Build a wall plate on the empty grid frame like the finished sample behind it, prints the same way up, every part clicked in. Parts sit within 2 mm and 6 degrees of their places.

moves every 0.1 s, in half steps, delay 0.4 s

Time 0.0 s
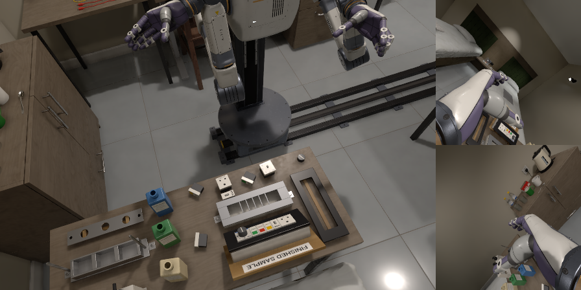C558 R442619409469509405408523532096t515488623i521606624m504606625r487607622l472604602e491689425 L579631408442500418419511558096t515512623i521394624m504394625r487393622l472396602e613711480

hold
B500499504
B500498515
B500496529
B500494543
B500492555
B499490565
B498489571
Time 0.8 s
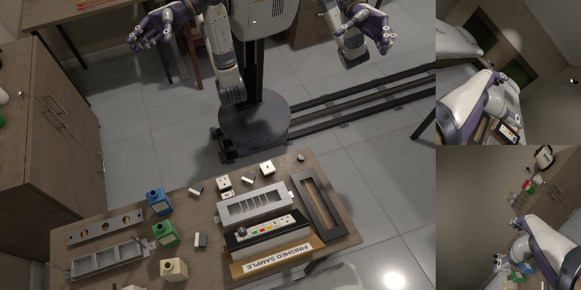C558 R444619407471509405408523531096t515488623i521606624m504606625r487607622l472604602e493689424 L580631409443500417418511556096t515512623i521394624m504394625r487393622l472396602e614711482

B498489574
B498489574
B497490571
B497491565
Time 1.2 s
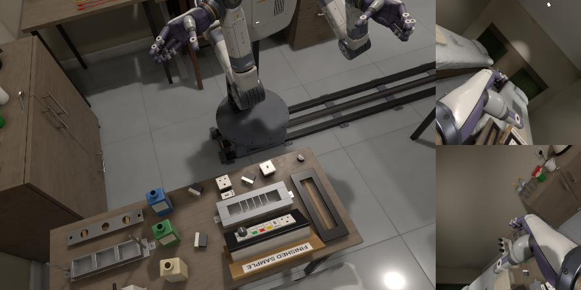C558 R465620394488509401404523513096t515488623i521606624m504606625r487607622l472604602e507689420 L598631421459500409409511540096t515512623i521394624m504394625r487393622l472396602e618711496

B497493555
B497494544
B498496530
B499498515
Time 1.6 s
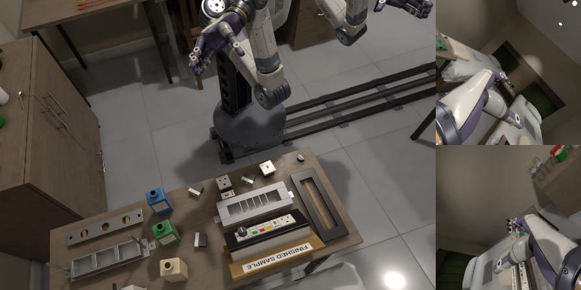C558 R491620385510509401403523492096t515488623i521606624m504606625r487607622l472604602e527689419 L616631440480500402403511520096t515512623i521394624m504394625r487393622l472396602e619711517

hold
hold
hold
hold
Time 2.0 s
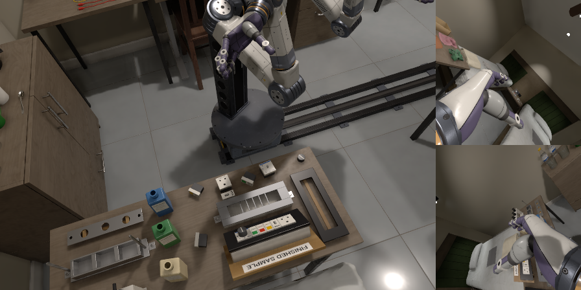C558 R506619383521509403405523481096t515488623i521606624m504606625r487607622l472604602e540689422 L624631452492500400401511508096t515512623i521394624m504394625r487393622l472396602e617711531

hold
Rm500498500
Ri498500500m500481499r500489501l500498501
Ri496500500m500456485r500458494l502476507
Ri495500500m502444462r502436467l506446496
Rm502457456r503448447l507438468
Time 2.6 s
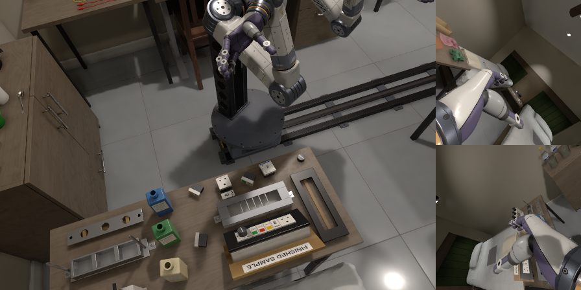C558 R506619383522509403405523481096t515488623i521606624m504606625r487607622l472604602e540689422 L624631452492500400401511508096t515512623i521394624m504394625r487393622l472396602e617711532

Ri498500500m502481468r502476454l504461454
Rr501496475l502487462
Rm500499494r500500493l500501483
Rm500500495
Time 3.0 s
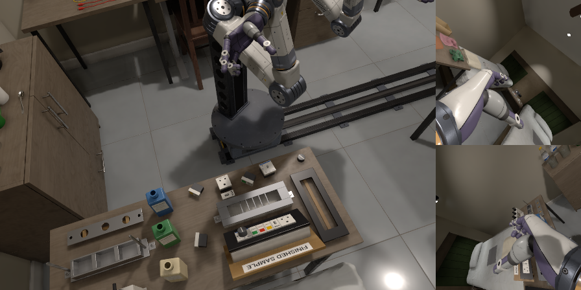C558 R506619383522509403405523481081t515488623i518606624m504563611r488564615l474579609e540689422 L624631452492500400401511508096t515512623i521394624m504394625r487393622l472396602e617711532

Rr500500498l501500498
R497498497500502503500
R493496495498504507500
R489494493496506511500e490514498
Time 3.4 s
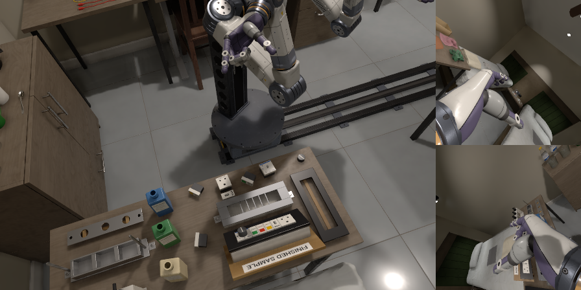C558 R506619383522509403405523481071t515488623i516605624m506544578r490540568l478539562e540689422 L624631452492500400401511508096t515512623i521394624m504394625r487393622l472396602e617711532

R487492490492508515500e483518498
R484488487490510519500e479522497
R480484485489512525500e476526494
R479480484489514527500e474528493
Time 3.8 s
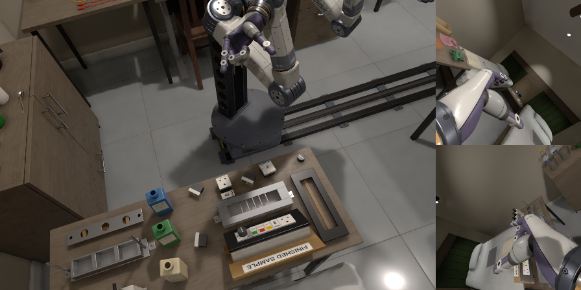C558 R506619382520509402404521482072t515488623i516605624m506544574r490540566l479539560e539690421 L624631452492500400401511508096t515512623i521394624m504394625r487393622l472396602e617711532

R480478485487516534500e464532494
R483474486485516538500e455538493
R486470486483518543500e450540493
R490466485482518547500e445540494
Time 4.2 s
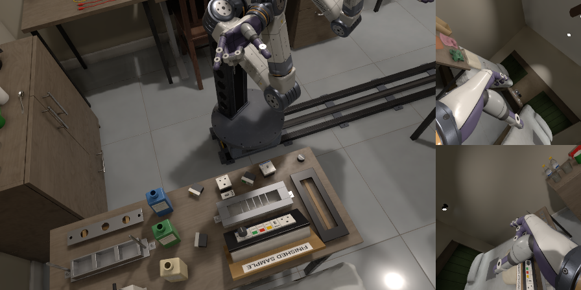C558 R502617380514505401401509487072t515488623i516605624m506544574r490540566l479539560e536694420 L624631452492500400401511508096t515512623i521394624m504394625r487393622l472396602e617711532

R498464488478518552500e439544496
R506464492478518555500e435544497
R518466493477516560500e431542498
R530468496476516565500e425540500
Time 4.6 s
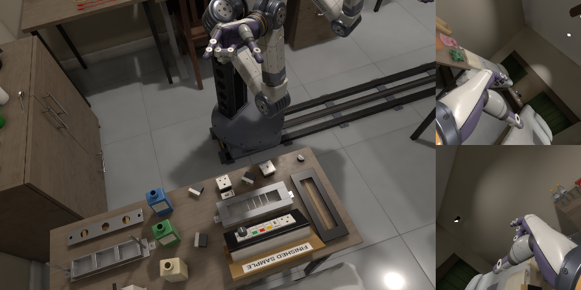C558 R498610377500496400402479501072t515488623i516605624m506544574r490540566l479539560e527701419 L624631452492500400401511508096t515512623i521394624m504394625r487393622l472396602e617711532

R543472498475514567500e419536503
R555480501474512569500e416530505
R569490502473510574500e410528507
R579504504473508577500e408524509
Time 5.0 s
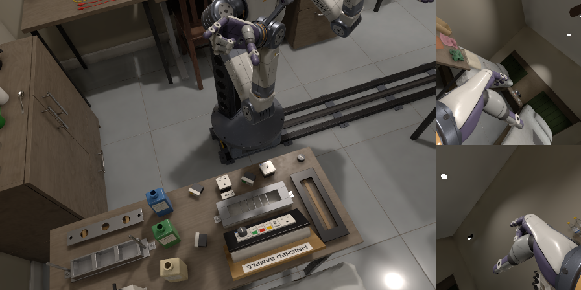C558 R498602375492480402420443518071t515488623i516605624m506544574r490540566l479539560e514710418 L624631452492500400401511508096t515512623i521394624m504394625r487393622l472396602e617711532

R587518508472504578500e407518510
R593536508470502580500e407512510
R593556508471498581500e405506511
R585574508474494579500e409502516
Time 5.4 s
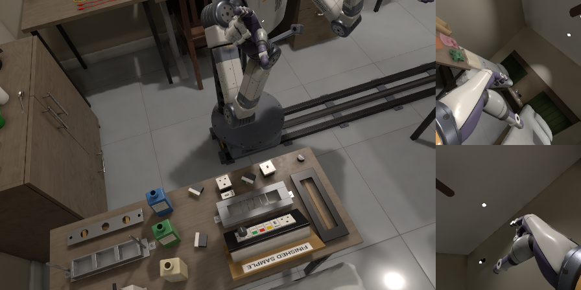C558 R510597375499460409460416537071t515488623i516605624m506544574r490540566l479539560e497716419 L624631452492500400401511508096t515512623i521394624m504394625r487393622l472396602e617711532

R568590500481490574500e414500519
R546604493487488568500e421500524
R524614485491486565500e425500529
R502620483496484558500e429498533
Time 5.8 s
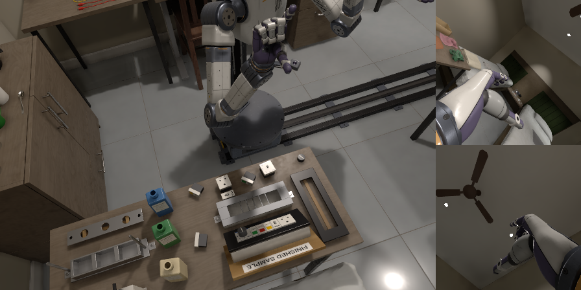C558 R528602376520448417505416553071t515488623i516605624m506544574r490540566l479539560e477719421 L624631452492500400401511508096t515512623i521394624m504394625r487393622l472396602e617711532

R482626481501484557500e427494537
R462634480506486557500e424490540
R447636474513494557500e424484543
R436632467518502553500e424480543
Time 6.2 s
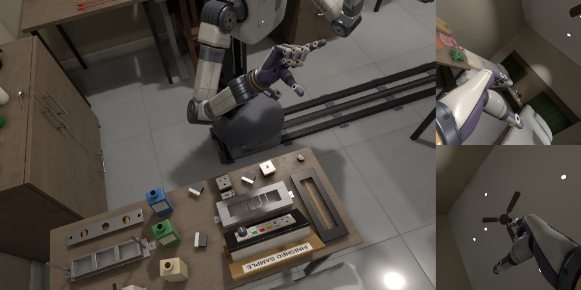C558 R542626376554459427543439566071t515488623i516605624m506544574r490540566l479539560e461720427 L624631452492500400401511508096t515512623i521394624m504394625r487393622l472396602e617711532

R428620464518510547500e427472540
R425608463520514543500
R421598467521516540500
R419588471519516539500
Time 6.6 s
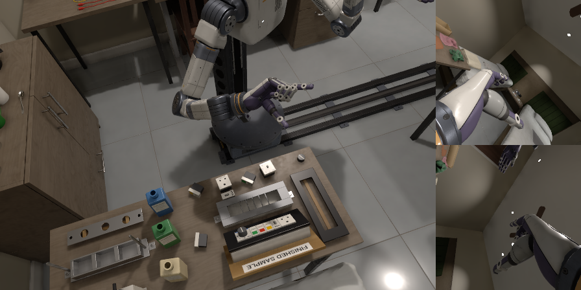C558 R535655372572489431559457568071t515488623i516605624m506544574r490540566l479539560e446719436 L624631452492500400401511508096t515512623i521394624m504394625r487393622l472396602e617711532

R420578479518514537500e446462526
R423568483515514534500e452462524
R426558486514512530500e458464522
R431548490515512527500e466466518
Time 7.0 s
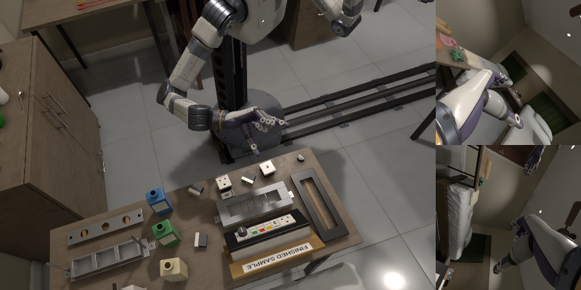C558 R519679364564521426576469557071t515488623i516605624m506544574r490540566l479539560e432713444 L624631452492500400401511508096t515512623i521394624m504394625r487393622l472396602e617711532

R434542493513510525500e470468514
R442534496511510522500e475472513
R451528497508508519500e478474511
R459522498507508515500
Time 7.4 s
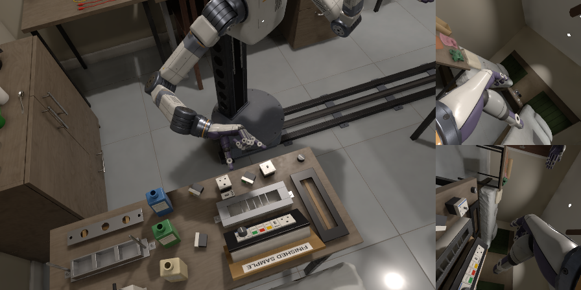C558 R504694360550541424586482547071t515488623i516605624m506544574r490540566l479539560e422706449 L624631452492500400401511508096t515512623i521394624m504394625r487393622l472396602e617711532

R467516498506506513500
R476512499505504509500
R486506499502502506500
hold
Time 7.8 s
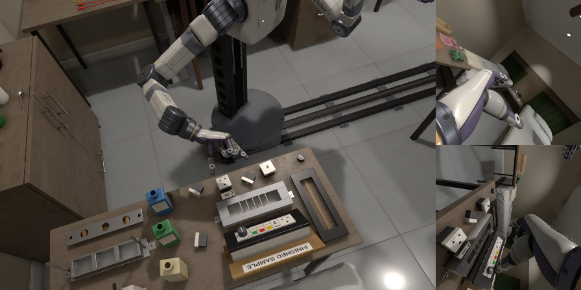C558 R489704359535556425592495539071t515488623i516605624m506544574r490540566l479539560e417700452 L624631452492500400401511508096t515512623i521394624m504394625r487393622l472396602e617711532

hold
R500504500t500501500i500499500
R500522500t500512501i499489501
R500542500t500511501
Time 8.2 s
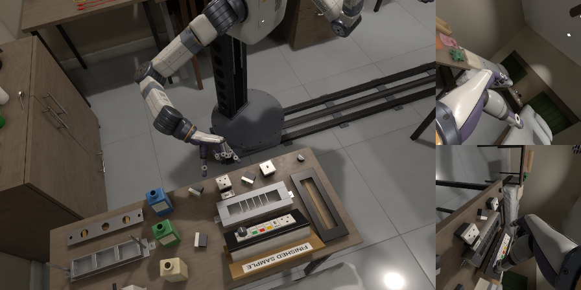C558 R483706359529561426593500536071t515488623i516605624m506544574r490540566l479539560e415697453 L624631452492500400401511508096t515512623i521394624m504394625r487393622l472396602e617711532

R500556500t500515501i500485501e504514515
R500560500t500506501i500497501e504514515
R500556500t500518501i501481501m500500498r500501499l500500499
R500548500t500505500i500496500m501500500r500501500
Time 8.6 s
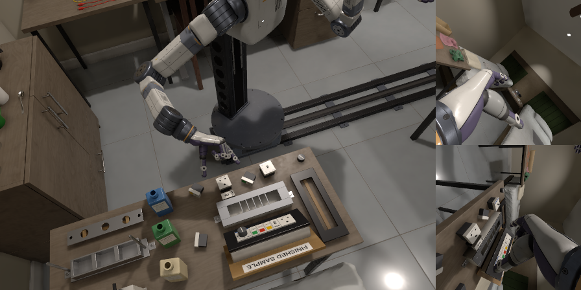C558 R483708359528561426593500536067t515491624i515602625m506544574r490540566l479539560e415698454 L624631452492500400401511508096t515512623i521394624m504394625r487393622l472396602e617711532

R500528500t500501499i500499499
R500510500t500506499i500494499m500500501
Rt500499500i500501500l500500501
Rt500499500
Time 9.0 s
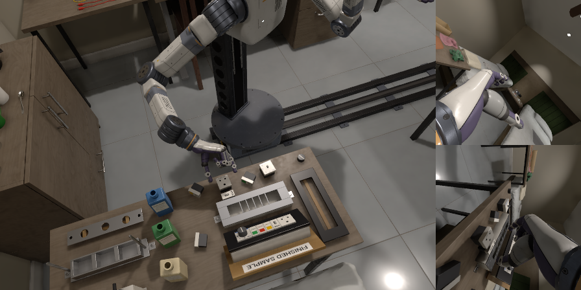C558 R483720359528561426593500536046t515505625i515589626m506544574r490540566l479539560e417701456 L624631452492500400401511508096t515512623i521394624m504394625r487393622l472396602e617711532

hold
hold
hold
R497518500
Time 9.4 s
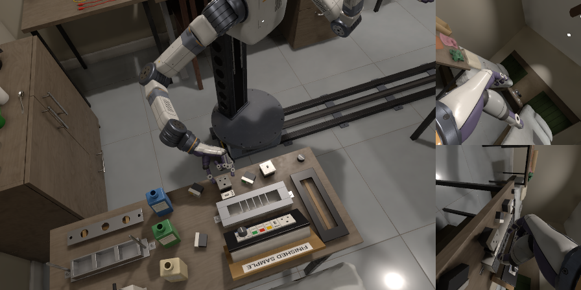C558 R483724359529561426593500536034t515513625i515580626m506544574r490541566l479539559e417703457 L624631452492500400401511508096t515512623i521394624m504394625r487393622l472396602e617711532

R497534500
R499540498
R500534500
R500520500
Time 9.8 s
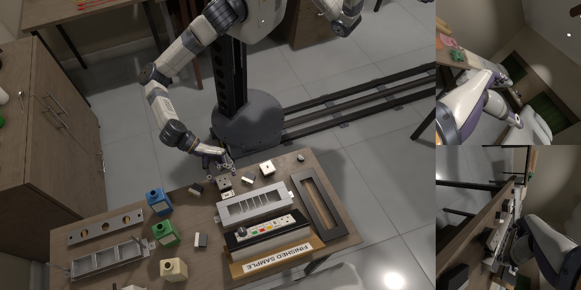C558 R483724359529561426593500536041t515508625i515585626m506544574r490541566l479539560e417703457 L624631452492500400401511508096t515512623i521394624m504394625r487393622l472396602e617711532

R500506500
hold
hold
Rt500511500i500490500
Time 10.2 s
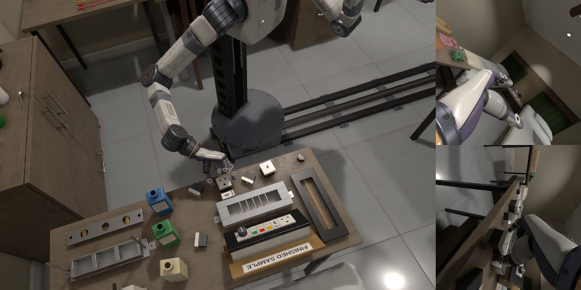C558 R482732359529561426593500536041t515508625i515585626m506544574r490541566l479539560e419706458 L624631452492500400401511508096t515512623i521394624m504394625r487393622l472396602e617711532

hold
Rt500511500i500490500
Rt500502499i500497499l500500499
Rt500509498i501490498m500500498r500500498l500500498
Rt501517496i502482496m500500497r500500497l501500497
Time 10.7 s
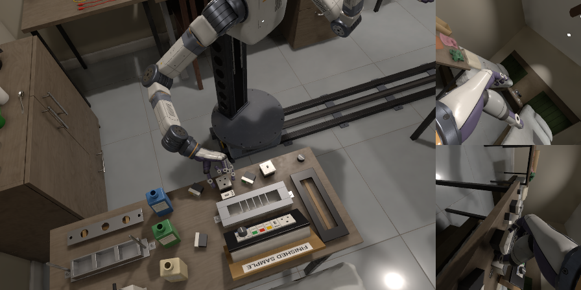C558 R482732359528561426593500536034t515513625i515580626m506544574r490541566l479539560e419706458 L624631452492500400401511508096t515512623i521394624m504394625r487393622l472396602e617711532

Rt501522495i502479495m500500497
Rm500500497r500500497l501501497
R500486500t501522495i502478495m500500497r500500497
R500462500t502522495m500500497l501500498e488480492
R513440497m500500497r500500497l500500498
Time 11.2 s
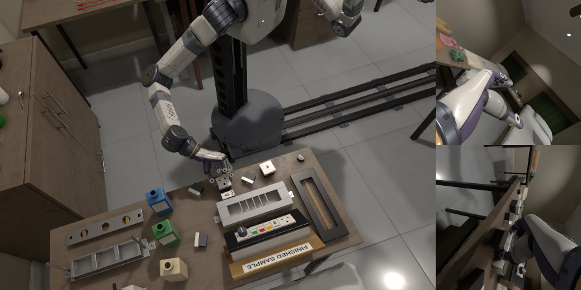C558 R482732359528561426593500536024t515519624i516574625m506544573r490541565l479539558e419706458 L624631452492500400401511508096t515512623i521394624m504394625r487393622l472396602e617711532

R532426489500502500500
R559438480m500500497r500501497l500500498
R582464471500504500500t502521496i503480495m500500497r500501497l500501498
R597488466500504500500e515470425
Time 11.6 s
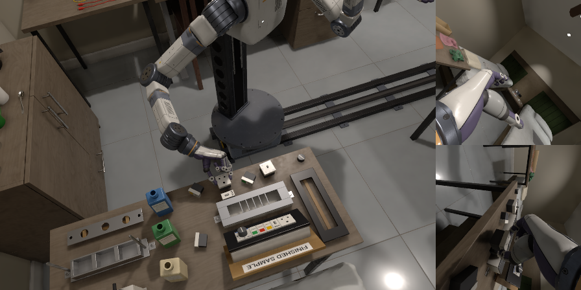C558 R483727359528561426593500536023t515520624i515573625m506544568r490540561l479540555e418704458 L624631452492500400401511508096t515512623i521394624m504394625r487393622l472396602e617711532

R601496465500504500500t501519496i502481496m500501498r500501498e519464419
R600500466500504500500t501518496i502482496m500501498l500501499e526462419
R598500465499504498500t501516496i502484496r499501499e533458418
R583502472t501515497i502485497r499501499l500501499
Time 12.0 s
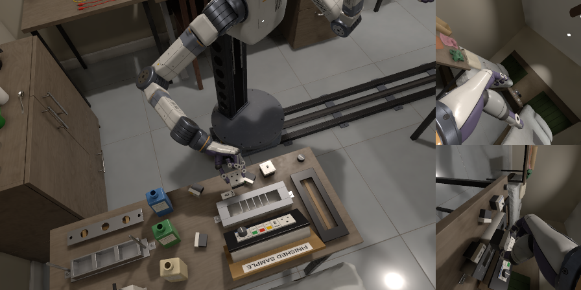C558 R496716354527562426594500534023t515520624i515573625m506544565r490541558l479540552e418699448 L624631452492500400401511508096t515512623i521394624m504394625r487393622l472396602e617711532

R563506479499502498500t500514497i501486497
R537506488500502500500t501519496i502482496
R518504493t501521495i502480495
hold
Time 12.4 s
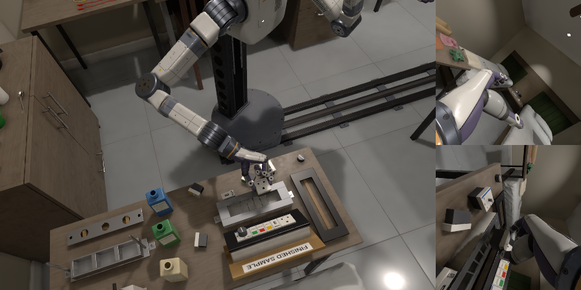C558 R517716346525562425595500532024t515520624i515574625m506545563r490542556l478541551e423690430 L624631452492500400401511508096t515512623i521394624m504394625r487393622l472396602e617711532

hold
hold
Rt501519496i503481496
hold
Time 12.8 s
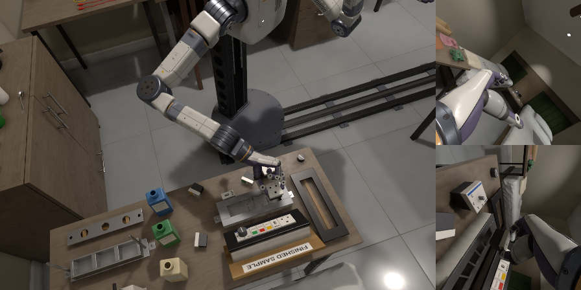C558 R524717344524562425595500530024t515520624i515573625m506545563r490543556l478542551e427685422 L624631452492500400401511508096t515512623i521394624m504394625r487393622l472396602e617711532

hold
R497506497506500498500
R498512494512500495500
R499514496515498493500
R499512498515498493500t501518496i501482496
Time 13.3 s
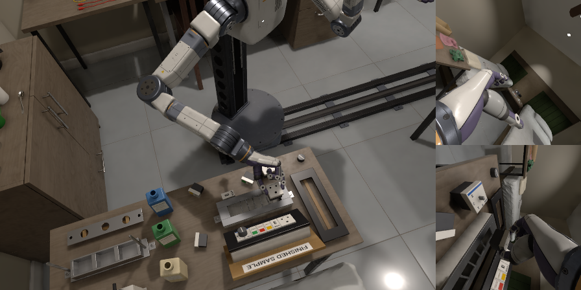C558 R524717344524562425595500531024t515520624i515573625m506545563r490543556l478542551e427685422 L624631452492500400401511508096t515512623i521394624m504394625r487393622l472396602e617711532

R500512500
R500510500
R499506498
R499504498
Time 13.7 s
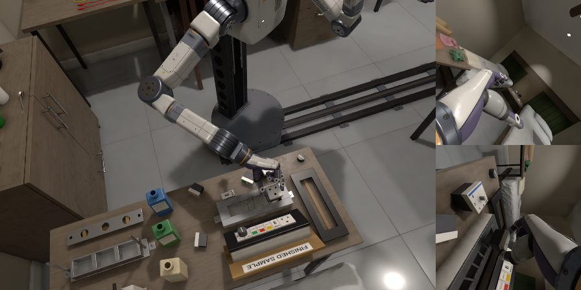C558 R524719343526566430595495531024t515520624i516573625m506545563r490543556l478542551e428686422 L624631452492500400401511508096t515512623i521394624m504394625r487393622l472396602e617711532

R497502497t501517497i502484497
R496500495t501516497
R499500496498500501500
R502502499495502504500t501515497
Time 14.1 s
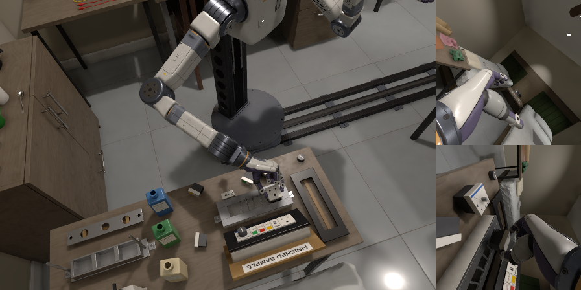C558 R524721343528568432595492531024t515520624i515573625m506545563r490543556l478542551e429688422 L624631452492500400401511508096t515512623i521394624m504394625r487393622l472396602e617711532

R501504502491502505500t500514497i502485497
R501506504490500506500i502486497e493490501
R501506504490500506500t500513498
R501506504491500505500t501514498i502485497
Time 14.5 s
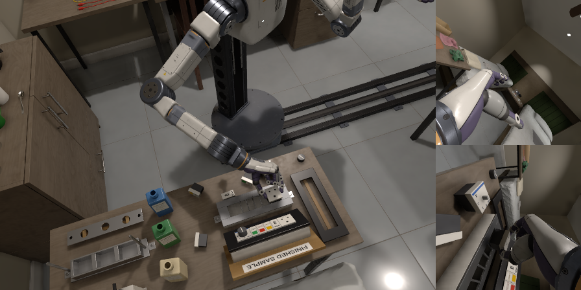C558 R523721342528568432595493531024t515520624i515574625m506545563r490543556l478542551e429688422 L624631452492500400401511508096t515512623i521394624m504394625r487393622l472396602e617711532

R501508504493500504500t501517497i502482496
R501508502t502519496i503480495
R501508502t502518496i503481496
Rt501517496i502482496
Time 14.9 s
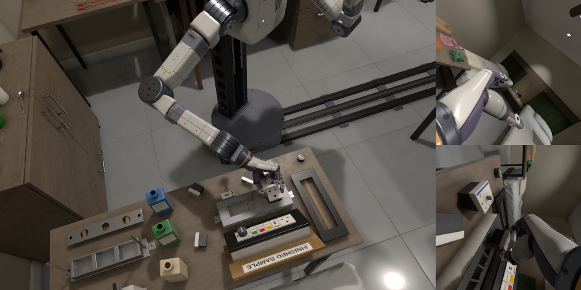C558 R524722343525564427595499531024t515520624i515574625m506545563r490543556l478542551e428686422 L624631452492500400401511508096t515512623i521394624m504394625r487393622l472396602e617711532

hold
hold
hold
R500506500t501516497i503483497
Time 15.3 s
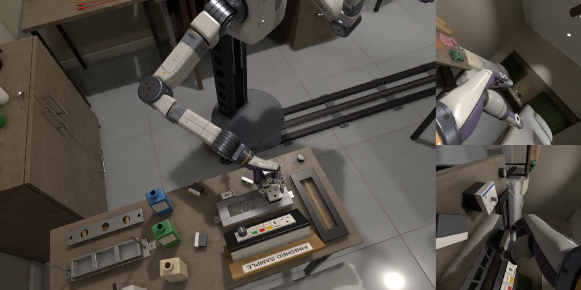C558 R524723344523562425595501531024t515520624i515574625m506545563r490543556l478542551e428686422 L624631452492500400401511508096t515512623i521394624m504394625r487393622l472396602e617711532

R501514502
R501518502
R500516500t501515497i502484497
R500510500t500514497i501485497
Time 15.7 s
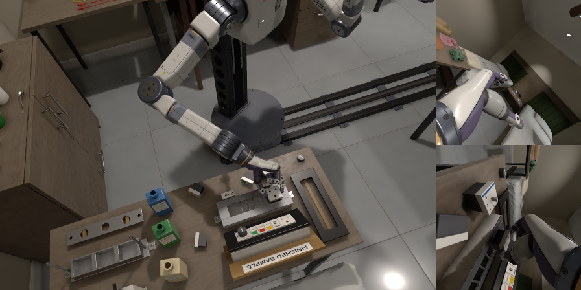C558 R524724344524562425595501531024t515520624i514574625m506545563r490543556l478542551e428686422 L624631452492500400401511508096t515512623i521394624m504394625r487393622l472396602e617711532

Ri501486497
Rt500513497
hold
Rt501510498i501490498
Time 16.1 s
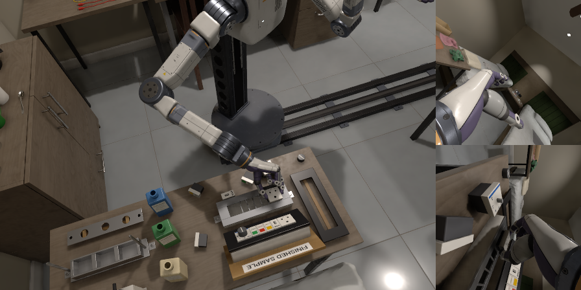C558 R524727344524562425595501531024t515520624i516574626m506545563r490543556l478542551e428688423 L624631452492500400401511508096t515512623i521394624m504394625r487393622l472396602e617711532

Rt500504500i500497500
Rt500499500i500501500
Rt500497500i500503500
Rt500495500i500505500
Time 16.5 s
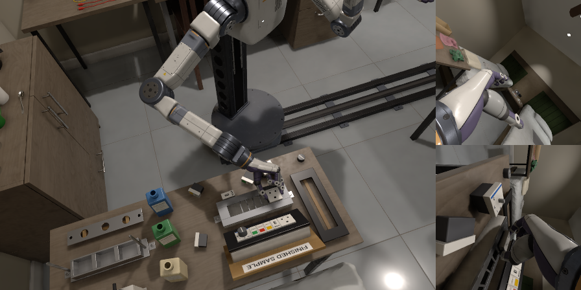C558 R524727344524562425595501531024t515519624i515574625m506545563r490543556l478542551e428688423 L624631452492500400401511508096t515512623i521394624m504394625r487393622l472396602e617711532

Rt500492500i500508500m500499505r500500503l500498504
Rt500494500i500506500m500499506r500499504l500499503
Rt500497500m500500507r500498507l501498506
R500498500m500500506r500499504l501500503
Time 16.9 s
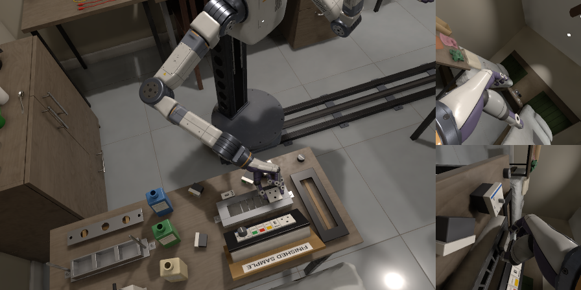C558 R524727344524562425595501531027t515517624i515576626m506545563r490543556l478542551e428688423 L624631452492500400401511508096t515512623i521394624m504394625r487393622l472396602e617711532

R499478498m500500505r500501504l500500503
R497460500501500502500r500500502l500500502
R492462496511500509500m500500502r500500502
R488476492520500517500
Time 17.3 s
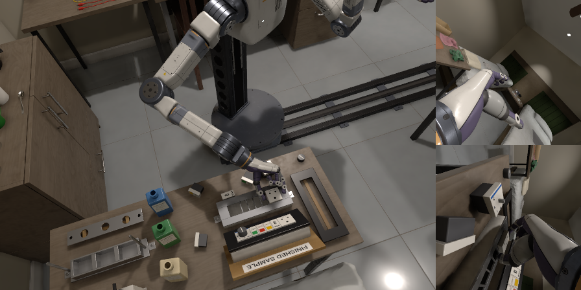C558 R524727344524562425595501531037t515511624i515582626m506544568r490542559l478540554e428688423 L624631452492500400401511508096t515512623i521394624m504394625r487393622l472396602e617711532

R485488489524502522500r500500501l501500501e512426459
R484496490526504525500r500499501e517420457
R482498491525504524500e522438464
R481498490521504522500r500499501l500499501e524476475
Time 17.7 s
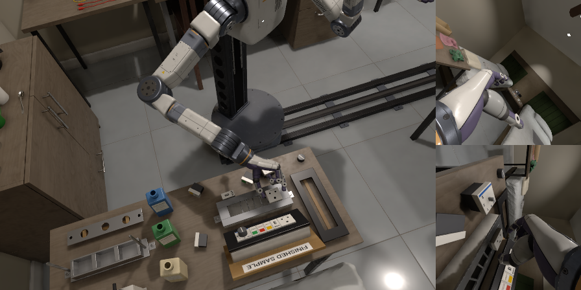C558 R523721344522565427595503531037t515511624i515583626m506544573r490541564l478540558e428684421 L624631452492500400401511508096t515512623i521394624m504394625r487393622l472396602e617711532

R484498490519504520500
R488500492517504517500
R493506495511502509500
R499514498504500505500
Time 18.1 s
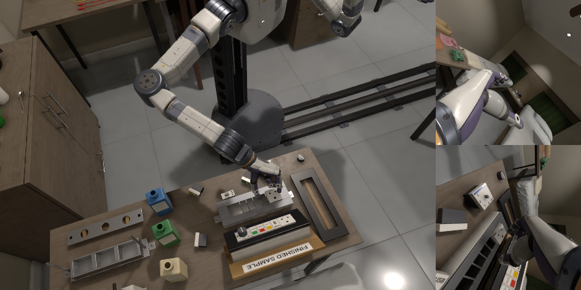C558 R519720342509579440594513530037t515511624i515583626m506544574r490541565l479540559e431670413 L624631452492500400401511508096t515512623i521394624m504394625r487393622l472396602e617711532

R500518500501500502500
R500518500
R500522500
R500530500i501500500
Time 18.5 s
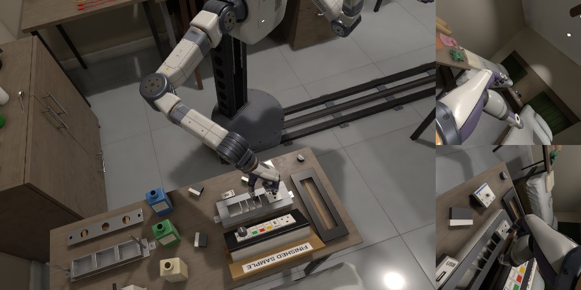C558 R516721341498586449593520530037t515511624i515583626m506544574r490540566l478539560e436672410 L624631452492500400401511508096t515512623i521394624m504394625r487393622l472396602e617711532

R499536498
R497542497i502503501
R495544497i502505501
Ri503507501
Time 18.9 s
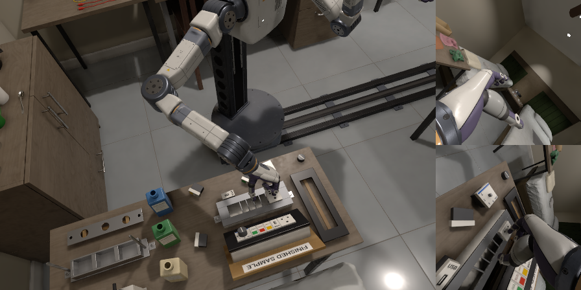C558 R516723341498586449593520530036t515511624i514582625m506544574r490540566l478539560e437674410 L624631453492500400401511508096t515512623i521394624m504394625r487393622l472396602e617711532

Ri503509502
Ri504510502
Ri504511502
R493522495i505512502
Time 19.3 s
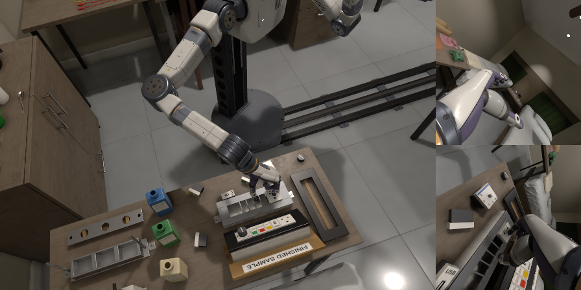C558 R517724341500586449594518530034t515511624i514577624m506544574r490540566l478539560e437675410 L624631454492499400401511508096t515512623i521394624m504394625r487393622l472396602e617711532

R493498495i505513502
R491474502499496506500i505512501
R490454513497488500500i504510500
R490454519495482497500i499499499e477444506
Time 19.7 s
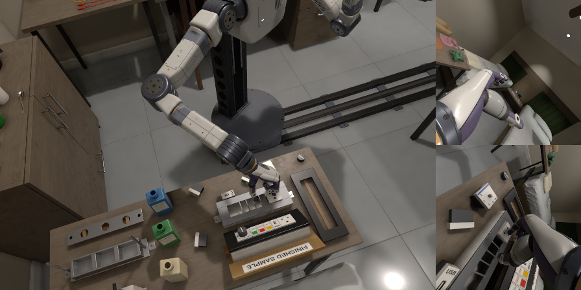C558 R517724341501586449594518530034t515511624i514578625m506544574r490540566l478539560e436675410 L623631454492499400401511508096t515512623i521394624m504394625r487393622l472396602e617711532

R490476522496480495500i497494499e481480511
R491498518498482494500i496493499
R489504515496482493500i498495500
R485502520495478491500
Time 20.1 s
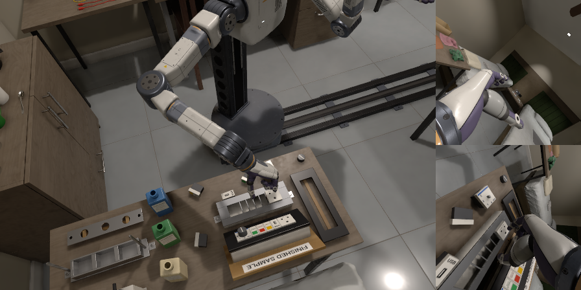C558 R515717342502586448592519535041t515511624i519590626m506544574r490540566l478539560e434668410 L624631452492500400401511508096t515512623i521394624m504394625r487393622l472396602e617711532

R480500529495472488500
R477500535494466487500
R476502533496464485500
R477504532497464484500
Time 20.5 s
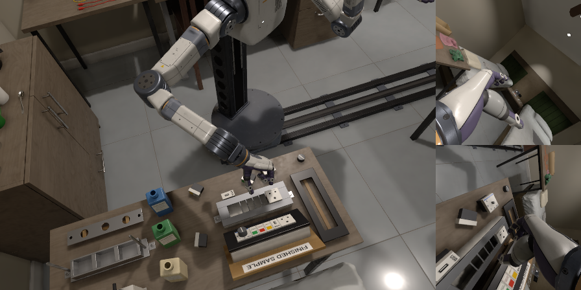C558 R514716346514584447587516547037t515511624i515583625m506544574r490540566l478539560e430671414 L624631452492500400401511508096t515512623i521394624m504394625r487393622l472396602e617711531

R477502532497464484500e497528521
R479506534498466486500
R477512532500466484500
R480528529501468486500
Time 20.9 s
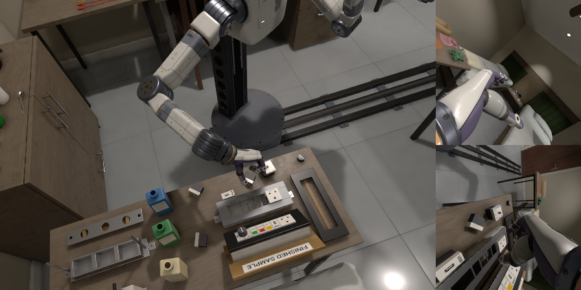C558 R510716353535579450574509567037t515511624i515582625m506544574r490540566l478539560e428685421 L624631452492500400401511508096t515512623i521394624m504394625r487393622l472396602e617711531

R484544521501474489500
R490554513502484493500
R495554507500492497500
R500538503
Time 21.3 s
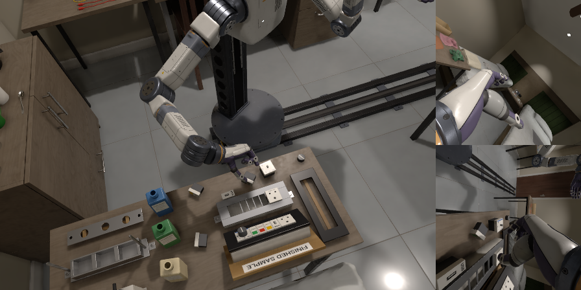C558 R506717361556573461556503583037t515511624i515582625m506544574r490540566l478539560e428691425 L624631452492500400401511508096t515512623i521394624m504394625r487393622l472396602e617711532

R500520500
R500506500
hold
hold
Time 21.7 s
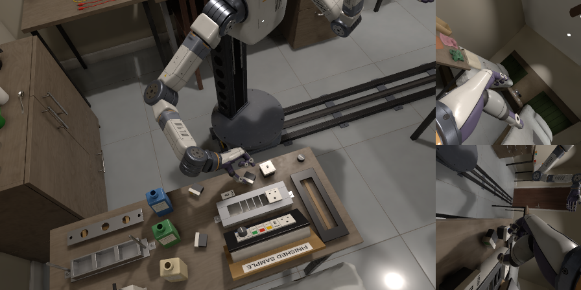C558 R504728364563570467546500589037t515511624i515582625m506544574r490540566l478539560e429696427 L624631452492500400401511508096t515512623i521394624m504394625r487393622l472396602e617711532

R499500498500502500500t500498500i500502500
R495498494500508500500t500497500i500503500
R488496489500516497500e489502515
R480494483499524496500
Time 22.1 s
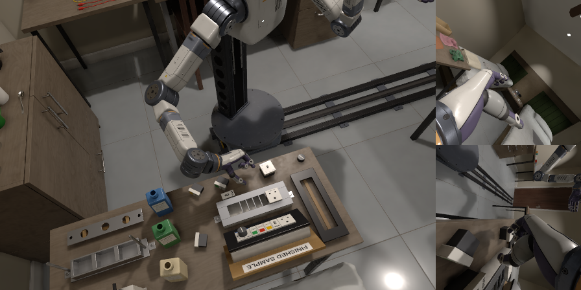C558 R504729364563571467547500589037t515511624i515582625m506544574r490540566l478539560e430697428 L624631452492500400401511508096t515512623i521394624m504394625r487393622l472396602e617711532

R475494479496530495500
R474492478496534495500
R475492476496534495500
R474492475495534497500
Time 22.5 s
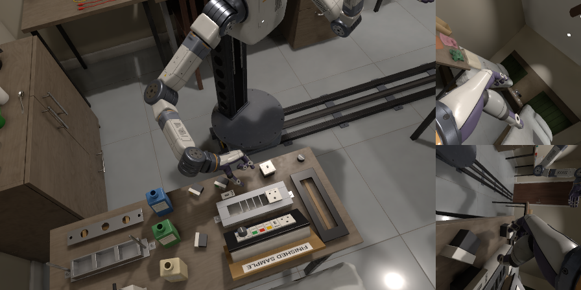C558 R502729362561570462553500585040t515508624i515585626m506544574r490540566l478539560e429697429 L624631452492500400401511508096t515512623i521394624m504394625r487393622l472396602e617711532

R474492475495534497500
R474492475495536497500
R474492475495536497500e490508529
R475492476495534497500
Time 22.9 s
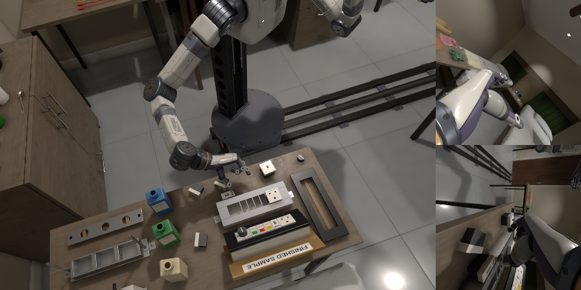C558 R497727356552567446572500569041t515508624i515585625m506544574r490540566l478539560e426701436 L624631452492500400401511508096t515512623i521394624m504394625r487393622l472396602e617711532

R478492480496530498500
R482494481496524498500
R488496486496518498500
R494500492499510498500
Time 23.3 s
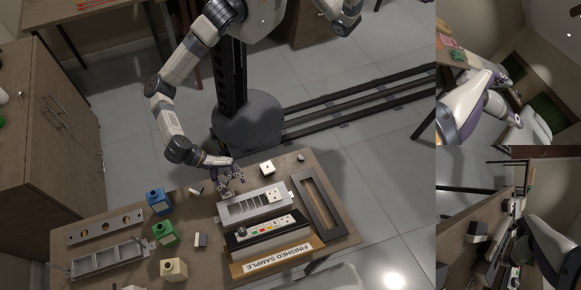C558 R490725350537564433587500549041t515508624i515585625m506544574r490540566l478539560e424704442 L624631452492500400401511508096t515512623i521394624m504394625r487393622l472396602e617711532

R497500497500504500500
hold
hold
hold
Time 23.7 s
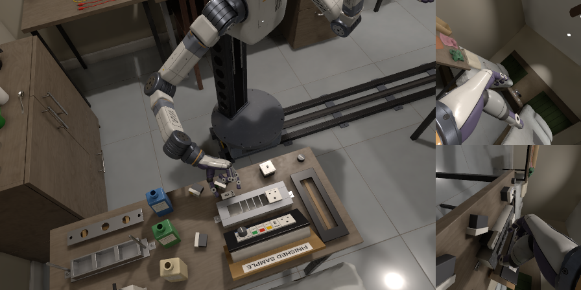C558 R487724347527562426594500534041t515508624i515585625m506544574r490540566l478539560e424705446 L624631452492500400401511508096t515512623i521394624m504394625r487393622l472396602e617711532

R498518501
R498534501
R497540500
R500534500
R500518500
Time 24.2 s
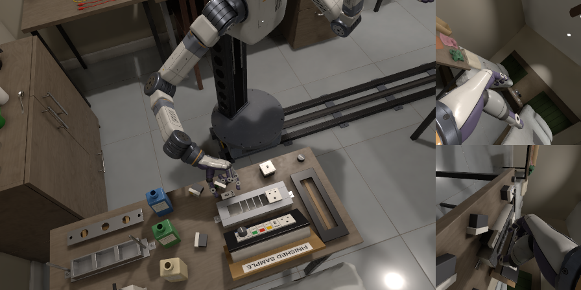C558 R486724346526562426594500533041t515508624i515585625m506544574r490540566l478539560e424705446 L624631452492500400401511508096t515512623i521394624m504394625r487393622l472396602e617711532

R500506500
hold
hold
Rt500507500i500494500
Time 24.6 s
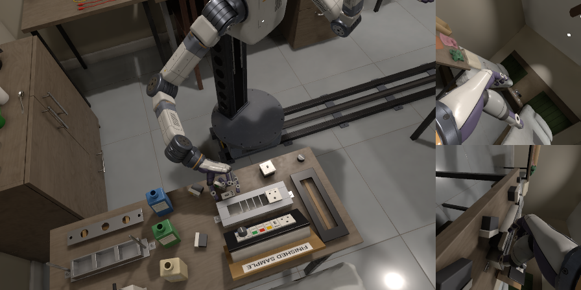C558 R486731347526562426594500533041t515508624i515585625m506544574r490540566l478539560e425708448 L624631452492500400401511508096t515512623i521394624m504394625r487393622l472396602e617711532

Rt500513500i500488500
hold
Rt500503500i500497500
Rt501509498i501491498m500500498r500500498l501501498
Rt502517496i502483496m500500497r500500497
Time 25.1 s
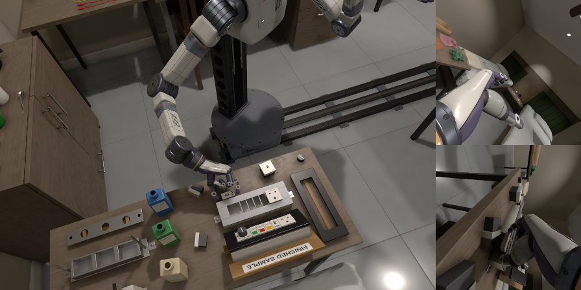C558 R486732347526562426594500533036t515511624i515582626m506544574r490540566l478539560e425708448 L624631452492500400401511508096t515512623i521394624m504394625r487393622l472396602e617711532

R500496500t502521495i502479495m500500497l501501497
R500472500m500500497r500500497l501500497
R503448500500504500500t501521495i502478494m500500497r500500497e484478493
R512432498500514500500i503478495m500500497l500500498
R520434499500526500500m500500497r500500497l500500498
R526452497500534500500
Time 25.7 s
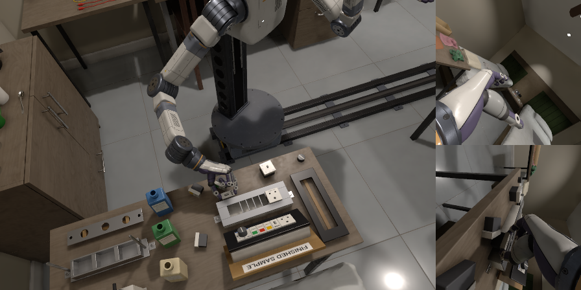C558 R486732347526562426594500533023t515520624i515574625m506544571r490540563l479540558e425708448 L624631452492500400401511508096t515512623i521394624m504394625r487393622l472396602e617711532

R530478496500536500500t502522495m500500497r500501497l500501498
R533492496500538500500
R531498497500538500500m500500497r500501498l500501498
R530498496499538498500
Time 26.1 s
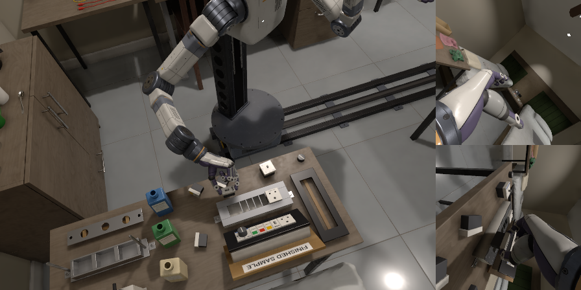C558 R488719346518562423597500523023t515520624i515573625m506544568r490540560l479540555e422703446 L624631452492500400401511508096t515512623i521394624m504394625r487393622l472396602e617711532

R529500494499538498500t501521495i502480495m500501498r500501499l500501498
R529500494500540500500e557550481
R530500493500540500500t501520496r500501499
R530498493500540500500t502519496i502481496r499501499
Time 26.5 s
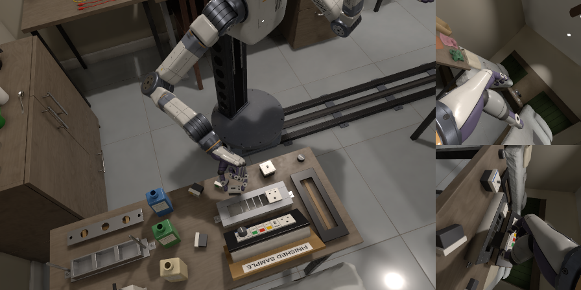C558 R494716345497562422600501497023t515520624i515573625m506544565r490541558l478541553e423703444 L624631452492500400401511508096t515512623i521394624m504394625r487393622l472396602e617711532

R529500494500538500500r499501499
R529500494500538500500i502482496
R529500491498538501500t501518496i502483496r500501500
R529498491498538501500t501516497i502484497
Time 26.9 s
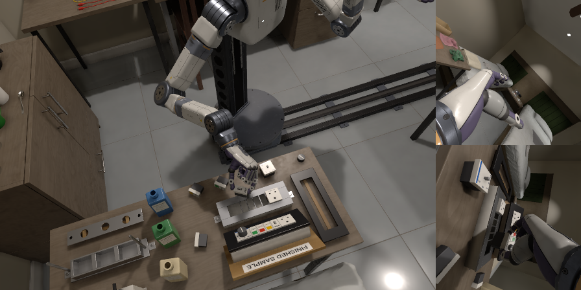C558 R499716344475562425595500469023t514520624i515573625m506545563r490542556l478542551e434713440 L624631452492500400401511508096t515512623i521394624m504394625r487393622l472396602e617711532

R529500491500540500500i502485497
R529500491500538500500t501515497
R529500491500538500500
R528500493500538500500
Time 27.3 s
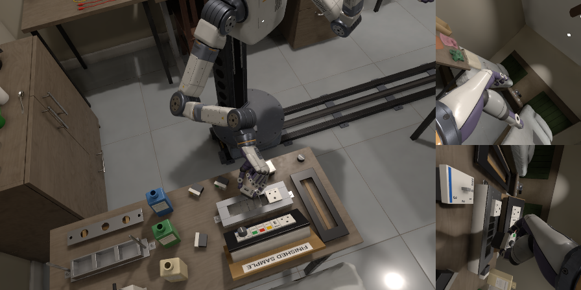C558 R505716343456562435583500444024t515520624i515573625m506545563r490542556l478542551e449719434 L624631452492500400401511508096t515512623i521394624m504394625r487393622l472396602e617711532

R528500493500538500500
R528500493500538500500
R526500491500536500500
R522502492498528501500
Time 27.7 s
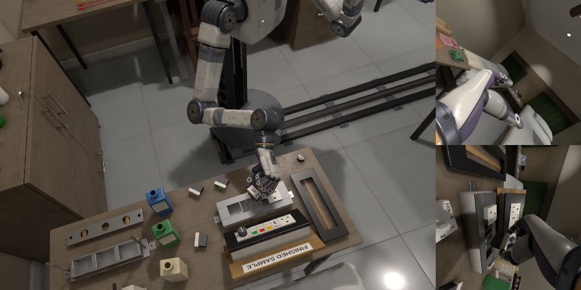C558 R510716342439562450563500423024t514520624i515574625m506545563r490543556l478542551e466722427 L624631452492500400401511508096t515512623i521394624m504394625r487393622l472396602e617711532

R515506496501520502500
R507506499
R503502500500502500500
hold
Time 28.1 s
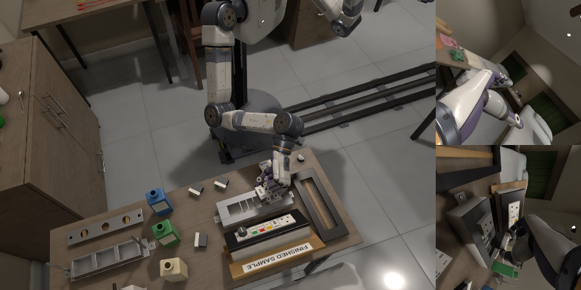C558 R515716341428562469540500408024t514520624i515574625m506545563r490543556l478542551e482721423 L624631452492500400401511508096t515512623i521394624m504394625r487393622l472396602e617711532

hold
hold
R503510497501502507500
R505518496503502513500
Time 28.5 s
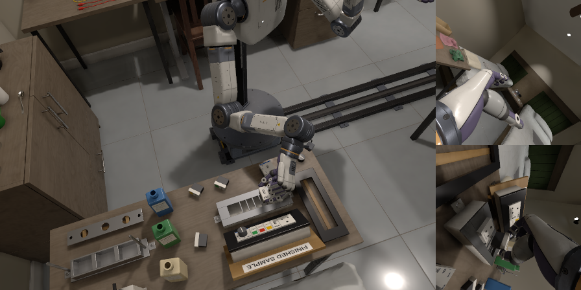C558 R517717340425562476531500405024t514520624i515574625m506545563r490543556l478542551e488720422 L624631452492500400401511508096t515512623i521394624m504394625r487393622l472396602e617711532

R504520499503502516500
R504518502503500516500
R504514502502500512500
R501510502501500504500
R502506499
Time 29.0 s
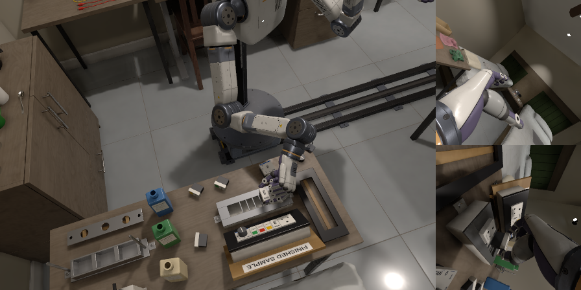C558 R518719340422558477530502405024t514520624i515574625m506545563r490543556l478542551e489720421 L624631452492500400401511508096t515512623i521394624m504394625r487393622l472396602e617711532

R503504497
R506502498
hold
R502500499500500497500
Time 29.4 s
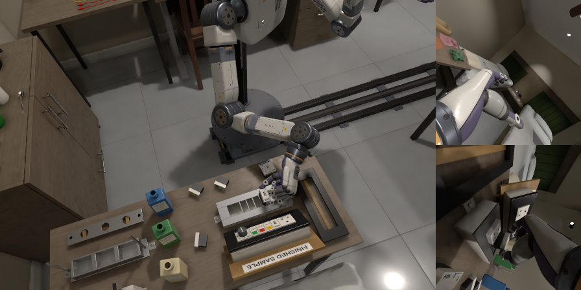C558 R518722340418552478530506405024t514520624i515574625m506545563r490543556l478542551e490720421 L624631452492500400401511508096t515512623i521394624m504394625r487393622l472396602e617711532

R499500498499500493500
R497500500497500490500
R496500501497500487500
R496500501496500485500
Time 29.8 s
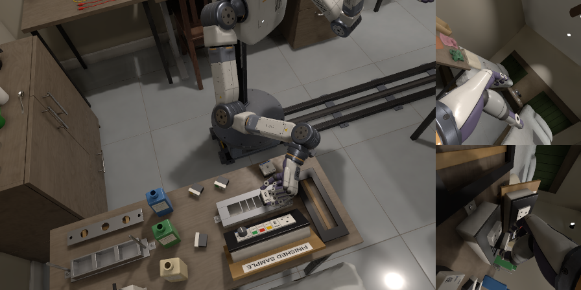C558 R519722340418552478530506405024t514520624i515574625m506545563r490543556l478542551e490720421 L624631452492500400401511508096t515512623i521394624m504394625r487393622l472396602e617711532

R494502499497500487500
R497506500498498491500
R497506500
R498506501
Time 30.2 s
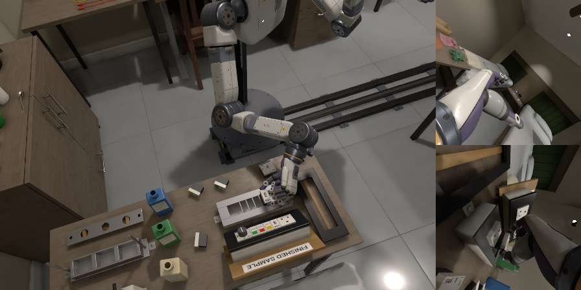C558 R519722340421558477530503405024t514520624i515574625m506545563r490543556l478542551e489720422 L624631452492500400401511508096t515512623i521394624m504394625r487393622l472396602e617711532

Rt503516497
R498502501
hold
hold
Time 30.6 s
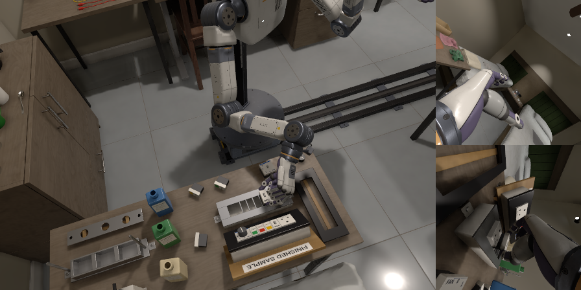C558 R518723340426562476531499405024t514520624i515573625m506545563r490543556l478542551e488722424 L624631452492500400401511508096t515512623i521394624m504394625r487393622l472396602e617711532

hold
R500506500
R500512500
R500516500
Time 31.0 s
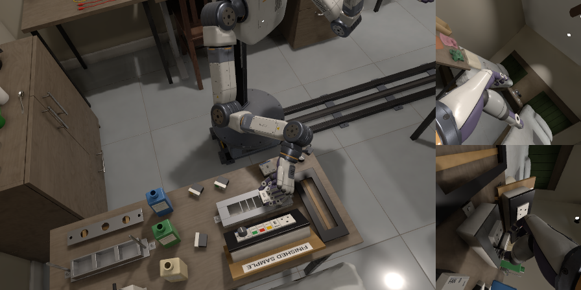C558 R518724340426562475531499405024t515520624i515573625m506545563r490543556l478542551e487722424 L624631452492500400401511508096t515512623i521394624m504394625r487393622l472396602e617711532

R500518500
R500518500
hold
hold
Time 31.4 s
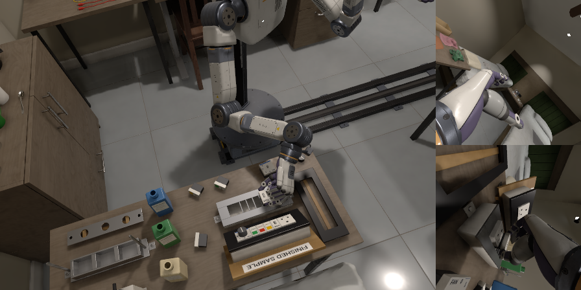C558 R518724340426562475531499405024t514520624i515574625m506545563r490543556l478542551e487722424 L624631452492500400401511508096t515512623i521394624m504394625r487393622l472396602e617711532

hold
Rt502508499i501492499
Rt499500500i500499500
Rt500498500i500502500
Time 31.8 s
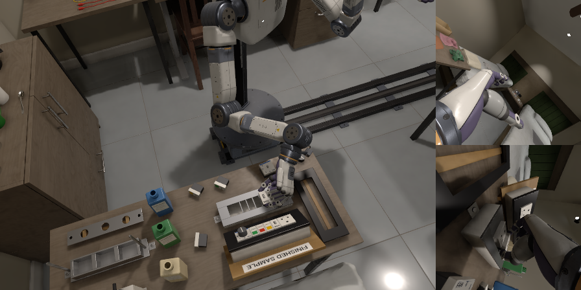C558 R518726340426562475531499405024t513520624i515574625m506545563r490543556l478542551e487723425 L624631452492500400401511508096t515512623i521394624m504394625r487393622l472396602e617711532

Rt500496500i500504500
Rt501492500i500508500m500499503r500499502l500499501
Rt502492500m500499507r500500504l501498505
Rt502495500i500504500m500498507r500499503l500499504
Rt502499500m500499507r500498506l501498504
R500488500502500499500m500500505r500498505l501499504
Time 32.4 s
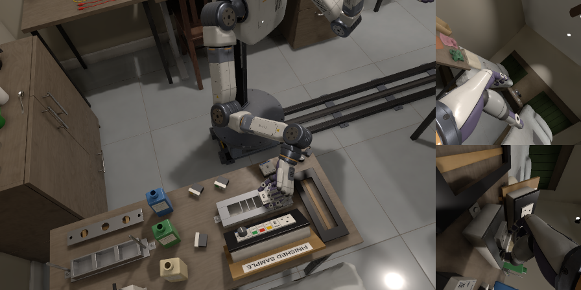C558 R518727340426562475531499405027t512518624i515576625m506545563r490543556l478542551e487723425 L624631452492500400401511508096t515512623i521394624m504394625r487393622l472396602e617711532

R500466500r500500504l501499504
R497458505502500490500r500500502
R493470514506500479500m500500501r500500502
R488488520510500471500l500500501
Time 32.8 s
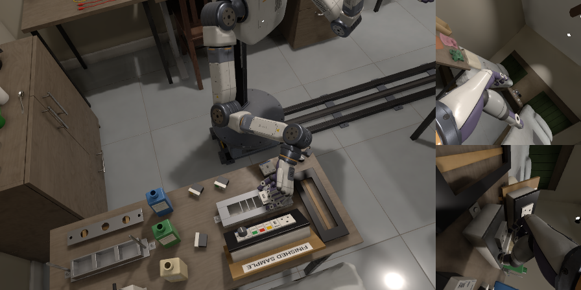C558 R518727340426562476531499405036t515511624i514582626m506543571r490541562l478539555e487723425 L624631452492500400401511508096t515512623i521394624m504394625r487393622l472396602e617711532

R486494524512500467500
R488496523510500468500
R488498520510500471500
R490502516509500477500
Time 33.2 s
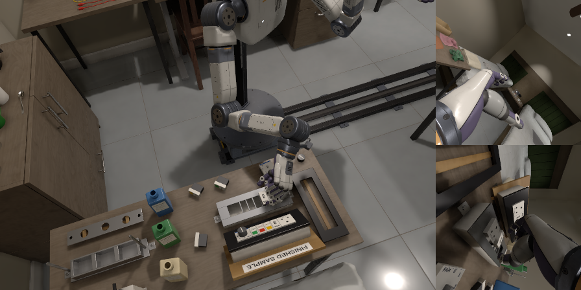C558 R517720342433570478531499405036t515511624i514582626m506543574r490541565l479539559e487722424 L624631452492500400401511508096t515512623i521394624m504394625r487393622l472396602e617711532

R493508511507500484500
R496514508504500492500
R500518503
R500520500502500499500
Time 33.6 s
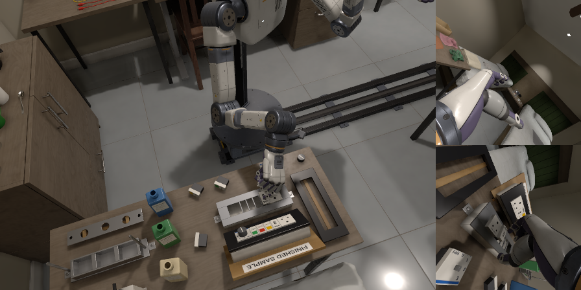C558 R515720347448584483531499405036t515511624i514582626m506543574r490541566l479539559e486725427 L624631452492500400401511508096t515512623i521394624m504394625r487393622l472396602e617711532

R500524500i501499500
R499530498
R500536497i503498500
R500542497
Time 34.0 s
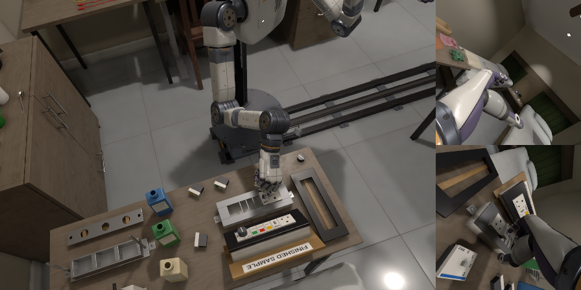C558 R515723348455588485531499405036t515511624i513583625m506543574r490541566l479539559e485726430 L624631452492500400401511508096t515512623i521394624m504394625r487393622l472396602e617711532

R500536497i504497501
R498538501507500502500
R499538498i505498501
Ri505497501
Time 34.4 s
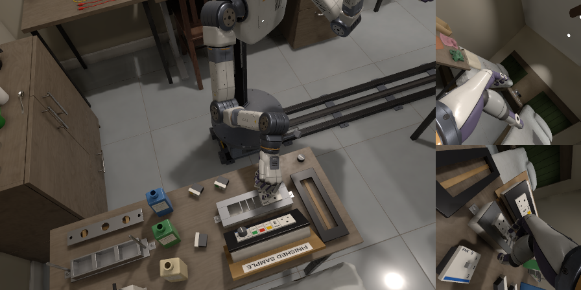C558 R515725348456588483531497405036t515511624i513583625m506543574r490541566l479539559e485727432 L624631453492500400401511508096t515512623i521394624m504394625r487393622l472396602e617711532

hold
Ri506498502
R499522498
R499498498i507497502
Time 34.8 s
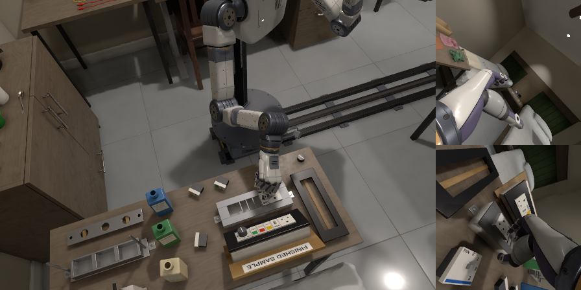C558 R515726348456588481531495405036t515511624i513583624m506543574r490541566l479539559e484728433 L624631453492499400401511508096t515512623i521394624m504394625r487393622l472396602e617711532

R490476498511504504500
R473456499505512506500
R451452504502522509500i499500500
R430474506499530511500i496502499
R419494503499534514500i496502499
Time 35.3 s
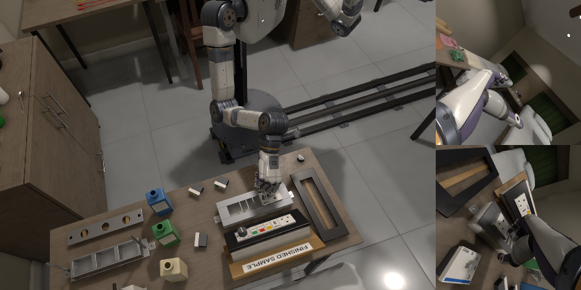C558 R515725348456588483531497405036t515511624i515583626m506543574r490541566l479539559e485728432 L624631453492500400401511508096t515512623i521394624m504394625r487393622l472396602e617711532

R416504502500536513500
R414502504500536513500
R416502505502536514500
R416500505502536514500e494498499
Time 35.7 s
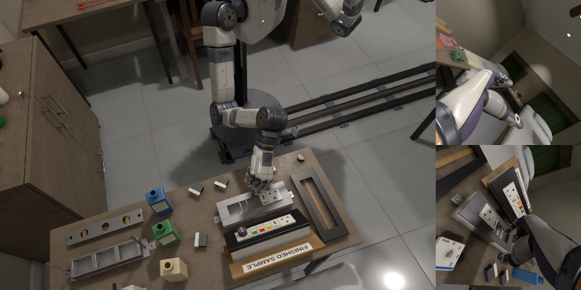C558 R507718349451586490520500402035t515511624i519580626m506543574r490541566l479539559e484725428 L624631452492500400401511508096t515512623i521394624m504394625r487393622l472396602e617711532

R416502502502536514500e515504506
R416504502503536513500e528506505
R417504504504536515500e528502500
R427514503505532512500e531504503
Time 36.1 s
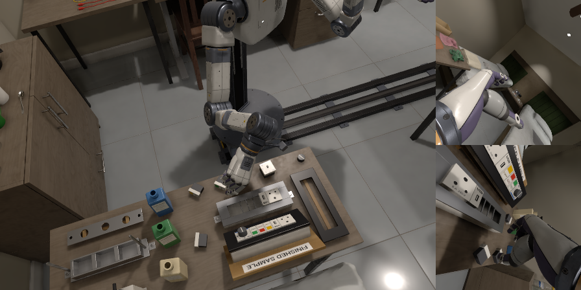C558 R489718351442581504494500400036t515512624i516582625m506543574r490541566l479539559e478724427 L624631452492500400401511508096t515512623i521394624m504394625r487393622l472396602e617711532

R442534502503524510500e536508512
R463548500504514507500e531512518
R484552500501506504500e515514521
R497542500
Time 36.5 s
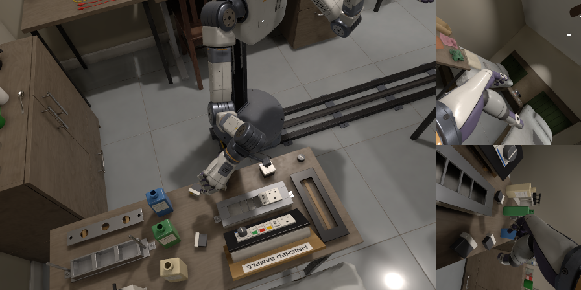C558 R468718352438574524464500407036t515512624i515582625m506543574r490541566l479539559e482725428 L624631452492500400401511508096t515512623i521394624m504394625r487393622l472396602e617711532

R500524500
hold
hold
hold
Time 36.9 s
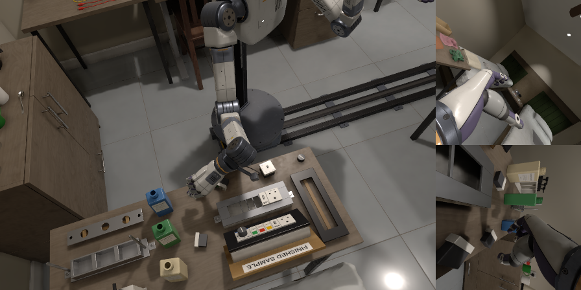C558 R459726353438571534452500412036t515512624i515582625m506543574r490541566l479539559e488727430 L624631452492500400401511508096t515512623i521394624m504394625r487393622l472396602e617711532

hold
R501514502
R501528502
R501530502
R500526500
R500524500
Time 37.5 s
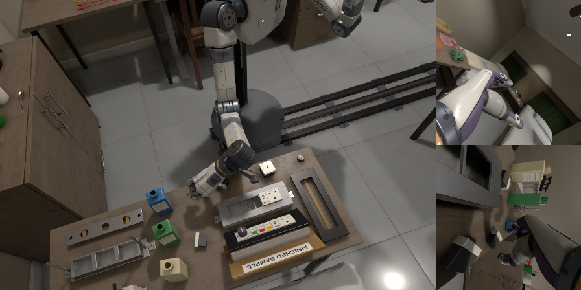C558 R459729353438571533453500412036t515512624i515582625m506543574r490541566l479539559e488728432 L624631452492500400401511508096t515512623i521394624m504394625r487393622l472396602e617711532

R500522500
hold
R500504500
hold
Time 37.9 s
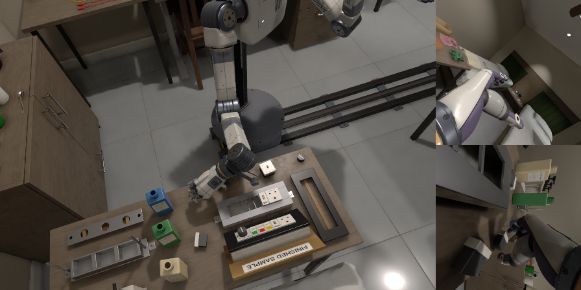C558 R460735353438571533453500412036t515512624i515582625m506543574r490541566l479539559e488729434 L624631452492500400401511508096t515512623i521394624m504394625r487393622l472396602e617711532

hold
Rt500512500i500488500
hold
Rt500504500i500495500
Rt500506499i500495499m500500499
Rt501512498i501488497m500500497r500500497l501501498
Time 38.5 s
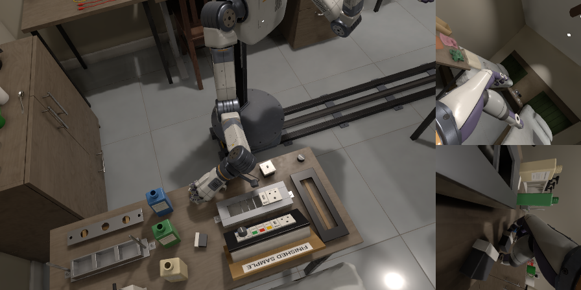C558 R460738353438571533453500412036t515512624i515582625m506543574r490541566l479539559e488729435 L624631452492500400401511508096t515512623i521394624m504394625r487393622l472396602e617711532

Rt502521495i502481495
R500486500500498500500i502482495m500500497r500500497l501500497
R500462500500496500500t501519495i502481495m500500497r500500497l501500498
R500452500500486500500m500500497l500500498
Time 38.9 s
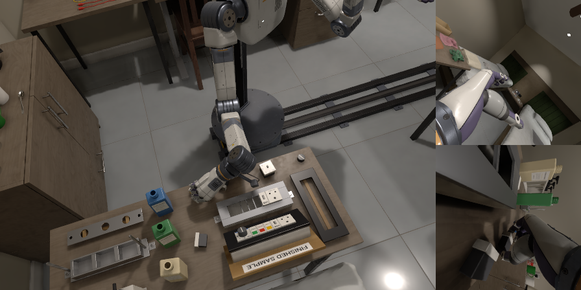C558 R460737353438571533453500412021t515521624i515572625m506543574r490541566l479539559e488729435 L624631452492500400401511508096t515512623i521394624m504394625r487393622l472396602e617711532

R503460500500474500500m500500497r500500497l500500498
R503478503500466500500m500500497r500500497l500500498
R503492503500462500500
R500500503500462500500m500500497r500501497l500501498
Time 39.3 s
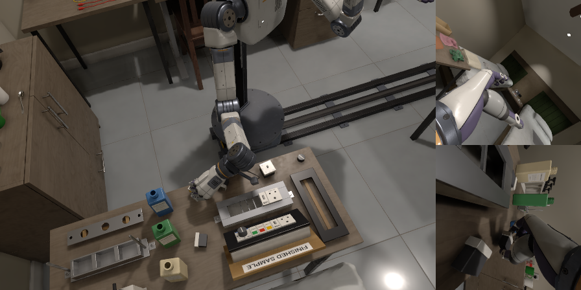C558 R460733353437571532455500411018t515523624i515571625m506543570r490541562l479539556e487729434 L624631452492500400401511508096t515512623i521394624m504394625r487393622l472396602e617711532

R500502503500462500500
R500502503500462500500
R500500503500462500500m500501498r500501498l500501498
R500500503500464500500
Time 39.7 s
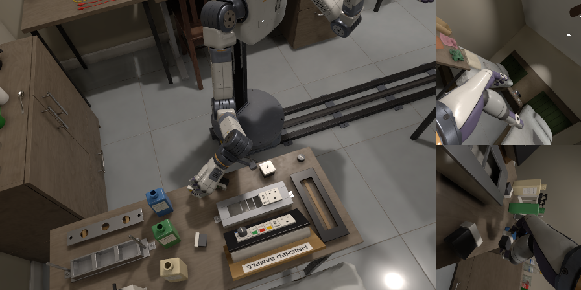C558 R460729353431571515479500402018t515523624i515571625m506543566r490540559l479539554e483731438 L624631452492500400401511508096t515512623i521394624m504394625r487393622l472396602e617711532

R500500503500464500500
R500500503500462500500
R498500501500462500500
R498500501500462500500
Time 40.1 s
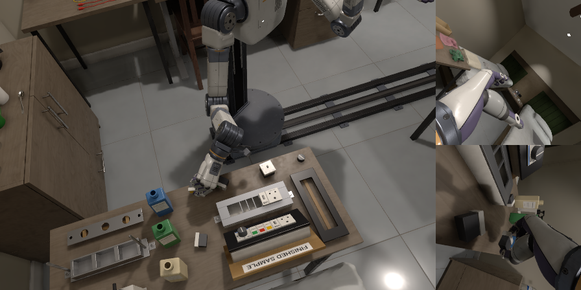C558 R460729353429571495506500400019t515523624i515571625m506544564r490542556l478541552e476734446 L624631452492500400401511508096t515512623i521394624m504394625r487393622l472396602e617711532

R497500503500462500500
R497500503500462500500
R498500501502462499500
R498500501500462497500
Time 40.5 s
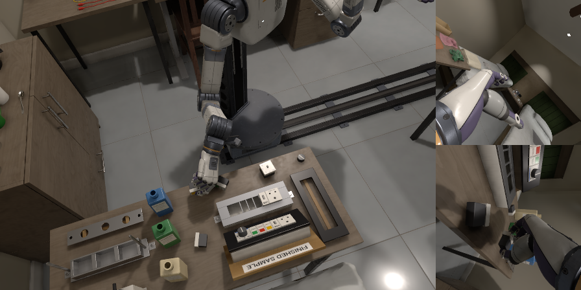C558 R460729352433570476533500406019t515523624i515571625m506544563r490542556l478541551e467735453 L624631452492500400401511508096t515512623i521394624m504394625r487393622l472396602e617711532

R497500503499462498500
R497502503500462500500
R496500501500462500500
R497500500500462500500
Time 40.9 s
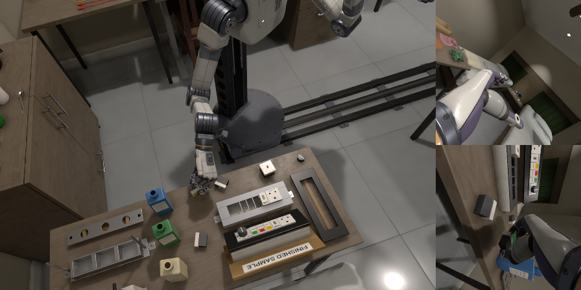C558 R460729352441571461555500417019t515523624i515571625m506544563r490542556l478541551e456733458 L624631452492500400401511508096t515512623i521394624m504394625r487393622l472396602e617711532

R497500500500462500500
R497502500502464499500
R496500501502462499500
R496500501502462499500
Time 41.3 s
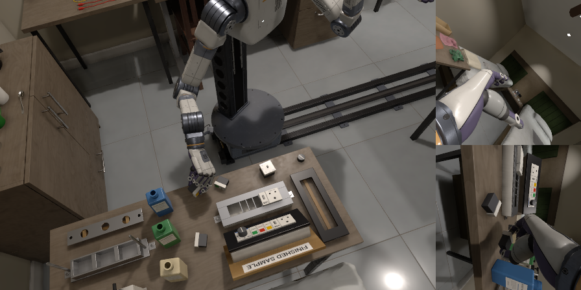C558 R460729352456570444578500438019t515523624i515571625m506544563r490542556l478541551e444728462 L624631452492500400401511508096t515512623i521394624m504394625r487393622l472396602e617711532

R497500500499462498500
R497500500499462498500
R497500500500462500500
R496500498500462500500
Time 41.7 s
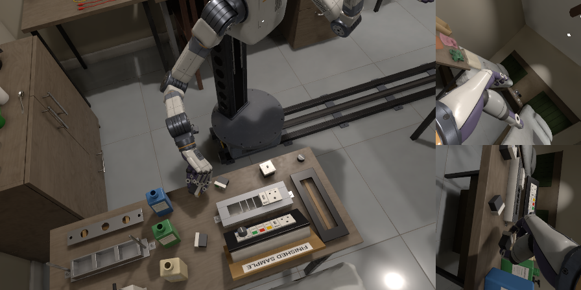C558 R460729351470571436591501459019t515523624i515571625m506544563r490542556l478541551e432721464 L624631452492500400401511508096t515512623i521394624m504394625r487393622l472396602e617711532

R496500498500462500500
R496500498502462499500
R497500497500462500500
R497500497500462500500
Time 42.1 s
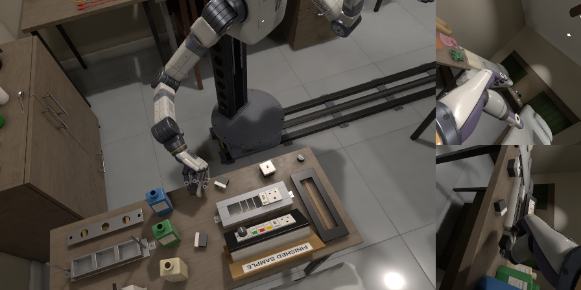C558 R460729351492570430599500489019t515523624i515571625m506544563r490542556l478541551e425714462 L624631452492500400401511508096t515512623i521394624m504394625r487393622l472396602e617711532

R497500497500464500500t500519495m500501500r499501500l500501500
R497504497500470500500
R497516497500478500500
R499518498500486500500
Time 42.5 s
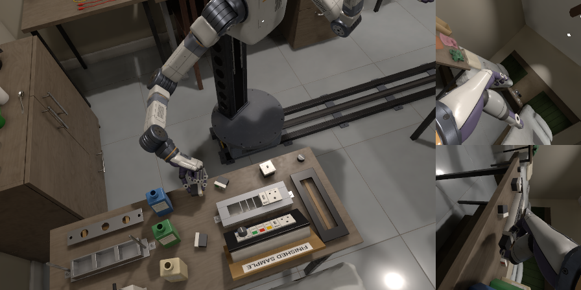C558 R460729351512570430599500516019t515523624i515571625m506544563r490542556l478541551e423710457 L624631452492500400401511508096t515512623i521394624m504394625r487393622l472396602e617711532

R500510500
R500504500
R500502500501500502500
hold
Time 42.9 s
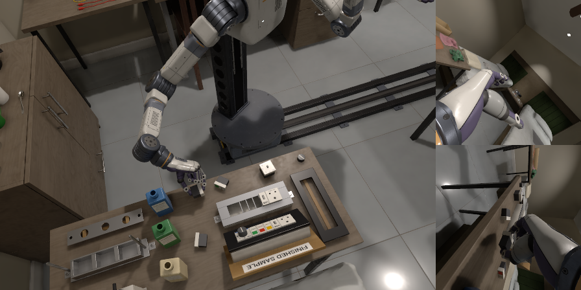C558 R460731350526570434593500536019t514523624i515571625m506545563r490543556l478542551e423707450 L624631452492500400401511508096t515512623i521394624m504394625r487393622l472396602e617711532

hold
R498514501500502500500
R497528503502504499500
R500528503
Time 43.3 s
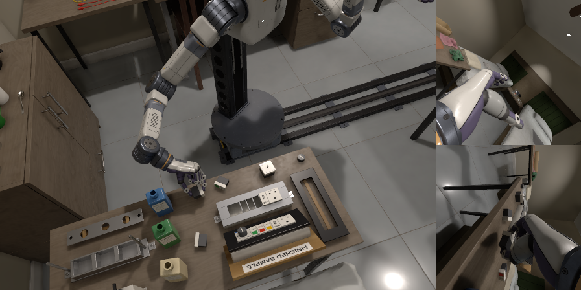C558 R460732350526571434593500537019t514523624i515571625m506545563r490543556l478542551e424707449 L624631452492500400401511508096t515512623i521394624m504394625r487393622l472396602e617711532

R500520500
R500514500
R500514500
Rt503518496
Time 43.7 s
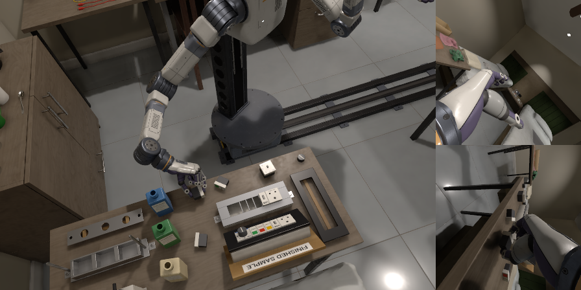C558 R460734351526571434593500536019t513523624i515571625m506545563r490543556l478542551e424708450 L624631452492500400401511508096t515512623i521394624m504394625r487393622l472396602e617711532

hold
R500504500501500502500
hold
Rt502515497i502486497
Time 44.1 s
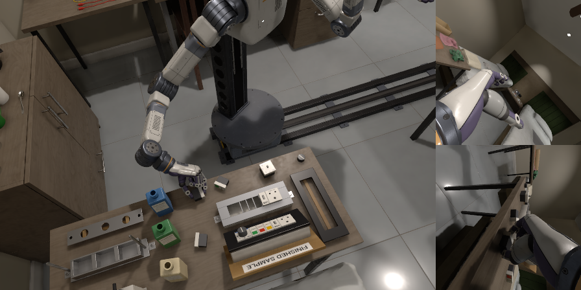C558 R460738351526571434593499536019t513523624i515571625m506545563r490543556l478542551e425710450 L624631452492500400401511508096t515512623i521394624m504394625r487393622l472396602e617711532

Rt501505499i501495499
Rt500499500i500501500
Rt500497500i500503500
Rt500495500i500505500
Rt501489500i500511500m500499505r500498504l501498503
Ri501513500m500498507r500499504l501497504
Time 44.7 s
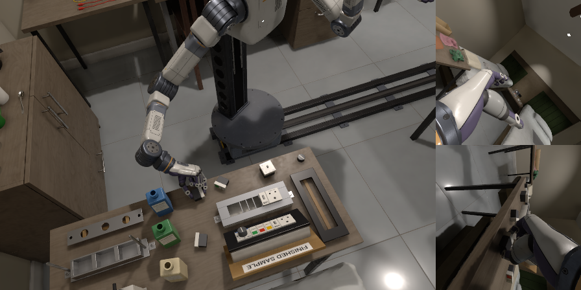C558 R460738351525571434593500536020t513523624i514571625m506545563r490543556l478542551e425709450 L624631452492500400401511508096t515512623i521394624m504394625r487393622l472396602e617711532

Rt501494500i501512500m500498507r500498507l500499504
Rt502497500m500500506l500499502
Ri501504500m500500505r500500504l501498503
R500496500i501501501r500500502l501498503
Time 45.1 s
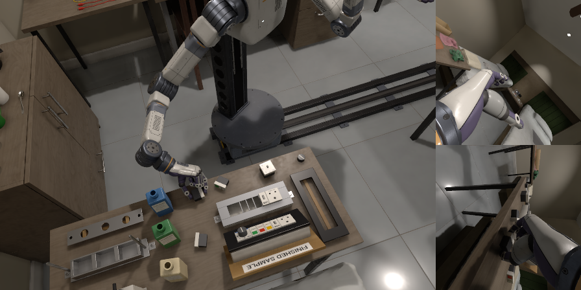C558 R460738351525571435593500536028t513517624i514576625m506545564r490542556l478542551e425710450 L624631452492500400401511508096t515512623i521394624m504394625r487393622l472396602e617711532

R501474502500498500500t502500501i501498501r500500503l501500504
R504452502501494502500t501508500i500491500m500500499r500500501l500501502
R515448506505482503500t500516499i500483499m500500497r500500498l500501499
R526460509509472505500t499500500i499498500m500500501r500500501l500500501
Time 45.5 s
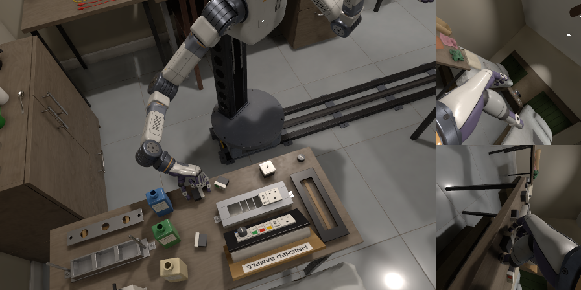C558 R460738351525571435593500536039t514511624i515588625m506544572r490540563l478539556e425710450 L624631452492500400401511508096t515512623i521394624m504394625r487393622l472396602e617711532

R533480512512466505500i499503500
R536492512511462507500m500500502r500500502
R534498513509462508500t500496500i500502500
R534498513509464508500e503462453
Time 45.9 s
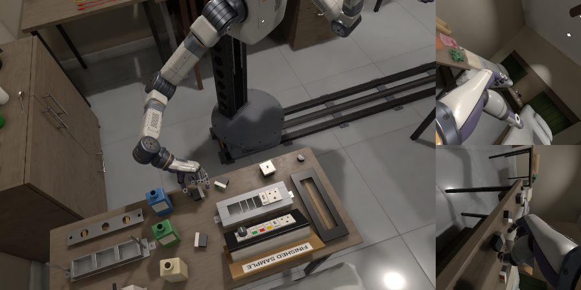C558 R460732351527572436592500539034t516514624i516583625m506543573r490540565l478539559e423706448 L624631452492500400401511508096t515512623i521394624m504394625r487393622l472396602e617711532

R533500512509464508500
R535500510509464508500
R536498512508464509500
R536498512506466510500
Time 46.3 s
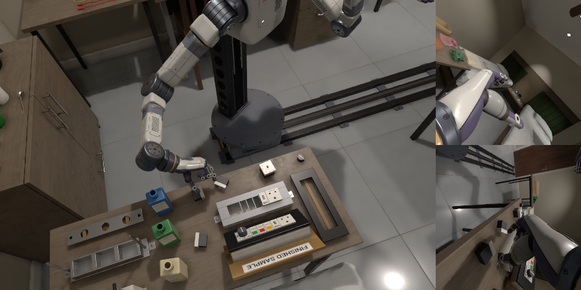C558 R469728355539579452577500564035t515512625i515582625m506543574r490540566l478539560e424699438 L624631452492500400401511508096t515512623i521394624m504394625r487393622l472396602e617711532

R526502509505472509500
R518506506504480505500
R510506502501490502500
R504502502501496502500
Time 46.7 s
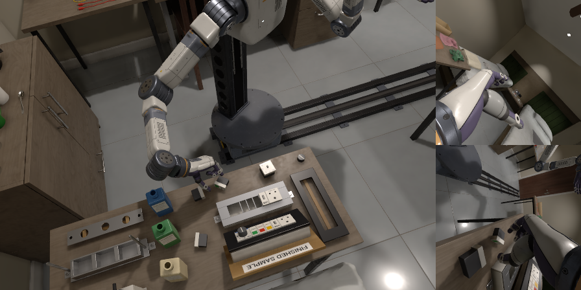C558 R475728357544583466560500580036t515512624i515582625m506543574r490540566l478539560e426692428 L624631452492500400401511508096t515512623i521394624m504394625r487393622l472396602e617711532

hold
hold
hold
R498514501
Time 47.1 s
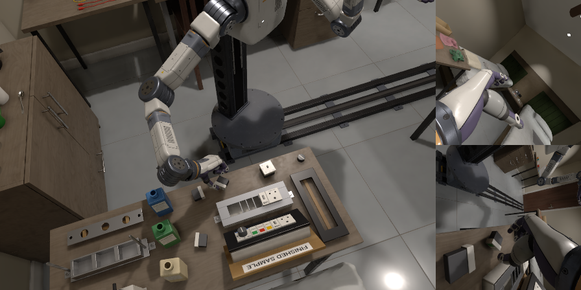C558 R481729360545586478544500590036t515512624i515582625m506543574r490540566l478539560e428688423 L624631452492500400401511508096t515512623i521394624m504394625r487393622l472396602e617711532

R498528501
R498530501
R500524500
R501524502
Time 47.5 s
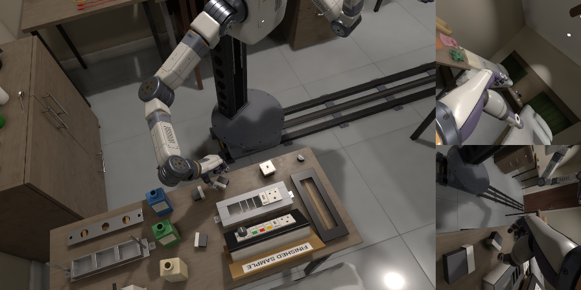C558 R481729360545587478544500590036t515512624i515582626m506543574r490540566l478539560e428687422 L624631452492500400401511508096t515512623i521394624m504394625r487393622l472396602e617711532

R500522500
hold
R500504500
Re497494500
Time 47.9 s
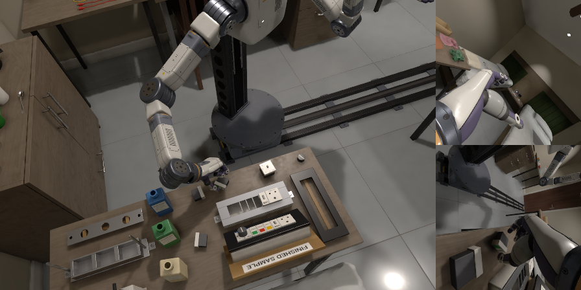C558 R481734360545587478544500590036t515512624i515582626m506543574r490540566l478539560e429689423 L624631452492500400401511508096t515512623i521394624m504394625r487393622l472396602e617711532

hold
hold
Rt500507500i500494500
Rt500513500i500488500
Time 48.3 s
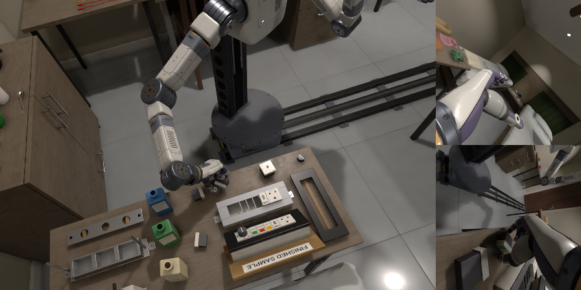C558 R481737360545587478544500590036t515512624i515582626m506543574r490540566l478539560e429690423 L624631452492500400401511508096t515512623i521394624m504394625r487393622l472396602e617711532

Ri500488500
Rt500505499i500495499l501500499
Rt500499500i500498500l501500500
Rt501506498i501491498m500500499r500500499l501500499
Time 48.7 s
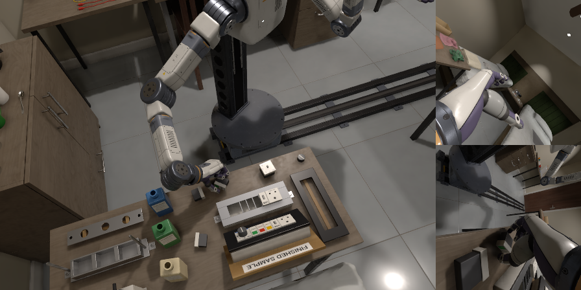C558 R481737360545587478544500590036t515512624i515582626m506543574r490540566l478539560e429690423 L624631452492500400401511508096t515512623i521394624m504394625r487393622l472396602e617711532

Rt501515497i502484497m500500497r500500497l500500497
Rt502520495i503480495l501500497
R500494500m500500497r500500497
R501474502500502500500t501520495i502481495m500500497r500500497l501501497
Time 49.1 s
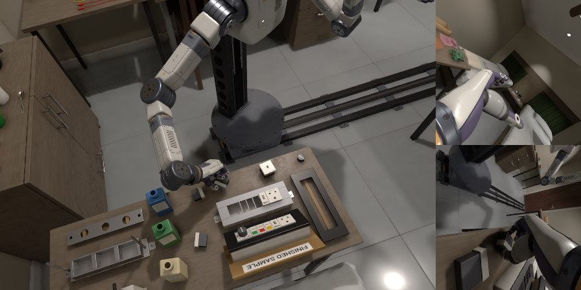C558 R481737360545587478544500590021t515521624i515573625m506543574r490540566l479539560e429690423 L624631452492500400401511508096t515512623i521394624m504394625r487393622l472396602e617711532

R504454502500508500500m500500497
R511456501500520500500m500500497r500500497
R518472503500530500500t502520495m500500497r500500497l500500498
R521488503500536500500
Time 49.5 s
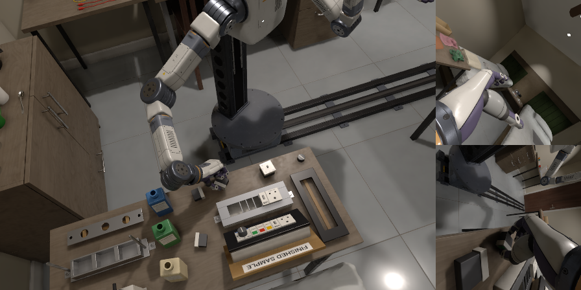C558 R481737360545587478544500590019t515522624i516570625m506543572r490540564l479539557e429690423 L624631452492500400401511508096t515512623i521394624m504394625r487393622l472396602e617711532

R521496503500538500500m500500497r500501497l500500498
R523498502499538498500e487522534
R524500504499538498500
R522500505500538500500m500501498r500501499l500501499
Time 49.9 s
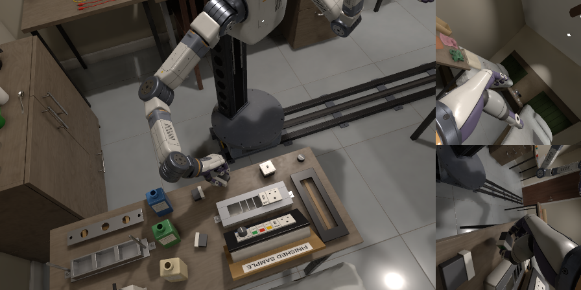C558 R483729360541587472555500583019t515522624i515570625m507543567r490540560l479540554e427690426 L624631452492500400401511508096t515512623i521394624m504394625r487393622l472396602e617711532

R524500504500538500500
R523500502499538498500
R523500502499538498500m500501499r499501499l500501499
R523500502500538500500
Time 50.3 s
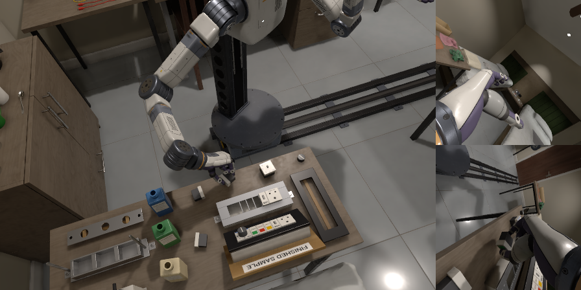C558 R487728360532587462576500565019t515522624i515570625m507543565r490541557l479540552e424695433 L624631452492500400401511508096t515512623i521394624m504394625r487393622l472396602e617711532

R523500502500538500500
R524500504500538500500
R524500504500538500500e496502511
R524500501500538500500e498502507
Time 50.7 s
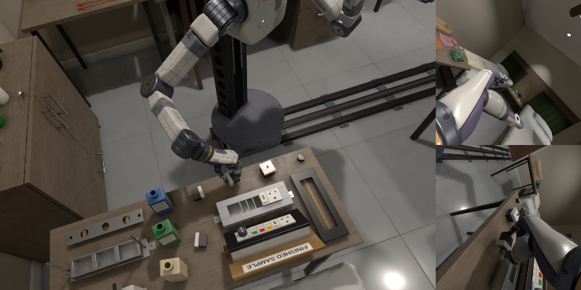C558 R492729361520587454591500541019t515522624i515570625m507545563r490542557l478541551e423700439 L624631452492500400401511508096t515512623i521394624m504394625r487393622l472396602e617711532

R524500501499538498500e503506503
R524500501499536498500
R524500501500538500500
R524498501502538499500
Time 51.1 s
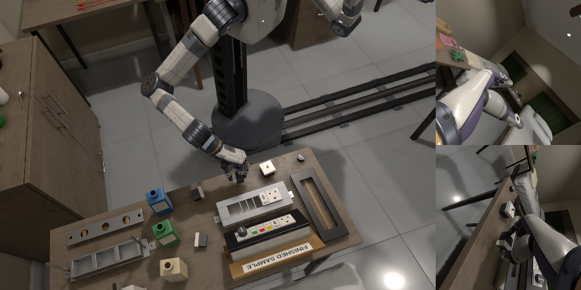C558 R496729361506587451599501514020t515522624i515570625m507545562r490542556l478542551e422701442 L624631452492500400401511508096t515512623i521394624m504394625r487393622l472396602e617711532

R523500502500538500500
R524500501500538500500
R523500499500538500500
R523500499499538498500
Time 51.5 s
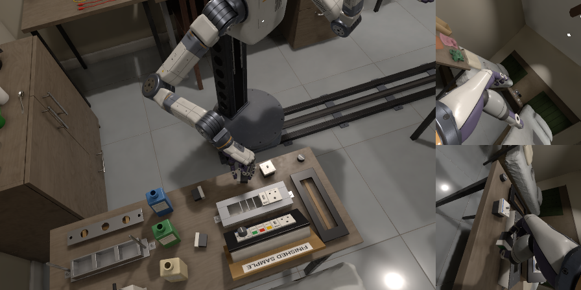C558 R500729361493587450599501487020t515522624i515570625m507545562r490542556l478542551e424703442 L624631452492500400401511508096t515512623i521394624m504394625r487393622l472396602e617711532

R521502501499536498500
R516508500500526500500
R510516499500518500500
R504516499
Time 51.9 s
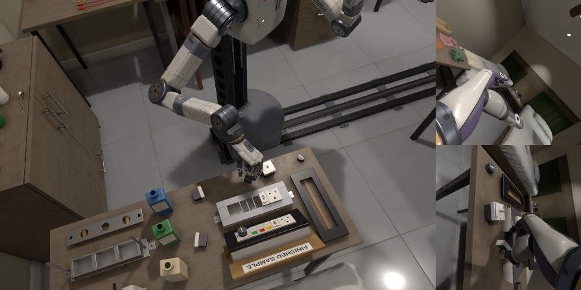C558 R504728361481587454593500463020t515522624i515570625m507545562r490542556l478542551e430707439 L624631452492500400401511508096t515512623i521394624m504394625r487393622l472396602e617711532

R503508500
hold
hold
hold
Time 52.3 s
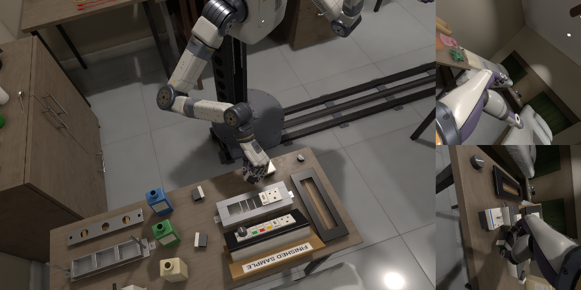C558 R508730361471587459582500442020t515522624i515570625m507545562r490542556l478542551e436712437 L624631452492500400401511508096t515512623i521394624m504394625r487393622l472396602e617711532

R498514501498502501500
R498526501497504503500
R500528500497504503500
R500520500
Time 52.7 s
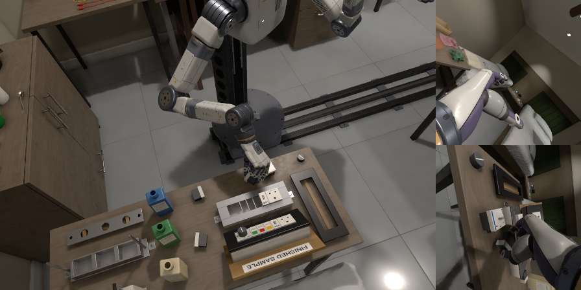C558 R508731361471587459581500441020t515522624i515570625m507545562r490542556l478542551e437713437 L624631452492500400401511508096t515512623i521394624m504394625r487393622l472396602e617711532

R500514500
R500512500
R500508500
hold
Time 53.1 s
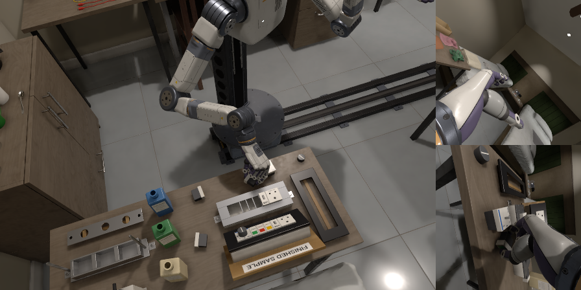C558 R508735361469586459580500440020t515522624i515570625m507545562r490542556l478542551e437714439 L624631452492500400401511508096t515512623i521394624m504394625r487393622l472396602e617711532

hold
hold
Rt501510498i501490498
Rt501500500i500499500
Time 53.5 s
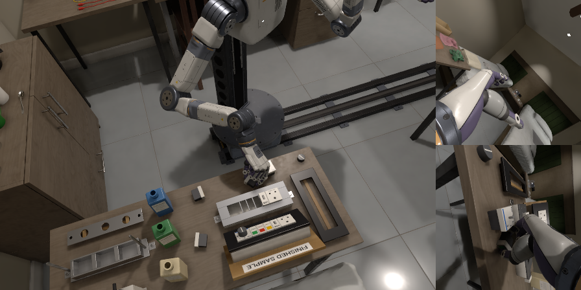C558 R508738361469585458580500440020t515523624i515570625m507545562r490542556l478542551e438715440 L624631452492500400401511508096t515512623i521394624m504394625r487393622l472396602e617711532

Rt500498500i500502500
Rt500496500i500504500
Rt500490500i500511500m500499503r500499502l500499501
Rt501484500i501516500m500499506r501497503l501498505
Rt501488500i501516499r500499506l500499504
Rt501495500i501512499m500500506r500499504l501498504
Ri500504499m500500506r500500503l501499504
Ri500497500r500500502l501499504
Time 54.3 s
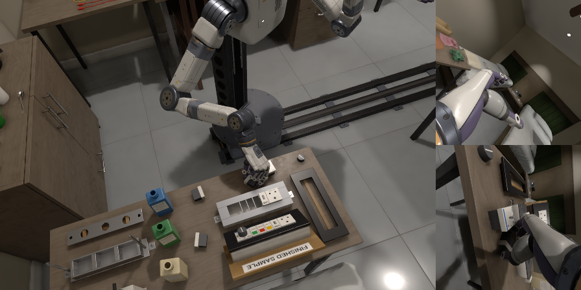C558 R508738361469585458580500440026t514518624i515575625m507545563r490542556l478541551e437715440 L624631452492500400401511508096t515512623i521394624m504394625r487393622l472396602e617711532

R500486500498498501500i500494501r500500502l500501503
R500460500498496501500m500500501r500500502l500500502
R498448501498488501500r500500502
R497458503495476504500t500501500r500500502
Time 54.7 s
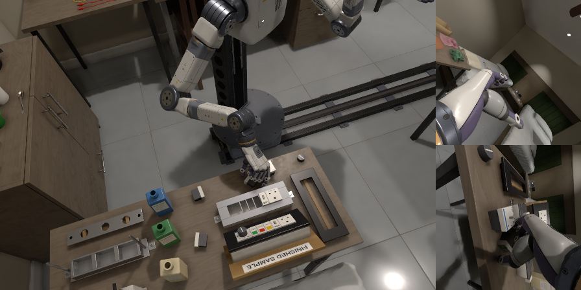C558 R508738361469585459580500440045t515507624i515591625m507544571r490540562l478539556e438715440 L624631452492500400401511508096t515512623i521394624m504394625r487393622l472396602e617711532

R495476504493466504500m500500501
R494492505493464504500r500500501
R493498504493462504500
R494502502491462502500
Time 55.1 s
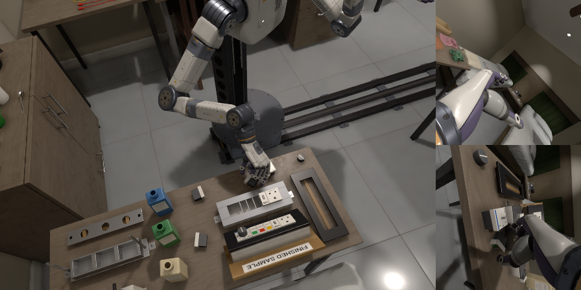C558 R508733361469585457581500441042t515508624i515586625m507544573r490540564l478539559e436712437 L624631452492500400401511508096t515512623i521394624m504394625r487393622l472396602e617711532

R494502502491462502500
R494502505491464502500
R493500504490464501500
R494502502490462501500
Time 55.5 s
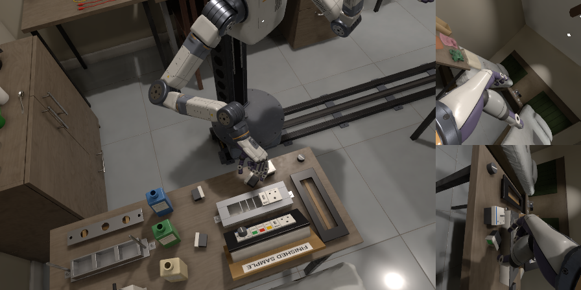C558 R507728362478582447593500462041t515508624i515585626m507544574r490540566l478539560e428706439 L624631452492500400401511508096t515512623i521394624m504394625r487393622l472396602e617711532

R494502502490462501500
R491502502492462499500
R491502502492462499500
R493502501490462498500
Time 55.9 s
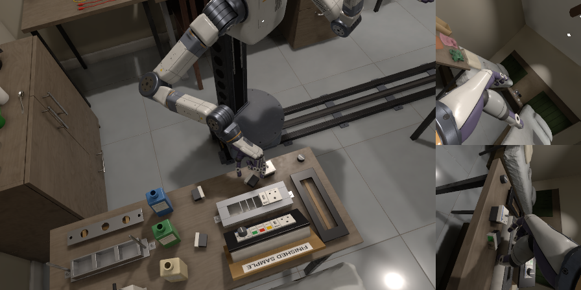C558 R507728362493578437599500489041t515508624i515585626m507544574r490540566l478539560e421698442 L624631452492500400401511508096t515512623i521394624m504394625r487393622l472396602e617711532

R493502501492464496500
R493500501492464496500
R494500502492462496500
R496502501492462496500
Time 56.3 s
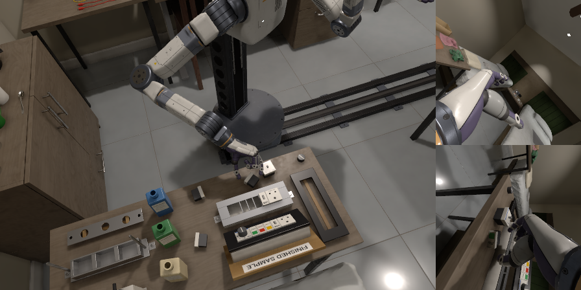C558 R506728363511573433599500517041t515508624i515585626m507544574r490540566l478539560e416690442 L624631452492500400401511508096t515512623i521394624m504394625r487393622l472396602e617711532

R494502499491462495500
R493500498492462494500
R493502501493462495500
R494502499493464495500
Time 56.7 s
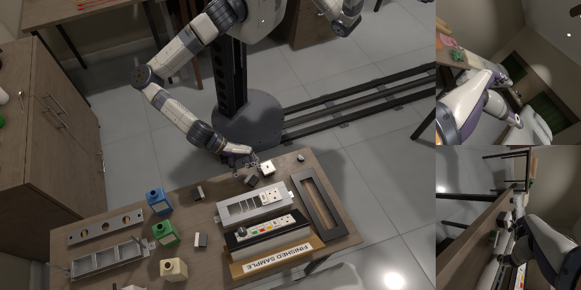C558 R505728363533568435589500545041t515508624i515585626m507544574r490540566l478539560e416692443 L624631452492500400401511508096t515512623i521394624m504394625r487393622l472396602e617711532

R496504498493468495500
R496506498496476495500
R496506498499486498500
R499504498500494500500
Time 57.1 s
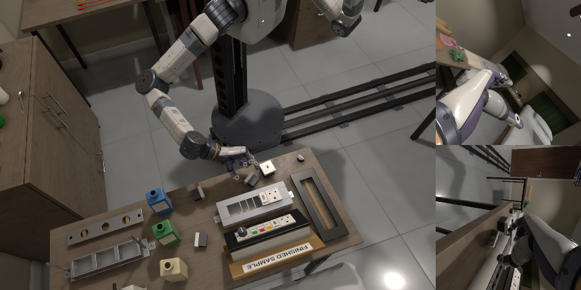C558 R504728363553562443573500568041t515508624i515585626m507544574r490540566l478539560e420696441 L624631452492500400401511508096t515512623i521394624m504394625r487393622l472396602e617711532

R500502500500498500500
R500500500
hold
hold
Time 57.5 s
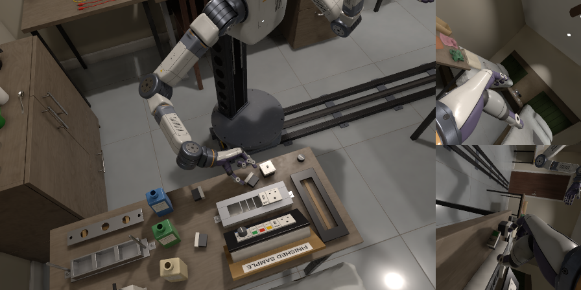C558 R504729364565559452560500580041t515508624i515585626m507544574r490540566l478539560e423697437 L624631452492500400401511508096t515512623i521394624m504394625r487393622l472396602e617711532

R500512500
R500526503500502500500e499504506
R500530503
R500526503500502500500
R500522500
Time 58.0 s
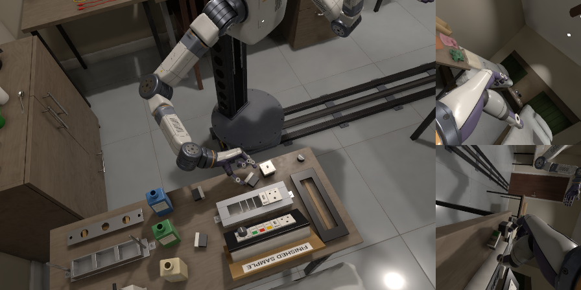C558 R504729363565559452559500581041t515508624i515585626m507544574r490540566l478539560e423697436 L624631452492500400401511508096t515512623i521394624m504394625r487393622l472396602e617711532

R500520500
R500512500
hold
R500500500
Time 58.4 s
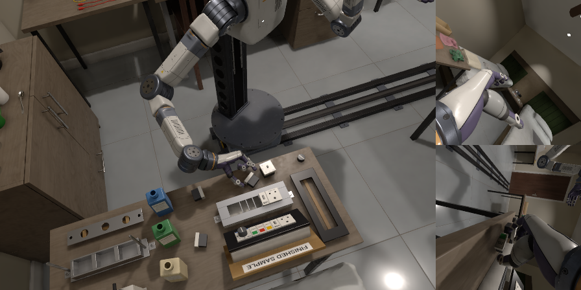C558 R504735364565559451560500580041t515508624i515585626m507544574r490540566l478539560e424699437 L624631452492500400401511508096t515512623i521394624m504394625r487393622l472396602e617711532

hold
Rt500506500i500494500
Rt500512500i500488500
Rt500512500
Rt500503500i500497500
Rt500509499i500491498m500500498r500500498l500501498
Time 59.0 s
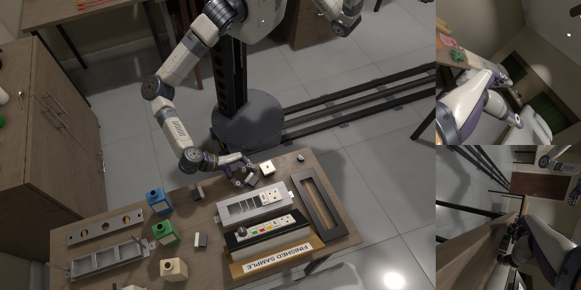C558 R504737364565559451560500580041t515508624i515585626m507544574r490540566l478539560e424700438 L624631452492500400401511508096t515512623i521394624m504394625r487393622l472396602e617711532

Rt501517497i501483496m500500497r500500497l501500497
R500496500t501522495i502478495l501501497
R500474500t502521495m500500497r500500497l501501497
R500448500500502500500t502523495i503478495m500500497r500500497
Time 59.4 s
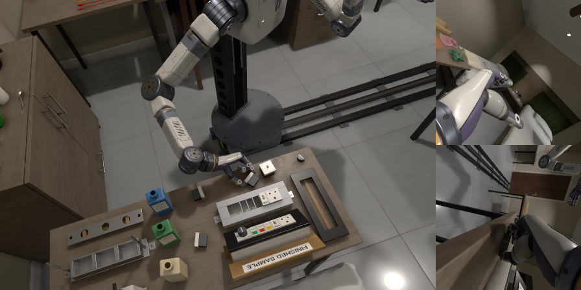C558 R504737364565559451560500580026t515518624i515575626m507544574r490540566l478539560e424700438 L624631452492500400401511508096t515512623i521394624m504394625r487393622l472396602e617711532

R500422497504508505500m500500497l500500498e481466493
R501412494508516509500m500500497r500500497l500500498e478454490
R502428490510522512500t502521495i503479495m500500497l500500498e481456490
R503454487513528513500t501519496i502481496m500500497r500501497l500501498e485462489
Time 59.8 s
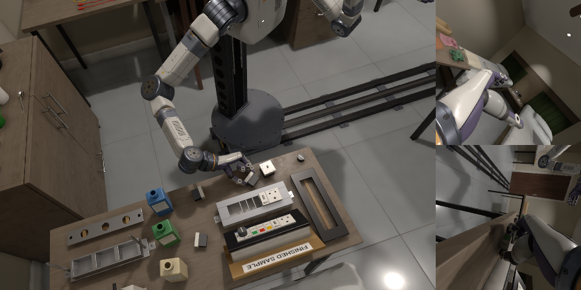C558 R504735364565559451560500580023t515520624i515573625m507544571r490540563l479540556e424699437 L624631452492500400401511508096t515512623i521394624m504394625r487393622l472396602e617711532

R504474486514530514500t501517496i502483496m500500497l500501498
R503484485516532513500t501516497i502484497m500500497l500501498
R501492486517532512500t501515497i502485497r500501499
R501496486517532512500t501514497m500501498l500501499
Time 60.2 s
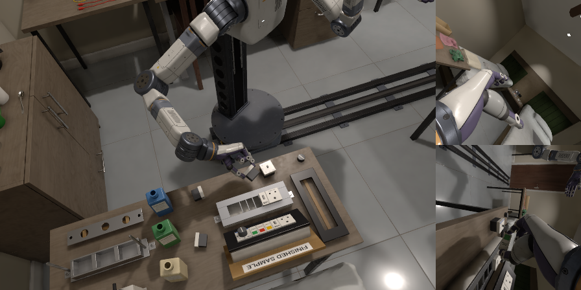C558 R504719363556565448568500573023t515520624i515573625m507544567r490540559l479540554e420691436 L624631452492500400401511508096t515512623i521394624m504394625r487393622l472396602e617711532

R503498485517530512500r499501499
R503498485519530510500r499501499
R500498484519532507500t501516497i502484497
R500498484519532507500t501517496i502483496r500501499e506464476
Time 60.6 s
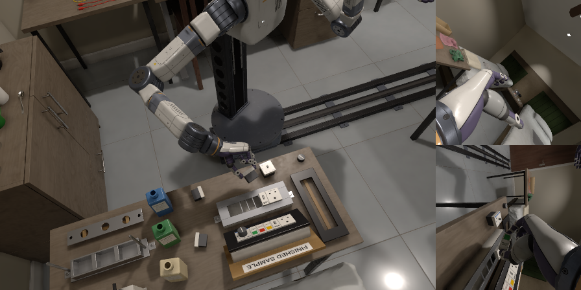C558 R504716360539574446581500558023t515520624i516574625m507544564r490541557l478541552e418684433 L624631452492500400401511508096t515512623i521394624m504394625r487393622l472396602e617711531

R500498484521532506500i502482496
R502498483521532506500
R500498482521532503500t501519496i501481495e513486478
R502498483521530503500i501480495e515494480
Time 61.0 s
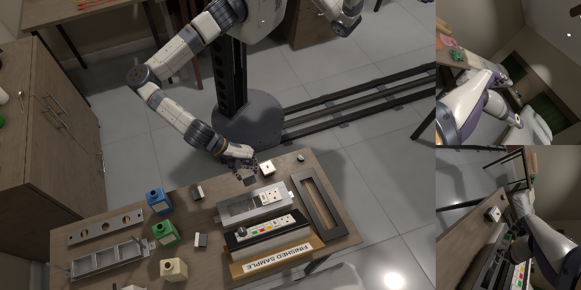C558 R503716356519585451593500536024t515520624i516574625m507545563r490542556l478542551e419678429 L624631452492500400401511508096t515512623i521394624m504394625r487393622l472396602e617711531

R500498484521530501500i502480495
R499500483521532501500i503481496
R499500483520532499500
R499498483520530499500t501518496i502483496
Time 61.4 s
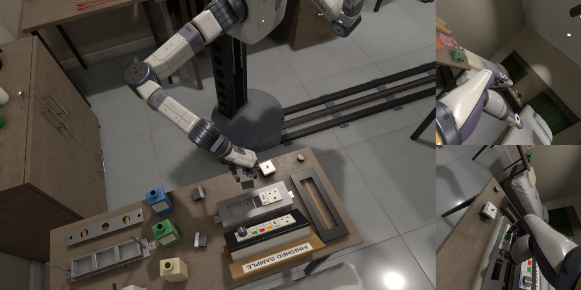C558 R503716353505592462599500513024t515520624i516574625m507545563r490543556l478542551e421672424 L624631452492500400401511508096t515512623i521394624m504394625r487393622l472396602e617711532

R497498481520530496500
R497498481522532495500t501517496
R497500481520532493500
R497500481520530493500
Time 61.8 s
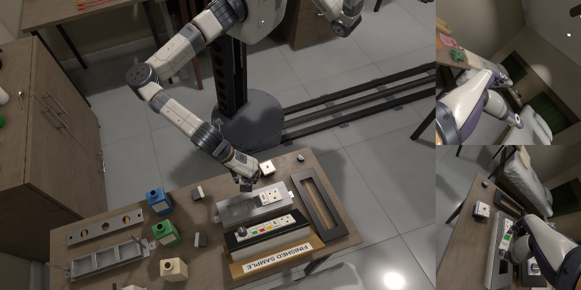C558 R502716350498597476600500490024t515520624i516573625m507545563r490543556l478542551e423670420 L624631452492500400401511508096t515512623i521394624m504394625r487393622l472396602e617711532

R497500484519530492500t502518496i502482496
R497500484519530492500t502519496
R496500483518532490500i502481496
R496500483517532489500
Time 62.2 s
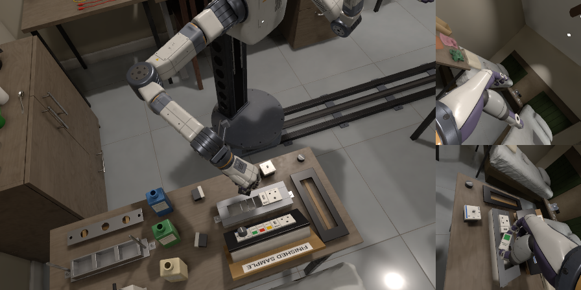C558 R502716347498600492595500468024t515520624i515573625m507545563r490543556l478542551e426666417 L624631452492500400401511508096t515512623i521394624m504394625r487393622l472396602e617711532

R494500484518532487500
R494500484517530486500
R494500484514530486500t502517496i502483496
R494502484514530486500t501516497i501484497e497498503
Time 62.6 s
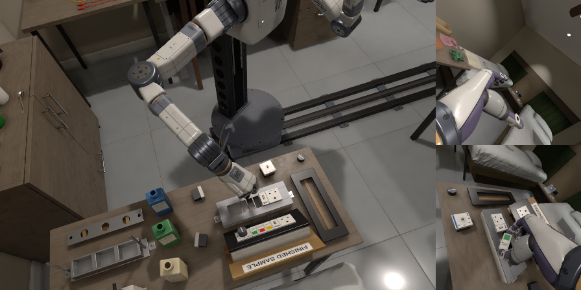C558 R501716344504600506585500447024t515520624i515573625m507545563r490543556l478542551e427664415 L624631452492500400401511508096t515512623i521394624m504394625r487393622l472396602e617711532

R494502484514532483500t501515497i501485497e495498504
R494502484513532484500
R494502487512532483500i502486497
R494500487510530481500t501514497
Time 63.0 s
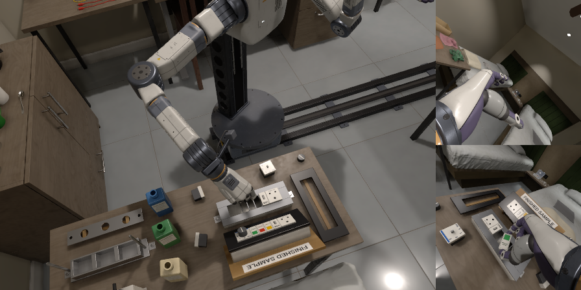C558 R501716341516597516571500429024t515520624i515573625m507545563r490543556l478542551e427664415 L624631452492500400401511508096t515512623i521394624m504394625r487393622l472396602e617711532

R494500487510530481500t501513498i502487498
R494502487509528482500i502487497
R497504490506522485500t501515497i502485497
R498508494504516489500
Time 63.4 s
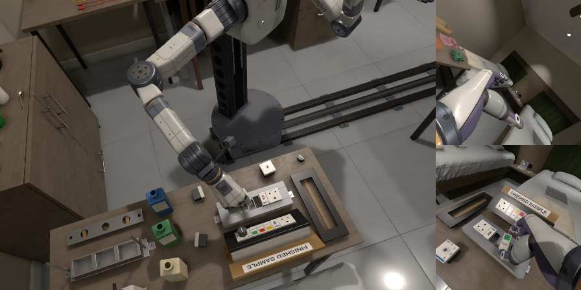C558 R500716338530593520555500416024t515520624i515574625m507545563r490543556l478542551e426665416 L624631452492500400401511508096t515512623i521394624m504394625r487393622l472396602e617711532

R497506497t501517497i501484497
R499504498502504499500t501518496i501483496
R500500500i502483496
Rt501516497i502484497
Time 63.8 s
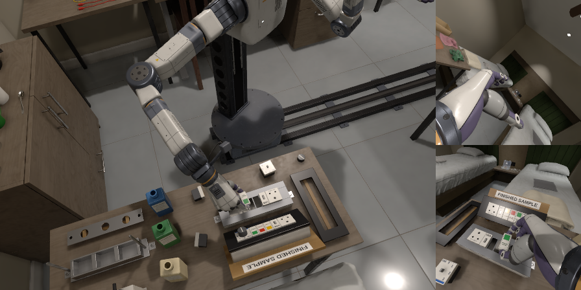C558 R500716335548586518535500406024t515520624i516573625m507545563r490543556l478542551e424667419 L624631452492500400401511508096t515512623i521394624m504394625r487393622l472396602e617711532

hold
Rt501515497i502486497
Rt501514497
Rt501513497i502487497
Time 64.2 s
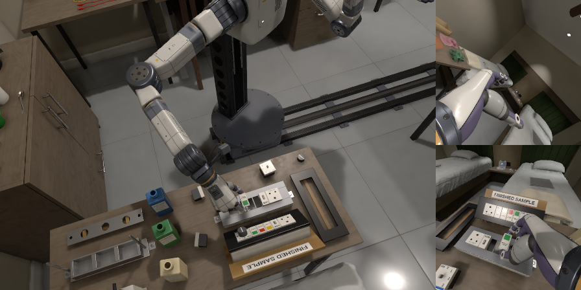C558 R499717334551585516531500405024t515520624i515573625m507545563r490543556l478542551e424668419 L624631452492500400401511508096t515512623i521394624m504394625r487393622l472396602e617711532

Rt501514497i501486497
R503506500501500507500t501517497i501484497
R506514498503500516500t501521495i502480495
R507516499504500520500t502522495i503479495
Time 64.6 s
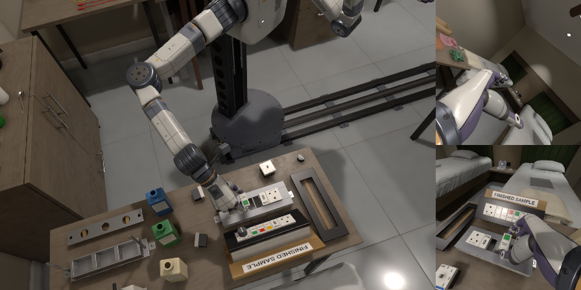C558 R499717335551585516531500405024t515520624i516574625m507545563r490543556l478542551e424668419 L624631452492500400401511508096t515512623i521394624m504394625r487393622l472396602e617711532

R503514500504502517500t502521495
R501512502502502512500t501519496i502481496
R500510500
R500508500t501518496i501482496
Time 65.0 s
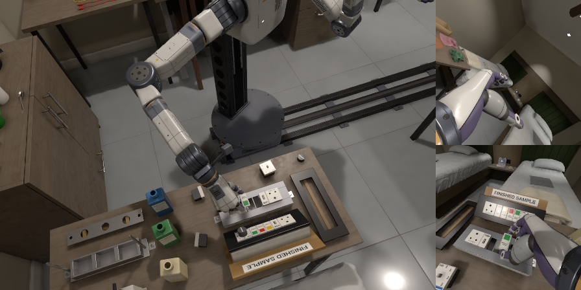C558 R500718334546587517531503405024t515520624i515574625m507545563r490543556l478542551e425666418 L624631452492500400401511508096t515512623i521394624m504394625r487393622l472396602e617711532

R502504499t502517496
R504502499t502516497i502484496
R506500498t502515497i502485497
R503500497500500497500i502486497
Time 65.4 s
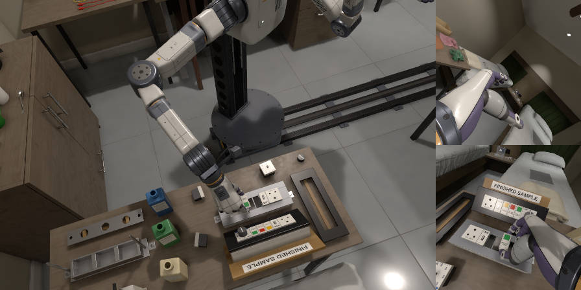C558 R500721335538590518529507405024t515520624i515574626m507545563r490543556l478542551e427663415 L624631452492500400401511508096t515512623i521394624m504394625r487393622l472396602e617711532

R499500498499498493500i501485497
R494502499498500488500t501517497i502484497e490522513
R494504499496500485500i502483496
R496504501496500485500
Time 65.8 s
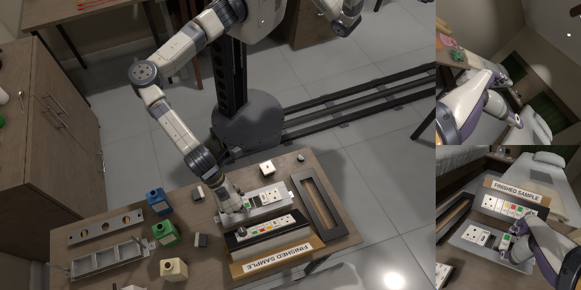C558 R501722334539590518529507405024t515520624i515573625m507545563r490543556l478542551e427662415 L624631452492500400401511508096t515512623i521394624m504394625r487393622l472396602e617711532

R493506501497500487500t501517497i501485497
R496508501t501516497
R498508501499500496500
R498508501i502486497
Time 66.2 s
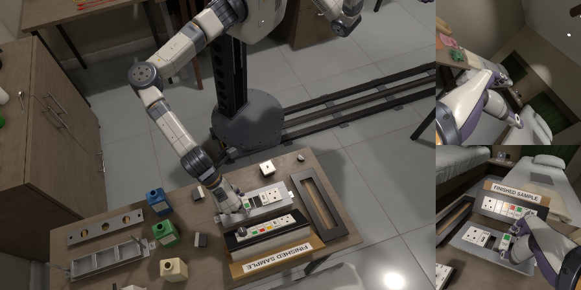C558 R500722334545588517530503405024t515520624i515573625m507545563r490543556l478542551e426666417 L624631452492500400401511508096t515512623i521394624m504394625r487393622l472396602e617711532

Rt501515497
Ri502487497
R498500501
hold
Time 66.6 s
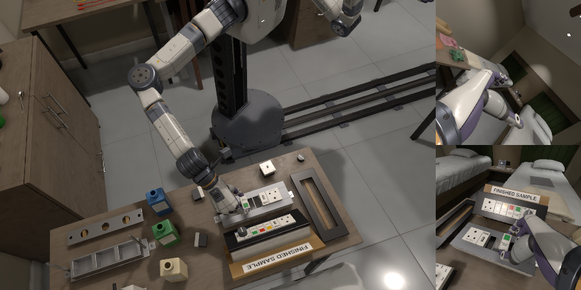C558 R500722334551585516530500405024t515519624i515573625m507545563r490543556l478542551e425669419 L624631452492500400401511508096t515512623i521394624m504394625r487393622l472396602e617711532

R500500500t502518496i502483496
Rt502522495i503479495
R500506500
R500512500i502479495
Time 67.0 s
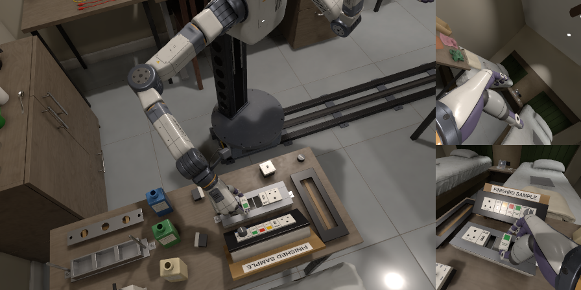C558 R499723334551585516530500405024t515520624i515573625m507545563r490543556l478542551e425670419 L624631452492500400401511508096t515512623i521394624m504394625r487393622l472396602e617711532

R500516500
R500518500i501480495
hold
Rt500521495i502481495
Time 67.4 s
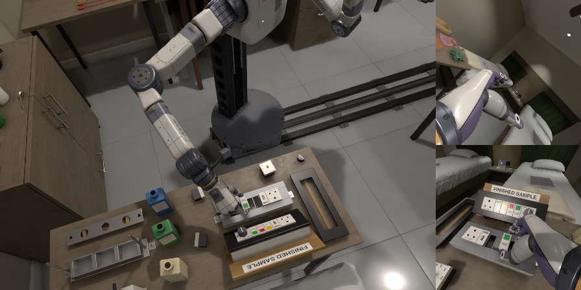C558 R499724334551585516530500405024t515520624i516573625m507545563r490543556l478542551e425670419 L624631452492500400401511508096t515512623i521394624m504394625r487393622l472396602e617711532

hold
hold
R498514501t500510498i501491498
Rt500501500i499500500
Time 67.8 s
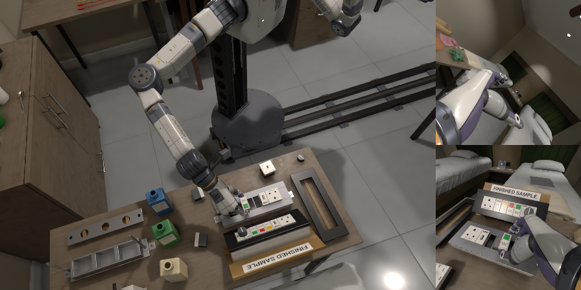C558 R499725334551584515530499405024t516520624i515573625m507545563r490543556l478542551e425670419 L624631453492500400401511508096t515512623i521394624m504394625r487393622l472396602e617711532

Rt500498500i500502500
Rt500496500i500504500
Rt499492500i500507500m500499503r500499502l500499501
Rt499493500m500499507r500498506l501498505
Rm500498507r500498506l500499504
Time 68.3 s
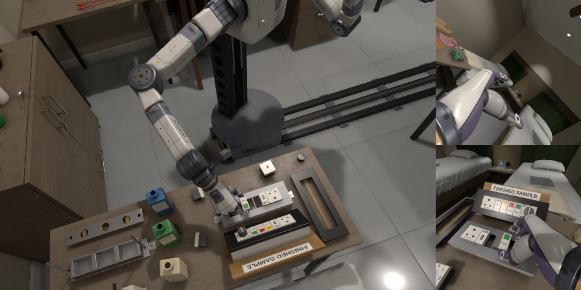C558 R499725334551584515530499405025t516519624i516574625m507545563r490543556l478542551e425670419 L624631453492500400401511508096t515512623i521394624m504394625r487393622l472396602e617711532

Rm500499507r500498504l501498506
Ri500501500m500500505r500500504
Rr500500504
R500486500l500500502
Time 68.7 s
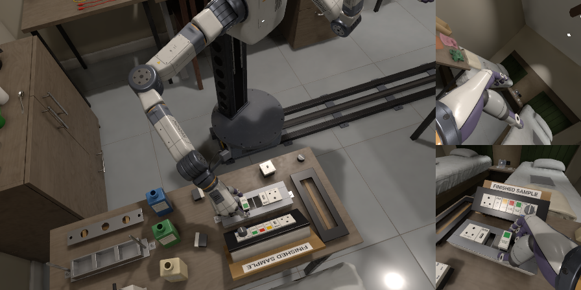C558 R499726335551585516530500405035t515512624i515581625m507544567r490541559l478540554e425670419 L624631452492500400401511508096t515512623i521394624m504394625r487393622l472396602e617711532

R500462500m500500501r500500502
R497456515501500504500t500501500
R491470539499500508500
R487490547496500511500
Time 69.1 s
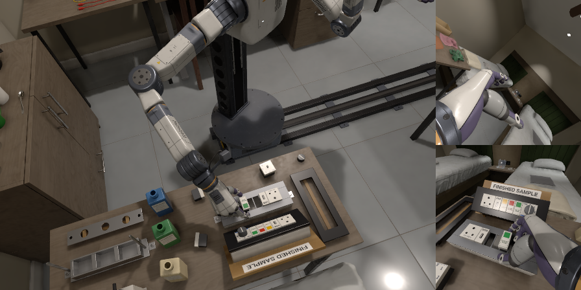C558 R499726335551585516530500405037t515511624i515582625m507544573r490540565l479539558e425670419 L624631452492500400401511508096t515512623i521394624m504394625r487393622l472396602e617711532

R488506536496500508500e482526531
R494516518e493520516
R499524506
R501528502
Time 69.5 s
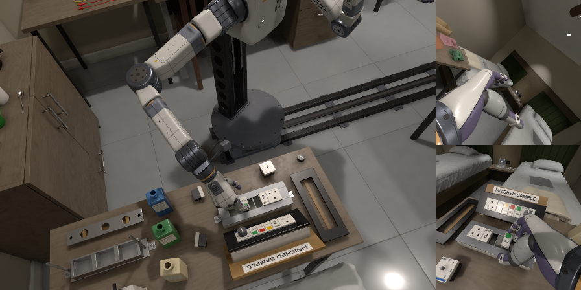C558 R498719339547587515530500405036t515511624i515582625m507543574r490540566l478539559e422672422 L624631452492500400401511508096t515512623i521394624m504394625r487393622l472396602e617711532

R498534501
R498540501
R500536500
R500542503i499498501
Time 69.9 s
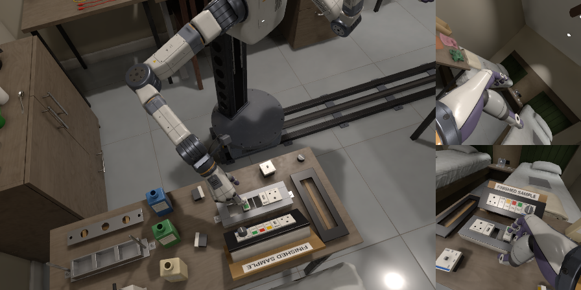C558 R497721343546588513530498405037t515511624i516583625m507543574r490540566l478539559e420676427 L624631452492500400401511508096t515512623i521394624m504394625r487393622l472396602e617711532

R501538502
R500542503i498500501
Ri498501501
Ri498502501
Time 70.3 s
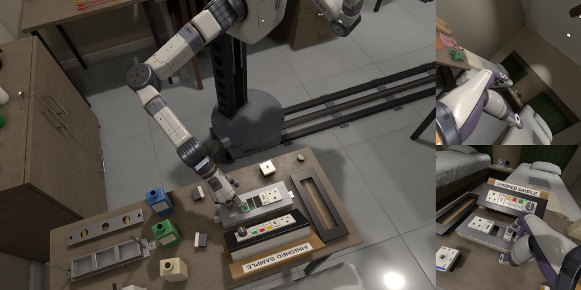C558 R497725343546588512530498405036t515511624i516583625m507543574r490540566l478539559e420677427 L624631453492500400401511508096t515512623i521394624m504394625r487393622l472396602e617711532

hold
Ri498504501
R499526506t500497500i497508501
R499502506i497509501
R498478504508498509500t500497500i497509500
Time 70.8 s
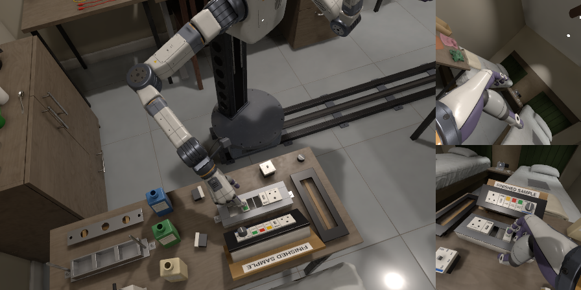C558 R497725342547588510529495405034t515512624i516579625m507543574r490540566l478539559e420677427 L624631453492499400401511508096t515512623i521394624m504394625r487393622l472396602e617711532

R494452499503498513500i498507499
R488446505497498521500i501500499
R481468511492498530500i502497500e500494497
R476492509490498535500e498498501
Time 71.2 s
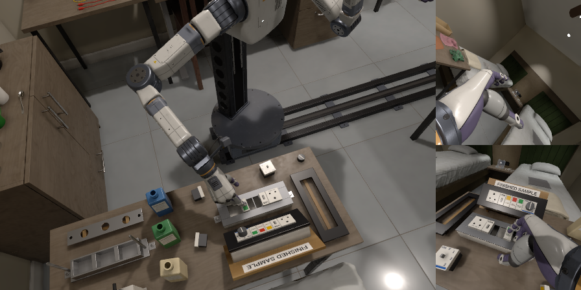C558 R497725343545588512530498405040t515509624i514585626m507543574r490540566l478539559e420678427 L624631453492500400401511508096t515512623i521394624m504394625r487393622l472396602e617711532

R475500505488498536500i501498500
R475500508488498536500e498498501
R475498511488498536500e501508502
R475500511488498536500
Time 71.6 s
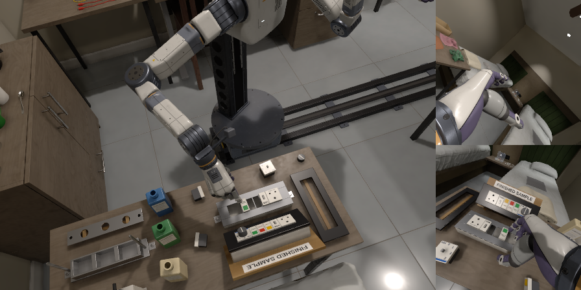C558 R493717344529595509531499405042t515508624i514587625m507543574r490540566l478539559e419676427 L624631453492500400401511508096t515512623i521394624m504394625r487393622l472396602e617711532

R476502509488498539500
R476502509487498537500
R475502511487498537500e503508500
R475502511488498536500
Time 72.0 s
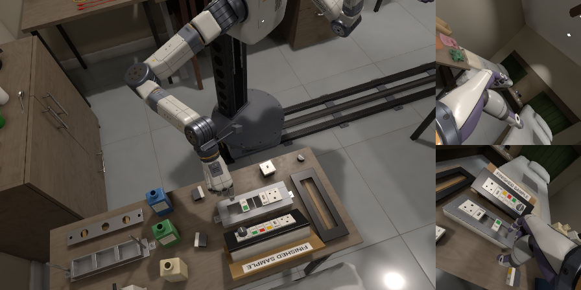C558 R486717346504600501532500405041t515508624i515585625m507543574r490540566l478539559e419676428 L624631452492500400401511508096t515512623i521394624m504394625r487393622l472396602e617711532

R475502511488498536500
R476504509487496537500
R475504508485498536500e500504500
R474504509487498534500e501508502
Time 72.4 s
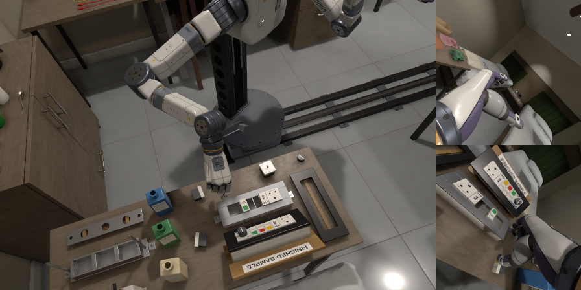C558 R480717347477597491534500406041t515508624i515585625m507543574r490540566l478539559e419676427 L624631452492500400401511508096t515512623i521394624m504394625r487393622l472396602e617711532

R473504512488498536500e500502500
R475506511487498537500e500502500
R474510509485498536500e501506502
R475522508487498532500e501506502
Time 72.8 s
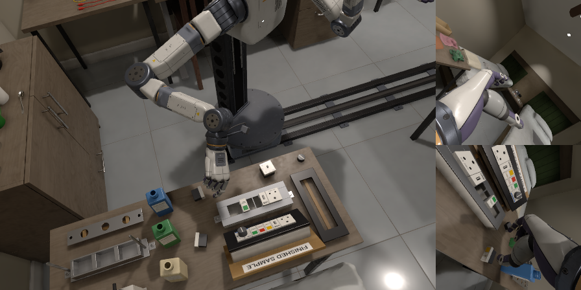C558 R474717349453586481535499406041t515508624i515585625m507543574r490540566l478539559e419675427 L624631452492500400401511508096t515512623i521394624m504394625r487393622l472396602e617711532

R478540508489498527500e503508500
R484550506493500519500e506506495
R493552501496500511500e508502491
R499540498e507496489
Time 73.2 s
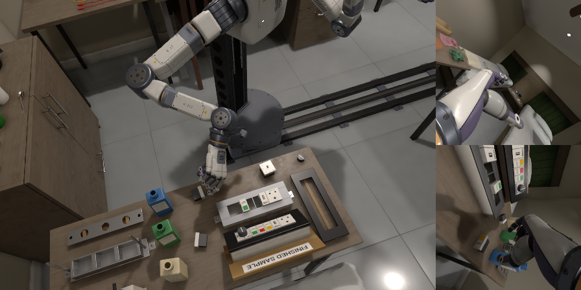C558 R467718351433569473537500407041t515508624i515585625m507543574r490540566l478539559e419677428 L624631452492500400401511508096t515512623i521394624m504394625r487393622l472396602e617711532

R500522500
hold
hold
hold
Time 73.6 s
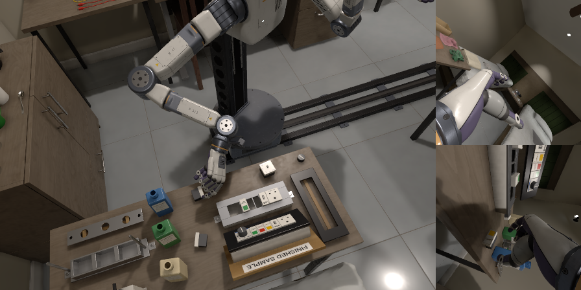C558 R464728351425558470538500407041t515508624i515585625m507543574r490540566l478539559e420678427 L624631452492500400401511508096t515512623i521394624m504394625r487393622l472396602e617711532

hold
R500514500
R500528500
R500530500
R500526500
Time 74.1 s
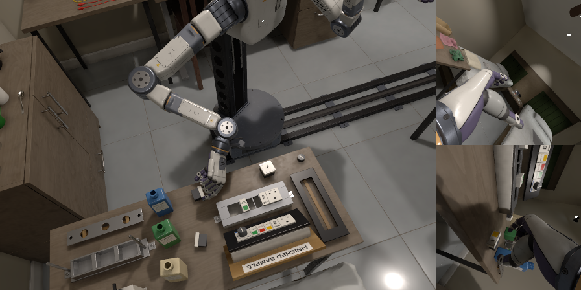C558 R464729351425559469538500407041t515508624i515585625m507543574r490540566l478539559e421677426 L624631452492500400401511508096t515512623i521394624m504394625r487393622l472396602e617711532

R500522500
R498520501
R500512500
hold
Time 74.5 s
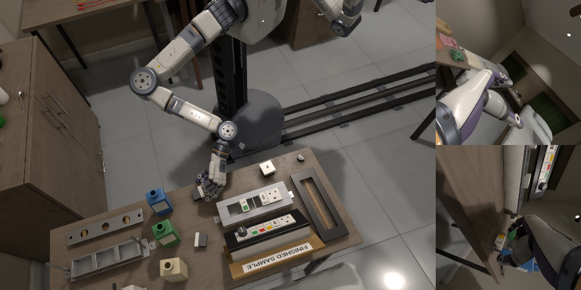C558 R464734351425558470538500407041t515508624i515585625m507543574r490540566l478539559e422677425 L624631452492500400401511508096t515512623i521394624m504394625r487393622l472396602e617711532

hold
hold
Rt500512500i500488500
hold
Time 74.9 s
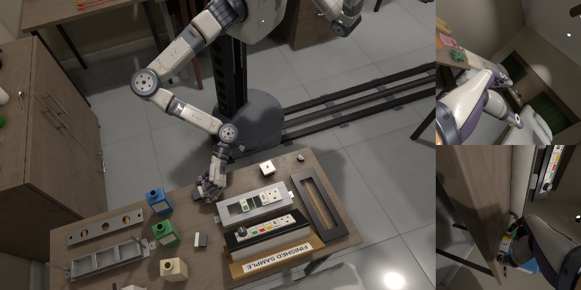C558 R464737351425559470538500407041t515508624i515585625m507543574r490540566l478539559e422678424 L624631452492500400401511508096t515512623i521394624m504394625r487393622l472396602e617711532

Rt500511500i500489500
Rt500504499
Rt501511498i502489498m500500497r500500498l501500498
Rt501519496i502480495r500500497
R500488500t501520496i502479495m500500497l501501497
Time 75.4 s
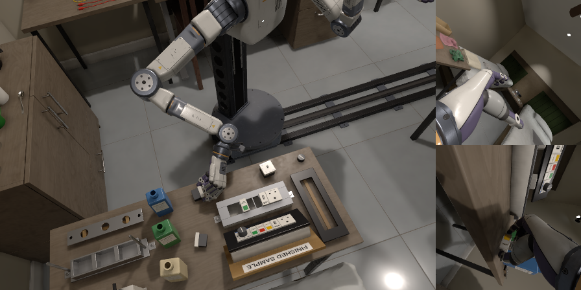C558 R464737351425559470538500407026t515518624i515575625m507543574r490540566l478539559e422678424 L624631452492500400401511508096t515512623i521394624m504394625r487393622l472396602e617711532

R500462500t501522495i502478494m500500497r500500497
R504436499502500496500t502523495m500500497r500500497l501500498
R513416497505500488500m500500497l500500498e489500515
R522416492509502480500m500500497r500500497l500500498e494502508
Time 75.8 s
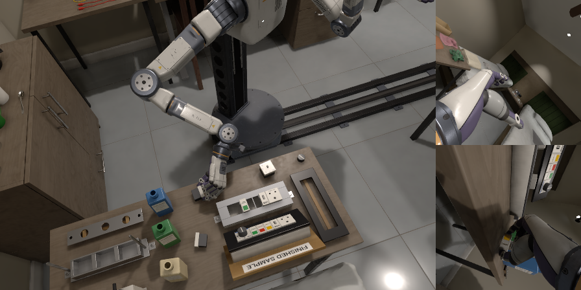C558 R464737351425559470538500407023t515519624i515573625m507543571r490540564l479539558e422678424 L624631452492500400401511508096t515512623i521394624m504394625r487393622l472396602e617711532

R531436490511502473500e504508499
R535460486513502468500t501521495i503480495m500500497r500501497l500501498e508508494
R535478486513502466500t501520496i503481496m500500497l500501498e509508492
R535488486513502466500t501519496r500501498l500501498e508504491
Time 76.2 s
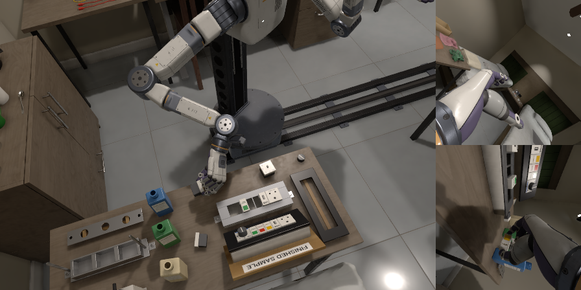C558 R466723351429564471538500407023t515520624i514573625m507544568r490540561l479540555e420678427 L624631452492500400401511508096t515512623i521394624m504394625r487393622l472396602e617711532

R535492486515502464500i503482496m500501498r500501498l500501498
R535496486513502466500t501518496i502482496
R535498486512502464500t501516496i502483496r499501499
R534498487512502464500t501516497r499502499
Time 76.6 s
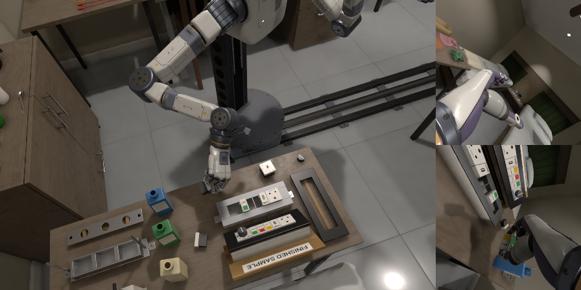C558 R474716349446581479536500407023t515520624i515573625m507544564r490541558l478541552e421679426 L624631452492500400401511508096t515512623i521394624m504394625r487393622l472396602e617711532

R534498487513502466500i502484497
R534498487513502466500t501517496i502483496
R535500486512502464500t501518496i502482496
R535500486512502464500
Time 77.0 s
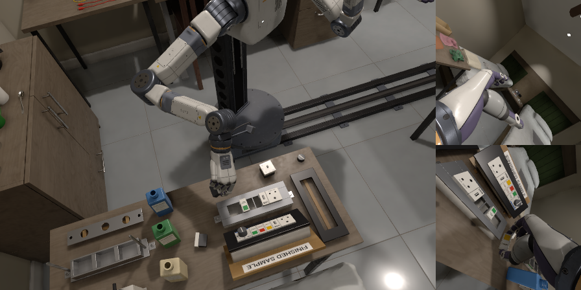C558 R483716346468594488535500406024t515520624i515573625m507545563r490542556l478542551e423681424 L624631452492500400401511508096t515512623i521394624m504394625r487393622l472396602e617711532

R534500487512502464500t501518496e507506496
R534500487512502464500
R534500487512502464500
R534502487512502464500
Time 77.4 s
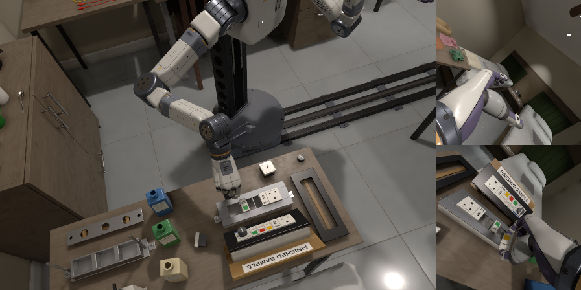C558 R490716344490599496533500406024t515520624i516573625m507545563r490543556l478542551e425683423 L624631452492500400401511508096t515512623i521394624m504394625r487393622l472396602e617711532

R534502487512502464500
R534502487512500464500
R534502487512500467500
R528504490510502471500
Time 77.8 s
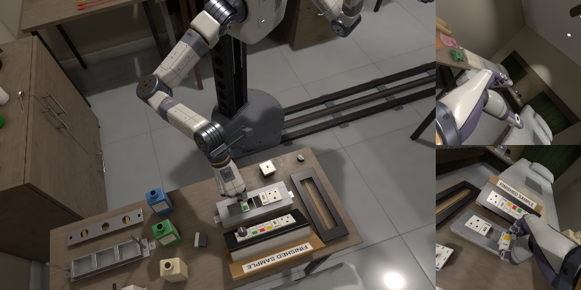C558 R498716342516599505532500405024t515520624i516573625m507545563r490543556l478542551e427685422 L624631452492500400401511508096t515512623i521394624m504394625r487393622l472396602e617711532

R522506492508502478500
R513508494504502486500
hold
R501502502500500497500
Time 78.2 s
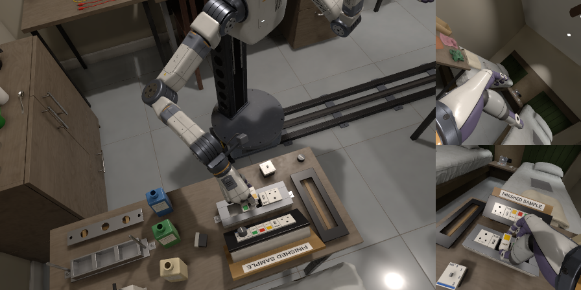C558 R507716339543589514531500405024t515520624i516573625m507545563r490543556l478542551e431689421 L624631452492500400401511508096t515512623i521394624m504394625r487393622l472396602e617711532

hold
R500500500
hold
hold
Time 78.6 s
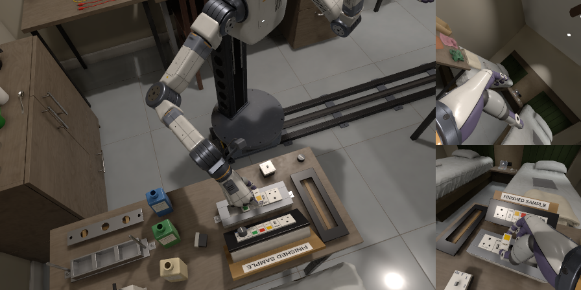C558 R510717338550585516530500405024t515520624i516573625m507545563r490543556l478542551e433692421 L624631452492500400401511508096t515512623i521394624m504394625r487393622l472396602e617711532

Rt502518497
hold
R500502500501500504500
R503510497503502513500
R505514496504502517500t502516497i501484497
R504516499504502520500t502514497i501486497
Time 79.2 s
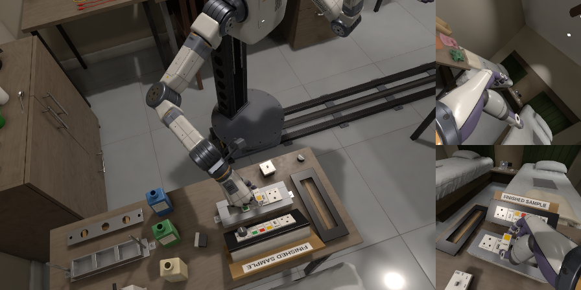C558 R510717338551585516530500405024t515520624i516573625m507545563r490543556l478542551e433693421 L624631452492500400401511508096t515512623i521394624m504394625r487393622l472396602e617711532

R504514502503502516500t502513497i501487497
R501510502t501511498i501488498
R501508502i501489498
R502506499t501515497i502485497
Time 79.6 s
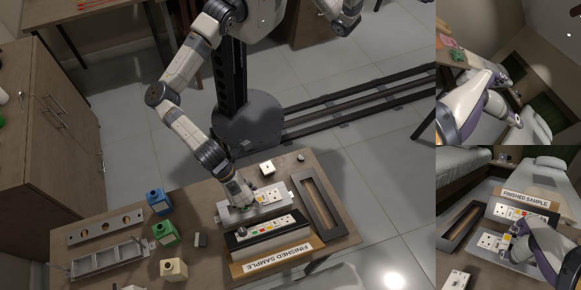C558 R511719338543588518529505405024t516520625i515573625m507545563r490543556l478542551e434689419 L624631452492500400401511508096t515512623i521394624m504394625r487393622l472396602e617711532

R503502497t500516497i502484497
R505500496
R504500499500500497500
R500502500499500496500
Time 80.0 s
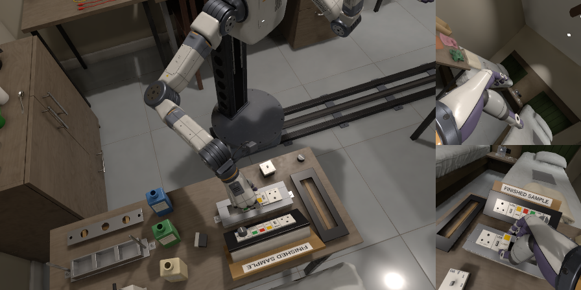C558 R511721338538591518528507404024t516519624i515573625m507545563r490543556l478542551e434687417 L624631452492500400401511508096t515512623i521394624m504394625r487393622l472396602e617711532

R497502500498500491500t501513497i502487497
R496504501498498488500t501512498e493514514
R496504501497498487500i502488498
R493504501497500487500t501515497i502486497
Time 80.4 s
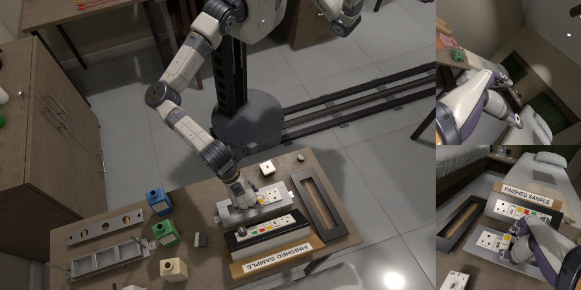C558 R512721337539590518528507404024t516520624i515573625m507545563r490543556l478542551e435687417 L624631452492500400401511508096t515512623i521394624m504394625r487393622l472396602e617711532

R494506502498500488500t501520496i502482496
R496508501499500493500i502481495
R497506500t501521495i502480495
Rt501520496
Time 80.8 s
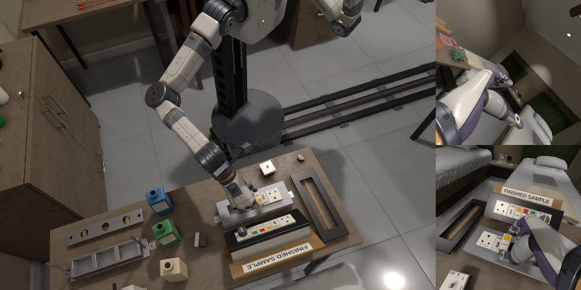C558 R511722338547587517530503405024t516519624i515573625m507545563r490543556l478542551e434690419 L624631452492500400401511508096t515512623i521394624m504394625r487393622l472396602e617711532

R498500501t501519496i502482496
hold
Rt501517497i502483497
Rt501516497i502484497
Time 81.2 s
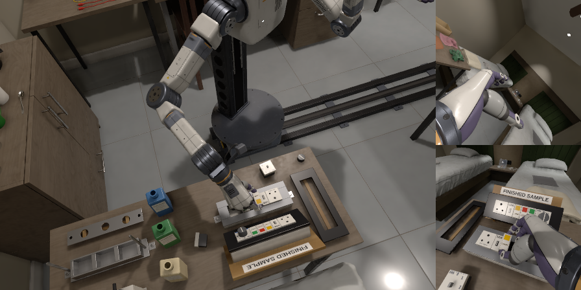C558 R510723338550585516530501405024t515520624i515573625m507545563r490543556l478542551e433694422 L624631452492500400401511508096t515512623i521394624m504394625r487393622l472396602e617711532

Rt501515497i503485497
R500504500t500512498i502488498
R500512500t500510498i501490498
R500516500t500509499
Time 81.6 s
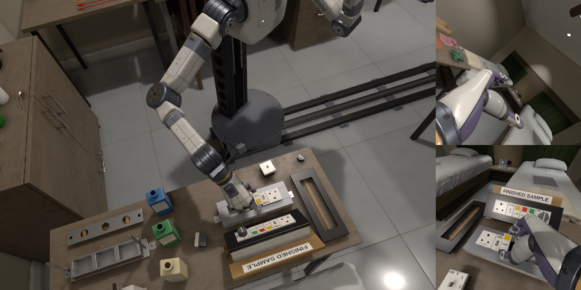C558 R510723338550585516530501405024t515520624i514573625m507545563r490543556l478542551e433694422 L624631452492500400401511508096t515512623i521394624m504394625r487393622l472396602e617711532

R500516500i501490498
R500516500t500513498i501488498
R500516500t500518496i502484496
R500510500t500520496i502482496
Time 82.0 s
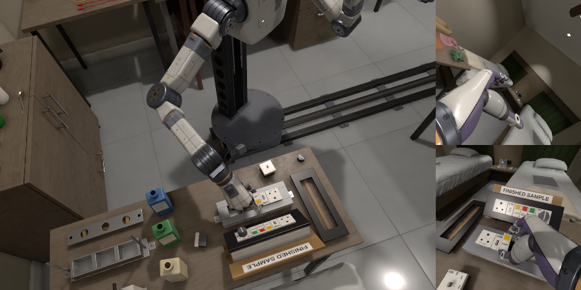C558 R510724338551585516530500404024t515519624i515573626m507545563r490543556l478542551e433694422 L624631452492500400401511508096t515512623i521394624m504394625r487393622l472396602e617711532

hold
hold
Rt500510498i501491498
Rt501500500i500499500
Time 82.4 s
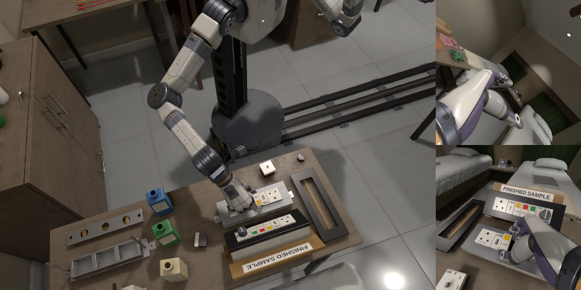C558 R510726338551585516530500405024t516519624i515573625m507545563r490543556l478542551e434695422 L624631452492500400401511508096t515512623i521394624m504394625r487393622l472396602e617711532

Rt500498500i500502500
Rt500496500i500504500
Rt499492500i500508500m500499503r500499502l500499501
Ri500508500m500500506r501497503l501497503
Rt499496500i500505500m500500506r500499505l500499504
Rt500499500m500500506r500499504l500499503
R498488501m500500505r500501505l500501504
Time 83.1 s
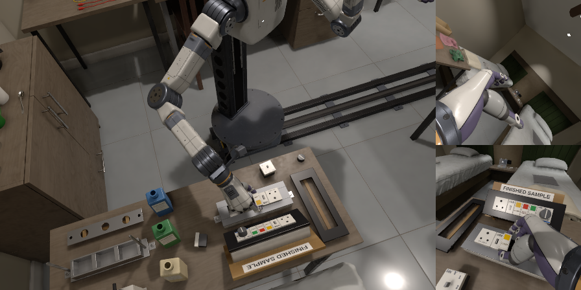C558 R510726338550585516530501405028t516517624i515575625m507545563r490543556l478542551e434695422 L624631452492500400401511508096t515512623i521394624m504394625r487393622l472396602e617711532

R498466504m500499505r500499505l501499505
R496460517498500504500
R491476539496500508500r500499503
R487494544495500509500
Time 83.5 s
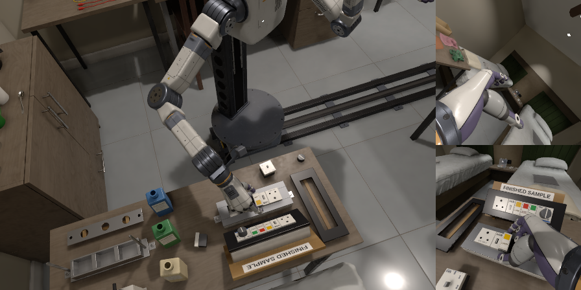C558 R510727338550585516530501404037t515511624i515583625m507544569r490541560l478540554e434695422 L624631452492500400401511508096t515512623i521394624m504394625r487393622l472396602e617711532

R490506535498500507500
R494514518498498504500
R499520506
R501522502
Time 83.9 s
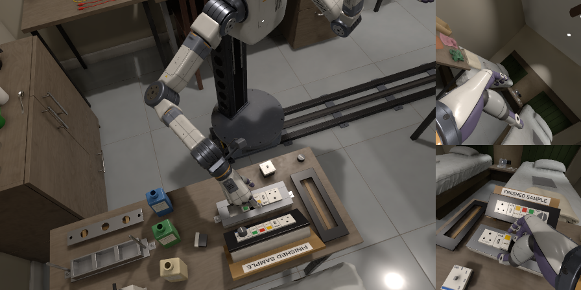C558 R509721342548586515529500404037t515511624i515582625m507543574r490540565l479539559e431693424 L624631452492500400401511508096t515512623i521394624m504394625r487393622l472396602e617711532

R501526502503500500500
R500532500i500499500
R500536500
R501542502
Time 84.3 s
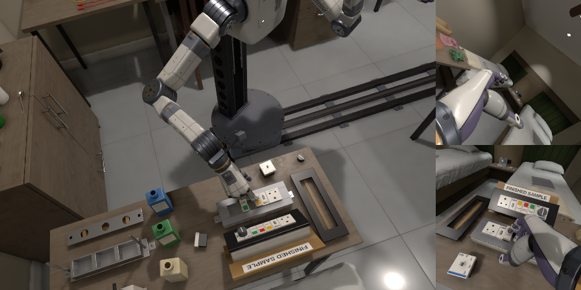C558 R507722346545588513530499405037t515511624i515583625m507543574r490540566l479539559e428695428 L624631452492500400401511508096t515512623i521394624m504394625r487393622l472396602e617711532

R501544502
R501538502i498500501
R503538503
Ri497501501
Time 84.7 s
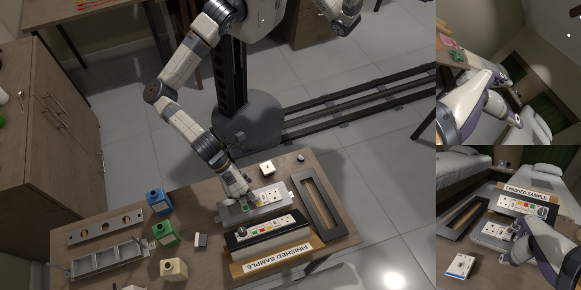C558 R507724346546588511530497405037t515511624i516583625m507543574r490540566l479539559e429697429 L624631453492500400401511508096t515512623i521394624m504394625r487393622l472396602e617711532

Ri497502501
Ri497503501
R501524504i497504501
R500500503
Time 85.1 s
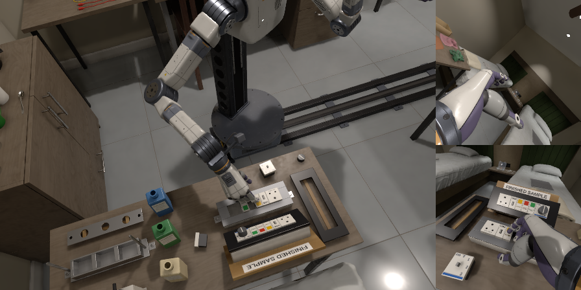C558 R507725346547588510529495405036t515511624i516580625m507543574r490540566l479539559e429698429 L623631453492499400401511508096t515512623i521394624m504394625r487393622l472396602e617711532

R497476497509504505500i498503500
R491454489505514503500
R481450487501522504500i501500500
R474472485501532504500i502499500
R472492479501538504500e494492499
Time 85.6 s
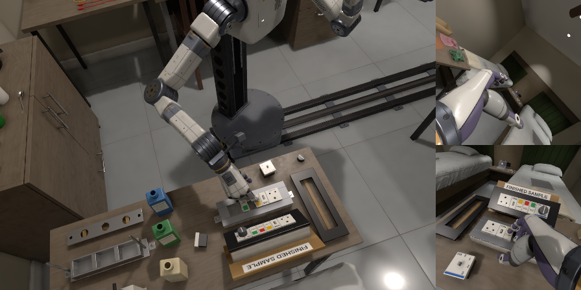C558 R508725346546588512530497405036t515511624i514582626m507543574r490540566l479539559e429697429 L624631453492500400401511508096t515512623i521394624m504394625r487393622l472396602e617711532

R471502475501540504500
R471502475499538506500
R471500477499538506500
R471498477501540504500
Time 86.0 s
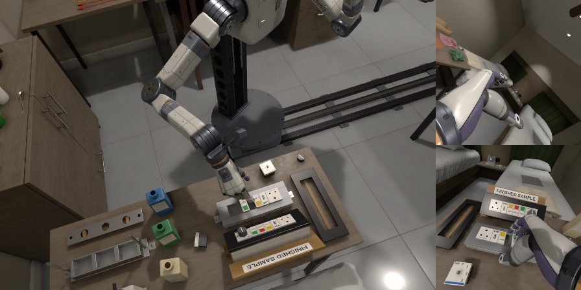C558 R504717344545589506515500401037t515511624i514583626m507543574r490540566l479539559e428694428 L624631453492500400401511508096t515512623i521394624m504394625r487393622l472396602e617711532

R472500476501540504500
R471502475501540504500
R470500476501538504500
R471500477502538506500
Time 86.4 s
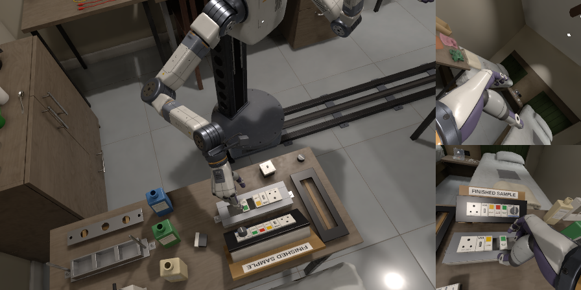C558 R497717338542591494486500401037t515511624i515583626m507543574r490540566l479539559e428694427 L624631452492500400401511508096t515512623i521394624m504394625r487393622l472396602e617711532

R472500476502540506500e512478474
R471500475503540503500e513474471
R471500475503538503500e515476472
R471500475504540505500
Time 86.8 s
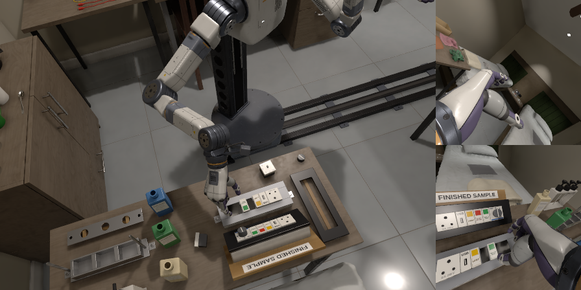C558 R491717332536592483458500409037t515511624i515583626m507543574r490540566l479539559e430693424 L624631452492500400401511508096t515512623i521394624m504394625r487393622l472396602e617711532

R472498476504540505500
R472500476504538505500
R471500475503538503500
R473500473504540502500
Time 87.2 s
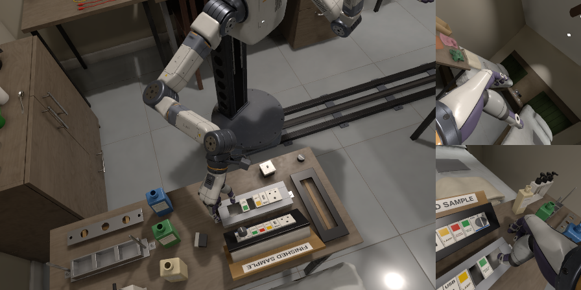C558 R484717327527593476434500425037t515511624i515583626m507543574r490540566l479539559e433688419 L624631452492500400401511508096t515512623i521394624m504394625r487393622l472396602e617711532

R473502473504540502500
R473500473504538502500
R471500475504538502500
R471502475504540502500
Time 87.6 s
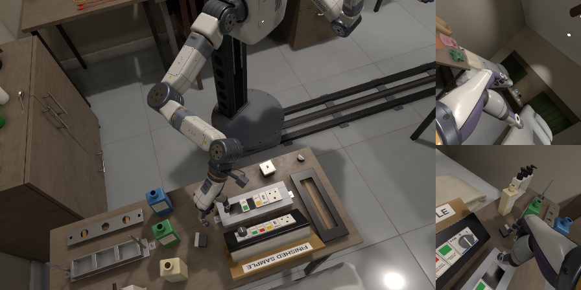C558 R478717321517594472415500447037t515511624i515583626m507543574r490540566l479539559e439686412 L624631452492500400401511508096t515512623i521394624m504394625r487393622l472396602e617711532

R471506475504540502500
R474516475504536502500
R478532480504532502500
R486544486503524500500
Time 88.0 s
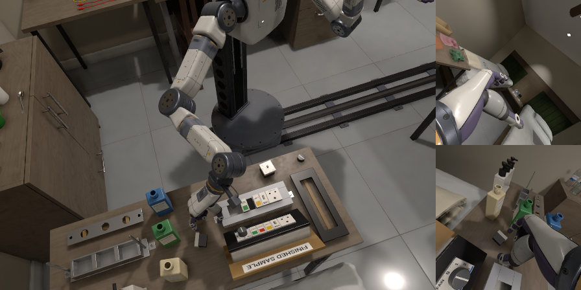C558 R471717316508595471404500474037t515511624i515583626m507543574r490540566l479539559e449687406 L624631452492500400401511508096t515512623i521394624m504394625r487393622l472396602e617711532

R494550492
R497542497
R497524500
R500506500500500500500
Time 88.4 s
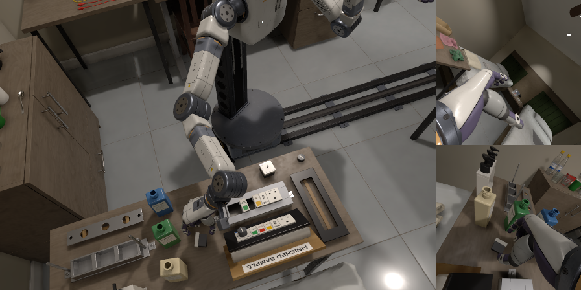C558 R465720311500596474400500500037t515511624i515583626m507543574r490540566l479539559e462686401 L624631452492500400401511508096t515512623i521394624m504394625r487393622l472396602e617711532

hold
hold
hold
R500514500
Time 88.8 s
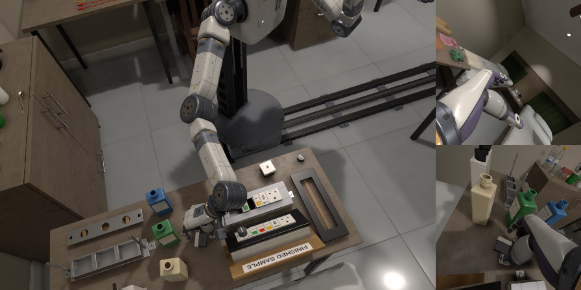C558 R464729310499597474400500505037t515511624i515583626m507543574r490540566l479539559e466688401 L624631452492500400401511508096t515512623i521394624m504394625r487393622l472396602e617711532

R501526502
R501530502
R500526500500502500500
R498522501
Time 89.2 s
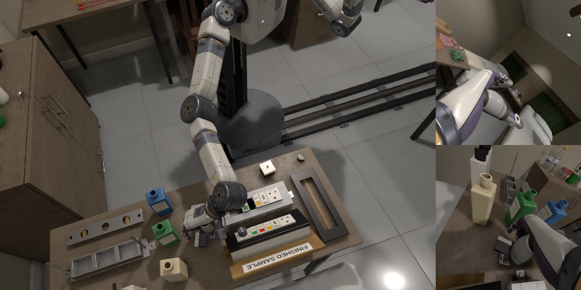C558 R465729310499597474400500505037t515511624i515583626m507543574r490540566l479539559e466688401 L624631452492500400401511508096t515512623i521394624m504394625r487393622l472396602e617711532

R500520500
R500514500
hold
hold
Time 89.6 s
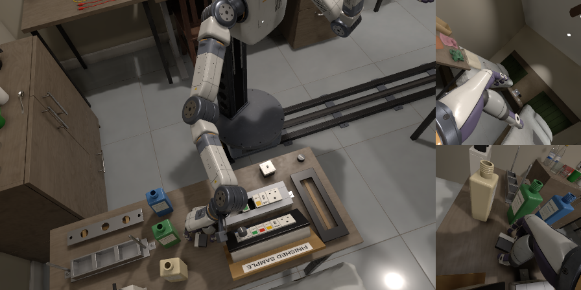C558 R465735310499597474400500506037t515511624i515583626m507543574r490540566l479539559e467690401 L624631452492500400401511508096t515512623i521394624m504394625r487393622l472396602e617711532

hold
Rt500511500i500489500
hold
Rt500511500i500488500
Rt500503500
Rt500499500i500498500
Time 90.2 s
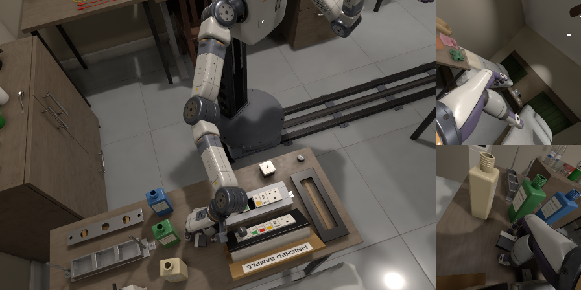C558 R465737310499597474400500506037t515511624i515583626m507543574r490540566l479539559e468691401 L624631452492500400401511508096t515512623i521394624m504394625r487393622l472396602e617711532

Rt500505499i501491498m500500499r500500499
Rt501514497i502485496m500500497r500500497l500500498
Rt502521495i503480494l501500497
R500484500m500500497r500500497
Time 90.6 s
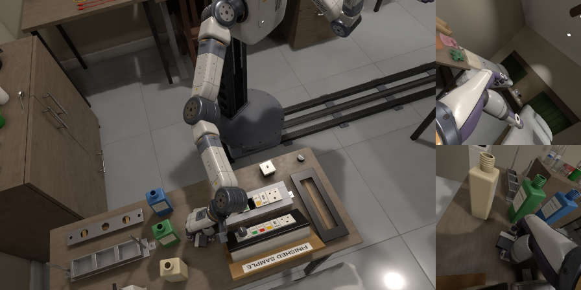C558 R465737310499597474400500506021t515521625i515572626m507543574r490540566l479539559e468691401 L624631452492500400401511508096t515512623i521394624m504394625r487393622l472396602e617711532

R501460502500498500500t501521495i502480494m500500497r500500497l501501497
R501444504500490500500m500500497r500500497
R501444510500476500500m500500497r500500497l500500498e444488511
R503458513500466500500t502520495m500500497r500500497l500500498
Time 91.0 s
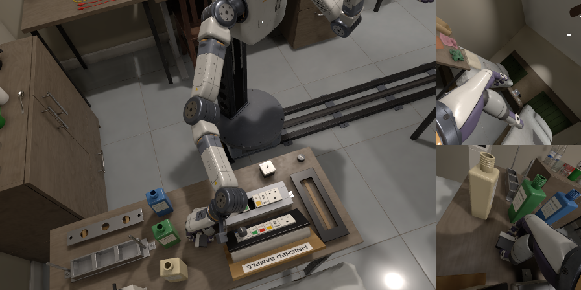C558 R465737310499597474400500506019t515521624i516569625m507543572r490540564l479539557e468691401 L624631452492500400401511508096t515512623i521394624m504394625r487393622l472396602e617711532

R504478517500462500500t502519496i503481495m500500497l500500498
R506494516500462500500t502518496i503482495m500500497r500501497l500501498
R506498516500462500500t501517496i502483495m500500497l500501498
R506500516500462500500t501516496i502484496m500501498
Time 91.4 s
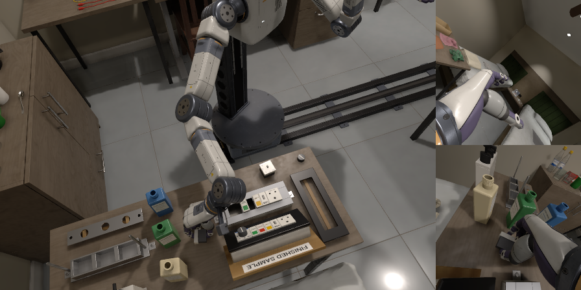C558 R465726311501597474400500495019t515522624i515569625m507543568r490540560l479540555e462689402 L624631452492500400401511508096t515512623i521394624m504394625r487393622l472396602e617711532

R506500516500460500500r499501499l500501499
R504500515502460499500t501515497i503485497m500501499l500501499
R504500515502462499500m500501499r500502499
R506500516500462500500i502485496
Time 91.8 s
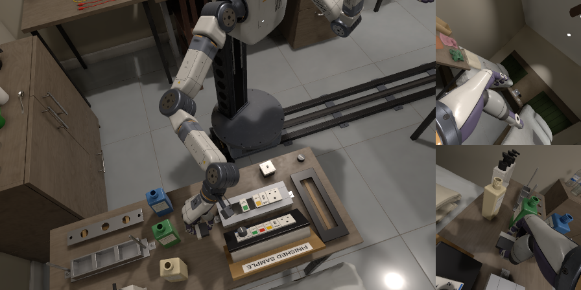C558 R466724315508597475406499467019t515521624i515569625m507543564r490541557l478541552e448688407 L624631452492500400401511508096t515512623i521394624m504394625r487393622l472396602e617711532

R506498516500462500500t501513497i501486496
R504498515500462500500t501511498i501488497
R506500513499462498500i501489497
R504502515500462497500t501514497i502488497e476512528
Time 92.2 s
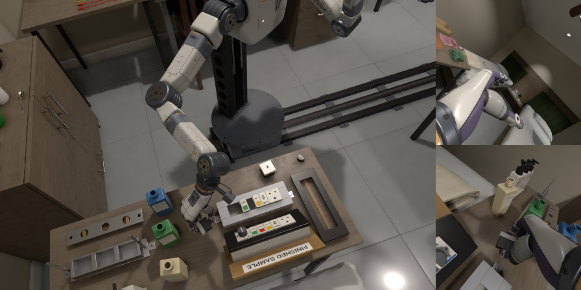C558 R468724318515597479419500442020t515522624i516569626m507545563r490542556l478542551e437684413 L624631452492500400401511508096t515512623i521394624m504394625r487393622l472396602e617711532

R504502515500462500500i502487497
R506500516500462500500t501516496i503485496
R506500516500462500500t501518496i502483495
R506500513500462500500i502482495
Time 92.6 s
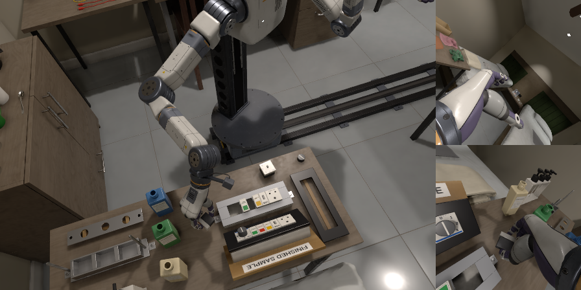C558 R469724322520597484438500421021t515521624i515569625m507545563r490543556l478542551e430684419 L624631452492500400401511508096t515512623i521394624m504394625r487393622l472396602e617711532

R506500513500462500500t501520495i502480494
R506500516500462500500
R506502516500460500500t501518496i503481495
R507500515500460500500i503482495
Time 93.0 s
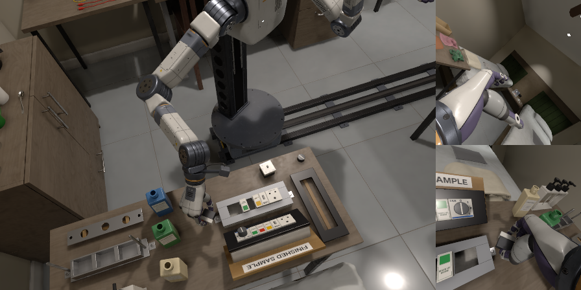C558 R470724325523597489459500409020t515522624i515569625m507545563r490543556l478542551e426687424 L624631452492500400401511508096t515512623i521394624m504394625r487393622l472396602e617711532

R506500513502462499500
R506500513502462499500t501517497i503483496e494494505
R506500513500462500500t501516497
R507500515500462500500i502484496
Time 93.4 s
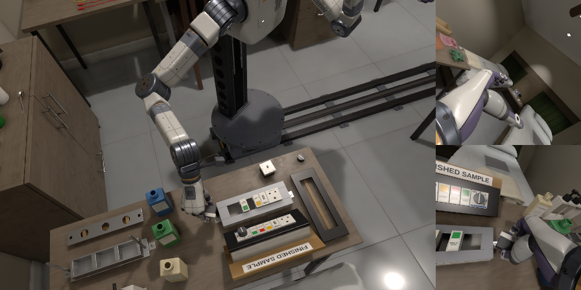C558 R472724329525597497490500400020t515522624i514569625m507545563r490543556l478542551e424688428 L624631452492500400401511508096t515512623i521394624m504394625r487393622l472396602e617711532

R506500516500462500500t501514497i502485496
R505500512500470500500t500512498i501488497
R502500506500484500500t500510498i502490498
Rt500508498i501491498
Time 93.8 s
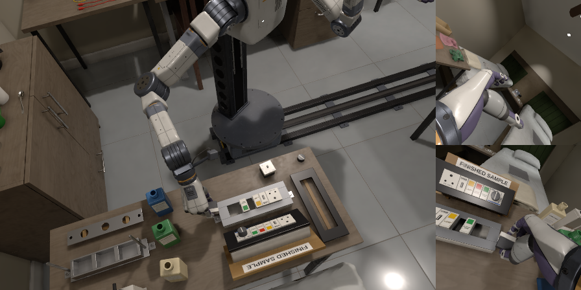C558 R473724332525597504515500401020t515521624i515569626m507545563r490543556l478542551e423688428 L624631452492500400401511508096t515512623i521394624m504394625r487393622l472396602e617711532

Ri501492498
Rr499500500
R503500503500492500500t501514497i502487497
R505500509500478500500t501520496i503482495
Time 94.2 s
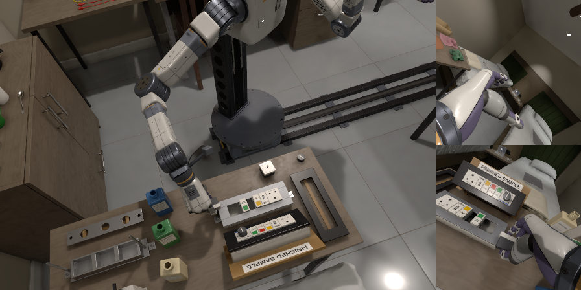C558 R474724334524597509535500406021t515521624i515569626m507545563r490543556l478542551e424688428 L624631452492500400401511508096t515512623i521394624m504394625r487393622l472396602e617711532

R506500513500466500500t501521495i503480494
R507500515500462500500
R507500515500460500500t502520495
R507500515500460500500t502519496
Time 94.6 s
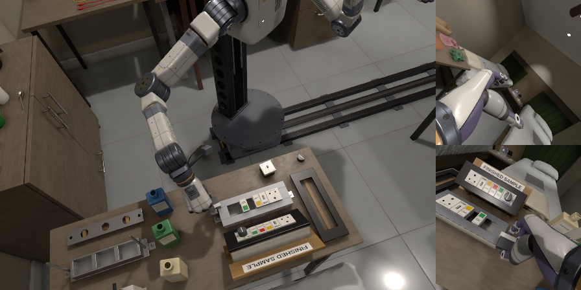C558 R474724334524597510537500407021t515521624i515569625m507545563r490543556l478542551e424688428 L624631452492500400401511508096t515512623i521394624m504394625r487393622l472396602e617711532

R507498515500462500500i503481495
R507500515500462500500
R507500515500462500500t502517496i503482495e510482478
R507500515502462499500t501516497i502483496e510478478
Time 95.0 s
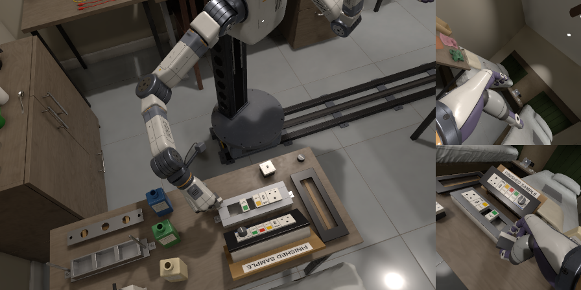C558 R476724338520597516563500422020t515522624i515569625m507545563r490543556l478542551e425687425 L624631452492500400401511508096t515512623i521394624m504394625r487393622l472396602e617711532

R507500515500462500500t501515497i502484496
R507500515500462500500t501514497i501485496
R508498516500462500500t501513498i501486497
R508500516500462500500t501512498i501488497
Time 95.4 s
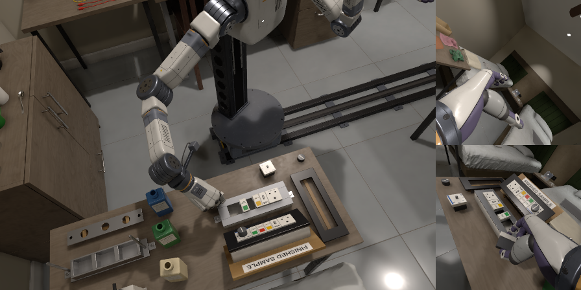C558 R477725341515597521582500443020t515522624i515569626m507545563r490543556l478542551e428685421 L624631452492500400401511508096t515512623i521394624m504394625r487393622l472396602e617711532

R508500516500460500500t501511498
R507500515501462502500t501510498i502490498
R507498515501462502500t501508498i502492498
R508500516500462500500
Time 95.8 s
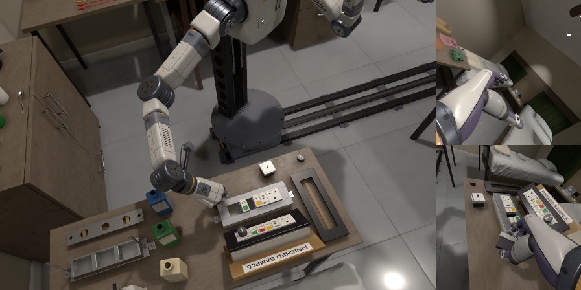C558 R479724345508597524595500468020t515521624i514569626m507545563r490543556l478542551e431681417 L624631452492500400401511508096t515512623i521394624m504394625r487393622l472396602e617711532

R508500516502462499500t500510498i501491498
R507502518502462499500t501515497i502486497m500500501l500500501
R508500516500462500500t501521495i502481494
R508500516500462500500t502521495i503480494
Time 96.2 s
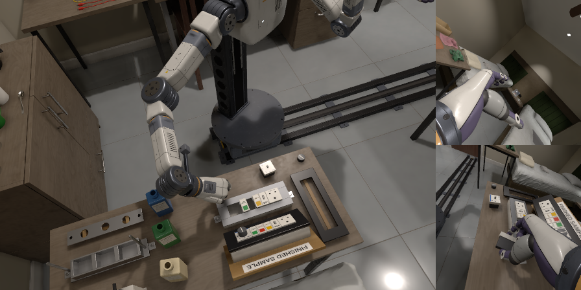C558 R480724348501597526600500496021t515521624i515569625m507545563r490543556l478542551e435678412 L624631452492500400401511508096t515512623i521394624m504394625r487393622l472396602e617711532

R508498516500462500500t502521495l501500500
R508500516501462502500m500500499
R507502518501462502500e518494490
R508508516500464500500e512488490
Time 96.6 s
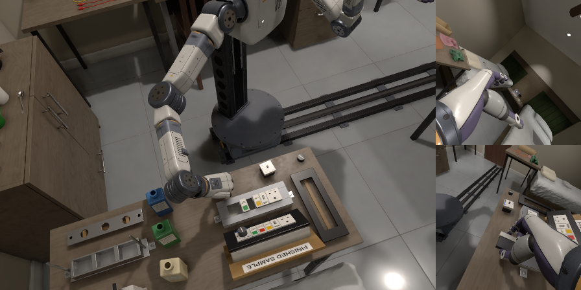C558 R482724352494597525597500524020t515521624i515569625m507545563r490543556l478542551e441680408 L624631452492500400401511508096t515512623i521394624m504394625r487393622l472396602e617711532

R506518513500470500500e509490492
R505534509500482500500e510502494
R501534504500492500500
R500520500
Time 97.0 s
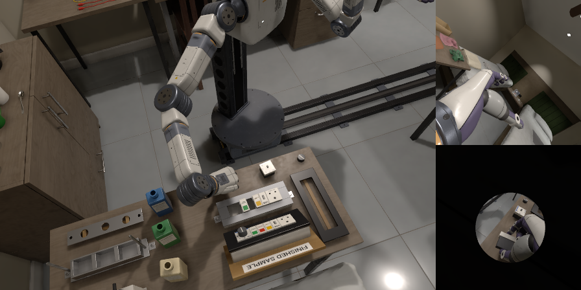C558 R483725355487597523587500550020t515522624i516569625m507545563r490543556l478542551e446680405 L624631452492500400401511508096t515512623i521394624m504394625r487393622l472396602e617711532

R500506500
hold
hold
hold
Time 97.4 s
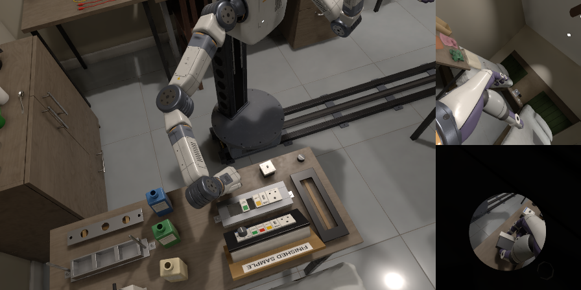C558 R484731357484597521580500560020t515522624i516569625m507545563r490543556l478542551e448680404 L624631452492500400401511508096t515512623i521394624m504394625r487393622l472396602e617711532

R500514500
R501526502501502502500
R501526502
R500520500501502502500
R500516500
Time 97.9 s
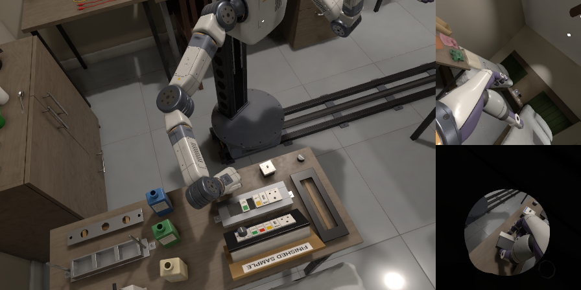C558 R484731357485597521580500560020t515522624i516569625m507545563r490543556l478542551e448680404 L624631452492500400401511508096t515512623i521394624m504394625r487393622l472396602e617711532

R500512500
R500506500
Rt503521495
hold
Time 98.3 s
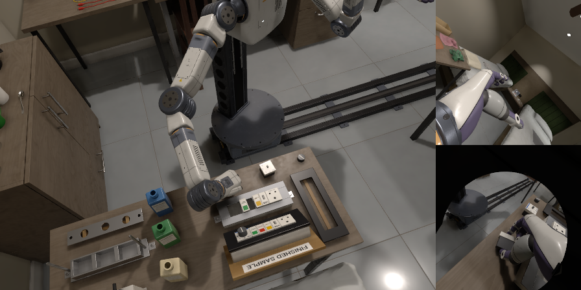C558 R484736357484596522581500559020t515522624i516569625m507545563r490543556l478542551e449682404 L624631452492500400401511508096t515512623i521394624m504394625r487393622l472396602e617711532

hold
Rt501511498i501490498
Rt499500500i500499500
Rt499498500i500502500
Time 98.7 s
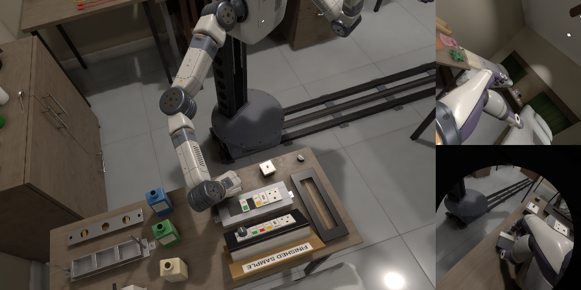C558 R484737357484596522581500559020t515522624i516569625m507545563r490543556l478542551e450683404 L624631452492500400401511508096t515512623i521394624m504394625r487393622l472396602e617711532

Rt499496500i500504500
Rt500490500i500512500m500499503r500499502l500499501
Rt500486500i500516500m500499507r500499504l500500503
Rt500491500i499512500m500499509l500499503
Ri499505500r500499507l501497504
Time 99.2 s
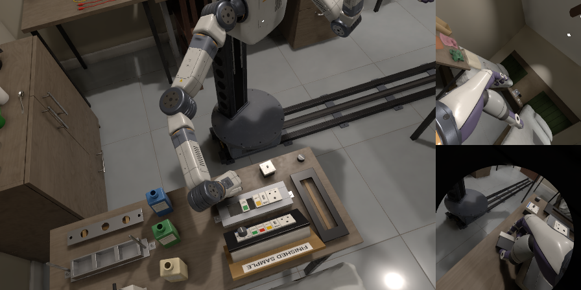C558 R484737357484596522581500559022t515520624i516570626m507545563r490543556l478542551e450683404 L624631452492500400401511508096t515512623i521394624m504394625r487393622l472396602e617711532

Rm499500505l501498505
Rt500501500
R500486500r500500502
R500460500497502500500m500500501l500500502
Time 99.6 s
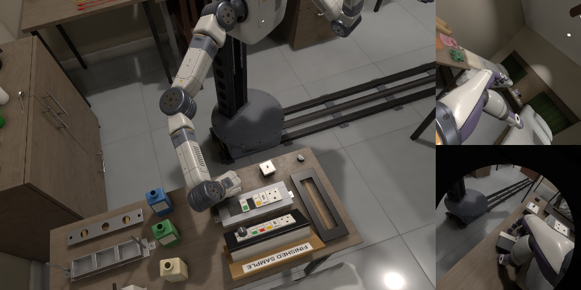C558 R484737357484596522581500559039t515509624i516583626m507544567r490542559l478541553e450683404 L624631452492500400401511508096t515512623i521394624m504394625r487393622l472396602e617711532

R498438501491508502500
R500428503484516506500
R501436504481520508500
R502456506476522509500
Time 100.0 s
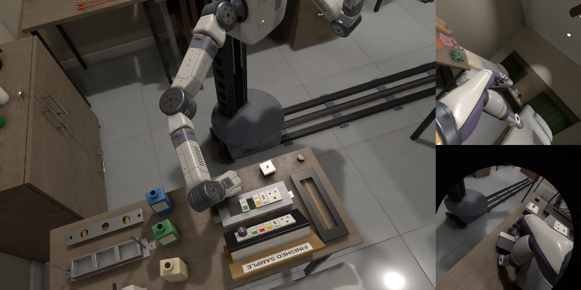C558 R484737357484596522581500559041t515508624i515586626m506544574r490541565l478539558e450683405 L624631452492500400401511508096t515512623i521394624m504394625r487393622l472396602e617711532

R504476505478522511500l501500500
R507486505479522515500
R508492504480520519500
R507498502481516524500
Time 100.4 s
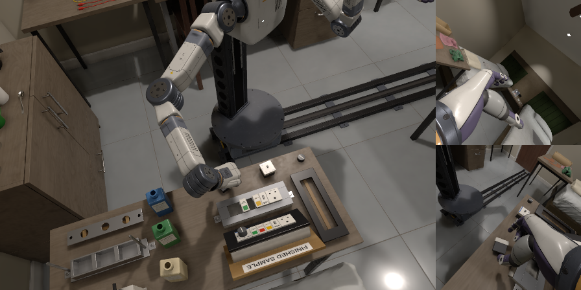C558 R484723357482597513586509550041t515508624i515586626m506544574r490541566l478539560e439673407 L624631452492500400401511508096t515512623i521394624m504394625r487393622l472396602e617711532

R505502503483514527500
R504502502485514528500e502504499
R504502499485514528500e505508496
R504502499486514527500
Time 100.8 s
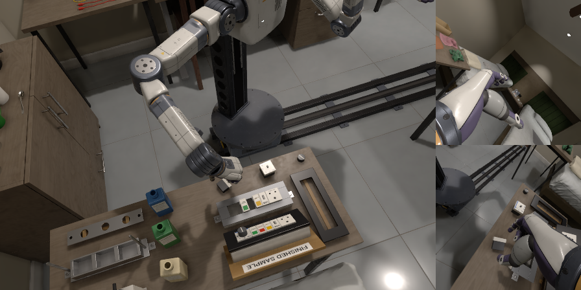C558 R484719358471596501590527534041t515509624i515586626m506544574r490541566l479539560e432651410 L624631452492500400401511508096t515512623i521394624m504394625r487393622l472396602e617711532

R506502501486514527500
R507502502488512526500
R507502502488512523500
R504502502490512522500
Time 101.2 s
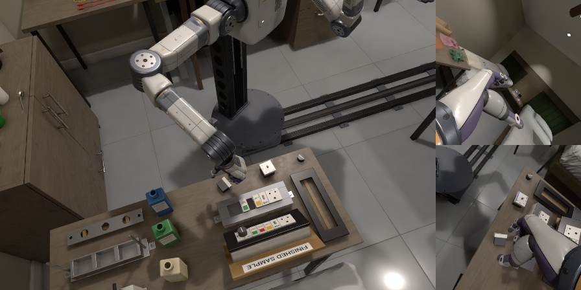C558 R485719358452588494586548520041t515509624i515586626m506544574r490541566l479539560e433649410 L624631452492500400401511508096t515512623i521394624m504394625r487393622l472396602e617711532

R504502502490512519500
R504502502489512515500
R503502500489512512500
R501502502488510507500
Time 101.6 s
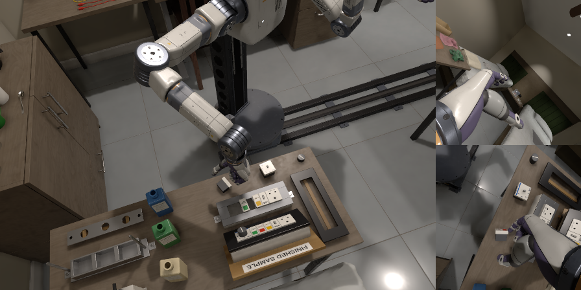C558 R485719358438578492577563509041t515509624i515586626m506544574r490541566l479539560e440639406 L624631452492500400401511508096t515512623i521394624m504394625r487393622l472396602e617711532

R501500502488510505500
R501498502487510500500
R501500502487508497500
R501500502486508496500
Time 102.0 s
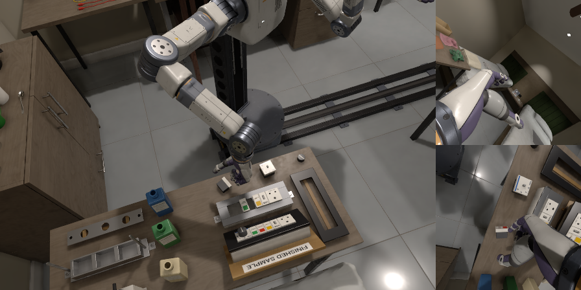C558 R486719358427568493568573495041t515509624i515586626m506544574r490541566l479539560e447633404 L624631452492500400401511508096t515512623i521394624m504394625r487393622l472396602e617711532

R501500502484508493500
R498500501484508490500
R498500501483506488500
R500498503481506490500
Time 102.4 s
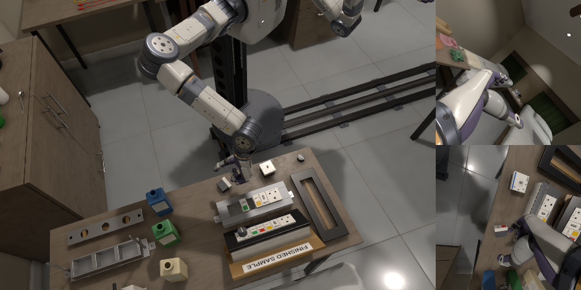C558 R486719359425566492566573484041t515509624i515586626m506544574r490541566l479539560e446632405 L624631452492500400401511508096t515512623i521394624m504394625r487393622l472396602e617711532

R501498504480508488500
R501500504478508487500
R500500503477508488500
R500500503475508489500
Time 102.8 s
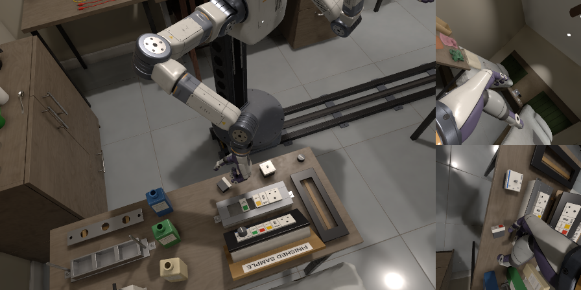C558 R486719359429569489569567473041t515509624i515586626m506544574r490541566l479539560e440634408 L624631452492500400401511508096t515512623i521394624m504394625r487393622l472396602e617711532

R500500503475508489500
R500500503474508491500
R500500503473510489500
R500500503471510490500
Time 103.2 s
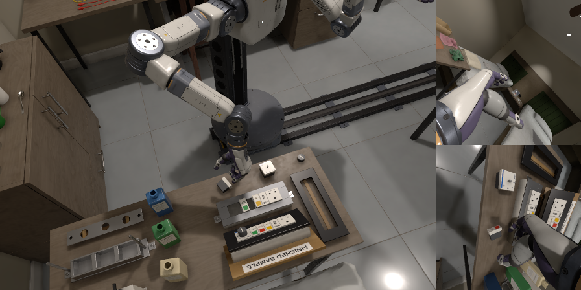C558 R486719359435573480573554458041t515509624i515586626m506544574r490541566l479539560e436632411 L624631452492500400401511508096t515512623i521394624m504394625r487393622l472396602e617711532

R500500503471510490500
R501504504470512492500
R501506504469512494500
R503508503469514494500
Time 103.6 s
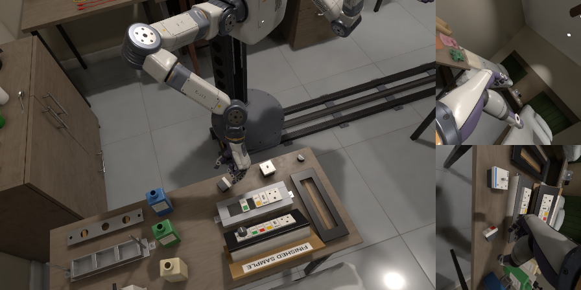C558 R487719359439573470573539444041t515509624i515586626m506544574r490541566l479539560e434629414 L624631452492500400401511508096t515512623i521394624m504394625r487393622l472396602e617711532

R501514502469516497500
R503522500469516497500
R501534502473514499500
R501544502482510500500
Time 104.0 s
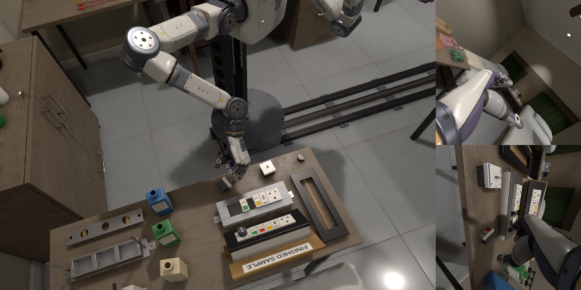C558 R487720360440569460570521432041t515509624i515586626m506544574r490541566l479539560e432633414 L624631452492500400401511508096t515512623i521394624m504394625r487393622l472396602e617711532

R501540502490506501500
R500522500
hold
hold
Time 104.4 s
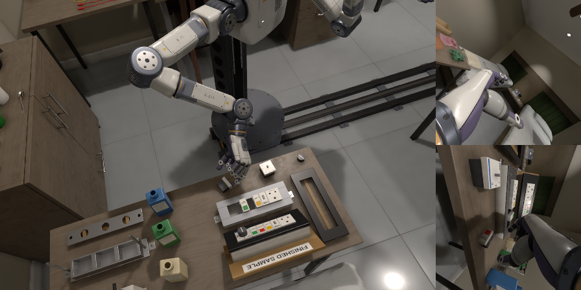C558 R487724360437561452562503422041t515509624i515586626m506544574r490541566l479539560e432649411 L624631452492500400401511508096t515512623i521394624m504394625r487393622l472396602e617711532

hold
hold
R498514501
R498526501
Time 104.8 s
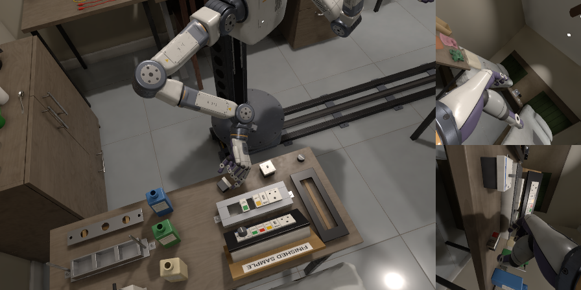C558 R487729360435559451560500420041t515509624i515586626m506544574r490541566l479539560e432658411 L624631452492500400401511508096t515512623i521394624m504394625r487393622l472396602e617711532

R498530501
R497526500
R498524501
R500520500
R500512500
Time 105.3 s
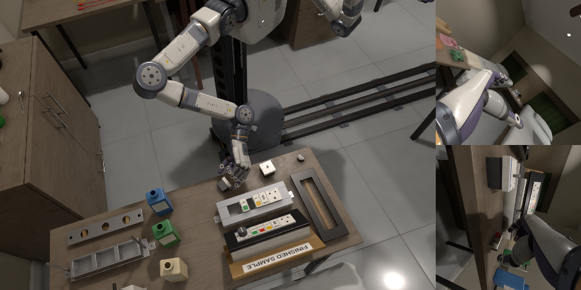C558 R487732360435559452560500420041t515509624i515586626m506544574r490541566l479539560e432660411 L624631452492500400401511508096t515512623i521394624m504394625r487393622l472396602e617711532

hold
hold
hold
Rt500512500i500490500
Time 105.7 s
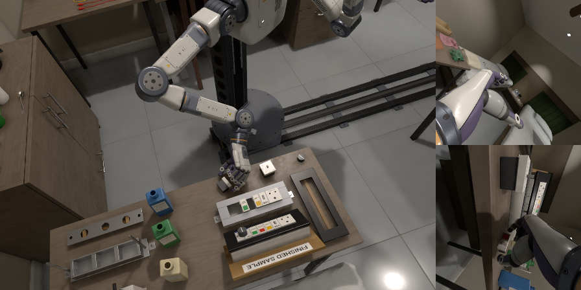C558 R487737360435559452560500420041t515509624i515586626m506544574r490541566l479539560e432664411 L624631452492500400401511508096t515512623i521394624m504394625r487393622l472396602e617711532

hold
Rt500511500i500490500
Rt501502500i501497500
Rt501509498i501489498m500500498r500500499l500500498
Rt501517496i502481496m500500497r500500497
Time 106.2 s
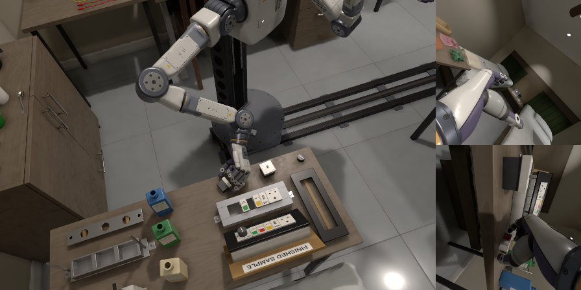C558 R487737360435559451560500420033t515514624i515581626m506544574r490541566l479539560e432665411 L624631452492500400401511508096t515512623i521394624m504394625r487393622l472396602e617711532

Rt501522495i502478495m500500497l501500497
Rm500500497r500500497
R500486500t502523494i503477494m500500497r500500497l501501497
R500460500m500500497
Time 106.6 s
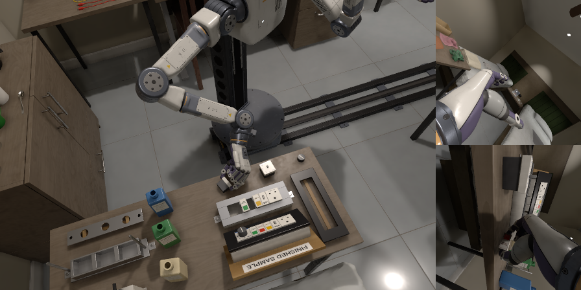C558 R487737360435559451560500420025t515519624i515575626m506543574r490541565l479539559e432665411 L624631452492500400401511508096t515512623i521394624m504394625r487393622l472396602e617711532

R503434497503500497500t502521495i503479495m500500497r500500497l500500498
R505414491508504491500m500500497r500501497l500500498
R508418485513506481500t501520495i502480495m500500497l500500498
R512436480519508473500t501518496i502481496m500500497r500501497l500501498
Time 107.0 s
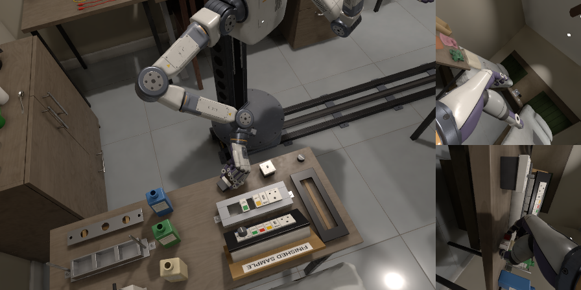C558 R487736360435559451560500420023t515521624i515574625m506544570r490541562l479539556e432664411 L624631452492500400401511508096t515512623i521394624m504394625r487393622l472396602e617711532

R513462478523508471500t501517496i502482496
R512478477521508469500i502483497m500501498r500501498l500501499
R512488477520508468500t501516497i501484497l500501499
R512492477520508468500r500501499
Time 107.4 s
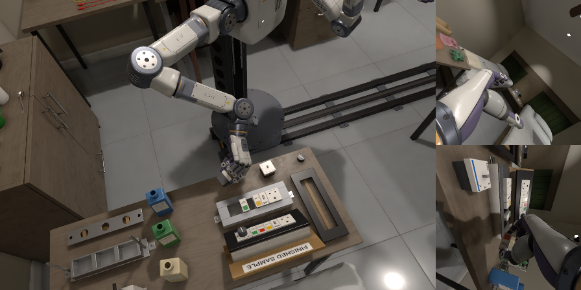C558 R488721358439566456558500419023t515521624i515574625m506544566r490541558l479540553e432646411 L624631452492500400401511508096t515512623i521394624m504394625r487393622l472396602e617711532

R512496477520508468500t501515497l500501499
R511498475518508469500t501514497i502485497
R511498475517508467500t501513497i502486497
R512498477517508467500t501512498
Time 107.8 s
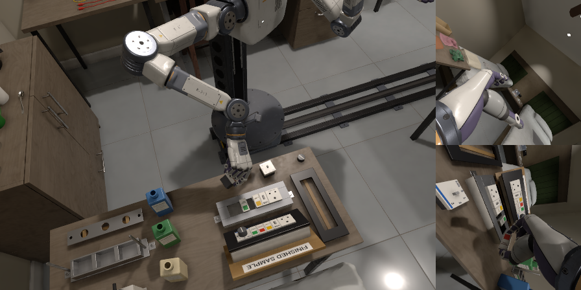C558 R491716354456585473553500415023t515521624i515574626m506545563r490542556l478541551e431636414 L624631452492500400401511508096t515512623i521394624m504394625r487393622l472396602e617711532

R510498478517508467500t501513498
R510500478517508467500t501517496i502483496
R512500477516508466500t501520496i502482496
R512500477516508466500t501521495
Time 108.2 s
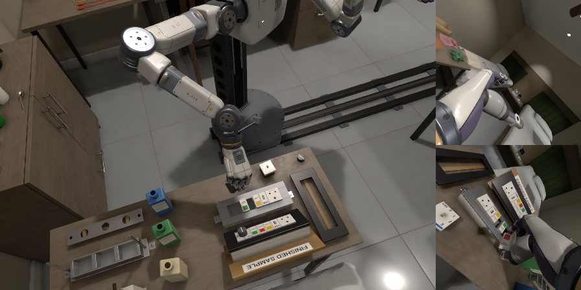C558 R495715349476596487548500412024t515520624i515574625m506545563r490543556l478542551e430634416 L624631452492500400401511508096t515512623i521394624m504394625r487393622l472396602e617711532

R509500477516508466500i502481496
R510500478513510466500t501519496i502482496
R510500478513510466500
R510502478515508464500t501517496i503483496
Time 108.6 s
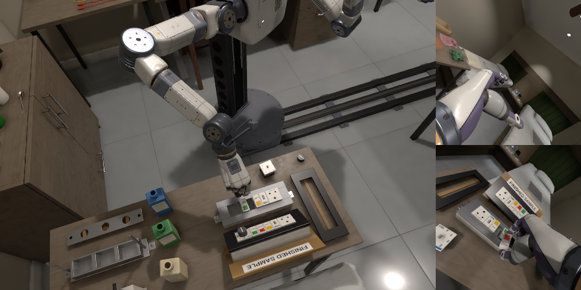C558 R498715345500600500542500409023t515520624i515574625m506545563r490543556l478542551e429635416 L624631452492500400401511508096t515512623i521394624m504394625r487393622l472396602e617711532

R510502478513508466500t501516497i503484497
R510502481513508466500t501515497i502485497
R510504484510506471500t501517497i501484497
R508508488508506478500t501518496i501483496
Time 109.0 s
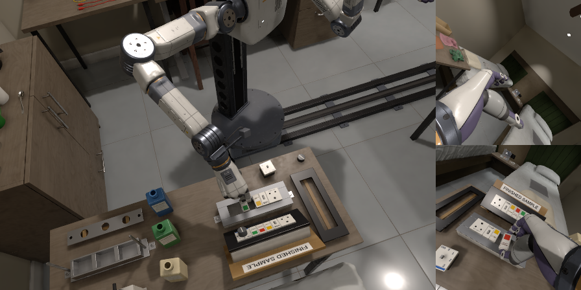C558 R501715341525596510536500407023t515521624i514574625m506545563r490543556l478542551e428639416 L624631452492500400401511508096t515512623i521394624m504394625r487393622l472396602e617711532

R505508493504504486500
R502504496502502493500t501516497i502484497
Rt501515497i503485497
Rt501514497i503486497
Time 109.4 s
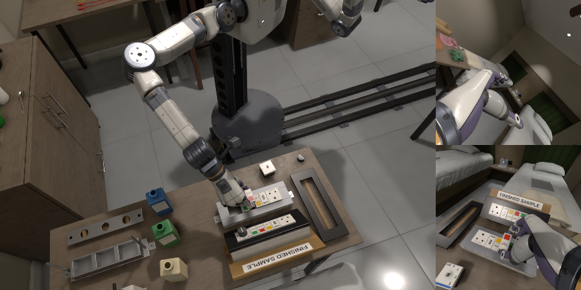C558 R504716337546587515532500405023t515520624i515574625m506545563r490543556l478542551e428645415 L624631452492500400401511508096t515512623i521394624m504394625r487393622l472396602e617711532

Rt501513497i502487497
Rt501515497i501486497
Rt501518496i501483496
Rt502522495i503479495
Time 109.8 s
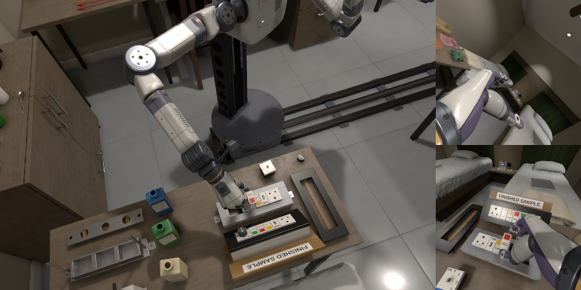C558 R505716336551585516530500405023t515520624i515574625m506545563r490543556l478542551e428647414 L624631452492500400401511508096t515512623i521394624m504394625r487393622l472396602e617711532

Rt502523495i503478495
R503504500503500503500
R504512499505500512500
R506518501506502516500t502520495i502479495
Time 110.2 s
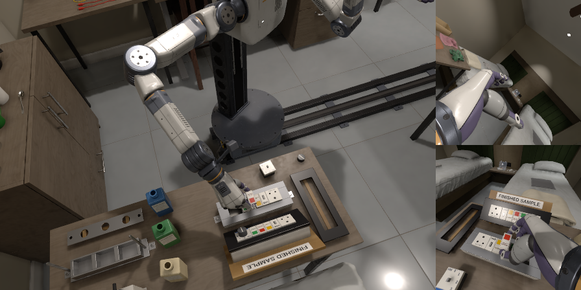C558 R505717336551585516530500405023t515520624i515574625m506545563r490543556l478542551e428647414 L624631452492500400401511508096t515512623i521394624m504394625r487393622l472396602e617711532

R506518501504502517500t502518496i502481496
R503512500502500514500t501516497i501483497
R500510500501500507500t501515497i502484497
R500508500t501514497i502485497
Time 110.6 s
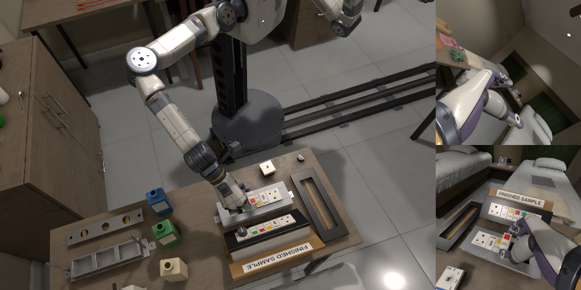C558 R505718336546587518530503405023t515521624i515574625m506545563r490543556l478542551e429648414 L624631452492500400401511508096t515512623i521394624m504394625r487393622l472396602e617711532

R502506499t501512498i502487498
R503502497t501511498i501489498
R505500496t501510498
hold
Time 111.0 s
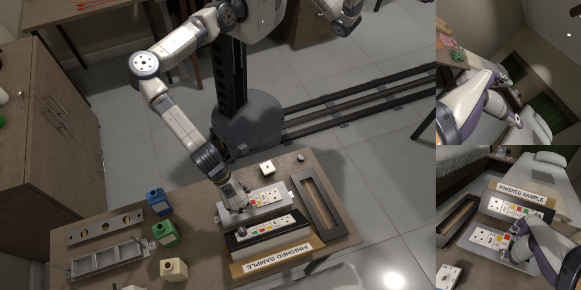C558 R505721337539590519529507405023t515521624i515574626m506545563r490543556l478542551e430651412 L624631452492500400401511508096t515512623i521394624m504394625r487393622l472396602e617711532

R500500500499500496500
R498502501498500491500t501514497i501487497
R497504503498498488500t501517497i502484497
R494504502498498486500t501518496i502483496
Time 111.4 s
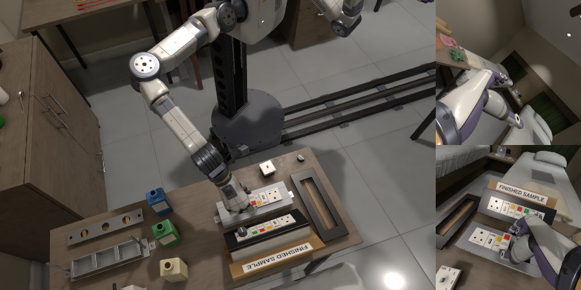C558 R506722336539590519529507405024t515520624i515574626m506545563r490543556l478542551e430652412 L624631452492500400401511508096t515512623i521394624m504394625r487393622l472396602e617711532

R493504501498500486500t501520496i502482496
R494506499497502490500
R496508501498502494500t502519496
R496506501t502517496i502483496
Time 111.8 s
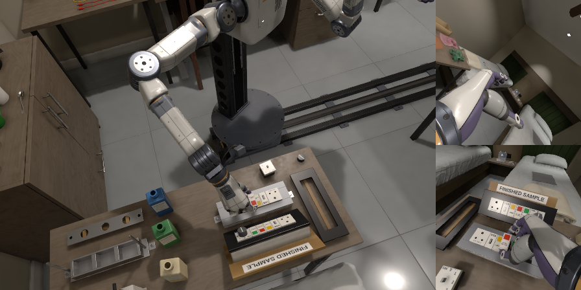C558 R506722336545587518530505405024t515520624i515574625m506545563r490543556l478542551e430651412 L624631452492500400401511508096t515512623i521394624m504394625r487393622l472396602e617711532

Rt501516497i502484497
R498502501t501515497i502485497
Rt501514497i502486497
hold
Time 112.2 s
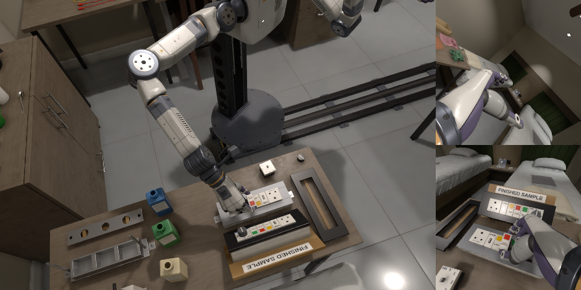C558 R505723336551585517530501404023t515521624i515574625m506545563r490543556l478542551e429650413 L624631452492500400401511508096t515512623i521394624m504394625r487393622l472396602e617711532

hold
R500506500t501516497i501484497
R500514500t501518496i501482496
R500516500t501519496i502482496
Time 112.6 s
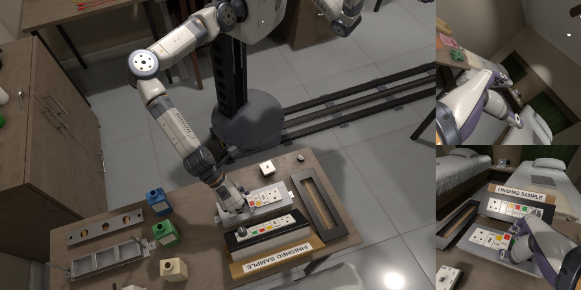C558 R505724336551585516529501404023t515520624i515574625m506545563r490543556l478542551e429650413 L624631452492500400401511508096t515512623i521394624m504394625r487393622l472396602e617711532

R500518500t501518496
R500518500
Rt500518496
Rt500521495i502480496
Rt500523494i502478495
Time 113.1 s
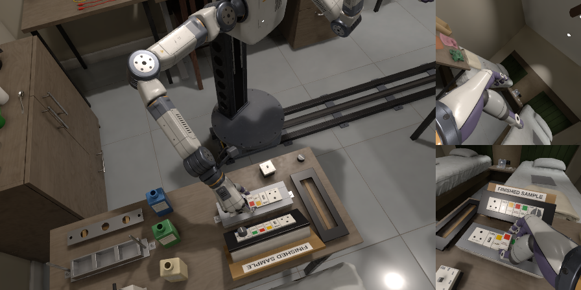C558 R505724336551584516529501404023t516521624i515574625m506545563r490543556l478542551e429651413 L624631452492500400401511508096t515512623i521394624m504394625r487393622l472396602e617711532

Rt499517496i501483496
Rt500506499i500494499
Rt500498500i500501500
Rt500497500i500503500
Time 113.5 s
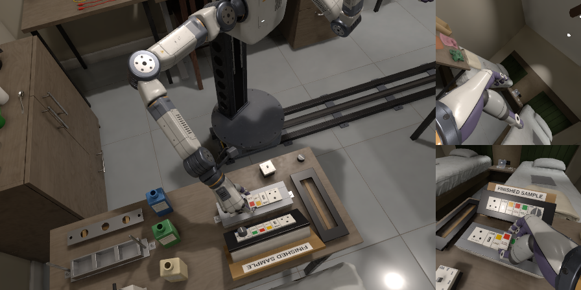C558 R504725336551584516529500404023t517521624i516574625m506545563r490543556l478542551e430651413 L624631453492500400401511508096t515512623i521394624m504394625r487393622l472396602e617711532

Rt500495500i501505500
Rt499492500i500507500m500499505r500500503l501498504
Rm500500506r500499504l500499503
Rt499496500i499503500m500500506r500498507l501498506
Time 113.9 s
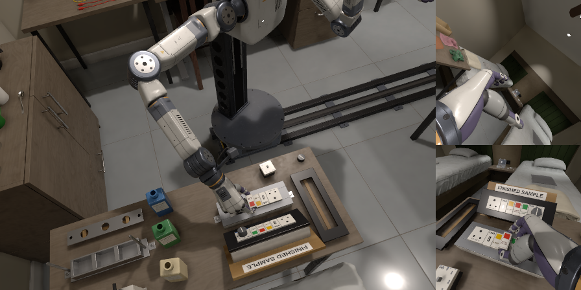C558 R504726336551584516530501404025t517519624i516575625m506545563r490543556l478542551e430651413 L624631452492500400401511508096t515512623i521394624m504394625r487393622l472396602e617711532

Rm500500506r500499504
Rm500499505r500500504l500500503
R500496500t499500500r500500502l500500502
R498474501m500500502r500500502l500500502
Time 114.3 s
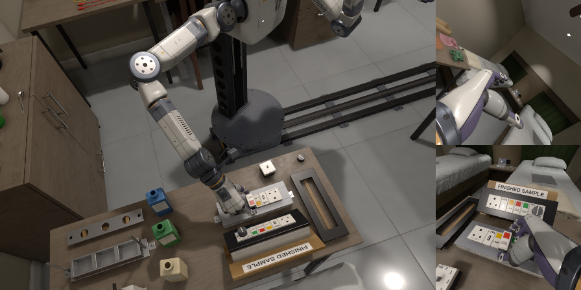C558 R505727336551584517529501404034t516513624i516581625m506544567r490542558l478540553e430652412 L624631452492500400401511508096t515512623i521394624m504394625r487393622l472396602e617711532

R499454506r500500502
R495458525497500505500r500500502
R489480546496500511500r500499501l501500501
R489498543496500511500r500499501
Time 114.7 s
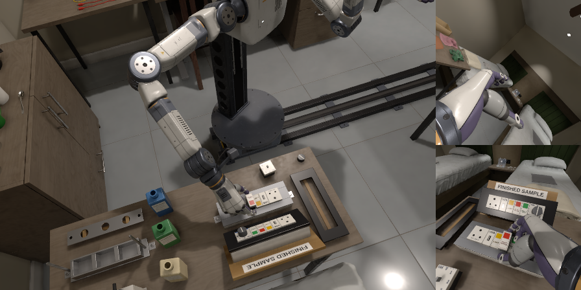C558 R505726336551585517529501404036t515511624i515582625m506543574r490541564l478540558e430652412 L624631452492500400401511508096t515512623i521394624m504394625r487393622l472396602e617711532

R495512528
R497522513
R498526504
R500532503501500502500
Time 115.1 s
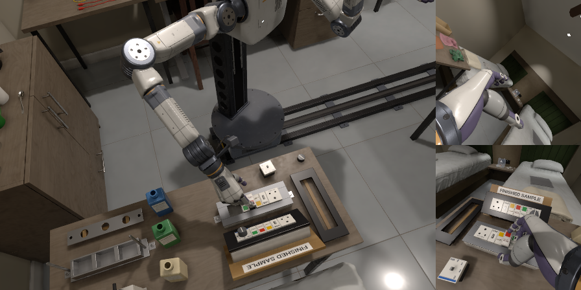C558 R503719343547587515529500404036t515511624i515582625m506544574r490541566l479539559e427642416 L624631452492500400401511508096t515512623i521394624m504394625r487393622l472396602e617711532

R500538503
R500534500i499496500
R500540503i498496500
R500546503
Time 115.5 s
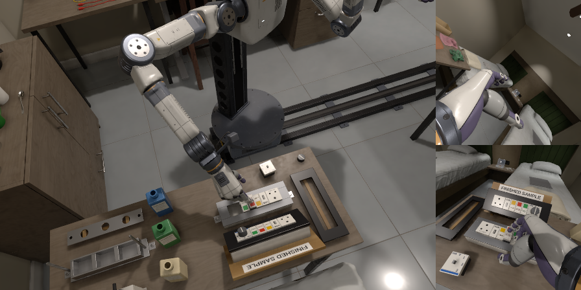C558 R502722345546588513529499404037t515511624i516585625m506544574r490540566l479539560e427640417 L624631453492500400401511508096t515512623i521394624m504394625r487393622l472396602e617711532

R498552504i497495501
R498540504508498504500
Ri497499501
hold
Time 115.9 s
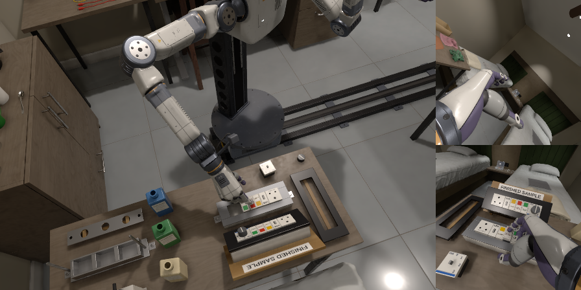C558 R502725344546588511529497404037t515511624i516585625m506544574r490540566l479539560e428641416 L624631453492499400401511508096t515512623i521394624m504394625r487393622l472396602e617711532

Ri496499500
hold
Ri496500500
Ri496500500
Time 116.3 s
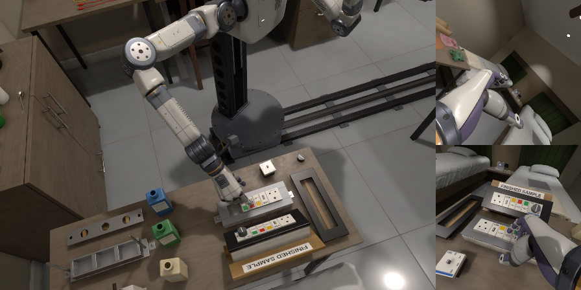C558 R502725344547588509528495404036t515511624i516581625m506544574r490540566l479539560e428643415 L624631454492499400401511508096t515512623i521394624m504394625r487393622l472396602e617711532

Re501526494
hold
Rt500499500i495501500e501530494
R498524504t500497500i495505500
R498500504
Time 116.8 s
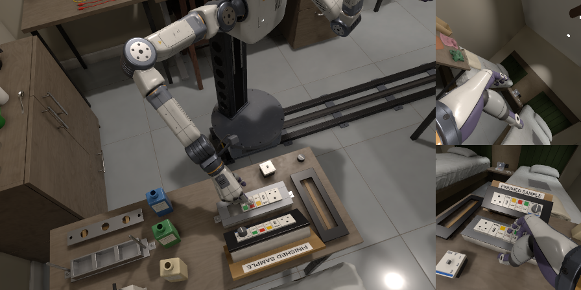C558 R503725344547588509529494404035t515512624i516581625m506544574r490540566l479539560e428643415 L624631453492499400401511508096t515512623i521394624m504394625r487393622l472396602e617711532

R504476507511492504500i496504500
R513452515508484501500i497503500
R519452526506474498500i501500500
R520474527506468495500i502499500
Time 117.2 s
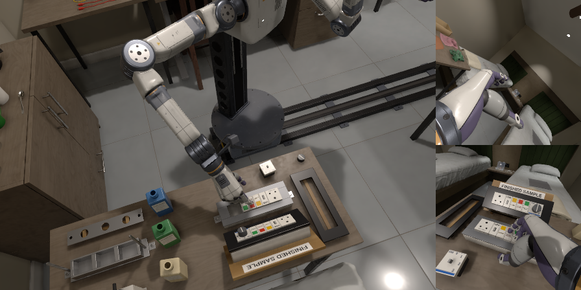C558 R503725344547588510529495404037t515511624i515583625m506544574r490540566l479539560e426645417 L624631453492499400401511508096t515512623i521394624m504394625r487393622l472396602e617711532

R523494525508464494500i503498500
R524502522509462492500
R531502537506468495500
R542500553500480500500
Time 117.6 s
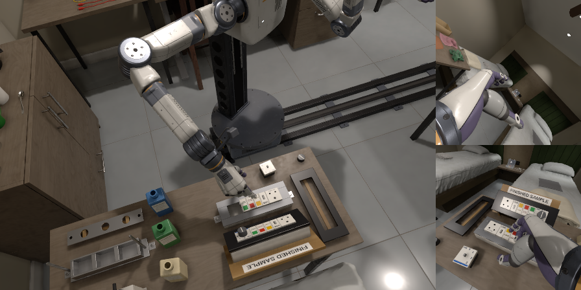C558 R505717349544587521542501409041t515509624i512587625m506544574r490540566l479539560e424644419 L624631453492500400401511508096t515512623i521394624m504394625r487393622l472396602e617711531

R542500559497500505500
R533500548494520508500
R522502536492528509500
R519502529491526508500
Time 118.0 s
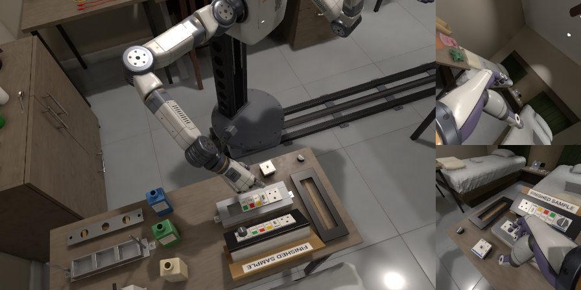C558 R511717356541584535563502422040t515509624i515585626m506544574r490540566l479539560e426649416 L624631452492500400401511508096t515512623i521394624m504394625r487393622l472396602e617711532

R518504524492524506500
R518510522495520504500
R514526517497516503500
R510534512497510503500
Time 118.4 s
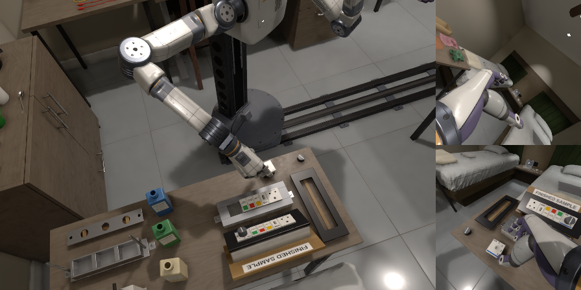C558 R517717365539588526552502415040t515509624i515585626m506544574r490540566l479539560e425643418 L624631452492500400401511508096t515512623i521394624m504394625r487393622l472396602e617711532

R505524506
hold
hold
hold
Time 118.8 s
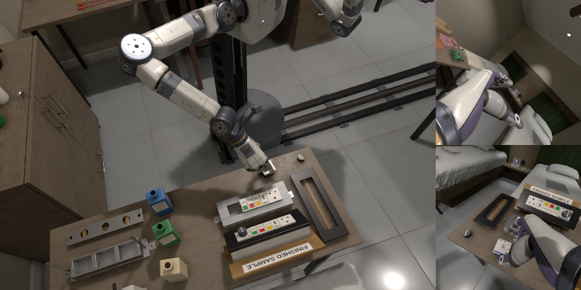C558 R520720369539590518541500409040t515509624i515585626m506544574r490540566l479539560e426640418 L624631452492500400401511508096t515512623i521394624m504394625r487393622l472396602e617711532

hold
hold
hold
R500514500500502500500
R500528500
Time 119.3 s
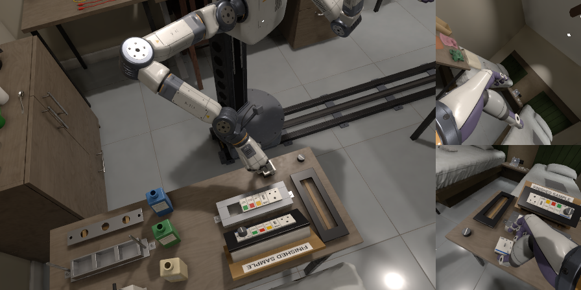C558 R521723370539591517540500408040t515509624i515585626m506544574r490540566l479539560e426643417 L624631452492500400401511508096t515512623i521394624m504394625r487393622l472396602e617711532

R502530499
R502526499
R500524500
R500520500
R500512500
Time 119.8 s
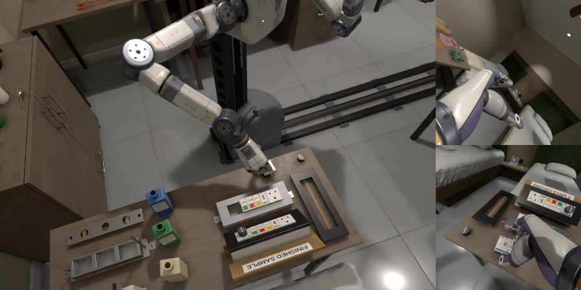C558 R521726370539591516539500408040t515509624i515585626m506544574r490540566l479539560e426644416 L624631452492500400401511508096t515512623i521394624m504394625r487393622l472396602e617711532

hold
hold
R500500500
Rt500506500i500494500
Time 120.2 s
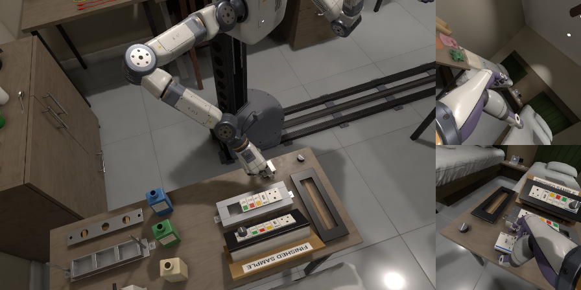C558 R521731370539591517539500408040t515509624i515585626m506544574r490540566l479539560e427647415 L624631452492500400401511508096t515512623i521394624m504394625r487393622l472396602e617711532

Rt500512500i500488500
hold
Rt500503500i500497500
Rt501509498i501491498m500500498r500500498l500500498
Rt502517496i502482496m500500497r500500497
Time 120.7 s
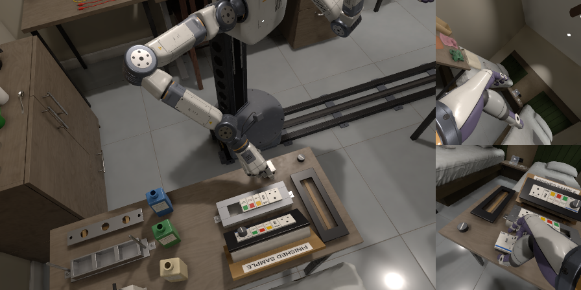C558 R521732370539591516539500408036t515511624i515582626m506544574r490540566l479539560e427647415 L624631452492500400401511508096t515512623i521394624m504394625r487393622l472396602e617711532

R500496500t502522495i503478495m500500497l500500497
R500472500i502479495m500500497r500500497
R496444495t501522495i502478494m500500497r500500497l501500498
R482428478500502500500i502479495m500500497l501501498
R465426459m500500497r500500497l501501498
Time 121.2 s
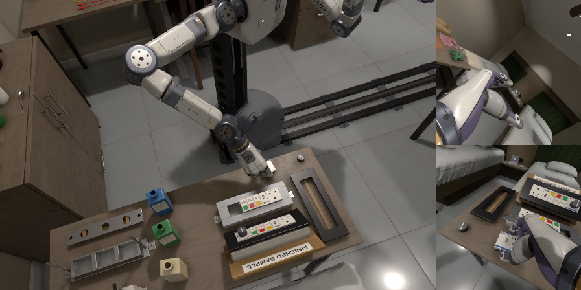C558 R521732370539591516539500408024t515520624i515574625m506544573r490540565l479539558e427647415 L624631452492500400401511508096t515512623i521394624m504394625r487393622l472396602e617711532

R449450436500504500500
R438478419500506500500t502522495m500500497r500500497l500500498
R431496411500506500500
R430500410500506500500m500500497r499501498l500500498
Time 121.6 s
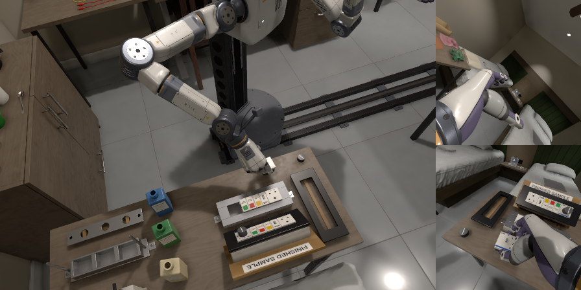C558 R520724369539591516539500408023t515520624i515573625m506544569r491540562l479539556e426641417 L624631452492500400401511508096t515512623i521394624m504394625r487393622l472396602e617711532

R433502413500506500500
R436502418500506500500
R448504434500504500500t503520496i502479495m500501499r500501499l500501499
R463506455
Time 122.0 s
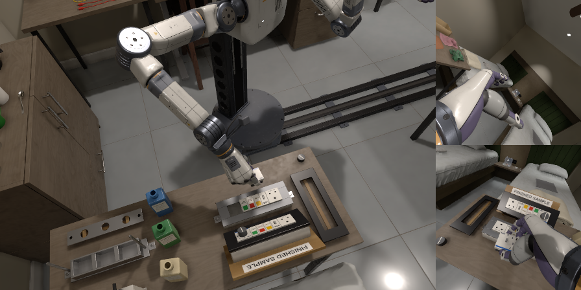C558 R507715352539591515535500406023t515520624i516573625m506544566r491540558l479540553e425637419 L624631452492500400401511508096t515512623i521394624m504394625r487393622l472396602e617711532

R481504477498502501500
R492502491i502481495r500501499l500501499
Rt501518496i502482496
Rt501517496i502483496r500502499
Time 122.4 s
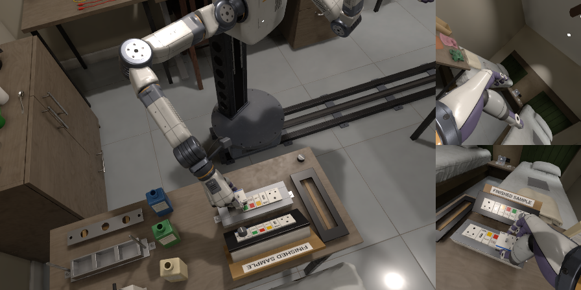C558 R494716335540590514531500405023t515520624i516573625m506544564r490541557l479541552e425645417 L624631452492500400401511508096t515512623i521394624m504394625r487393622l472396602e617711532

Ri502484496
hold
Rt501518496i501483496
Rt501520495i501480495
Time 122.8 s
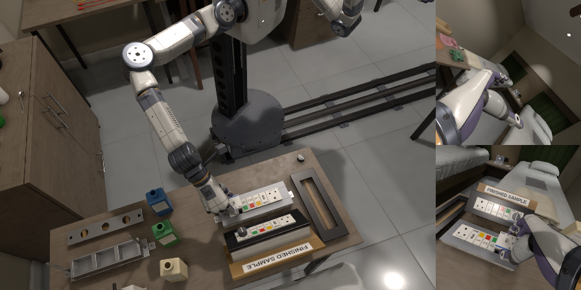C558 R492716332540591513531500405024t516520624i516573625m506545563r490542556l478542551e426646416 L624631452492500400401511508096t515512623i521394624m504394625r487393622l472396602e617711532

R500502500t501522495i502479495
R502510499504500505500
R503516497508500509500t501521495
R505518496509500514500t501520495i502480495
R504514499507500515500
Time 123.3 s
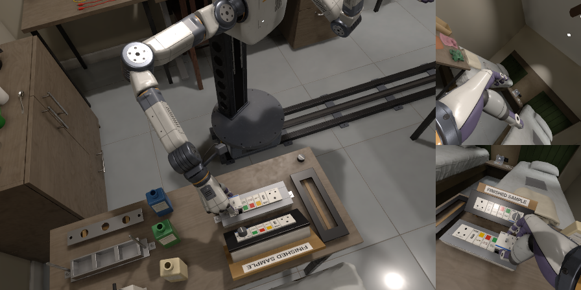C558 R492716332540591513531500405024t516520624i515573625m506545563r490543556l478542551e426646416 L624631452492500400401511508096t515512623i521394624m504394625r487393622l472396602e617711532

R503510500t501519496i502481496
R500508500501500504500t501518496i503482496
R500506500
R502504499t501517496i503483496
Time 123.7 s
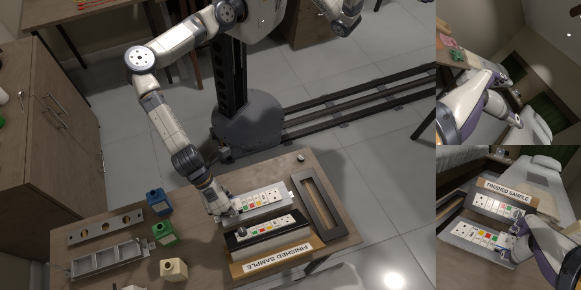C558 R492719332536592516530505405023t515520624i515573625m506545563r490543556l478542551e428649415 L624631452492500400401511508096t515512623i521394624m504394625r487393622l472396602e617711532

R506502498
R506500498
R503500497499500496500t501519496i502481496
R500500500498500494500t501520495i502480495
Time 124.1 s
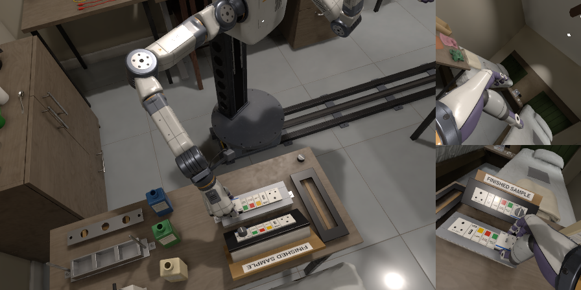C558 R492721332530594518530509405023t515520624i515574625m506545563r490543556l478542551e429650413 L624631452492500400401511508096t515512623i521394624m504394625r487393622l472396602e617711532

R497502503495500491500
R497504503494500490500
R494506502494500490500
R494506502497500490500
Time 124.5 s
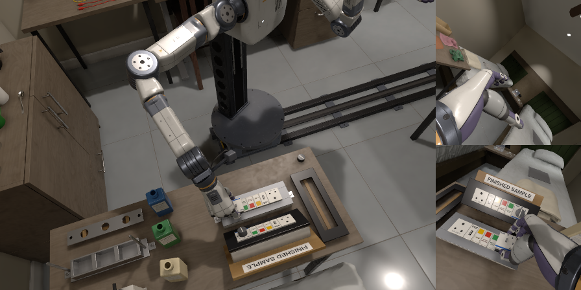C558 R493721331531593518530508405024t515520624i515573625m506545563r490543556l478542551e429651413 L624631452492500400401511508096t515512623i521394624m504394625r487393622l472396602e617711532

R496508501496500493500
R498508501
R498504501
R497502500
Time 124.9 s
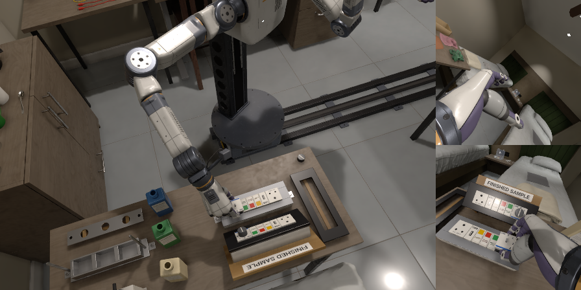C558 R492722332537592515531503405023t514520624i515573625m506545563r490543556l478542551e428649414 L624631452492500400401511508096t515512623i521394624m504394625r487393622l472396602e617711532

hold
hold
Rt502519496i503481496
hold
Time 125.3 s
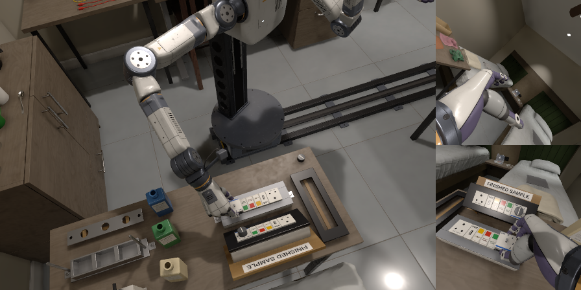C558 R492723332541590513531500405023t514520624i515573625m506545563r490543556l478542551e427649415 L624631452492500400401511508096t515512623i521394624m504394625r487393622l472396602e617711532

R500502500
R500506500
R500512500
R500518500
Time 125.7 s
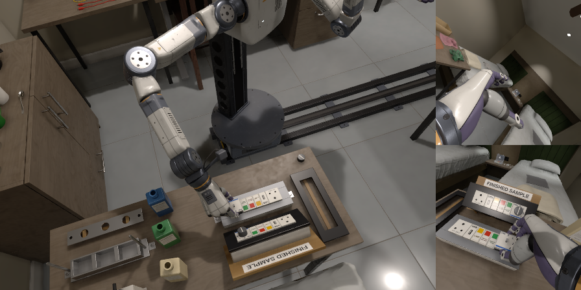C558 R492723332541590513531500405023t515520624i515573625m506545563r490543556l478542551e427649415 L624631452492500400401511508096t515512623i521394624m504394625r487393622l472396602e617711532

R500518500
R500512500
hold
hold
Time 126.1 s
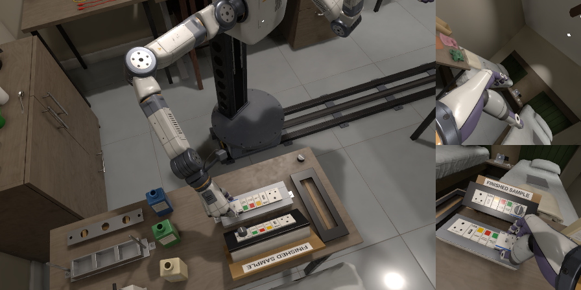C558 R491725332541590513531500405023t515520624i516573625m506545563r490543556l478542551e427649415 L624631452492500400401511508096t515512623i521394624m504394625r487393622l472396602e617711532

hold
Rt501509498i501491498
Rt500499500i500499500
Rt500498500i500502500
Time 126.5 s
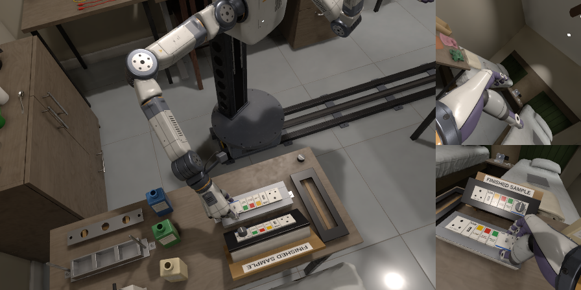C558 R492727332541590513531500405024t515520624i516573625m506545563r490543556l478542551e428650414 L624631452492500400401511508096t515512623i521394624m504394625r487393622l472396602e617711532

Rt500496500i500504500
Rt500492500i500508500m500499503r500499502l500499501
Ri499508500m500500506r500496503l501497503
Rt500495500i499504500m500500506r500499505l500499504
Rt500499500m500500506r500499504l501498504
R498490504m500499505r499501505l500499506
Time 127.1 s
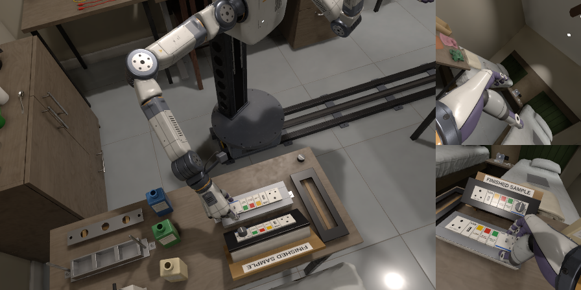C558 R491727332541590513531500405027t515517624i516576625m506545563r490543556l478542551e428650414 L624631452492500400401511508096t515512623i521394624m504394625r487393622l472396602e617711532

R493470511m500499504r500499505
R484466524r500499504
R475482539r500500502
R474502537m500500501r500500501
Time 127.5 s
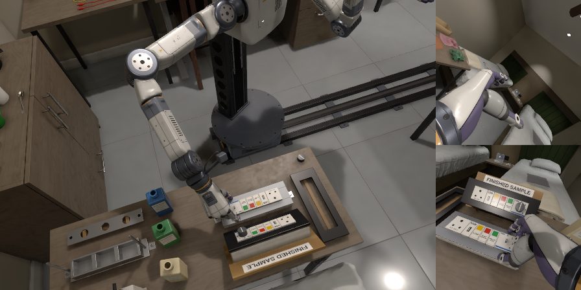C558 R491727332541590513531500405037t515511624i515583625m506544570r490541560l478540555e428650414 L624631452492500400401511508096t515512623i521394624m504394625r487393622l472396602e617711532

R484512521
R495518507
R500522500
R500522500
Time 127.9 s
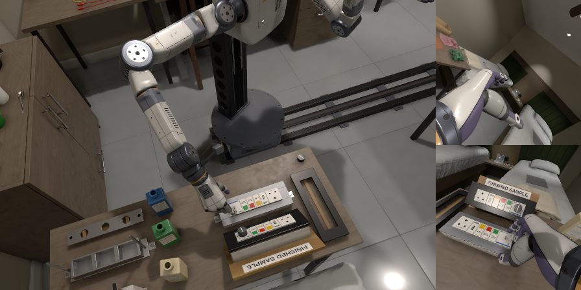C558 R489722336540591513531500405036t515511624i515582625m506543573r490540565l478539559e425644418 L624631452492500400401511508096t515512623i521394624m504394625r487393622l472396602e617711532

R501528502
R501536502i499501500
R503542500
R503544503i498503500
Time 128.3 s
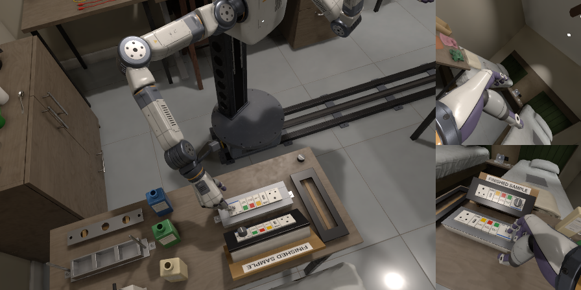C558 R486724339541590512531499405036t515511624i516581625m506543574r490540566l478539559e423643420 L624631452492500400401511508096t515512623i521394624m504394625r487393622l472396602e617711532

Ri497504501
Ri496505501
hold
Ri495506501
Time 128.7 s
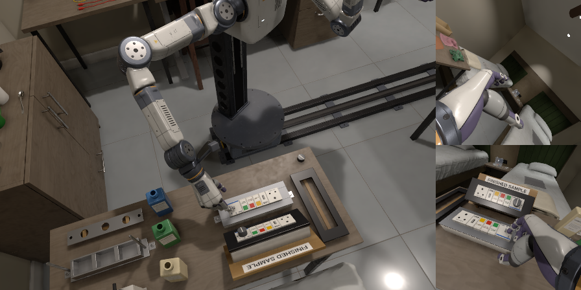C558 R486725339542590509530496405035t515511624i517579625m506543574r490540566l478539559e423645419 L624631453492499400401511508096t515512623i521394624m504394625r487393622l472396602e617711532

R501546504i495507501
R501550504i495508501
R501552504
Ri495509501
hold
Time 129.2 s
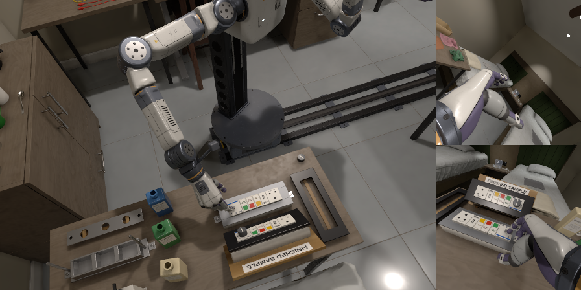C558 R486725339542590508530495405035t515511624i516579625m506543574r490540566l478539559e423645419 L624631454492499400401511508096t515512623i521394624m504394625r487393622l472396602e617711532

Ri495510500
hold
R501542502i494511500
R501520502i494512500
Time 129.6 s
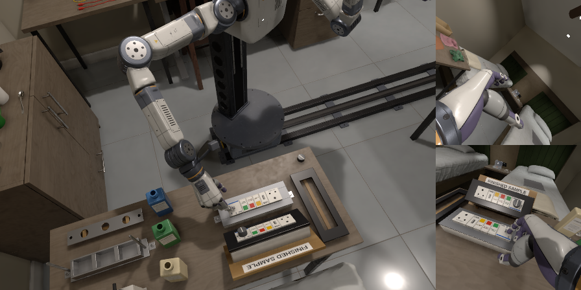C558 R486725339543590507530494405035t515511624i516579625m506543574r490540566l478539559e423645419 L624631454492499400401511508096t515512623i521394624m504394625r487393622l472396602e617711532

R502500499
R500482497
R500474497
R498478501i502495499
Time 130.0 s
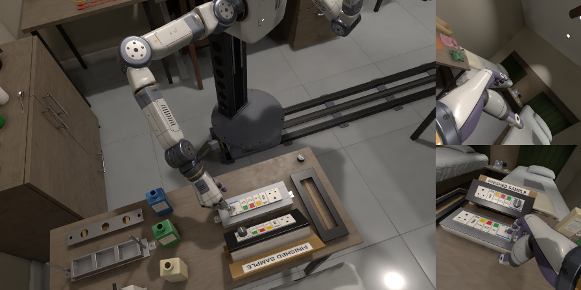C558 R486725339543590508530494405035t515511624i516580625m506543574r490540566l478539559e423645420 L624631454492499400401511508096t515512623i521394624m504394625r487393622l472396602e617711532

Ri503492500
Ri503492500
hold
hold
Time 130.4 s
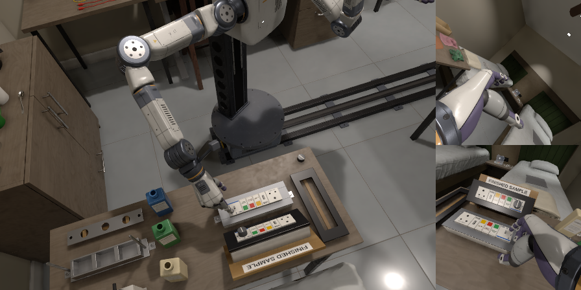C558 R487722339541590512531499405041t515511624i512591626m506543574r490540566l478539559e423642420 L624631452492500400401511508096t515512623i521394624m504394625r487393622l472396602e617711531

R505498496t500505500i500495500
R508498491498500501500t500511500i500489500
R509500489500500503500t500511500i500488500
R508500488500500503500t500510500i500487500
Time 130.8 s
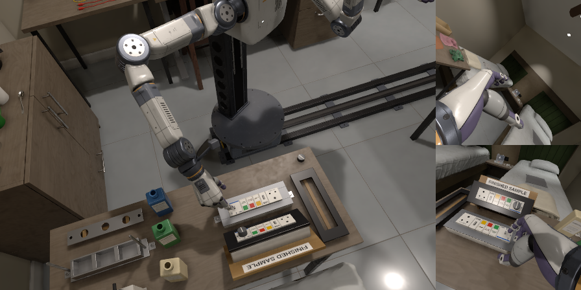C558 R486721339541590513531500405036t515511624i515583626m506543574r490540566l478539559e423642420 L624631452492500400401511508096t515512623i521394624m504394625r487393622l472396602e617711532

R508498488500500503500t500509500i500493500
R509498489t500508500i500493499
R509500489498500501500t501501500i501494499
R508500488498500504500t501507498i502487497m500500498r500500498l501500499
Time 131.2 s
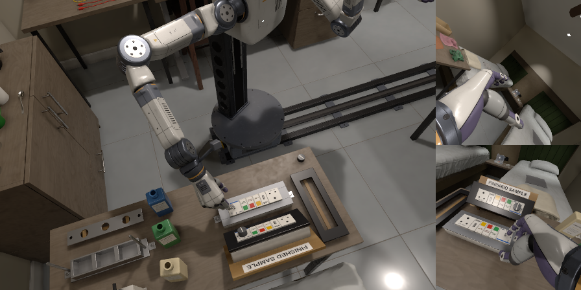C558 R487721338540591513531500405026t515518624i515576626m506543574r490540566l478539559e424642419 L624631452492500400401511508096t515512623i521394624m504394625r487393622l472396602e617711532

R507498489t500502500i500498500m500501500r500500501l501500500
R509498489t501511498i501493498m500500498r500500499l501500499
R509498489498500501500t499499501i499502501m500500501r500500501l500500501
R508500491t500507498i501493498m500500499r500500498l500500499
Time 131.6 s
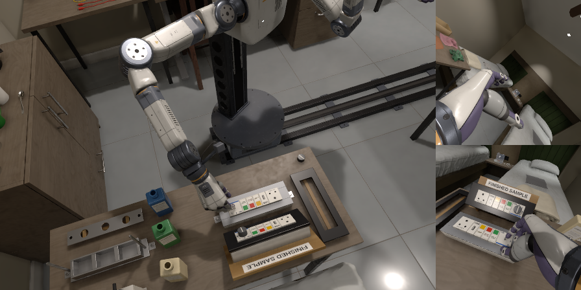C558 R489720336538591512531500405010t515528624i515564625m506543574r490540566l478539559e425644418 L624631452492500400401511508096t515512623i521394624m504394625r487393622l472396602e617711532

R505508493500500503500t499496501i499506501m500500501r500500501l500500501
R503514497i499506501m500500501
R500518500
R500518500
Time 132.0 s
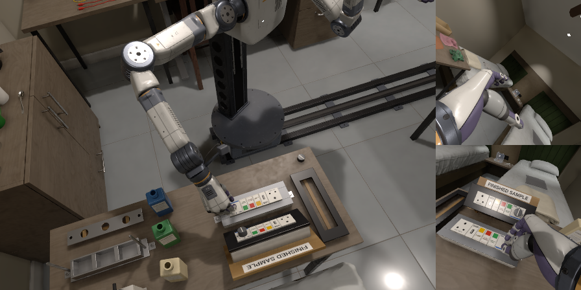C558 R491720333537592512531500405000t516535623i516557624m506543573r490540565l479539559e427646416 L624631452492500400401511508096t515512623i521394624m504394625r487393622l472396602e617711532

R500518500
R500518500
R500518500
R500524500
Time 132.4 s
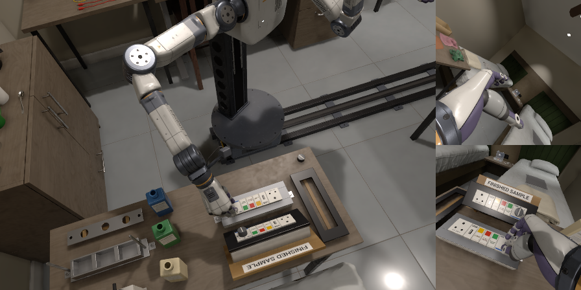C558 R492722332536593512531500405006t515532624i515562625m506543574r490540566l479539560e427647415 L624631452492500400401511508096t515512623i521394624m504394625r487393622l472396602e617711532

R502530499
R503536500
R504538502
R504538502501500502500t498507499i500495499m500500499r500500499l500500499
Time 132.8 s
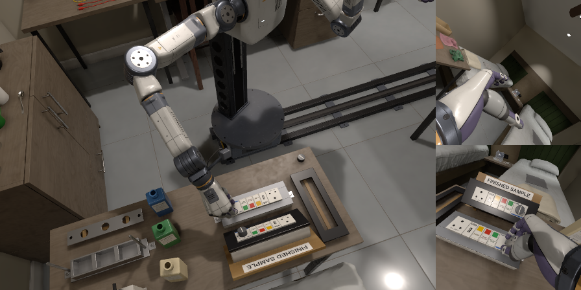C558 R492725332536593511531500405007t516531624i515563625m506543574r490540566l479539560e428648414 L624631453492500400401511508096t515512623i521394624m504394625r487393622l472396602e617711532

Rt499513497i502489497m500500497r500500497l500500497
Rt499518495i502485495l501500497
R506534501t499516495i502489496
R507512499t497502500i500503501l501500500
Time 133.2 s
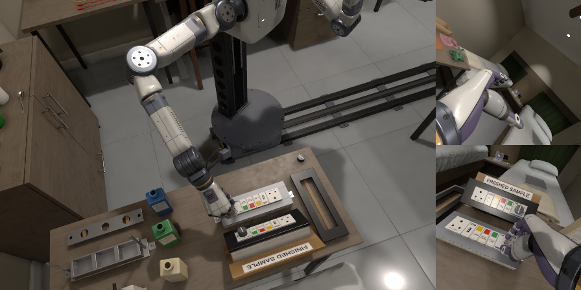C558 R491725332536593511530499405007t517530624i516562625m506543574r490540566l479539560e428649414 L624631453492499400401511508096t515512623i521394624m504394625r487393622l472396602e617711532

R508486504501498502500t496470505i498531505m500500502r500500502l500500501
R514460504498494504500t497455502i497546501l500500502
R521442503496488508500t499455498i499545497m500500502
R532456504495480512500i501524496m500500501r500500502l500500502
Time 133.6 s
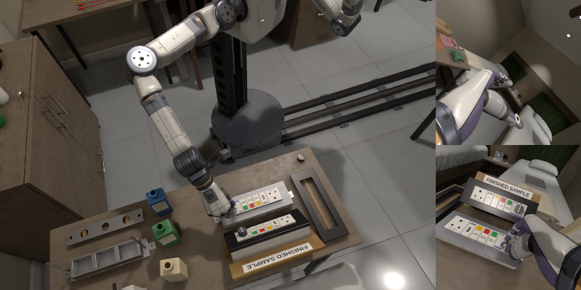C558 R491725332536593511530499405000t519538622i516555623m506544571r490540563l479539557e428649414 L624631453492500400401511508096t515512623i521394624m504394625r487393622l472396602e617711532

R545482504491472518500
R549498503490470519500t500497499
R549500503490470519500
R548500507488470520500
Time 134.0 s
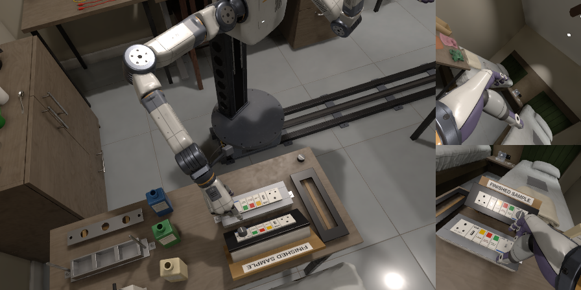C558 R494718332532594512534500406056t515499626i514597626m506543573r490540565l479539559e427647415 L624631452492500400401511508096t515512623i521394624m504394625r487393622l472396602e617711532

R549500509487470519500
R549500506486470517500
R549500506484470516500
R548500507484470516500
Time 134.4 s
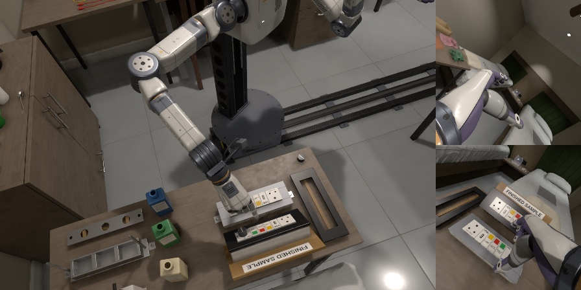C558 R503716333517598511553500415070t515488623i515604624m506543574r490540566l479539560e431653412 L624631452492500400401511508096t515512623i521394624m504394625r487393622l472396602e617711532

R549500509483470514500
R549500509482470513500
R548502507482470513500
R546502508482470513500
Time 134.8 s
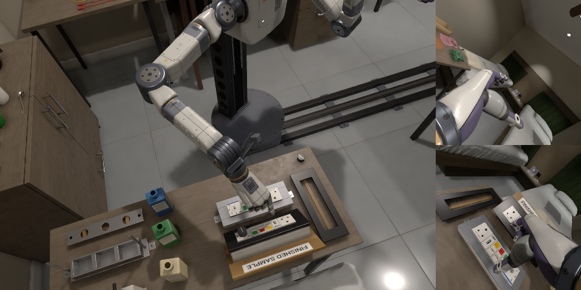C558 R512716334502600502570500429070t515488623i516604624m506543574r490540566l479539560e436661408 L624631452492500400401511508096t515512623i521394624m504394625r487393622l472396602e617711532

R547502510481470511500
R546500508479470509500
R546500508478470508500
R545502510480470507500
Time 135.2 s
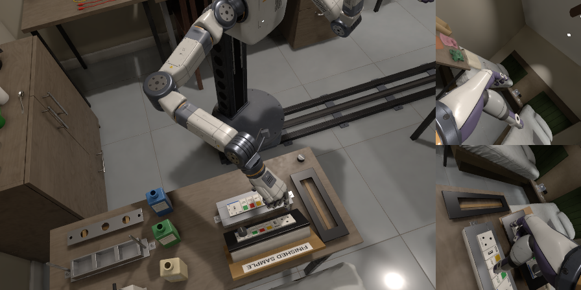C558 R522716335493599489584500446070t515488623i516604624m506543574r490540566l479539560e441667405 L624631452492500400401511508096t515512623i521394624m504394625r487393622l472396602e617711532

R545502510480470507500
R543502508478470505500
R543502508477470504500
R542502507477470501500
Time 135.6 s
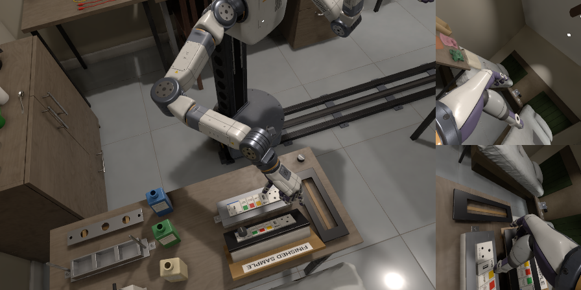C558 R532716336490596472594500466070t515488623i516604624m506543574r490540566l479539560e446671403 L624631452492500400401511508096t515512623i521394624m504394625r487393622l472396602e617711532

R543502508479470499500
R543504508479470499500
R543504508477470498500
R542506507477470498500
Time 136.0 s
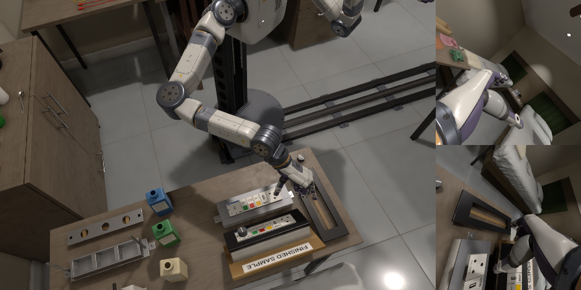C558 R541716337494589456599500487070t515488623i516604624m506543574r490540566l479539560e450674402 L624631452492500400401511508096t515512623i521394624m504394625r487393622l472396602e617711532

R539510506479470497500
R535524505481474495500
R528540505485480494500
R515548503492488496500
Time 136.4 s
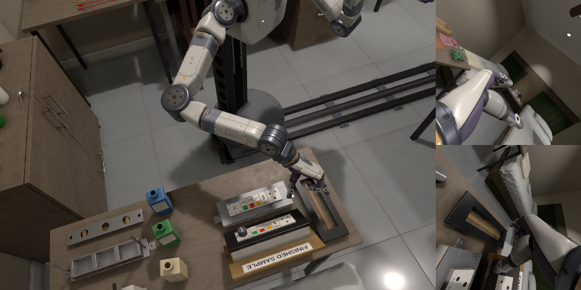C558 R551716339506581442600500510070t515488623i516604624m506543574r490540566l479539560e453677401 L624631452492500400401511508096t515512623i521394624m504394625r487393622l472396602e617711532

R507548502497494500500
R502530499
R500512500
hold
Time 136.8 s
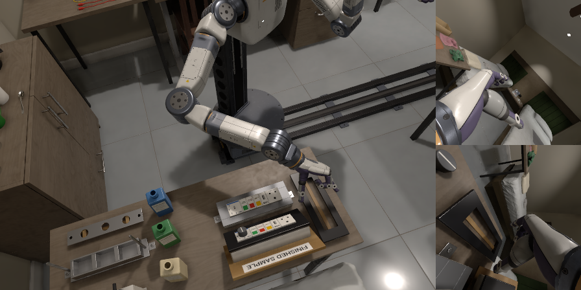C558 R559721339520572433596500528070t515488623i516604624m506543574r490540566l479539560e455681401 L624631452492500400401511508096t515512623i521394624m504394625r487393622l472396602e617711532

hold
R500500500
hold
hold
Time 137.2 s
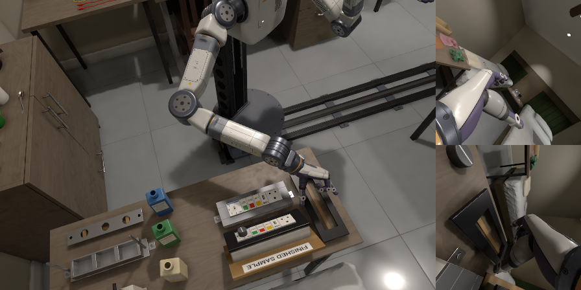C558 R560728339521571433595500531070t515488623i516604624m506543574r490540566l479539560e457683402 L624631452492500400401511508096t515512623i521394624m504394625r487393622l472396602e617711532

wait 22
R502514499
R500528497
R500532497
R499526498
R500524500
R500522500
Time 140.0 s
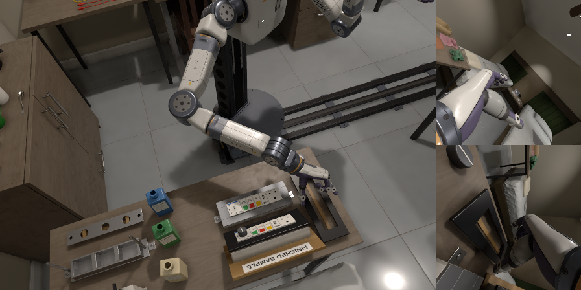C558 R560728339522571433595500531070t515488623i516604624m506543574r490540566l479539560e457684402 L624631452492500400401511508096t515512623i521394624m504394625r487393622l472396602e617711532

R500514500
hold
hold
hold
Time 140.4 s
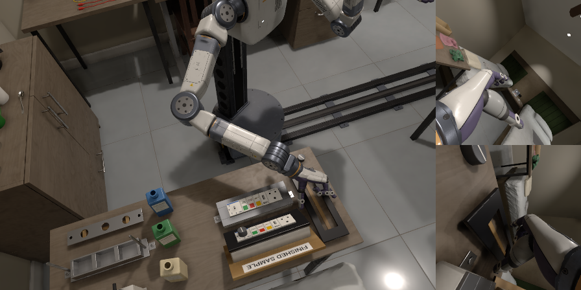C558 R560734339522571433595500531070t515488623i516604624m506543574r490540566l479539560e458686402 L624631452492500400401511508096t515512623i521394624m504394625r487393622l472396602e617711532

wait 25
Rt500510501i500491501
Ri500490501
Rt500509501i500498500
Rt500509502i500496501r500500499l500500499
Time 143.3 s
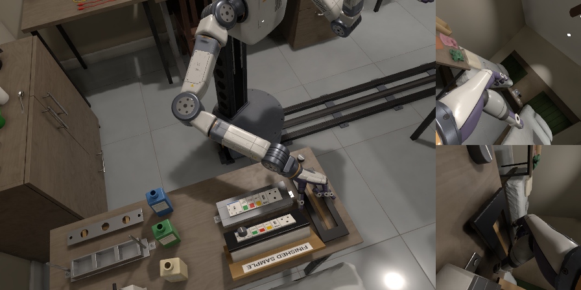C558 R560736339521571433595500531070t515488623i516604624m506543574r490540566l479539560e458687403 L624631452492500400401511508096t515512623i521394624m504394625r487393622l472396602e617711532

R500490500t500509502i500494502m500500498r500500497l500500498
R500464500t500512501i500485502m500500497l500500497
R500436500t500512500i500484501m500500497r500500497
R500410500t500513500m500500497r500500497l501501498
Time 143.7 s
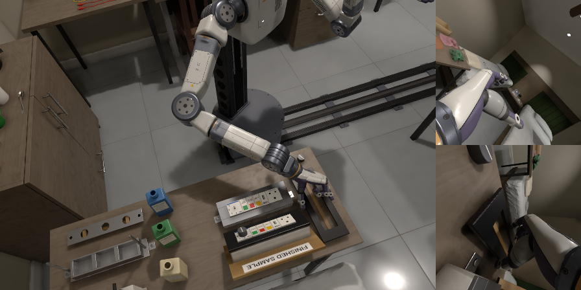C558 R560736339522571433595500531059t515496624i515597626m506543574r490540566l479539560e458687403 L624631452492500400401511508096t515512623i521394624m504394625r487393622l472396602e617711532

R496398501500506500500t500492499i500509498m500500503r500500503l500500502
R484398500500516500500r500500502l500500502
R483432498500516500500
R492474499r499500501l500500501
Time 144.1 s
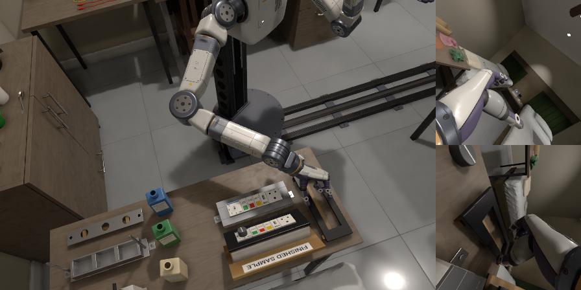C558 R560727339522571433595500531040t516508625i515584627m506544571r491540563l479539557e457684402 L624631452492500400401511508096t515512623i521394624m504394625r487393622l472396602e617711532

Rt500499500
hold
R500500500
hold
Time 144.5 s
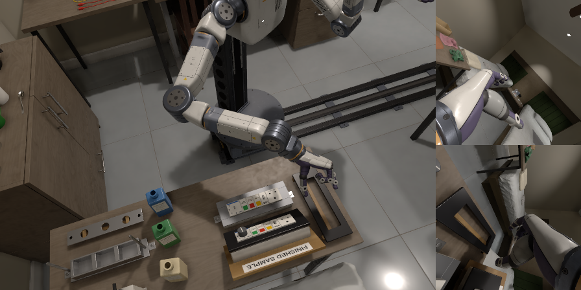C558 R557710339516571431597500523054t515500624i515594626m506543574r491540565l479539559e454678401 L624631452492500400401511508096t515512623i521394624m504394625r487393622l472396602e617711532

hold
hold
hold
R514512501500494500500t500489499i500510498
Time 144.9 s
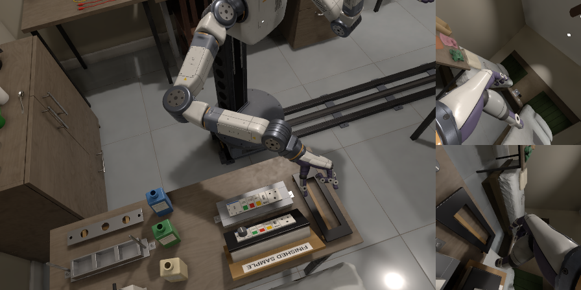C558 R557710339516571431597500523054t515499624i515594626m506543574r490540566l478539559e454677401 L624631452492500400401511508096t515512623i521394624m504394625r487393622l472396602e617711532

R527524501500486500500i500511498
R527538501500486500500
R518548500500490500500t500497499
R508554501
R504554502
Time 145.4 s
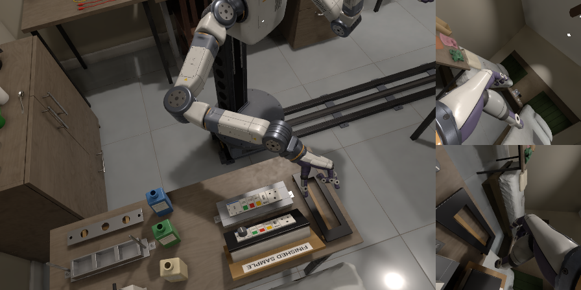C558 R558710339517571431597500524058t515497624i515596625m506543574r490540566l478539559e455678401 L624631452492500400401511508096t515512623i521394624m504394625r487393622l472396602e617711532

R500550500
R500540500
R500524500
R500510500
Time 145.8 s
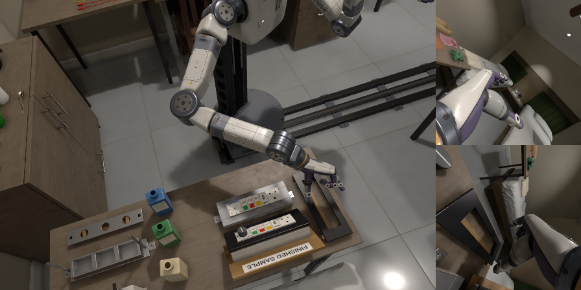C558 R563720339522571433595500531071t515488623i515606624m506543574r490540566l478539559e458682401 L624631452492500400401511508096t515512623i521394624m504394625r487393622l472396602e617711532

hold
hold
hold
hold
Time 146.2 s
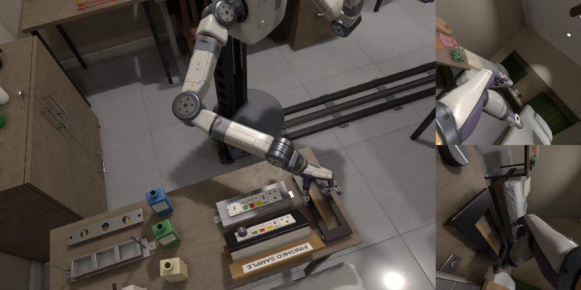C558 R563728339522571433595500531071t515488623i515606624m506543574r490540566l478539559e459685402 L624631452492500400401511508096t515512623i521394624m504394625r487393622l472396602e617711532

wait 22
R498518501
R498534501
R498538501
R497532500
R500518500
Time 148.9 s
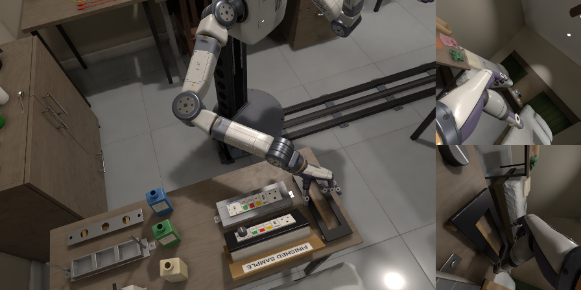C558 R563728339522571433595500531071t515488623i515606624m506543574r490540566l478539559e459685402 L624631452492500400401511508096t515512623i521394624m504394625r487393622l472396602e617711532

R501506502
R500500500
R500500500500498500500
hold
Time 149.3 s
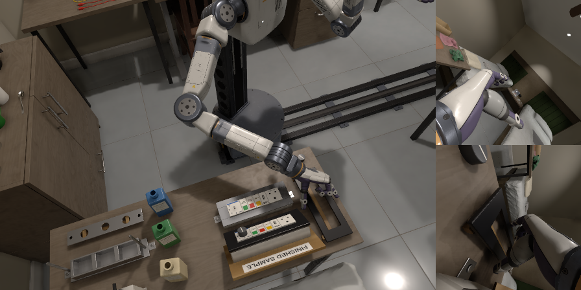C558 R562736340522571433595500531071t515488623i515606624m506543574r490540566l478539559e460688402 L624631452492500400401511508096t515512623i521394624m504394625r487393622l472396602e617711532

R500500500
hold
hold
hold
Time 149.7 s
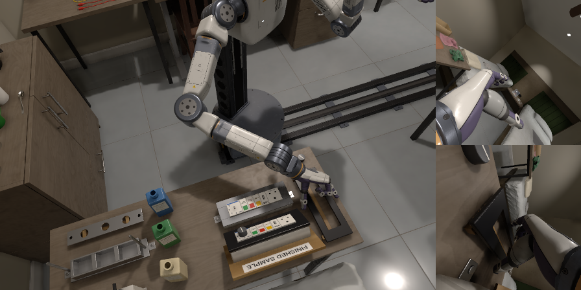C558 R563736340523571433595500532071t515488623i515606624m506543574r490540566l478539559e460688403 L624631452492500400401511508096t515512623i521394624m504394625r487393622l472396602e617711532

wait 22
Rt500510502i500489502
hold
Rt500509501
Rt500501500i500498500
Rt500512502i500487502m500500499r500501499l501500499
Rt500524502i500476501m500500497r500500497l501500497
R500494500t500532501i501469500
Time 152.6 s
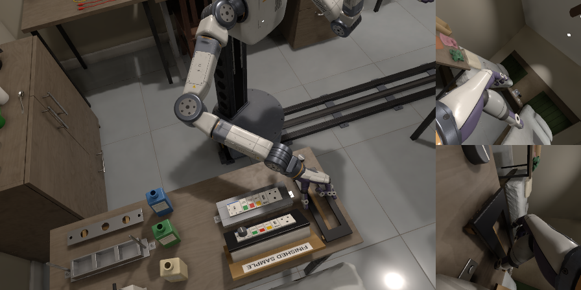C558 R563736340523571433595500532059t515496624i515597625m506543574r490540566l478539559e460688403 L624631452492500400401511508096t515512623i521394624m504394625r487393622l472396602e617711532

R500470500t501531501m500500497r500500497
R500440500t501531500i502470499m500500497r500500497l501501498
R500412500m500500497l501501498
R496398501500504500500i502469499m500500497r500500497l500501498
R484396500500516500500
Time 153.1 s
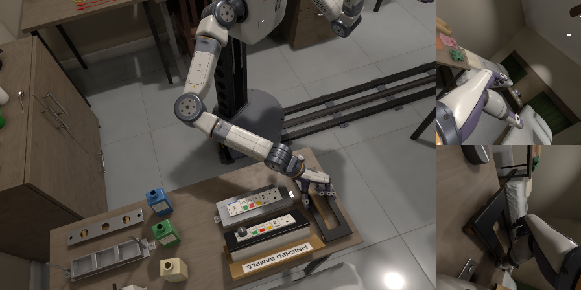C558 R563735340523571433595500532056t515497625i515594626m506544571r490540563l479539557e460688403 L624631452492500400401511508096t515512623i521394624m504394625r487393622l472396602e617711532

R473410499500526500500m500500497r500501497l500500498
R463436500500534500500
R460458499500538500500t500530500m500500497r500501498l500501498
R457478499500540500500
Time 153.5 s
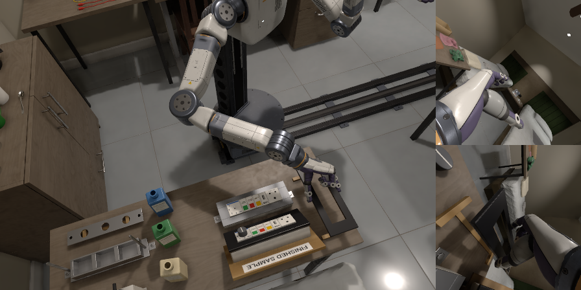C558 R562717340521571433595500530056t516498625i515594626m506544568r490540560l479540554e458682401 L624631452492500400401511508096t515512623i521394624m504394625r487393622l472396602e617711532

R459488498500538500500
R459494498500538500500m500501498r500501499l500501499
R459498498500540500500
R459500498500540500500
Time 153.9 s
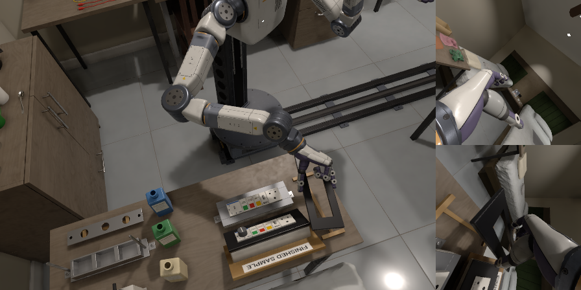C558 R554704339504571429600500505056t516498625i515594626m507544565r490541557l478541552e453677401 L624631452492500400401511508096t515512623i521394624m504394625r487393622l472396602e617711532

R459500498500540500500r500502499
R459500498500538500500
R459500498500538500500
R459500498500538500500
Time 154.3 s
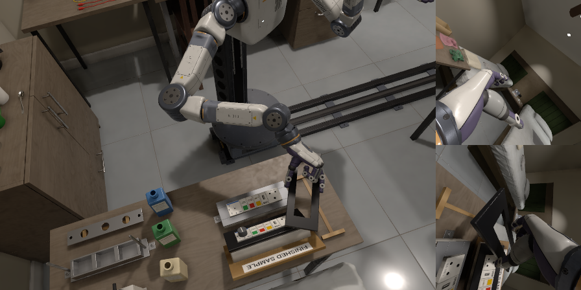C558 R545703339486571431598500480056t515498625i515594626m507544563r490542557l478542551e451676402 L624631452492500400401511508096t515512623i521394624m504394625r487393622l472396602e617711532

R459500498500540500500
R459500498500540500500
R458498496500540500500e512502495
R459498495501538502500
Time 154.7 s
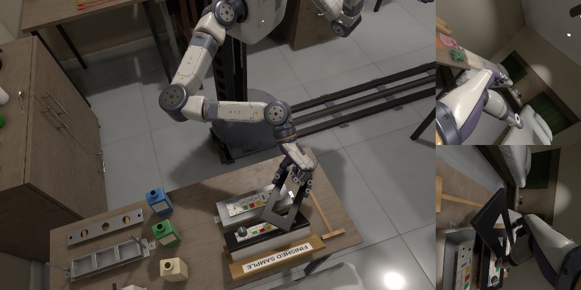C558 R534703339465571439587500450056t515498625i515594626m507545562r490543556l478542551e451677402 L624631452492500400401511508096t515512623i521394624m504394625r487393622l472396602e617711532

R458500493500538503500
R458506496498538501500
R456508495500540500500t499530500
R458518496500538500500
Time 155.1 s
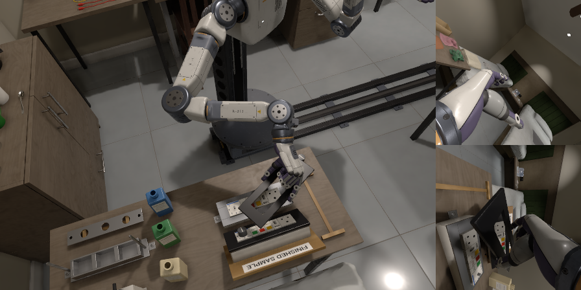C558 R525703338449571451569499428056t515498625i515594626m507545562r490543556l478542551e453679402 L624631452492500400401511508096t515512623i521394624m504394625r487393622l472396602e617711532

R462532495500534500500
R471548496501526502500
R482560497501516502500
R493560501
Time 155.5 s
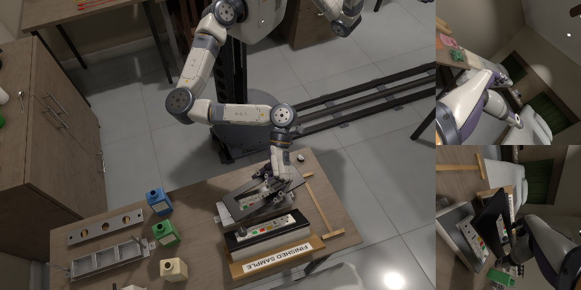C558 R515705338438571467546499411056t515498625i515594626m507545562r490543556l478542551e456680401 L624631452492500400401511508096t515512623i521394624m504394625r487393622l472396602e617711532

R497550500498502501500
R500528500
hold
R501500502
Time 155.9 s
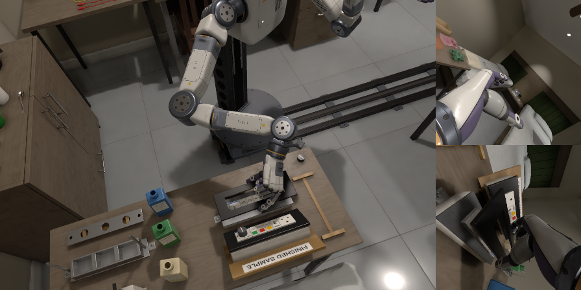C558 R509715338433571478531500405056t514498625i515594626m507545562r490543556l478542551e457684402 L624631452492500400401511508096t515512623i521394624m504394625r487393622l472396602e617711532

R501500502
hold
hold
R498508501493500495500
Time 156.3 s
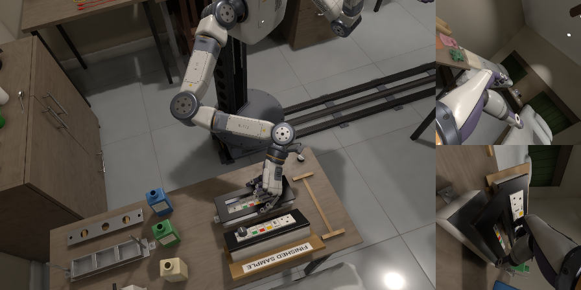C558 R509720338432570478530500405056t514498625i515594626m507545562r490543556l478542551e458686403 L624631452492500400401511508096t515512623i521394624m504394625r487393622l472396602e617711532

R495516504485500492500
R494516505481500490500
R497512503484500490500
R498512501491500495500
R501512502496500498500
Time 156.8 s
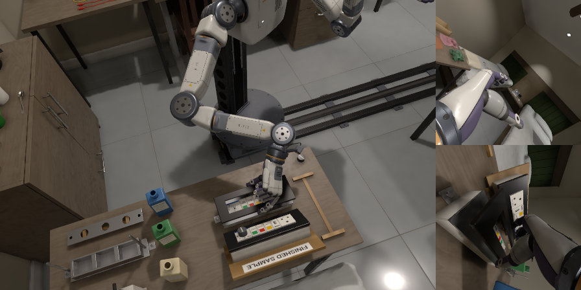C558 R509721338433571478530499405056t514498625i515594626m507545562r490543556l478542551e457686403 L624631452492500400401511508096t515512623i521394624m504394625r487393622l472396602e617711532

R503508500t502530500
R503504500
R504500502
R504500502
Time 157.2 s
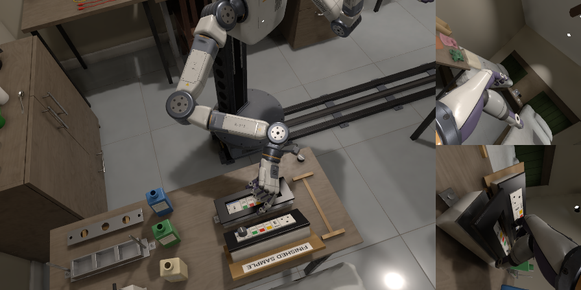C558 R509724338438572469530485406056t514498625i515594626m507545562r490543556l478542551e453687405 L624631452492500400401511508096t515512623i521394624m504394625r487393622l472396602e617711532

R504500502498500501500
R504502502498500504500
R503502500
R504502499500500503500
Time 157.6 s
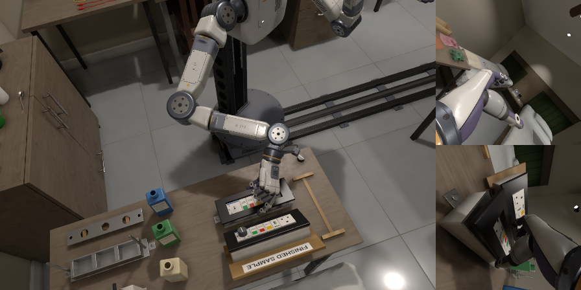C558 R509726338438572469530485406056t515498625i515594626m507545562r490543556l478542551e454688405 L624631452492500400401511508096t515512623i521394624m504394625r487393622l472396602e617711532

R505500496
hold
R503500497504500502500
R503500497510500502500
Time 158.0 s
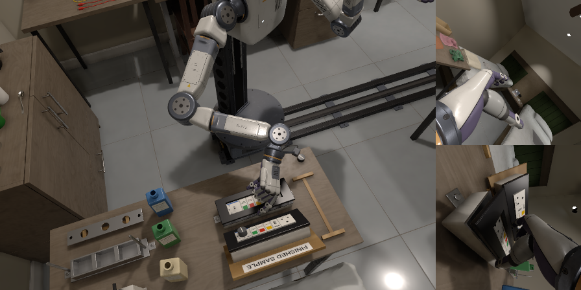C558 R509726338436570468530485406056t515498625i515594626m507545562r490543556l478542551e455688405 L624631452492500400401511508096t515512623i521394624m504394625r487393622l472396602e617711532

R502502496513498503500
R502502496513498503500
R503502497511500504500
R503502497511500504500
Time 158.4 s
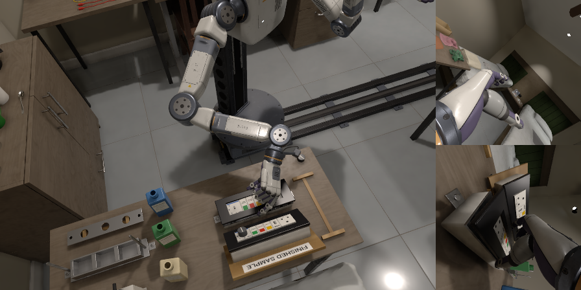C558 R510726338436570469530485406057t515497625i515594626m507545562r490543556l478542551e455689404 L624631452492500400401511508096t515512623i521394624m504394625r487393622l472396602e617711532

R502504499
R500506500503500500500
R498508501
R498508501e500496497
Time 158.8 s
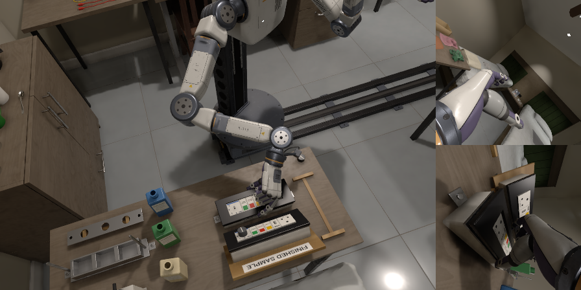C558 R510727337434571474531494405057t515497625i515594626m507545562r490543556l478542551e457689404 L624631452492500400401511508096t515512623i521394624m504394625r487393622l472396602e617711532

hold
R500502500
hold
hold
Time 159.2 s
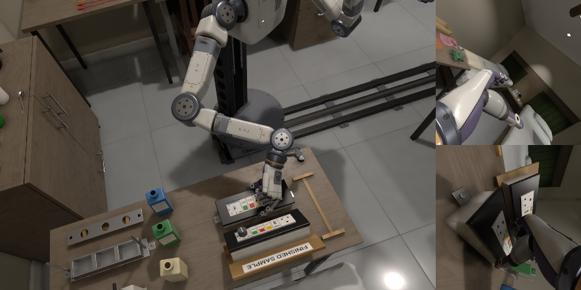C558 R510728337433571477531498405057t515497625i515594626m507545562r490543556l478542551e458689404 L624631452492500400401511508096t515512623i521394624m504394625r487393622l472396602e617711532

Rt501524501i501478501
Rt500508501i500492501
Rt500499500i500501500
R500500500t500496500i500503500
Rt500496500i500504500
hold
Ri500501500
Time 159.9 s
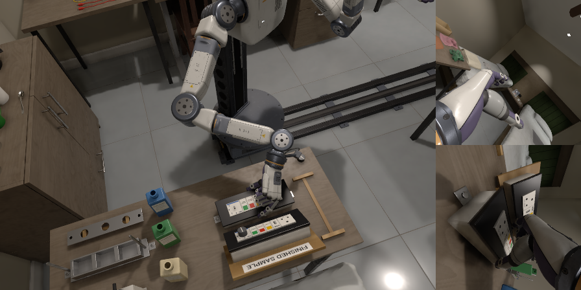C558 R510729337433571477531499405057t514497625i515594626m507545562r490543556l478542551e458688403 L624631452492500400401511508096t515512623i521394624m504394625r487393622l472396602e617711531

Ri500501500m500500501r500499501l500500501
R500496500t501500500i500502500m500499506r500498504l501498503
R500480500m500500507r500499503l501497504
R500466500m500500507r500498506l500499504
R500474500m500500506r500500504l500499502
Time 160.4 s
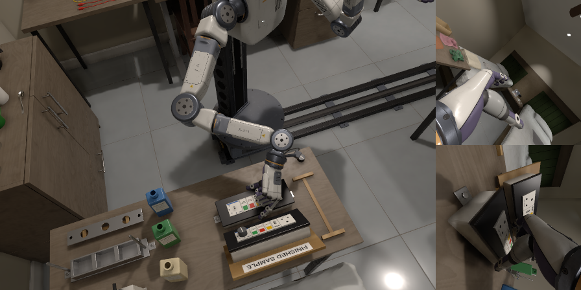C558 R510729337433571477531498405064t514492624i515599626m507545562r490543556l478542551e457688403 L624631452492500400401511508096t515512623i521394624m504394625r487393622l472396602e617711531

R500490500m500499505r500499503l500500502
Rr500500502
Rr500500502l500500502
Rt500506500i500497500r500500503l501500503
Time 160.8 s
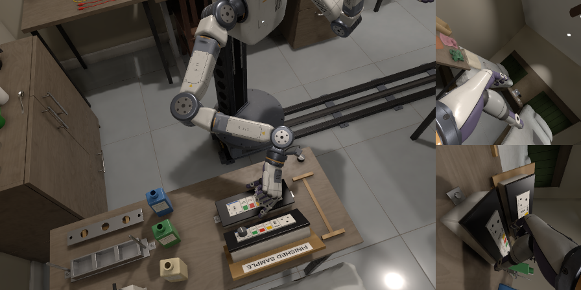C558 R510724337433571477531498405064t515492624i515600626m507544570r490541561l478540555e457687403 L624631452492500400401511508096t515512623i521394624m504394625r487393622l472396602e617711531

R500500500502500499500t500512500i500491500
R500500500503500495500t500511500
R497500500504500492500t500510500
R497500500504500489500t500511500i500494499
R497500500504500489500t500510500i500491500
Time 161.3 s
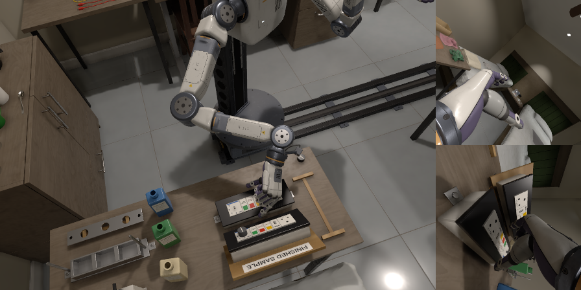C558 R510724337433571477531498405062t515493624i515598626m507543574r490541564l478539558e457687403 L624631452492500400401511508096t515512623i521394624m504394625r487393622l472396602e617711531

R497500500504500486500t500503500i500490500
R497500500506500485500t500503500i500496500
R497500500506500485500t500498500i500500499
R497500500506500485500t501507499i501494499m500500499r500500499l500500499
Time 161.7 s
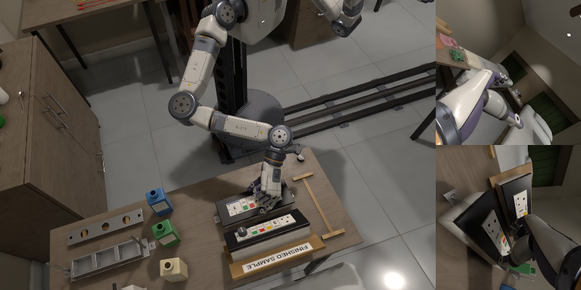C558 R509724337436574479531499405046t515506625i515590626m507543574r490541566l479539559e456686403 L624631452492500400401511508096t515512623i521394624m504394625r487393622l472396602e617711531

R497500500505500488500t500501500i500498500m500501500r500499500l500499500
R497500500504500489500t501510499i501489499m500500499r500500499l500500499
R499498498504500489500t500498500i500502500m500500501r500500501l500500501
R499498498504500492500
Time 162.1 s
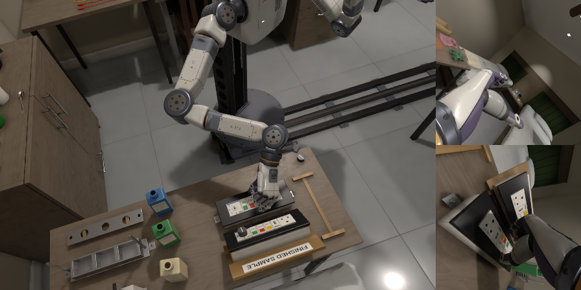C558 R509724338444581481531499405034t515513625i515581626m507543574r490541566l479539559e452684404 L624631452492500400401511508096t515512623i521394624m504394625r487393622l472396602e617711531

R500502500503500495500
R500508500
R500514500
R500518500
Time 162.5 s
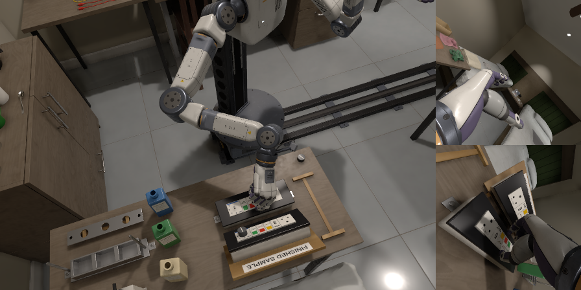C558 R509725338452586484531500405025t515518624i516574625m507544573r490540565l479539559e449682405 L624631452492500400401511508096t515512623i521394624m504394625r487393622l472396602e617711531

R500522500
R499528498i500501501
R499534498
R497540497t503500501
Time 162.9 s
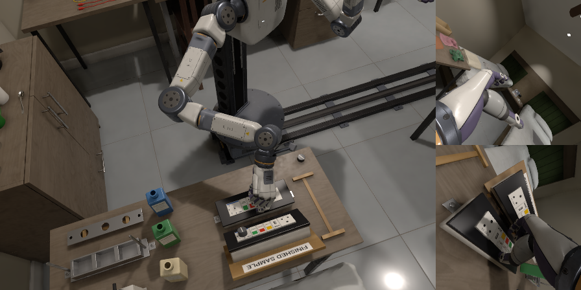C558 R509725337455588486531500405032t515514624i515579625m507543574r490541566l479539560e449682405 L624631452492500400401511508096t515512623i521394624m504394625r487393622l472396602e617711531

R496544498503500500500i502502501
R496546498t505501501
Rt506501501i503503501
Rt507501501
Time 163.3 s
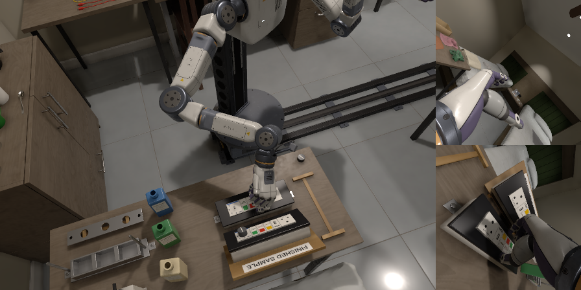C558 R510726338455588485530499405032t512514624i513578625m507543574r490541566l479539560e449683405 L624631453492500400401511508096t515512623i521394624m504394625r487393622l472396602e617711532

Rt508501501
R495542497t509499501i504506500
R495522497t510498501i505506500
R496496498t511498501i505507500
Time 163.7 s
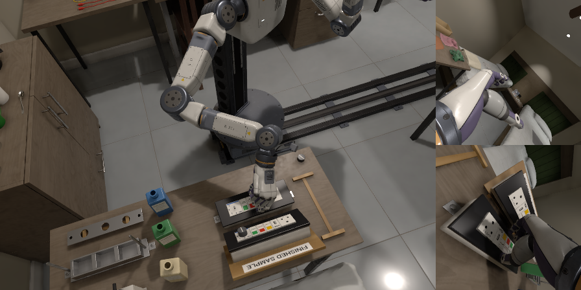C558 R510726338455588485529498404032t511514624i513578625m507543574r490541566l479539560e450684405 L624631454492499400401511508096t515512623i521394624m504394625r487393622l472396602e617711532

R506468508501492502500t510497501
R522448523498484504500t507497500
R540456545496476508500t497499500i498498500
R554482559495468512500t494500499i497497500
R561502564493464514500t493501499e512506498
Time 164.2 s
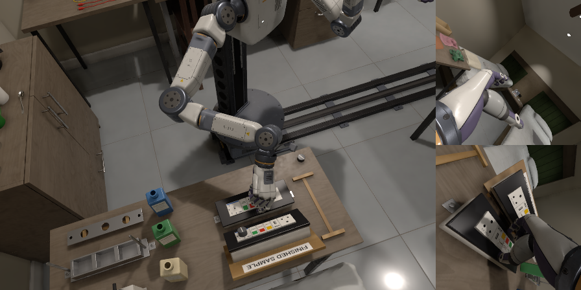C558 R509725338455588486530500405035t519513625i518583625m507543574r490541566l479539560e449683405 L623631452492500400401511508096t515512623i521394624m504394625r487393622l472396602e617711531

R561506564493464514500
R561504567492464512500t498500500
R561502567491464511500
R559502565491464511500
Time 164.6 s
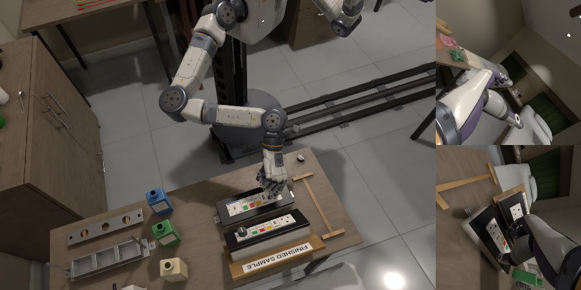C558 R518718347453584474548500412036t518512625i516583625m507543574r490541566l479539560e449682404 L624631452492500400401511508096t515512623i521394624m504394625r487393622l472396602e617711531

R558502563491464511500
R559502565489464509500
R558502566488464507500
R558504566488464507500
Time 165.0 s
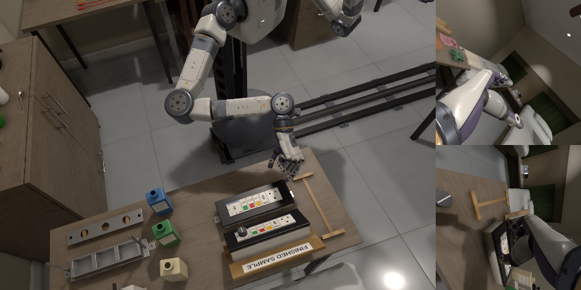C558 R531718360455578456569500428036t515512624i515582625m507543574r490541566l479539560e453685404 L624631452492500400401511508096t515512623i521394624m504394625r487393622l472396602e617711532

R554508562488466507500
R545524551490470506500
R534540537493478504500e512518505
R519552523496488501500
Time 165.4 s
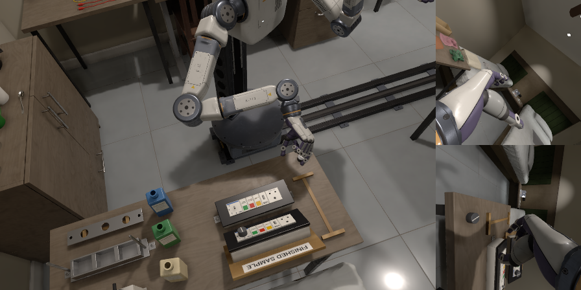C558 R544718373464570439586500449036t515512624i515582625m507543574r490541566l479539560e458690404 L624631452492500400401511508096t515512623i521394624m504394625r487393622l472396602e617711532

R506550508
R501534502
R500514500
hold
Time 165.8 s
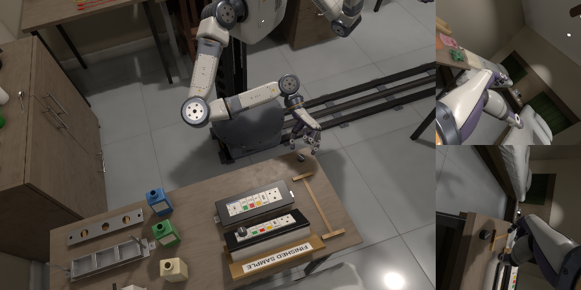C558 R553724383474564428594500466036t515512624i515582625m507543574r490541566l479539560e463695405 L624631452492500400401511508096t515512623i521394624m504394625r487393622l472396602e617711532

hold
hold
R500514500500498500500t501505500i500495500
R500526500
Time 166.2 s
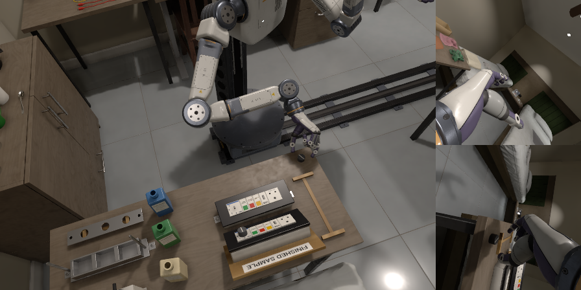C558 R554730383474564428594500467036t515512624i515582625m507543574r490541566l479539560e463697406 L624631452492500400401511508096t515512623i521394624m504394625r487393622l472396602e617711532

R499530498t500501500i500499500
R500524497t500508499i500493499m500500499r500500499l500500499
R500522500t500499500i500499500m499500500r499500500l501500500
R500520500t501510499i501489499m500500498r500500498l500500499
R500514500t500498500i500502500m500500501r500499500l500500501
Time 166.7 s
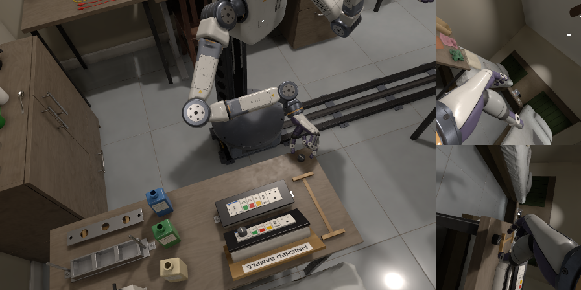C558 R554731383475564428595500467032t515514624i515580625m507543574r490541566l479539560e462698407 L624631452492500400401511508096t515512623i521394624m504394625r487393622l472396602e617711532

hold
Rm500500501r500500501
hold
Rt500506500i500495500
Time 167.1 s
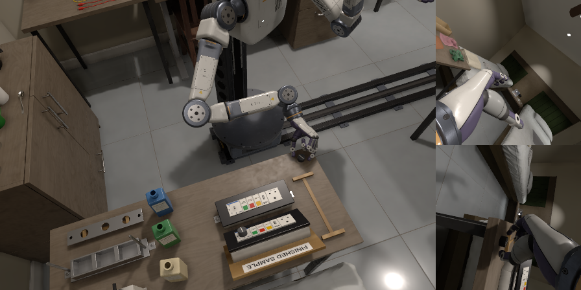C558 R554737383475564428595500468026t515518624i515575625m506543574r490540566l479539559e462700408 L624631452492500400401511508096t515512623i521394624m504394625r487393622l472396602e617711532

Rt500512500i500489500l500500499
hold
Rt500500501i500500501
Rt500505499i500495499m500500499r500500499
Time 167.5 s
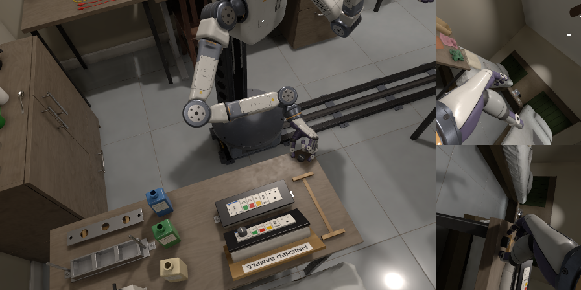C558 R554738383475564427595500468027t515517624i515576625m506543574r490540566l479539560e462700408 L624631452492500400401511508096t515512623i521394624m504394625r487393622l472396602e617711532

Rt501511497i502489497m500500497r500500497l501500497
Rt501516496i502484496
Rm500500497r500500497
R500496500m500500497r500500497l501501498
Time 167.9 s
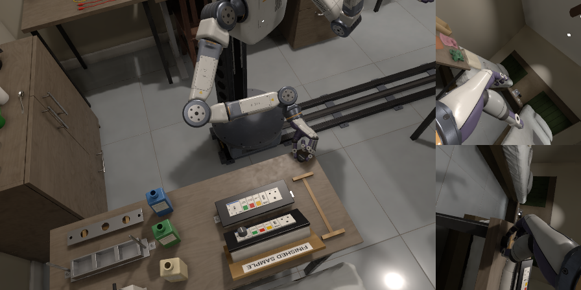C558 R554738383475564427595500468015t515526624i515569626m506543574r490540566l478539559e462700408 L624631452492500400401511508096t515512623i521394624m504394625r487393622l472396602e617711532

R500474500t501514496i501487496m500500497r500500497l501501498
R499446498m500500497r500500497l500500498
R488420489500502500500t502514496m500500497r500500497l500500498
R472414476500506500500
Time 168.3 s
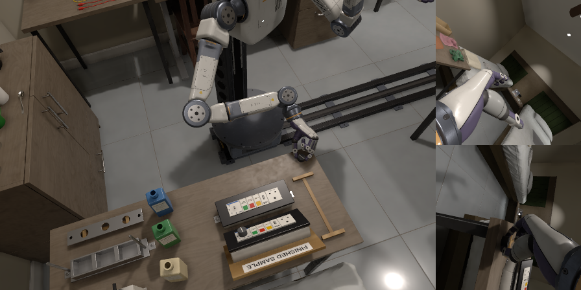C558 R554738383475564427595500468010t515529624i516565625m506543571r490540563l479539557e462700408 L624631452492500400401511508096t515512623i521394624m504394625r487393622l472396602e617711532

R450432456500510500500m500500497r500501497l500501498e460440484
R430460441500514500500
R420482432500516500500
R415496430500516500500m500501498r499501499l500501499
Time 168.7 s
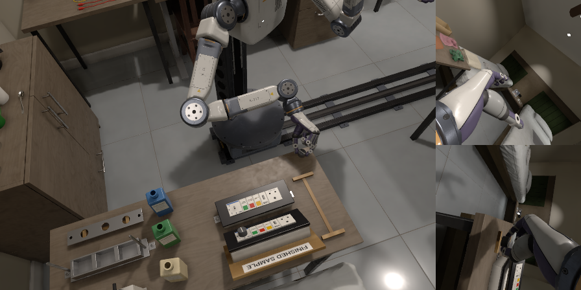C558 R552725382474564428594500467010t515529624i515565625m507543567r491540559l479540554e461696406 L624631452492500400401511508096t515512623i521394624m504394625r487393622l472396602e617711532

R417500429500516500500
R417500429500518500500
R417500429500518500500m500501499r500502499
R418500430500516500500
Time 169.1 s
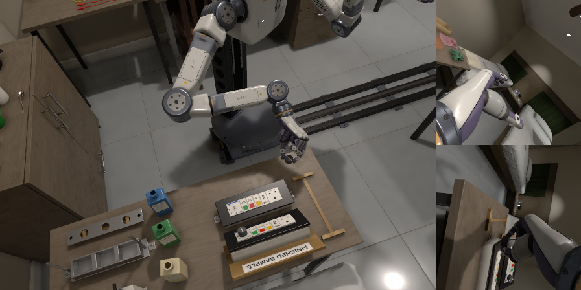C558 R537718369467564431590500457010t515529624i515565625m507543565r491541557l479541552e450683405 L624631452492500400401511508096t515512623i521394624m504394625r487393622l472396602e617711532

R417500429500516500500
R417500429500516500500
R420500432500516500500
R422500435500516500500
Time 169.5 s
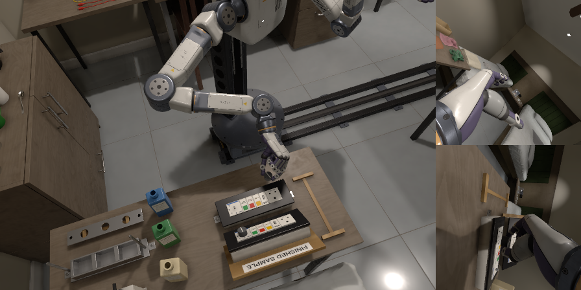C558 R519718354459564435584500446011t515529624i515565625m507545563r490542556l478542551e439670407 L624631452492500400401511508096t515512623i521394624m504394625r487393622l472396602e617711532

R438502448500512500500
R456506463500508500500
R479506481
R492502494
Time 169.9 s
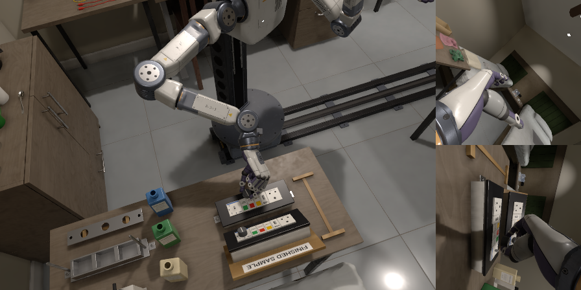C558 R501718340452564441577500437011t515529624i515565625m507545563r490543556l478542551e433658410 L624631452492500400401511508096t515512623i521394624m504394625r487393622l472396602e617711532

R499500498
hold
hold
hold
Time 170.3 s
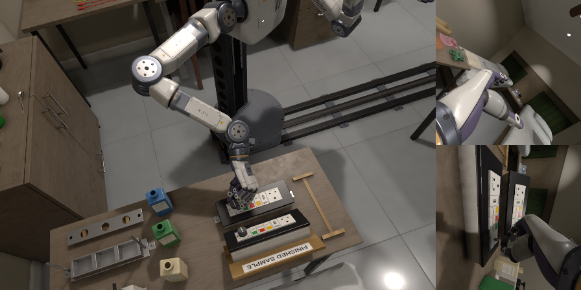C558 R493719333449565443574500433011t515529624i515565625m507545563r490543556l478542551e431654411 L624631452492500400401511508096t515512623i521394624m504394625r487393622l472396602e617711532

R501508502500502500500
R500516503500504500500
R500518503
R500512500
R500508500
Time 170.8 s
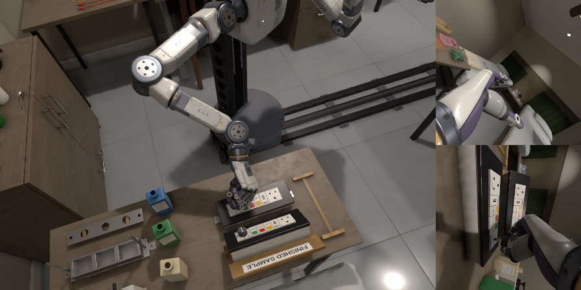C558 R493719333449564443574500433011t515529624i515565625m507545563r490543556l478542551e431654411 L624631452492500400401511508096t515512623i521394624m504394625r487393622l472396602e617711532

R500508500
R500508500
R500508500
hold
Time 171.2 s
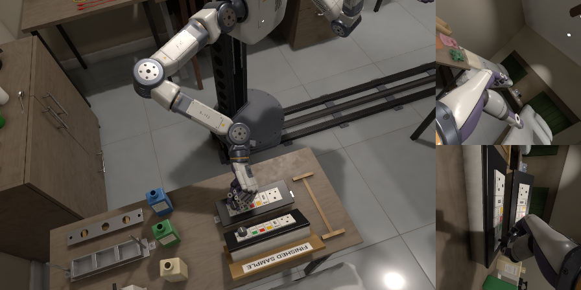C558 R493722333448564444573500432011t515529624i515565625m507545563r490543556l478542551e432656410 L624631452492500400401511508096t515512623i521394624m504394625r487393622l472396602e617711532

hold
hold
R501506502
R501510502
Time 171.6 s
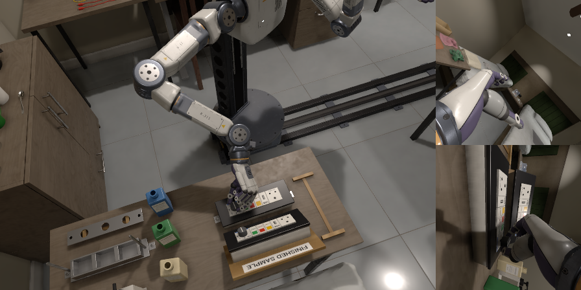C558 R493723333448564444573500432011t515529624i515565625m507545563r490543556l478542551e432657410 L624631452492500400401511508096t515512623i521394624m504394625r487393622l472396602e617711532

hold
hold
hold
Rt500507498i501493498
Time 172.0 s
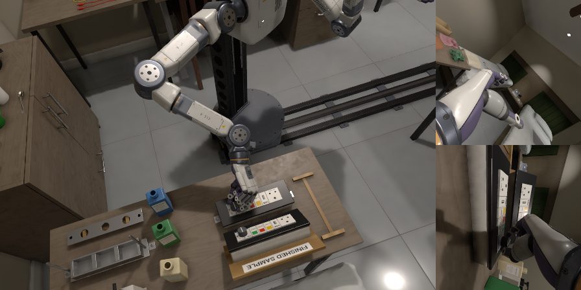C558 R493724333448564444573500432011t515529624i515565625m507545563r490543556l478542551e432658410 L624631452492500400401511508096t515512623i521394624m504394625r487393622l472396602e617711532

Rt500499500i500499500
Rt500498500i500502500
Rt501496500i500504500
Rt501493500i500506500m500499503r500499502l500499502
Ri500506500m500499506r500497503l500498504
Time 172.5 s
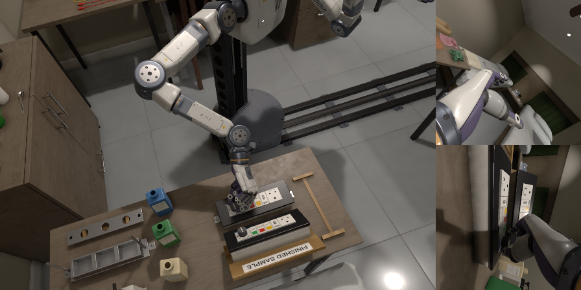C558 R493725333448564444573500432011t514529624i515566625m507545563r490543556l478542551e433658410 L624631452492500400401511508096t515512623i521394624m504394625r487393622l472396602e617711532

Rr500499505l500499503
Ri500501500m500500506r500499503l501498503
R497486500t500499501m500500506r500500502l501498503
R497466500502500499500r500501504
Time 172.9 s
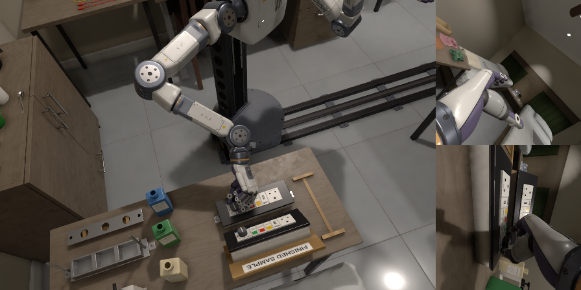C558 R493725333448564444573500432017t514525624i515570625m507545563r490543556l478541552e433658410 L624631452492500400401511508096t515512623i521394624m504394625r487393622l472396602e617711532

R494458502506500492500r500500504l500500502
R488472507516500484500m500500502
R482486510523500478500l500500501
R482496510528500477500r500499501l501500501
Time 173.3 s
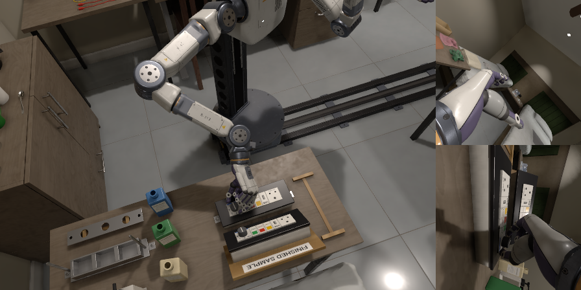C558 R493724333448564444573500432023t515520624i515574625m507544571r490541561l479539556e432658410 L624631452492500400401511508096t515512623i521394624m504394625r487393622l472396602e617711532

R482498510525502477500r500499501e487460519
R484498508522502479500l500501501e490468516
R488500505516500484500r500500501e492478512
R493508504511500491500
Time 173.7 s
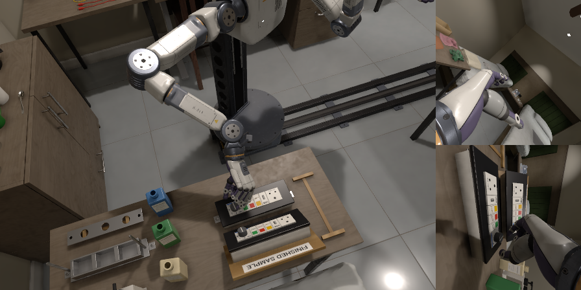C558 R491718335455574451573500432023t515520625i515573625m507544574r490541565l478538558e429648413 L624631452492500400401511508096t515512623i521394624m504394625r487393622l472396602e617711532

R498516501
R500520500502500499500
R502520499
R500526500i501501501
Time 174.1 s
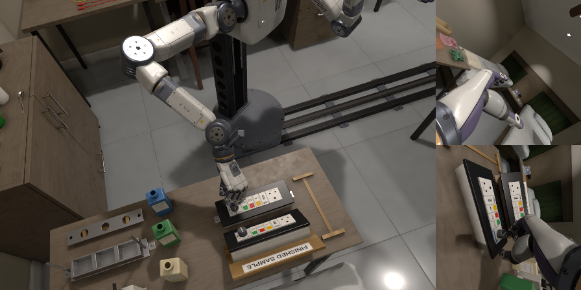C558 R488718337466587464573500431023t515520625i515573625m507544574r490540566l479539559e427641416 L624631452492500400401511508096t515512623i521394624m504394625r487393622l472396602e617711532

R499534498i501502501
R497542500
R497544500i501504502
hold
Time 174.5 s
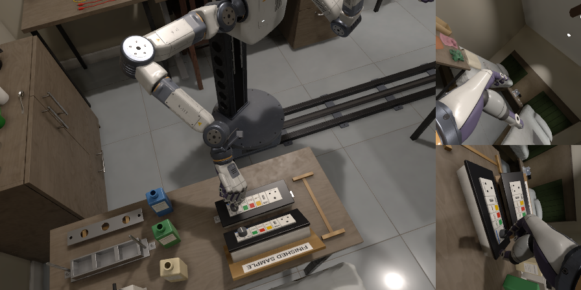C558 R488720337468588465573499431023t515520625i514572624m507544574r490540566l478539559e427641416 L624631453492500400401511508096t515512623i521394624m504394625r487393622l472396602e617711532

Ri502505502
Ri502506502
Ri502507502
R496530501t500489499i503519501
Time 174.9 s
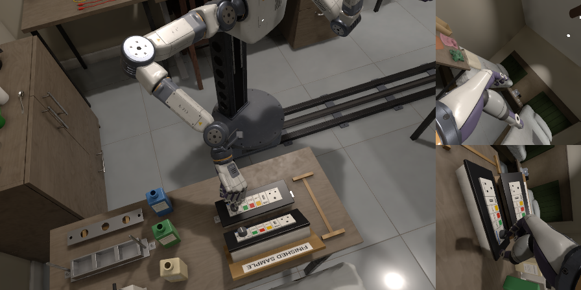C558 R488721337469588463573496431022t515520625i514571624m507544574r490540566l478539559e427642416 L624631453492499400401511508096t515512623i521394624m504394625r487393622l472396602e617711532

R496506501t500483500i504530500
R498474501i505532499
R501436502i505527497
R500414528i499501500
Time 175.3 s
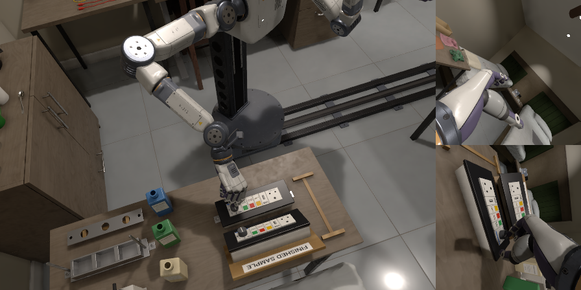C558 R489721337469587462573496431022t515520625i514571625m507544574r490540566l478539559e427642416 L624631454492499400401511508096t515512623i521394624m504394625r487393622l472396602e617711532

R498422567i497490501
R497444591i496487502
R497456596
R498466588i499497500
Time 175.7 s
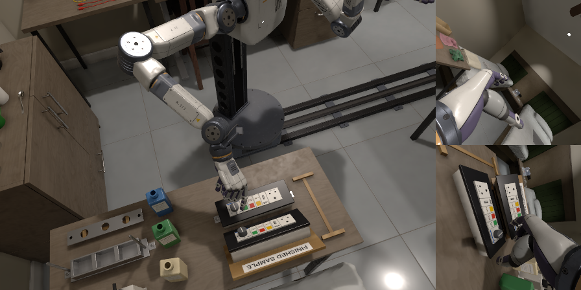C558 R488712338468588466573499431055t514504625i519604624m507544575r490540566l478539559e427638418 L624631452492500400401511508096t515512623i521394624m504394625r487393622l472396602e617711532

R498472572
R498482548
R499494521
hold
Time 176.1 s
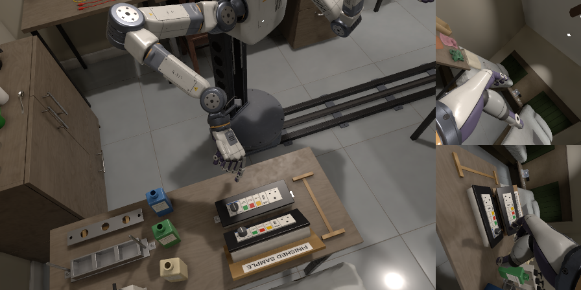C558 R488700356468588465573500431049t515503625i515591626m507544575r490540566l478539559e423623428 L624631452492500400401511508096t515512623i521394624m504394625r487393622l472396602e617711532

hold
R500500500
hold
hold
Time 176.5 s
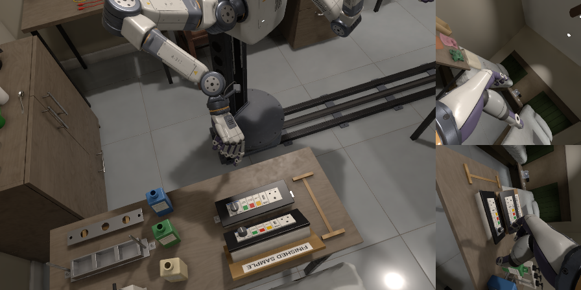C558 R488697365468588466573500431049t515503625i515591625m507544575r490540566l478539559e421618436 L624631452492500400401511508096t515512623i521394624m504394625r487393622l472396602e617711532

hold
R505512478494498505500t500504500i500494500
R510524453489498512500t500510500i500488500
R513536434486496514500t500510500i500488500
R514540426483496514500t500510500i500489500
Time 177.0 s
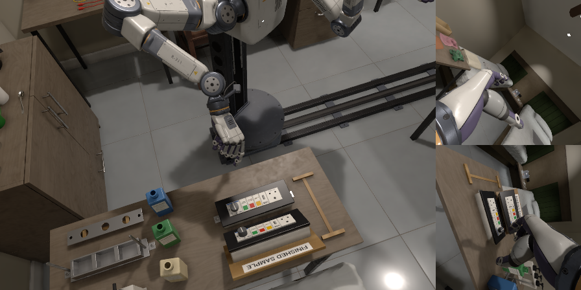C558 R488697365468588466573500431049t515503625i515591625m507544575r490540566l478539559e421618436 L624631452492500400401511508096t515512623i521394624m504394625r487393622l472396602e617711532

R515542425480496517500t500509500i500495500
R517542426480496517500t500498500i500499500
R515542428482496515500t501503499i501494499m500500499r500500499l501500499
R513542434483496514500t500503500i500498500r499500500l501500500
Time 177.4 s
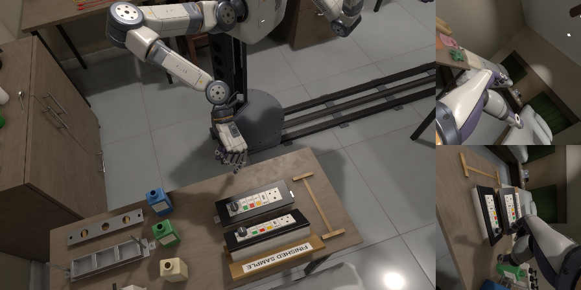C558 R489701356463584460574500432036t515511625i515581625m507544575r490540566l478539559e423625428 L624631452492500400401511508096t515512623i521394624m504394625r487393622l472396602e617711532

R508542454486498512500t500505499i500496499
R505544475t501510499i501491499m500500497r500500498l500500498
R502540490t500502500i500498500m499500500r501500500l500500501
R502538499498498501500t500499501i500503501l500500501
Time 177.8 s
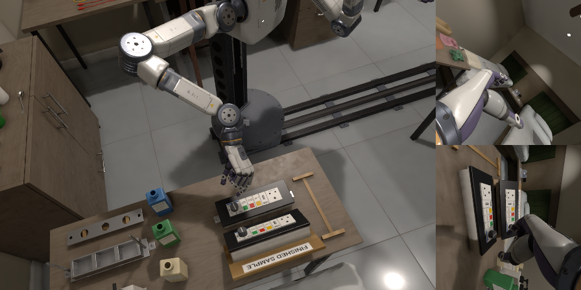C558 R492709342456574450575500434029t515515625i515576625m507544575r490540566l478539559e427641416 L624631452492500400401511508096t515512623i521394624m504394625r487393622l472396602e617711532

R500532500t499496501m500500502r500500501
R500526500
R500514500
R500508503
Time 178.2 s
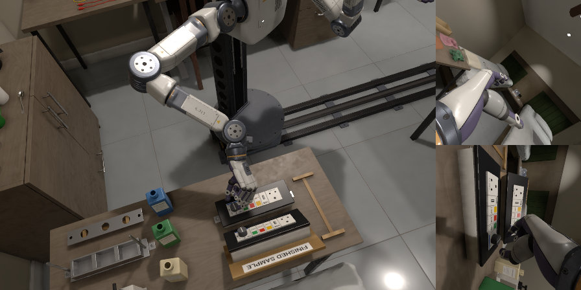C558 R493719333452567444576501435017t516523624i516567624m506544572r490540565l479539558e431652412 L624631452492500400401511508096t515512623i521394624m504394625r487393622l472396602e617711532

hold
R500500500
hold
hold
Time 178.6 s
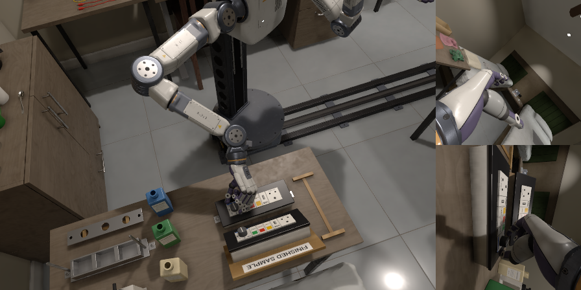C558 R493724333452567443577501436024t515520625i516573626m506544574r490540566l479539560e431655411 L624631452492500400401511508096t515512623i521394624m504394625r487393622l472396602e617711532

hold
Rt500508500i499495500
hold
Ri499494500
Rt500505500i500494500
Rt501504499i501495499l500500499
Rt501505499i501496499m500500498r500500498l500500498
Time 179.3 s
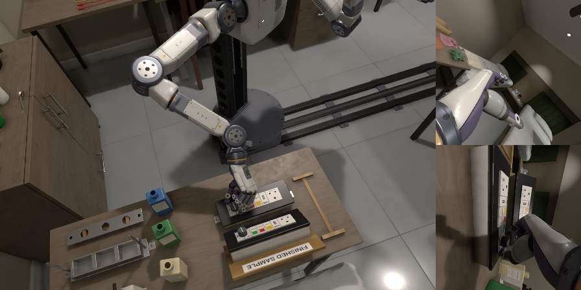C558 R493724333452567443577501436022t515521625i515573626m506544574r490540566l479539560e431655411 L624631452492500400401511508096t515512623i521394624m504394625r487393622l472396602e617711532

Rt501506499i501495499m500500497r500500497l500500497
Rt500505499
Rm500500497r500501498l500501498
hold
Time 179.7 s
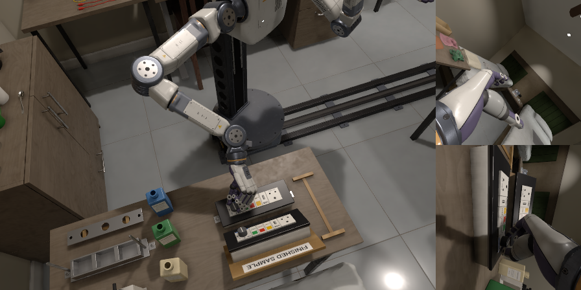C558 R493724333452567443577501436012t515528625i515567626m507544574r490540566l479539559e431655411 L624631452492500400401511508096t515512623i521394624m504394625r487393622l472396602e617711532

hold
R502500499500506500500
R502500499500510500500
R503500497500512500500
R502500499500512500500
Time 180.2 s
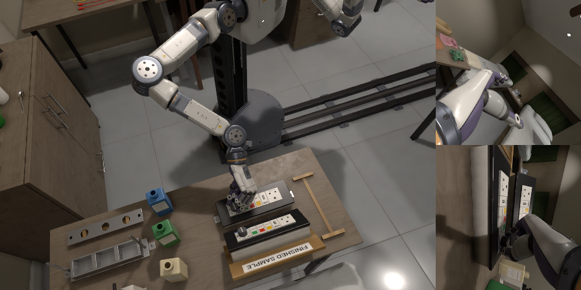C558 R493724333452567443577501436011t515528625i515567626m507544570r490541562l478540556e431655411 L624631452492500400401511508096t515512623i521394624m504394625r487393622l472396602e617711532

R502498499
hold
R500496500
R500496500
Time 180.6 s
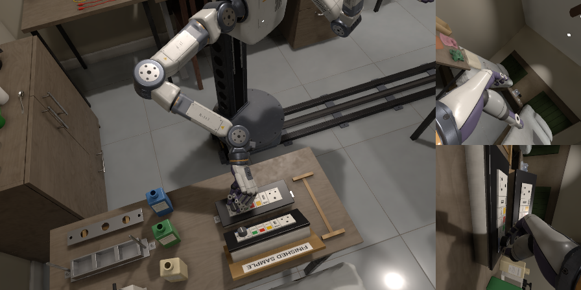C558 R493724333448567447572501430012t515528625i515566626m507544570r490541562l478540556e432657410 L624631452492500400401511508096t515512623i521394624m504394625r487393622l472396602e617711532

R500496500
R500496500
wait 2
Rt501503499i500498499
Rt499500500i499500500
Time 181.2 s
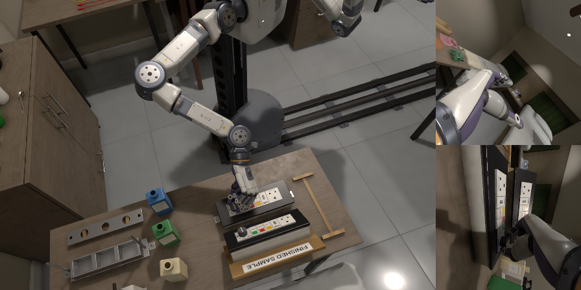C558 R493724333447567448571501429012t515528625i516566626m507544570r490541562l478540556e433659410 L624631452492500400401511508096t515512623i521394624m504394625r487393622l472396602e617711532

Rt500498500i500502500
Rt499496500i500504500
Rt500489500i501511500m500500501r500500501l500500501
Rt500479500i500521500m500500502r500500502
Rt500479500i500520500m500500504l500500502
Rt500486499r500500502
hold
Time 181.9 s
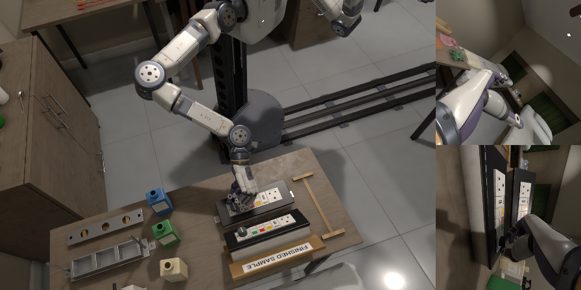C558 R493723333447567448571500429015t515526625i515568626m507544570r490541562l478540556e433658410 L624631452492500400401511508096t515512623i521394624m504394625r487393622l472396602e617711532

Rr500499502
R500488500l501499501
R500466500m500500501
R499446511
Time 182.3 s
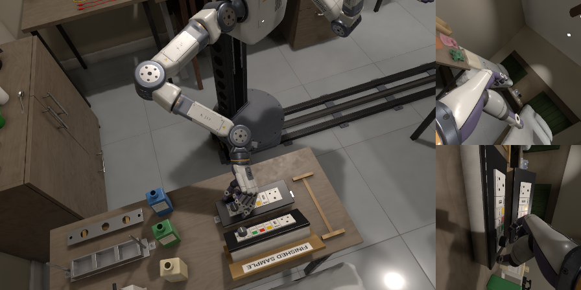C558 R493723333447567448571500429045t515506625i515588626m507544572r490541564l478540558e433658410 L624631452492500400401511508096t515512623i521394624m504394625r487393622l472396602e617711532

R500438531
R497438552
R495446572
R495452582
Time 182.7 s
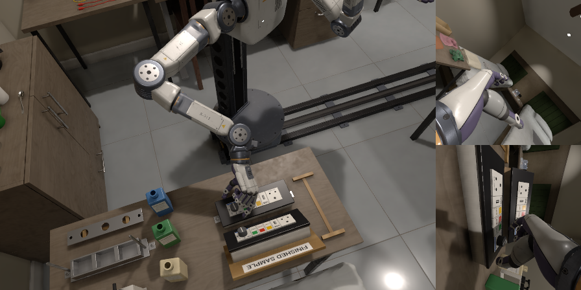C558 R493720333447567448571501429049t515503624i516590626m507544574r490540566l479539559e432657410 L624631452492500400401511508096t515512623i521394624m504394625r487393622l472396602e617711532

R497454583
R496460573
R496470555
R497482534
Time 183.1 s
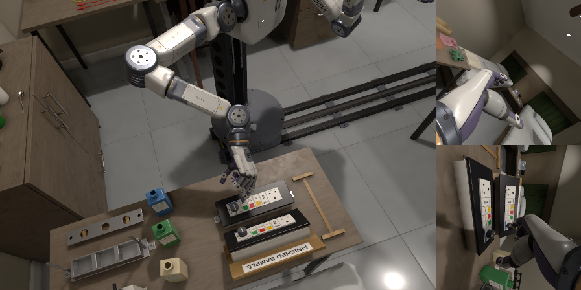C558 R493708343447567447571500429049t515503624i516590626m507544574r490540566l479539559e428645414 L624631452492500400401511508096t515512623i521394624m504394625r487393622l472396602e617711532

R500492516
hold
R500500500
hold
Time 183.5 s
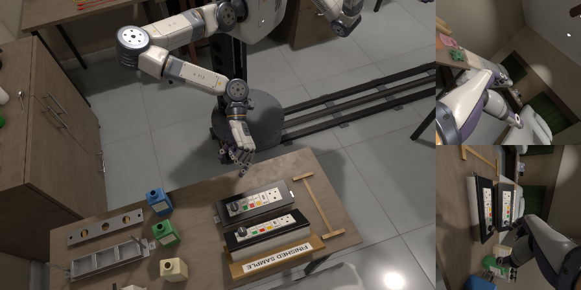C558 R492699358447567447571500429049t515503624i516590626m507544574r490540566l479539559e425634420 L624631452492500400401511508096t515512623i521394624m504394625r487393622l472396602e617711532

hold
hold
hold
hold
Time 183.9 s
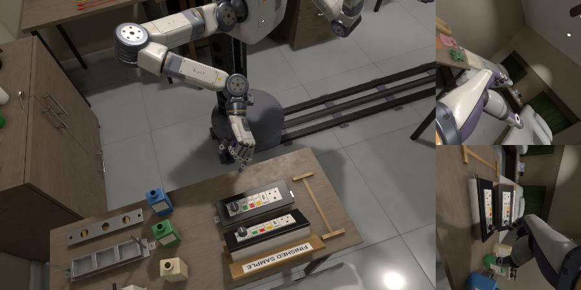C558 R492698360447567448571500429049t515503624i516590626m507544574r490540566l479539559e425633421 L624631452492500400401511508096t515512623i521394624m504394625r487393622l472396602e617711532

hold
hold
hold
hold
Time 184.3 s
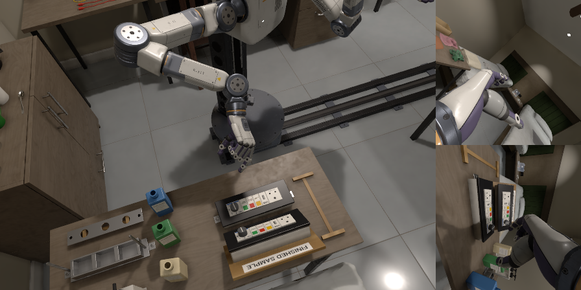C558 R492698360447567448571501429049t515503624i516590626m507544574r490540566l479539559e425633421 L624631452492500400401511508096t515512623i521394624m504394625r487393622l472396602e617711532

hold
hold
hold
hold
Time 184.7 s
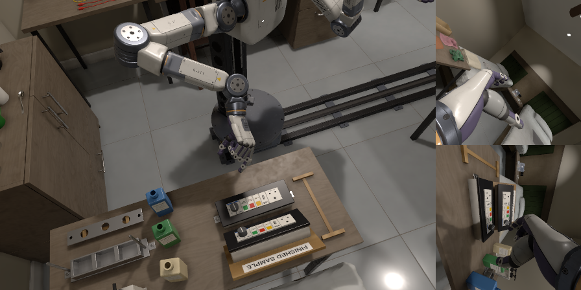C558 R492698360447567448571501429049t515503624i516590626m507544574r490540566l479539559e425633421 L624631452492500400401511508096t515512623i521394624m504394625r487393622l472396602e617711532

done
